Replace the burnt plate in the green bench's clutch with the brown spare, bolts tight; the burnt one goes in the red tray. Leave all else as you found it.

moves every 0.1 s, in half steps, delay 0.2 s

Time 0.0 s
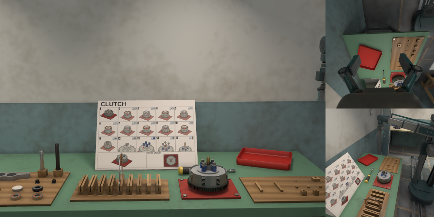C510 R661565622500600500503500400096e661513597

hold
R500494500
R500480500e501482502
R500462500e500462500
R500444500e500444500
R500436500e500436500
R500436500e500436500
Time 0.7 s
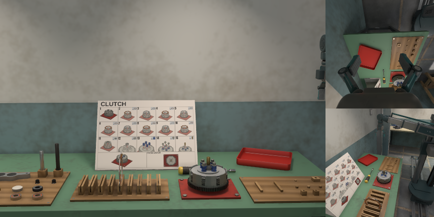C510 R661562622500600500503500400096e661508597

R500446500e500444500
R500464500
hold
hold
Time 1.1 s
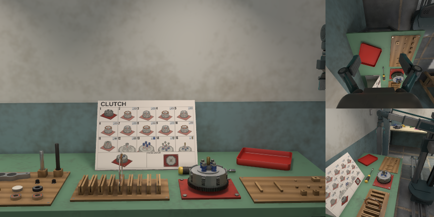C510 R661552622500600500503500400096e661499597

R500496500
hold
hold
hold
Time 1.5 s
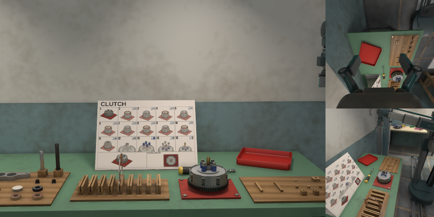C510 R661551622500600500503500400096e661498597

hold
B504500498
B513500495
B526500490
B538500486
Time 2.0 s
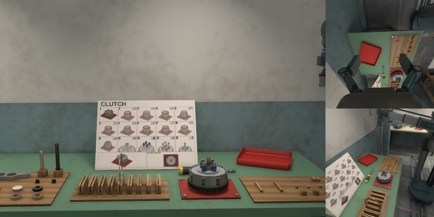C510 R660551622500600500502500400096e660498597

B548501482
B556501479
B562502476
B565504475
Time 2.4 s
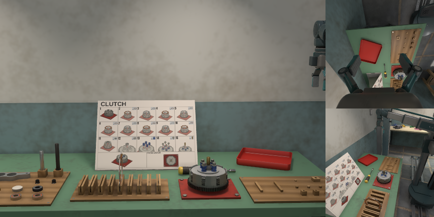C510 R649550621500600500496500400096e649498597

B566505475
B564506475
B559506477
B553506479
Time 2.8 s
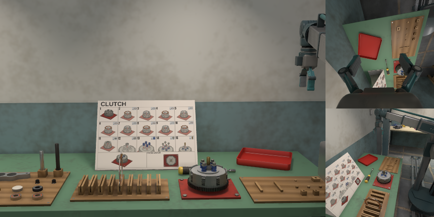C510 R634551620500600500489500401096e632498596

B544507483
B534506487
B522504491
B510502496
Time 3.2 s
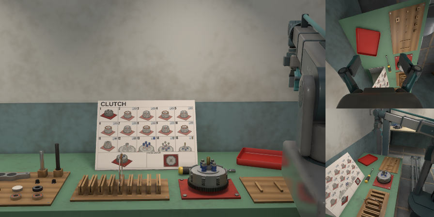C510 R625550618500600500485500401096e621498594

hold
hold
hold
hold
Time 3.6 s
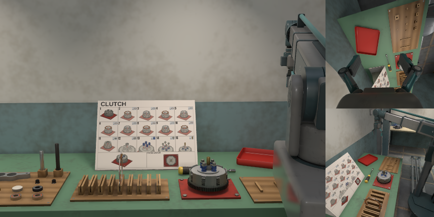C510 R625551618500600500484500401096e620498594

hold
hold
R487508499499500498500
R469516498498498496500
R433534495494498491500
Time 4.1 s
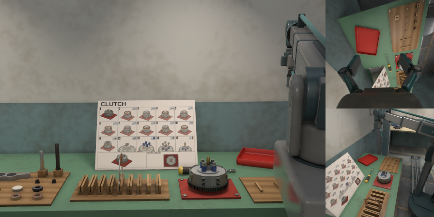C510 R624551618500600500484500401096e619498594

R401550491493496488460
R377562490491494484460
R365568488491494484460
R358572486492492481500
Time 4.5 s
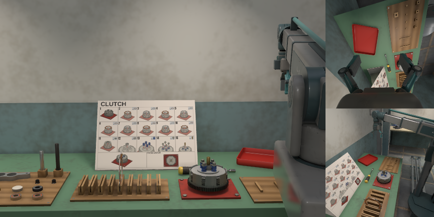C510 R614556617504600497485498401096e605504594

R356574485492492481460
R356574485494492481471
R358572486495492483500
R357572487497492482500
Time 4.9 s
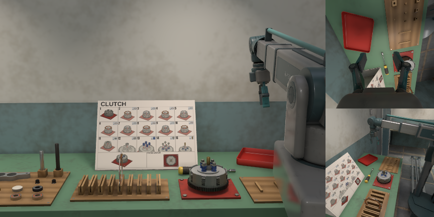C510 R590569615516598493489495401049e581515594

R355572488499490481500
R355574488498490479500
R357572489501490480500
R355574490502488480500
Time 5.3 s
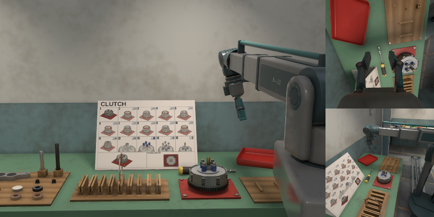C510 R570579613525596493493494400048e556526592

R355574488502488480500
R355574488504488479500
R359572488505488481500
R362570489508486482500
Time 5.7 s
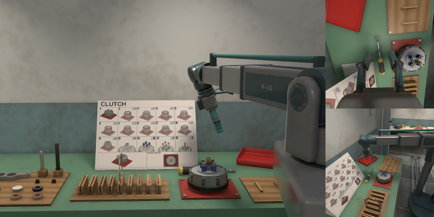C510 R545592611538592496499496400048e531538590

R366568490506486483500
R390554491505488485500
R420540494504492490500
R453524495
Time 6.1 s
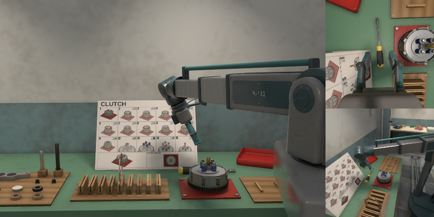C510 R526601610547588501505499400048e508549586

hold
hold
hold
hold
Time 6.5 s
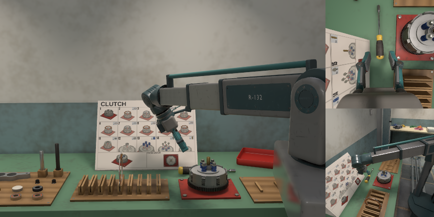C510 R518605609550587504508500400048e502553585

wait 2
R503512501
R506528500
R512556502
R516580502
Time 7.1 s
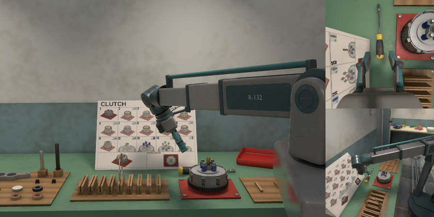C510 R518607609550587504508500400048e502554585

R520592502
R523590504500498500500
R525578503
R525564503
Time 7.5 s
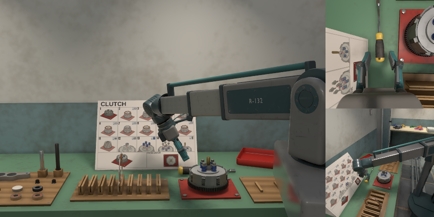C510 R521618609550587504508500400048e505565586

R520548501
R515532500
hold
hold
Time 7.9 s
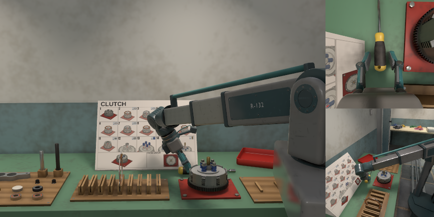C510 R524628610550587504509500400048e507573586

R503502501
R503500501500500500483
hold
R500500500
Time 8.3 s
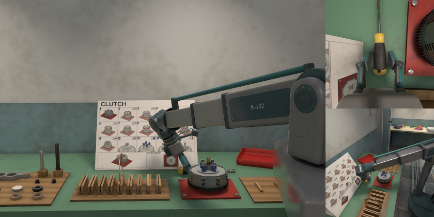C510 R525629610550587504509500400048e508573586

hold
hold
R500500500500500500496
hold
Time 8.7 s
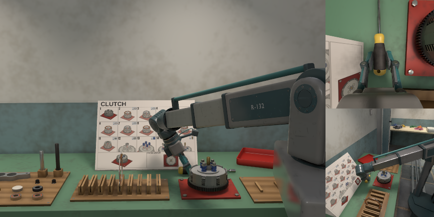C510 R525629610550587504509500400033e508573586

hold
R500486500500500496500
R502472499501500493500
R506452500502500488500
R511438500502500484500
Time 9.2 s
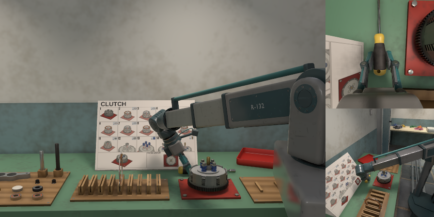C510 R525627610551586505509500400033e508572586

R517426500502500480500
R522420502502500480500
R529418501502500478500
R536420503502500478500
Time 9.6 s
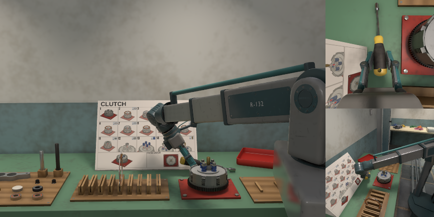C510 R527617610558581506509500400032e506566585

R540424503502500478500
R543432504501502480500
R540442503501502482500
R536454503501500487500
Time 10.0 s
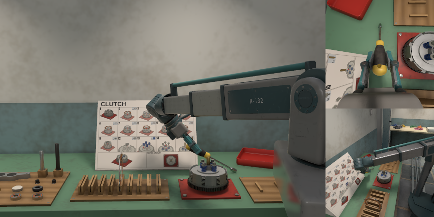C510 R534604610568573506508500400032e507559585

R524470501500500489500
hold
hold
R503498501501500497490
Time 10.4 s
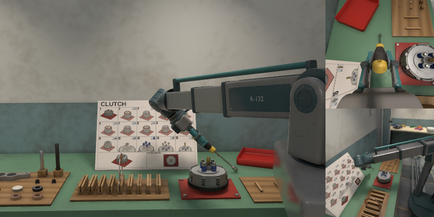C510 R538599611571570506508500400032e509556585

R501498502502500499490
R500500500502500499490
R500500500
hold
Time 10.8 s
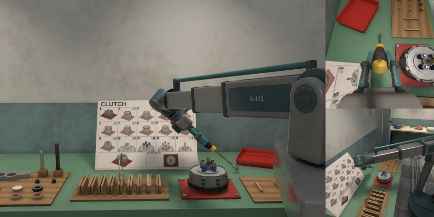C510 R538599611572569506508500400031e509556585

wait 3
R506474498532530509500
R513446495562560520500
R522414491586586530500
R528392489593600538500
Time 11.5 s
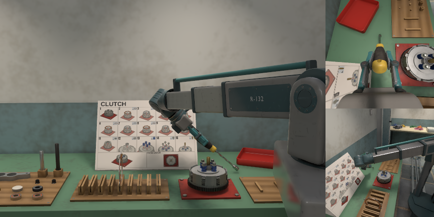C510 R538598611571570507502508400031e510552585

R533374486590608541500
R536364481587614544500
R535364469580620547500
R529370454572626550500
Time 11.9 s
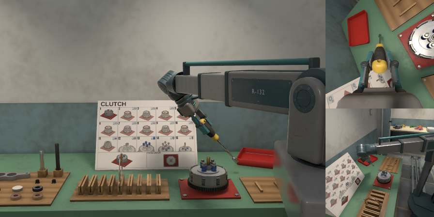C510 R543581609559580509448546428031e521532581

R523390439562632552500
R516412429554636554500
R513440421545638553500
R509462416534642551500
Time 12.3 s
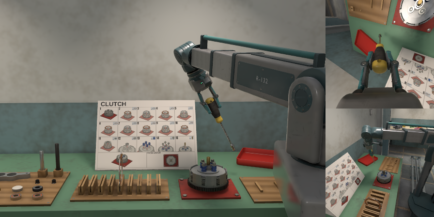C510 R547562602540591508409540498031e535511573

R509480416524644548500
R506492420516646545500
R493500425512646534500
R477508432506640521500
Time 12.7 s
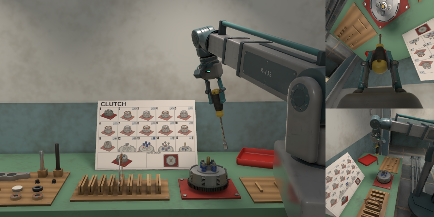C510 R549555588515599503435507576031e548504562

R468514442502608510500
R466516453500568504500
R476514469501534502500
hold
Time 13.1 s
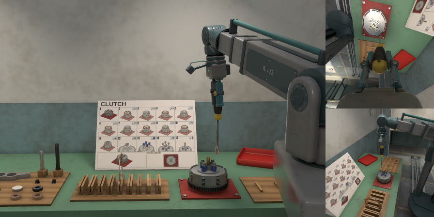C510 R545557578506600500492501600031e549505555

hold
hold
hold
hold
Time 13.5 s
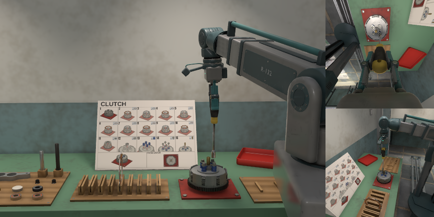C510 R543558576506600500498500600031e548506553

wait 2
R501504497
R501506497
R501510497
R500512500
R500514500
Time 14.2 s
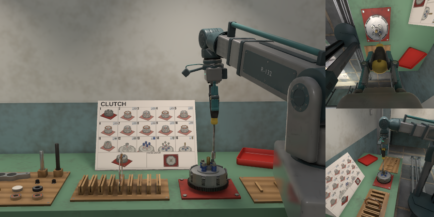C510 R543559575506600500498500600031e548507552

R500512500
R500500500
hold
hold
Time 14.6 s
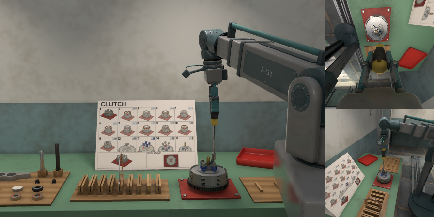C510 R544560575506600500498500600031e548507552

hold
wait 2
R501500502500492500500
R500502500500478500500
R500502500500464500500
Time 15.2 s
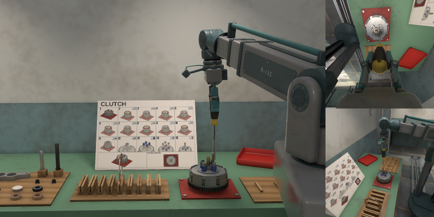C510 R544560575506600500496500600031e548507552

R500502500500454500500
R502502499500450500500
R502504499500448500500
R502504499500448500500
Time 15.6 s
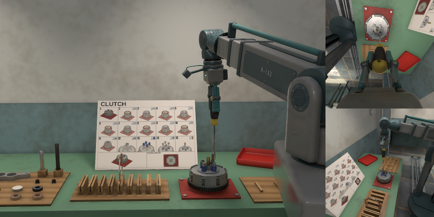C510 R544560575506600501476500597031e548507551

R502504499499448498500
R501502502499448498500
R500502500499448498500
R500504500499448498500
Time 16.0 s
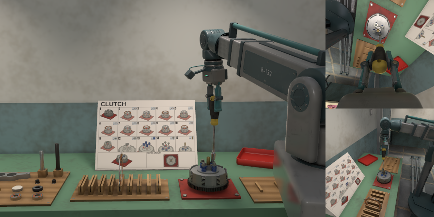C510 R544560575505600503448500585031e549507550

R499504498500448500500
R499504498500448500500
R502504499500448500500
R502504499499448498500
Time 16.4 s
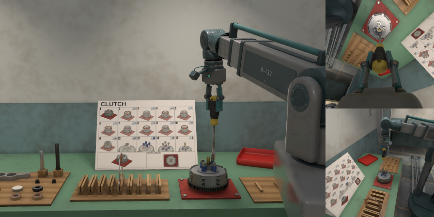C510 R544560575504600504426500567031e549507550

R502502499497448499500
R502502499499456498500
hold
hold
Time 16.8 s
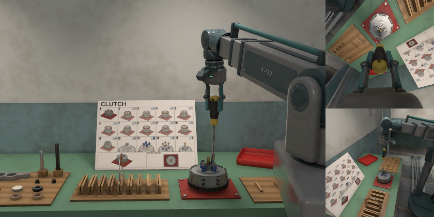C510 R544560575503600505411500546031e550507549

hold
hold
hold
R500496500
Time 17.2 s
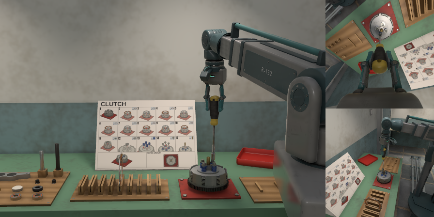C510 R544560575503600505410500543031e550507549

R500494500
hold
R500494500
hold
hold
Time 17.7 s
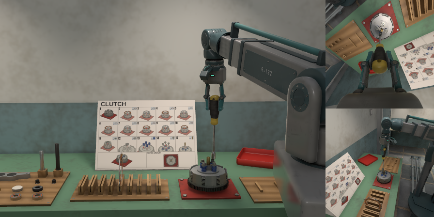C510 R544559575503600505410501543031e550507549

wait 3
R498500501
R496502500500506500500
R496506500500508500500
R496510500
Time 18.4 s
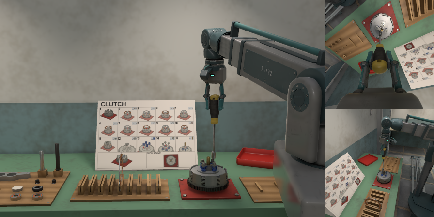C510 R544559575503600505410501543031e549507549

R497512499
R500514500
R500512500
hold
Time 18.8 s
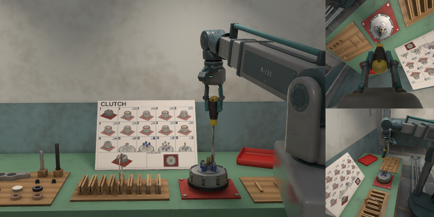C510 R543561575503600505411501546031e549508549

hold
hold
R500500500
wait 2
R500500500500454500500
R502500499500408500500
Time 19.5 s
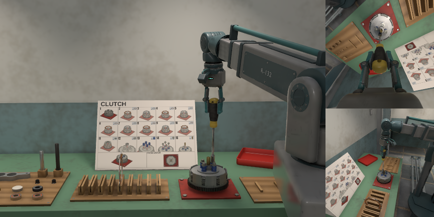C510 R543562575503600505411501546031e549509549

R503500501500370500500
R503500501500354500500
R503500501500348500500
R503500501500346500500
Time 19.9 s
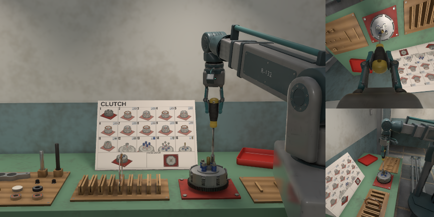C510 R543562575501600506400501502031e551509548

R503500501501346502500
R501500502500346500500
R501500502500346500500
R499500503500346500500
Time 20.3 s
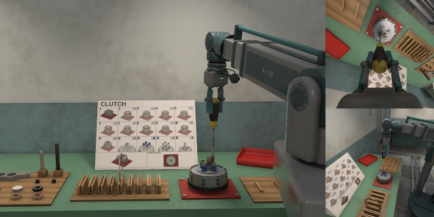C510 R544562575496600505430501428031e553509549

R499500503500346500500
R499500503501346502500
R499500503501346502500
R499500503501346502500
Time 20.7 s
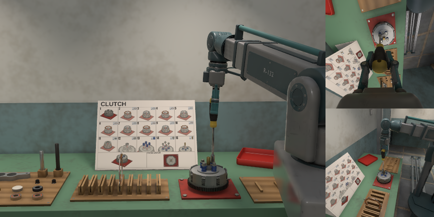C510 R544561576494600500506501400031e554509552

R498500501500346500500
R496500502500346500500
R498500501500346500500
R498500501500354500500
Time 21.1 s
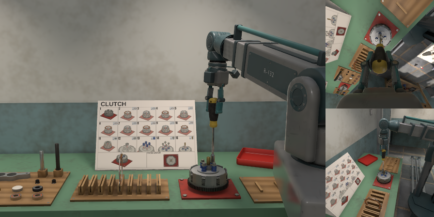C510 R544561576496600496577501437031e553509555

R498500501501392502500
hold
R500500500500472500500
hold
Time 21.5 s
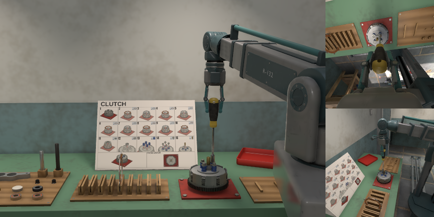C510 R543561576499600494600501503031e551509556

hold
hold
R500502500500498500512
R500502500500504500500
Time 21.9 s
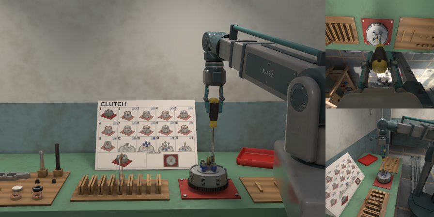C510 R543561576500600494599501511031e551509556

R500502500500544500500
R500502500502592499500
R499502498504630498500
R499502498504650498500
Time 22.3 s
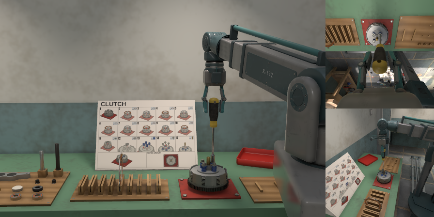C510 R543562576499600494600501493043e551509556

R499502498503656497500
R500502500503660497500
R501502497500660496500
R501502497500660496500
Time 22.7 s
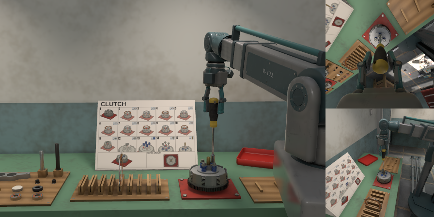C510 R543562576497600498563500422043e552509553

R501502497500660496500
R500502500498660496500
R500500500498660496500
R500500500499660498500
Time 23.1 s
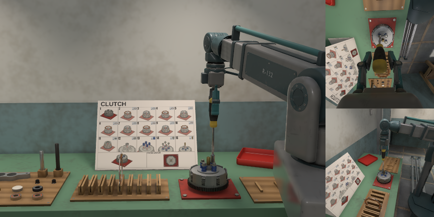C510 R543562575499600500482500402043e551509552

R500500500499660498500
R500500500500660500500
R500500500500660500500
R500500500500660500500
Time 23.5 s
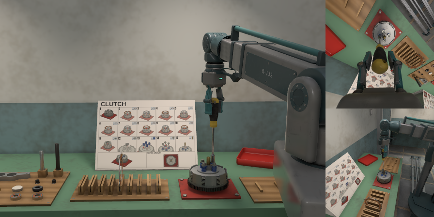C510 R543562575500600500414500449043e551509552

R500500500498660501500
R500500500498660501500
R500500500500660500500
R500500500500662500500
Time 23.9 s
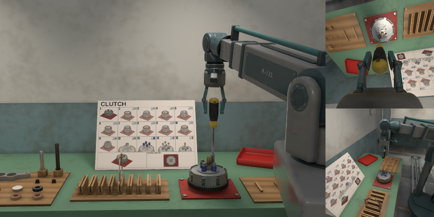C510 R543562576500600500409500542043e551509552

R499500498500662500500
R500500500500660500500
R500500500500660500500
R500500500500660500500
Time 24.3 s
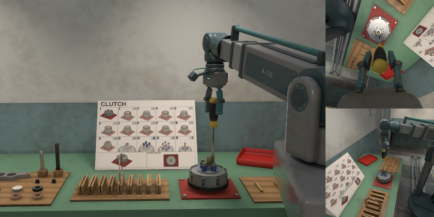C510 R543562575500600500474500596043e551509552

R500500500500660500500
R500500500500652500460
R500500500500612500460
R500500500500556500460
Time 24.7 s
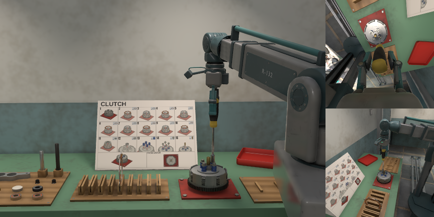C510 R543562575500600500554500584043e551509552

R500500500500480500460
R500500500500416500500
R500500500500372500500
R500500500500352500500
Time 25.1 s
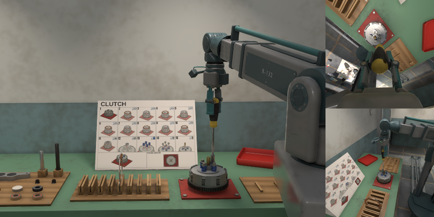C510 R543562575500600500546500589033e551509552

R500500500500344500500
R500500500500342500500
R500500500500340500500
R500500500500340500500
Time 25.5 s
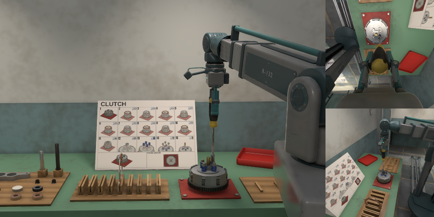C510 R543562575500600500476500597033e551509552

R500500500500340500500
R500500500500342500500
R500500500500342500500
R500500500500342500500
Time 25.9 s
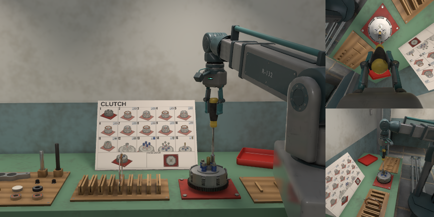C510 R543562575500600500411500545033e551509552

R500500500500340500500
R500500500500340500500
R500500500500340500500
R500500500500340500500
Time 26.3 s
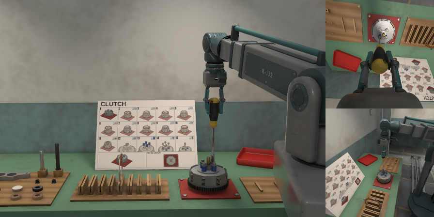C510 R543562575500600500412500453033e551509552

R500500500500340500500
R500500500500340500500
R500500500500342500500
R500500500500342500500
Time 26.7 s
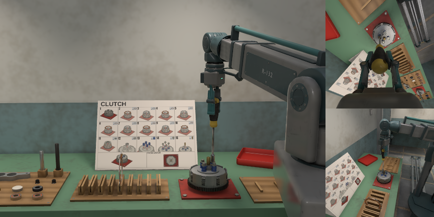C510 R543562575500600500468500405033e551509552

R500500500500342500500
R500500500500340500500
R500500500500340500500
R500500500500340500500
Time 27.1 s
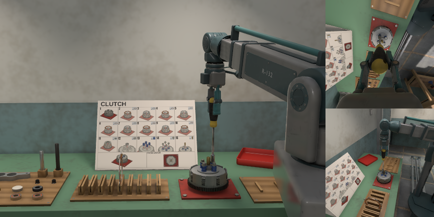C510 R543562575500600500550500413033e551509552

R500500500500340500500
R500500500500348500500
R500500500500388500500
hold
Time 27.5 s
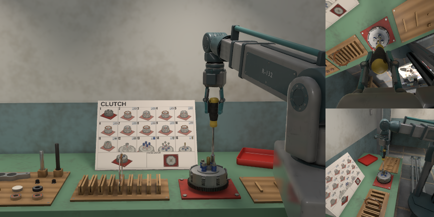C510 R543562575500600500598500481033e551509552

hold
R500500500500490500500
hold
hold
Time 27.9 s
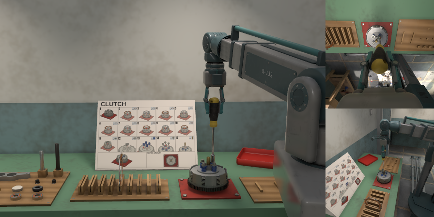C510 R543562575500600500600500509033e551509552

hold
R500500500500498500510
R500500500500504500500
R500500500500544500500
R500500500500592500500
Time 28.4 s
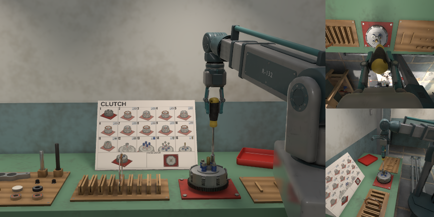C510 R543562575500600500600500508042e551509552

R500498500500630500500
R500498500500648500500
R500498500500656500500
R500500500498658501500
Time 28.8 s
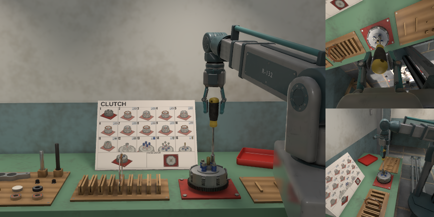C510 R543562575500600500584500445043e551509552

R500500500498658501500
R500500500500660500500
R500500500500660500500
R500500500500660500500
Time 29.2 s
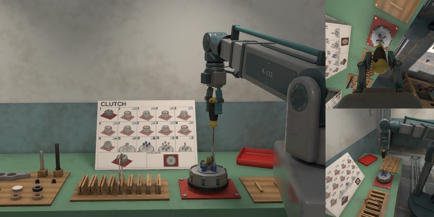C510 R543562575500600500514500401043e551509552

R500500500500660500500
R500500500498660501500
R500500500498660501500
R500500500498658501500
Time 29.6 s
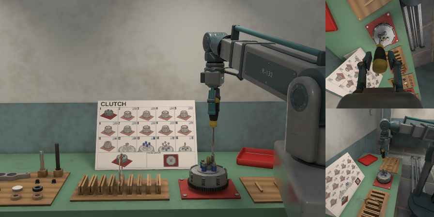C510 R543562575500600500434500425043e551509552

R500500500500658500500
R500500500499660498500
R500500500499660498500
R500500500500660500500
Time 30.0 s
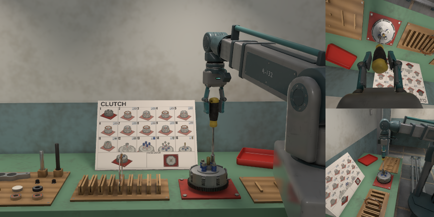C510 R543562575500600500400500501043e551509552

R500500500500660500500
R500500500500660500500
R500500500500660500500
R500500500500658500500
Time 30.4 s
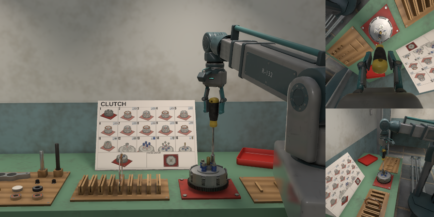C510 R543562575500600500435500576043e551509552

R500500500500658500500
R500500500500660500500
R500500500500660500500
R500500500500652500460
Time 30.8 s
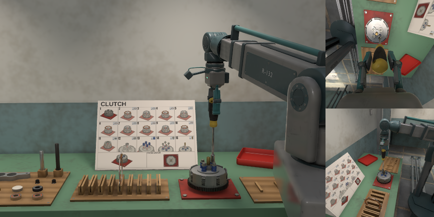C510 R543562575500600500505500600043e551509552

R499500498500610500460
R500500500500556500460
R500500500500480500500
R500500500500416500500
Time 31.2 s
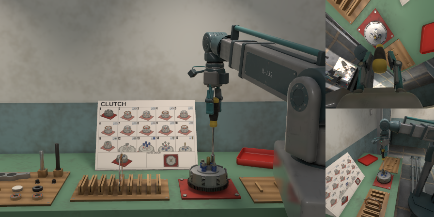C510 R543562575500600500565500576043e551509552

R500500500500372500500
R500500500500352500500
R500500500500346500461
R500500500500342500500
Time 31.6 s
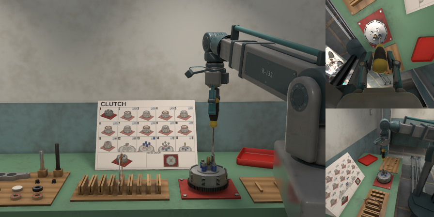C510 R543562575500600500506500600032e551509552

R500500500500342500500
R500500500500342500500
R500500500500342500500
R498500501500342500500
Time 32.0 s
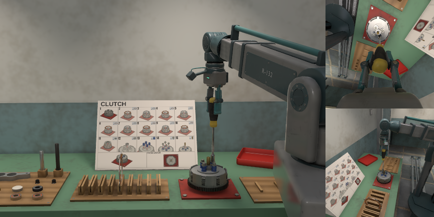C510 R543562575500600500429500571032e551509552

R498500501500340500500
R500500500500340500500
R500500500498340501500
R500500500498342501500
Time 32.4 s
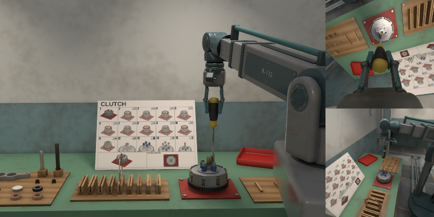C510 R543562575500600500400500493032e550509552

R500500500500342500500
R499500498500342500500
R499500498500342500500
R500500500500340500500
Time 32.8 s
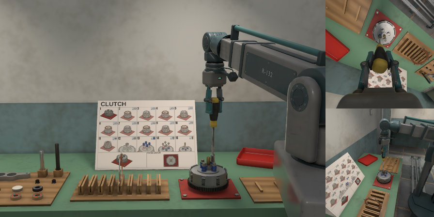C510 R543562575500600500440500420032e551509552

R500498500498340501500
R500498500498340501500
R500498500500342500500
R499498498500342500500
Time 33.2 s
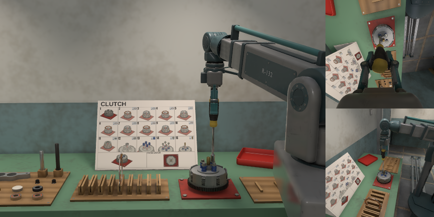C510 R543562576500600500521500402032e551509552

R500498500500342500500
R500498500500342500500
R500498500500342500500
R500498500500348500500
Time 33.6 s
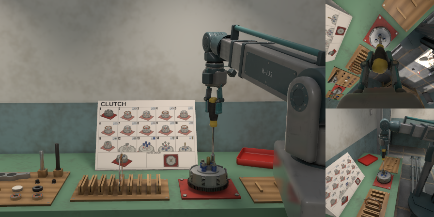C510 R543562575500600500587500451032e551509552

R500498500500388500500
R500498500500434500500
hold
hold
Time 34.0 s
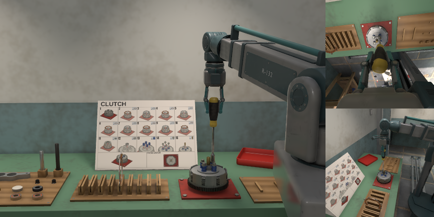C510 R543562575500600500600500505032e551509552

hold
hold
R500500500500498500511
R500500500500504500500
R500500500500542500500
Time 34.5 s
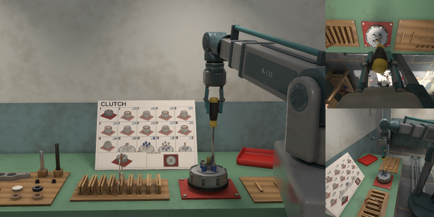C510 R543562575500600500600500509032e551509552

R500500500500588500500
R500500500500626500500
R500500500500646500500
R500500500500652500500
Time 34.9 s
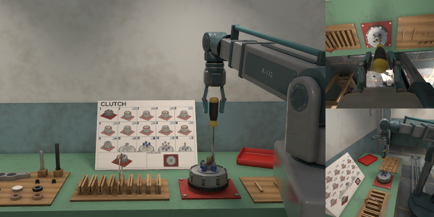C510 R543562575500600500597500474043e551509552

R500500500500656500500
R500500500500656500500
R500500500500656500500
R500500500500656500500
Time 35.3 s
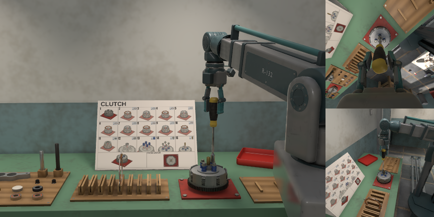C510 R543562575500600500556500417043e551509552

R500500500500656500500
R500500500500656500500
R500500500500656500500
R500500500500656500500
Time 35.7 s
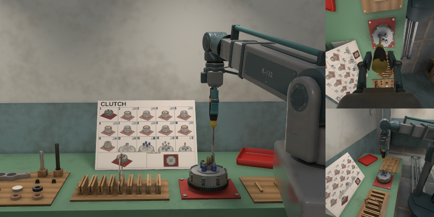C510 R543562575500600500465500406043e551509552

R500500500498656501500
R500500500498656501500
R500500500500656500500
R500500500500656500500
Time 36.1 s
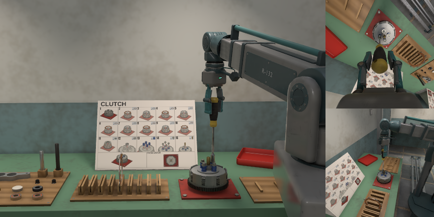C510 R543562575500600500407500463043e551509552

R500500500500656500500
R500500500500656500500
R500500500500656500500
R500500500500656500500
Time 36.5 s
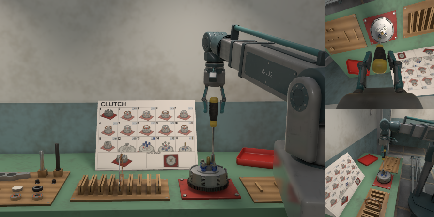C510 R543562575500600500411500545043e551509552

R500500500500656500500
R500500500500656500500
R500500500500656500500
R500500500500656500500
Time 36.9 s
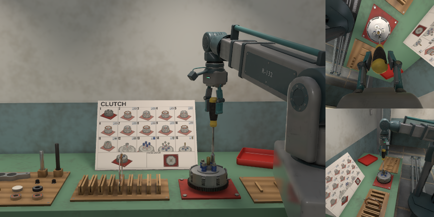C510 R543562575500600500474500596043e551509552

R500500500500656500500
R500500500500656500500
R500500500500648500460
R500500500500608500460
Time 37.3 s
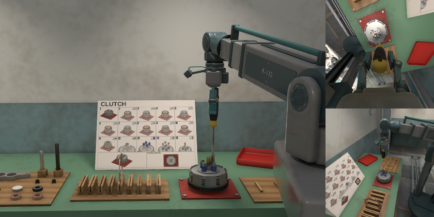C510 R543562575500600500554500584043e551509552

R500500500500554500460
R500500500500480500464
R500500500500418500500
R500500500500374500500
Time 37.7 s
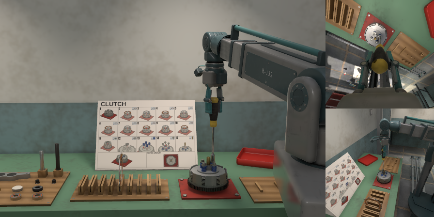C510 R543562575500600500584500554033e551509552

R500500500500354500500
R500500500500348500500
R500500500500346500500
R500500500500346500500
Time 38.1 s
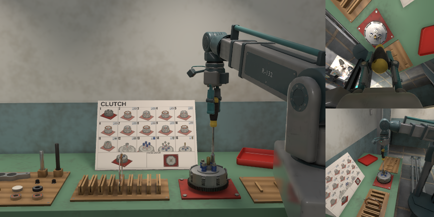C510 R543562575500600500527500596032e551509552

R500500500500346500500
R500500500500344500500
R500500500500344500500
R500500500500344500500
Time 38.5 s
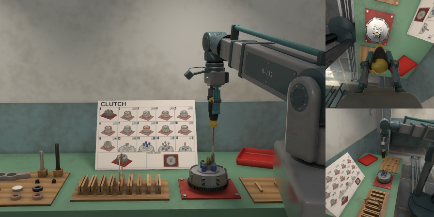C510 R543562575500600500447500585032e551509552

R500500500500344500500
R500500500500344500500
R500500500500344500500
R500500500500346500500
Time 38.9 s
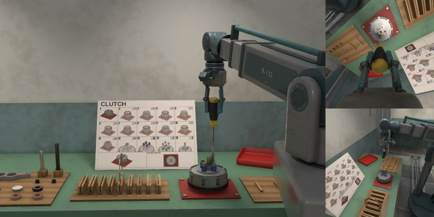C510 R543562575500600500404500527032e551509552

R500500500500346500500
R500500500500346500500
R500500500500344500500
R500500500500344500500
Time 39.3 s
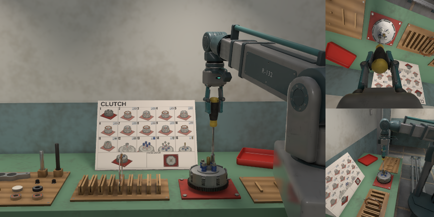C510 R543562575500600500421500439032e551509552

R500500500500344500500
R500500500500344500500
R500500500500344500500
R500500500500344500500
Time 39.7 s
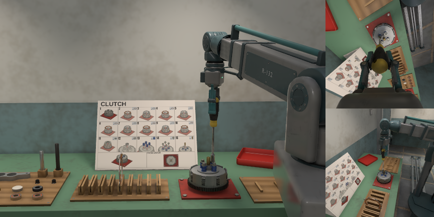C510 R543562575500600500493500400032e551509552

R500500500500346500500
R500500500500346500500
R500498500500346500500
R500498500500344500500
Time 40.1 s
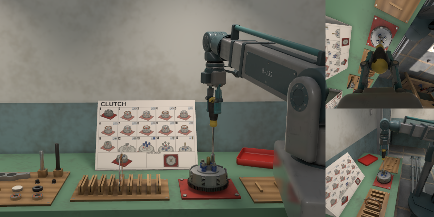C510 R543562575500600500561500421032e551509552

R500498500500352500500
R500498500500390500500
R500500500500436500500
hold
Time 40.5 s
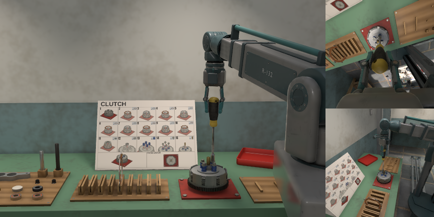C510 R543561575500600500600500497032e551509552

hold
hold
hold
R500500500500498500510
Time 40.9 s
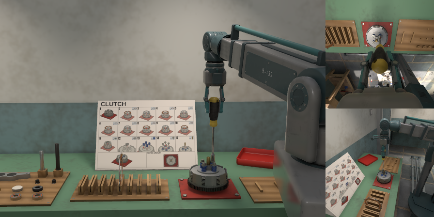C510 R543561575500600500600500509032e551509552

R500500500500504500500
R500500500500544500500
R500500500500594500500
R500500500500634500500
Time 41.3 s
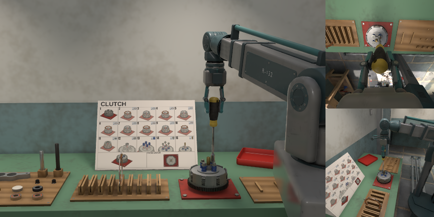C510 R543561575500600500600500504043e551509552

R499500498500654500500
R499500498500660500500
R500500500500664500500
R500500500500664500500
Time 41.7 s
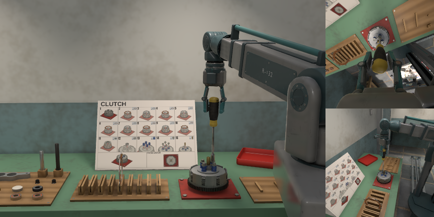C510 R543561575500600500582500443043e551509552

R500500500500666500500
R500500500500666500500
R500500500500666500500
R500500500500664500500
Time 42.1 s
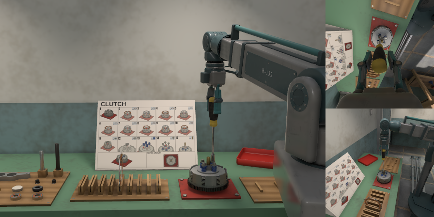C510 R543561575500600500497500400043e551509552

R500500500498664501500
R500500500498664501500
R500500500500666500500
R500500500500666500500
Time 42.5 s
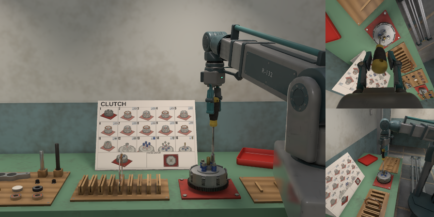C510 R543561575500600500428500430043e551509552

R500500500500666500500
R500498500500664500500
R500500500500664500500
R500500500500664500500
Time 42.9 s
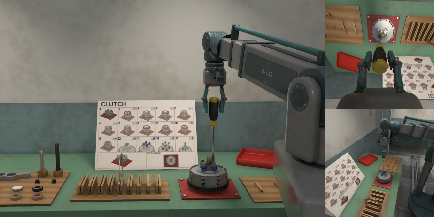C510 R543561575500600500401500512043e551509552

R500500500500666500500
R500500500500666500500
R500500500500666500500
R500500500500664500500
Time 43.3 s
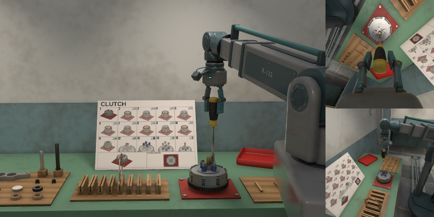C510 R543561575500600500447500585043e551509552

R500500500500664500500
R500500500500664500500
R500500500500658500460
R500500500500616500460
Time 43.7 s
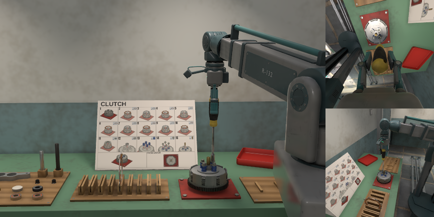C510 R543561575500600500532500595043e551509552

R500500500500558500460
R500500500500478500462
R500500500500412500500
R500500500500368500500
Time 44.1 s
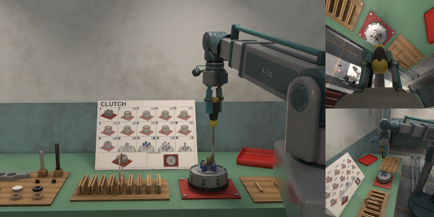C510 R543561575500600500576500565031e551509552

R500500500500348500500
R500500500500340500500
R500500500500336500500
R500500500501336502500
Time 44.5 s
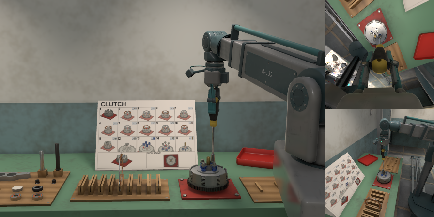C510 R543561575500600500512500599031e551509552

R500500500500336500500
R498498501500336500500
R498498501500336500500
R498498501500336500500
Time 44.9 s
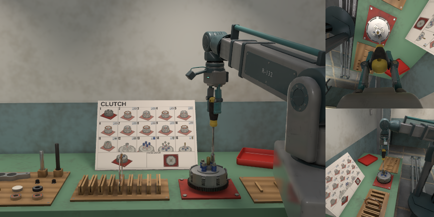C510 R543561575500600500431500573031e550509552

R500498500498336501500
R500498500498336501500
R500498500498336501500
R499498498498334501500
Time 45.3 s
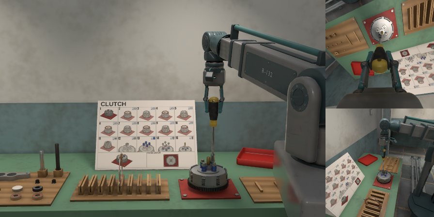C510 R543561576501600500400501493031e550509552

R499498498500334500500
R499498498500336500500
R499498498498336501500
R500498500498336501500
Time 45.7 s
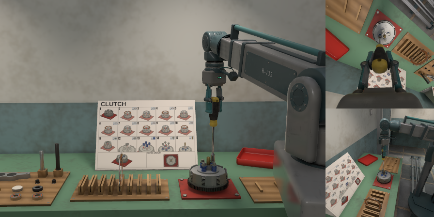C510 R543561575500600501442501418031e550509551

R500498500498336501500
R500498500500336500500
R500498500500336500500
R500498500500336500500
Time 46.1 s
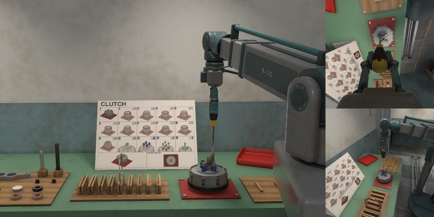C510 R543561575500600500516500401031e551509552

R500498500500336500500
R500498500500336500500
R500498500500344500500
R500498500500384500500
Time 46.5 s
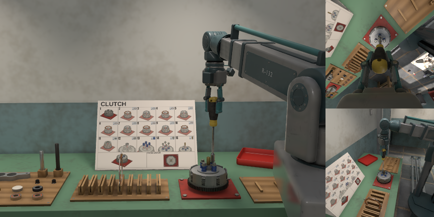C510 R543561575500600500591500459031e551509552

R502500499500432500500
hold
hold
hold
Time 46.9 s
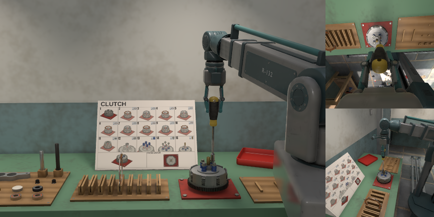C510 R543561575500600500600500508031e551508552

hold
R500496500500514500500
R500494500500526500500
R500490500500526500500
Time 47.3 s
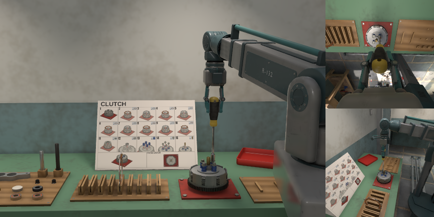C510 R543561575500600500600500509031e551508552

R500486500
R500482500
R500480500
R500484500
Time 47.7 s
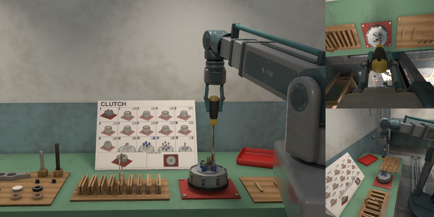C510 R543559575500600500600500497031e551507552

hold
hold
hold
hold
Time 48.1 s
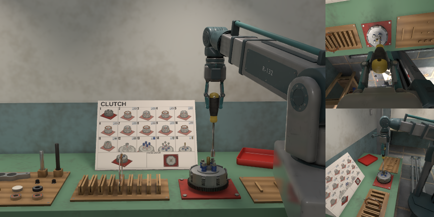C510 R543557575500600500600500496031e551505552

R496500500500546500500
R493500499500594500500
R489500500500632500500
R487500499501646502500
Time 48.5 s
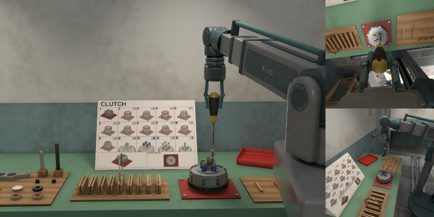C510 R543557575500600500598500478031e550505552

R486500502501652502500
R484500502501654502500
R482500503500654500500
R479500502500654500500
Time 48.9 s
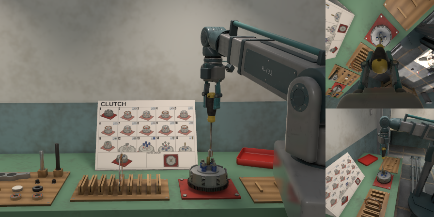C510 R541557575499600501552501415031e549505552

R478500500500654500500
R479500496501654502500
R480500493501654502500
R480498489501656502500
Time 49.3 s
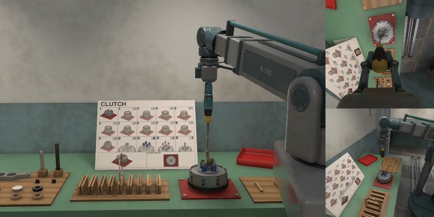C510 R537558575500600501463501407031e546505552

R481498486499656503500
R484498483499656503500
R488500481498654501500
R492500480498654501500
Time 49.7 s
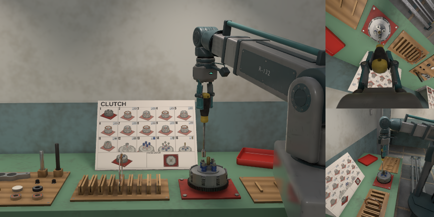C510 R535557574500600501410501456031e543505550

R495500478500654500500
R500500478500656500500
R503500481500656500500
R506500483500656500500
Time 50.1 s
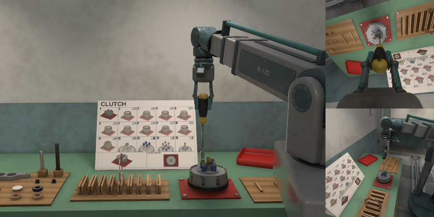C510 R534558570501600501407500537031e542506547

R507502484500656500500
R505502485500648500500
R504504488500614500500
R500504489500572500500
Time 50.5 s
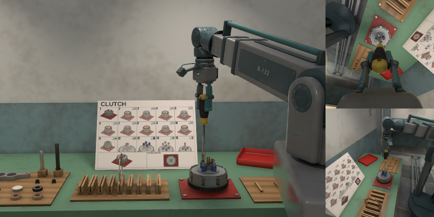C510 R534558568501600500464500593031e543506545

R500502494500536500500
hold
hold
hold
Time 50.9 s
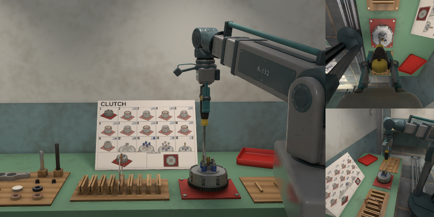C510 R534558566501600500495500600031e543506544

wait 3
R501502497
R501508497
R501512497
R500514500
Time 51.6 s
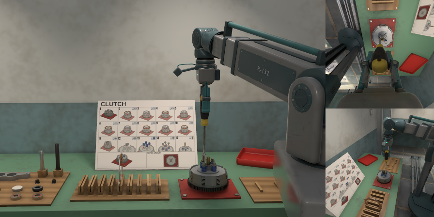C510 R535559566501600500496500600031e543507544

R500514500
R500514500
R500514500
hold
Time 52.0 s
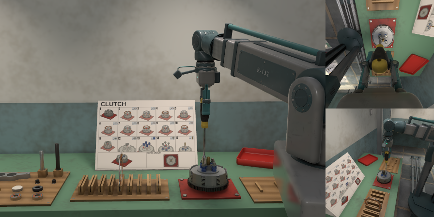C510 R535561566501600500496500600031e543509544

hold
hold
R500500500500452500500
R500500500500402500500
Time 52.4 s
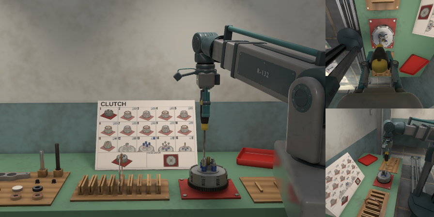C510 R535562566501600500495500600031e543510544

R502500499500362500500
R502500499500344500500
R499500498500338500500
R499500498500336500500
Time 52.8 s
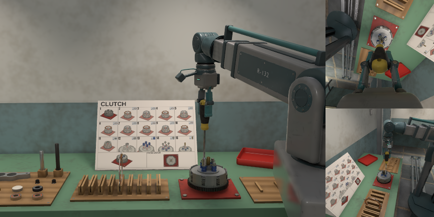C510 R535562566500600500432500574031e544509543

R500500500500336500500
R500500500500336500500
R502500499500336500500
R500500500500336500500
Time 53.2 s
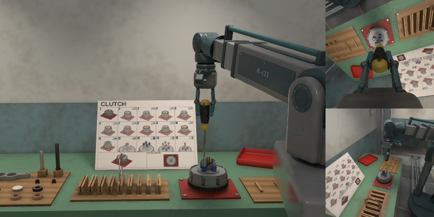C510 R535562566500600501400500506031e544509543

R500500500500338500500
R501500502500338500500
R501500502500336500500
R500500500500336500500
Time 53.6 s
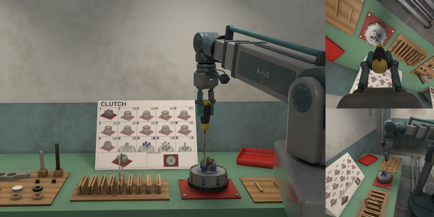C510 R535562566500600501432501427031e544509543

R500500500500336500500
R500500500500336500500
R500500500500336500500
R500500500500336500500
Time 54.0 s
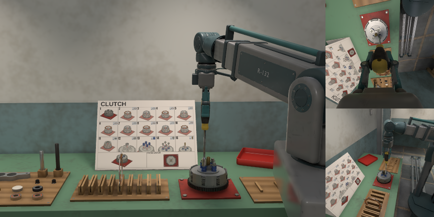C510 R535562566499600500524501403031e545509543

R498500501500336500500
R498500501500336500500
R498500501500336500500
R500500500500344500500
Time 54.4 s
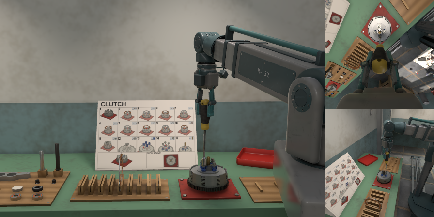C510 R535562566499600500585501447031e544509544

R500500500500386500500
R500500500500432500500
hold
hold
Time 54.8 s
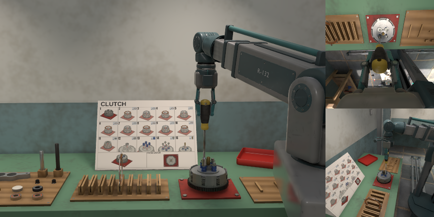C510 R535562566500600499599500514031e544509544

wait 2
R500500500500498500512
R500500500500504500500
R500500500500544500500
R500500500500592500500
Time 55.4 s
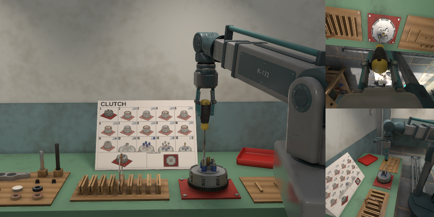C510 R535562566500600499598500518031e544509544

R500500500500630500500
R500500500500650500500
R500500500500656500500
R500500500500660500500
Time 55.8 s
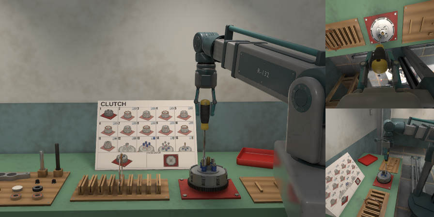C510 R535562566499600500596500471043e544509544

R500500500500660500500
R500500500499660498500
R500500500499660498500
R500500500499660498500
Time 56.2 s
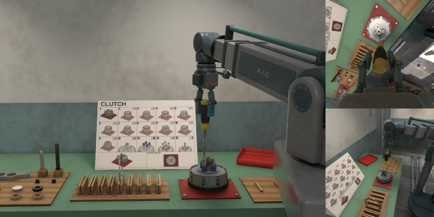C510 R535562566499600500541500409043e544509543

R499500498500660500500
R499500498500660500500
R500500500500660500500
R500500500500660500500
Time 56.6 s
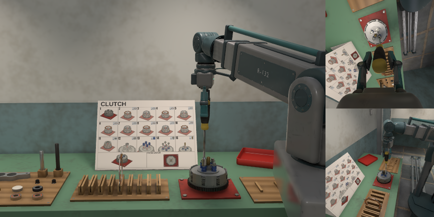C510 R535562566500600500458500409043e544509543

R500500500500660500500
R500500500500660500500
R500500500500660500500
R500500500500660500500
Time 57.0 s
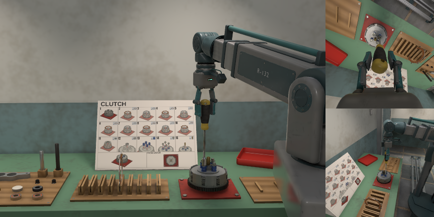C510 R535562566500600500404500473043e544509543

R500500500500660500500
R500500500500660500500
R500500500500660500500
R500500500500660500500
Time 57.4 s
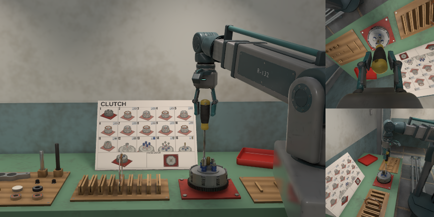C510 R535562566500600500417500555043e544509543

R500500500500660500500
R500500500500660500500
R500500500502660499500
R500500500502652499460
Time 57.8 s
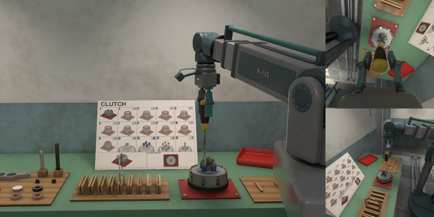C510 R535562566500600500498500600043e544509544

R500500500502612499460
R500500500500556500460
R500500500500480500460
R500500500500416500500
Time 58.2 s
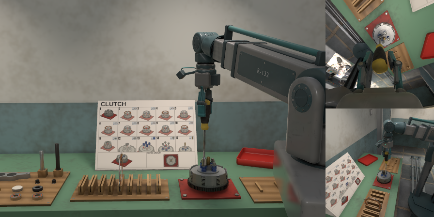C510 R535562566500600500560500580033e544509543

R500500500500372500500
R500500500500352500500
R500500500500344500500
R500500500500342500500
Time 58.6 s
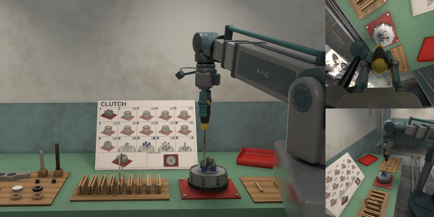C510 R535562566500600500511500599033e544509543

R500500500500340500500
R500500500500340500500
R500500500500340500500
R500500500500342500500
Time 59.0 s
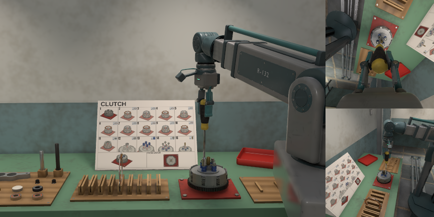C510 R535562566500600501441500580033e544509543

R500500500500342500500
R500500500499342498500
R500500500499340498500
R500500500499340498500
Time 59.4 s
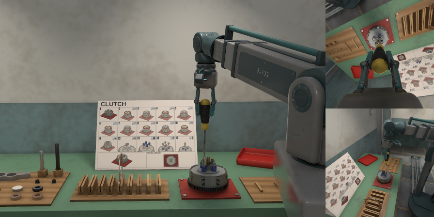C510 R535562566500600501400500497033e544509543

R500500500500340500500
R500500500500340500500
R500500500500340500500
R500500500499340498500
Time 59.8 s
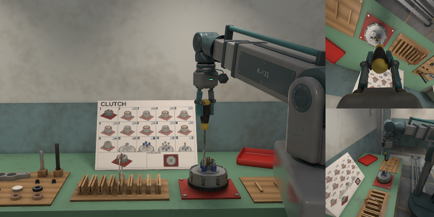C510 R535562566500600500437500423033e544509543

R500500500500342500500
R500500500500342500500
R500500500500342500500
R500500500500340500500
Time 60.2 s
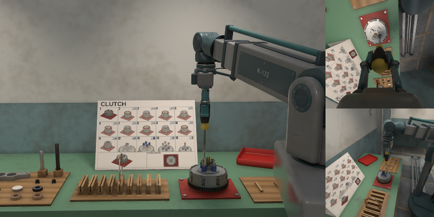C510 R535562566500600500506500400033e544509543

R500500500500340500500
R500500500500340500500
R500500500500340500500
R500500500500348500500
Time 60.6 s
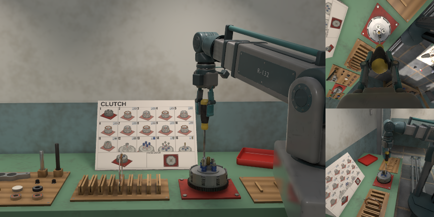C510 R535562566500600500586500448033e544509544

R500500500500388500500
hold
R500500500500472500500
hold
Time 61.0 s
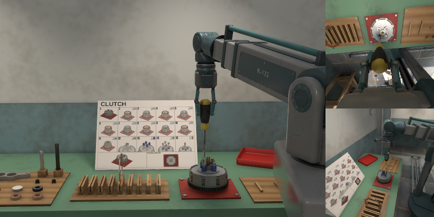C510 R535562566500600500600500509033e544509543

hold
hold
R500500500500498500510
R500500500500504500500
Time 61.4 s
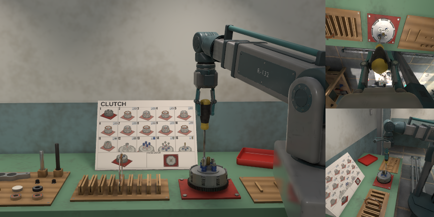C510 R535562566500600500599500517033e544509543

R500500500500544500500
R500500500500594500500
R500500500500632500500
R500500500500652500500
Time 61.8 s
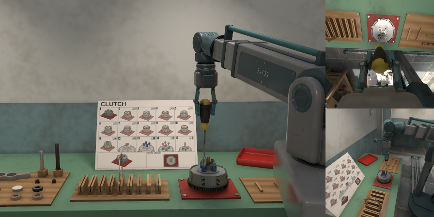C510 R535562566500600500600500499043e544509543

R500500500500660500500
R500500500500662500500
R500500500500664500500
R500500500500664500500
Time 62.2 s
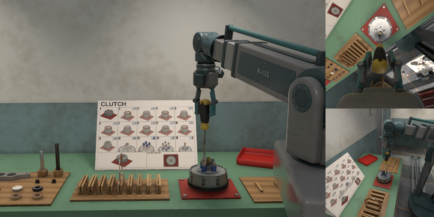C510 R535562566500600500566500425043e544509544

R500500500500664500500
R500500500500664500500
R500500500500664500500
R500500500500664500500
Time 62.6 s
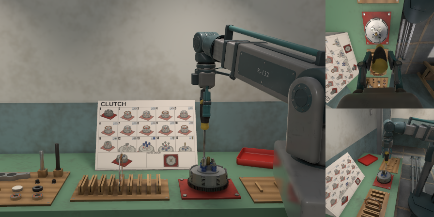C510 R535562566500600500484500401043e544509543

R500500500500662500500
R500500500500662500500
R500500500500662500500
R500500500500664500500
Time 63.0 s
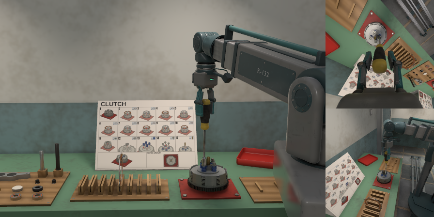C510 R535562566500600500414500449043e544509543

R500500500500664500500
R500500500500664500500
R500500500500664500500
R500500500500664500500
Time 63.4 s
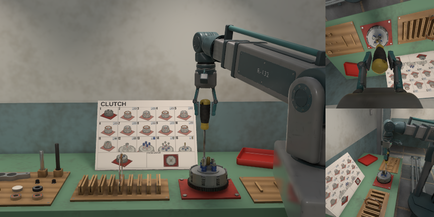C510 R535562566500600500410500544043e544509543

R500500500500664500500
R500500500501664502500
R500500500501664502500
R500500500500664500500
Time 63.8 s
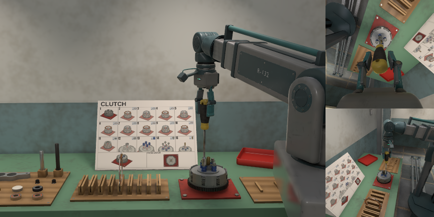C510 R535562566500600500466500594043e544509543

R500500500500662500500
R500500500500654500460
R500500500500614500460
R500500500500558500460
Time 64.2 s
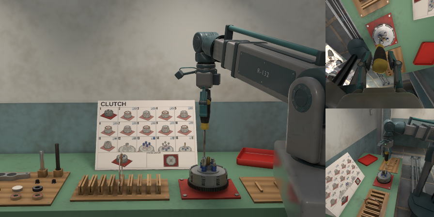C510 R535562566500600500558500582043e544509543

R500500500500480500500
R500500500500414500464
R500500500500368500500
R500500500500348500500
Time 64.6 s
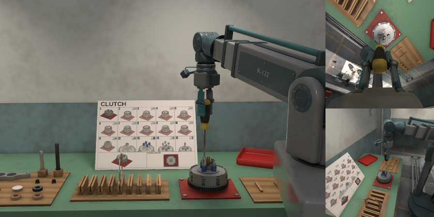C510 R535562566500600500550500587029e544509543

R500500500500340500500
R500500500500338500500
R500500500500338500500
R500500500500338500500
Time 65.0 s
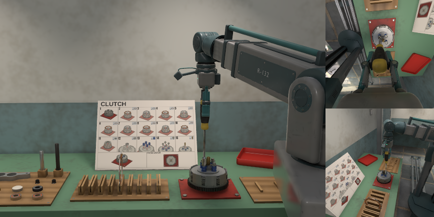C510 R535562566500600500468500595029e544509543

R500500500500338500500
R500500500500338500500
R500500500500336500500
R500500500500336500500
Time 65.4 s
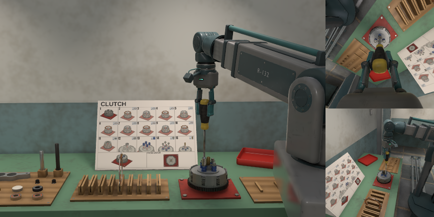C510 R535562566500600500407500537029e544509543

R500500500500336500500
R500500500500338500500
R500500500500338500500
R500500500500338500500
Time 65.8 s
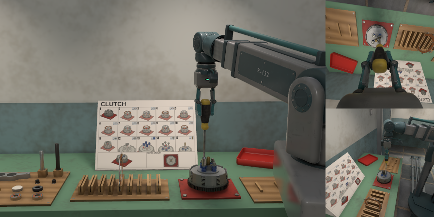C510 R535562566500600500412500452029e544509543

R500500500500338500500
R500500500500336500500
R500500500500336500500
R500500500500336500500
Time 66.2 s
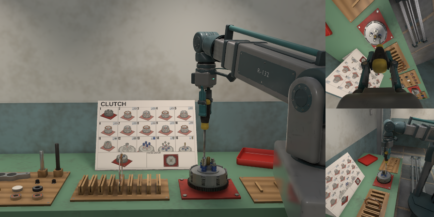C510 R535562566500600500481500402029e544509543

R500500500500338500500
R500500500500338500500
R500500500500338500500
R500500500500338500500
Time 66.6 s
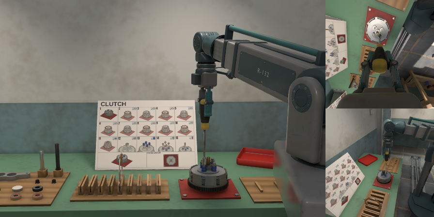C510 R535562566500600500554500416029e544509543

R500500500500336500500
R500500500500344500500
R500500500500386500500
R500500500500434500500
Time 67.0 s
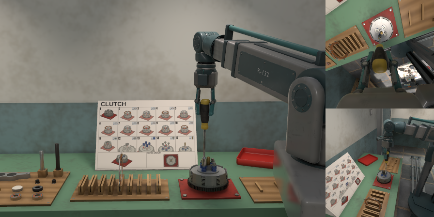C510 R535562566500600500600500497029e544509544

hold
hold
R500500500500496500500
hold
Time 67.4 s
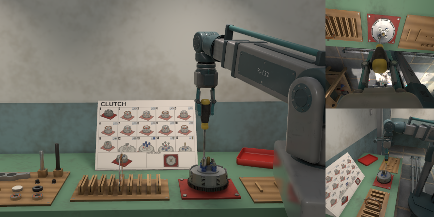C510 R535562566500600500599500516029e544509544

hold
R500500500500498500514
R500500500500504500500
R500500500500544500500
R500500500500590500500
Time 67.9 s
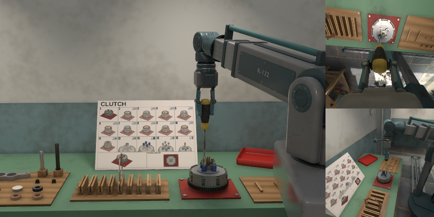C510 R535562566500600500599500517029e544509543

R500500500500630500500
R500500500500648500500
R500500500500656500500
R500500500500658500500
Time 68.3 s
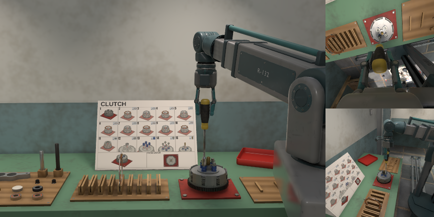C510 R535562566500600500592500461042e544509543

R498500501500658500500
R498500501500658500500
R499500498500660500500
R500500500500660500500
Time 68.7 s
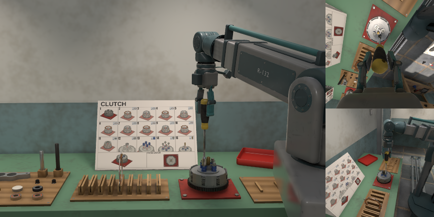C510 R535562566500600500532500405043e544509543

R500500500500660500500
R500500500500660500500
R500500500500658500500
R500500500500658500500
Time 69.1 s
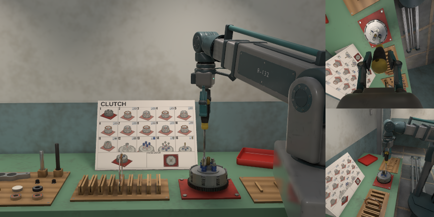C510 R535562566500600500449500414043e544509543

R500500500500658500500
R500500500500660500500
R500500500501660502500
R500500500501660502500
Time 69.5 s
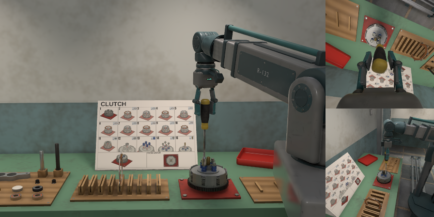C510 R535562566500600500402500482043e544509543

R500500500501660502500
R500500500500660500500
R500500500500660500500
R500500500500658500500
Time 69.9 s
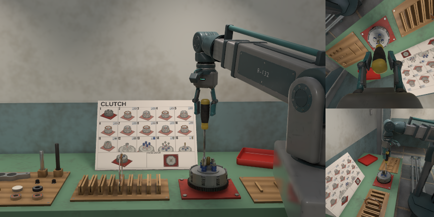C510 R535562566500600500422500563043e544509543

R500500500500658500500
R500500500500658500500
R500500500500660500500
R500500500501652502460
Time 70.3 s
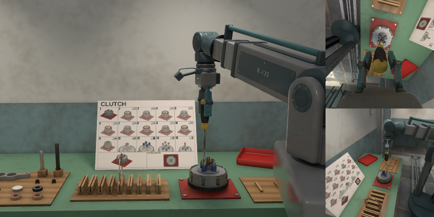C510 R535562566500600500496500600043e544509543

R500500500501610502460
R500500500500556500460
R500500500500480500500
R500500500500416500464
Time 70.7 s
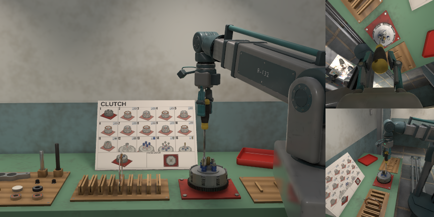C510 R535562566500600500558500582036e544509543

R500500500500372500500
R500500500500352500500
R500500500500346500500
R500500500500342500500
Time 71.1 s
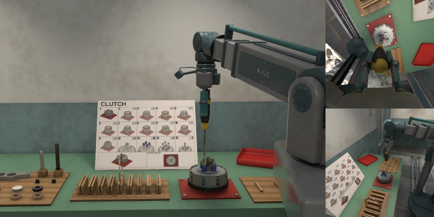C510 R535562566500600500498500600033e544509543

R500500500500342500500
R500500500500342500500
R500500500500342500500
R500500500500342500500
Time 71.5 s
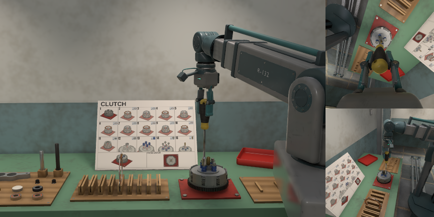C510 R535562566500600500431500572033e544509543

R500500500500342500500
R500500500500342500500
R500500500500340500500
R500500500500340500500
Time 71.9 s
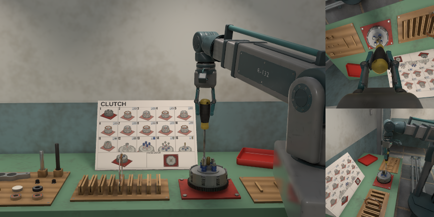C510 R535562566500600500401500485033e544509543

R500500500500340500500
R500500500500342500500
R500500500500342500500
R500500500500342500500
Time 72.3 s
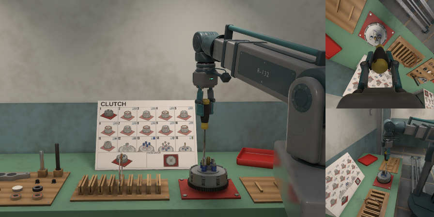C510 R535561566500600500438500422033e544509543

R500500500500342500500
R500498500500342500500
R500498500500342500500
R500498500500342500500
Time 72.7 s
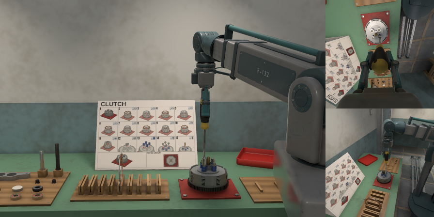C510 R535561566500600500528500404033e544509543

R500498500500342500500
R500498500500340500500
R500498500500340500500
R500498500500348500500
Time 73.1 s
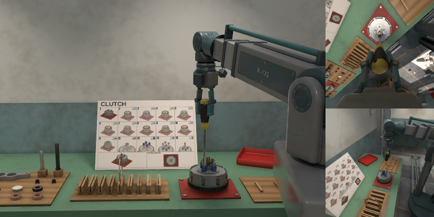C510 R535561566500600500586500448033e544509543

R500498500500388500500
hold
hold
hold
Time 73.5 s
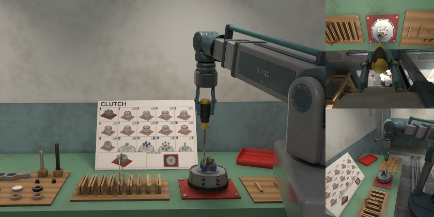C510 R535561566500600500599500512033e544509543

hold
hold
R500500500500498500510
R500500500500502500500
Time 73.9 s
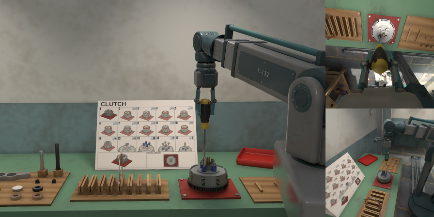C510 R535561566500600500599500516033e544509543

R500500500500542500500
R500500500500588500500
R500500500500626500500
R499500498500644500500
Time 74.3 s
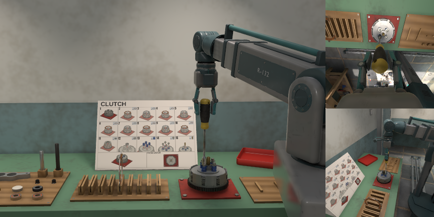C510 R535561566500600500600500500043e544509543

R499500498500650500500
R500500500500652500500
R500500500500654500500
R500500500500654500500
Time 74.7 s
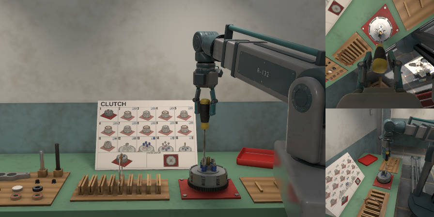C510 R535561566500600500563500422043e544509543

R500500500500654500500
R500500500500654500500
R500500500500654500500
R500500500500656500500
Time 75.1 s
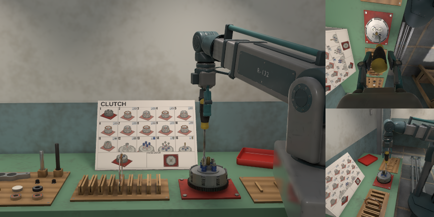C510 R535561566500600500485500401043e544509543

R500500500500656500500
R500500500500654500500
R500500500500654500500
R500500500500654500500
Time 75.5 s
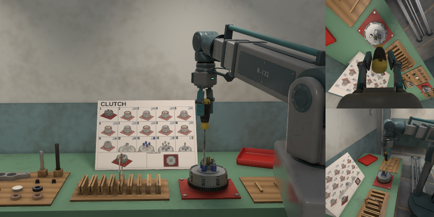C510 R535561566500600500417500445043e544509543

R500500500500654500500
R500500500501654502500
R500500500500654500500
R500500500500654500500
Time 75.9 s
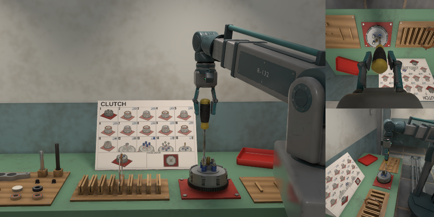C510 R535561566500600500401500514043e544509543

R500500500500654500500
R500500500500654500500
R500500500500656500500
R500500500500656500500
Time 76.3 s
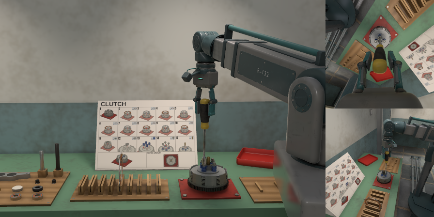C510 R535561566500600500443500582043e544509544

R500500500500654500500
R500500500502654499500
R500500500502654499500
R500500500500646500460
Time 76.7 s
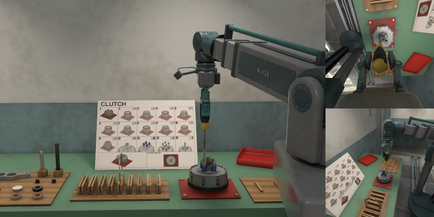C510 R535561566500600500533500594043e544509544

R500500500500608500460
R500500500500554500460
R500500500500480500466
R500500500500416500500
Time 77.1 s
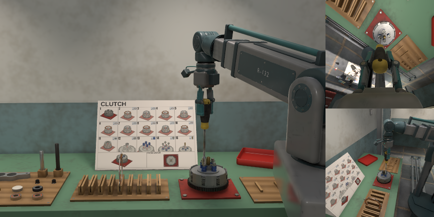C510 R535561566500600500576500565031e544509543

R500500500500374500500
R500500500500354500500
R500498500500346500500
R500498500500344500500
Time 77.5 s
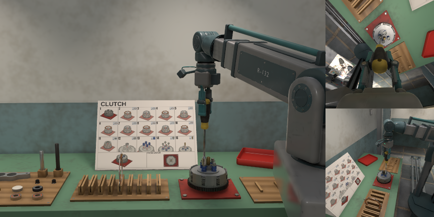C510 R535561566500600500523500597031e544509543

R500498500500344500500
R500498500500344500500
R500498500500342500500
R500498500500342500500
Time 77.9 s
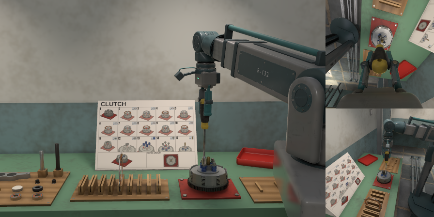C510 R535561566500600500452500588031e544509543

R500498500500342500500
R500498500500344500500
R500498500500344500500
R500498500500344500500
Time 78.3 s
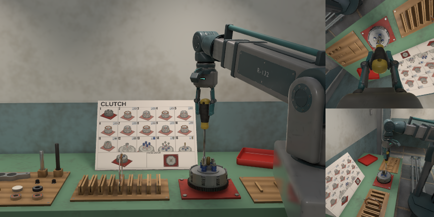C510 R535561566500600500402500522031e544509543

R500498500500342500500
R500498500498342501500
R500498500498342501500
R500498500500344500500
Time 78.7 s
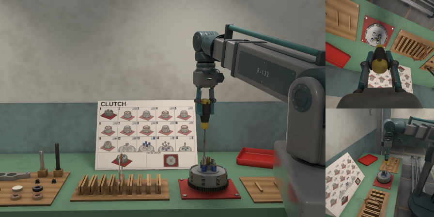C510 R535561566500600500425500434031e544509543

R499498498500344500500
R499498498500344500500
R500498500500342500500
R500498500500342500500
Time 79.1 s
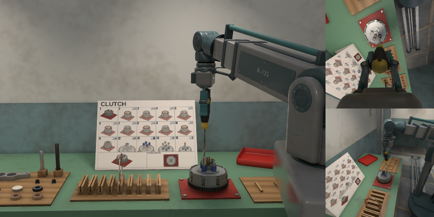C510 R535561566500600500489501401031e544509543

R500498500500342500500
R500500500500352500500
R500500500499390498500
hold
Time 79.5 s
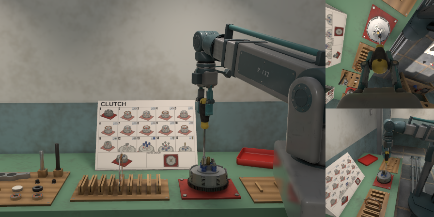C510 R535561566500600500567500426031e544509543

R500500500500472500500
hold
hold
hold
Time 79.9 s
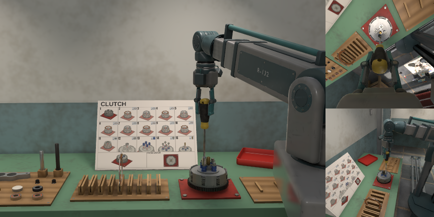C510 R535561566500600500585500447031e544509543

R500496500500514500500
R500494500500526500500
R500488500500526500500
R500486500500518500500
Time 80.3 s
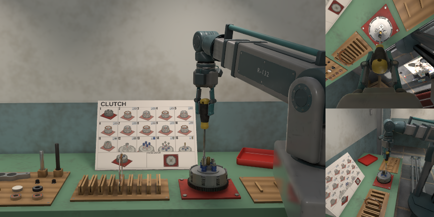C510 R535561566500600500582500443031e544508543

R500482500
R500480500
R500484500
hold
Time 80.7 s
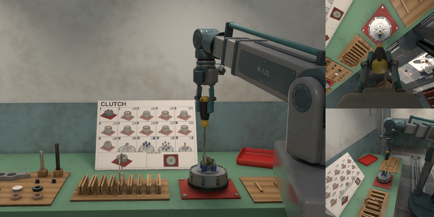C510 R535558566500600500577500436031e544506543

hold
hold
hold
R502500499500546500500
R502500499500592500500
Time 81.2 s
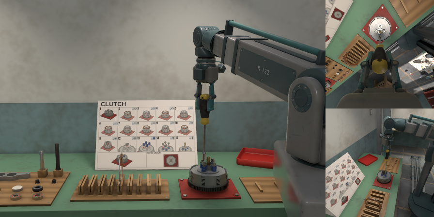C510 R535557566500600500577500436031e544505543

R504500500500630500500
R506500500500644500500
R508500499500650500500
R508500499502652499500
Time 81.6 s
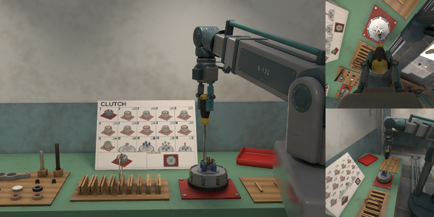C510 R535557566500600500541500409031e544506543

R507500497502654499500
R507500497502654499500
R509500496500654500500
R510500498501654502500
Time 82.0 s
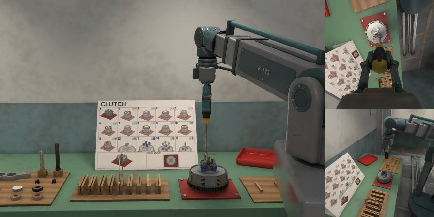C510 R536558566501600501461501408031e545506543

R512500497501654502500
R510498498500654500500
R511498500500654500500
R511498500500654500500
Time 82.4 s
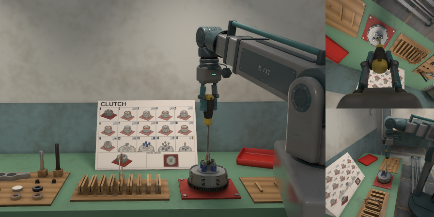C510 R538558566501600501403501476031e546506542

R513500501500654500500
R513500501500654500500
R512500504500654500500
R510500504502654499500
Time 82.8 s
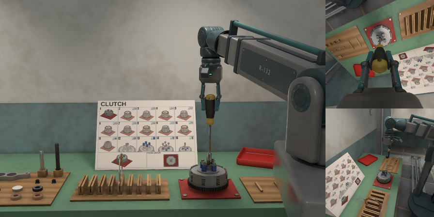C510 R540557566501600500412501547031e548506543

R510498504502654499500
R510498504502654499500
R510500503500654500500
R507502501500654500500
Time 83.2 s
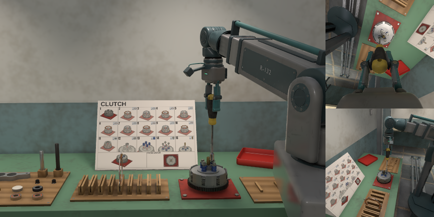C510 R542557566501600500485500599031e549506543

R507504501500654500500
R507504501500648500500
R506504500500612500500
R504502500500572500500
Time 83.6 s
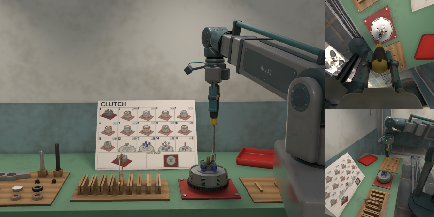C510 R543558567501600499554500584031e550506544

hold
hold
hold
R500500500500502500500
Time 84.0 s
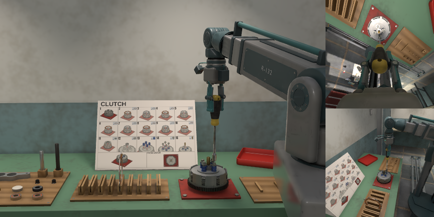C510 R543558567500600499583500556031e551506544

hold
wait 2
R502502499
R503506501
R501510502
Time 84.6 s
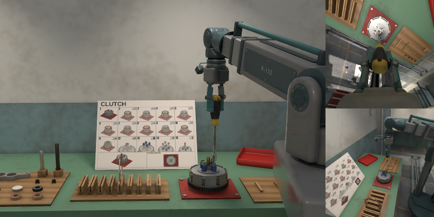C510 R543559567500600499584500555031e551507544

R501514502
R500514500
R500516500
R500514500
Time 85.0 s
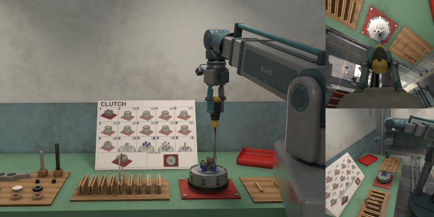C510 R544560567500600499584500555031e551508544

hold
hold
hold
hold
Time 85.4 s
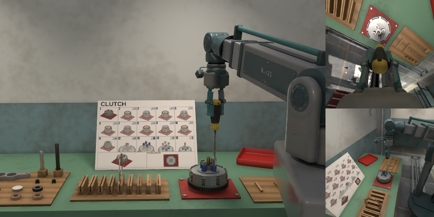C510 R544562567500600499584500555031e551510544

R500498500500450500500
R499498498500402500500
R499498498500360500500
R499500498500342500500
R499498498500334500500
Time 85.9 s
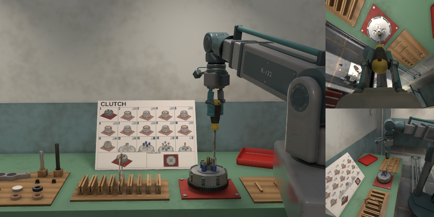C510 R543562567500600499565500576031e551510544

R499498498500334500500
R499498498500334500500
R499498498500334500500
R502498499500334500500
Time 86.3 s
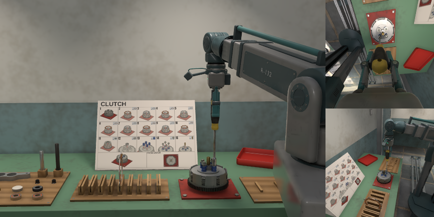C510 R543562567501600500483500599031e551510543

R502498499500334500500
R502498499500334500500
R502498499500334500500
R502498499502334499500
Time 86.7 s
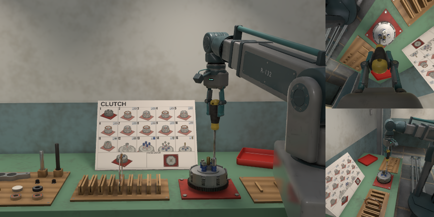C510 R544562566501600501413500549031e551510543

R502498499502334499500
R500498500502334499500
R501498502500334500500
R501498502500334500500
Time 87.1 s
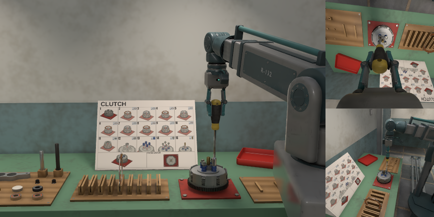C510 R544562566500600501412500453031e552510542

R501498502500334500500
R501498502502334499500
R500498500502334499500
R501498502500334500500
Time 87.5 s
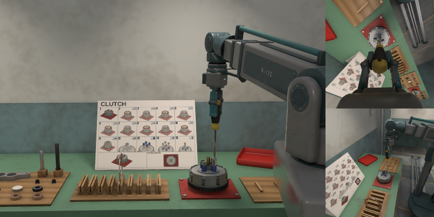C510 R544562567499600500471500404031e552509543

R501498502500334500500
R501498502500334500500
R498498501500334500500
R498498501502334499500
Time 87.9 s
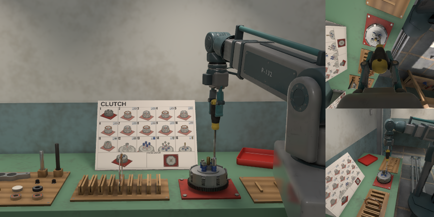C510 R544562567499600500565500424031e552509544

R498498501500342500500
R500498500500382500500
hold
hold
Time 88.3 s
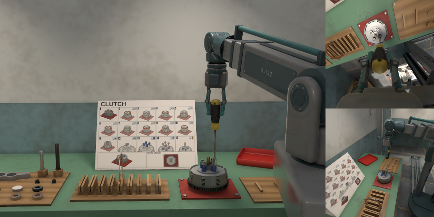C510 R544562567500600499600500497031e551509544

hold
R500498500500496500500
hold
hold
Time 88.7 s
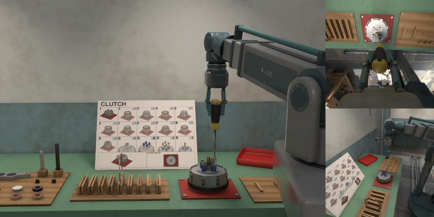C510 R544562567500600499600501510031e552509544

R500500500500498500512
R500500500500504500500
R500500500502544499500
R500500500502592499500
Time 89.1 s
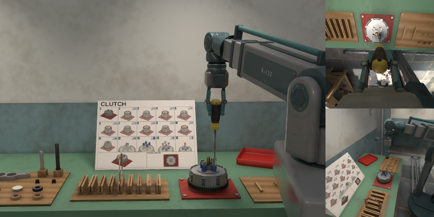C510 R544562567500600499599501510038e552509544

R499500498502630499500
R499500498500650500500
R499500498500656500500
R500502500500660500500
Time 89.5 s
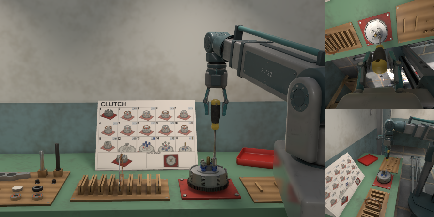C510 R544562567500600500589500455043e551509543

R500502500500660500500
R500502500500662500500
R499500498500662500500
R499500498500660500500
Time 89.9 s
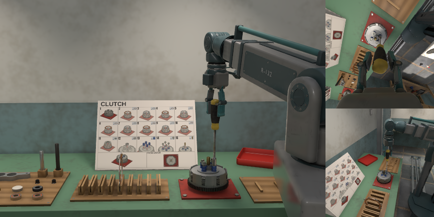C510 R544562567500600500535500406043e551510543

R499500498500660500500
R500500500500660500500
R500500500500662500500
R500500500500662500500
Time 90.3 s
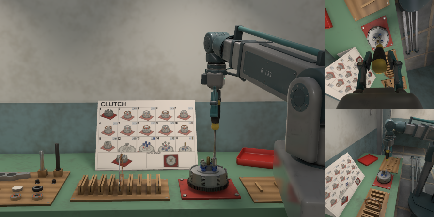C510 R544562566500600500451500413043e551510543

R500500500501662502500
R500500500501660502500
R500500500501660502500
R500500500500660500500
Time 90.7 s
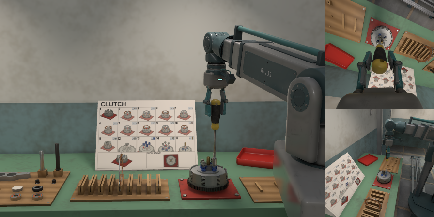C510 R544562566500600501400500492043e551510543

R500500500500662500500
R500500500500662500500
R500500500501662502500
R500500500501660502500
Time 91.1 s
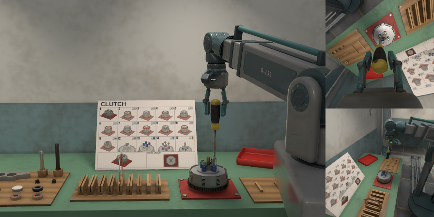C510 R543562567500600500422500562043e551510543

R500500500501660502500
R500500500501660502500
R500500500500660500500
R500500500500654500460
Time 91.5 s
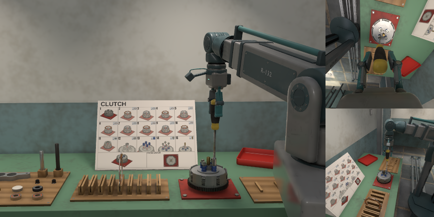C510 R543562566500600501497499600043e551510543

R500500500500612500460
R500500500500556500460
R500500500500478500461
R500500500500414500500
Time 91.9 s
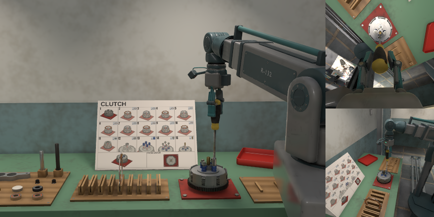C510 R543562567500600500565499576034e551510543

R500500500500372500500
R500500500500352500500
R500500500500344500500
R500498500500340500500
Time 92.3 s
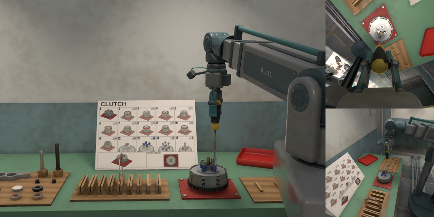C510 R544562566500600501520499598033e551510543

R500498500500340500500
R500498500500340500500
R500498500500340500500
R500498500499340498500
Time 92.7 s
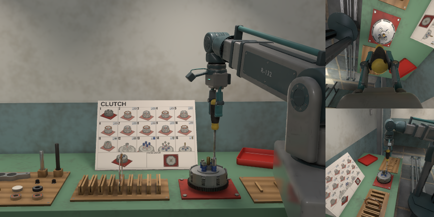C510 R544562566500600500439500579033e551510543

R500498500499340498500
R500498500500340500500
R500498500500340500500
R500498500500340500500
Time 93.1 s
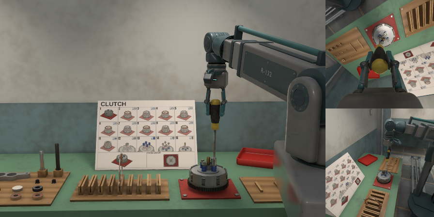C510 R543562567500600500400500505033e551509543

R500498500500340500500
R500498500502340499500
R500498500502340499500
R500498500502340499500
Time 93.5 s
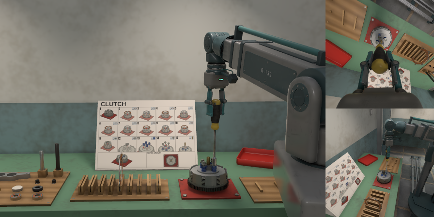C510 R544562567500600500424500436033e551509543

R500498500500340500500
R500498500500338500500
R500498500500338500500
R500498500500340500500
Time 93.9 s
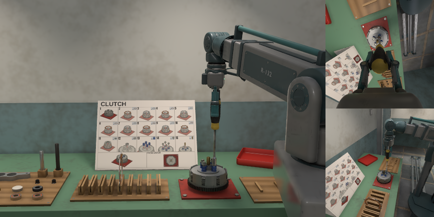C510 R544562567500600500510500400033e551509543

R500498500500340500500
R500498500500340500500
R500498500500340500500
R500498500500348500500
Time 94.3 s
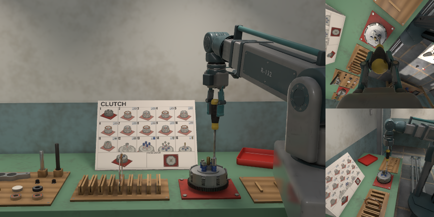C510 R544562567500600500575500434033e551509543

R500498500500388500500
R500498500500434500500
hold
hold
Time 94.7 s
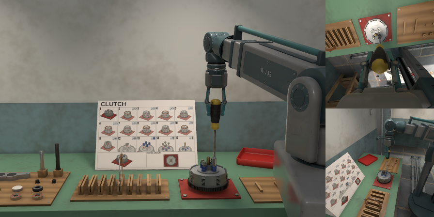C510 R544562567500600500600500503033e551509543

hold
hold
R500498500501498502510
R500498500501504502500
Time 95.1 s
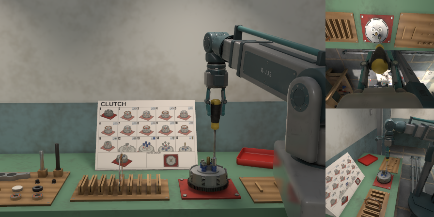C510 R544562567500600500599500510033e551509543

R500498500501544502500
R500498500500590500500
R500500500500630500500
R500502500500648500500
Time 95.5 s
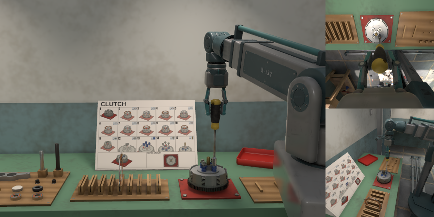C510 R544562567500600500600500493043e551509543

R500502500500656500500
R500500500500660500500
R500500500500660500500
R500500500500660500500
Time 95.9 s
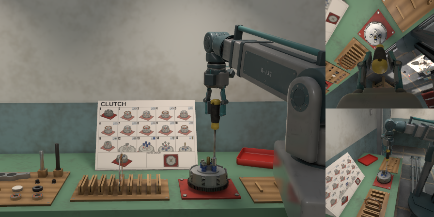C510 R544562567500600500555500416043e551509543

R500500500501660502500
R500500500501660502500
R500500500501662502500
R500500500500662500500
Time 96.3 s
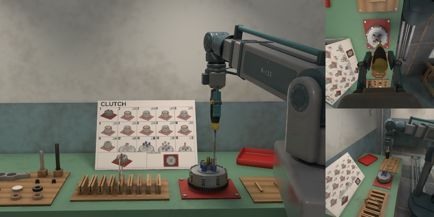C510 R544562567500600501482501402043e551509543

R500500500498660501500
R500500500498660501500
R500500500500660500500
R500500500500660500500
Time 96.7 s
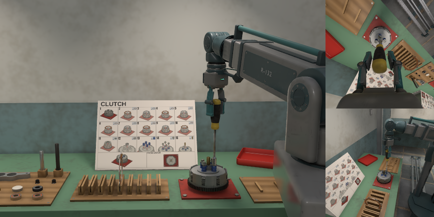C510 R544562567500600500409500459043e551509543

R500500500500660500500
R500500500501660502500
R500500500501660502500
R500500500501662502500
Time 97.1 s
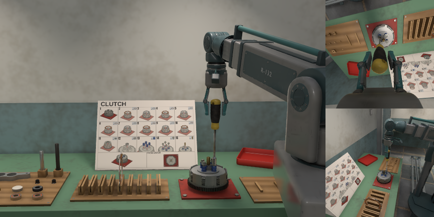C510 R544562567500600500410500543043e551509543

R500500500500662500500
R500500500500660500500
R500500500500660500500
R500500500501660502500
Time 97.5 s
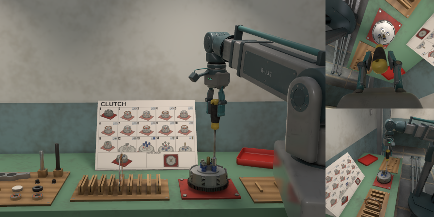C510 R544562567500600500464500593043e551509543

R500500500501660502500
R500500500501652502460
R500500500500612500460
R500500500500556500460
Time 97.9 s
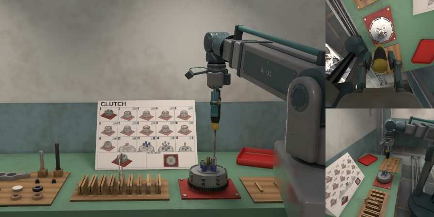C510 R544562567500600501546499589043e551509543

R500500500500480500460
R500500500500416500467
R500500500500372500500
R500500500500350500500
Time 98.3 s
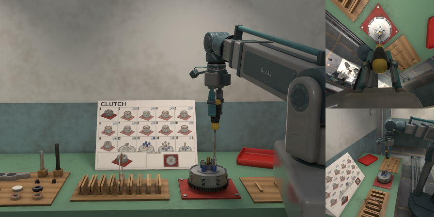C510 R544562567500600501547499589029e551509543

R500498500500344500500
R500498500500342500500
R500498500499340498500
R500498500499340498500
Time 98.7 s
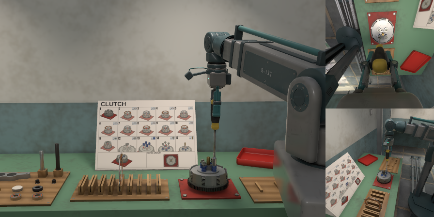C510 R544562567500600500476500597029e551509543

R500498500502340499500
R500498500502340499500
R500498500502340499500
R500498500502340499500
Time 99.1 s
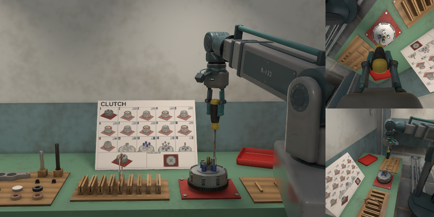C510 R544562566500600500411500545029e551509543

R500498500502340499500
R500498500500340500500
R500498500500340500500
R500498500502340499500
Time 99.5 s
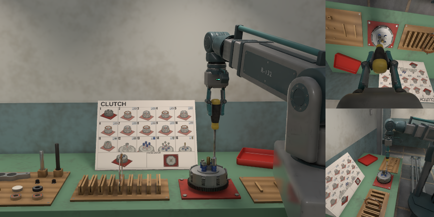C510 R544562566500600500408500462029e551509543

R500498500502340499500
R500498500502340499500
R500498500502340499500
R500498500502340499500
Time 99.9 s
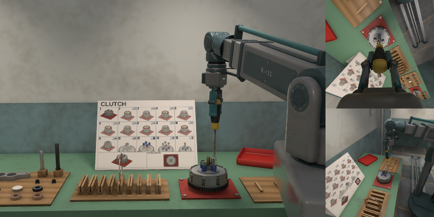C510 R544562566500600500469500405029e551509543

R500498500502340499500
R500498500502340499500
R501498502500340500500
R501498502500340500500
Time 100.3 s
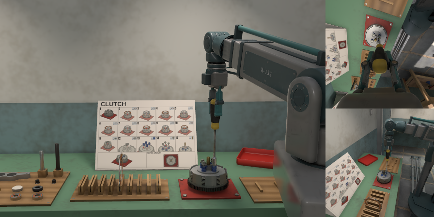C510 R544562566500600500551500414029e551509543

R500498500500340500500
R500498500501348502500
R500498500501388502500
hold
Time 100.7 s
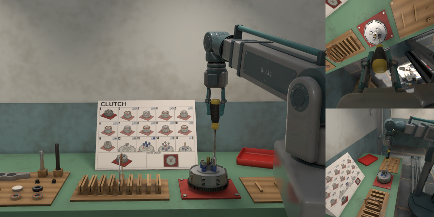C510 R544562567500600500598500482029e551509543

R500498500501472502500
hold
hold
hold
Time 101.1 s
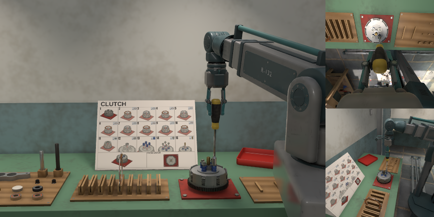C510 R544562567500600500599500510029e551509543

R498498501500498500514
R498498501500504500500
R500498500501544502500
R500500500501590502500
R502502499501628502500
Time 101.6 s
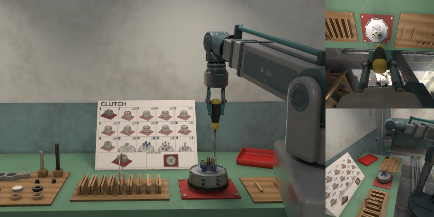C510 R543561567500600500600500506038e551509543

R500502500500648500500
R499500498500656500500
R500500500500658500500
R500500500500658500500
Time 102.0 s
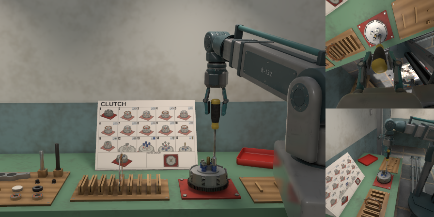C510 R544562567500600500579500438043e551509543

R500500500500658500500
R500500500500660500500
R500500500500660500500
R500500500501660502500
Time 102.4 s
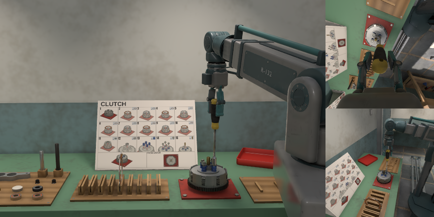C510 R544562567500600500516500401043e551509543

R500500500501658502500
R500500500501658502500
R500500500498660501500
R500500500498660501500
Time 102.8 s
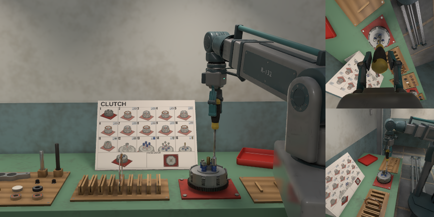C510 R544562567500600501436501423043e551509543

R500500500498660501500
R500500500500658500500
R500500500500658500500
R500500500500658500500
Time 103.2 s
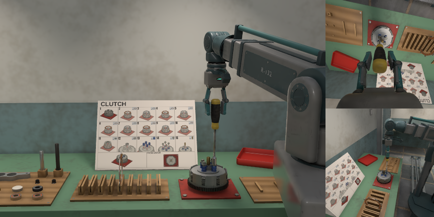C510 R544562567500600500400500498043e551509543

R500500500501660502500
R500500500501660502500
R500500500501660502500
R500500500500660500500
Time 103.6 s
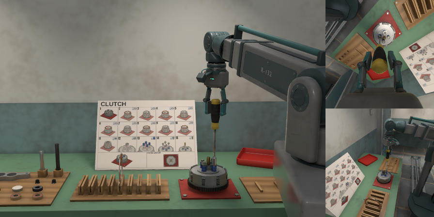C510 R544562567500600500433500574043e551509543

R500500500500658500500
R500500500500658500500
R500500500500650500460
R500500500500610500460
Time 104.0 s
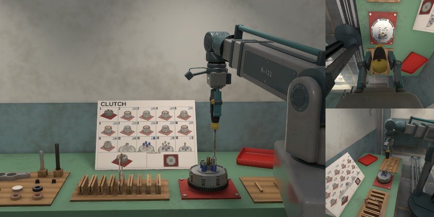C510 R544562567500600500512499599043e551509543

R500500500500556500460
R500500500500480500460
R500500500500416500500
R500500500500372500500
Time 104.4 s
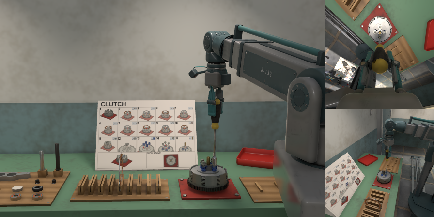C510 R544562567500600500562500578033e551509543

R500500500500352500500
R500500500500346500500
R500500500500344500500
R500500500500342500500
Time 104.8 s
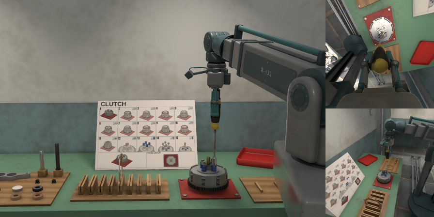C510 R544562567500600500503500600033e551509543

R500500500500342500500
R500500500500342500500
R500500500500342500500
R500500500500342500500
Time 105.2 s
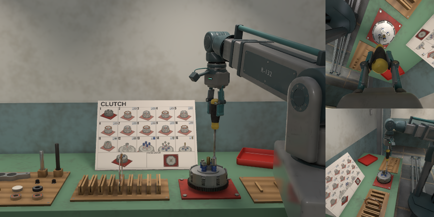C510 R544562567500600500427500569033e551509543

R500500500502342499500
R500500500502342499500
R498500501502342499500
R498500501502342499500
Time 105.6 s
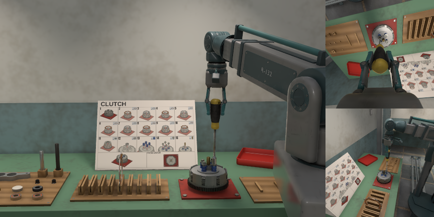C510 R544561566500600500400500491033e552509543

R498500501502342499500
R500500500500340500500
R500500500500340500500
R500500500502342499500
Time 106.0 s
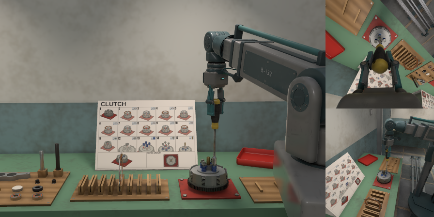C510 R543561567500600500450500413033e551509543

R500500500502342499500
R500500500502342499500
R501500502502342499500
R501498502502342499500
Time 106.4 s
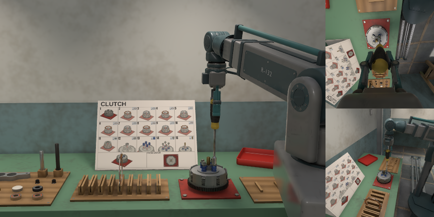C510 R543561566500600500533500406033e551509543

R501498502502342499500
R500498500502342499500
R500498500501348502500
R500498500501388502500
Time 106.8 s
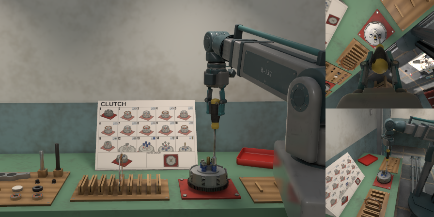C510 R544561567500600500593500462033e551509543

R500500500501434502500
hold
hold
hold
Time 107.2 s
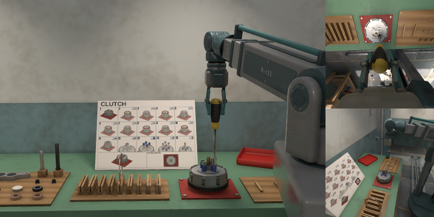C510 R544561567500600500600500508033e551509543

hold
R498500501500498500510
R498500501500504500500
R500500500501544502500
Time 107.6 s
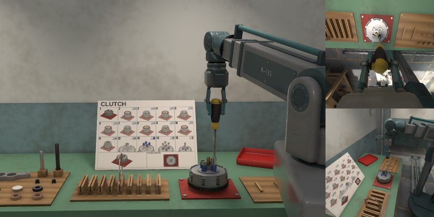C510 R544561567500600500599500511034e551509543

R500500500501592502500
R500500500501632502500
R500500500500650500500
R500500500498658501500
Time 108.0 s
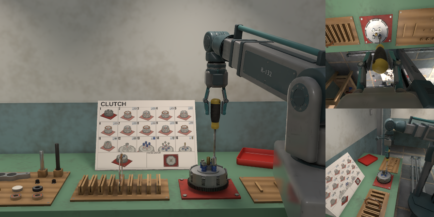C510 R543561567500600501597500475043e551509543

R500500500498660501500
R500500500500660500500
R500500500500660500500
R500500500500660500500
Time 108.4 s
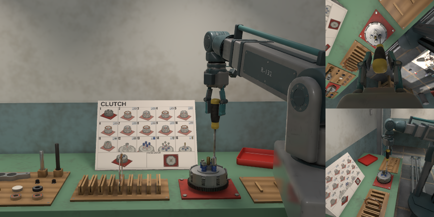C510 R543561567500600500554500416043e551509543

R500500500500662500500
R500500500500662500500
R500500500500662500500
R500500500499660503500
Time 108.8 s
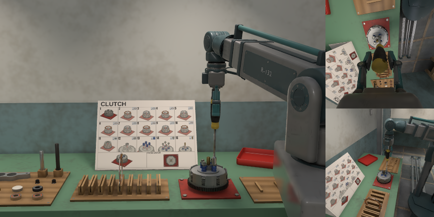C510 R543561567500600500461500408043e551509543

R500500500499660503500
R500500500501660502500
R500500500500662500500
R500500500500662500500
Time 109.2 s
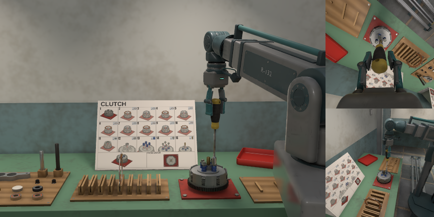C510 R543561567499600500408500460043e551509543

R500500500498662501500
R500500500498660501500
R500500500498660501500
R500500500500660500500
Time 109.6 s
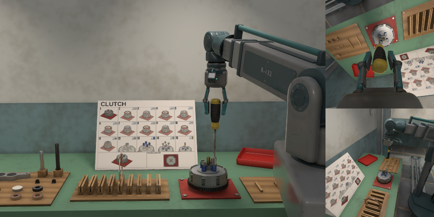C510 R543561567500600500410500544043e551509543

R500500500500662500500
R500500500500662500500
R500500500500662500500
R500500500500660500500
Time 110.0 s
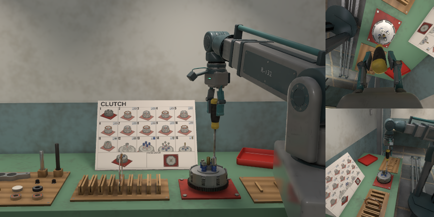C510 R543561567500600500475500597043e551509543

R500500500500652500460
R500500500500612500460
R500500500500556500460
R500500500500480500465
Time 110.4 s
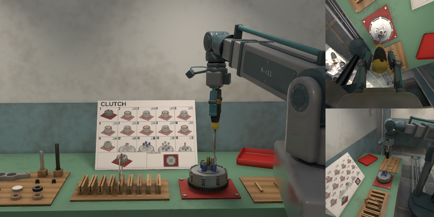C510 R543561567500600500562500579035e551509543

R500500500500414500500
R500500500500370500500
R500500500500350500500
R500500500500344500500
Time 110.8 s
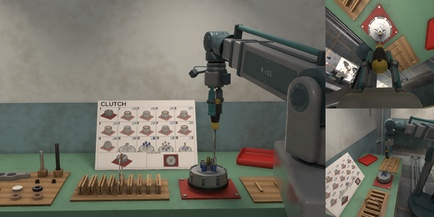C510 R543561567500600500539500592031e551509543

R500500500500342500500
R500500500500340500500
R500500500500340500500
R500500500501340502500
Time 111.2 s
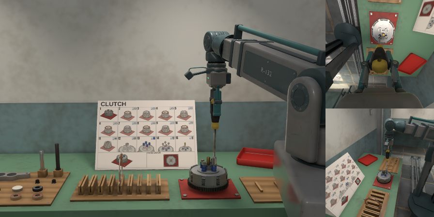C510 R543561567500600500467500594031e551509543

R500500500501340502500
R500500500501340502500
R498500501502340499500
R498500501502340499500
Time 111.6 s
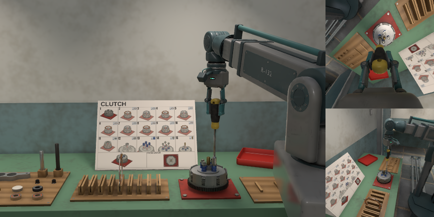C510 R544561567500600500404500526031e551509543

R498500501501340502500
R501500502501340502500
R501500502501340502500
R500500500501340502500
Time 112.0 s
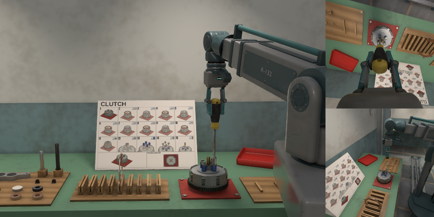C510 R544561567500600500417500444031e551509543

R500500500500348500500
R498500501500388500500
R498500501500434500500
hold
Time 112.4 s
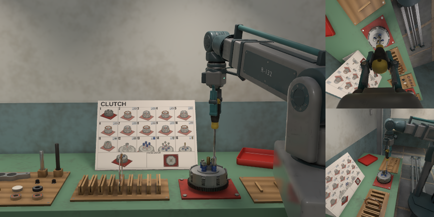C510 R544561567500600500482500402031e551509543

hold
R500500500501496502500
hold
hold
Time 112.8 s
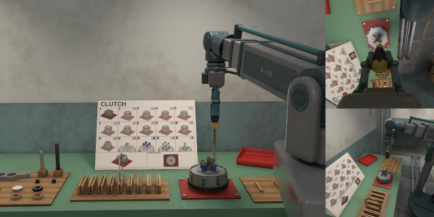C510 R543561567500600500495500400031e551509543

hold
R500498500501516502500
R500494500501528502500
R500490500501526502500
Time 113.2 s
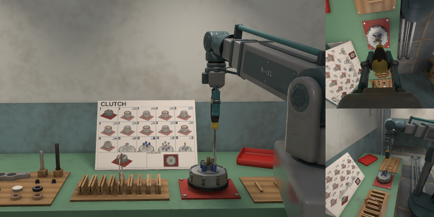C510 R543561567500600500494500400031e551509543

R500484500
R500482500500508500500
R500480500
R500484500
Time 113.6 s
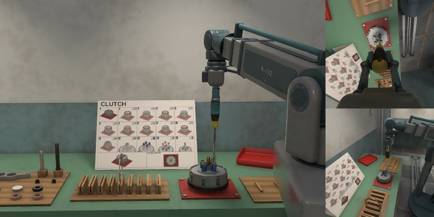C510 R544559567500600500483500401031e551507543

hold
hold
hold
hold
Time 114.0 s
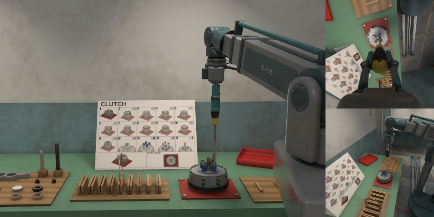C510 R544557567500600500482500402031e551506543

R493500499500546500500
R488500498500592500500
R481500497500628500500
R478500494503644501500
R474500493503650501500
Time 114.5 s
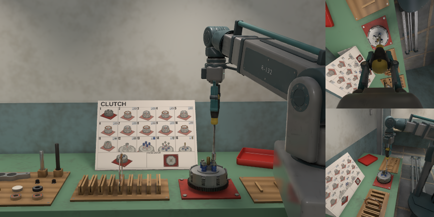C510 R543557567500600500456500410031e550506543

R470500495501652502500
R468500502501652502500
R468500511501652502500
R472500520500652500500
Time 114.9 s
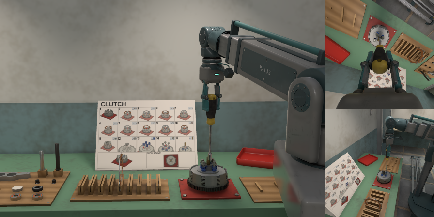C510 R538558566500600501405501469031e546506542

R476498527498654501500
R486498529499654503500
R493500531501654502500
R499500530501652502500
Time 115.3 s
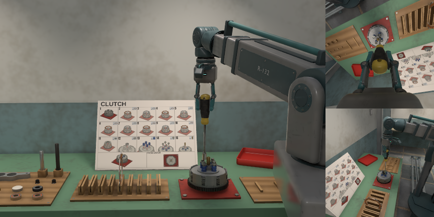C510 R534558569501600501412500548031e543506546

R503502529500646500500
R504504524500612500500
R503506518500572500500
R501504513
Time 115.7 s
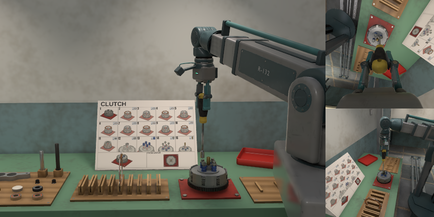C510 R534558573500600500474500597031e543506551

R500502506
hold
R500500500500502500500
hold
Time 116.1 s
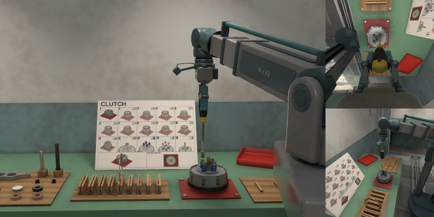C510 R534558575500600500496500600031e543506552

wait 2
R500502500
R502506499
R503510497
R503512497
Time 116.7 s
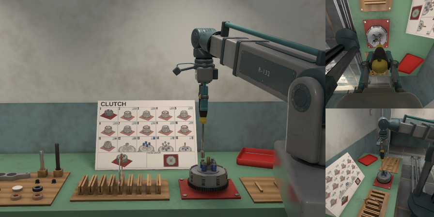C510 R534559575500600500496500600031e543506552

R501514497
R500514500
R500514500
hold
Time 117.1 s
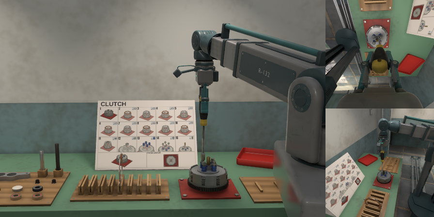C510 R534561575500600500496500600031e543508552

hold
hold
hold
R500500500499452498500
R500500500499402498500
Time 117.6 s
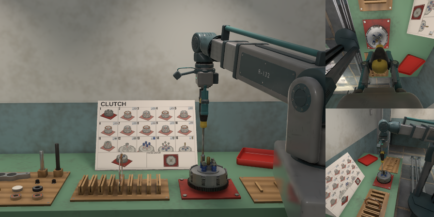C510 R534562575500600500496500600031e543509552

R502500499499362498500
R502500499500346500500
R502500499500338500500
R503500501500336500500
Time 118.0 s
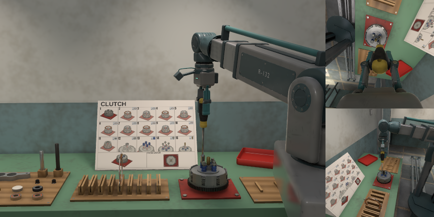C510 R534562575500600500451500587031e543509552

R501500502499336498500
R501500502499338498500
R501500502499338498500
R501500502500338500500
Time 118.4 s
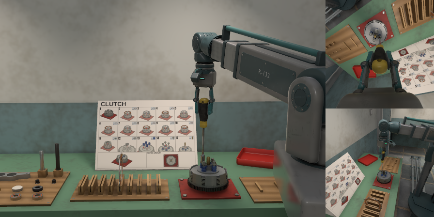C510 R535562575500600500402500517031e543509552

R501500502500336500500
R501500502500336500500
R500500500500336500500
R500500500500338500500
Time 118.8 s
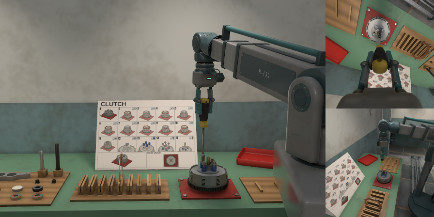C510 R535562575500600500431500428031e544509552

R500500500500338500500
R498500501500336500500
R498500501500336500500
R498500501500336500500
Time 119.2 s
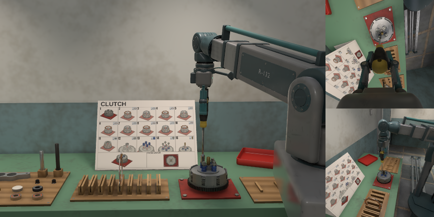C510 R535562575500600500511500401031e543509552

R498500501500338500500
R500500500500338500500
R499500498500336500500
R499500498500344500500
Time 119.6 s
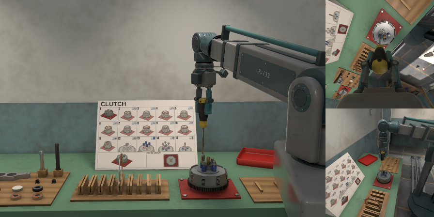C510 R534562575500600500584500445031e543509553

R499500498500384500500
hold
R500500500
hold
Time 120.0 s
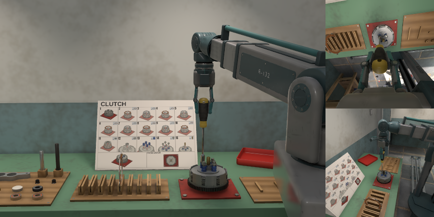C510 R534562575500600500600500507031e543509552

hold
hold
R500500500500498500512
R500500500500504500500
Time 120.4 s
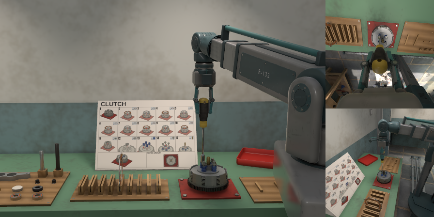C510 R534562575500600500599500514031e543509552

R500500500500544500500
R500500500500592500500
R500500500500630500500
R500500500500648500500
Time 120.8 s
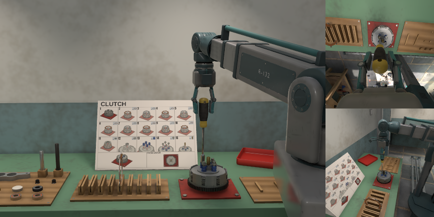C510 R534562575500600500600500504043e543509552

R500500500500656500500
R500500500500658500500
R500500500500660500500
R500500500500660500500
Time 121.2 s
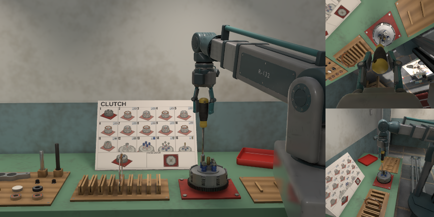C510 R534562575500600500574500433043e543509552

R500500500500660500500
R500500500500660500500
R500500500499660498500
R500500500499660498500
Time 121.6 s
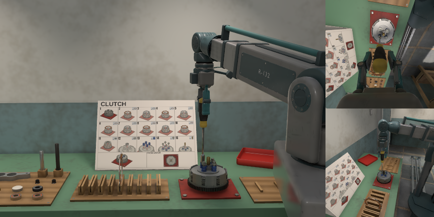C510 R534562575500600500487500401043e543509552

R500500500500662500500
R500500500500662500500
R500500500500660500500
R500500500500660500500
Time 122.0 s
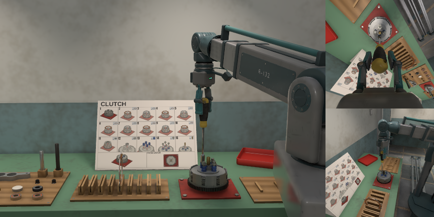C510 R534562575500600500422500437043e543509552

R500500500500660500500
R500500500500660500500
R500500500500660500500
R500500500500660500500
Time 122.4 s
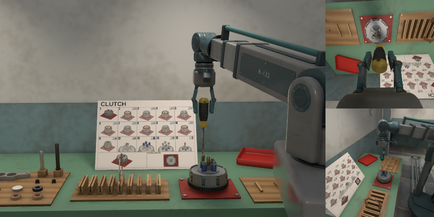C510 R534562575500600500402500518043e543509552

R500500500499660498500
R500500500499660498500
R500500500500662500500
R500502500502662499500
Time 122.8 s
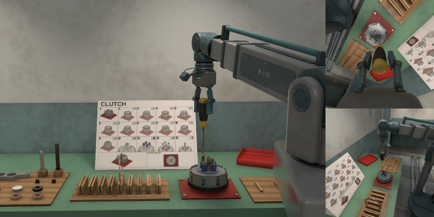C510 R534562575500600499450501587043e543509553

R500500500502660499500
R500500500500652500460
R500500500500612500460
R500500500500556500460
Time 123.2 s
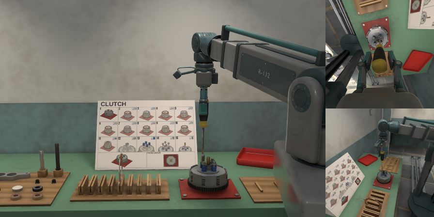C510 R534562575500600500543500590043e543509552

R500500500500480500500
R500500500500414500465
R500500500500372500500
R500500500500352500500
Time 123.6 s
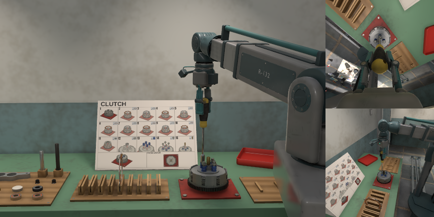C510 R534562575500600500556500583033e543509552

R500500500500344500500
R500500500500342500500
R500500500500340500500
R500500500500340500500
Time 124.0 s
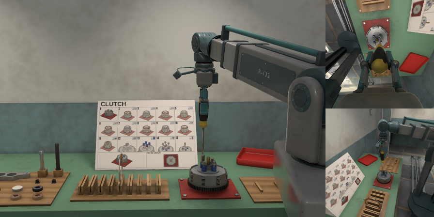C510 R534562575500600500472500596033e543509552

R500500500500340500500
R500500500500340500500
R500500500498340501500
R500500500498340501500
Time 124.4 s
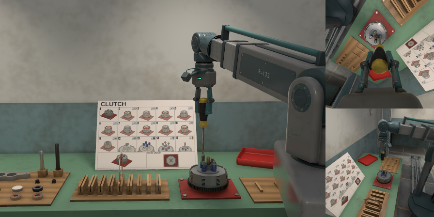C510 R534562575500600500409500541033e543509552

R500500500498340501500
R500500500498340501500
R500500500498340501500
R500500500498340501500
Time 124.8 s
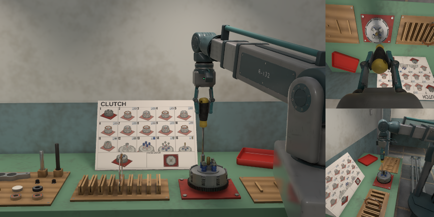C510 R534562575500600500409500458033e543509552

R500500500498340501500
R500500500498340501500
R500500500498342501500
R500500500498342501500
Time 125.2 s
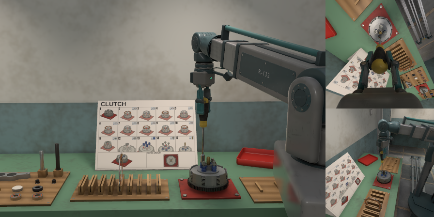C510 R534562575500600500462500407033e543509552

R499500498500340500500
R499500498500340500500
R499500498500340500500
R500500500498340501500
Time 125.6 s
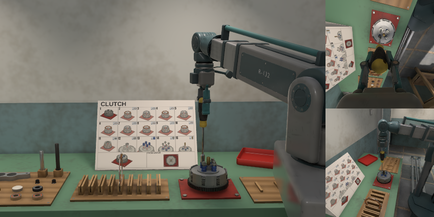C510 R534562575500600500545500411033e543509552

R500500500498340501500
R500500500498348501500
R500500500500388500500
R500500500500434500500
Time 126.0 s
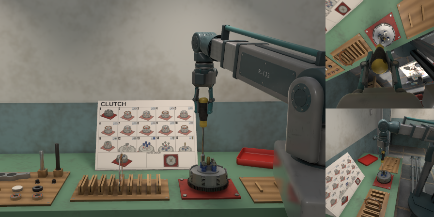C510 R534562575500600500597500476033e543509552

hold
hold
hold
hold
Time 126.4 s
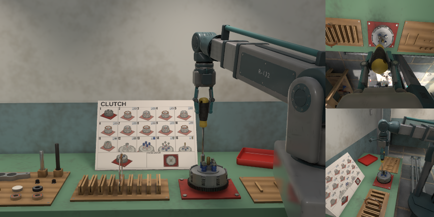C510 R534562575500600500599500515033e543509552

R500500500500498500510
R500500500500504500500
R500500500500544500500
R500500500500592500500
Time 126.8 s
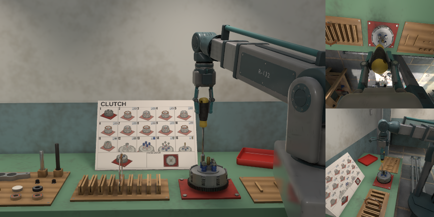C510 R534562575500600500599500514040e543509552

R500500500500630500500
R500500500500648500500
R500500500500654500500
R500500500500658500500
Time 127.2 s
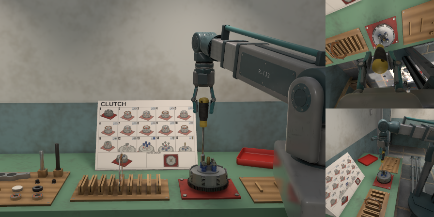C510 R534562575500600500587500450043e543509552

R500500500499660498500
R500500500499660498500
R500500500500660500500
R500500500500658500500
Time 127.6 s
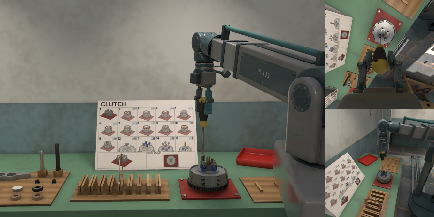C510 R534562575500600500519500402043e543509552

R500500500500658500500
R500500500500660500500
R500500500500660500500
R500500500500660500500
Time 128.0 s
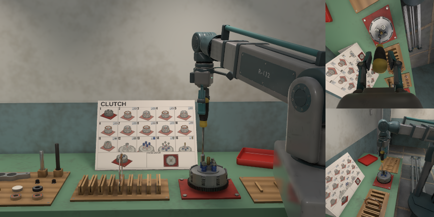C510 R534562575500600500439500421043e543509552

R500500500500660500500
R500500500500660500500
R500500500500660500500
R500500500500658500500
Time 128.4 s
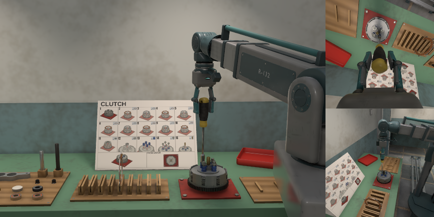C510 R534562575500600500400500495043e543509552

R500500500500658500500
R500500500500658500500
R500500500500660500500
R500500500500660500500
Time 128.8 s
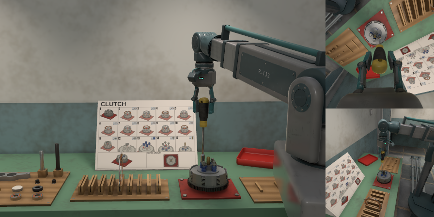C510 R534562575500600500431500572043e543509552

R500500500500660500500
R500500500500660500500
R500500500500660500500
R500500500500652500460
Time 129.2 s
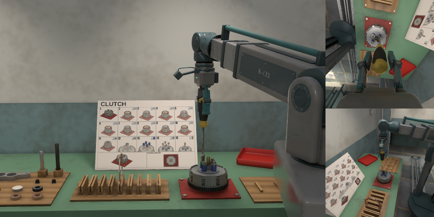C510 R534562575500600500499500600043e543509552

R500500500500610500460
R500500500500556500460
R500500500500478500500
R500500500500416500464
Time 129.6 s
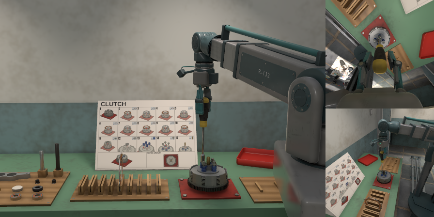C510 R534562575500600500560500580030e543509552

R500500500500372500500
R500500500500352500500
R500500500500346500500
R500500500500342500500
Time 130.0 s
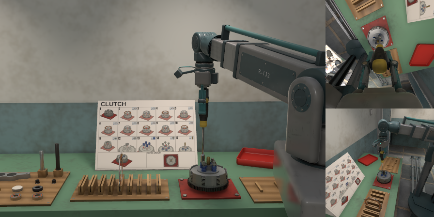C510 R534562575500600500511500599029e543509552

R500500500500342500500
R500500500500342500500
R500500500500342500500
R500498500500342500500
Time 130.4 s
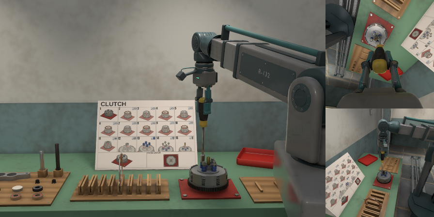C510 R534562575500600500425500566029e543509552

R500498500500340500500
R500498500500340500500
R500498500500342500500
R500498500500342500500
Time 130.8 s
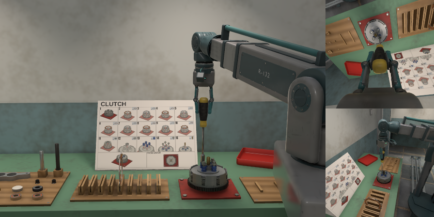C510 R534562575500600500401500487029e543509552

R500498500500342500500
R500498500500342500500
R500498500500340500500
R500498500498340501500
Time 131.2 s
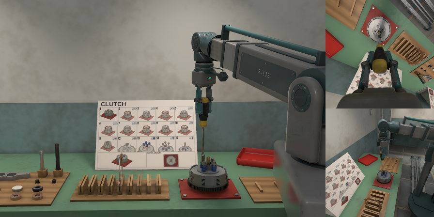C510 R534562575500600500436500423029e543509552

R500498500498340501500
R500498500498342501500
R500498500500342500500
R500498500500342500500
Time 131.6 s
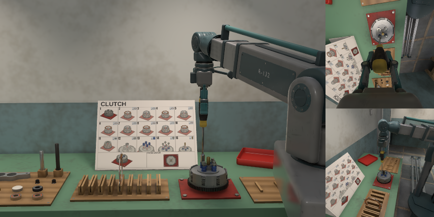C510 R534562575500600500526500403029e543509552

R500498500500342500500
R500498500498342501500
R500498500498342501500
R500498500500348500500
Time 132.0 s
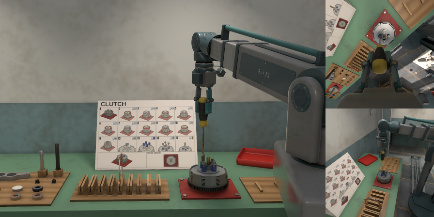C510 R534562575500600500585500447029e543509552

R501498497500388500500
R501498497500434500500
hold
hold
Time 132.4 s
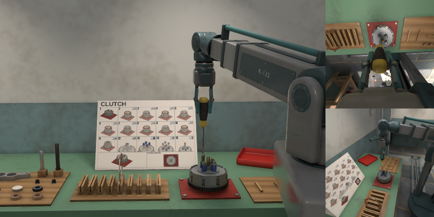C510 R534562575500600500599500512029e543509552

R500498500
hold
R500498500499500498514
R500498500500498500500
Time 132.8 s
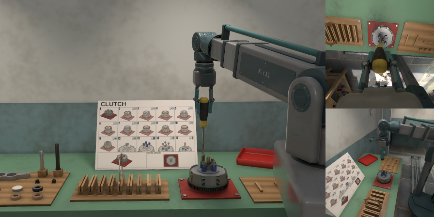C510 R534562575500600500599500515029e543509552

R500500500500504500500
R500500500500544500500
R500502500500590500500
R500500500500628500500
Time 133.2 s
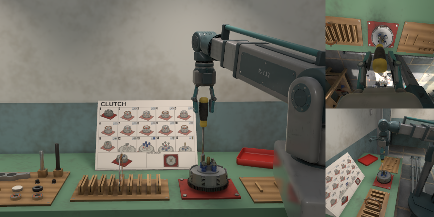C510 R534561575500600500599500510043e543509552

R500500500500648500500
R500500500500656500500
R500500500500658500500
R500500500500658500500
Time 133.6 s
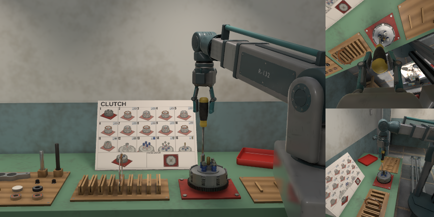C510 R534562575500600500581500442043e543509552

R500500500500658500500
R500500500500660500500
R500500500500660500500
R500500500500660500500
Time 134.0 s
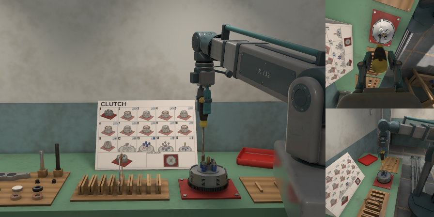C510 R534562575500600500498500400043e543509552

R500500500500658500500
R500500500500658500500
R500500500500658500500
R500500500500660500500
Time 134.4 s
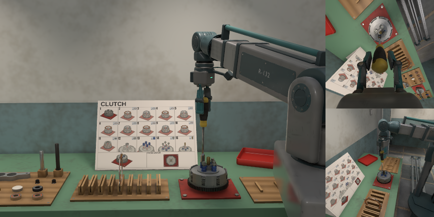C510 R534562575500600500431500428043e543509552

R500500500500660500500
R500500500500660500500
R500500500500658500500
R500500500500658500500
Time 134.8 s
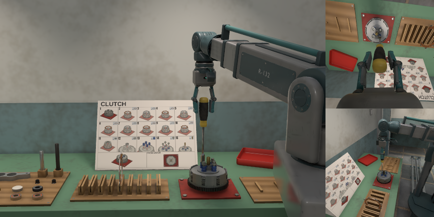C510 R534562575500600500400500505043e543509552

R500500500500658500500
R500500500500660500500
R500500500500660500500
R500500500500660500500
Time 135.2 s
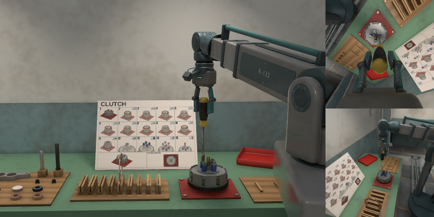C510 R534562575500600500447500585043e543509552

R500500500500658500500
R500500500500658500500
R500500500500650500460
R500500500500610500460
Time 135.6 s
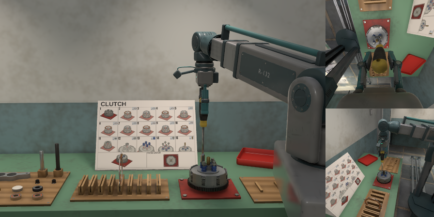C510 R534562575500600500529500596043e543509552

R500500500500556500460
R500500500500480500461
R500500500500416500500
R500500500500372500500
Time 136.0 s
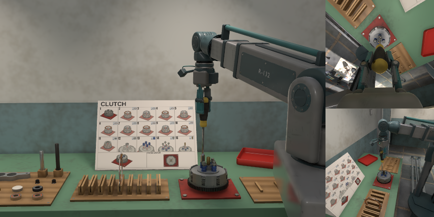C510 R534562575500600500557500582033e543509552

R500500500500352500500
R500500500500346500500
R500500500500344500500
R500500500500342500500
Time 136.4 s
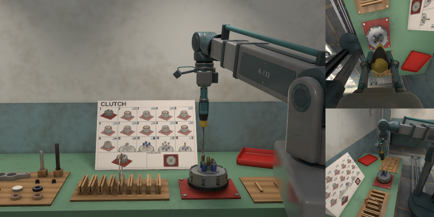C510 R534562575500600500489500599033e543509552

R500500500500342500500
R500500500500342500500
R500500500498342501500
R500500500498342501500
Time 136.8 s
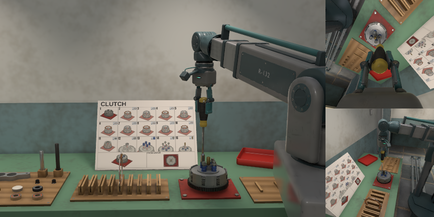C510 R534561575500600500418500557033e543509552

R500500500498342501500
R500500500498342501500
R500500500500342500500
R500500500500342500500
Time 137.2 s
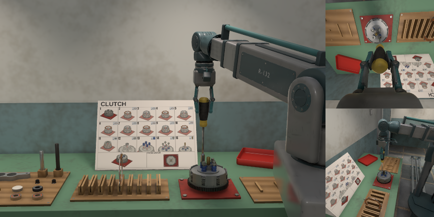C510 R535561575500600500406500466033e543509552

R500500500498342501500
R500500500498340501500
R500500500498340501500
R499500498498342501500
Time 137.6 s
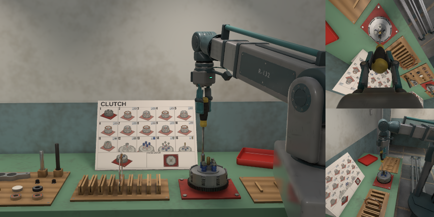C510 R535561575500600500454500411033e543509552

R499500498498342501500
R499500498498342501500
R500500500498342501500
R500500500498342501500
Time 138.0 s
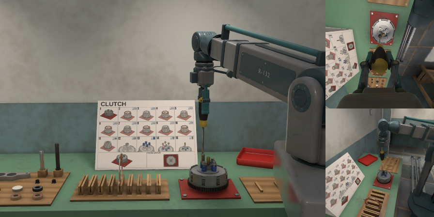C510 R534561575500600500537500407033e543509552

R500500500498342501500
R500500500498342501500
R500500500500350500500
R500500500500388500500
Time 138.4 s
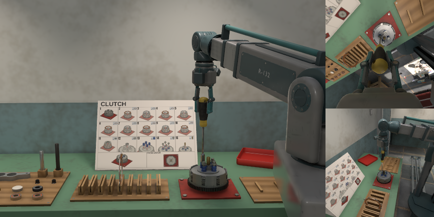C510 R534561575500600500597500476033e543509552

hold
hold
R500500500499490498500
hold
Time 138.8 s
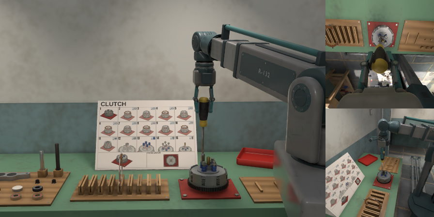C510 R534561575500600500599500514033e543509552

hold
hold
R502500499500498500510
R502500499500504500500
R500500500500544500500
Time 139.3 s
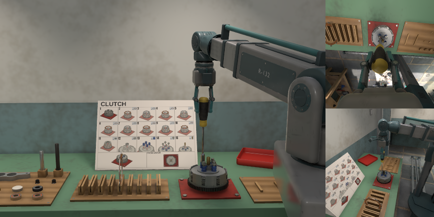C510 R534561575500600500599500515033e543509552

R500500500500592500500
R500500500499630498500
R500500500499650498500
R500500500500656500500
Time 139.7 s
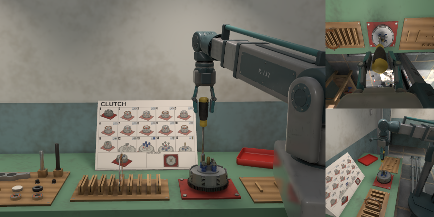C510 R534561575500600500598500478043e543509552

R500500500502660499500
R500500500502660499500
R500500500500660500500
R500500500500660500500
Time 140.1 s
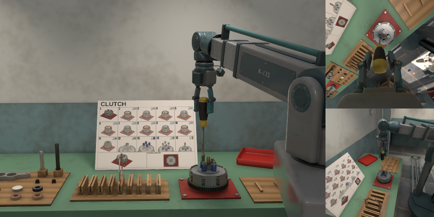C510 R535561575500600500558500418043e543509552

R500500500500662500500
R500500500500662500500
R500500500500662500500
R500500500500660500500
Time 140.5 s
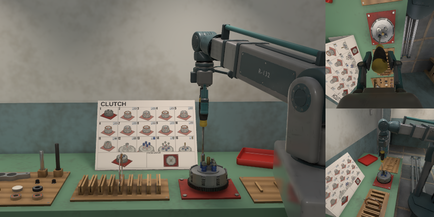C510 R535561575500600500465500406043e543509552

R500500500500660500500
R500500500500660500500
R500500500500660500500
R500500500500660500500
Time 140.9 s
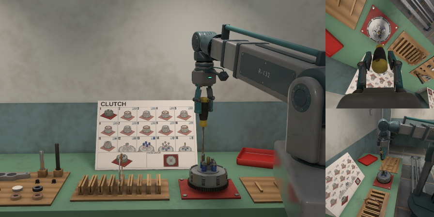C510 R535561575500600500406500466043e543509552

R500500500500662500500
R500500500500662500500
R500500500500662500500
R500500500500660500500
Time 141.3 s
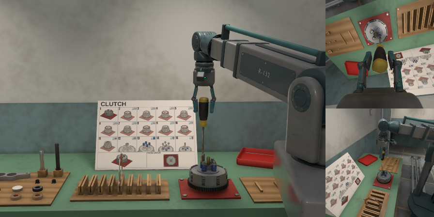C510 R535561575500600500413500550043e543509552

R500500500500660500500
R500500500500660500500
R500500500500660500500
R500500500500662500500
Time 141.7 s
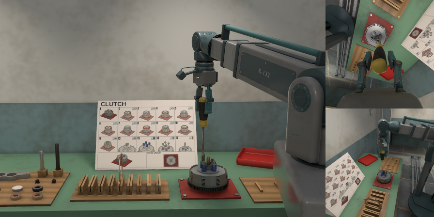C510 R535561575500600500471500596043e543509552

R500500500502654499460
R500500500500612500460
R500500500500556500460
R500500500500478500462
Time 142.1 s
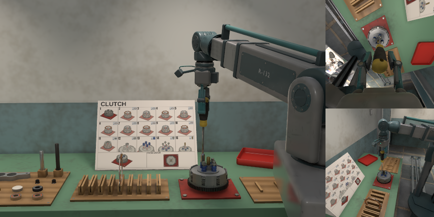C510 R535561575500600500558500581038e543509552

R500500500500412500500
R500500500500366500500
R500500500500346500500
R500500500500338500500
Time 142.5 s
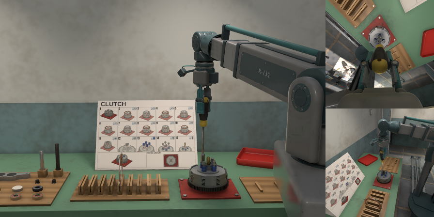C510 R535561575500600500543500590031e543509552

R500500500500336500500
R500500500500336500500
R500500500500336500500
R500500500500336500500
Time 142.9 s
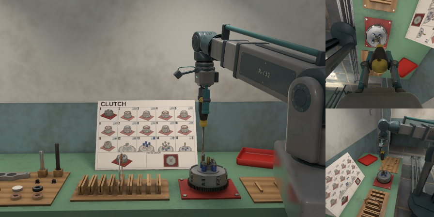C510 R535561575500600500460500591031e543509552

R500500500500336500500
R500500500500336500500
R500500500500334500500
R500500500500334500500
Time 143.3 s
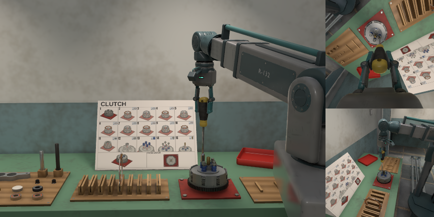C510 R535561575500600500404500527031e543509552

R500500500500334500500
R500500500500336500500
R500500500500336500500
R500500500499336498500
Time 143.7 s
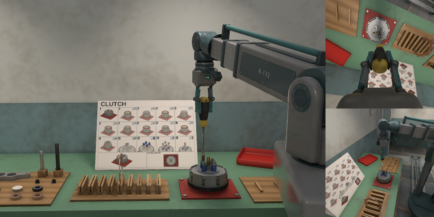C510 R535561575500600500418500442031e543508552

R500500500499336498500
R500500500499336498500
R500500500500334500500
R500500500500334500500
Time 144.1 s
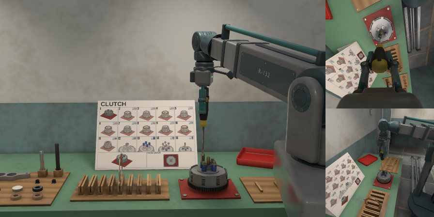C510 R534561575500600500504500400031e543508552

R500500500500342500500
R500500500500384500500
hold
hold
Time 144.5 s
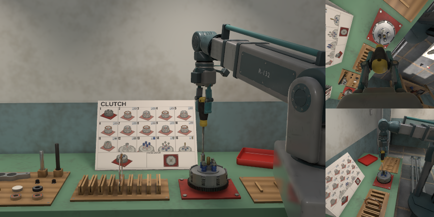C510 R534561575500600500576500435031e543508552

hold
hold
hold
R500498500499514498500
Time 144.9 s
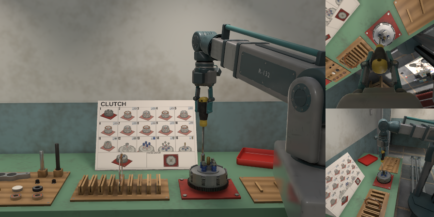C510 R535561575500600500584500445031e543508552

R500496500499526498500
R500490500500526500500
R500484500
R500480500
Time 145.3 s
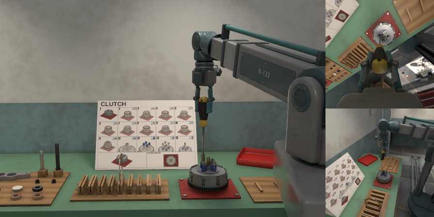C510 R534561575500600500578500438031e543508552

R500480500
R500484500
hold
hold
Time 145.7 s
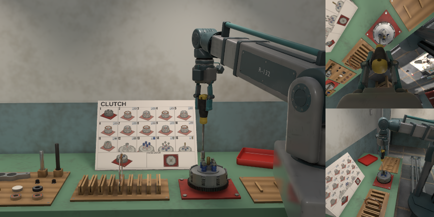C510 R534558575500600500576500435031e543506552

hold
hold
R500486500499502498500
R500474504500504496500
R501474519501514487500
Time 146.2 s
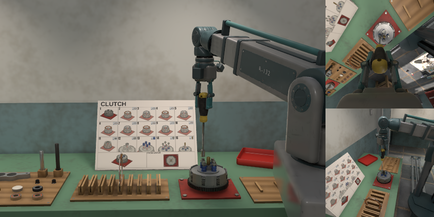C510 R535557575500600500576500435031e543505552

R504486537502524478500
R508524562506542461500
R511560584511556448500
R514594602521566435500
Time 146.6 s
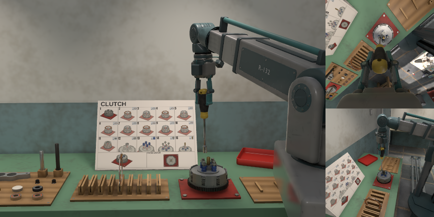C510 R535554578508600500570495429031e538503557

R514612615529568428500
R514622619538566424500
R513624616543558426500
R510624598542544440500
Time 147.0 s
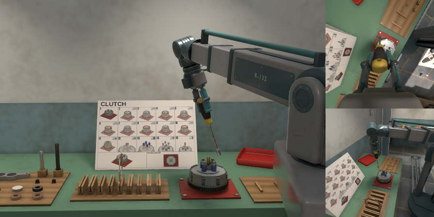C510 R537571596546589502533485407031e522521573

R508620572536530455500
R505610543524518473500
R502598521514510486507
R501574508
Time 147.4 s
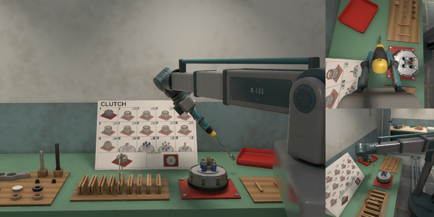C510 R539587609569573505511497401031e510546584

R499552503
R491536499499500503500
R480532498497500510500
R469540498497500514500
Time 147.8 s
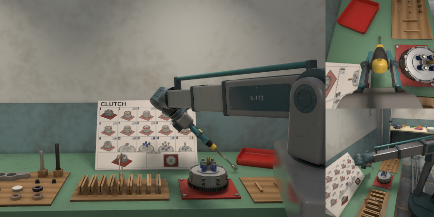C510 R539599611572569506508500400031e509556585

R462550496498500520500
R457560496497500525500
R457568496498500527500
R460574497499500529500
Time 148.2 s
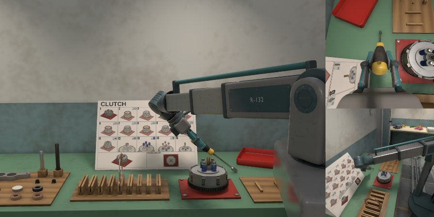C510 R533607610565576505509500400032e508559585

R464580497499500529500
R471578499497500529500
R478574498498500527500
R487566499498500522500
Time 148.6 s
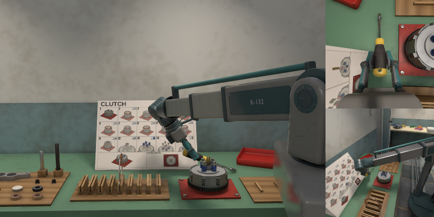C510 R527619610553585504509500400032e509565585

R490556497499500518514
R496536500499500513500
hold
hold
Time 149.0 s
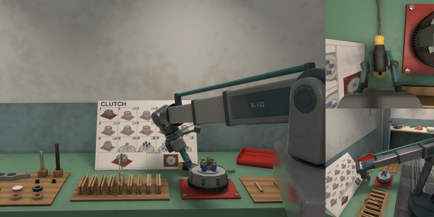C510 R526627609545589504509500400032e512571586

hold
hold
hold
hold
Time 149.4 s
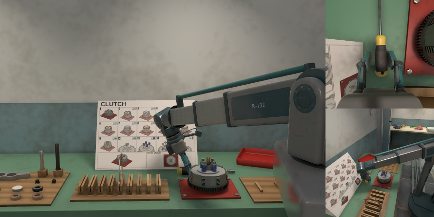C510 R526629610542591503509500400046e512571586

R495490498
R490476497
R487450490501502502500
R487426479500504506500
R499404461501508513500
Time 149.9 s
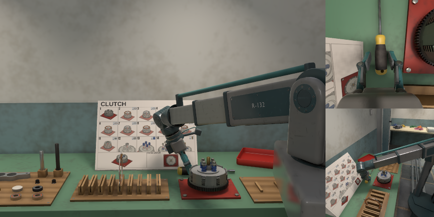C510 R524626609542591503508500400046e511568585

R513390441501510519540
R527386422500514526540
R538392407501518530540
R546408395501520534537
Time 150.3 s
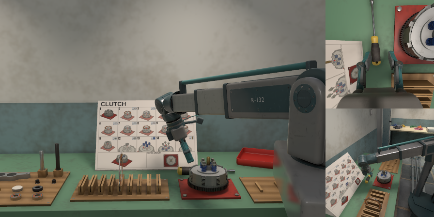C510 R526608600532595502502501400056e517553578

R553430386502522536500
R553460381501522539500
R552486384500522537500
R541504405502518532500
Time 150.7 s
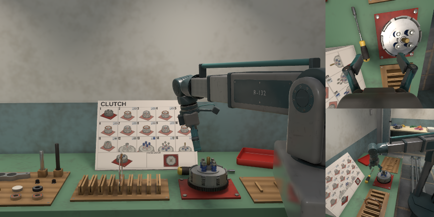C510 R533598584516599500492501400088e534539561

R530512431501514523500
R518510458
hold
hold
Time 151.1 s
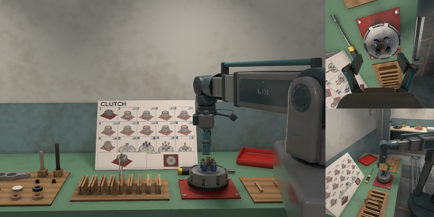C510 R539598572501600500484500401088e546539548

hold
R500502500
hold
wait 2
R500510500501500502500
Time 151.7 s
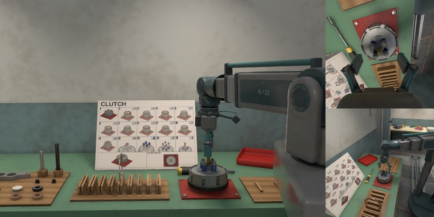C510 R539599571501600500483500401088e547540548

R500524500
R500548500
R500564500
R501570502
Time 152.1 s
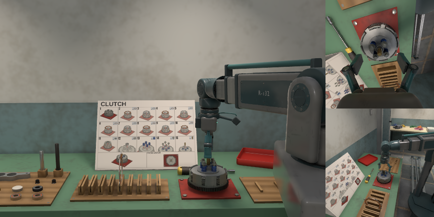C510 R539602571500600500483500401088e547542547

R500568500
R500550500
R500534500
hold
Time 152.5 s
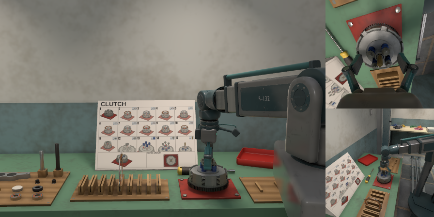C510 R539612571500600500483500401088e547551548

hold
hold
R500500500500500500478
hold
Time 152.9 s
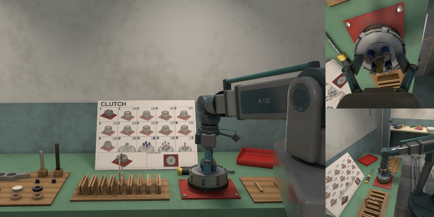C510 R539615571500600500483500401088e547553548

hold
hold
hold
hold
hold
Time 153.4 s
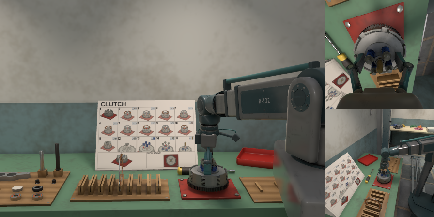C510 R539615571500600500483500401076e547553548

hold
R500498500
R500496500
R500492500
R500488500
R500484500
R500482500
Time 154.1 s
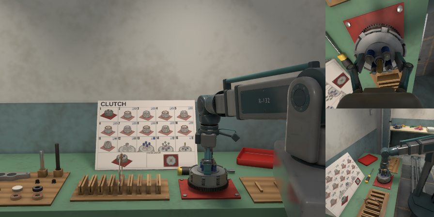C510 R539614571500600500483500401076e547552548

hold
R500490500
hold
hold
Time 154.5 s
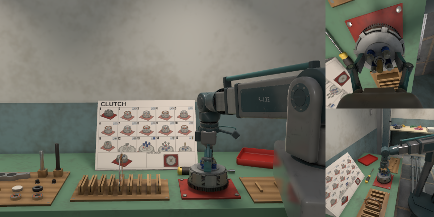C510 R539612571500600500483500401076e547550548

hold
R500486500
R500474500
R503460503
R511454511
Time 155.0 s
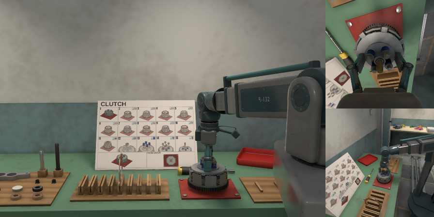C510 R539610571500600500483500401076e547549548

R531462533
R553476556502500499500
R570488575
R580498586
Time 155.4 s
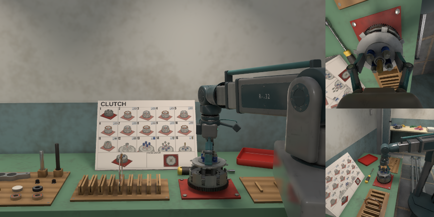C510 R543605575500600500483500401076e550544551

R589508596
R595516602
R602522607
R606522612
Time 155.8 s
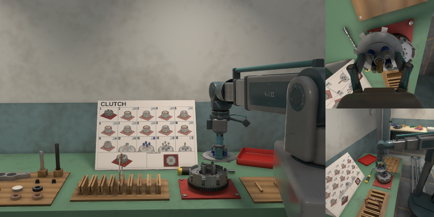C510 R554605587500600500483500401076e561545565

R611522619
R615520624
R615518624
R614516622
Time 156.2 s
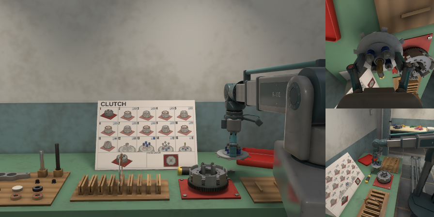C510 R572609607500600500483500401076e575549583

R611514619
R610514617
R610514617
R607516614
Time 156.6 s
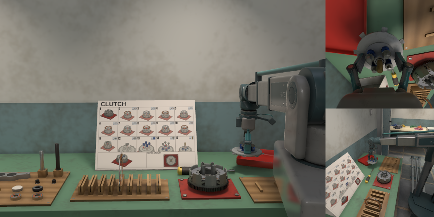C510 R590612626500600500483500401076e590552601

R599520604
R584526589
R556530559
R531530533
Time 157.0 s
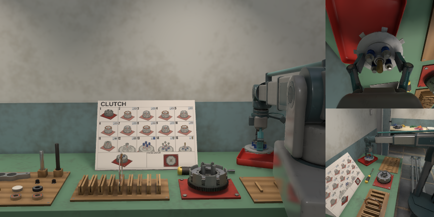C510 R606615643500600500483500401076e603555618

R512522513
R503512503
hold
hold
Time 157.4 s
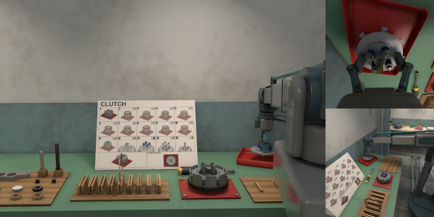C510 R609620647500600501483501401076e607559623

hold
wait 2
R503514501
R505530502
R506544500498500501500
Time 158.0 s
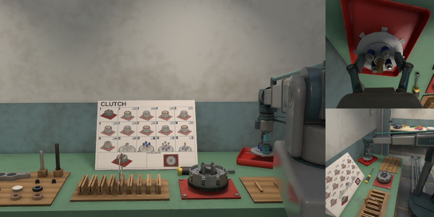C510 R609620647500600501483501401076e607559623

R503548497
R497538482
R490524470
R486512460
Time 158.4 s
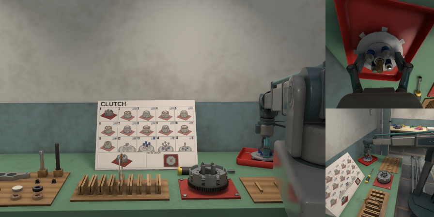C510 R610627647500600500483500401076e607566623

R486502460
R489498472
R495494487
R500486500
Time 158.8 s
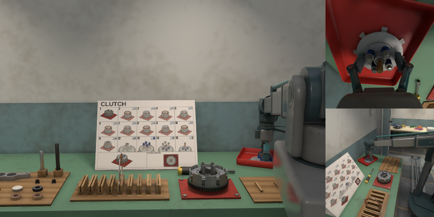C510 R608629642500600500483500401076e606567617

R502478506
R502478506
hold
hold
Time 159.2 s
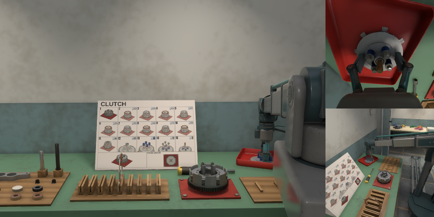C510 R608627641500600500483500401076e606565617

hold
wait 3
R500482500
R498468496
R495456478
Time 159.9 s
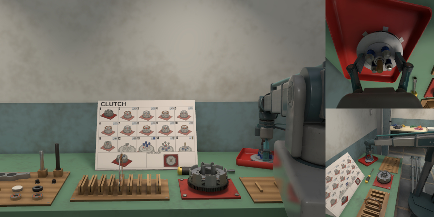C510 R608626642500600500483500401076e606564617

R489456453
R481466415
R473480381
R468490364
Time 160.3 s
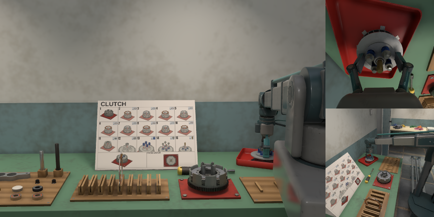C510 R607620636500600500483500401076e605559611

R467496356
R466496354
R467496349
R465496346
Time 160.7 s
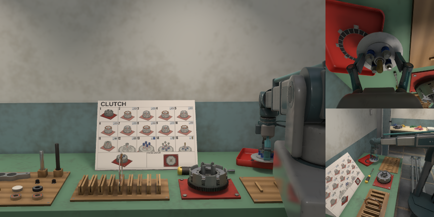C510 R602619614500600500483500401076e600557590

R467498345
R467502351
R469508361
R472520378
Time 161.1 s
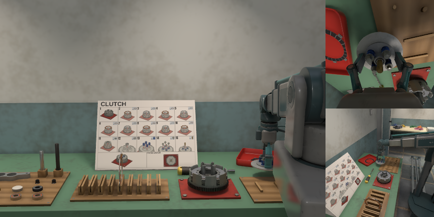C510 R597619590500600500483500401076e595557566

R477530395
R483536427
R492538458
R495532483
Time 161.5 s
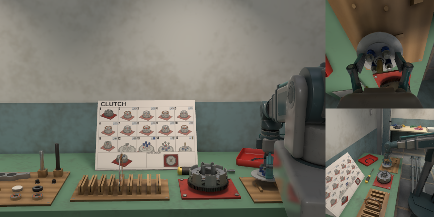C510 R593623573500600500483500401076e592559549

R498524494
R499512498
hold
hold
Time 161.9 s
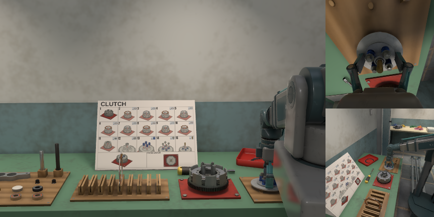C510 R592627571500600500483500401076e591563547

R500498500
hold
hold
hold
R500500500500500500512
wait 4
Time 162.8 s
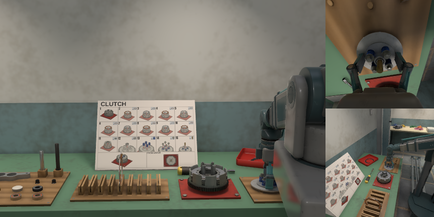C510 R592627571500600500483500401086e591563547

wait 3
R500492500
R500478500
R496448500500502500500
R487422499500504504500
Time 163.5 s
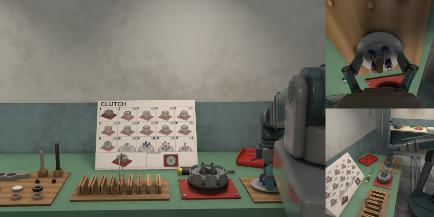C510 R592627571500600500483500401088e591562547

R463406500499512513500
R435406500497520525500
R399414502494530537500
R370422503489538548460
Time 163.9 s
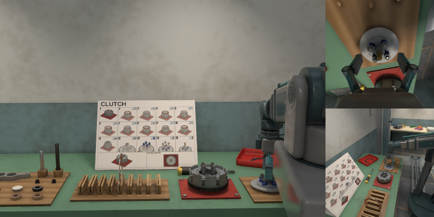C510 R588613571494600500478498402088e590552546

R348430504484544556460
R337436504479548560460
R335444503473548561500
R337450502468548560460
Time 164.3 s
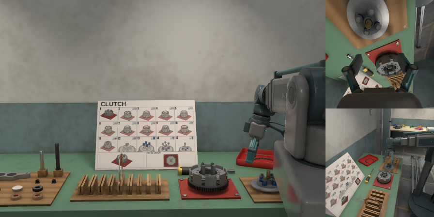C510 R567602571468595497460484410082e585545548

R333456503460548562464
R328462503454548562500
R323470505448548562500
R320478504442546560500
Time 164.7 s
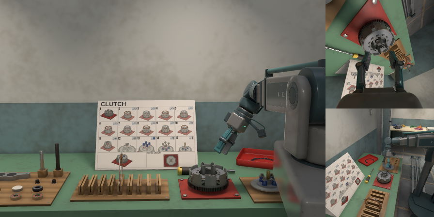C510 R544596571443582494449458425036e577546551

R320488504436544561500
R322494503431540558500
R325504504428536557500
R327512506425534554500
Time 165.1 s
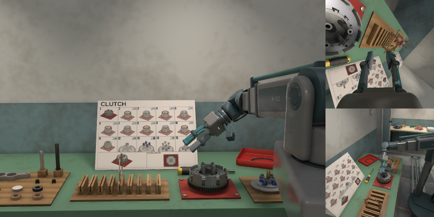C510 R513592572416553489455420461034e565556554

R338520505426530552500
R353526504430524546500
R380524503442518537500
R411520504456514529500
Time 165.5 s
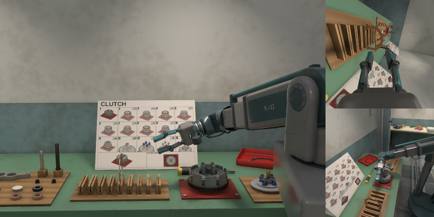C510 R490594572404527489473404497034e549573556

R445514503473508518500
hold
hold
hold
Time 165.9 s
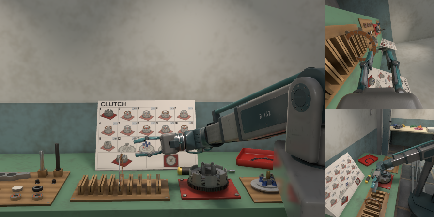C510 R476597573401510491488403521034e541582556

hold
hold
hold
R488508503494502500500
R476516505485504500500
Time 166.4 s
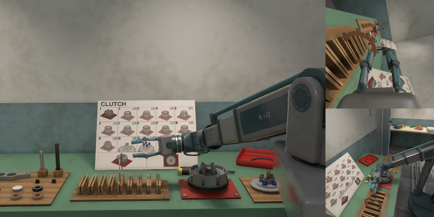C510 R476597573401509491489403522034e540582556

R463526509478506500500
R456530509474506500500
R457528507478506500500
R461520505483504500500
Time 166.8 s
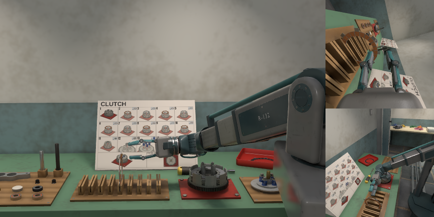C510 R471600574401508493490406532034e536585557

R468512502
R477506501
R485502500
hold
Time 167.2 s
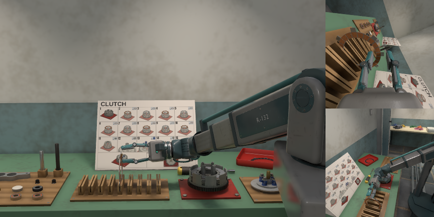C510 R465603574400508494491408539034e532588557

hold
R500500500500500500466
R500500500
hold
hold
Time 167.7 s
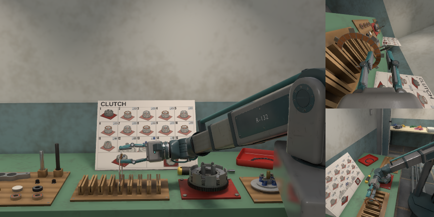C510 R464603574400508494491408539034e531588557

hold
hold
hold
hold
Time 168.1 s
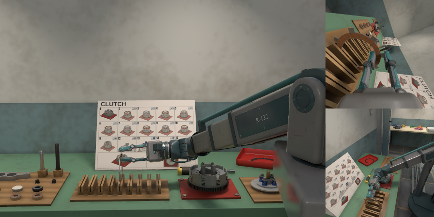C510 R465603574400507494491408539022e531588557

R500496500
R500490500
R500478500
R500468500
R500458500
R500452500
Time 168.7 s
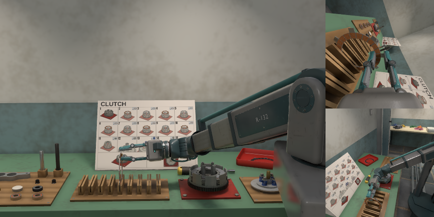C510 R464601574400508494491408539022e531586557

R500452500
R500456500
R500470500
hold
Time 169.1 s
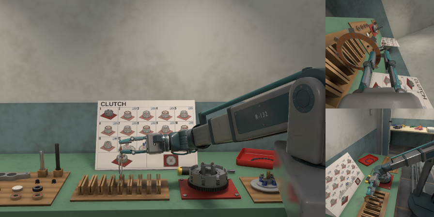C510 R465593574400508494490408539022e531579557

hold
hold
hold
R514496498501494491500
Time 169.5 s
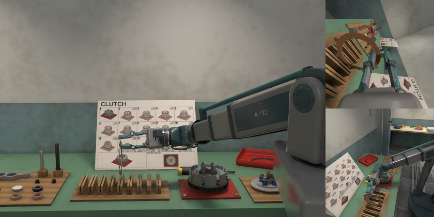C510 R464591574400508494491408539022e531578557

R530490499502488480500
R556482501504480462500
R580478500504474446500
R602480502504472431500
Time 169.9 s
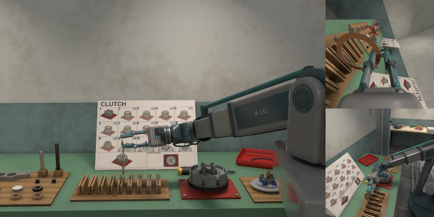C510 R469589574403519488477410536022e533572559

R616484503504474420500
R623490504505480412500
R623498506506486409500
R623506506508492408500
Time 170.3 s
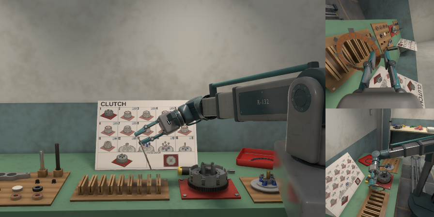C510 R487587574421557476438427528021e540553564

R621514507510500407500
R615520507513506410500
R611524507517512413500
R608530506520516416500
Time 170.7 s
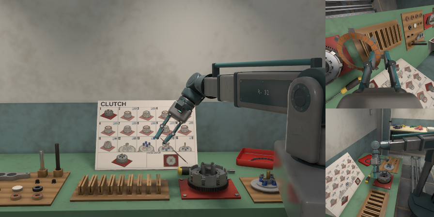C510 R505589575457588480411462525021e539538564

R606538505521520418500
R593552505521520429500
R573564505520518442500
R547574505515512462500
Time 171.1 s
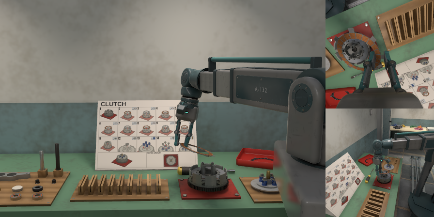C510 R519594576491599491405494531021e534536558

R527578502
R511572500
R504560498
R502546499499500498500
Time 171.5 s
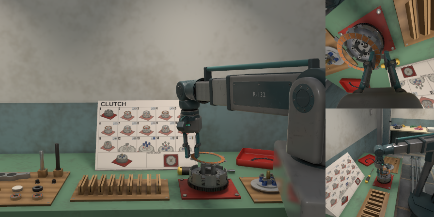C510 R526607577507600497407508537021e532546556

R500532500
hold
hold
hold
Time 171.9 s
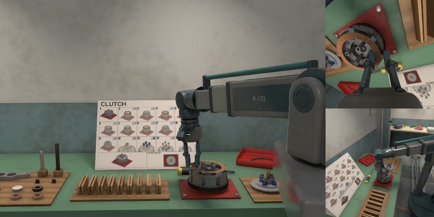C510 R526612577508600497407508536021e532551556

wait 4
R499502498499500498500
R499506498498500494500
R500510496497498493500
R501514497
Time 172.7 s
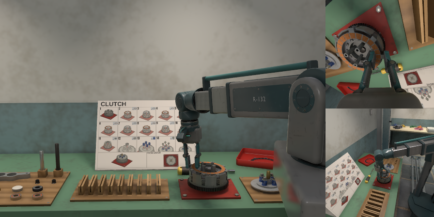C510 R526613576509600497407510536021e531551556

R501512497
R500508500
hold
hold
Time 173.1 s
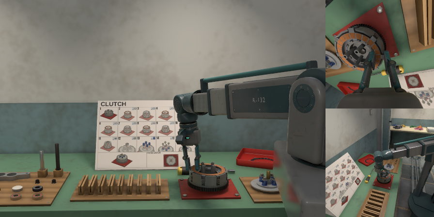C510 R526614576511599496407512536021e530553556

hold
hold
R500502500500500500510
R500502500500500500505
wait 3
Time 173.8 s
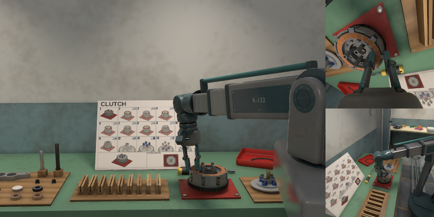C510 R526614576511599496407512536027e530553556

hold
hold
hold
hold
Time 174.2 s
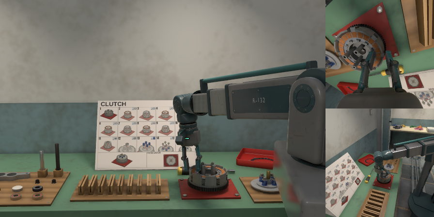C510 R526614576512599496407512536027e530553556

hold
R498492501
R499478503
R505458502501504502500
R520440501501512502500
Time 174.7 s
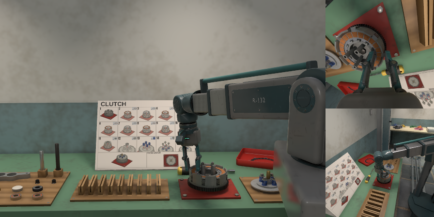C510 R526614576512599496407512536026e530552556

R557442496503526503500
R596454491503542503540
R631472488506554504540
R649490485507562506540
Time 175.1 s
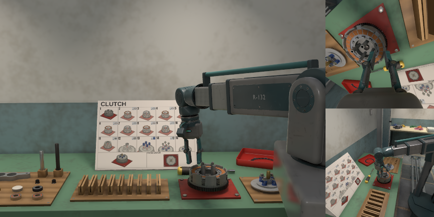C510 R530606576510599496410511543026e536545556

R660504484507566506540
R664514483507568506540
R666522484506570504536
R662528484506568504500
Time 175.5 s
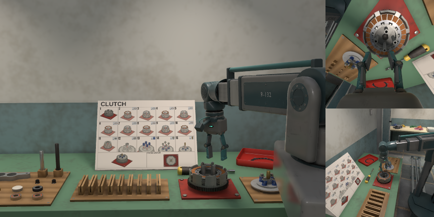C510 R553604574505600496429506570059e559544552

R654532485506564504500
R641534486506558504500
R616532487505548502500
R588526492503538501500
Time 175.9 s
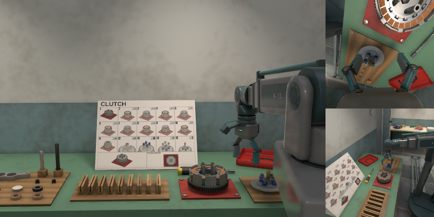C510 R581609572501600499462502592088e581548548

R552516496
R527508498502512499500
hold
hold
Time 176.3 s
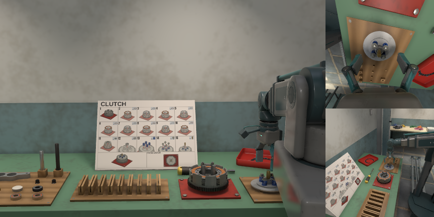C510 R592612571499600500477500597088e591550546

hold
hold
hold
R500510500
R501522502
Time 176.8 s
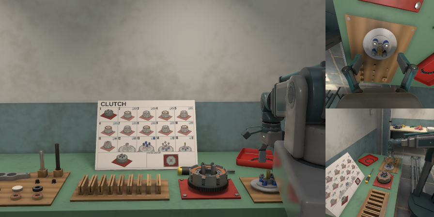C510 R592612570500600501478499598088e591550546

R501544502498500501500
R501560502
R501568502
R500566500
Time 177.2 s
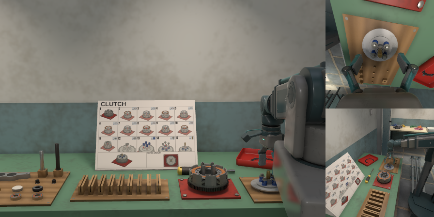C510 R592617571500600500478500598088e591555546

R500550500
R500532500
R500518500
hold
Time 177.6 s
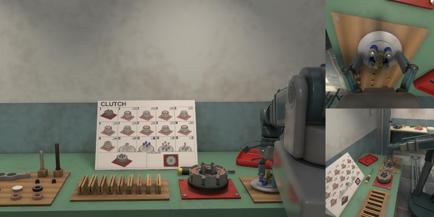C510 R592626571500600500478500598088e591562547

hold
R500500500500498500477
hold
hold
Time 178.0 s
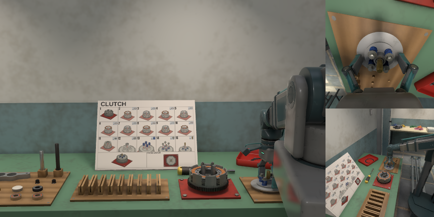C510 R592627571500600500478500597087e591563547

hold
hold
hold
hold
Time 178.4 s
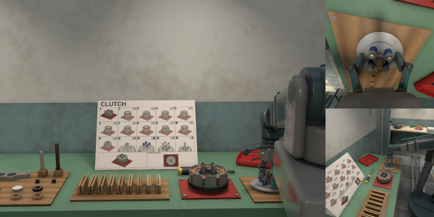C510 R592627571500600500477500597076e591563547

hold
R500496500
R500490500499502498500
R500482500
R500474500
R500470500
R500468500
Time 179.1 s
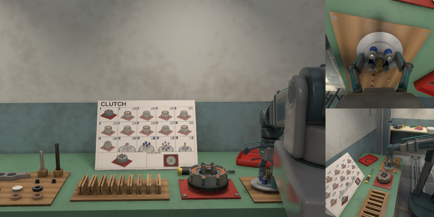C510 R592625571500600499478501598076e591561547

R500476500
R500484500
hold
hold
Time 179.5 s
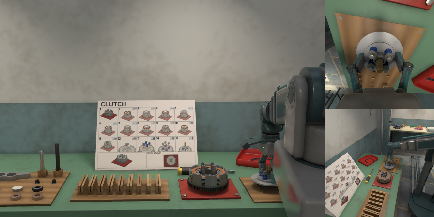C510 R592621571500600499478501598076e591558547

hold
R485486500
R465472499
R437452500503500501500
R414436501
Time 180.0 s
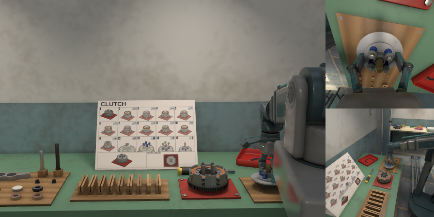C510 R591620571500600499478501598076e590557547

R394430500
R383434500
R374448499
R371464501
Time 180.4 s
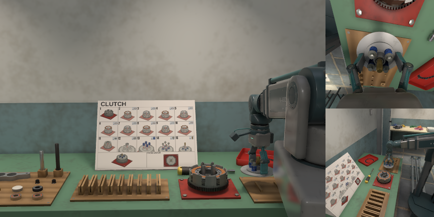C510 R578611571500600501478500598076e578549546

R369478502
R371490501
R380498502
R392502501
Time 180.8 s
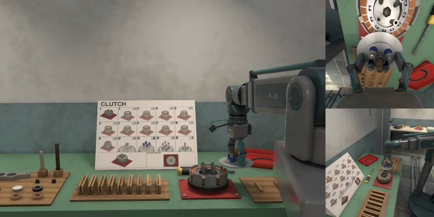C510 R558606571500600500478500598076e561545546

R416502500
R442502500
R468500500
R485500500
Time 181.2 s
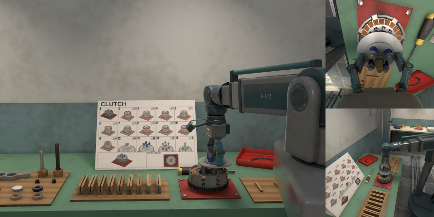C510 R541606571500600500478500598076e549546547

hold
hold
hold
hold
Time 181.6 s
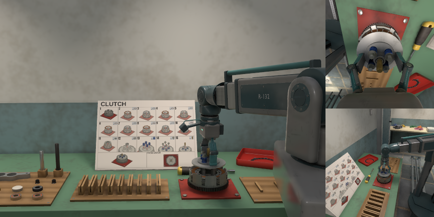C510 R539606571500600500478500598076e547546547

hold
R502500499
R502502499498500501500
R503504501
R500508500
R500512500
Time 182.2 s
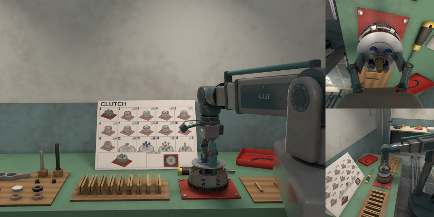C510 R539607571500600500478500598076e548546548

R500514500
R502514499
R502514499
R502514499
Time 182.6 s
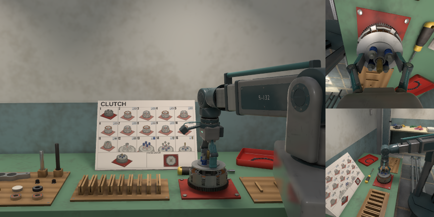C510 R539609571499600500478500598076e548548548

R502514499
R500514500
R500514500
R500514500
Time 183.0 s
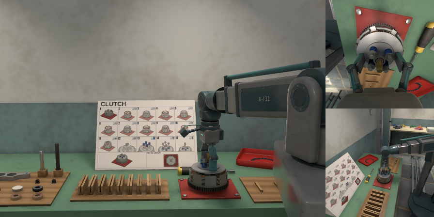C510 R539611571499600500478500598076e548550548

R502514499
R502512499
R502508499
hold
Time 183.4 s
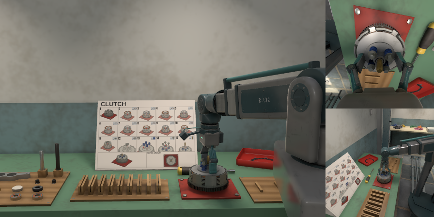C510 R539614571499600500478500598076e548552548

hold
R500498500
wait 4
R500500500500500500512
hold
hold
hold
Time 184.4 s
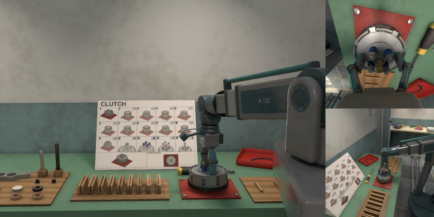C510 R539614571500600500478500598077e548552548

hold
hold
hold
hold
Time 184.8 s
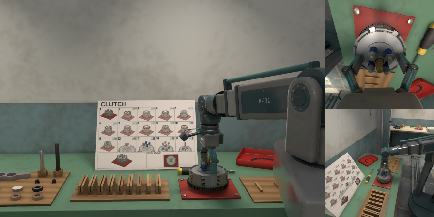C510 R539614571500600500478500598088e548552548

R500490500
R500478500
R500452500500498500500
R499428503499492498500
R496414510498478496500
R490410517497460493500
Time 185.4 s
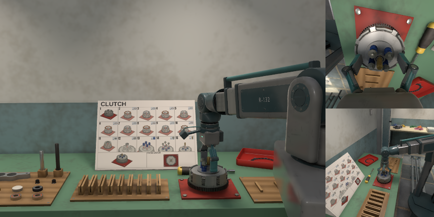C510 R539610571500600500478500597088e548548548

R485422528496440491500
R481436534495424487460
R481448538494414485500
R477458540492408486500
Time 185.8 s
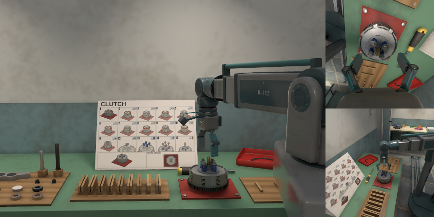C510 R538597574503600499457503590088e544537552

R477466540490408485500
R477472540488410486500
R478480541488410486500
R476488542485408484500
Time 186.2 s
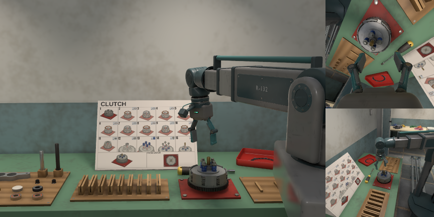C510 R534590580513599498417512554053e536533558

R476494542483408485500
R477500540481410486500
R478508541479410485500
R477516540479410485500
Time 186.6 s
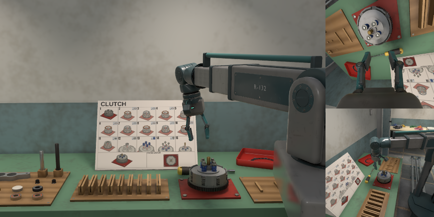C510 R530588587522598499403522507048e528532565

R476524542476410484500
R477530540474412485500
R478536541472412485500
R478544541472412485500
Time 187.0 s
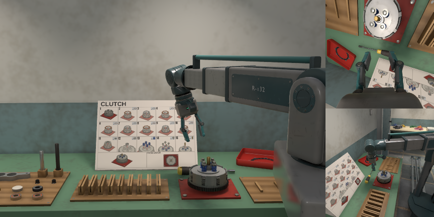C510 R527591592530596499411527464048e520536571

R476550542470414484500
R477558540470416484500
R477564540467416483500
R477572540465414482500
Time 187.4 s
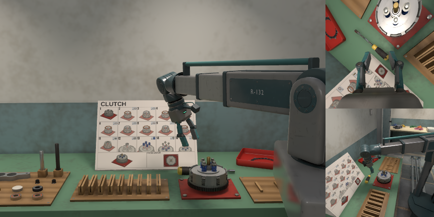C510 R524597599538593500440525424048e513544577

R477576540465418482500
R478576537465424484500
R482564531471438488500
R488550524478452489500
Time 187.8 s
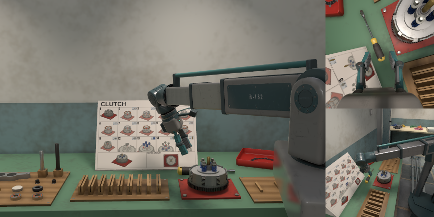C510 R520609605546589502482512402048e505556583

R491530515487470495500
hold
hold
R500502500
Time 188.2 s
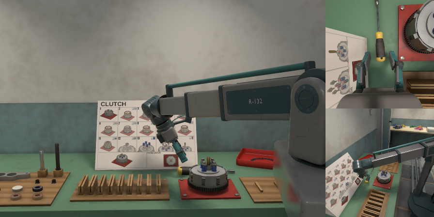C510 R518616609550587504507500400048e502562585

hold
hold
hold
R504510500
R510524498
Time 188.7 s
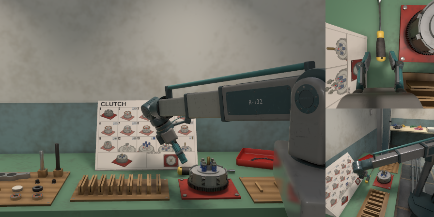C510 R518617609550587504509500400048e502562585

R519542499
R525554498500502500500
R528554499
R528550499
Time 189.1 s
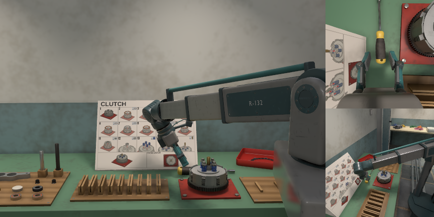C510 R521623609550587504508500400048e504567585

R522538500
R515528500
R509518501
hold
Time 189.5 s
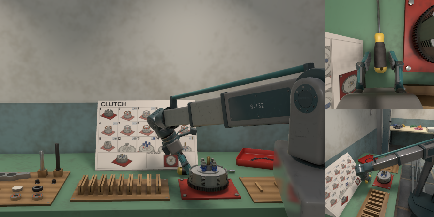C510 R524628609550587504508500400048e507573585

hold
R500500500500500500482
hold
hold
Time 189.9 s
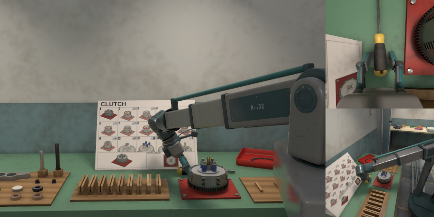C510 R525630609550587504508500400047e508574585

hold
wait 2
R502486499500500496496
R504472498501500493500
R506452500501500487500
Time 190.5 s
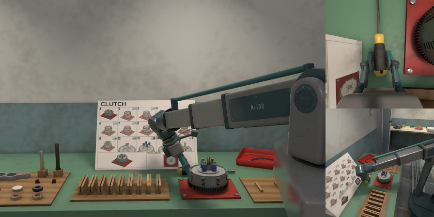C510 R525629609550586504508500400033e507574585

R511438500502500484500
R518428501501500480500
R522420502502500480500
R531418502502500478500
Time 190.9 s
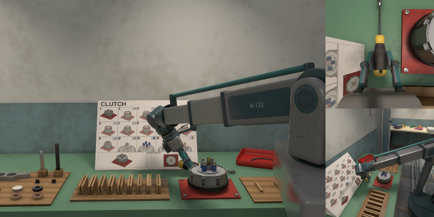C510 R526621609556583505508500400033e506568585

R536420503502500478500
R540426503502500478500
R543432504501500480500
R540444503501500482500
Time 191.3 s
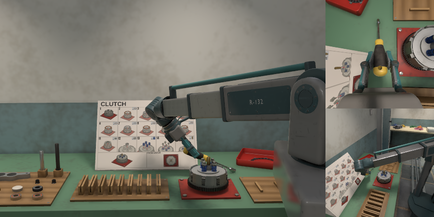C510 R531608609565576506508500400032e506561585

R536454503500500485500
R524470501
hold
hold
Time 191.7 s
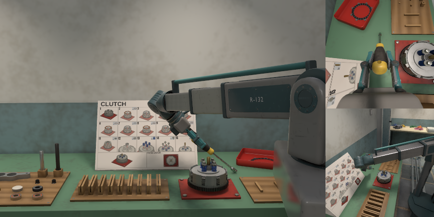C510 R537601610571570506508500400032e508557585

R502498499501500497490
R500498500501500497490
R500500500500500500490
R500500500500500500500
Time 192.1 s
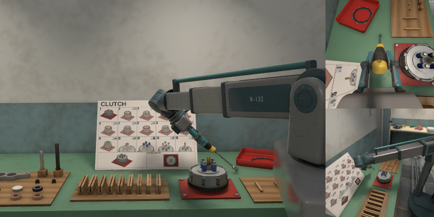C510 R537600610572569506508500400031e508556585

hold
hold
R506474498485486506500
R513446495469472513500
R521414494457458522500
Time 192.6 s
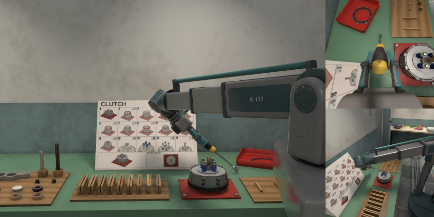C510 R538599610571570506509499400031e509556584

R529394491453452528500
R536376488453448534500
R539366484455444538500
R538364472459442543500
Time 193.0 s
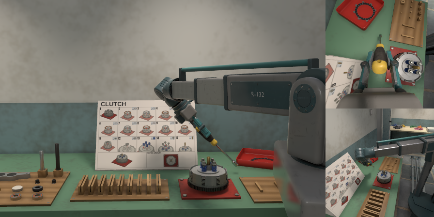C510 R541585608560580503534479408031e518538584

R530370457462440546500
R524388443465436547500
R520408432470434549500
R515438425475432549500
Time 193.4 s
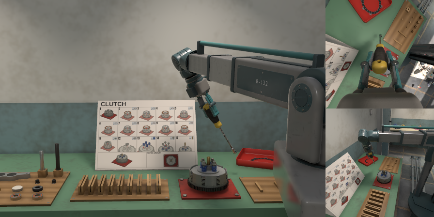C510 R546566604541591501562473427031e534514579

R511462420479432550500
R510480418483430548500
R504492420488430544500
R491500426492430533500
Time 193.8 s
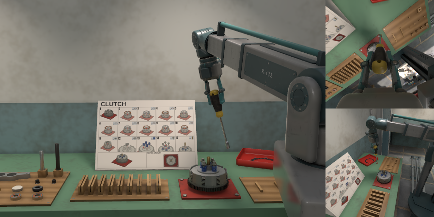C510 R549556591512599497592488462031e548504569

R477508432494434522500
R468510442497450510500
R465510452497468503500
R476508467
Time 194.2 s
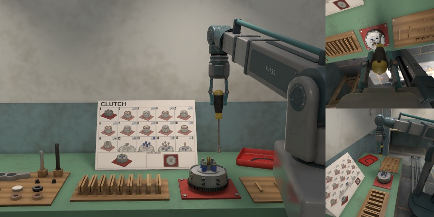C510 R546557580499600495600501497031e553505559

hold
hold
hold
hold
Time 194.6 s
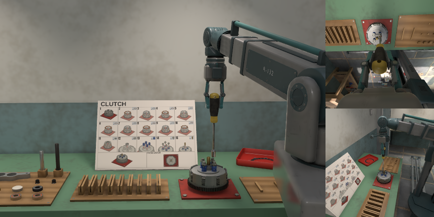C510 R543558576499600494600501504031e551506555

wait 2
R498500501
R498502501
R498506501
R498510501
R498514501
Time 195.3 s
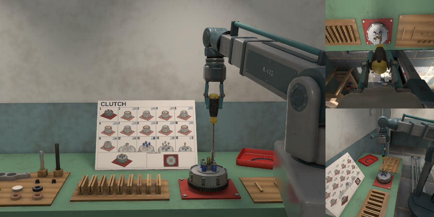C510 R543558576499600494600501504031e551506556

R500514500
R500512500501500502500
hold
hold
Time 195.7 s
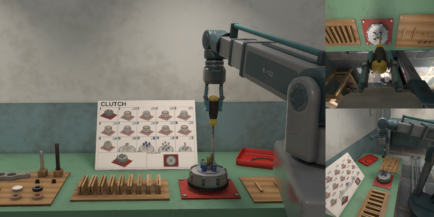C510 R543561576499600494600501504031e551508555

hold
hold
R500500500501550502500
R500500500501600502500
R502500499501640502500
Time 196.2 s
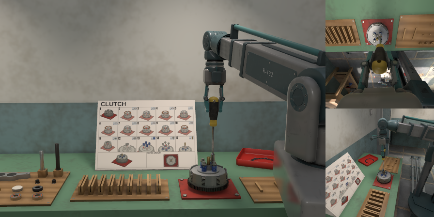C510 R543561576499600494600502503031e551508555

R502500499499656503500
R502500499499662503500
R502500499499664503500
R499500498499666503500
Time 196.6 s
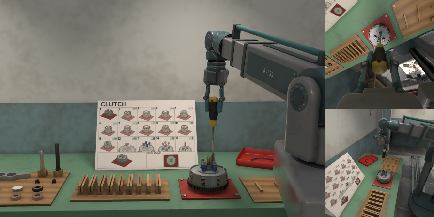C510 R544561576495600497570502429031e553508554

R499500498499666503500
R499500498499666503500
R499500498499666503500
R499500498499666503500
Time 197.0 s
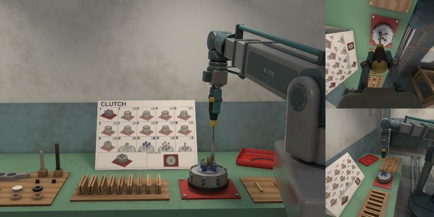C510 R544561575494600502500502400031e554509550

R499500498499668503500
R498500496499668503500
R497500497499666503500
R497500497499666503500
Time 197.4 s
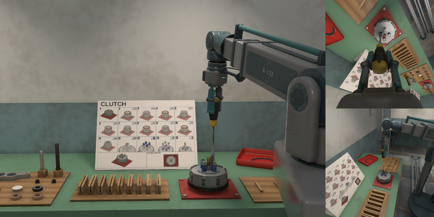C510 R544561575498600506416502447031e552509548

R497500499499666503500
R497500499499666503500
R497500499499666503500
R496500502499666503500
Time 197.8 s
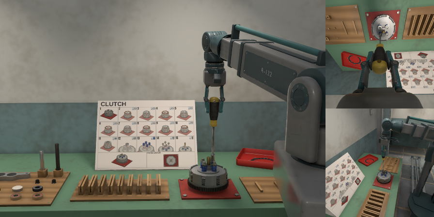C510 R543561575503600506402502521031e549509548

R496500502499666503500
R496500502499666503500
R496500502499668503500
R499500503499668503500
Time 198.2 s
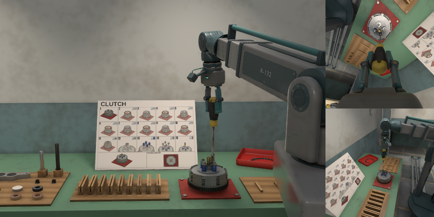C510 R543561575506600502455501589031e547509551

R499500503499666503500
R501500502499666503500
R501500502501658502500
R500500500501618502500
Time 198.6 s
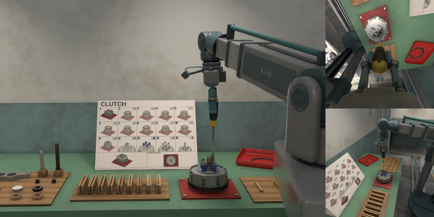C510 R543561576504600496552501585031e548508554

hold
hold
R498500501
hold
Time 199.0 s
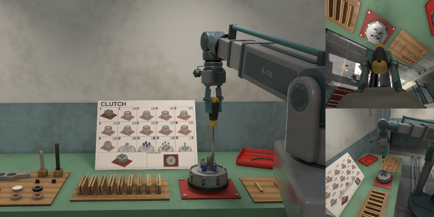C510 R543561576502600495587501550031e549508555

hold
R498502501500504500512
R500502500500498500500
R500502500501456502500
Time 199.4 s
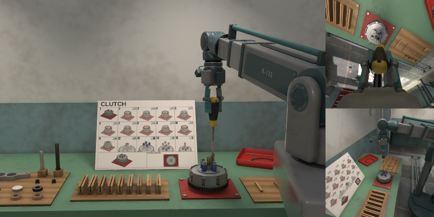C510 R543561576502600495588501548032e549508555

R502500499502408504500
R502500499503370503500
R502500499503352503500
R500502500503344503500
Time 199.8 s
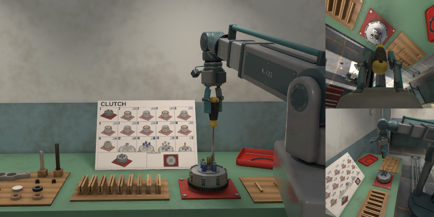C510 R543561576502600496565502576043e549509554

R500502500502340504500
R500502500502340504500
R502500499500340504500
R502500499500340504500
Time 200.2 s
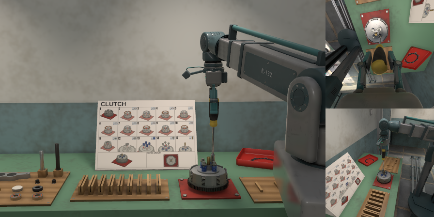C510 R543562576502600500486501599043e549509552

R502500499500340504500
R499500498499340503500
R499500498501340502500
R500500500500340500500
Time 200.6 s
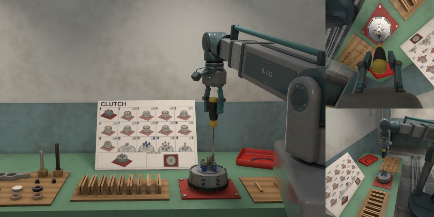C510 R543562575500600500410500544043e551509552

R500500500500340500500
R500500500500340500500
R500500500500340500500
R500500500500340500500
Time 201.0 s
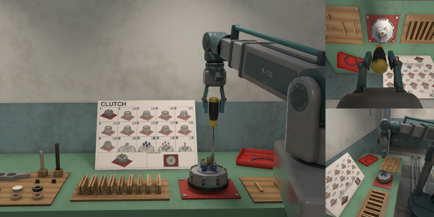C510 R543562575500600500404500471043e551509552

R500500500500340500500
R500500500500340500500
R500500500502340499500
R500500500502340499500
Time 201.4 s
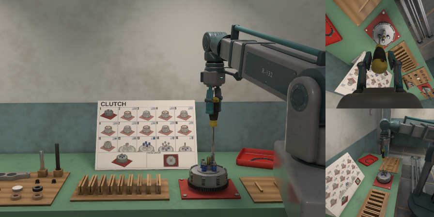C510 R543562575500600500460500409043e551509552

R500500500502340499500
R500500500500340500500
R500500500500340500500
R500500500500340500500
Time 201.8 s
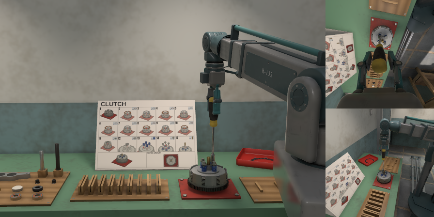C510 R543562575500600500543500410043e550509552

R500500500500348500460
R500500500500388500460
R500500500500444500460
R500500500500520500500
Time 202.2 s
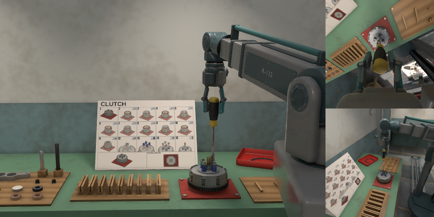C510 R543562575500600500596500473040e550509552

R500500500500584500465
R500500500500628500500
R500500500500648500500
R500500500500656500500
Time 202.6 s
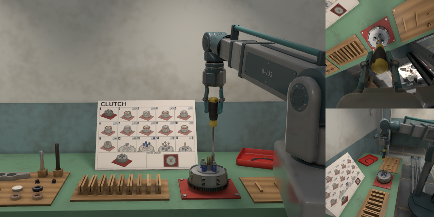C510 R543562575500600500584500445033e551509552

R500500500500658500500
R500500500498660501500
R500500500498660501500
R500500500498660501500
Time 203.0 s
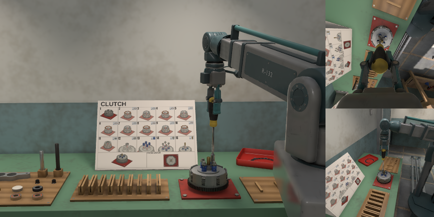C510 R543562575500600500515500401033e551509552

R499500498498658501500
R499500498498658501500
R499502498498660501500
R499502498498660501500
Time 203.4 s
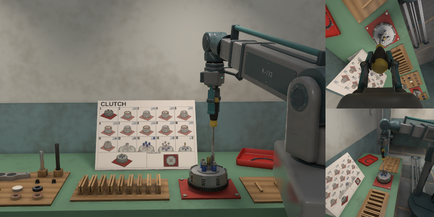C510 R543562575500600501435501424033e550509552

R500502500499660503500
R500502500499660503500
R500502500499660503500
R498502501499658503500
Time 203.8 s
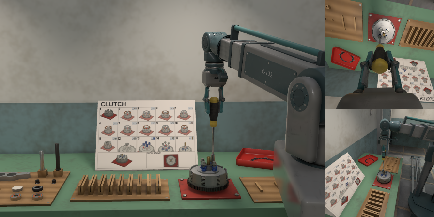C510 R543562575500600500400500500033e550509552

R498502501499658503500
R498502501501658502500
R498502501501660502500
R500502500501660502500
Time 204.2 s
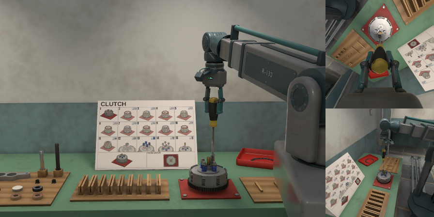C510 R543562575500600500434500575033e550509552

R500502500501660502500
R500502500501660502500
R500502500500660500500
R498502501500660500500
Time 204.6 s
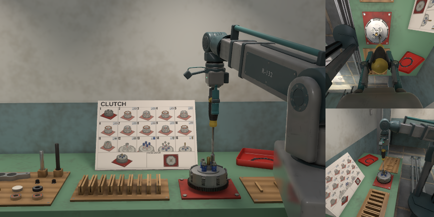C510 R543562575500600500524500597033e551509552

R500502500500650500500
R500502500500612500500
hold
hold
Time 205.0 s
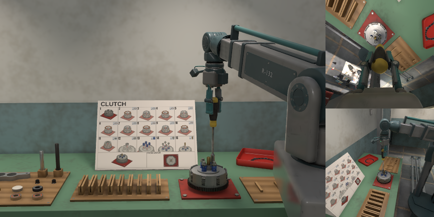C510 R543562575500600500583500555033e550509552

hold
hold
hold
R500502500498502501510
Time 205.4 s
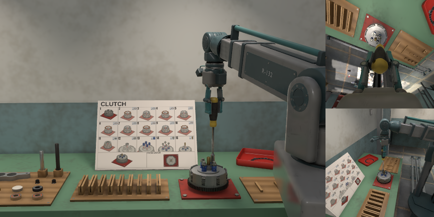C510 R543562575500600500587500549033e550509552

R500502500498496501500
R500502500500456500500
R500500500500408500500
R500498500500370500500
R500498500500352500500
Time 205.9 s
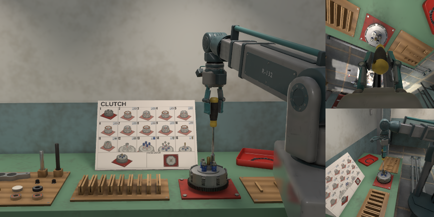C510 R543562575500600500577500563043e551509552

R500500500500344500500
R500500500500342500500
R500500500500342500500
R500500500500342500500
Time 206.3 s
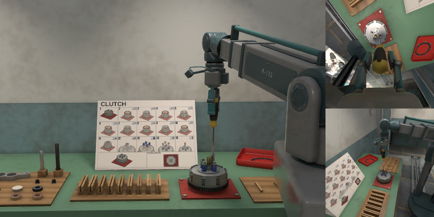C510 R543562575500600500507500600043e551509552

R500500500500340500500
R500500500500340500500
R500500500500340500500
R500500500500342500500
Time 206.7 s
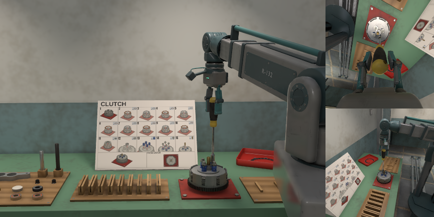C510 R543562575500600500430500571043e550509552

R500500500500342500500
R500500500500340500500
R500500500500340500500
R500500500500340500500
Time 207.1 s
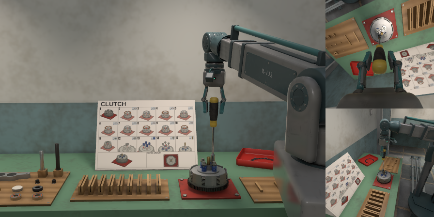C510 R543562575500600500400500494043e550509552

R500500500500342500500
R500500500500342500500
R500500500500340500500
R500500500500340500500
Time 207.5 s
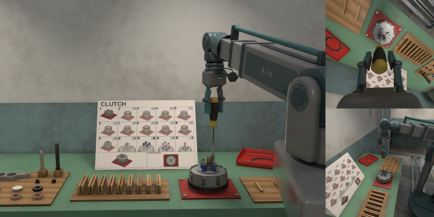C510 R543562575500600500439500420043e551509552

R500500500500340500500
R500500500500340500500
R500500500500342500500
R500500500500342500500
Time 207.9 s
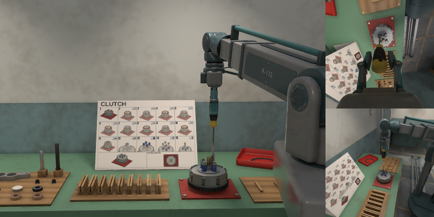C510 R543562575500600500521500402043e551509552

R500500500500342500500
R500500500500348500460
R500500500501388502460
R500500500501444502460
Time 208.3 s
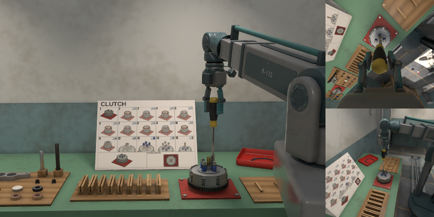C510 R543562575500600500587500451043e550509552

R500500500500520500500
R500500500500584500462
R500500500500628500500
R502500499500648500500
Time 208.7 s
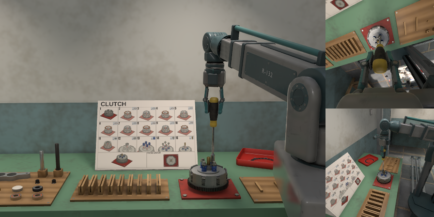C510 R543562575500600500594500465029e551509552

R502500499500656500500
R500500500497658499500
R500500500497658499500
R500500500497658499500
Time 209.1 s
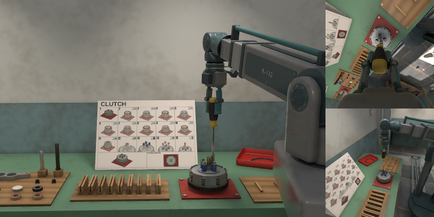C510 R543562575499600501533501406029e551509551

R499500498498658501500
R499500498498658501500
R499500498498658501500
R499500498496658502500
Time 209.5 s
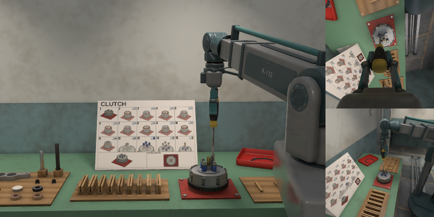C510 R543562575500600501451501413029e551509551

R499500498496658502500
R499500498496658502500
R500500500499658503500
R500500500499658503500
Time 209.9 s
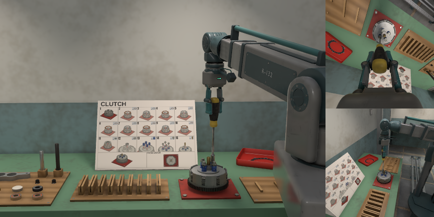C510 R543562575501600500402501479029e550509551

R500500500499660503500
R498500501501660502500
R498500501500658500500
R498500501500658500500
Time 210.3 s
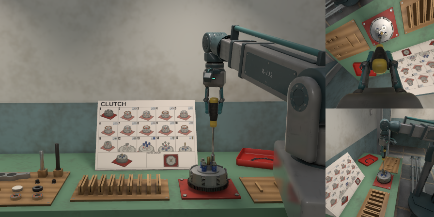C510 R543562575500600500414500551029e551509552

R500500500500658500500
R500500500501658502500
R500500500500658500500
R500500500500658500500
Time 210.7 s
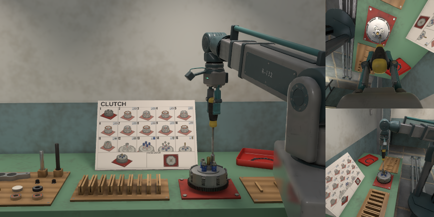C510 R543562575500600500482500598029e550509552

R500500500500660500500
R500500500500652500500
R500500500500612500500
hold
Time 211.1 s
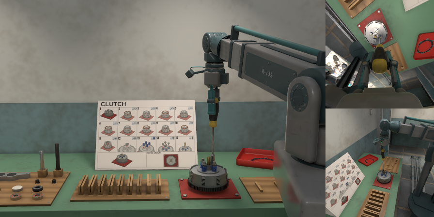C510 R543562575500600500570500571029e551509552

R500500500500528500500
hold
hold
hold
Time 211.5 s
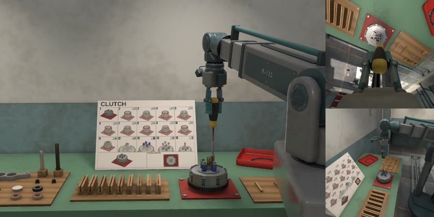C510 R543562575500600500587500550029e551509552

R500500500500502500514
R500500500500496500500
R500500500500456500500
R500500500500408500500
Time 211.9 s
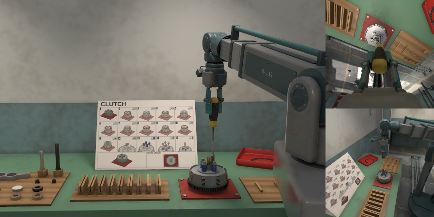C510 R543562575500600500587500549034e551509552

R500500500500370500500
R500500500500352500500
R500500500500344500500
R500500500500342500500
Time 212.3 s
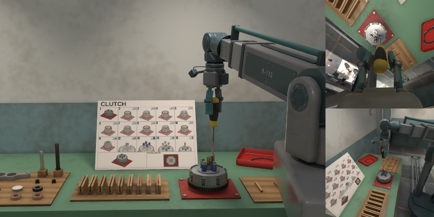C510 R543562575500600500547500588043e551509552

R500500500500340500500
R500500500500340500500
R500500500500340500500
R500500500500340500500
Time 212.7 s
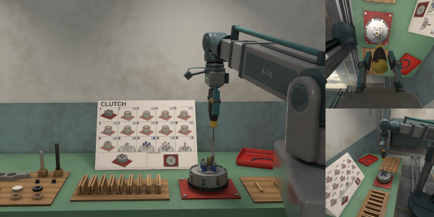C510 R543562575500600500465500594043e551509552

R500500500500340500500
R500500500500340500500
R500500500500340500500
R500500500500340500500
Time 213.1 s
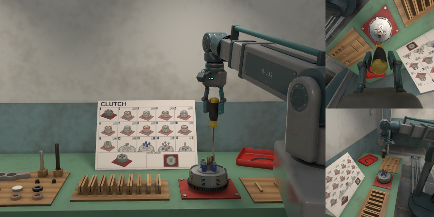C510 R543562575500600500403500524043e551509552

R500500500500340500500
R500500500500340500500
R500500500500340500500
R500500500500340500500
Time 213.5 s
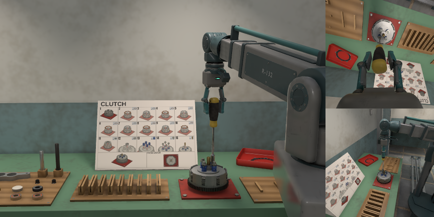C510 R543562575500600500413500451043e551509552

R500500500500340500500
R500500500500340500500
R500500500501340502500
R500500500501340502500
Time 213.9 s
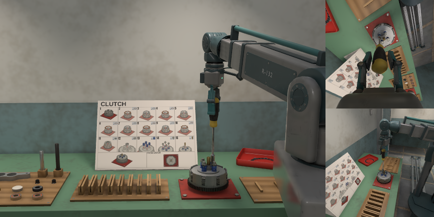C510 R543562575500600500491500400043e550509552

R500500500500340500500
R500500500500340500500
R500500500500340500500
R500500500500348500460
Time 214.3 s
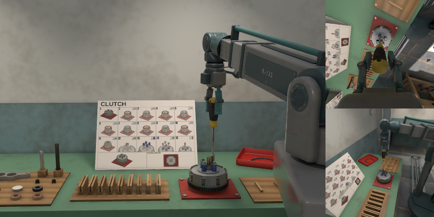C510 R543562575500600500562500421043e551509552

R500500500500388500460
R500500500500444500460
R500500500500520500500
R500500500500586500466
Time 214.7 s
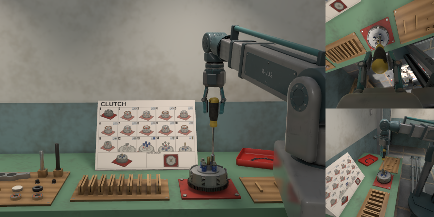C510 R543562575500600500597500475034e550509552

R500500500500628500500
R499500498500648500500
R499500498500656500500
R499500498500658500500
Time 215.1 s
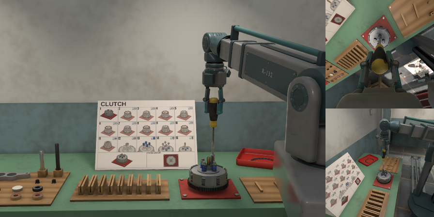C510 R543562575500600500563500422033e551509552

R500500500500658500500
R500500500498658501500
R500500500498660501500
R500500500498660501500
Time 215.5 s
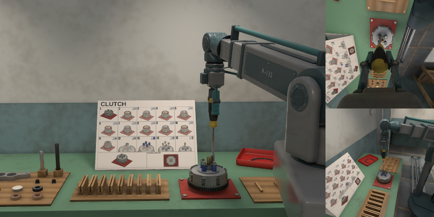C510 R543562575500600500483500401033e551509551

R500500500498660501500
R499500498498660501500
R499500498498660501500
R499500498498658501500
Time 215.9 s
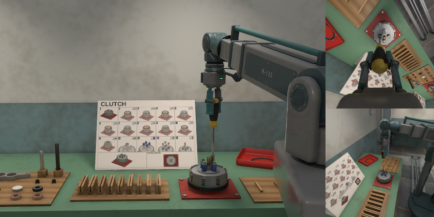C510 R543562575500600501414500449033e551509552

R500500500498658501500
R500500500498658501500
R500500500498660501500
R500500500498660501500
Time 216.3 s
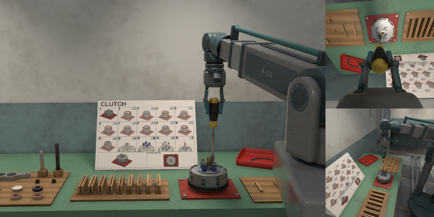C510 R543562575500600500402500520033e550509552

R500500500500660500500
R500500500500660500500
R500500500500660500500
R500500500500658500500
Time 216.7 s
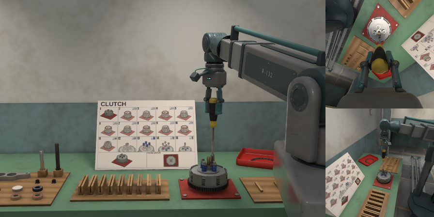C510 R543562575500600500461500592033e550509552

R500500500500658500500
R499500498500658500500
R499500498500660500500
R499500498500652500500
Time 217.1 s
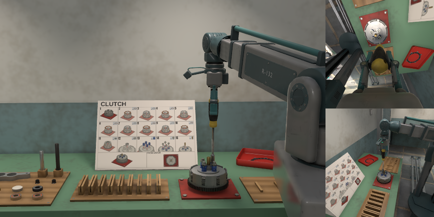C510 R543562575500600500544500590033e551509552

R500500500498612501500
R500500500498566501500
hold
hold
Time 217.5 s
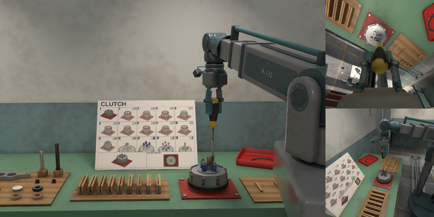C510 R543562575500600500585500553033e551510552

hold
hold
R500500500498502501510
R500500500498496501500
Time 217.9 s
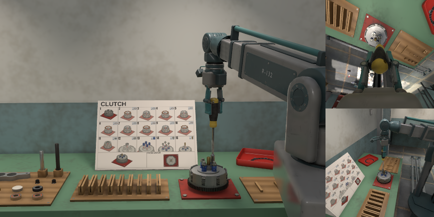C510 R543562575500600500587500549033e550510552

R500500500498456501500
R500500500500408500500
R500500500500370500500
R500500500500352500500
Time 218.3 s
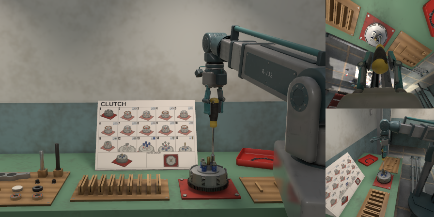C510 R543562575500600500571500570043e551510552

R500500500500344500500
R500500500500342500500
R500500500500340500500
R500500500500340500500
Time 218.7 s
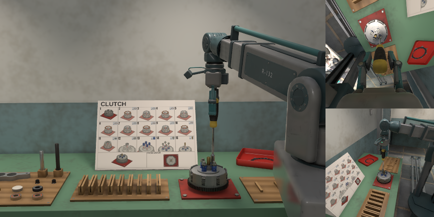C510 R543562575500600500496500600043e550510552

R500500500500340500500
R500500500498340501500
R500500500498340501500
R500500500498340501500
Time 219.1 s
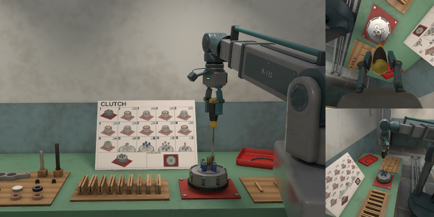C510 R543562575500600500429500570043e550510552

R500500500501342502500
R500500500501342502500
R500500500501340502500
R500500500500340500500
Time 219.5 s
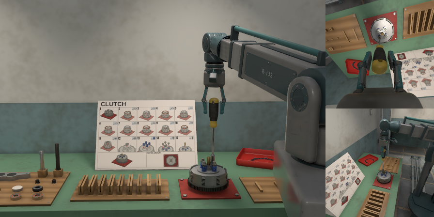C510 R543562575500600499400500492043e551510552

R500500500500340500500
R500500500500340500500
R500500500500340500500
R500500500501340502500
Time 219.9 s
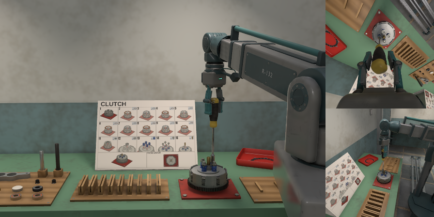C510 R543562575500600499441499419043e551509552

R500500500501340502500
R500500500501340502500
R500500500500340500500
R500500500500340500500
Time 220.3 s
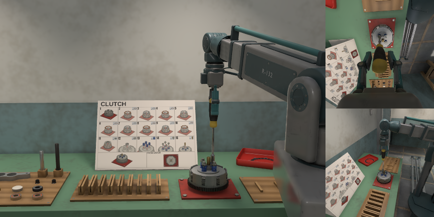C510 R543562575500600499523500403043e551510552

R500500500500342500500
R500500500501350502460
R500500500501390502460
R500500500500444500460
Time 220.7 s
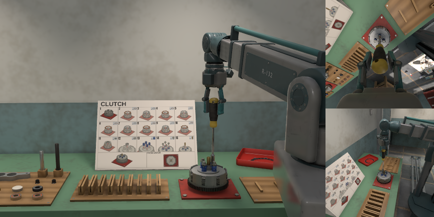C510 R543562575500600499592500461039e551509552

R500500500500520500465
R500500500500584500500
R500500500500628500500
R500500500499648498500
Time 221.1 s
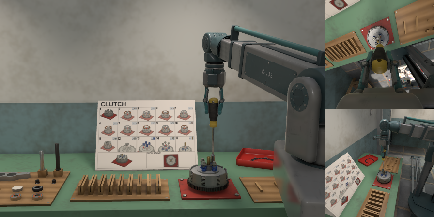C510 R543562575500600499588500452031e551510552

R500500500499656498500
R500500500499658498500
R502500499499660498500
R502500499499660498500
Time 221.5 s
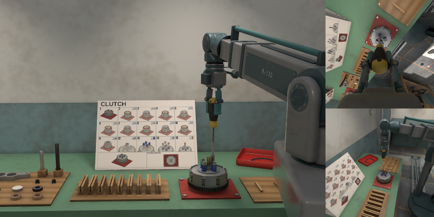C510 R543562575499600500524500403031e551510552

R501500497497660499500
R501500497497660499500
R499500498497660499500
R499500498497656499500
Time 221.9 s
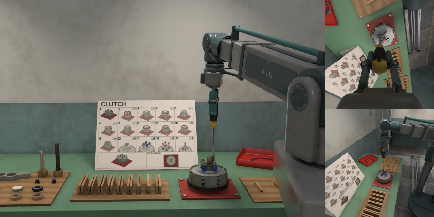C510 R543562575500600501451500413031e551510551

R500500500498632501500
R500500500498606501500
R500500500498586501500
R500500500498576501500
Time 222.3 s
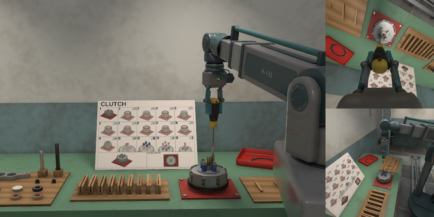C510 R543562575500600500403500475031e551510551

R499500498498572501500
R499500498498572501500
R499500498498572501500
R499500498498568501500
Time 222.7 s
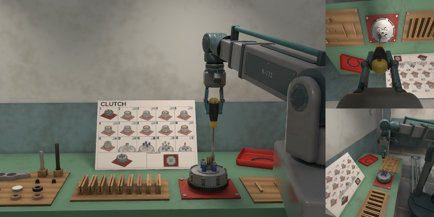C510 R543562575500600500401500513031e551510552

R499500498498552501500
hold
hold
hold
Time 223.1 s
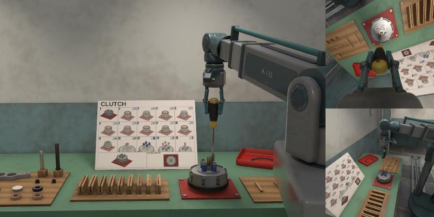C510 R543563575500600499406500535033e550510552

hold
hold
R500498500500490500500
R500494500500478500500
R500490500500476500500
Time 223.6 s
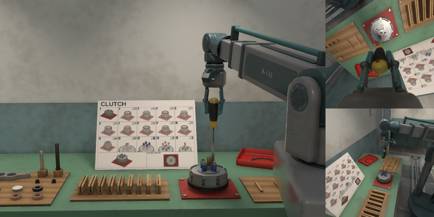C510 R543563575500600499407500537033e551510552

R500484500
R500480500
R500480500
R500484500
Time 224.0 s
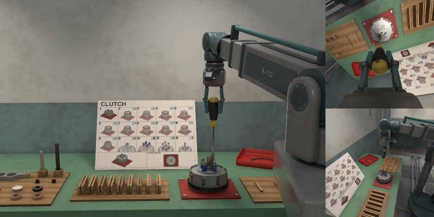C510 R543561575500600499404500527033e551508552

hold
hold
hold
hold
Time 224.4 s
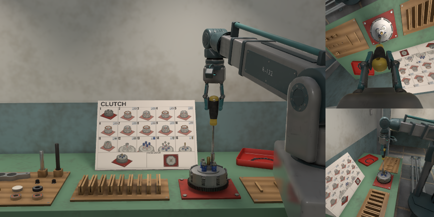C510 R543559575500600499404500527034e551506552

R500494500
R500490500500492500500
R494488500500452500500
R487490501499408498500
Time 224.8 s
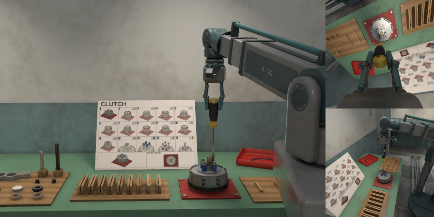C510 R543558575500600499404500527033e551506552

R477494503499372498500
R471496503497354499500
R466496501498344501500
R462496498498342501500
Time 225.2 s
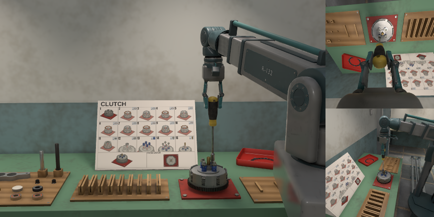C510 R541557575502600499402502481033e547505553

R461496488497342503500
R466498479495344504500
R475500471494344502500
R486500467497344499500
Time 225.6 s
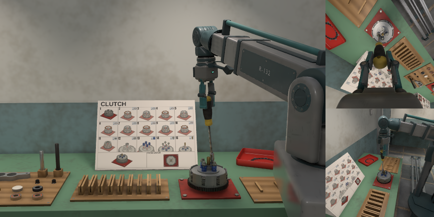C510 R536557575504600500449502414033e542505551

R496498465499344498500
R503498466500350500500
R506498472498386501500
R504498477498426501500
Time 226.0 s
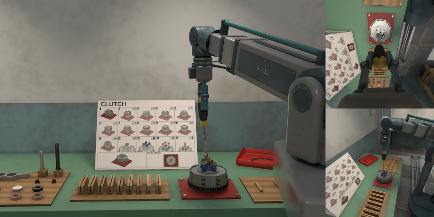C510 R534557570503600502530501405033e542505545

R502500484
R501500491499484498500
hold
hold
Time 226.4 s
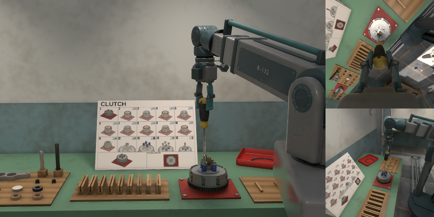C510 R534557566502600502566500425033e543505542

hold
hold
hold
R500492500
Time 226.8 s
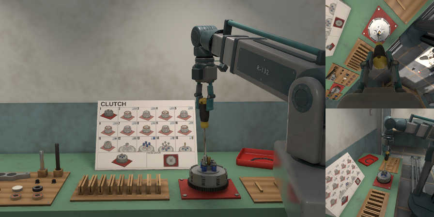C510 R534557566502600502567500426033e542505542

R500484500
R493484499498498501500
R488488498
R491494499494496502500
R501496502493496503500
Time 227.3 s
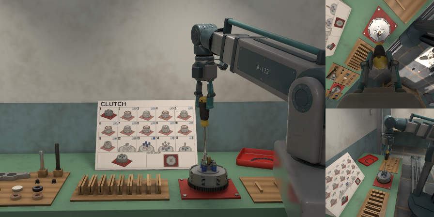C510 R534555566502600502567500426033e542503543

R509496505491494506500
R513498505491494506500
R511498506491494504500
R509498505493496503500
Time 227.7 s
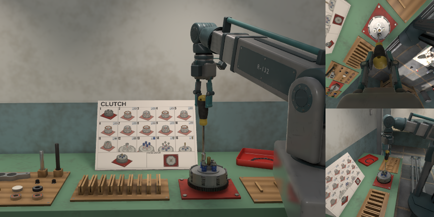C510 R534554566500600497570498428033e543503545

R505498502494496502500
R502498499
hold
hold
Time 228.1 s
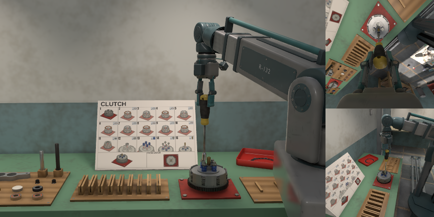C510 R535554567498600494571497430033e545503548

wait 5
R499502498
R499506498
R498510496
R499512498
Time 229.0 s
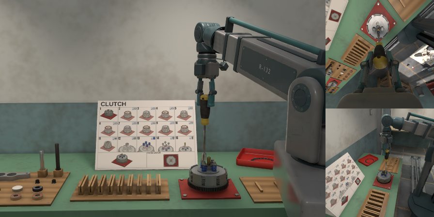C510 R535555567498600494571497430033e545503547

R499514498
R500514500
R500512500
hold
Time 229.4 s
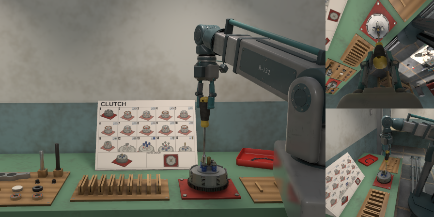C510 R535557566498600494571497430033e545505547

hold
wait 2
R500500500500502500510
R500502500500504500500
R500506500502504499500
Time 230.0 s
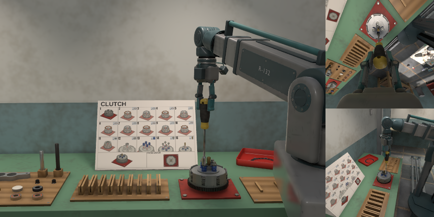C510 R535558566498600494571497430033e545506547

R500510500504502498500
R499514498506500498500
R499516498507498497500
R497516499508498499500
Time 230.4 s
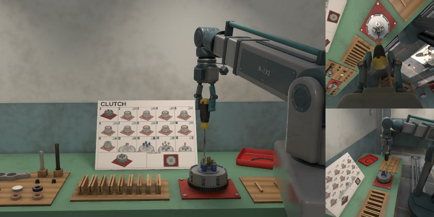C510 R535559566499600495570497429043e544507546

R498516501508498499460
R500510500506498500460
R500506500504500498460
hold
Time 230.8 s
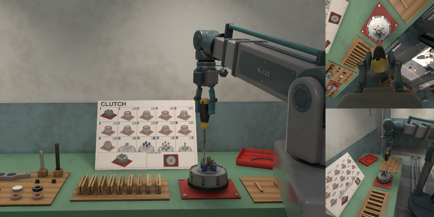C510 R535561566500600499571500429042e544509544

R500500500500502500467
hold
hold
hold
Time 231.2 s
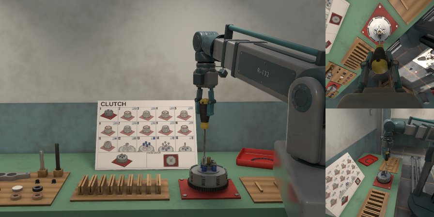C510 R535561566500600500571500429032e544509544

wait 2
R500500500500550500500
R500500500500598500500
R500502500500640500500
R500502500500656500500
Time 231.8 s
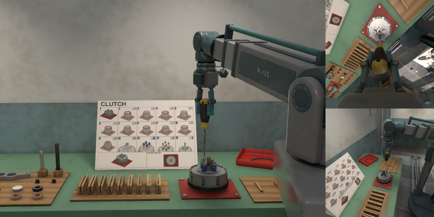C510 R535561566500600500562500422032e544509544

R500502500500662500500
R500502500500664500500
R500502500500666500500
R500502500500666500500
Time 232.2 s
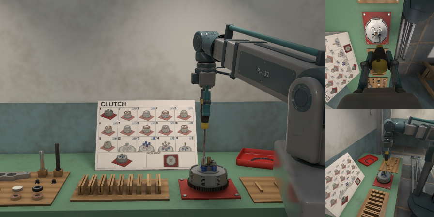C510 R535561566500600500474500403032e544509543

R500502500500666500500
R500502500500666500500
R500502500500666500500
R500502500500666500500
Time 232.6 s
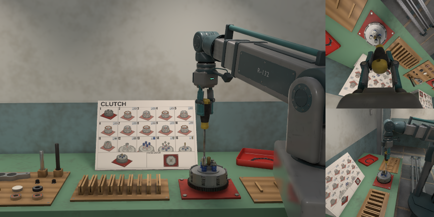C510 R535561566500600500409500460032e544509543

R500502500500666500500
R500502500500666500500
R500502500500666500500
R500502500500666500500
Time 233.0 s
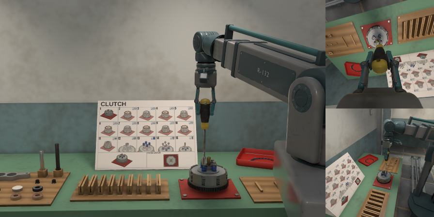C510 R535561566500600500407500536032e544509543

R500502500500666500500
R500502500500666500500
R500502500500666500500
R500502500500666500500
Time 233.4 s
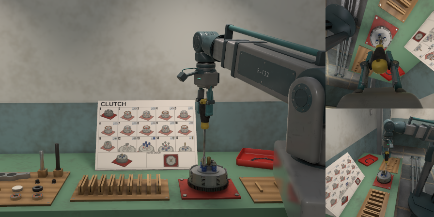C510 R535561566500600500469500595032e544509543

R500502500500666500500
R500502500500658500500
R500502500500616500500
R500502500500568500500
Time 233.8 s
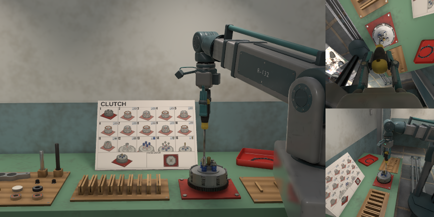C510 R535562566500600500563500578032e544509543

hold
hold
hold
hold
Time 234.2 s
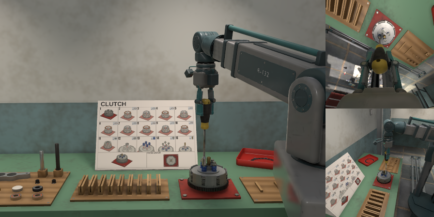C510 R535562566500600500583500556032e544509543

R500502500500502500510
R500502500500496500500
R500502500500454500500
R500500500500404500500
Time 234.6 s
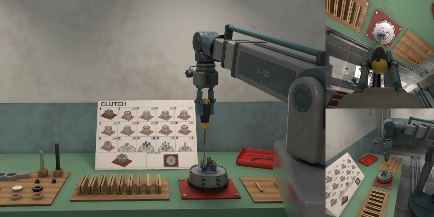C510 R535562566500600500583500556037e544509543

R500500500500366500500
R500500500500346500500
R500500500500340500500
R500500500498336501500
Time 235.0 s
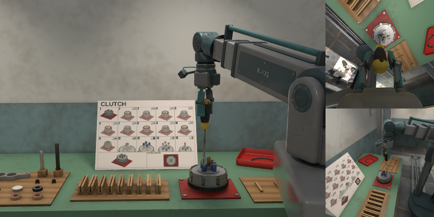C510 R535562566500600500529500596043e544509543

R500500500498336501500
R500500500500336500500
R500500500500336500500
R500500500500336500500
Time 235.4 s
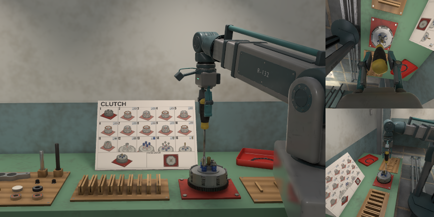C510 R535562566500600500444500583043e544509544

R500500500500336500500
R500500500500336500500
R500500500500334500500
R500500500500334500500
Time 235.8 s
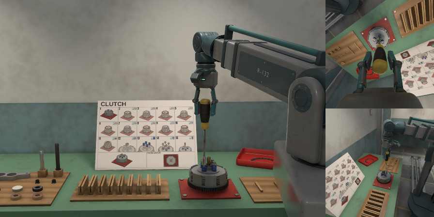C510 R535562566500600500400500510043e544509543

R500500500500336500500
R500500500500336500500
R500500500500336500500
R500500500500336500500
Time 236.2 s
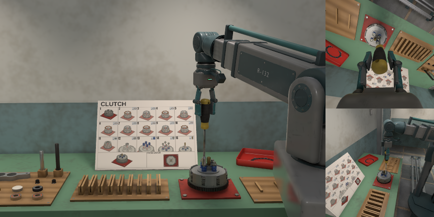C510 R535562566500600500429500429043e544509543

R500500500500336500500
R500500500500336500500
R500500500500334500500
R500500500500334500500
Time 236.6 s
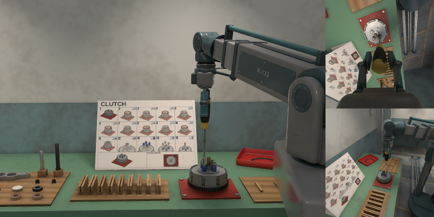C510 R535562566500600500510500401043e544509543

R500500500500334500500
R500500500500336500500
R500500500500336500500
R500500500500344500460
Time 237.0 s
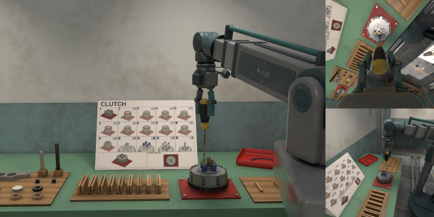C510 R535562566500600500584500445043e544509544

R500500500500386500460
R500500500500442500460
R500500500500522500460
R500500500500588500500
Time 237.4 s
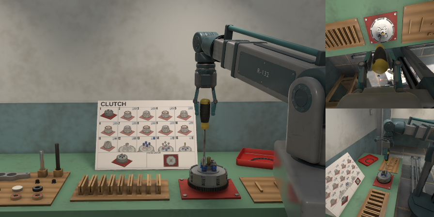C510 R535562566500600500600500499033e544509544

R500500500500632500500
R500500500500652500500
R500500500500660500500
R500500500500662500500
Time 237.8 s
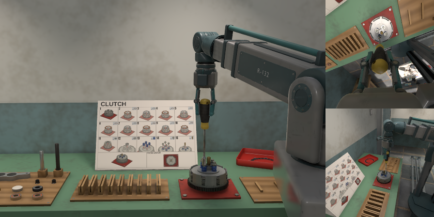C510 R535562566500600500584500446033e544509544

R500500500500664500500
R500500500500664500500
R500500500500664500500
R500500500500664500500
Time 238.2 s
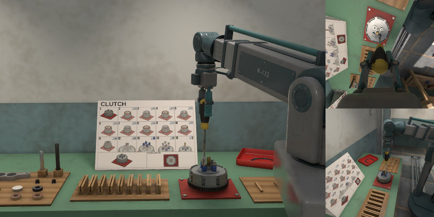C510 R535562566500600500502500400033e544509543

R500500500500664500500
R500500500500664500500
R500500500500664500500
R500500500498664501500
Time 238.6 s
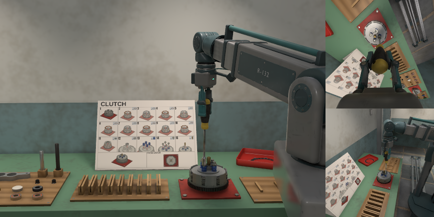C510 R535562566500600500432500427033e544509543

R500500500498662501500
R500500500498662501500
R500500500498664501500
R499500498500664500500
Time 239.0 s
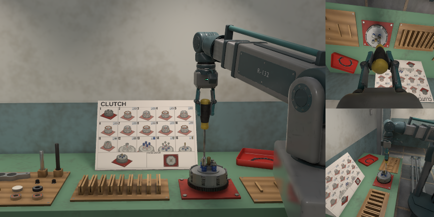C510 R535562566500600500400500506033e544509543

R499500498500664500500
R500500500500664500500
R500500500498664501500
R500500500498664501500
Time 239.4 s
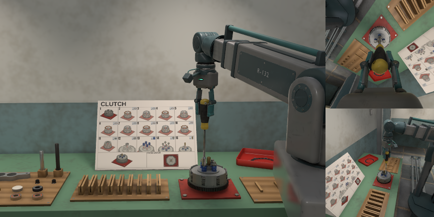C510 R535562566500600500441500581033e544509543

R500500500500664500500
R499500498500664500500
R500500500500664500500
R500500500500656500500
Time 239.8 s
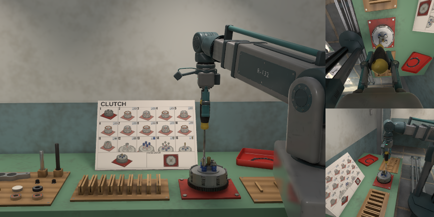C510 R535562566500600500525500597033e544509543

R500500500500614500500
R500500500500568500500
hold
hold
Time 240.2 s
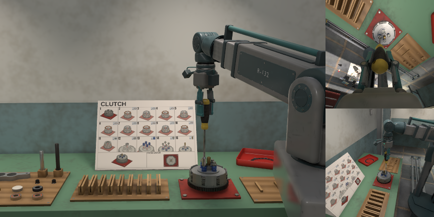C510 R535562566500600500582500558033e544509543

hold
hold
R500500500500502500510
R500500500500496500500
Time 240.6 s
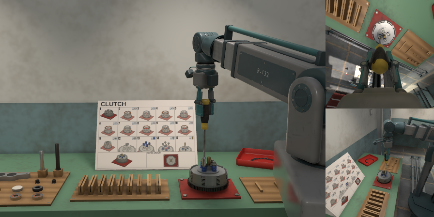C510 R535562566500600500583500556033e544509544

R500500500500456500500
R500500500500408500500
R500500500500370500500
R500500500500352500500
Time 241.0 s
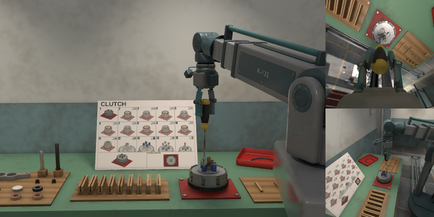C510 R535562566500600500572500569043e544509543

R500500500500346500500
R500500500500342500500
R500500500498342501500
R500500500498342501500
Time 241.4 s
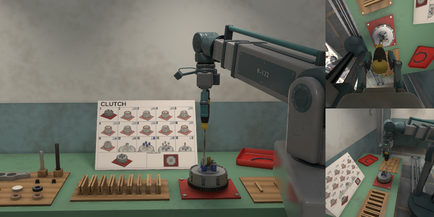C510 R535562566500600500489500599043e544509543

R500500500500342500500
R500500500500340500500
R500500500500340500500
R500500500500340500500
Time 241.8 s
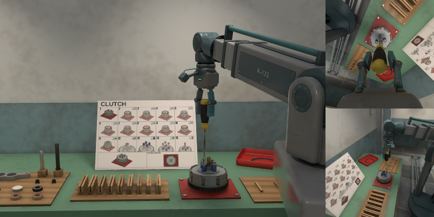C510 R535562566500600500424500565043e544509543

R500500500500342500500
R500500500500342500500
R500500500500342500500
R500500500500340500500
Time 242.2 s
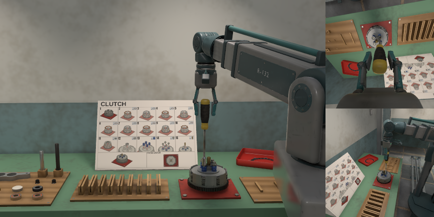C510 R535562566500600500401500486043e544509543

R500500500500340500500
R500500500500340500500
R500500500500342500500
R500500500500342500500
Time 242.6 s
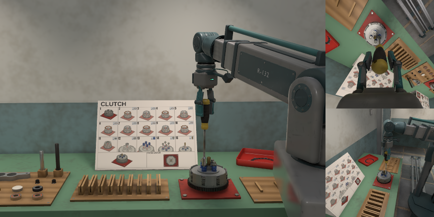C510 R535562566500600500455500410043e544509543

R500500500500342500500
R500500500500340500500
R500500500500340500500
R500500500500340500500
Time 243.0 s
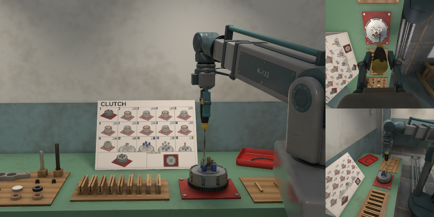C510 R535562566500600500528500404043e544509544

R500500500500342500500
R500500500500350500460
R500500500500390500460
R500500500500444500460
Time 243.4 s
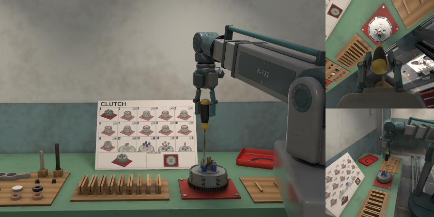C510 R535562566500600500594500466041e544509544

R500500500500520500462
R500500500500584500500
R500500500500628500500
R500500500500648500500
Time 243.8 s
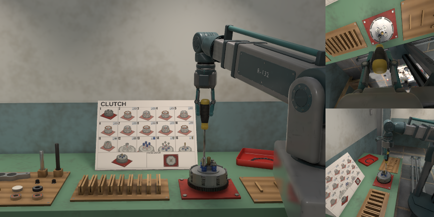C510 R535562566500600500590500457029e544509544

R500500500500654500500
R500500500500656500500
R500500500500658500500
R500500500500658500500
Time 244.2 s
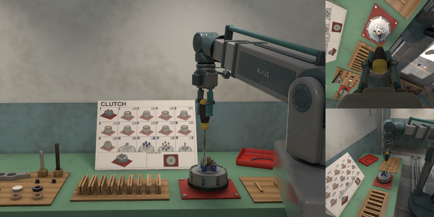C510 R535562566500600500530500405029e544509544

R500500500500658500500
R500500500500658500500
R500500500500658500500
R500500500500658500500
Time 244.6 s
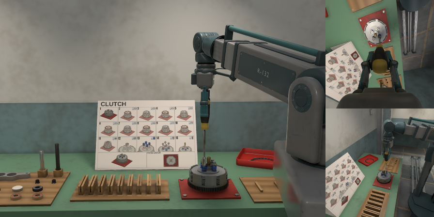C510 R535562566500600500448500414029e544509543

R500500500500658500500
R500500500498658501500
R500500500498658501500
R500500500498658501500
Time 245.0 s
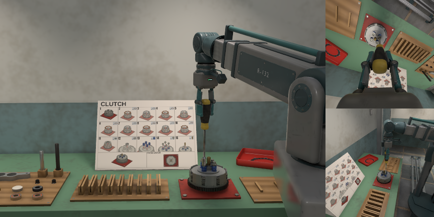C510 R535562566500600500404500472029e544509543

R499500498500658500500
R499500498500658500500
R499500498500658500500
R500500500498660501500
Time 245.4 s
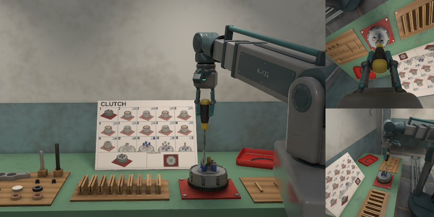C510 R535562566500600500422500562029e544509543

R500500500498660501500
R500500500498658501500
R500500500500658500500
R500500500500658500500
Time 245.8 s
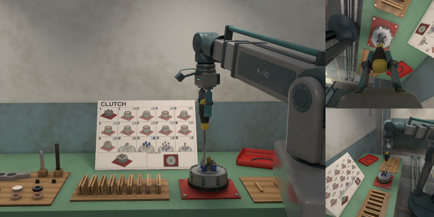C510 R535562566500600500485500599029e544509543

R500500500500658500500
R500500500500650500500
R500500500500612500500
hold
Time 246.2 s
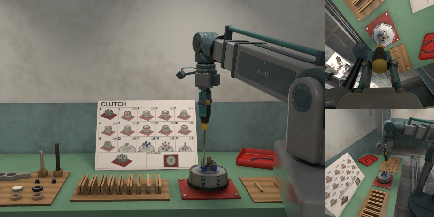C510 R535562566500600500570500571029e544510544

hold
hold
hold
hold
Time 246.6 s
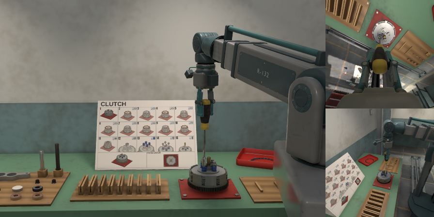C510 R535562566500600500583500556029e544510544

R500500500501502502514
R500500500501496502500
R500500500500456500500
R500500500500410500500
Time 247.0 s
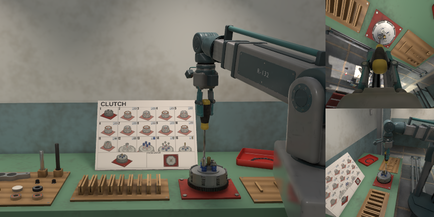C510 R535562566500600500583500556037e544510543

R500500500500370500500
R500500500500352500500
R500500500500344500500
R500500500500342500500
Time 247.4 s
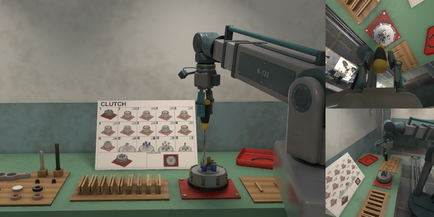C510 R535562566500600500530500595043e544510543

R500500500500340500500
R500500500500340500500
R500500500500340500500
R500498500500340500500
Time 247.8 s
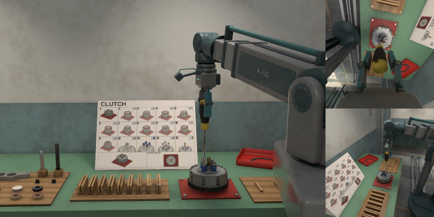C510 R535562566500600500457500590043e544510543

R500498500500340500500
R500500500500338500500
R500500500500338500500
R500500500500340500500
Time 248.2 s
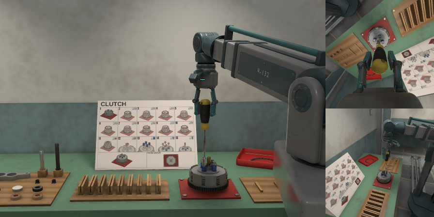C510 R535562566500600500401500516043e544509544

R500500500500340500500
R500500500500340500500
R500500500500340500500
R500500500500340500500
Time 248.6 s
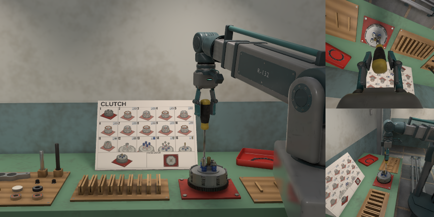C510 R535562566500600500417500444043e544509544

R500500500501340502500
R500500500501340502500
R500500500501340502500
R500500500502340499500
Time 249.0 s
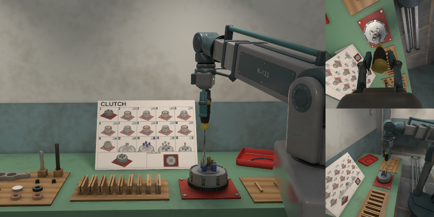C510 R535562566499600500489500401043e544509544

R500500500502340499500
R500500500502340499500
R500500500500340500500
R500500500500348500460
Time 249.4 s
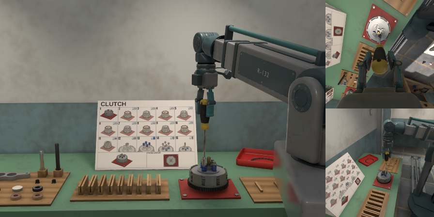C510 R535562566500600500576500435043e544509543

R500500500500388500460
R500500500500442500460
R500500500500520500500
R500500500500584500500
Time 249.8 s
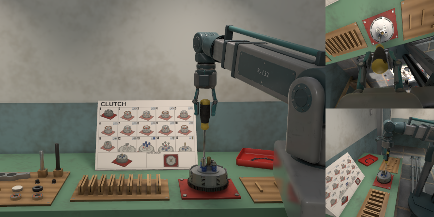C510 R535562566500600500599500484043e544509544

R500500500500628500500
R500500500500648500460
R500500500500656500466
R500500500500658500500
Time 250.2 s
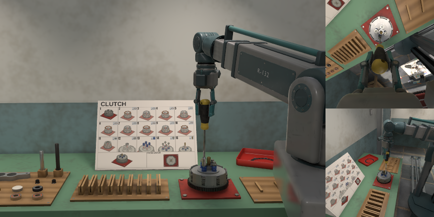C510 R535562566500600500577500436033e544509543

R500500500500660500500
R500500500500660500500
R500500500498660501500
R500500500498660501500
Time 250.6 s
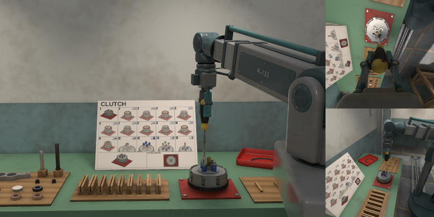C510 R535562566500600500491500400033e544509543

R500500500498660501500
R499500498498660501500
R499500498498660501500
R499500498498660501500
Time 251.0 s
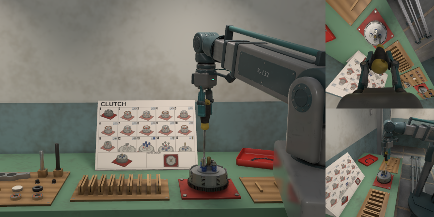C510 R535562566500600500419500441033e544509543

R500500500498660501500
R500500500498660501500
R500500500499658503500
R500500500501658502500
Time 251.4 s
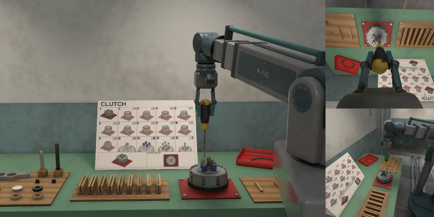C510 R535562566500600500401500513033e544510543

R500500500500660500500
R500500500500660500500
R500500500500660500500
R500500500500660500500
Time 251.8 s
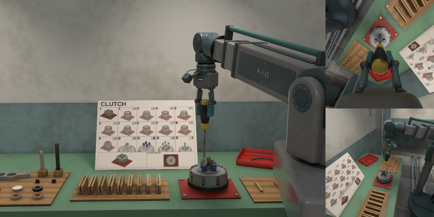C510 R535562566500600500445500583033e544510543

R500500500500660500500
R500502500500660500500
R500502500500660500500
R500502500500652500500
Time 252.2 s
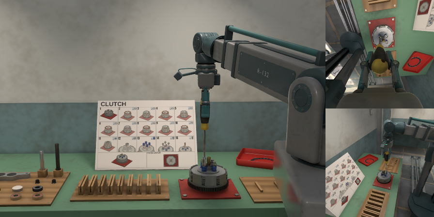C510 R535562566500600500537500593033e544510544

R500500500500612500500
hold
R500500500500528500500
hold
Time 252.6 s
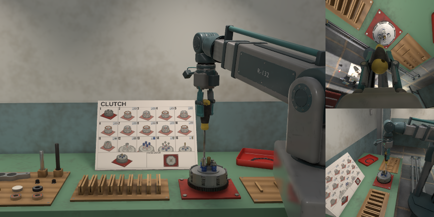C510 R535562566500600500581500559033e544510543

hold
hold
R500500500500502500510
R500500500500496500500
R500500500500458500500
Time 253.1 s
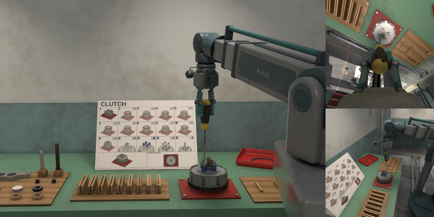C510 R535562566500600500583500556033e544510543

R500500500500412500500
R500500500500374500500
R500500500500354500500
R500500500500348500500
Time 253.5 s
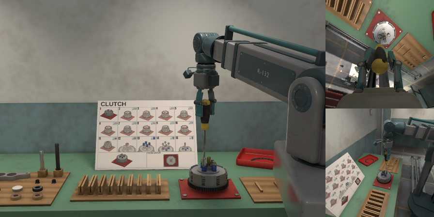C510 R535562566500600500566500575043e544510543

R500500500500344500500
R500500500500344500500
R500500500500344500500
R500500500500344500500
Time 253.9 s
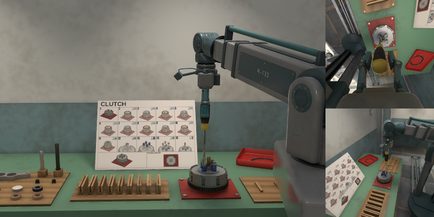C510 R535562566500600500481500598043e544510543

R500500500500344500500
R500500500500344500500
R500500500500344500500
R500500500500344500500
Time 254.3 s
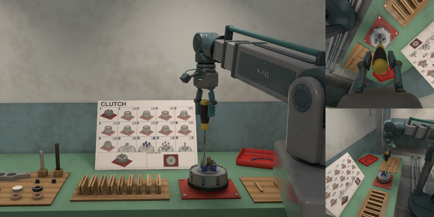C510 R535562566500600500420500560043e544510543

R500500500500344500500
R500500500500344500500
R500500500500344500500
R500500500500344500500
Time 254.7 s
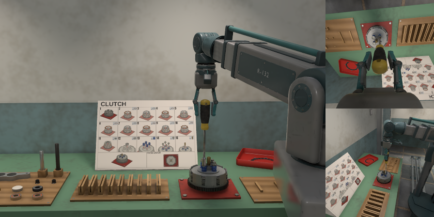C510 R535562566500600500405500470043e544510543

R500500500500344500500
R500500500500344500500
R500500500500344500500
R500500500500344500500
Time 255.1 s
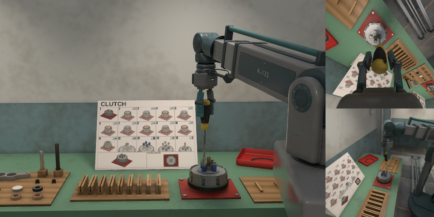C510 R535562566500600500449500414043e544510543

R500500500500344500500
R500500500500344500500
R500500500500344500500
R500500500500344500500
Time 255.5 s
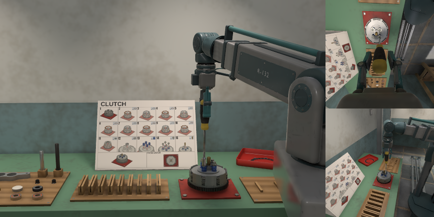C510 R535562566500600500530500405043e544510544

R500500500501344502500
R500500500501344502500
R500500500500352500460
R500500500500392500460
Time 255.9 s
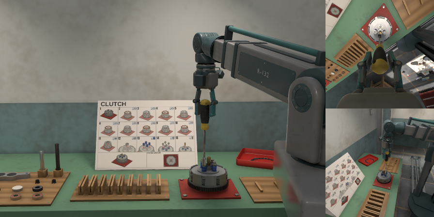C510 R535562566500600500595500469043e544510544

R500500500500446500460
R500500500500518500460
R500500500500580500500
R500500500500620500500
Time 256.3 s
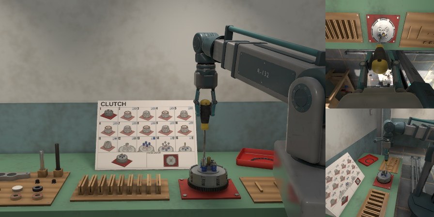C510 R535562566500600500599500511031e544510544

R500500500500640500500
R500500500500646500500
R500500500500648500500
R500500500500650500500
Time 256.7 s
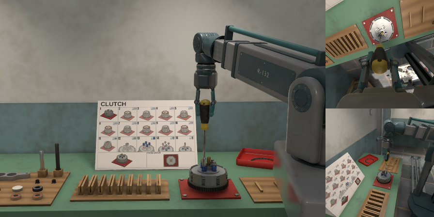C510 R535562566500600500588500453031e544510543

R500502500500650500500
R500502500500650500500
R500502500500650500500
R500502500498650501500
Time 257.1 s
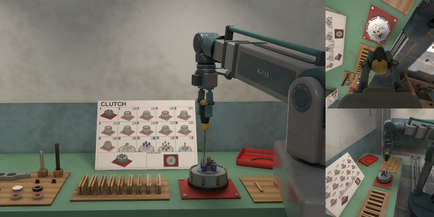C510 R535562566500600500527500404031e544510543

R500502500498650501500
R500502500498650501500
R500502500498650501500
R500502500498650501500
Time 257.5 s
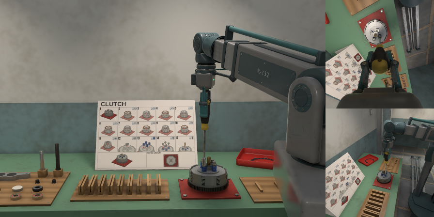C510 R535562566500600500450500414031e544510543

R500502500498650501500
R499502498498650501500
R499502498498646501500
R499502498498626501500
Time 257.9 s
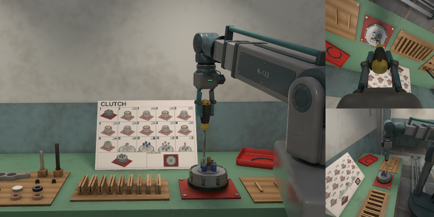C510 R535562566500600500403500477031e544510543

R500502500498602501500
R500502500498584501500
R500502500500576500500
R500502500500572500500
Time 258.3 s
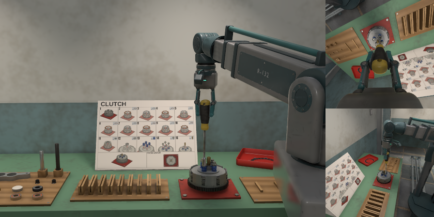C510 R535562566500600500411500546031e544510543

R500502500500572500500
R500502500500572500500
R500502500500568500500
R500500500501554502500
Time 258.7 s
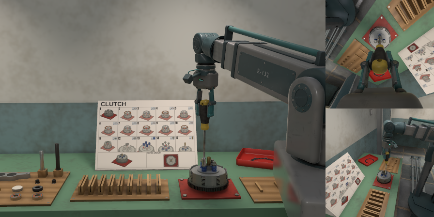C510 R535563566500600500434500575032e544510543

hold
hold
hold
R500500500500506500500
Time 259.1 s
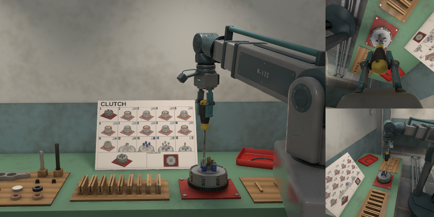C510 R535563566500600500450500587033e544510543

hold
R500500500500502500500
R500498500500490500500
R500496500500478500500
R500490500500476500500
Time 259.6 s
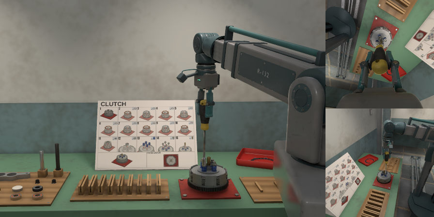C510 R535563566500600500451500587033e544510543

R500484500
R500482500
R500480500
R500484500
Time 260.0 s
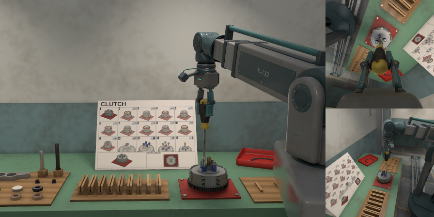C510 R535561566499600500442500582033e544508543

hold
hold
hold
hold
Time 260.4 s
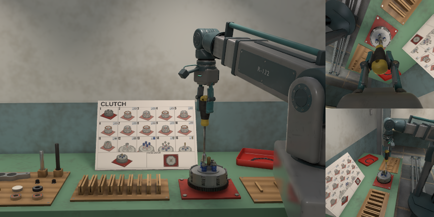C510 R535559566500600500442500582033e544507544

R502498499500454500500
R504498498500410500500
R506496500500372500500
R508496499500358500500
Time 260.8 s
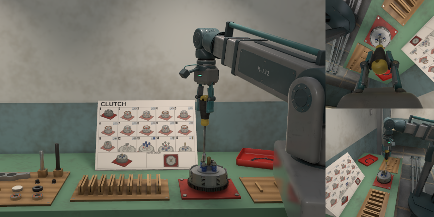C510 R535559566500600500428500570033e544507543

R510496498500352500500
R510498498500350500500
R512498497500348500500
R512498497500348500500
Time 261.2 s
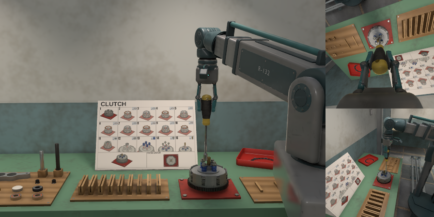C510 R536558566500600500400500500033e545506543

R514498497502348499500
R514500497500348500500
R514500498500348500500
R514500498500348500500
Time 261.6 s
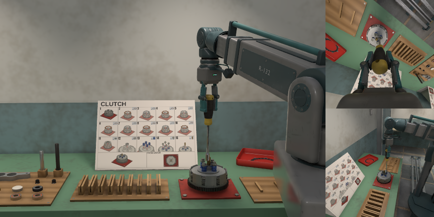C510 R538558566500600500432500427033e547506543

R513500501500348500500
R514500503500348500500
R512498504500348500500
R511498506500348500500
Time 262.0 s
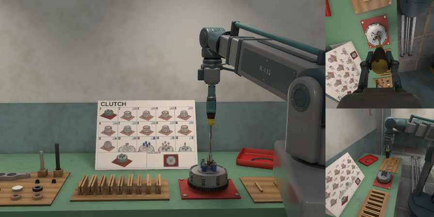C510 R540558566500600500507500400033e549506543

R510498504500348500500
R510500504500348500500
R510500503500348500500
R509500501500354500500
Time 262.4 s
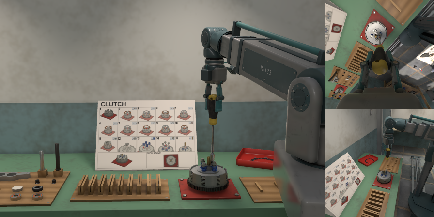C510 R542558566500600500577499437033e550506543

R507498501500388500500
R506498500500430500500
R504498500500466500500
hold
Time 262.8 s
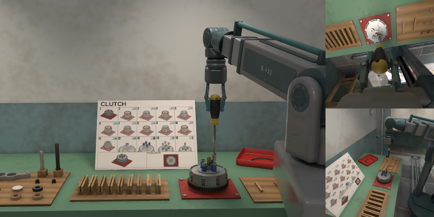C510 R543558567501600500600499499033e551506543

R502500499500494500500
R500500500
hold
hold
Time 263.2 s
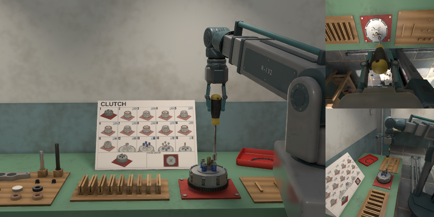C510 R544558567501600500600499504033e551506543

hold
R500500500
R499504503500498500500
R497508503500496500500
R497512503
R498514501
R500516500
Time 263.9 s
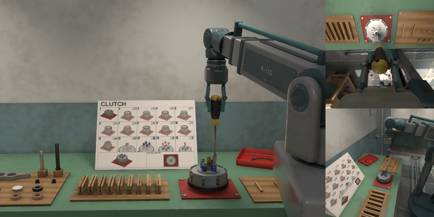C510 R543559567501600500600499505033e551507544

hold
R500508500
hold
hold
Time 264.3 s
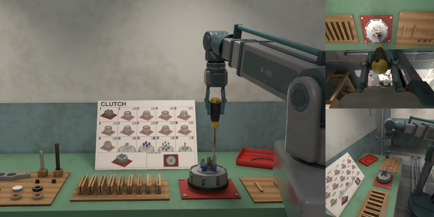C510 R543561567501600500600499505033e551509544

hold
R500500500500550500500
R503500501500600500500
R503500501501640502500
R503500501501656502500
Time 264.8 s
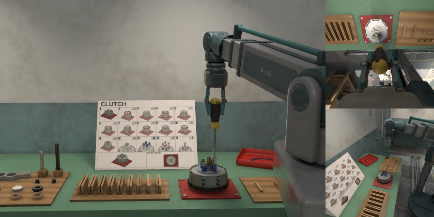C510 R543562567501600500600499494033e551509544

R502500499500662500500
R502500499500664500500
R502500499500666500500
R501500497500666500500
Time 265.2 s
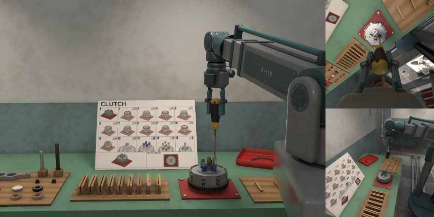C510 R544562567500600499564499423033e551509544

R501500497500666500500
R499500498500666500500
R499500498500666500500
R499500498500666500500
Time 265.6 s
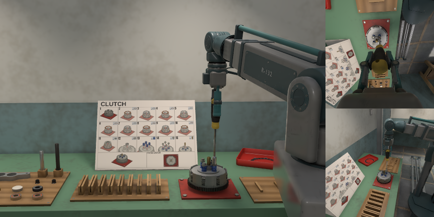C510 R544562567500600500469499405033e552509544

R499500498500666500500
R499500498500666500500
R499500498500666500500
R497500499500666500500
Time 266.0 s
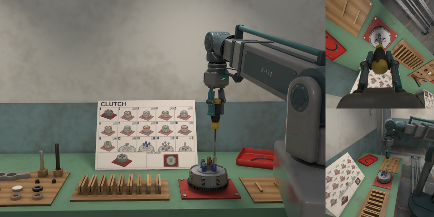C510 R544562566499600500411499454033e552509543

R497500499500666500500
R497500499500666500500
R498500501500666500500
R498500501500666500500
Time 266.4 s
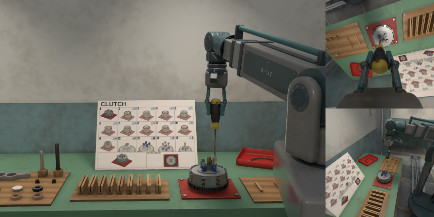C510 R543562566500600500414500550033e551509543

R498500501500666500500
R499500503500666500500
R499500503500666500500
R499500503500666500500
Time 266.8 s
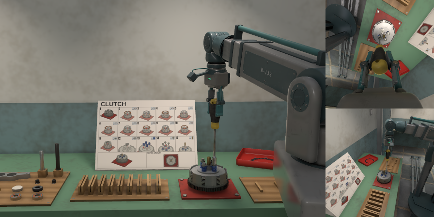C510 R543562566500600501485499599033e551509543

R501500502500666500500
R501500502500658500500
R501500502500618500500
hold
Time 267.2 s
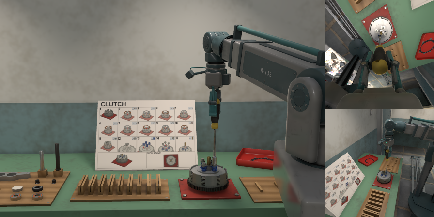C510 R543562567501600500567499574033e551509543

R500500500500530500500
hold
hold
hold
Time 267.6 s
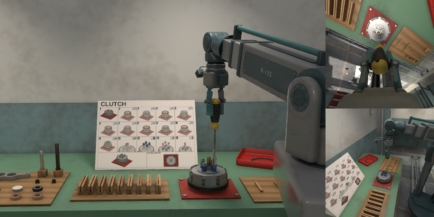C510 R543562567501600500586499551033e551509544

R500500500500504500510
R500500500500498500500
R500500500500458500500
R500500500500410500500
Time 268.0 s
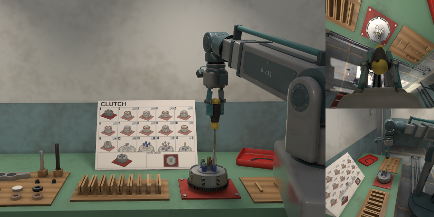C510 R543562567501600500586499551042e551509543

R500500500501372502500
R502500499501354502500
R502500499500348500500
R502500499500346500500
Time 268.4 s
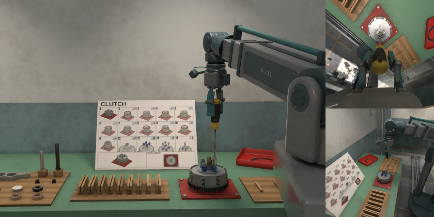C510 R543562567500600500547500588043e551509543

R500500500500346500500
R499500498500344500500
R499500498500344500500
R502500499500344500500
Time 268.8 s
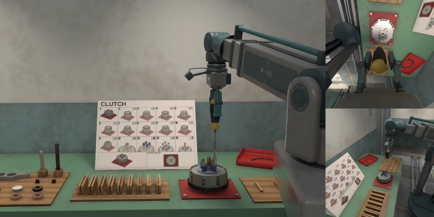C510 R543562567500600500457499590043e551509543

R502500499500344500500
R502500499500344500500
R500500500500344500500
R500500500502344499500
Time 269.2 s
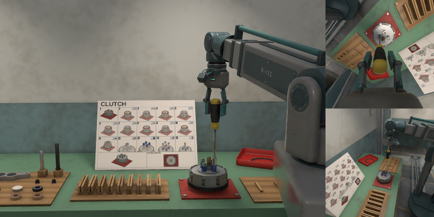C510 R544562567499600500404499528043e552509543

R500500500502344499500
R500500500502344499500
R500500500500344500500
R500500500500344500500
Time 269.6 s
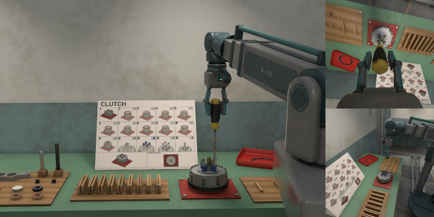C510 R544562566499600500415500447043e552509543

R500500500500344500500
R500500500502344499500
R500500500502344499500
R500500500502344499500
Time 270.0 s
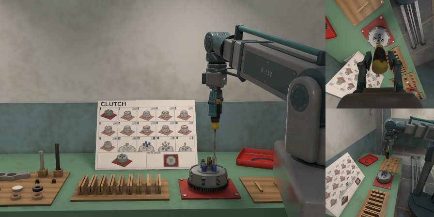C510 R544562567499600500472500404043e552509543

R500500500500344500500
R500500500500344500500
R500500500500344500500
R500500500500344500500
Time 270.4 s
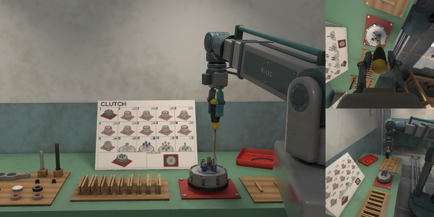C510 R544562567499600500562500421043e552509543

R500500500502344499500
R500500500502352499460
R500500500500392500460
R500500500500446500460
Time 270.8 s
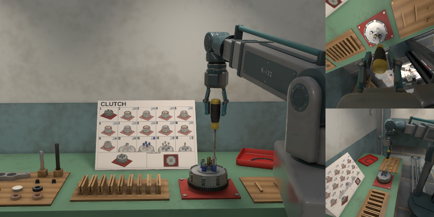C510 R544562567500600500600500491043e551509543

R500500500500520500500
R500500500500582500463
R500500500500624500500
R500500500500644500500
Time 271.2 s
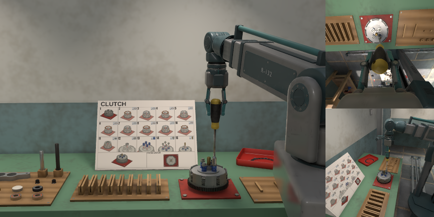C510 R544562567500600500600500490033e551509543

R500500500500652500500
R500500500500654500500
R500500500500656500500
R500500500500656500500
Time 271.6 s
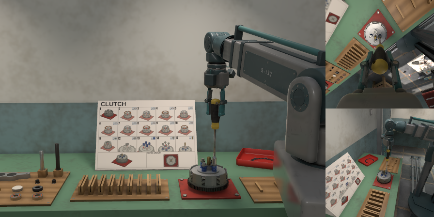C510 R544562567500600500555500417033e551509543

R500500500500656500500
R500500500498656501500
R500500500498656501500
R500500500498656501500
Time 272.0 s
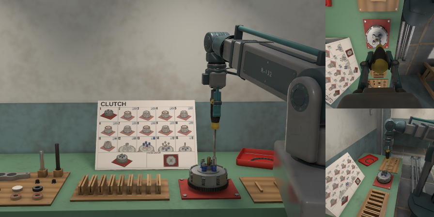C510 R544562567500600500475500403033e551509543

R500500500500654500500
R500500500500654500500
R500500500500654500500
R500500500498656501500
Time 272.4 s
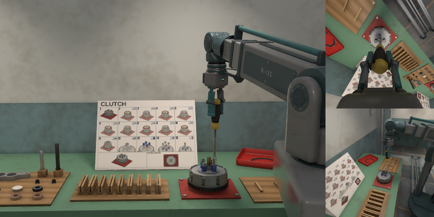C510 R544562567500600500411500454033e551509543

R500500500498656501500
R500500500500656500500
R500500500500656500500
R500500500500656500500
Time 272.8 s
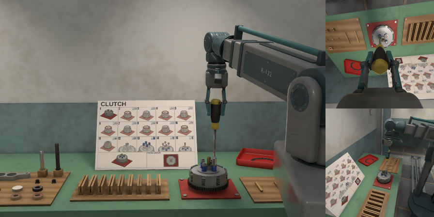C510 R544562567500600500406500535033e551509543

R500500500500656500500
R500500500500656500500
R500500500500656500500
R500500500500654500500
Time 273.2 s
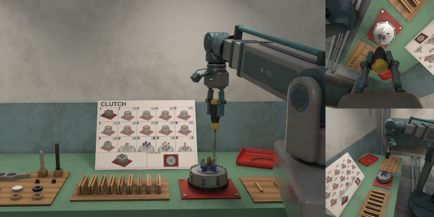C510 R544562567500600500463500593033e551509543

R500500500500654500500
R500500500500656500500
R500500500500656500500
R500500500500648500500
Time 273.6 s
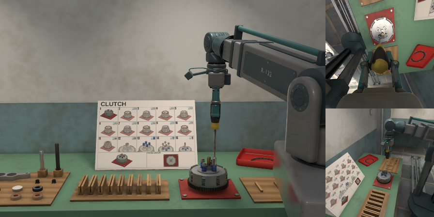C510 R544562567500600500534500594033e551509543

R500500500500608500500
R500500500500564500500
hold
hold
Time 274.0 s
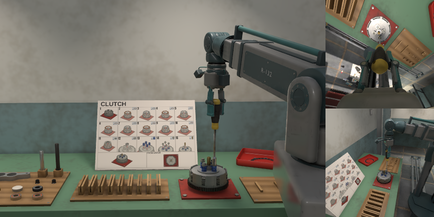C510 R544562567500600500585500552033e551509543

hold
hold
R500500500500502500510
R500500500500496500500
R500500500500456500500
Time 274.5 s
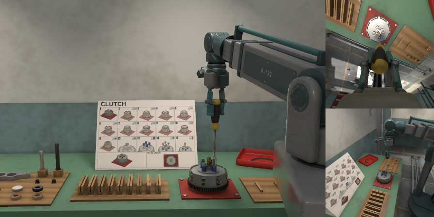C510 R544562567500600500586500550033e551509543

R500500500500410500500
R500500500500370500500
R500500500500352500500
R500500500500344500500
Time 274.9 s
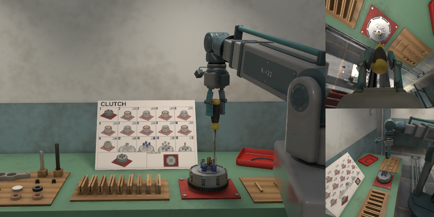C510 R544562567500600500570500571043e551509543

R500500500500342500500
R500500500500342500500
R500500500500342500500
R500500500501340502500
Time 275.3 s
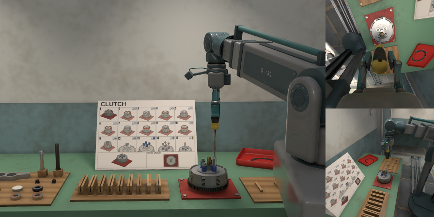C510 R544562567500600500484500599043e551509543

R500500500501340502500
R500500500500340500500
R500500500500340500500
R500500500502340499500
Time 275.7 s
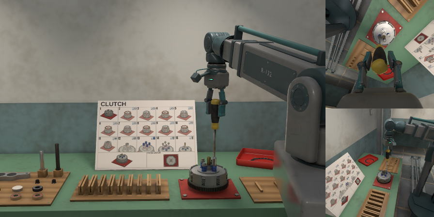C510 R544562567499600500415500553043e552509543

R500500500500342500500
R500500500500342500500
R500500500500342500500
R500500500500340500500
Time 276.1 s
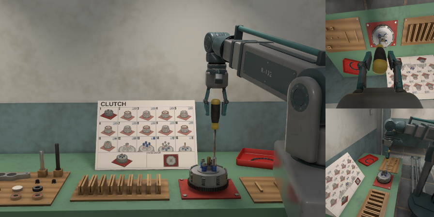C510 R544562567500600500404500471043e552509543

R500500500502340499500
R500500500502340499500
R500500500502340499500
R500500500500340500500
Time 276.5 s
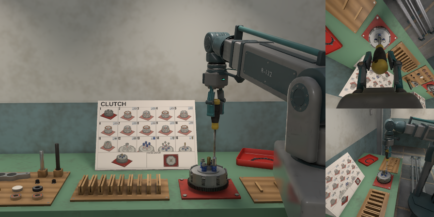C510 R544562567500600500460500408043e551510543

R500500500500342500500
R500500500500342500500
R500500500500342500500
R500500500502340499500
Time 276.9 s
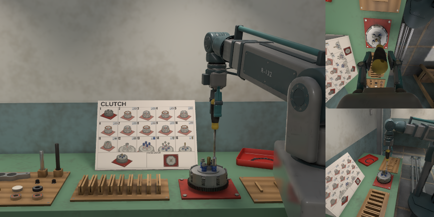C510 R544562567500600500533500406043e552509543

R500500500502348499460
R500500500500388500460
R500498500500444500460
R500500500500520500500
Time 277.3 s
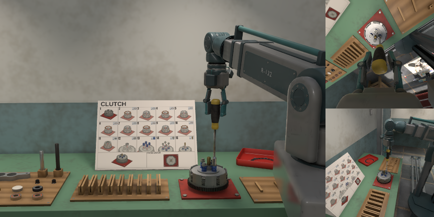C510 R544562567500600500595500468042e551510543

R500500500500584500466
R500500500500628500500
R500500500500648500500
R500500500500656500500
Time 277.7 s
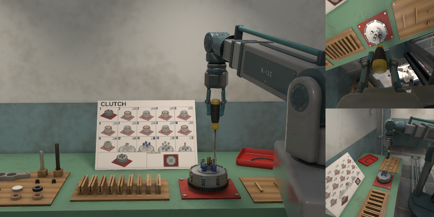C510 R544562567500600500588500453029e551509543

R500500500500658500500
R500500500500658500500
R500500500500658500500
R500500500500658500500
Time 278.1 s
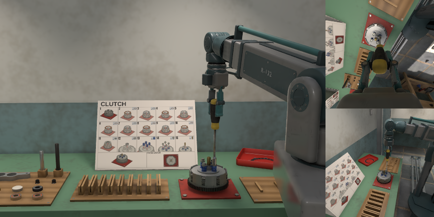C510 R544562567500600500514500401029e551509543

R500500500500658500500
R500500500500658500500
R500500500501658502500
R500500500501660502500
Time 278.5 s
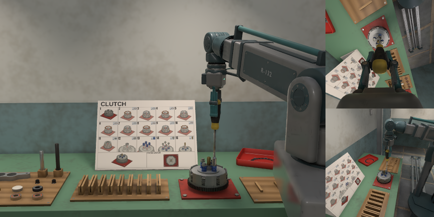C510 R544562567500600500435500424029e551509543

R500500500501660502500
R500500500500660500500
R500500500500658500500
R500500500500658500500
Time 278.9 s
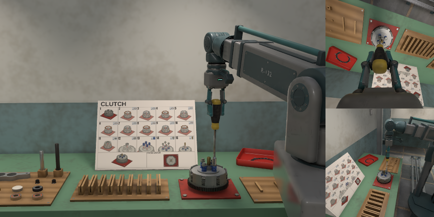C510 R544562566500600500401500489029e551510543

R500500500501658502500
R500500500501658502500
R500500500500658500500
R500500500500658500500
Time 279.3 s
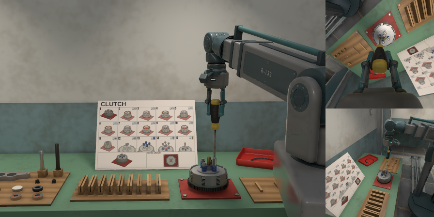C510 R544562566500600500433500575029e551510543

R500500500500658500500
R500500500500658500500
R500500500500660500500
R500500500500660500500
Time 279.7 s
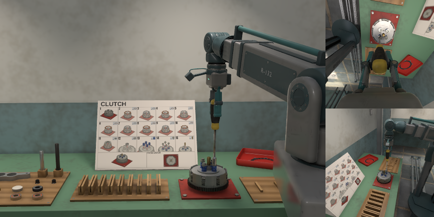C510 R544562567500600500512500599029e551510543

R500500500500652500500
R500500500500612500500
hold
hold
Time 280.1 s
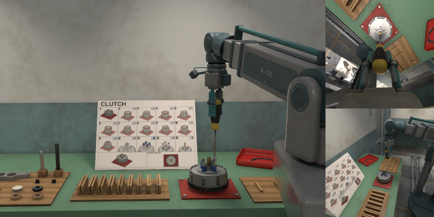C510 R544562567500600500580500561029e551510543

hold
hold
hold
R500500500500502500514
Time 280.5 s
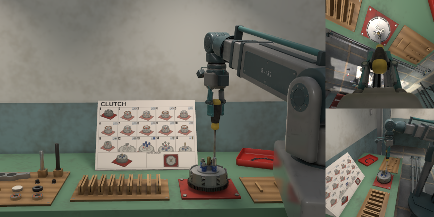C510 R544562567500600500586500551029e551510543

R500500500500496500500
R500500500500458500500
R500500500500410500500
R500500500500370500500
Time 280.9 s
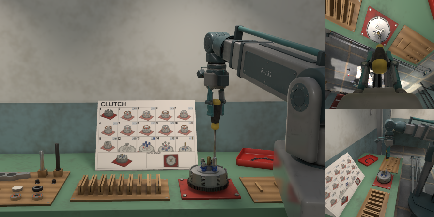C510 R544562567500600500584500554040e551510543

R500500500500350500500
R500500500500344500500
R500500500500342500500
R500500500500342500500
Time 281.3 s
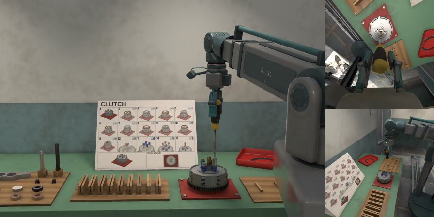C510 R544562567500600500526500596043e551510543

R500500500500340500500
R500500500500340500500
R500500500500340500500
R500500500500340500500
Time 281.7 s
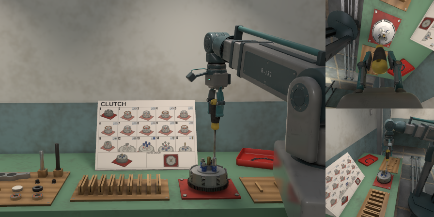C510 R544562567500600500444500583043e551510543

R500500500500340500500
R500500500500340500500
R500500500500340500500
R500500500500340500500
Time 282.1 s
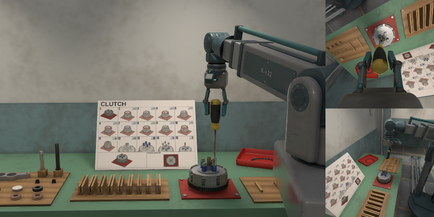C510 R544562567500600500401500512043e551510543

R500500500500340500500
R500500500500340500500
R500500500500340500500
R500500500500340500500
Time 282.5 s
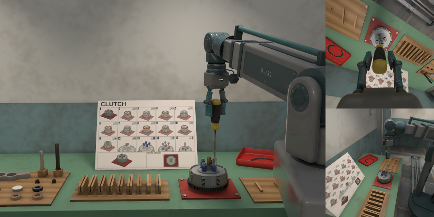C510 R544562567500600500434500425043e551510543

R500500500500340500500
R500500500500340500500
R500500500500342500500
R500500500500342500500
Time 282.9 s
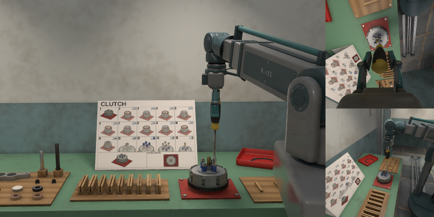C510 R544562567500600500514500401043e551510543

R500500500500340500500
R500500500500340500500
R500500500500348500460
R500500500500390500460
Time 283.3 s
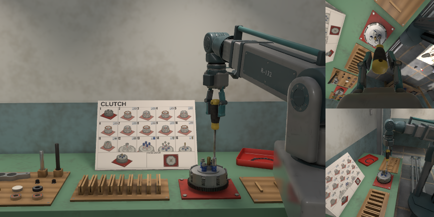C510 R544562567500600500578500437043e551510543

R500500500501444502460
R500500500501520502463
R500500500500584500500
R500500500500628500500
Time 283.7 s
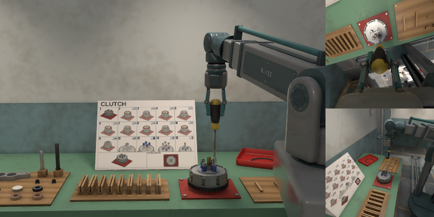C510 R544562567500600500595500469033e551510543

R500500500500648500500
R500500500500656500500
R500500500500658500500
R500500500500658500500
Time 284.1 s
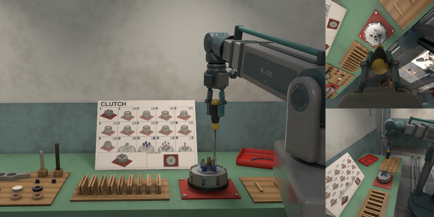C510 R544562567500600500555500417033e551510543

R500500500500658500500
R500500500500660500500
R500500500500660500500
R500500500500660500500
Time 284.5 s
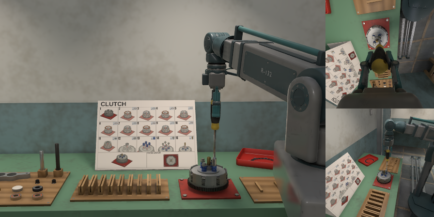C510 R544562567500600500463500407033e551510543

R500500500500658500500
R500500500500658500500
R500500500500658500500
R500500500500660500500
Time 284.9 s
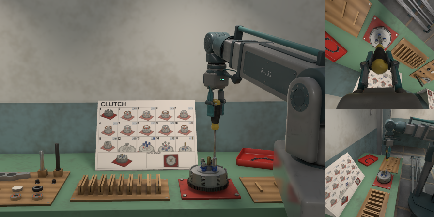C510 R544562567500600500410500457033e551510543

R500500500500660500500
R500500500500660500500
R500500500500658500500
R500500500500658500500
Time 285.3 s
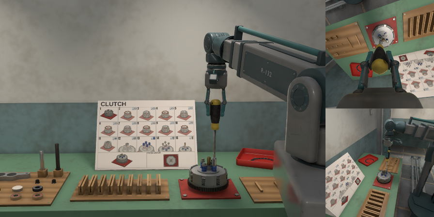C510 R544562567500600500413500549033e551510543

R500500500500658500500
R500500500500660500500
R500500500500660500500
R500500500501660502500
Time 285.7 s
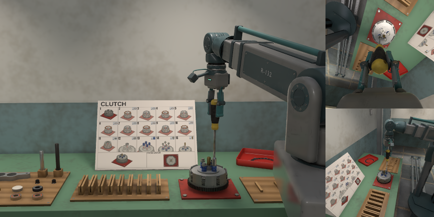C510 R544562567500600500470500595033e551510543

R500500500501658502500
R500500500501658502500
R500500500501652502500
R500500500500612500500
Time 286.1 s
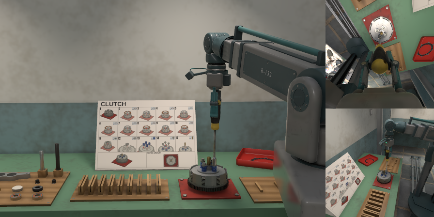C510 R544562567500600500561500579033e551510543

R500500500500566500500
hold
hold
hold
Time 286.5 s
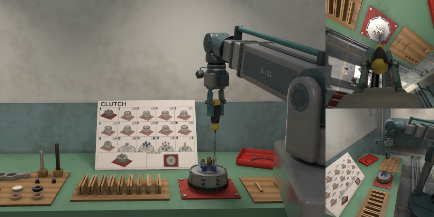C510 R544562567500600500586500552033e551510543

hold
R500500500500502500510
R500500500500496500500
R500500500500456500500
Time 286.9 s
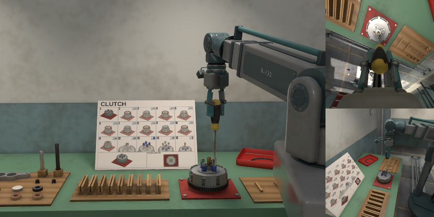C510 R544562567500600500587500550035e551510543

R500500500500408500500
R500500500500370500500
R500500500500352500500
R500500500500344500500
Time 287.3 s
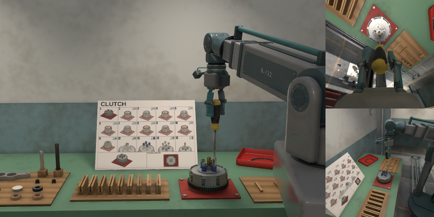C510 R544562567500600500555500584043e551510543

R500500500500342500500
R500500500500340500500
R500500500500340500500
R500500500500340500500
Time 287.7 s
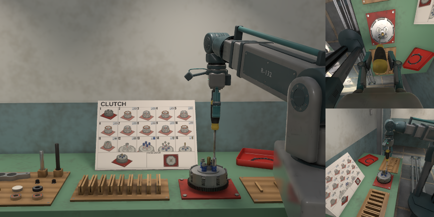C510 R544562567500600500484500599043e551510543

R500500500500340500500
R500498500500340500500
R500498500500340500500
R500500500500340500500
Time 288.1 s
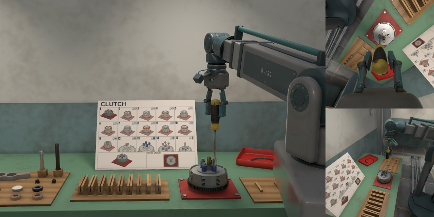C510 R544562566500600500409499543043e551510543

R500500500500340500500
R500500500500340500500
R500500500502340499500
R500500500502340499500
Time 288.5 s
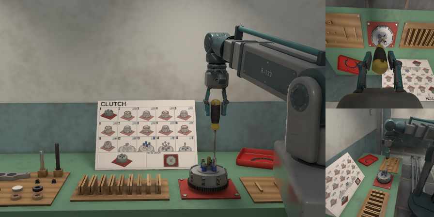C510 R544562567499600500405499469043e552510543

R500500500502340499500
R500500500500340500500
R500500500500340500500
R500500500500340500500
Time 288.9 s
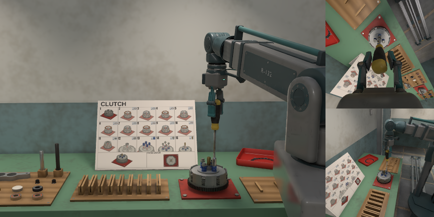C510 R544562567499600500472500404043e552510543

R500500500502340499500
R500500500502340499500
R500500500502340499500
R500500500500340500500
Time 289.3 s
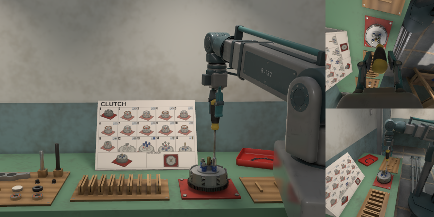C510 R544562567500600500554500416043e552510543

R500500500500348500460
R500500500500388500460
R500500500500442500460
R500500500500516500500
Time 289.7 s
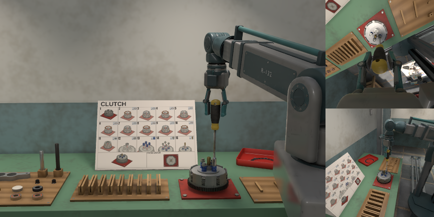C510 R544562567500600500595500470043e552510543

R500500500500576500462
R500500500500616500500
R500500500500634500500
R500500500500640500500
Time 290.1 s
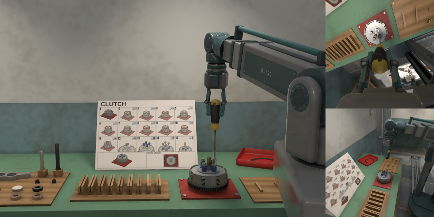C510 R544562567500600500582500442031e552510543

R500500500500642500500
R500500500500642500500
R500500500500642500500
R500500500498642501500
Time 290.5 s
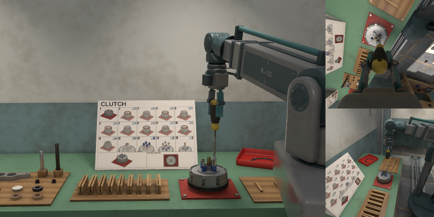C510 R544562567500600500528501404031e551510543

R500500500498642501500
R500500500498644501500
R500500500498640501500
R500500500498622501500
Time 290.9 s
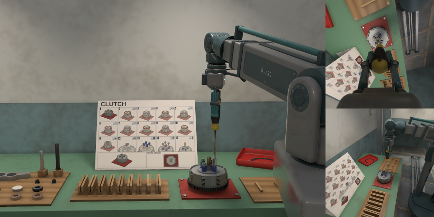C510 R544562567500600500454500411031e551510543

R500500500498600501500
R500500500498582501500
R500500500500574500500
R499500498500572500500
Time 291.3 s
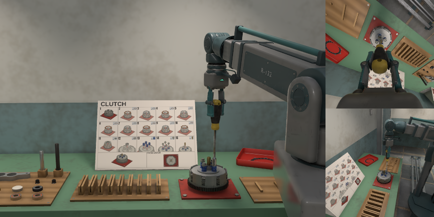C510 R544562567500600500412500452031e551510543

R499500498500572500500
R500500500498572501500
R500500500498568501500
R500500500500552500500
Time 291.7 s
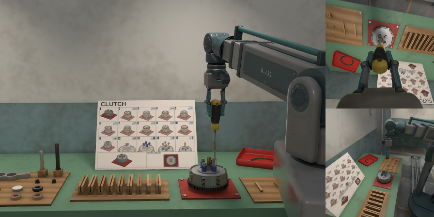C510 R544562567500600500400500491032e551510543

R500500500500534500500
hold
hold
hold
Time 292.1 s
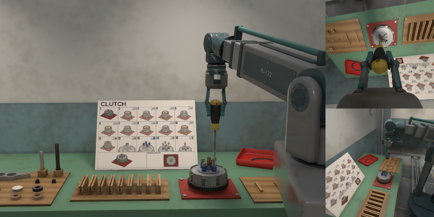C510 R544562567500600500400500508033e551510543

hold
R500498500501490502500
R500496500501478502500
R500490500500476500500
R500484500
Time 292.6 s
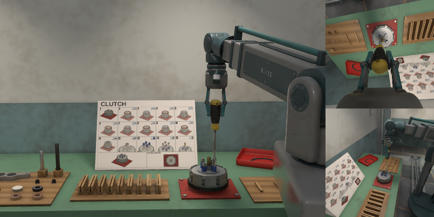C510 R544562567500600500400500507033e551510543

R500480500
R500480500
hold
R500492500
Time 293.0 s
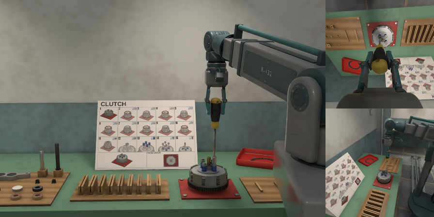C510 R544560567500600500400500498033e551508543

R500496500
hold
hold
hold
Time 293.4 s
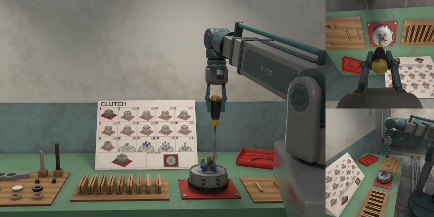C510 R544559567500600500400500498033e551507543

R496498500500456500500
R491496499501412502500
R486496497501376502500
R483496496500360500500
R479496496502356499500
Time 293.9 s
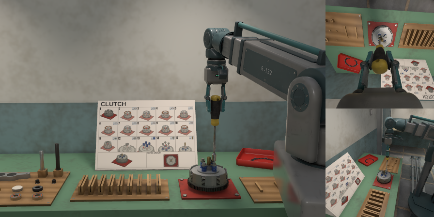C510 R543559566500600500404500472033e551507543

R477498496502354499500
R474498500502354499500
R474498504500352500500
R474498511500352500500
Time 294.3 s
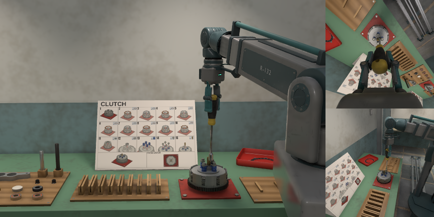C510 R539558566500600500459500409033e548506543

R474500517500352500500
R479500522500354500500
R485500526500354500500
R492498527500354500500
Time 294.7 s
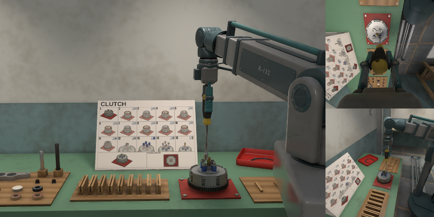C510 R535558568500600500537500407033e544506545

R496498528502352499500
R502500525503352501500
R503500523502360499500
R504500520500392500500
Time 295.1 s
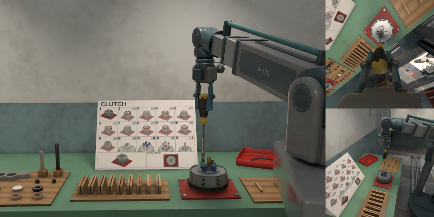C510 R534558572500600500588500452033e543506549

R502498516500432500500
R503498512500466500500
R500498506
hold
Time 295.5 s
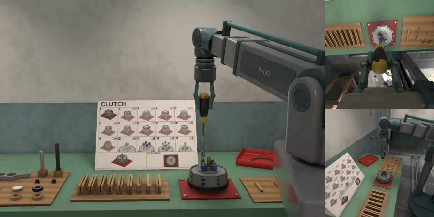C510 R535558575500600500600500507033e544506552

hold
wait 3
R500502500500498500500
R501506497
R501510497
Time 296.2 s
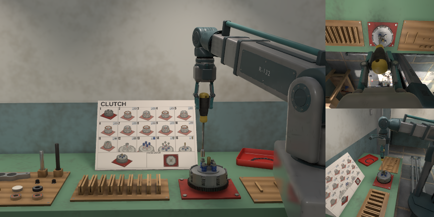C510 R535558575500600501600500510033e543506552

R501514497
R500514500
R500514500
R500512500
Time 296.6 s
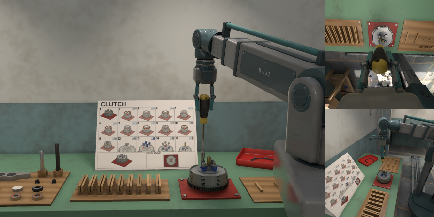C510 R535560575500600501599500510033e544507552

hold
hold
hold
hold
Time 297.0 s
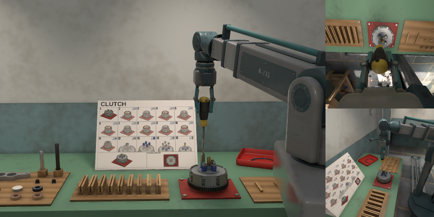C510 R535561575500600501599500510033e544509552

R500500500500548500500
R499500498500598500500
R499500498500640500500
R497500499500656500500
R498500501500662500500
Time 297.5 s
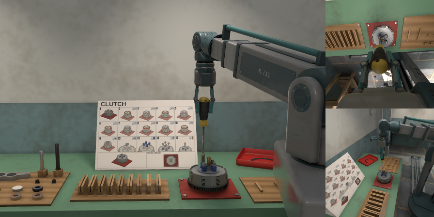C510 R535561575500600501598500482033e543509551

R498500501498664501500
R498500501498666501500
R498500501500666500500
R498500501500666500500
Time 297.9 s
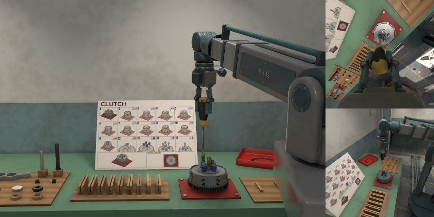C510 R534562575500600500540500408033e543509552

R498500501500666500500
R498500501498666501500
R498500501498668501500
R500500500500668500500
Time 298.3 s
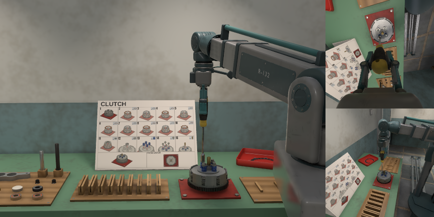C510 R534562575501600500464500407033e542509552

R500500500500666500500
R501500502500666500500
R501500502498666501500
R501500502498666501500
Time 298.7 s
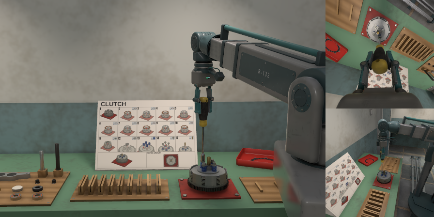C510 R534562575501600500404501470033e542509553

R502500499500666500500
R502500499500666500500
R502500499500668500500
R502500499500668500500
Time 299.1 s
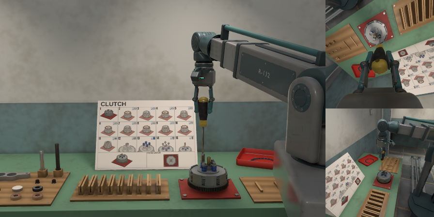C510 R534562576500600499417501556033e543509553

R502500499500668500500
R502500499500666500500
R502500499500666500500
R500500500500666500500
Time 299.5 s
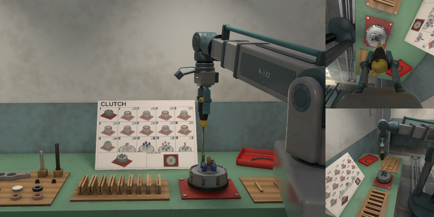C510 R535562575499600499492500600033e544509552

R499500498499658498500
R499500498499616498500
R500500500500568500500
R500500500500530500500
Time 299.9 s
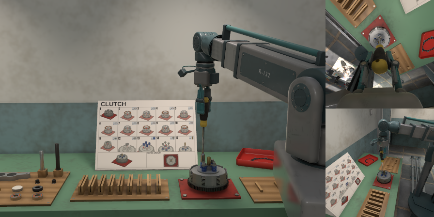C510 R535562575499600500571500570033e544509552

hold
R500500500
hold
R500500500500502500510
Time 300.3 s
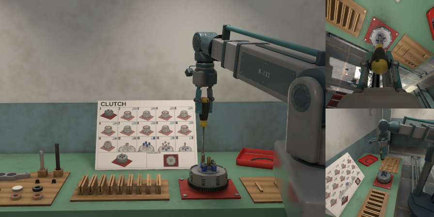C510 R535562575499600500584500554033e544509552

hold
R500500500500498500500
R500500500500458500500
R500500500500412500500
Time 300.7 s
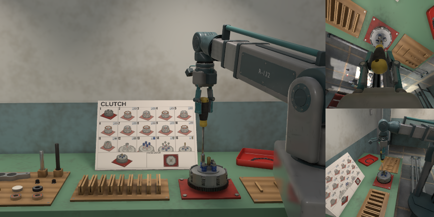C510 R535562575499600500584500555043e544509552

R500500500500374500500
R500500500500354500500
R500500500500348500500
R500500500500346500500
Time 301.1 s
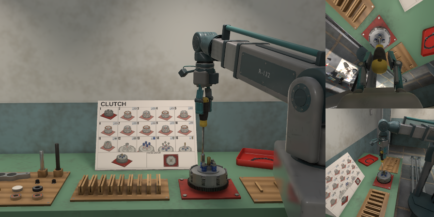C510 R535562575499600500534500594043e544509552

R500500500500344500500
R500500500500344500500
R498500501500344500500
R498500501500344500500
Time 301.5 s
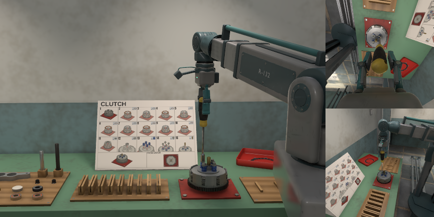C510 R535562575500600500463500593043e543509552

R500500500500344500500
R500500500500344500500
R500500500500344500500
R500500500500344500500
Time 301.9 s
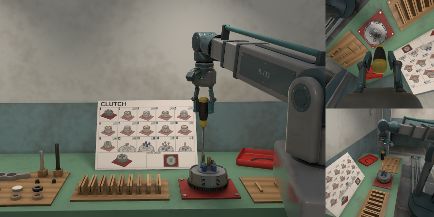C510 R535562575500600500403500524043e543509552

R500500500500344500500
R500500500500344500500
R500500500500344500500
R500500500500344500500
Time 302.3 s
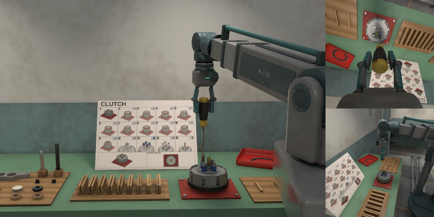C510 R535562575500600500417500444043e543509552

R500500500500346500500
R500500500500346500500
R500500500500344500500
R500500500500344500500
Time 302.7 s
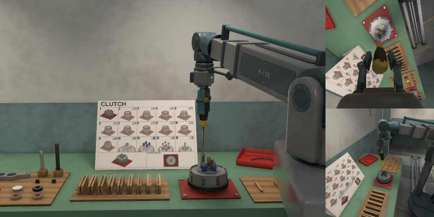C510 R535562575500600500486500401043e543509552

R500500500500344500500
R500500500500344500500
R500500500500344500500
R500500500498344501500
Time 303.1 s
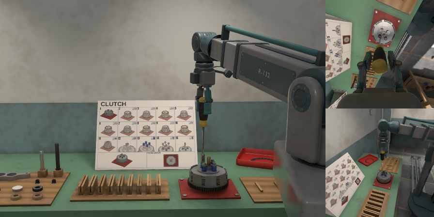C510 R535562575500600500556500417043e543509552

R500500500498344501500
R500500500500352500460
R500500500500392500460
R499500498500446500460
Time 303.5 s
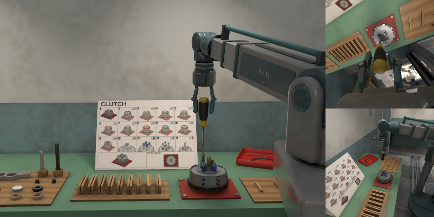C510 R535562575500600500600500495042e543509552

R500500500500520500461
R500500500500582500500
R500500500500626500500
R500500500500646500500
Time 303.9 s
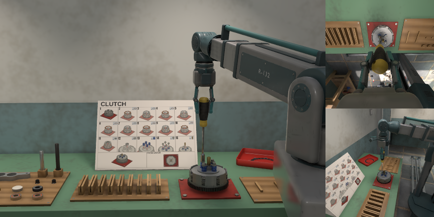C510 R535562575500600500600500494033e543509552

R500500500500652500500
R500500500500654500500
R500500500500654500500
R500500500500654500500
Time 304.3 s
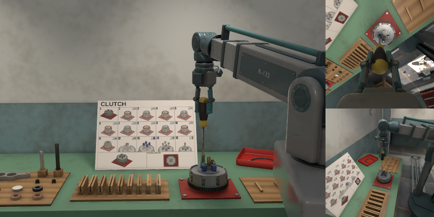C510 R535562575500600500557500418033e543509552

R500500500500654500500
R500500500500656500500
R500500500500656500500
R500500500500656500500
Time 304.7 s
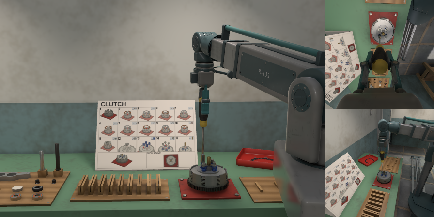C510 R535562575500600500478500402033e543509552

R500500500500654500500
R500500500500654500500
R500500500499656498500
R500500500499656498500
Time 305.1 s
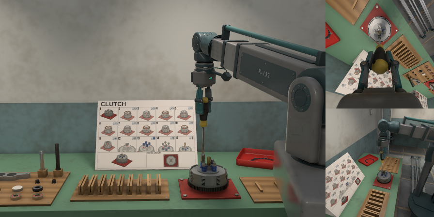C510 R535562575500600500413500450033e543509552

R500500500499656498500
R500500500500654500500
R500500500500654500500
R500500500500654500500
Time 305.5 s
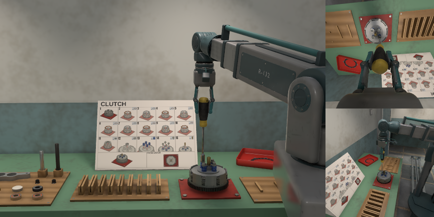C510 R534562575500600500405500531033e543509552

R500500500500656500500
R500500500500656500500
R500500500500656500500
R500500500500656500500
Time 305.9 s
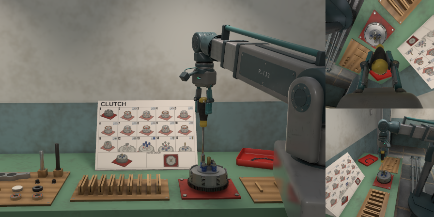C510 R534562575500600500459500591033e543509552

R500500500500654500500
R500500500500654500500
R500500500500654500500
R500500500500648500500
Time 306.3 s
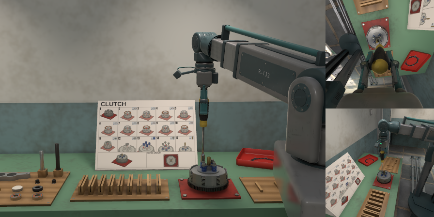C510 R534562575500600500540500592033e543509552

R500500500500610500500
hold
R500500500500528500500
hold
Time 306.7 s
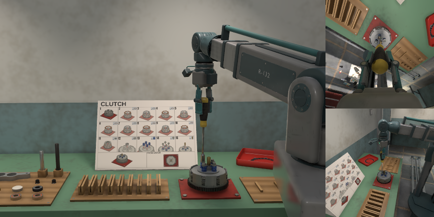C510 R535562575500600500583500556033e543509552

hold
hold
R500500500500502500510
R500500500500496500500
R500500500500456500500
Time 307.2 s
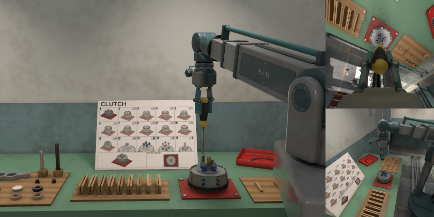C510 R535562575500600500584500554033e543509552

R500500500500408500500
R500500500500370500500
R500500500500352500500
R500500500500344500500
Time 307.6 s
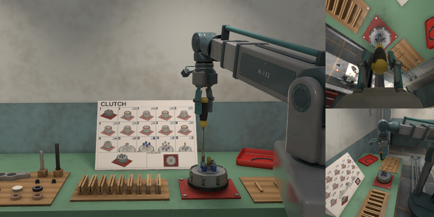C510 R535562575500600500560500580043e543509552

R500500500500342500500
R500500500498342501500
R500500500498340501500
R500500500500340500500
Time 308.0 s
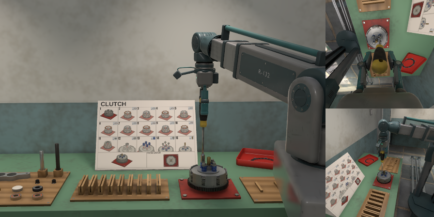C510 R534562575500600500470500595043e543509552

R500500500500340500500
R500500500500340500500
R500500500500340500500
R500500500500340500500
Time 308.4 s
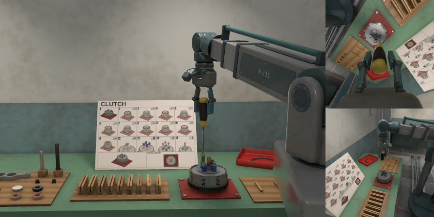C510 R535562575500600500413500549043e543509552

R500500500500342500500
R500500500500342500500
R500500500500340500500
R500500500500340500500
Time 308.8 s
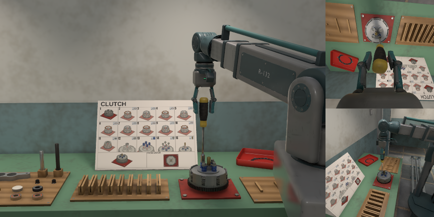C510 R535562575500600500406500466043e543509552

R500500500500340500500
R500500500500340500500
R500500500500340500500
R500500500500340500500
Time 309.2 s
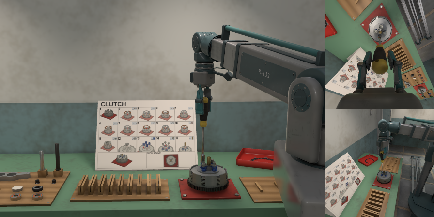C510 R535562575500600500475500403043e543509552

R500500500500340500500
R500500500500340500500
R500500500500340500500
R500500500500342500500
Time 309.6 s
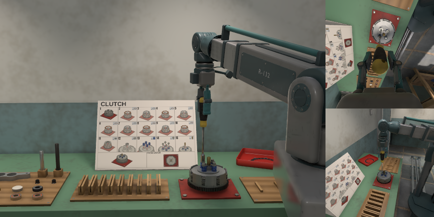C510 R535562575500600500557500418043e543509552

R500500500500350500460
R500500500500390500460
R500500500500444500460
R500500500500520500464
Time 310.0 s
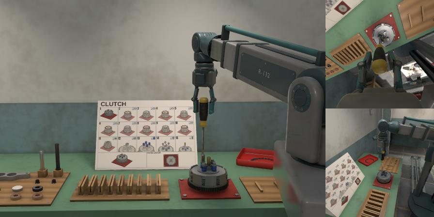C510 R535562575500600500596500472036e543509552

R500500500500584500500
R500500500500628500500
R500500500500648500500
R500500500500656500500
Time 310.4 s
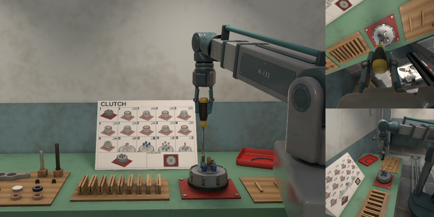C510 R535562575500600500586500449029e543509552

R500500500500658500500
R500500500500658500500
R500500500500658500500
R500500500500658500500
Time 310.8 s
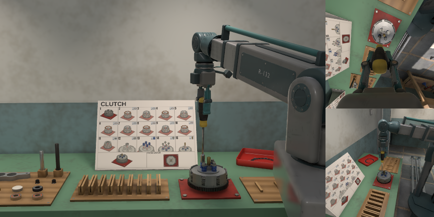C510 R535562575500600500509500400029e543509552

R500500500500658500500
R500500500500660500500
R500500500500660500500
R500500500500660500500
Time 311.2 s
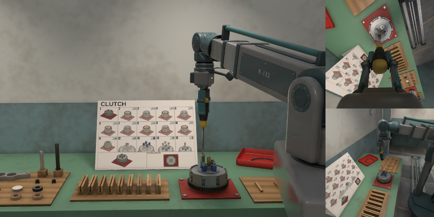C510 R535562575500600500439500421029e543509552

R500500500500658500500
R500500500500658500500
R500500500500658500500
R500500500500660500500
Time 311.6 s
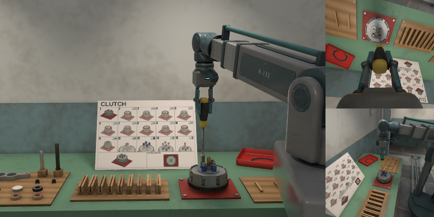C510 R535562575500600500400500505029e543509552

R500500500500660500500
R500500500500660500500
R500500500500658500500
R500500500500658500500
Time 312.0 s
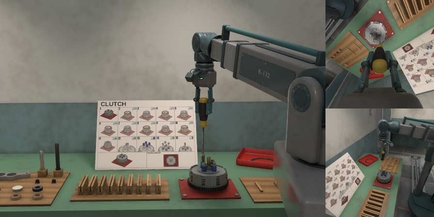C510 R535562575500600500438500579029e543509552

R500500500500658500500
R500500500500660500500
R500500500500660500500
R500500500500660500500
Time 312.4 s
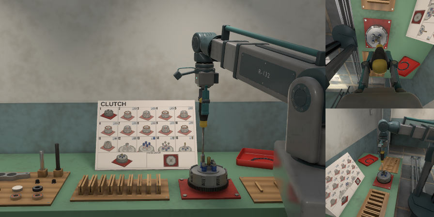C510 R535562575500600500508500600029e543509552

R500500500500650500500
R500500500500610500500
R500500500500566500500
hold
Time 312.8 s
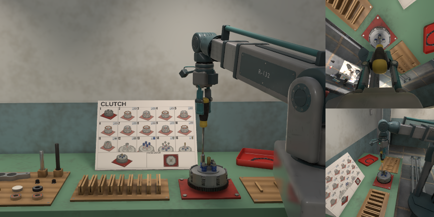C510 R535562575500600500577500564029e543509552

hold
hold
hold
R500500500500502500514
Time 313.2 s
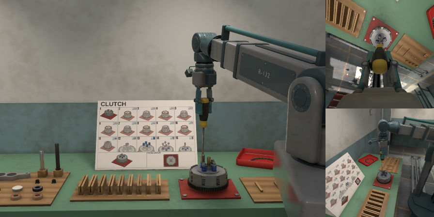C510 R535562575500600500584500554029e543509552

R500500500500496500500
R500500500500456500500
R500500500500408500500
R500500500500368500500
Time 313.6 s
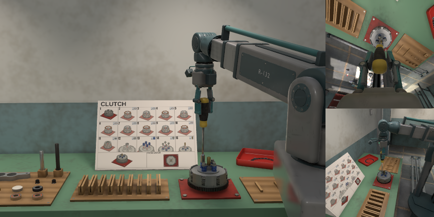C510 R535562575500600500579500562043e543509552

R500500500500350500500
R500500500500342500500
R500500500500340500500
R500500500500338500500
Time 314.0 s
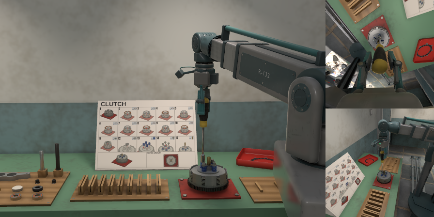C510 R535562575500600500511500599043e543509552

R500500500500338500500
R500500500500338500500
R500500500500340500500
R500500500500340500500
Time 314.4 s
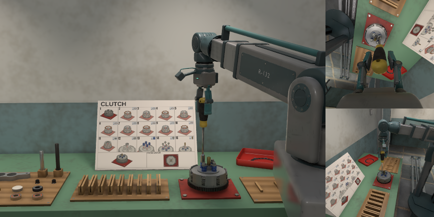C510 R535562575500600500440500580043e543509552

R500500500500338500500
R500500500500338500500
R500500500500338500500
R500500500500340500500
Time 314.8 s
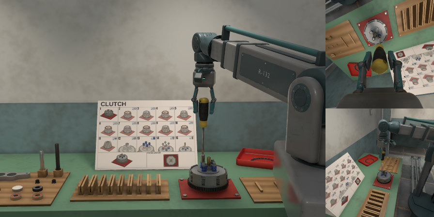C510 R535562575500600500400500495043e543509552

R500500500500340500500
R500500500500338500500
R500500500500338500500
R500500500500338500500
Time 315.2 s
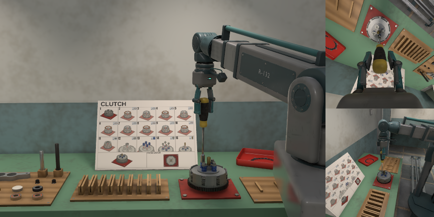C510 R535562575500600500439500420043e543509552

R500500500500338500500
R500500500500338500500
R500500500502338499500
R500500500502340499500
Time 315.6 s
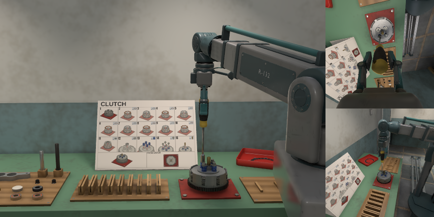C510 R535562575500600499522500402043e543509552

R500500500500340500500
R500500500500340500500
R500500500500346500460
R500500500500388500460
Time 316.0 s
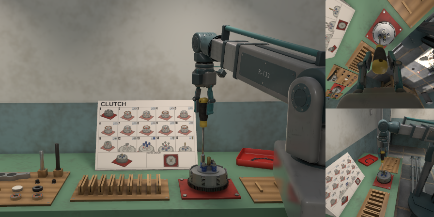C510 R535562575500600500588500453043e543509552

R500500500500442500460
R500500500500520500500
R500500500500586500465
R500500500500630500500
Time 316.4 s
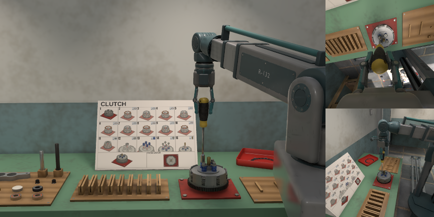C510 R535562575500600500599500483033e543509552

R500500500500650500500
R500500500500656500500
R500500500500660500500
R500500500500660500500
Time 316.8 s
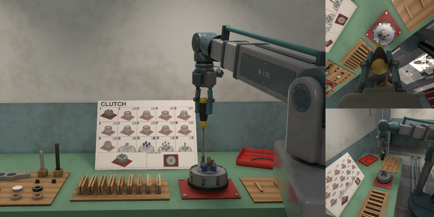C510 R535562575500600500562500422033e543509552

R500500500500660500500
R500500500500660500500
R500500500500660500500
R500500500500660500500
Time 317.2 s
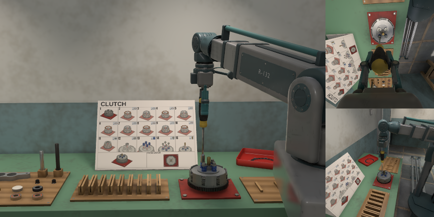C510 R535562575500600500481500402033e543509552

R500500500500660500500
R500500500500662500500
R500500500500662500500
R500500500500662500500
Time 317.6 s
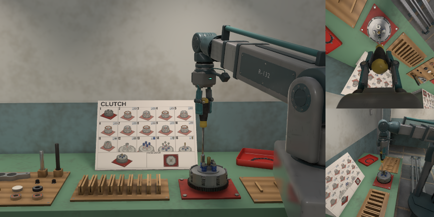C510 R535562575500600500413500450033e543509552

R500500500500660500500
R500500500500660500500
R500500500500660500500
R500500500500660500500
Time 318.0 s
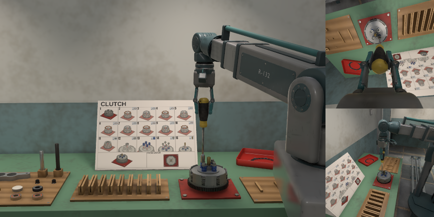C510 R535562575500600500410500544033e543509552

R500500500500660500500
R500500500500660500500
R500500500500660500500
R500500500500660500500
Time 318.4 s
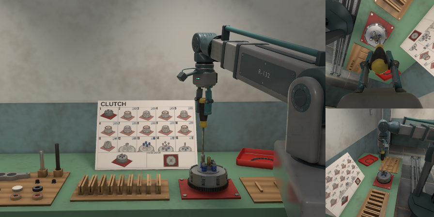C510 R535562575500600500464500593033e543509552

R500500500500662500500
R500500500500662500500
R500500500500654500500
R500500500500612500500
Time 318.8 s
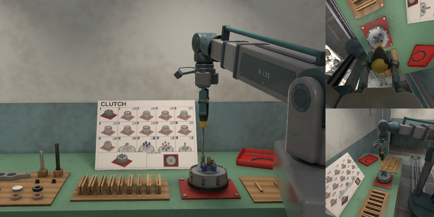C510 R535562575500600500557500582033e543509552

R500500500500566500500
hold
hold
hold
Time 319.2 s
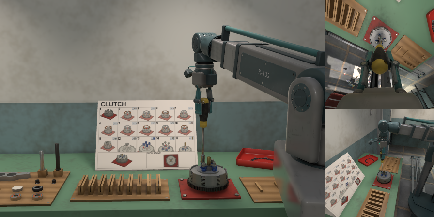C510 R535562575500600500584500554033e543509552

hold
R500500500500502500510
R500500500500496500500
R500500500500456500500
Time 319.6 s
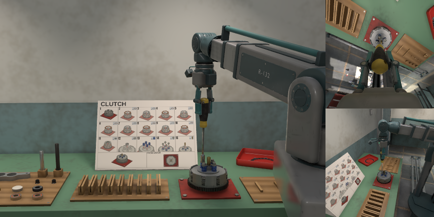C510 R535562575500600500584500554037e543509552

R500500500500410500500
R500500500500372500500
R500500500500352500500
R500500500500346500500
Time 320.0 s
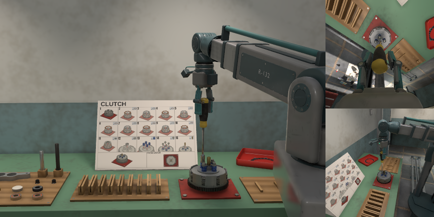C510 R535562575500600500552500585043e543509552

R500500500500342500500
R500500500500342500500
R500500500500342500500
R500500500500342500500
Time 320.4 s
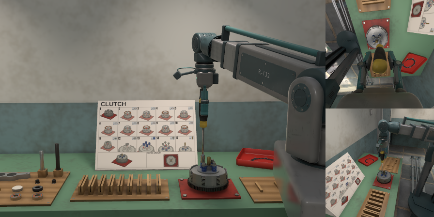C510 R535562575500600500481500598043e543509552

R500500500500342500500
R500500500500342500500
R500500500500342500500
R500500500500340500500
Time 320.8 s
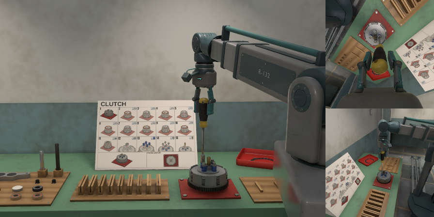C510 R535562575500600500414500550043e543509552

R500500500500340500500
R500500500500340500500
R500500500500342500500
R500500500500342500500
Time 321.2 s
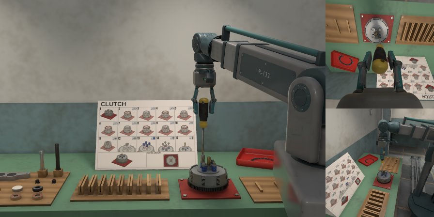C510 R534562575500600500409500458043e543509552

R500500500500342500500
R500500500500342500500
R500500500500342500500
R500500500502342499500
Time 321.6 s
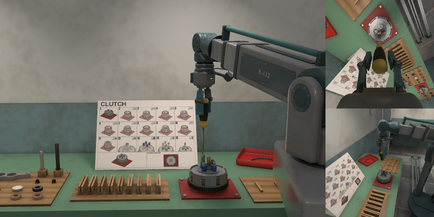C510 R534562575500600500462499407043e543509552

R500500500502342499500
R500500500500342500500
R500500500500342500500
R500500500500340500500
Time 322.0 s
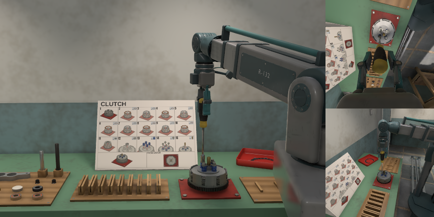C510 R535562575500600500544500410043e543509552

R500500500500348500460
R500500500500390500460
R500500500500444500460
R500500500500516500466
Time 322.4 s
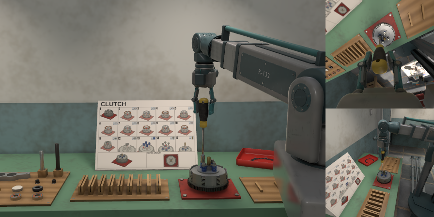C510 R535562575500600500596500474031e543509552

R500500500500574500500
R500500500500612500500
R500500500500630500500
R500500500500636500500
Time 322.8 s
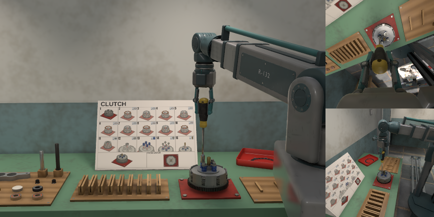C510 R535562575500600500586500449031e543509552

R500500500500638500500
R500500500500640500500
R500500500500640500500
R500500500500640500500
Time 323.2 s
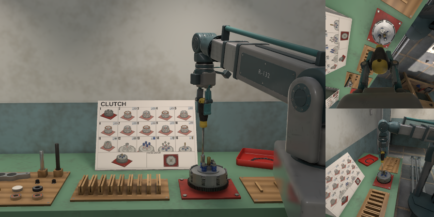C510 R535562575500600500521500402031e543509552

R500500500500640500500
R500500500500640500500
R500500500500636500500
R500500500500618500500
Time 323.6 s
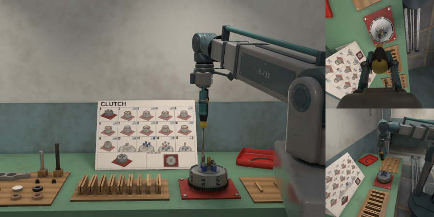C510 R535562575500600500456500410031e543509552

R500500500500598500500
R500500500500582500500
R500500500500574500500
R500500500500572500500
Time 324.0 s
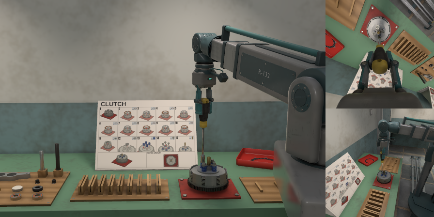C510 R535562575500600500412500453031e543510552

R500500500500572500500
R500500500500572500500
R500500500500568500500
R500500500500552500500
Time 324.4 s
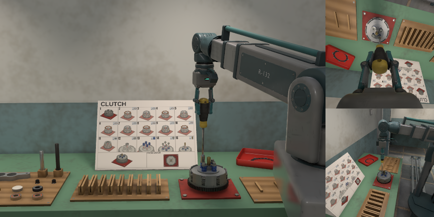C510 R534562575500600500401500487032e543510552

hold
hold
hold
hold
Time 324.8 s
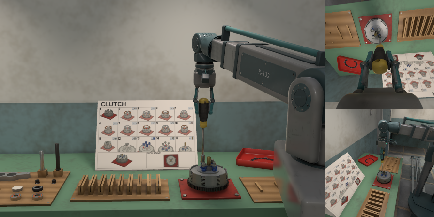C510 R534563575500600500400500504033e543510552

hold
R500498500500490500500
R500496500500478500500
R500490500500476500500
R500484500
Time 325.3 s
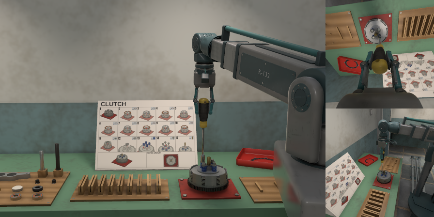C510 R534562575500600500400500501033e543510552

R500480500
R500480500
R500484500
hold
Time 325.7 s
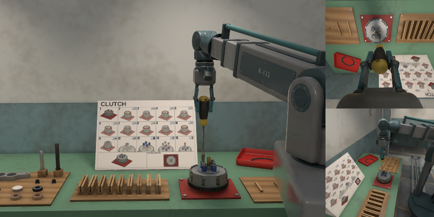C510 R534560575500600500400500493033e543507552

hold
R500498500
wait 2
R502498499500454500500
R506496500500406500500
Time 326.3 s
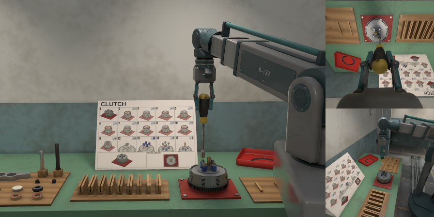C510 R534559575500600500400500493033e543506552

R510494503500368500500
R514496503500352500500
R515498505500346500500
R517498506500344500500
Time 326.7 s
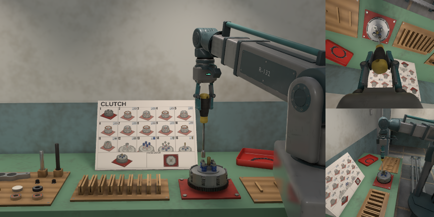C510 R535558575500600500414500449033e544506552

R521498504500342500500
R522498502500342500500
R522500500500342500500
R520500496500342500500
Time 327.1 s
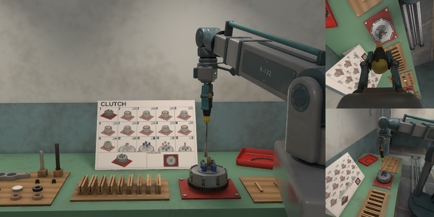C510 R538558576500600500481500402033e547506553

R520502496500342500500
R518502497500350500500
R516504498500386500500
R510504498500426500500
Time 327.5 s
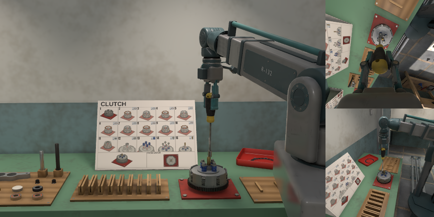C510 R542558576500600499569499427033e549506553

R506504500
hold
hold
hold
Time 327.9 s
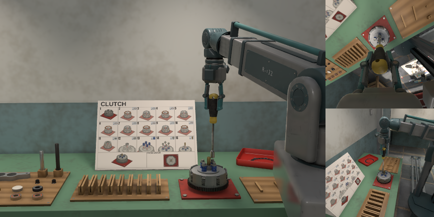C510 R543559576500600499588499452033e550507552

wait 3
R500502500500498500500
R500504500500496500500
R500510500
R500512500
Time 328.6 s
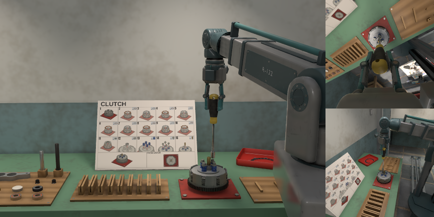C510 R543559576500600499589499454033e550507552

R500514500
R500514500
R500512500
hold
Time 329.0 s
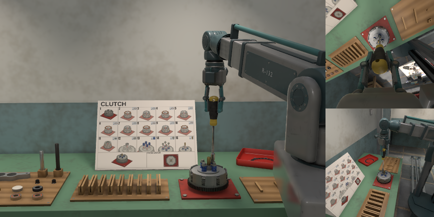C510 R543561576500600499589499454033e550509552

hold
hold
hold
R500500500500520500500
R500500500500538500500
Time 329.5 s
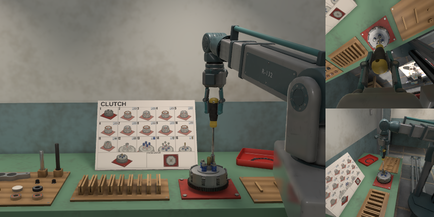C510 R543562576500600499589499454033e550510552

R500500500500554500500
R500500500500562500500
R500500500500564500500
R500500500500566500500
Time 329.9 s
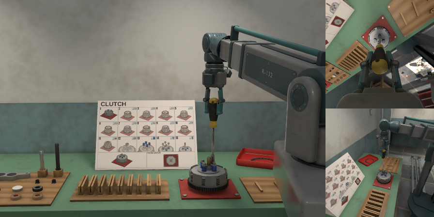C510 R543562576500600499573499431033e551510552

R502500499500566500500
R502500499500566500500
R502500499500564500500
R500500500500566500500
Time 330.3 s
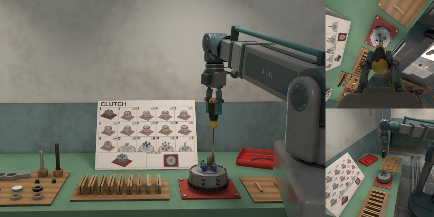C510 R543562576500600499548500412033e551510552

R500498500500566500500
R500498500500566500500
R500498500500568500500
R500498500500566500500
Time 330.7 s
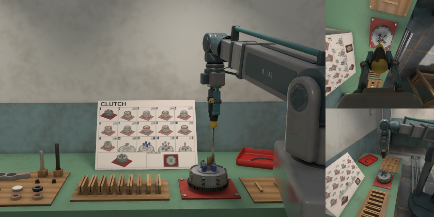C510 R543563576500600500512500401033e551510552

R500498500500550500500
hold
hold
hold
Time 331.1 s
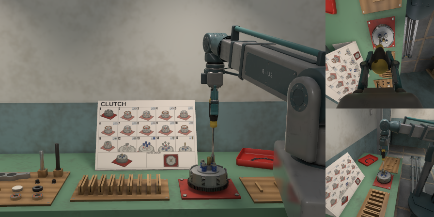C510 R543562575500600500488500401033e551510552

hold
hold
R500498500500490500500
R500494500500478500500
R500490500500476500500
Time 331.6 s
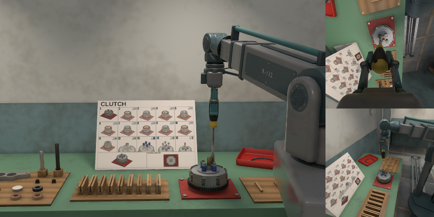C510 R543562575500600500487500401033e551510552

R502484499
R502482499
R500480500500496500500
R500484500
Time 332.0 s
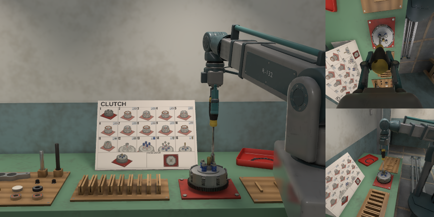C510 R544561576500600500498500400033e551508552

hold
hold
hold
hold
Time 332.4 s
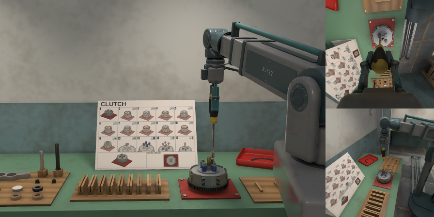C510 R543559576500600500499500400033e551506552

R500486500
R500474504499500498500
R498470520499500487500
R495484541498500475500
R491522568498500458500
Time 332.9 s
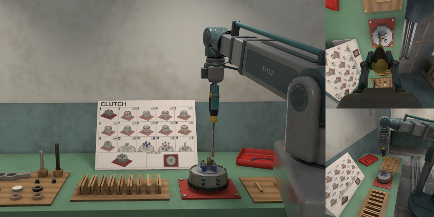C510 R544556576501600500499500400033e550504553

R489562589498498442500
R487594607500496431500
R485612616501492424500
R485616616504488425500
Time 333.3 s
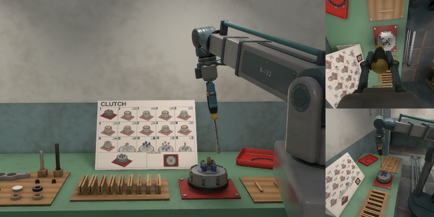C510 R542560586523597498499499400033e536511566

R484616610504486429500
R487616590504488442500
R489616567503490455500
R493610542504492472500
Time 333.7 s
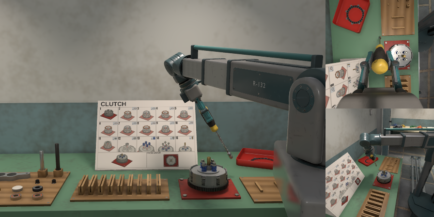C510 R540578604559581502504499400033e516535582

R496600521503496486507
R499574507
R498550501
R491534499499500503500
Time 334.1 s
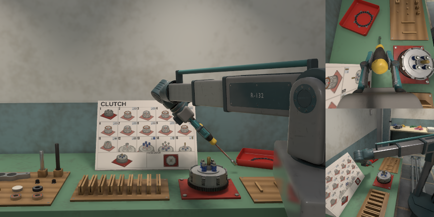C510 R539595611571571506508500400033e510553586

R480532499499498509500
R469540498498498516500
R462550496498500520500
R457560496499500524500
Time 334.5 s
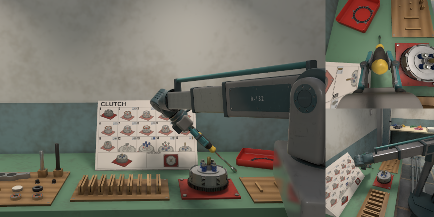C510 R537602611569572506508500400033e509557585

R456568498498500527500
R460574497499500529500
R464578497497500529500
R471578497498500527500
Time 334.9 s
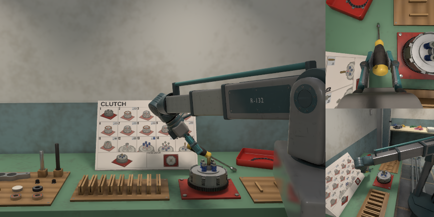C510 R531611610560580505508500400033e508562586

R478574498497500525500
R484566498498500522500
R491556499499500520513
R496536500499500513500
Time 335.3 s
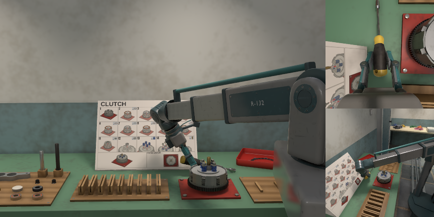C510 R526623610548587504508500400033e510568586

hold
R497508499
hold
hold
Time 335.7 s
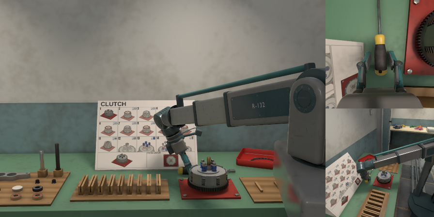C510 R526629610542591504508500400046e512571586

hold
R496490500
R491474499
R485444495
R483412490500500500540
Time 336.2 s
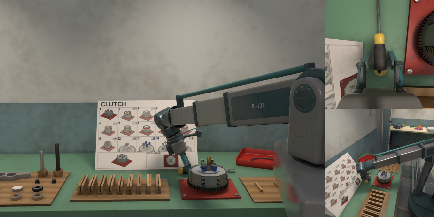C510 R525628610542591503508500400046e512570586

R488382481500500500540
R496364476500500500540
R505354470500500500540
R511354469500500500537
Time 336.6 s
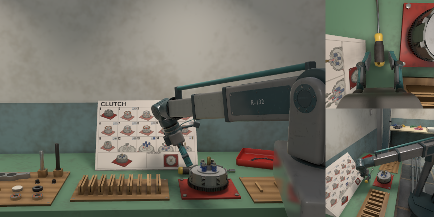C510 R523612607542591503509500400059e510556583

R511378474
R509408479
R505446487
R502474495
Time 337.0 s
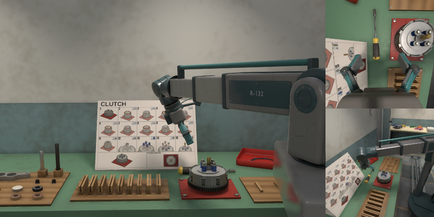C510 R524592603541591504509500400096e512538579

hold
hold
hold
hold
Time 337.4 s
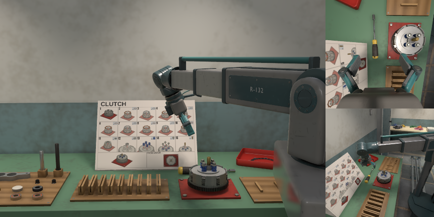C510 R524588602542591503509500400096e512536578

hold
hold
hold
hold
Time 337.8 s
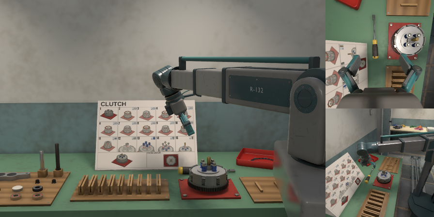C510 R524588602542591503509500400096e512536578

hold
hold
hold
hold
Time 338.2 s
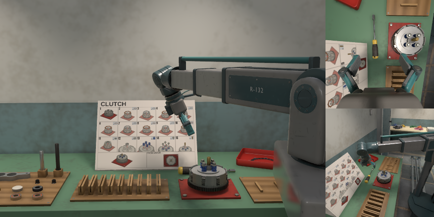C510 R524588602542591503509500400096e512536578

done
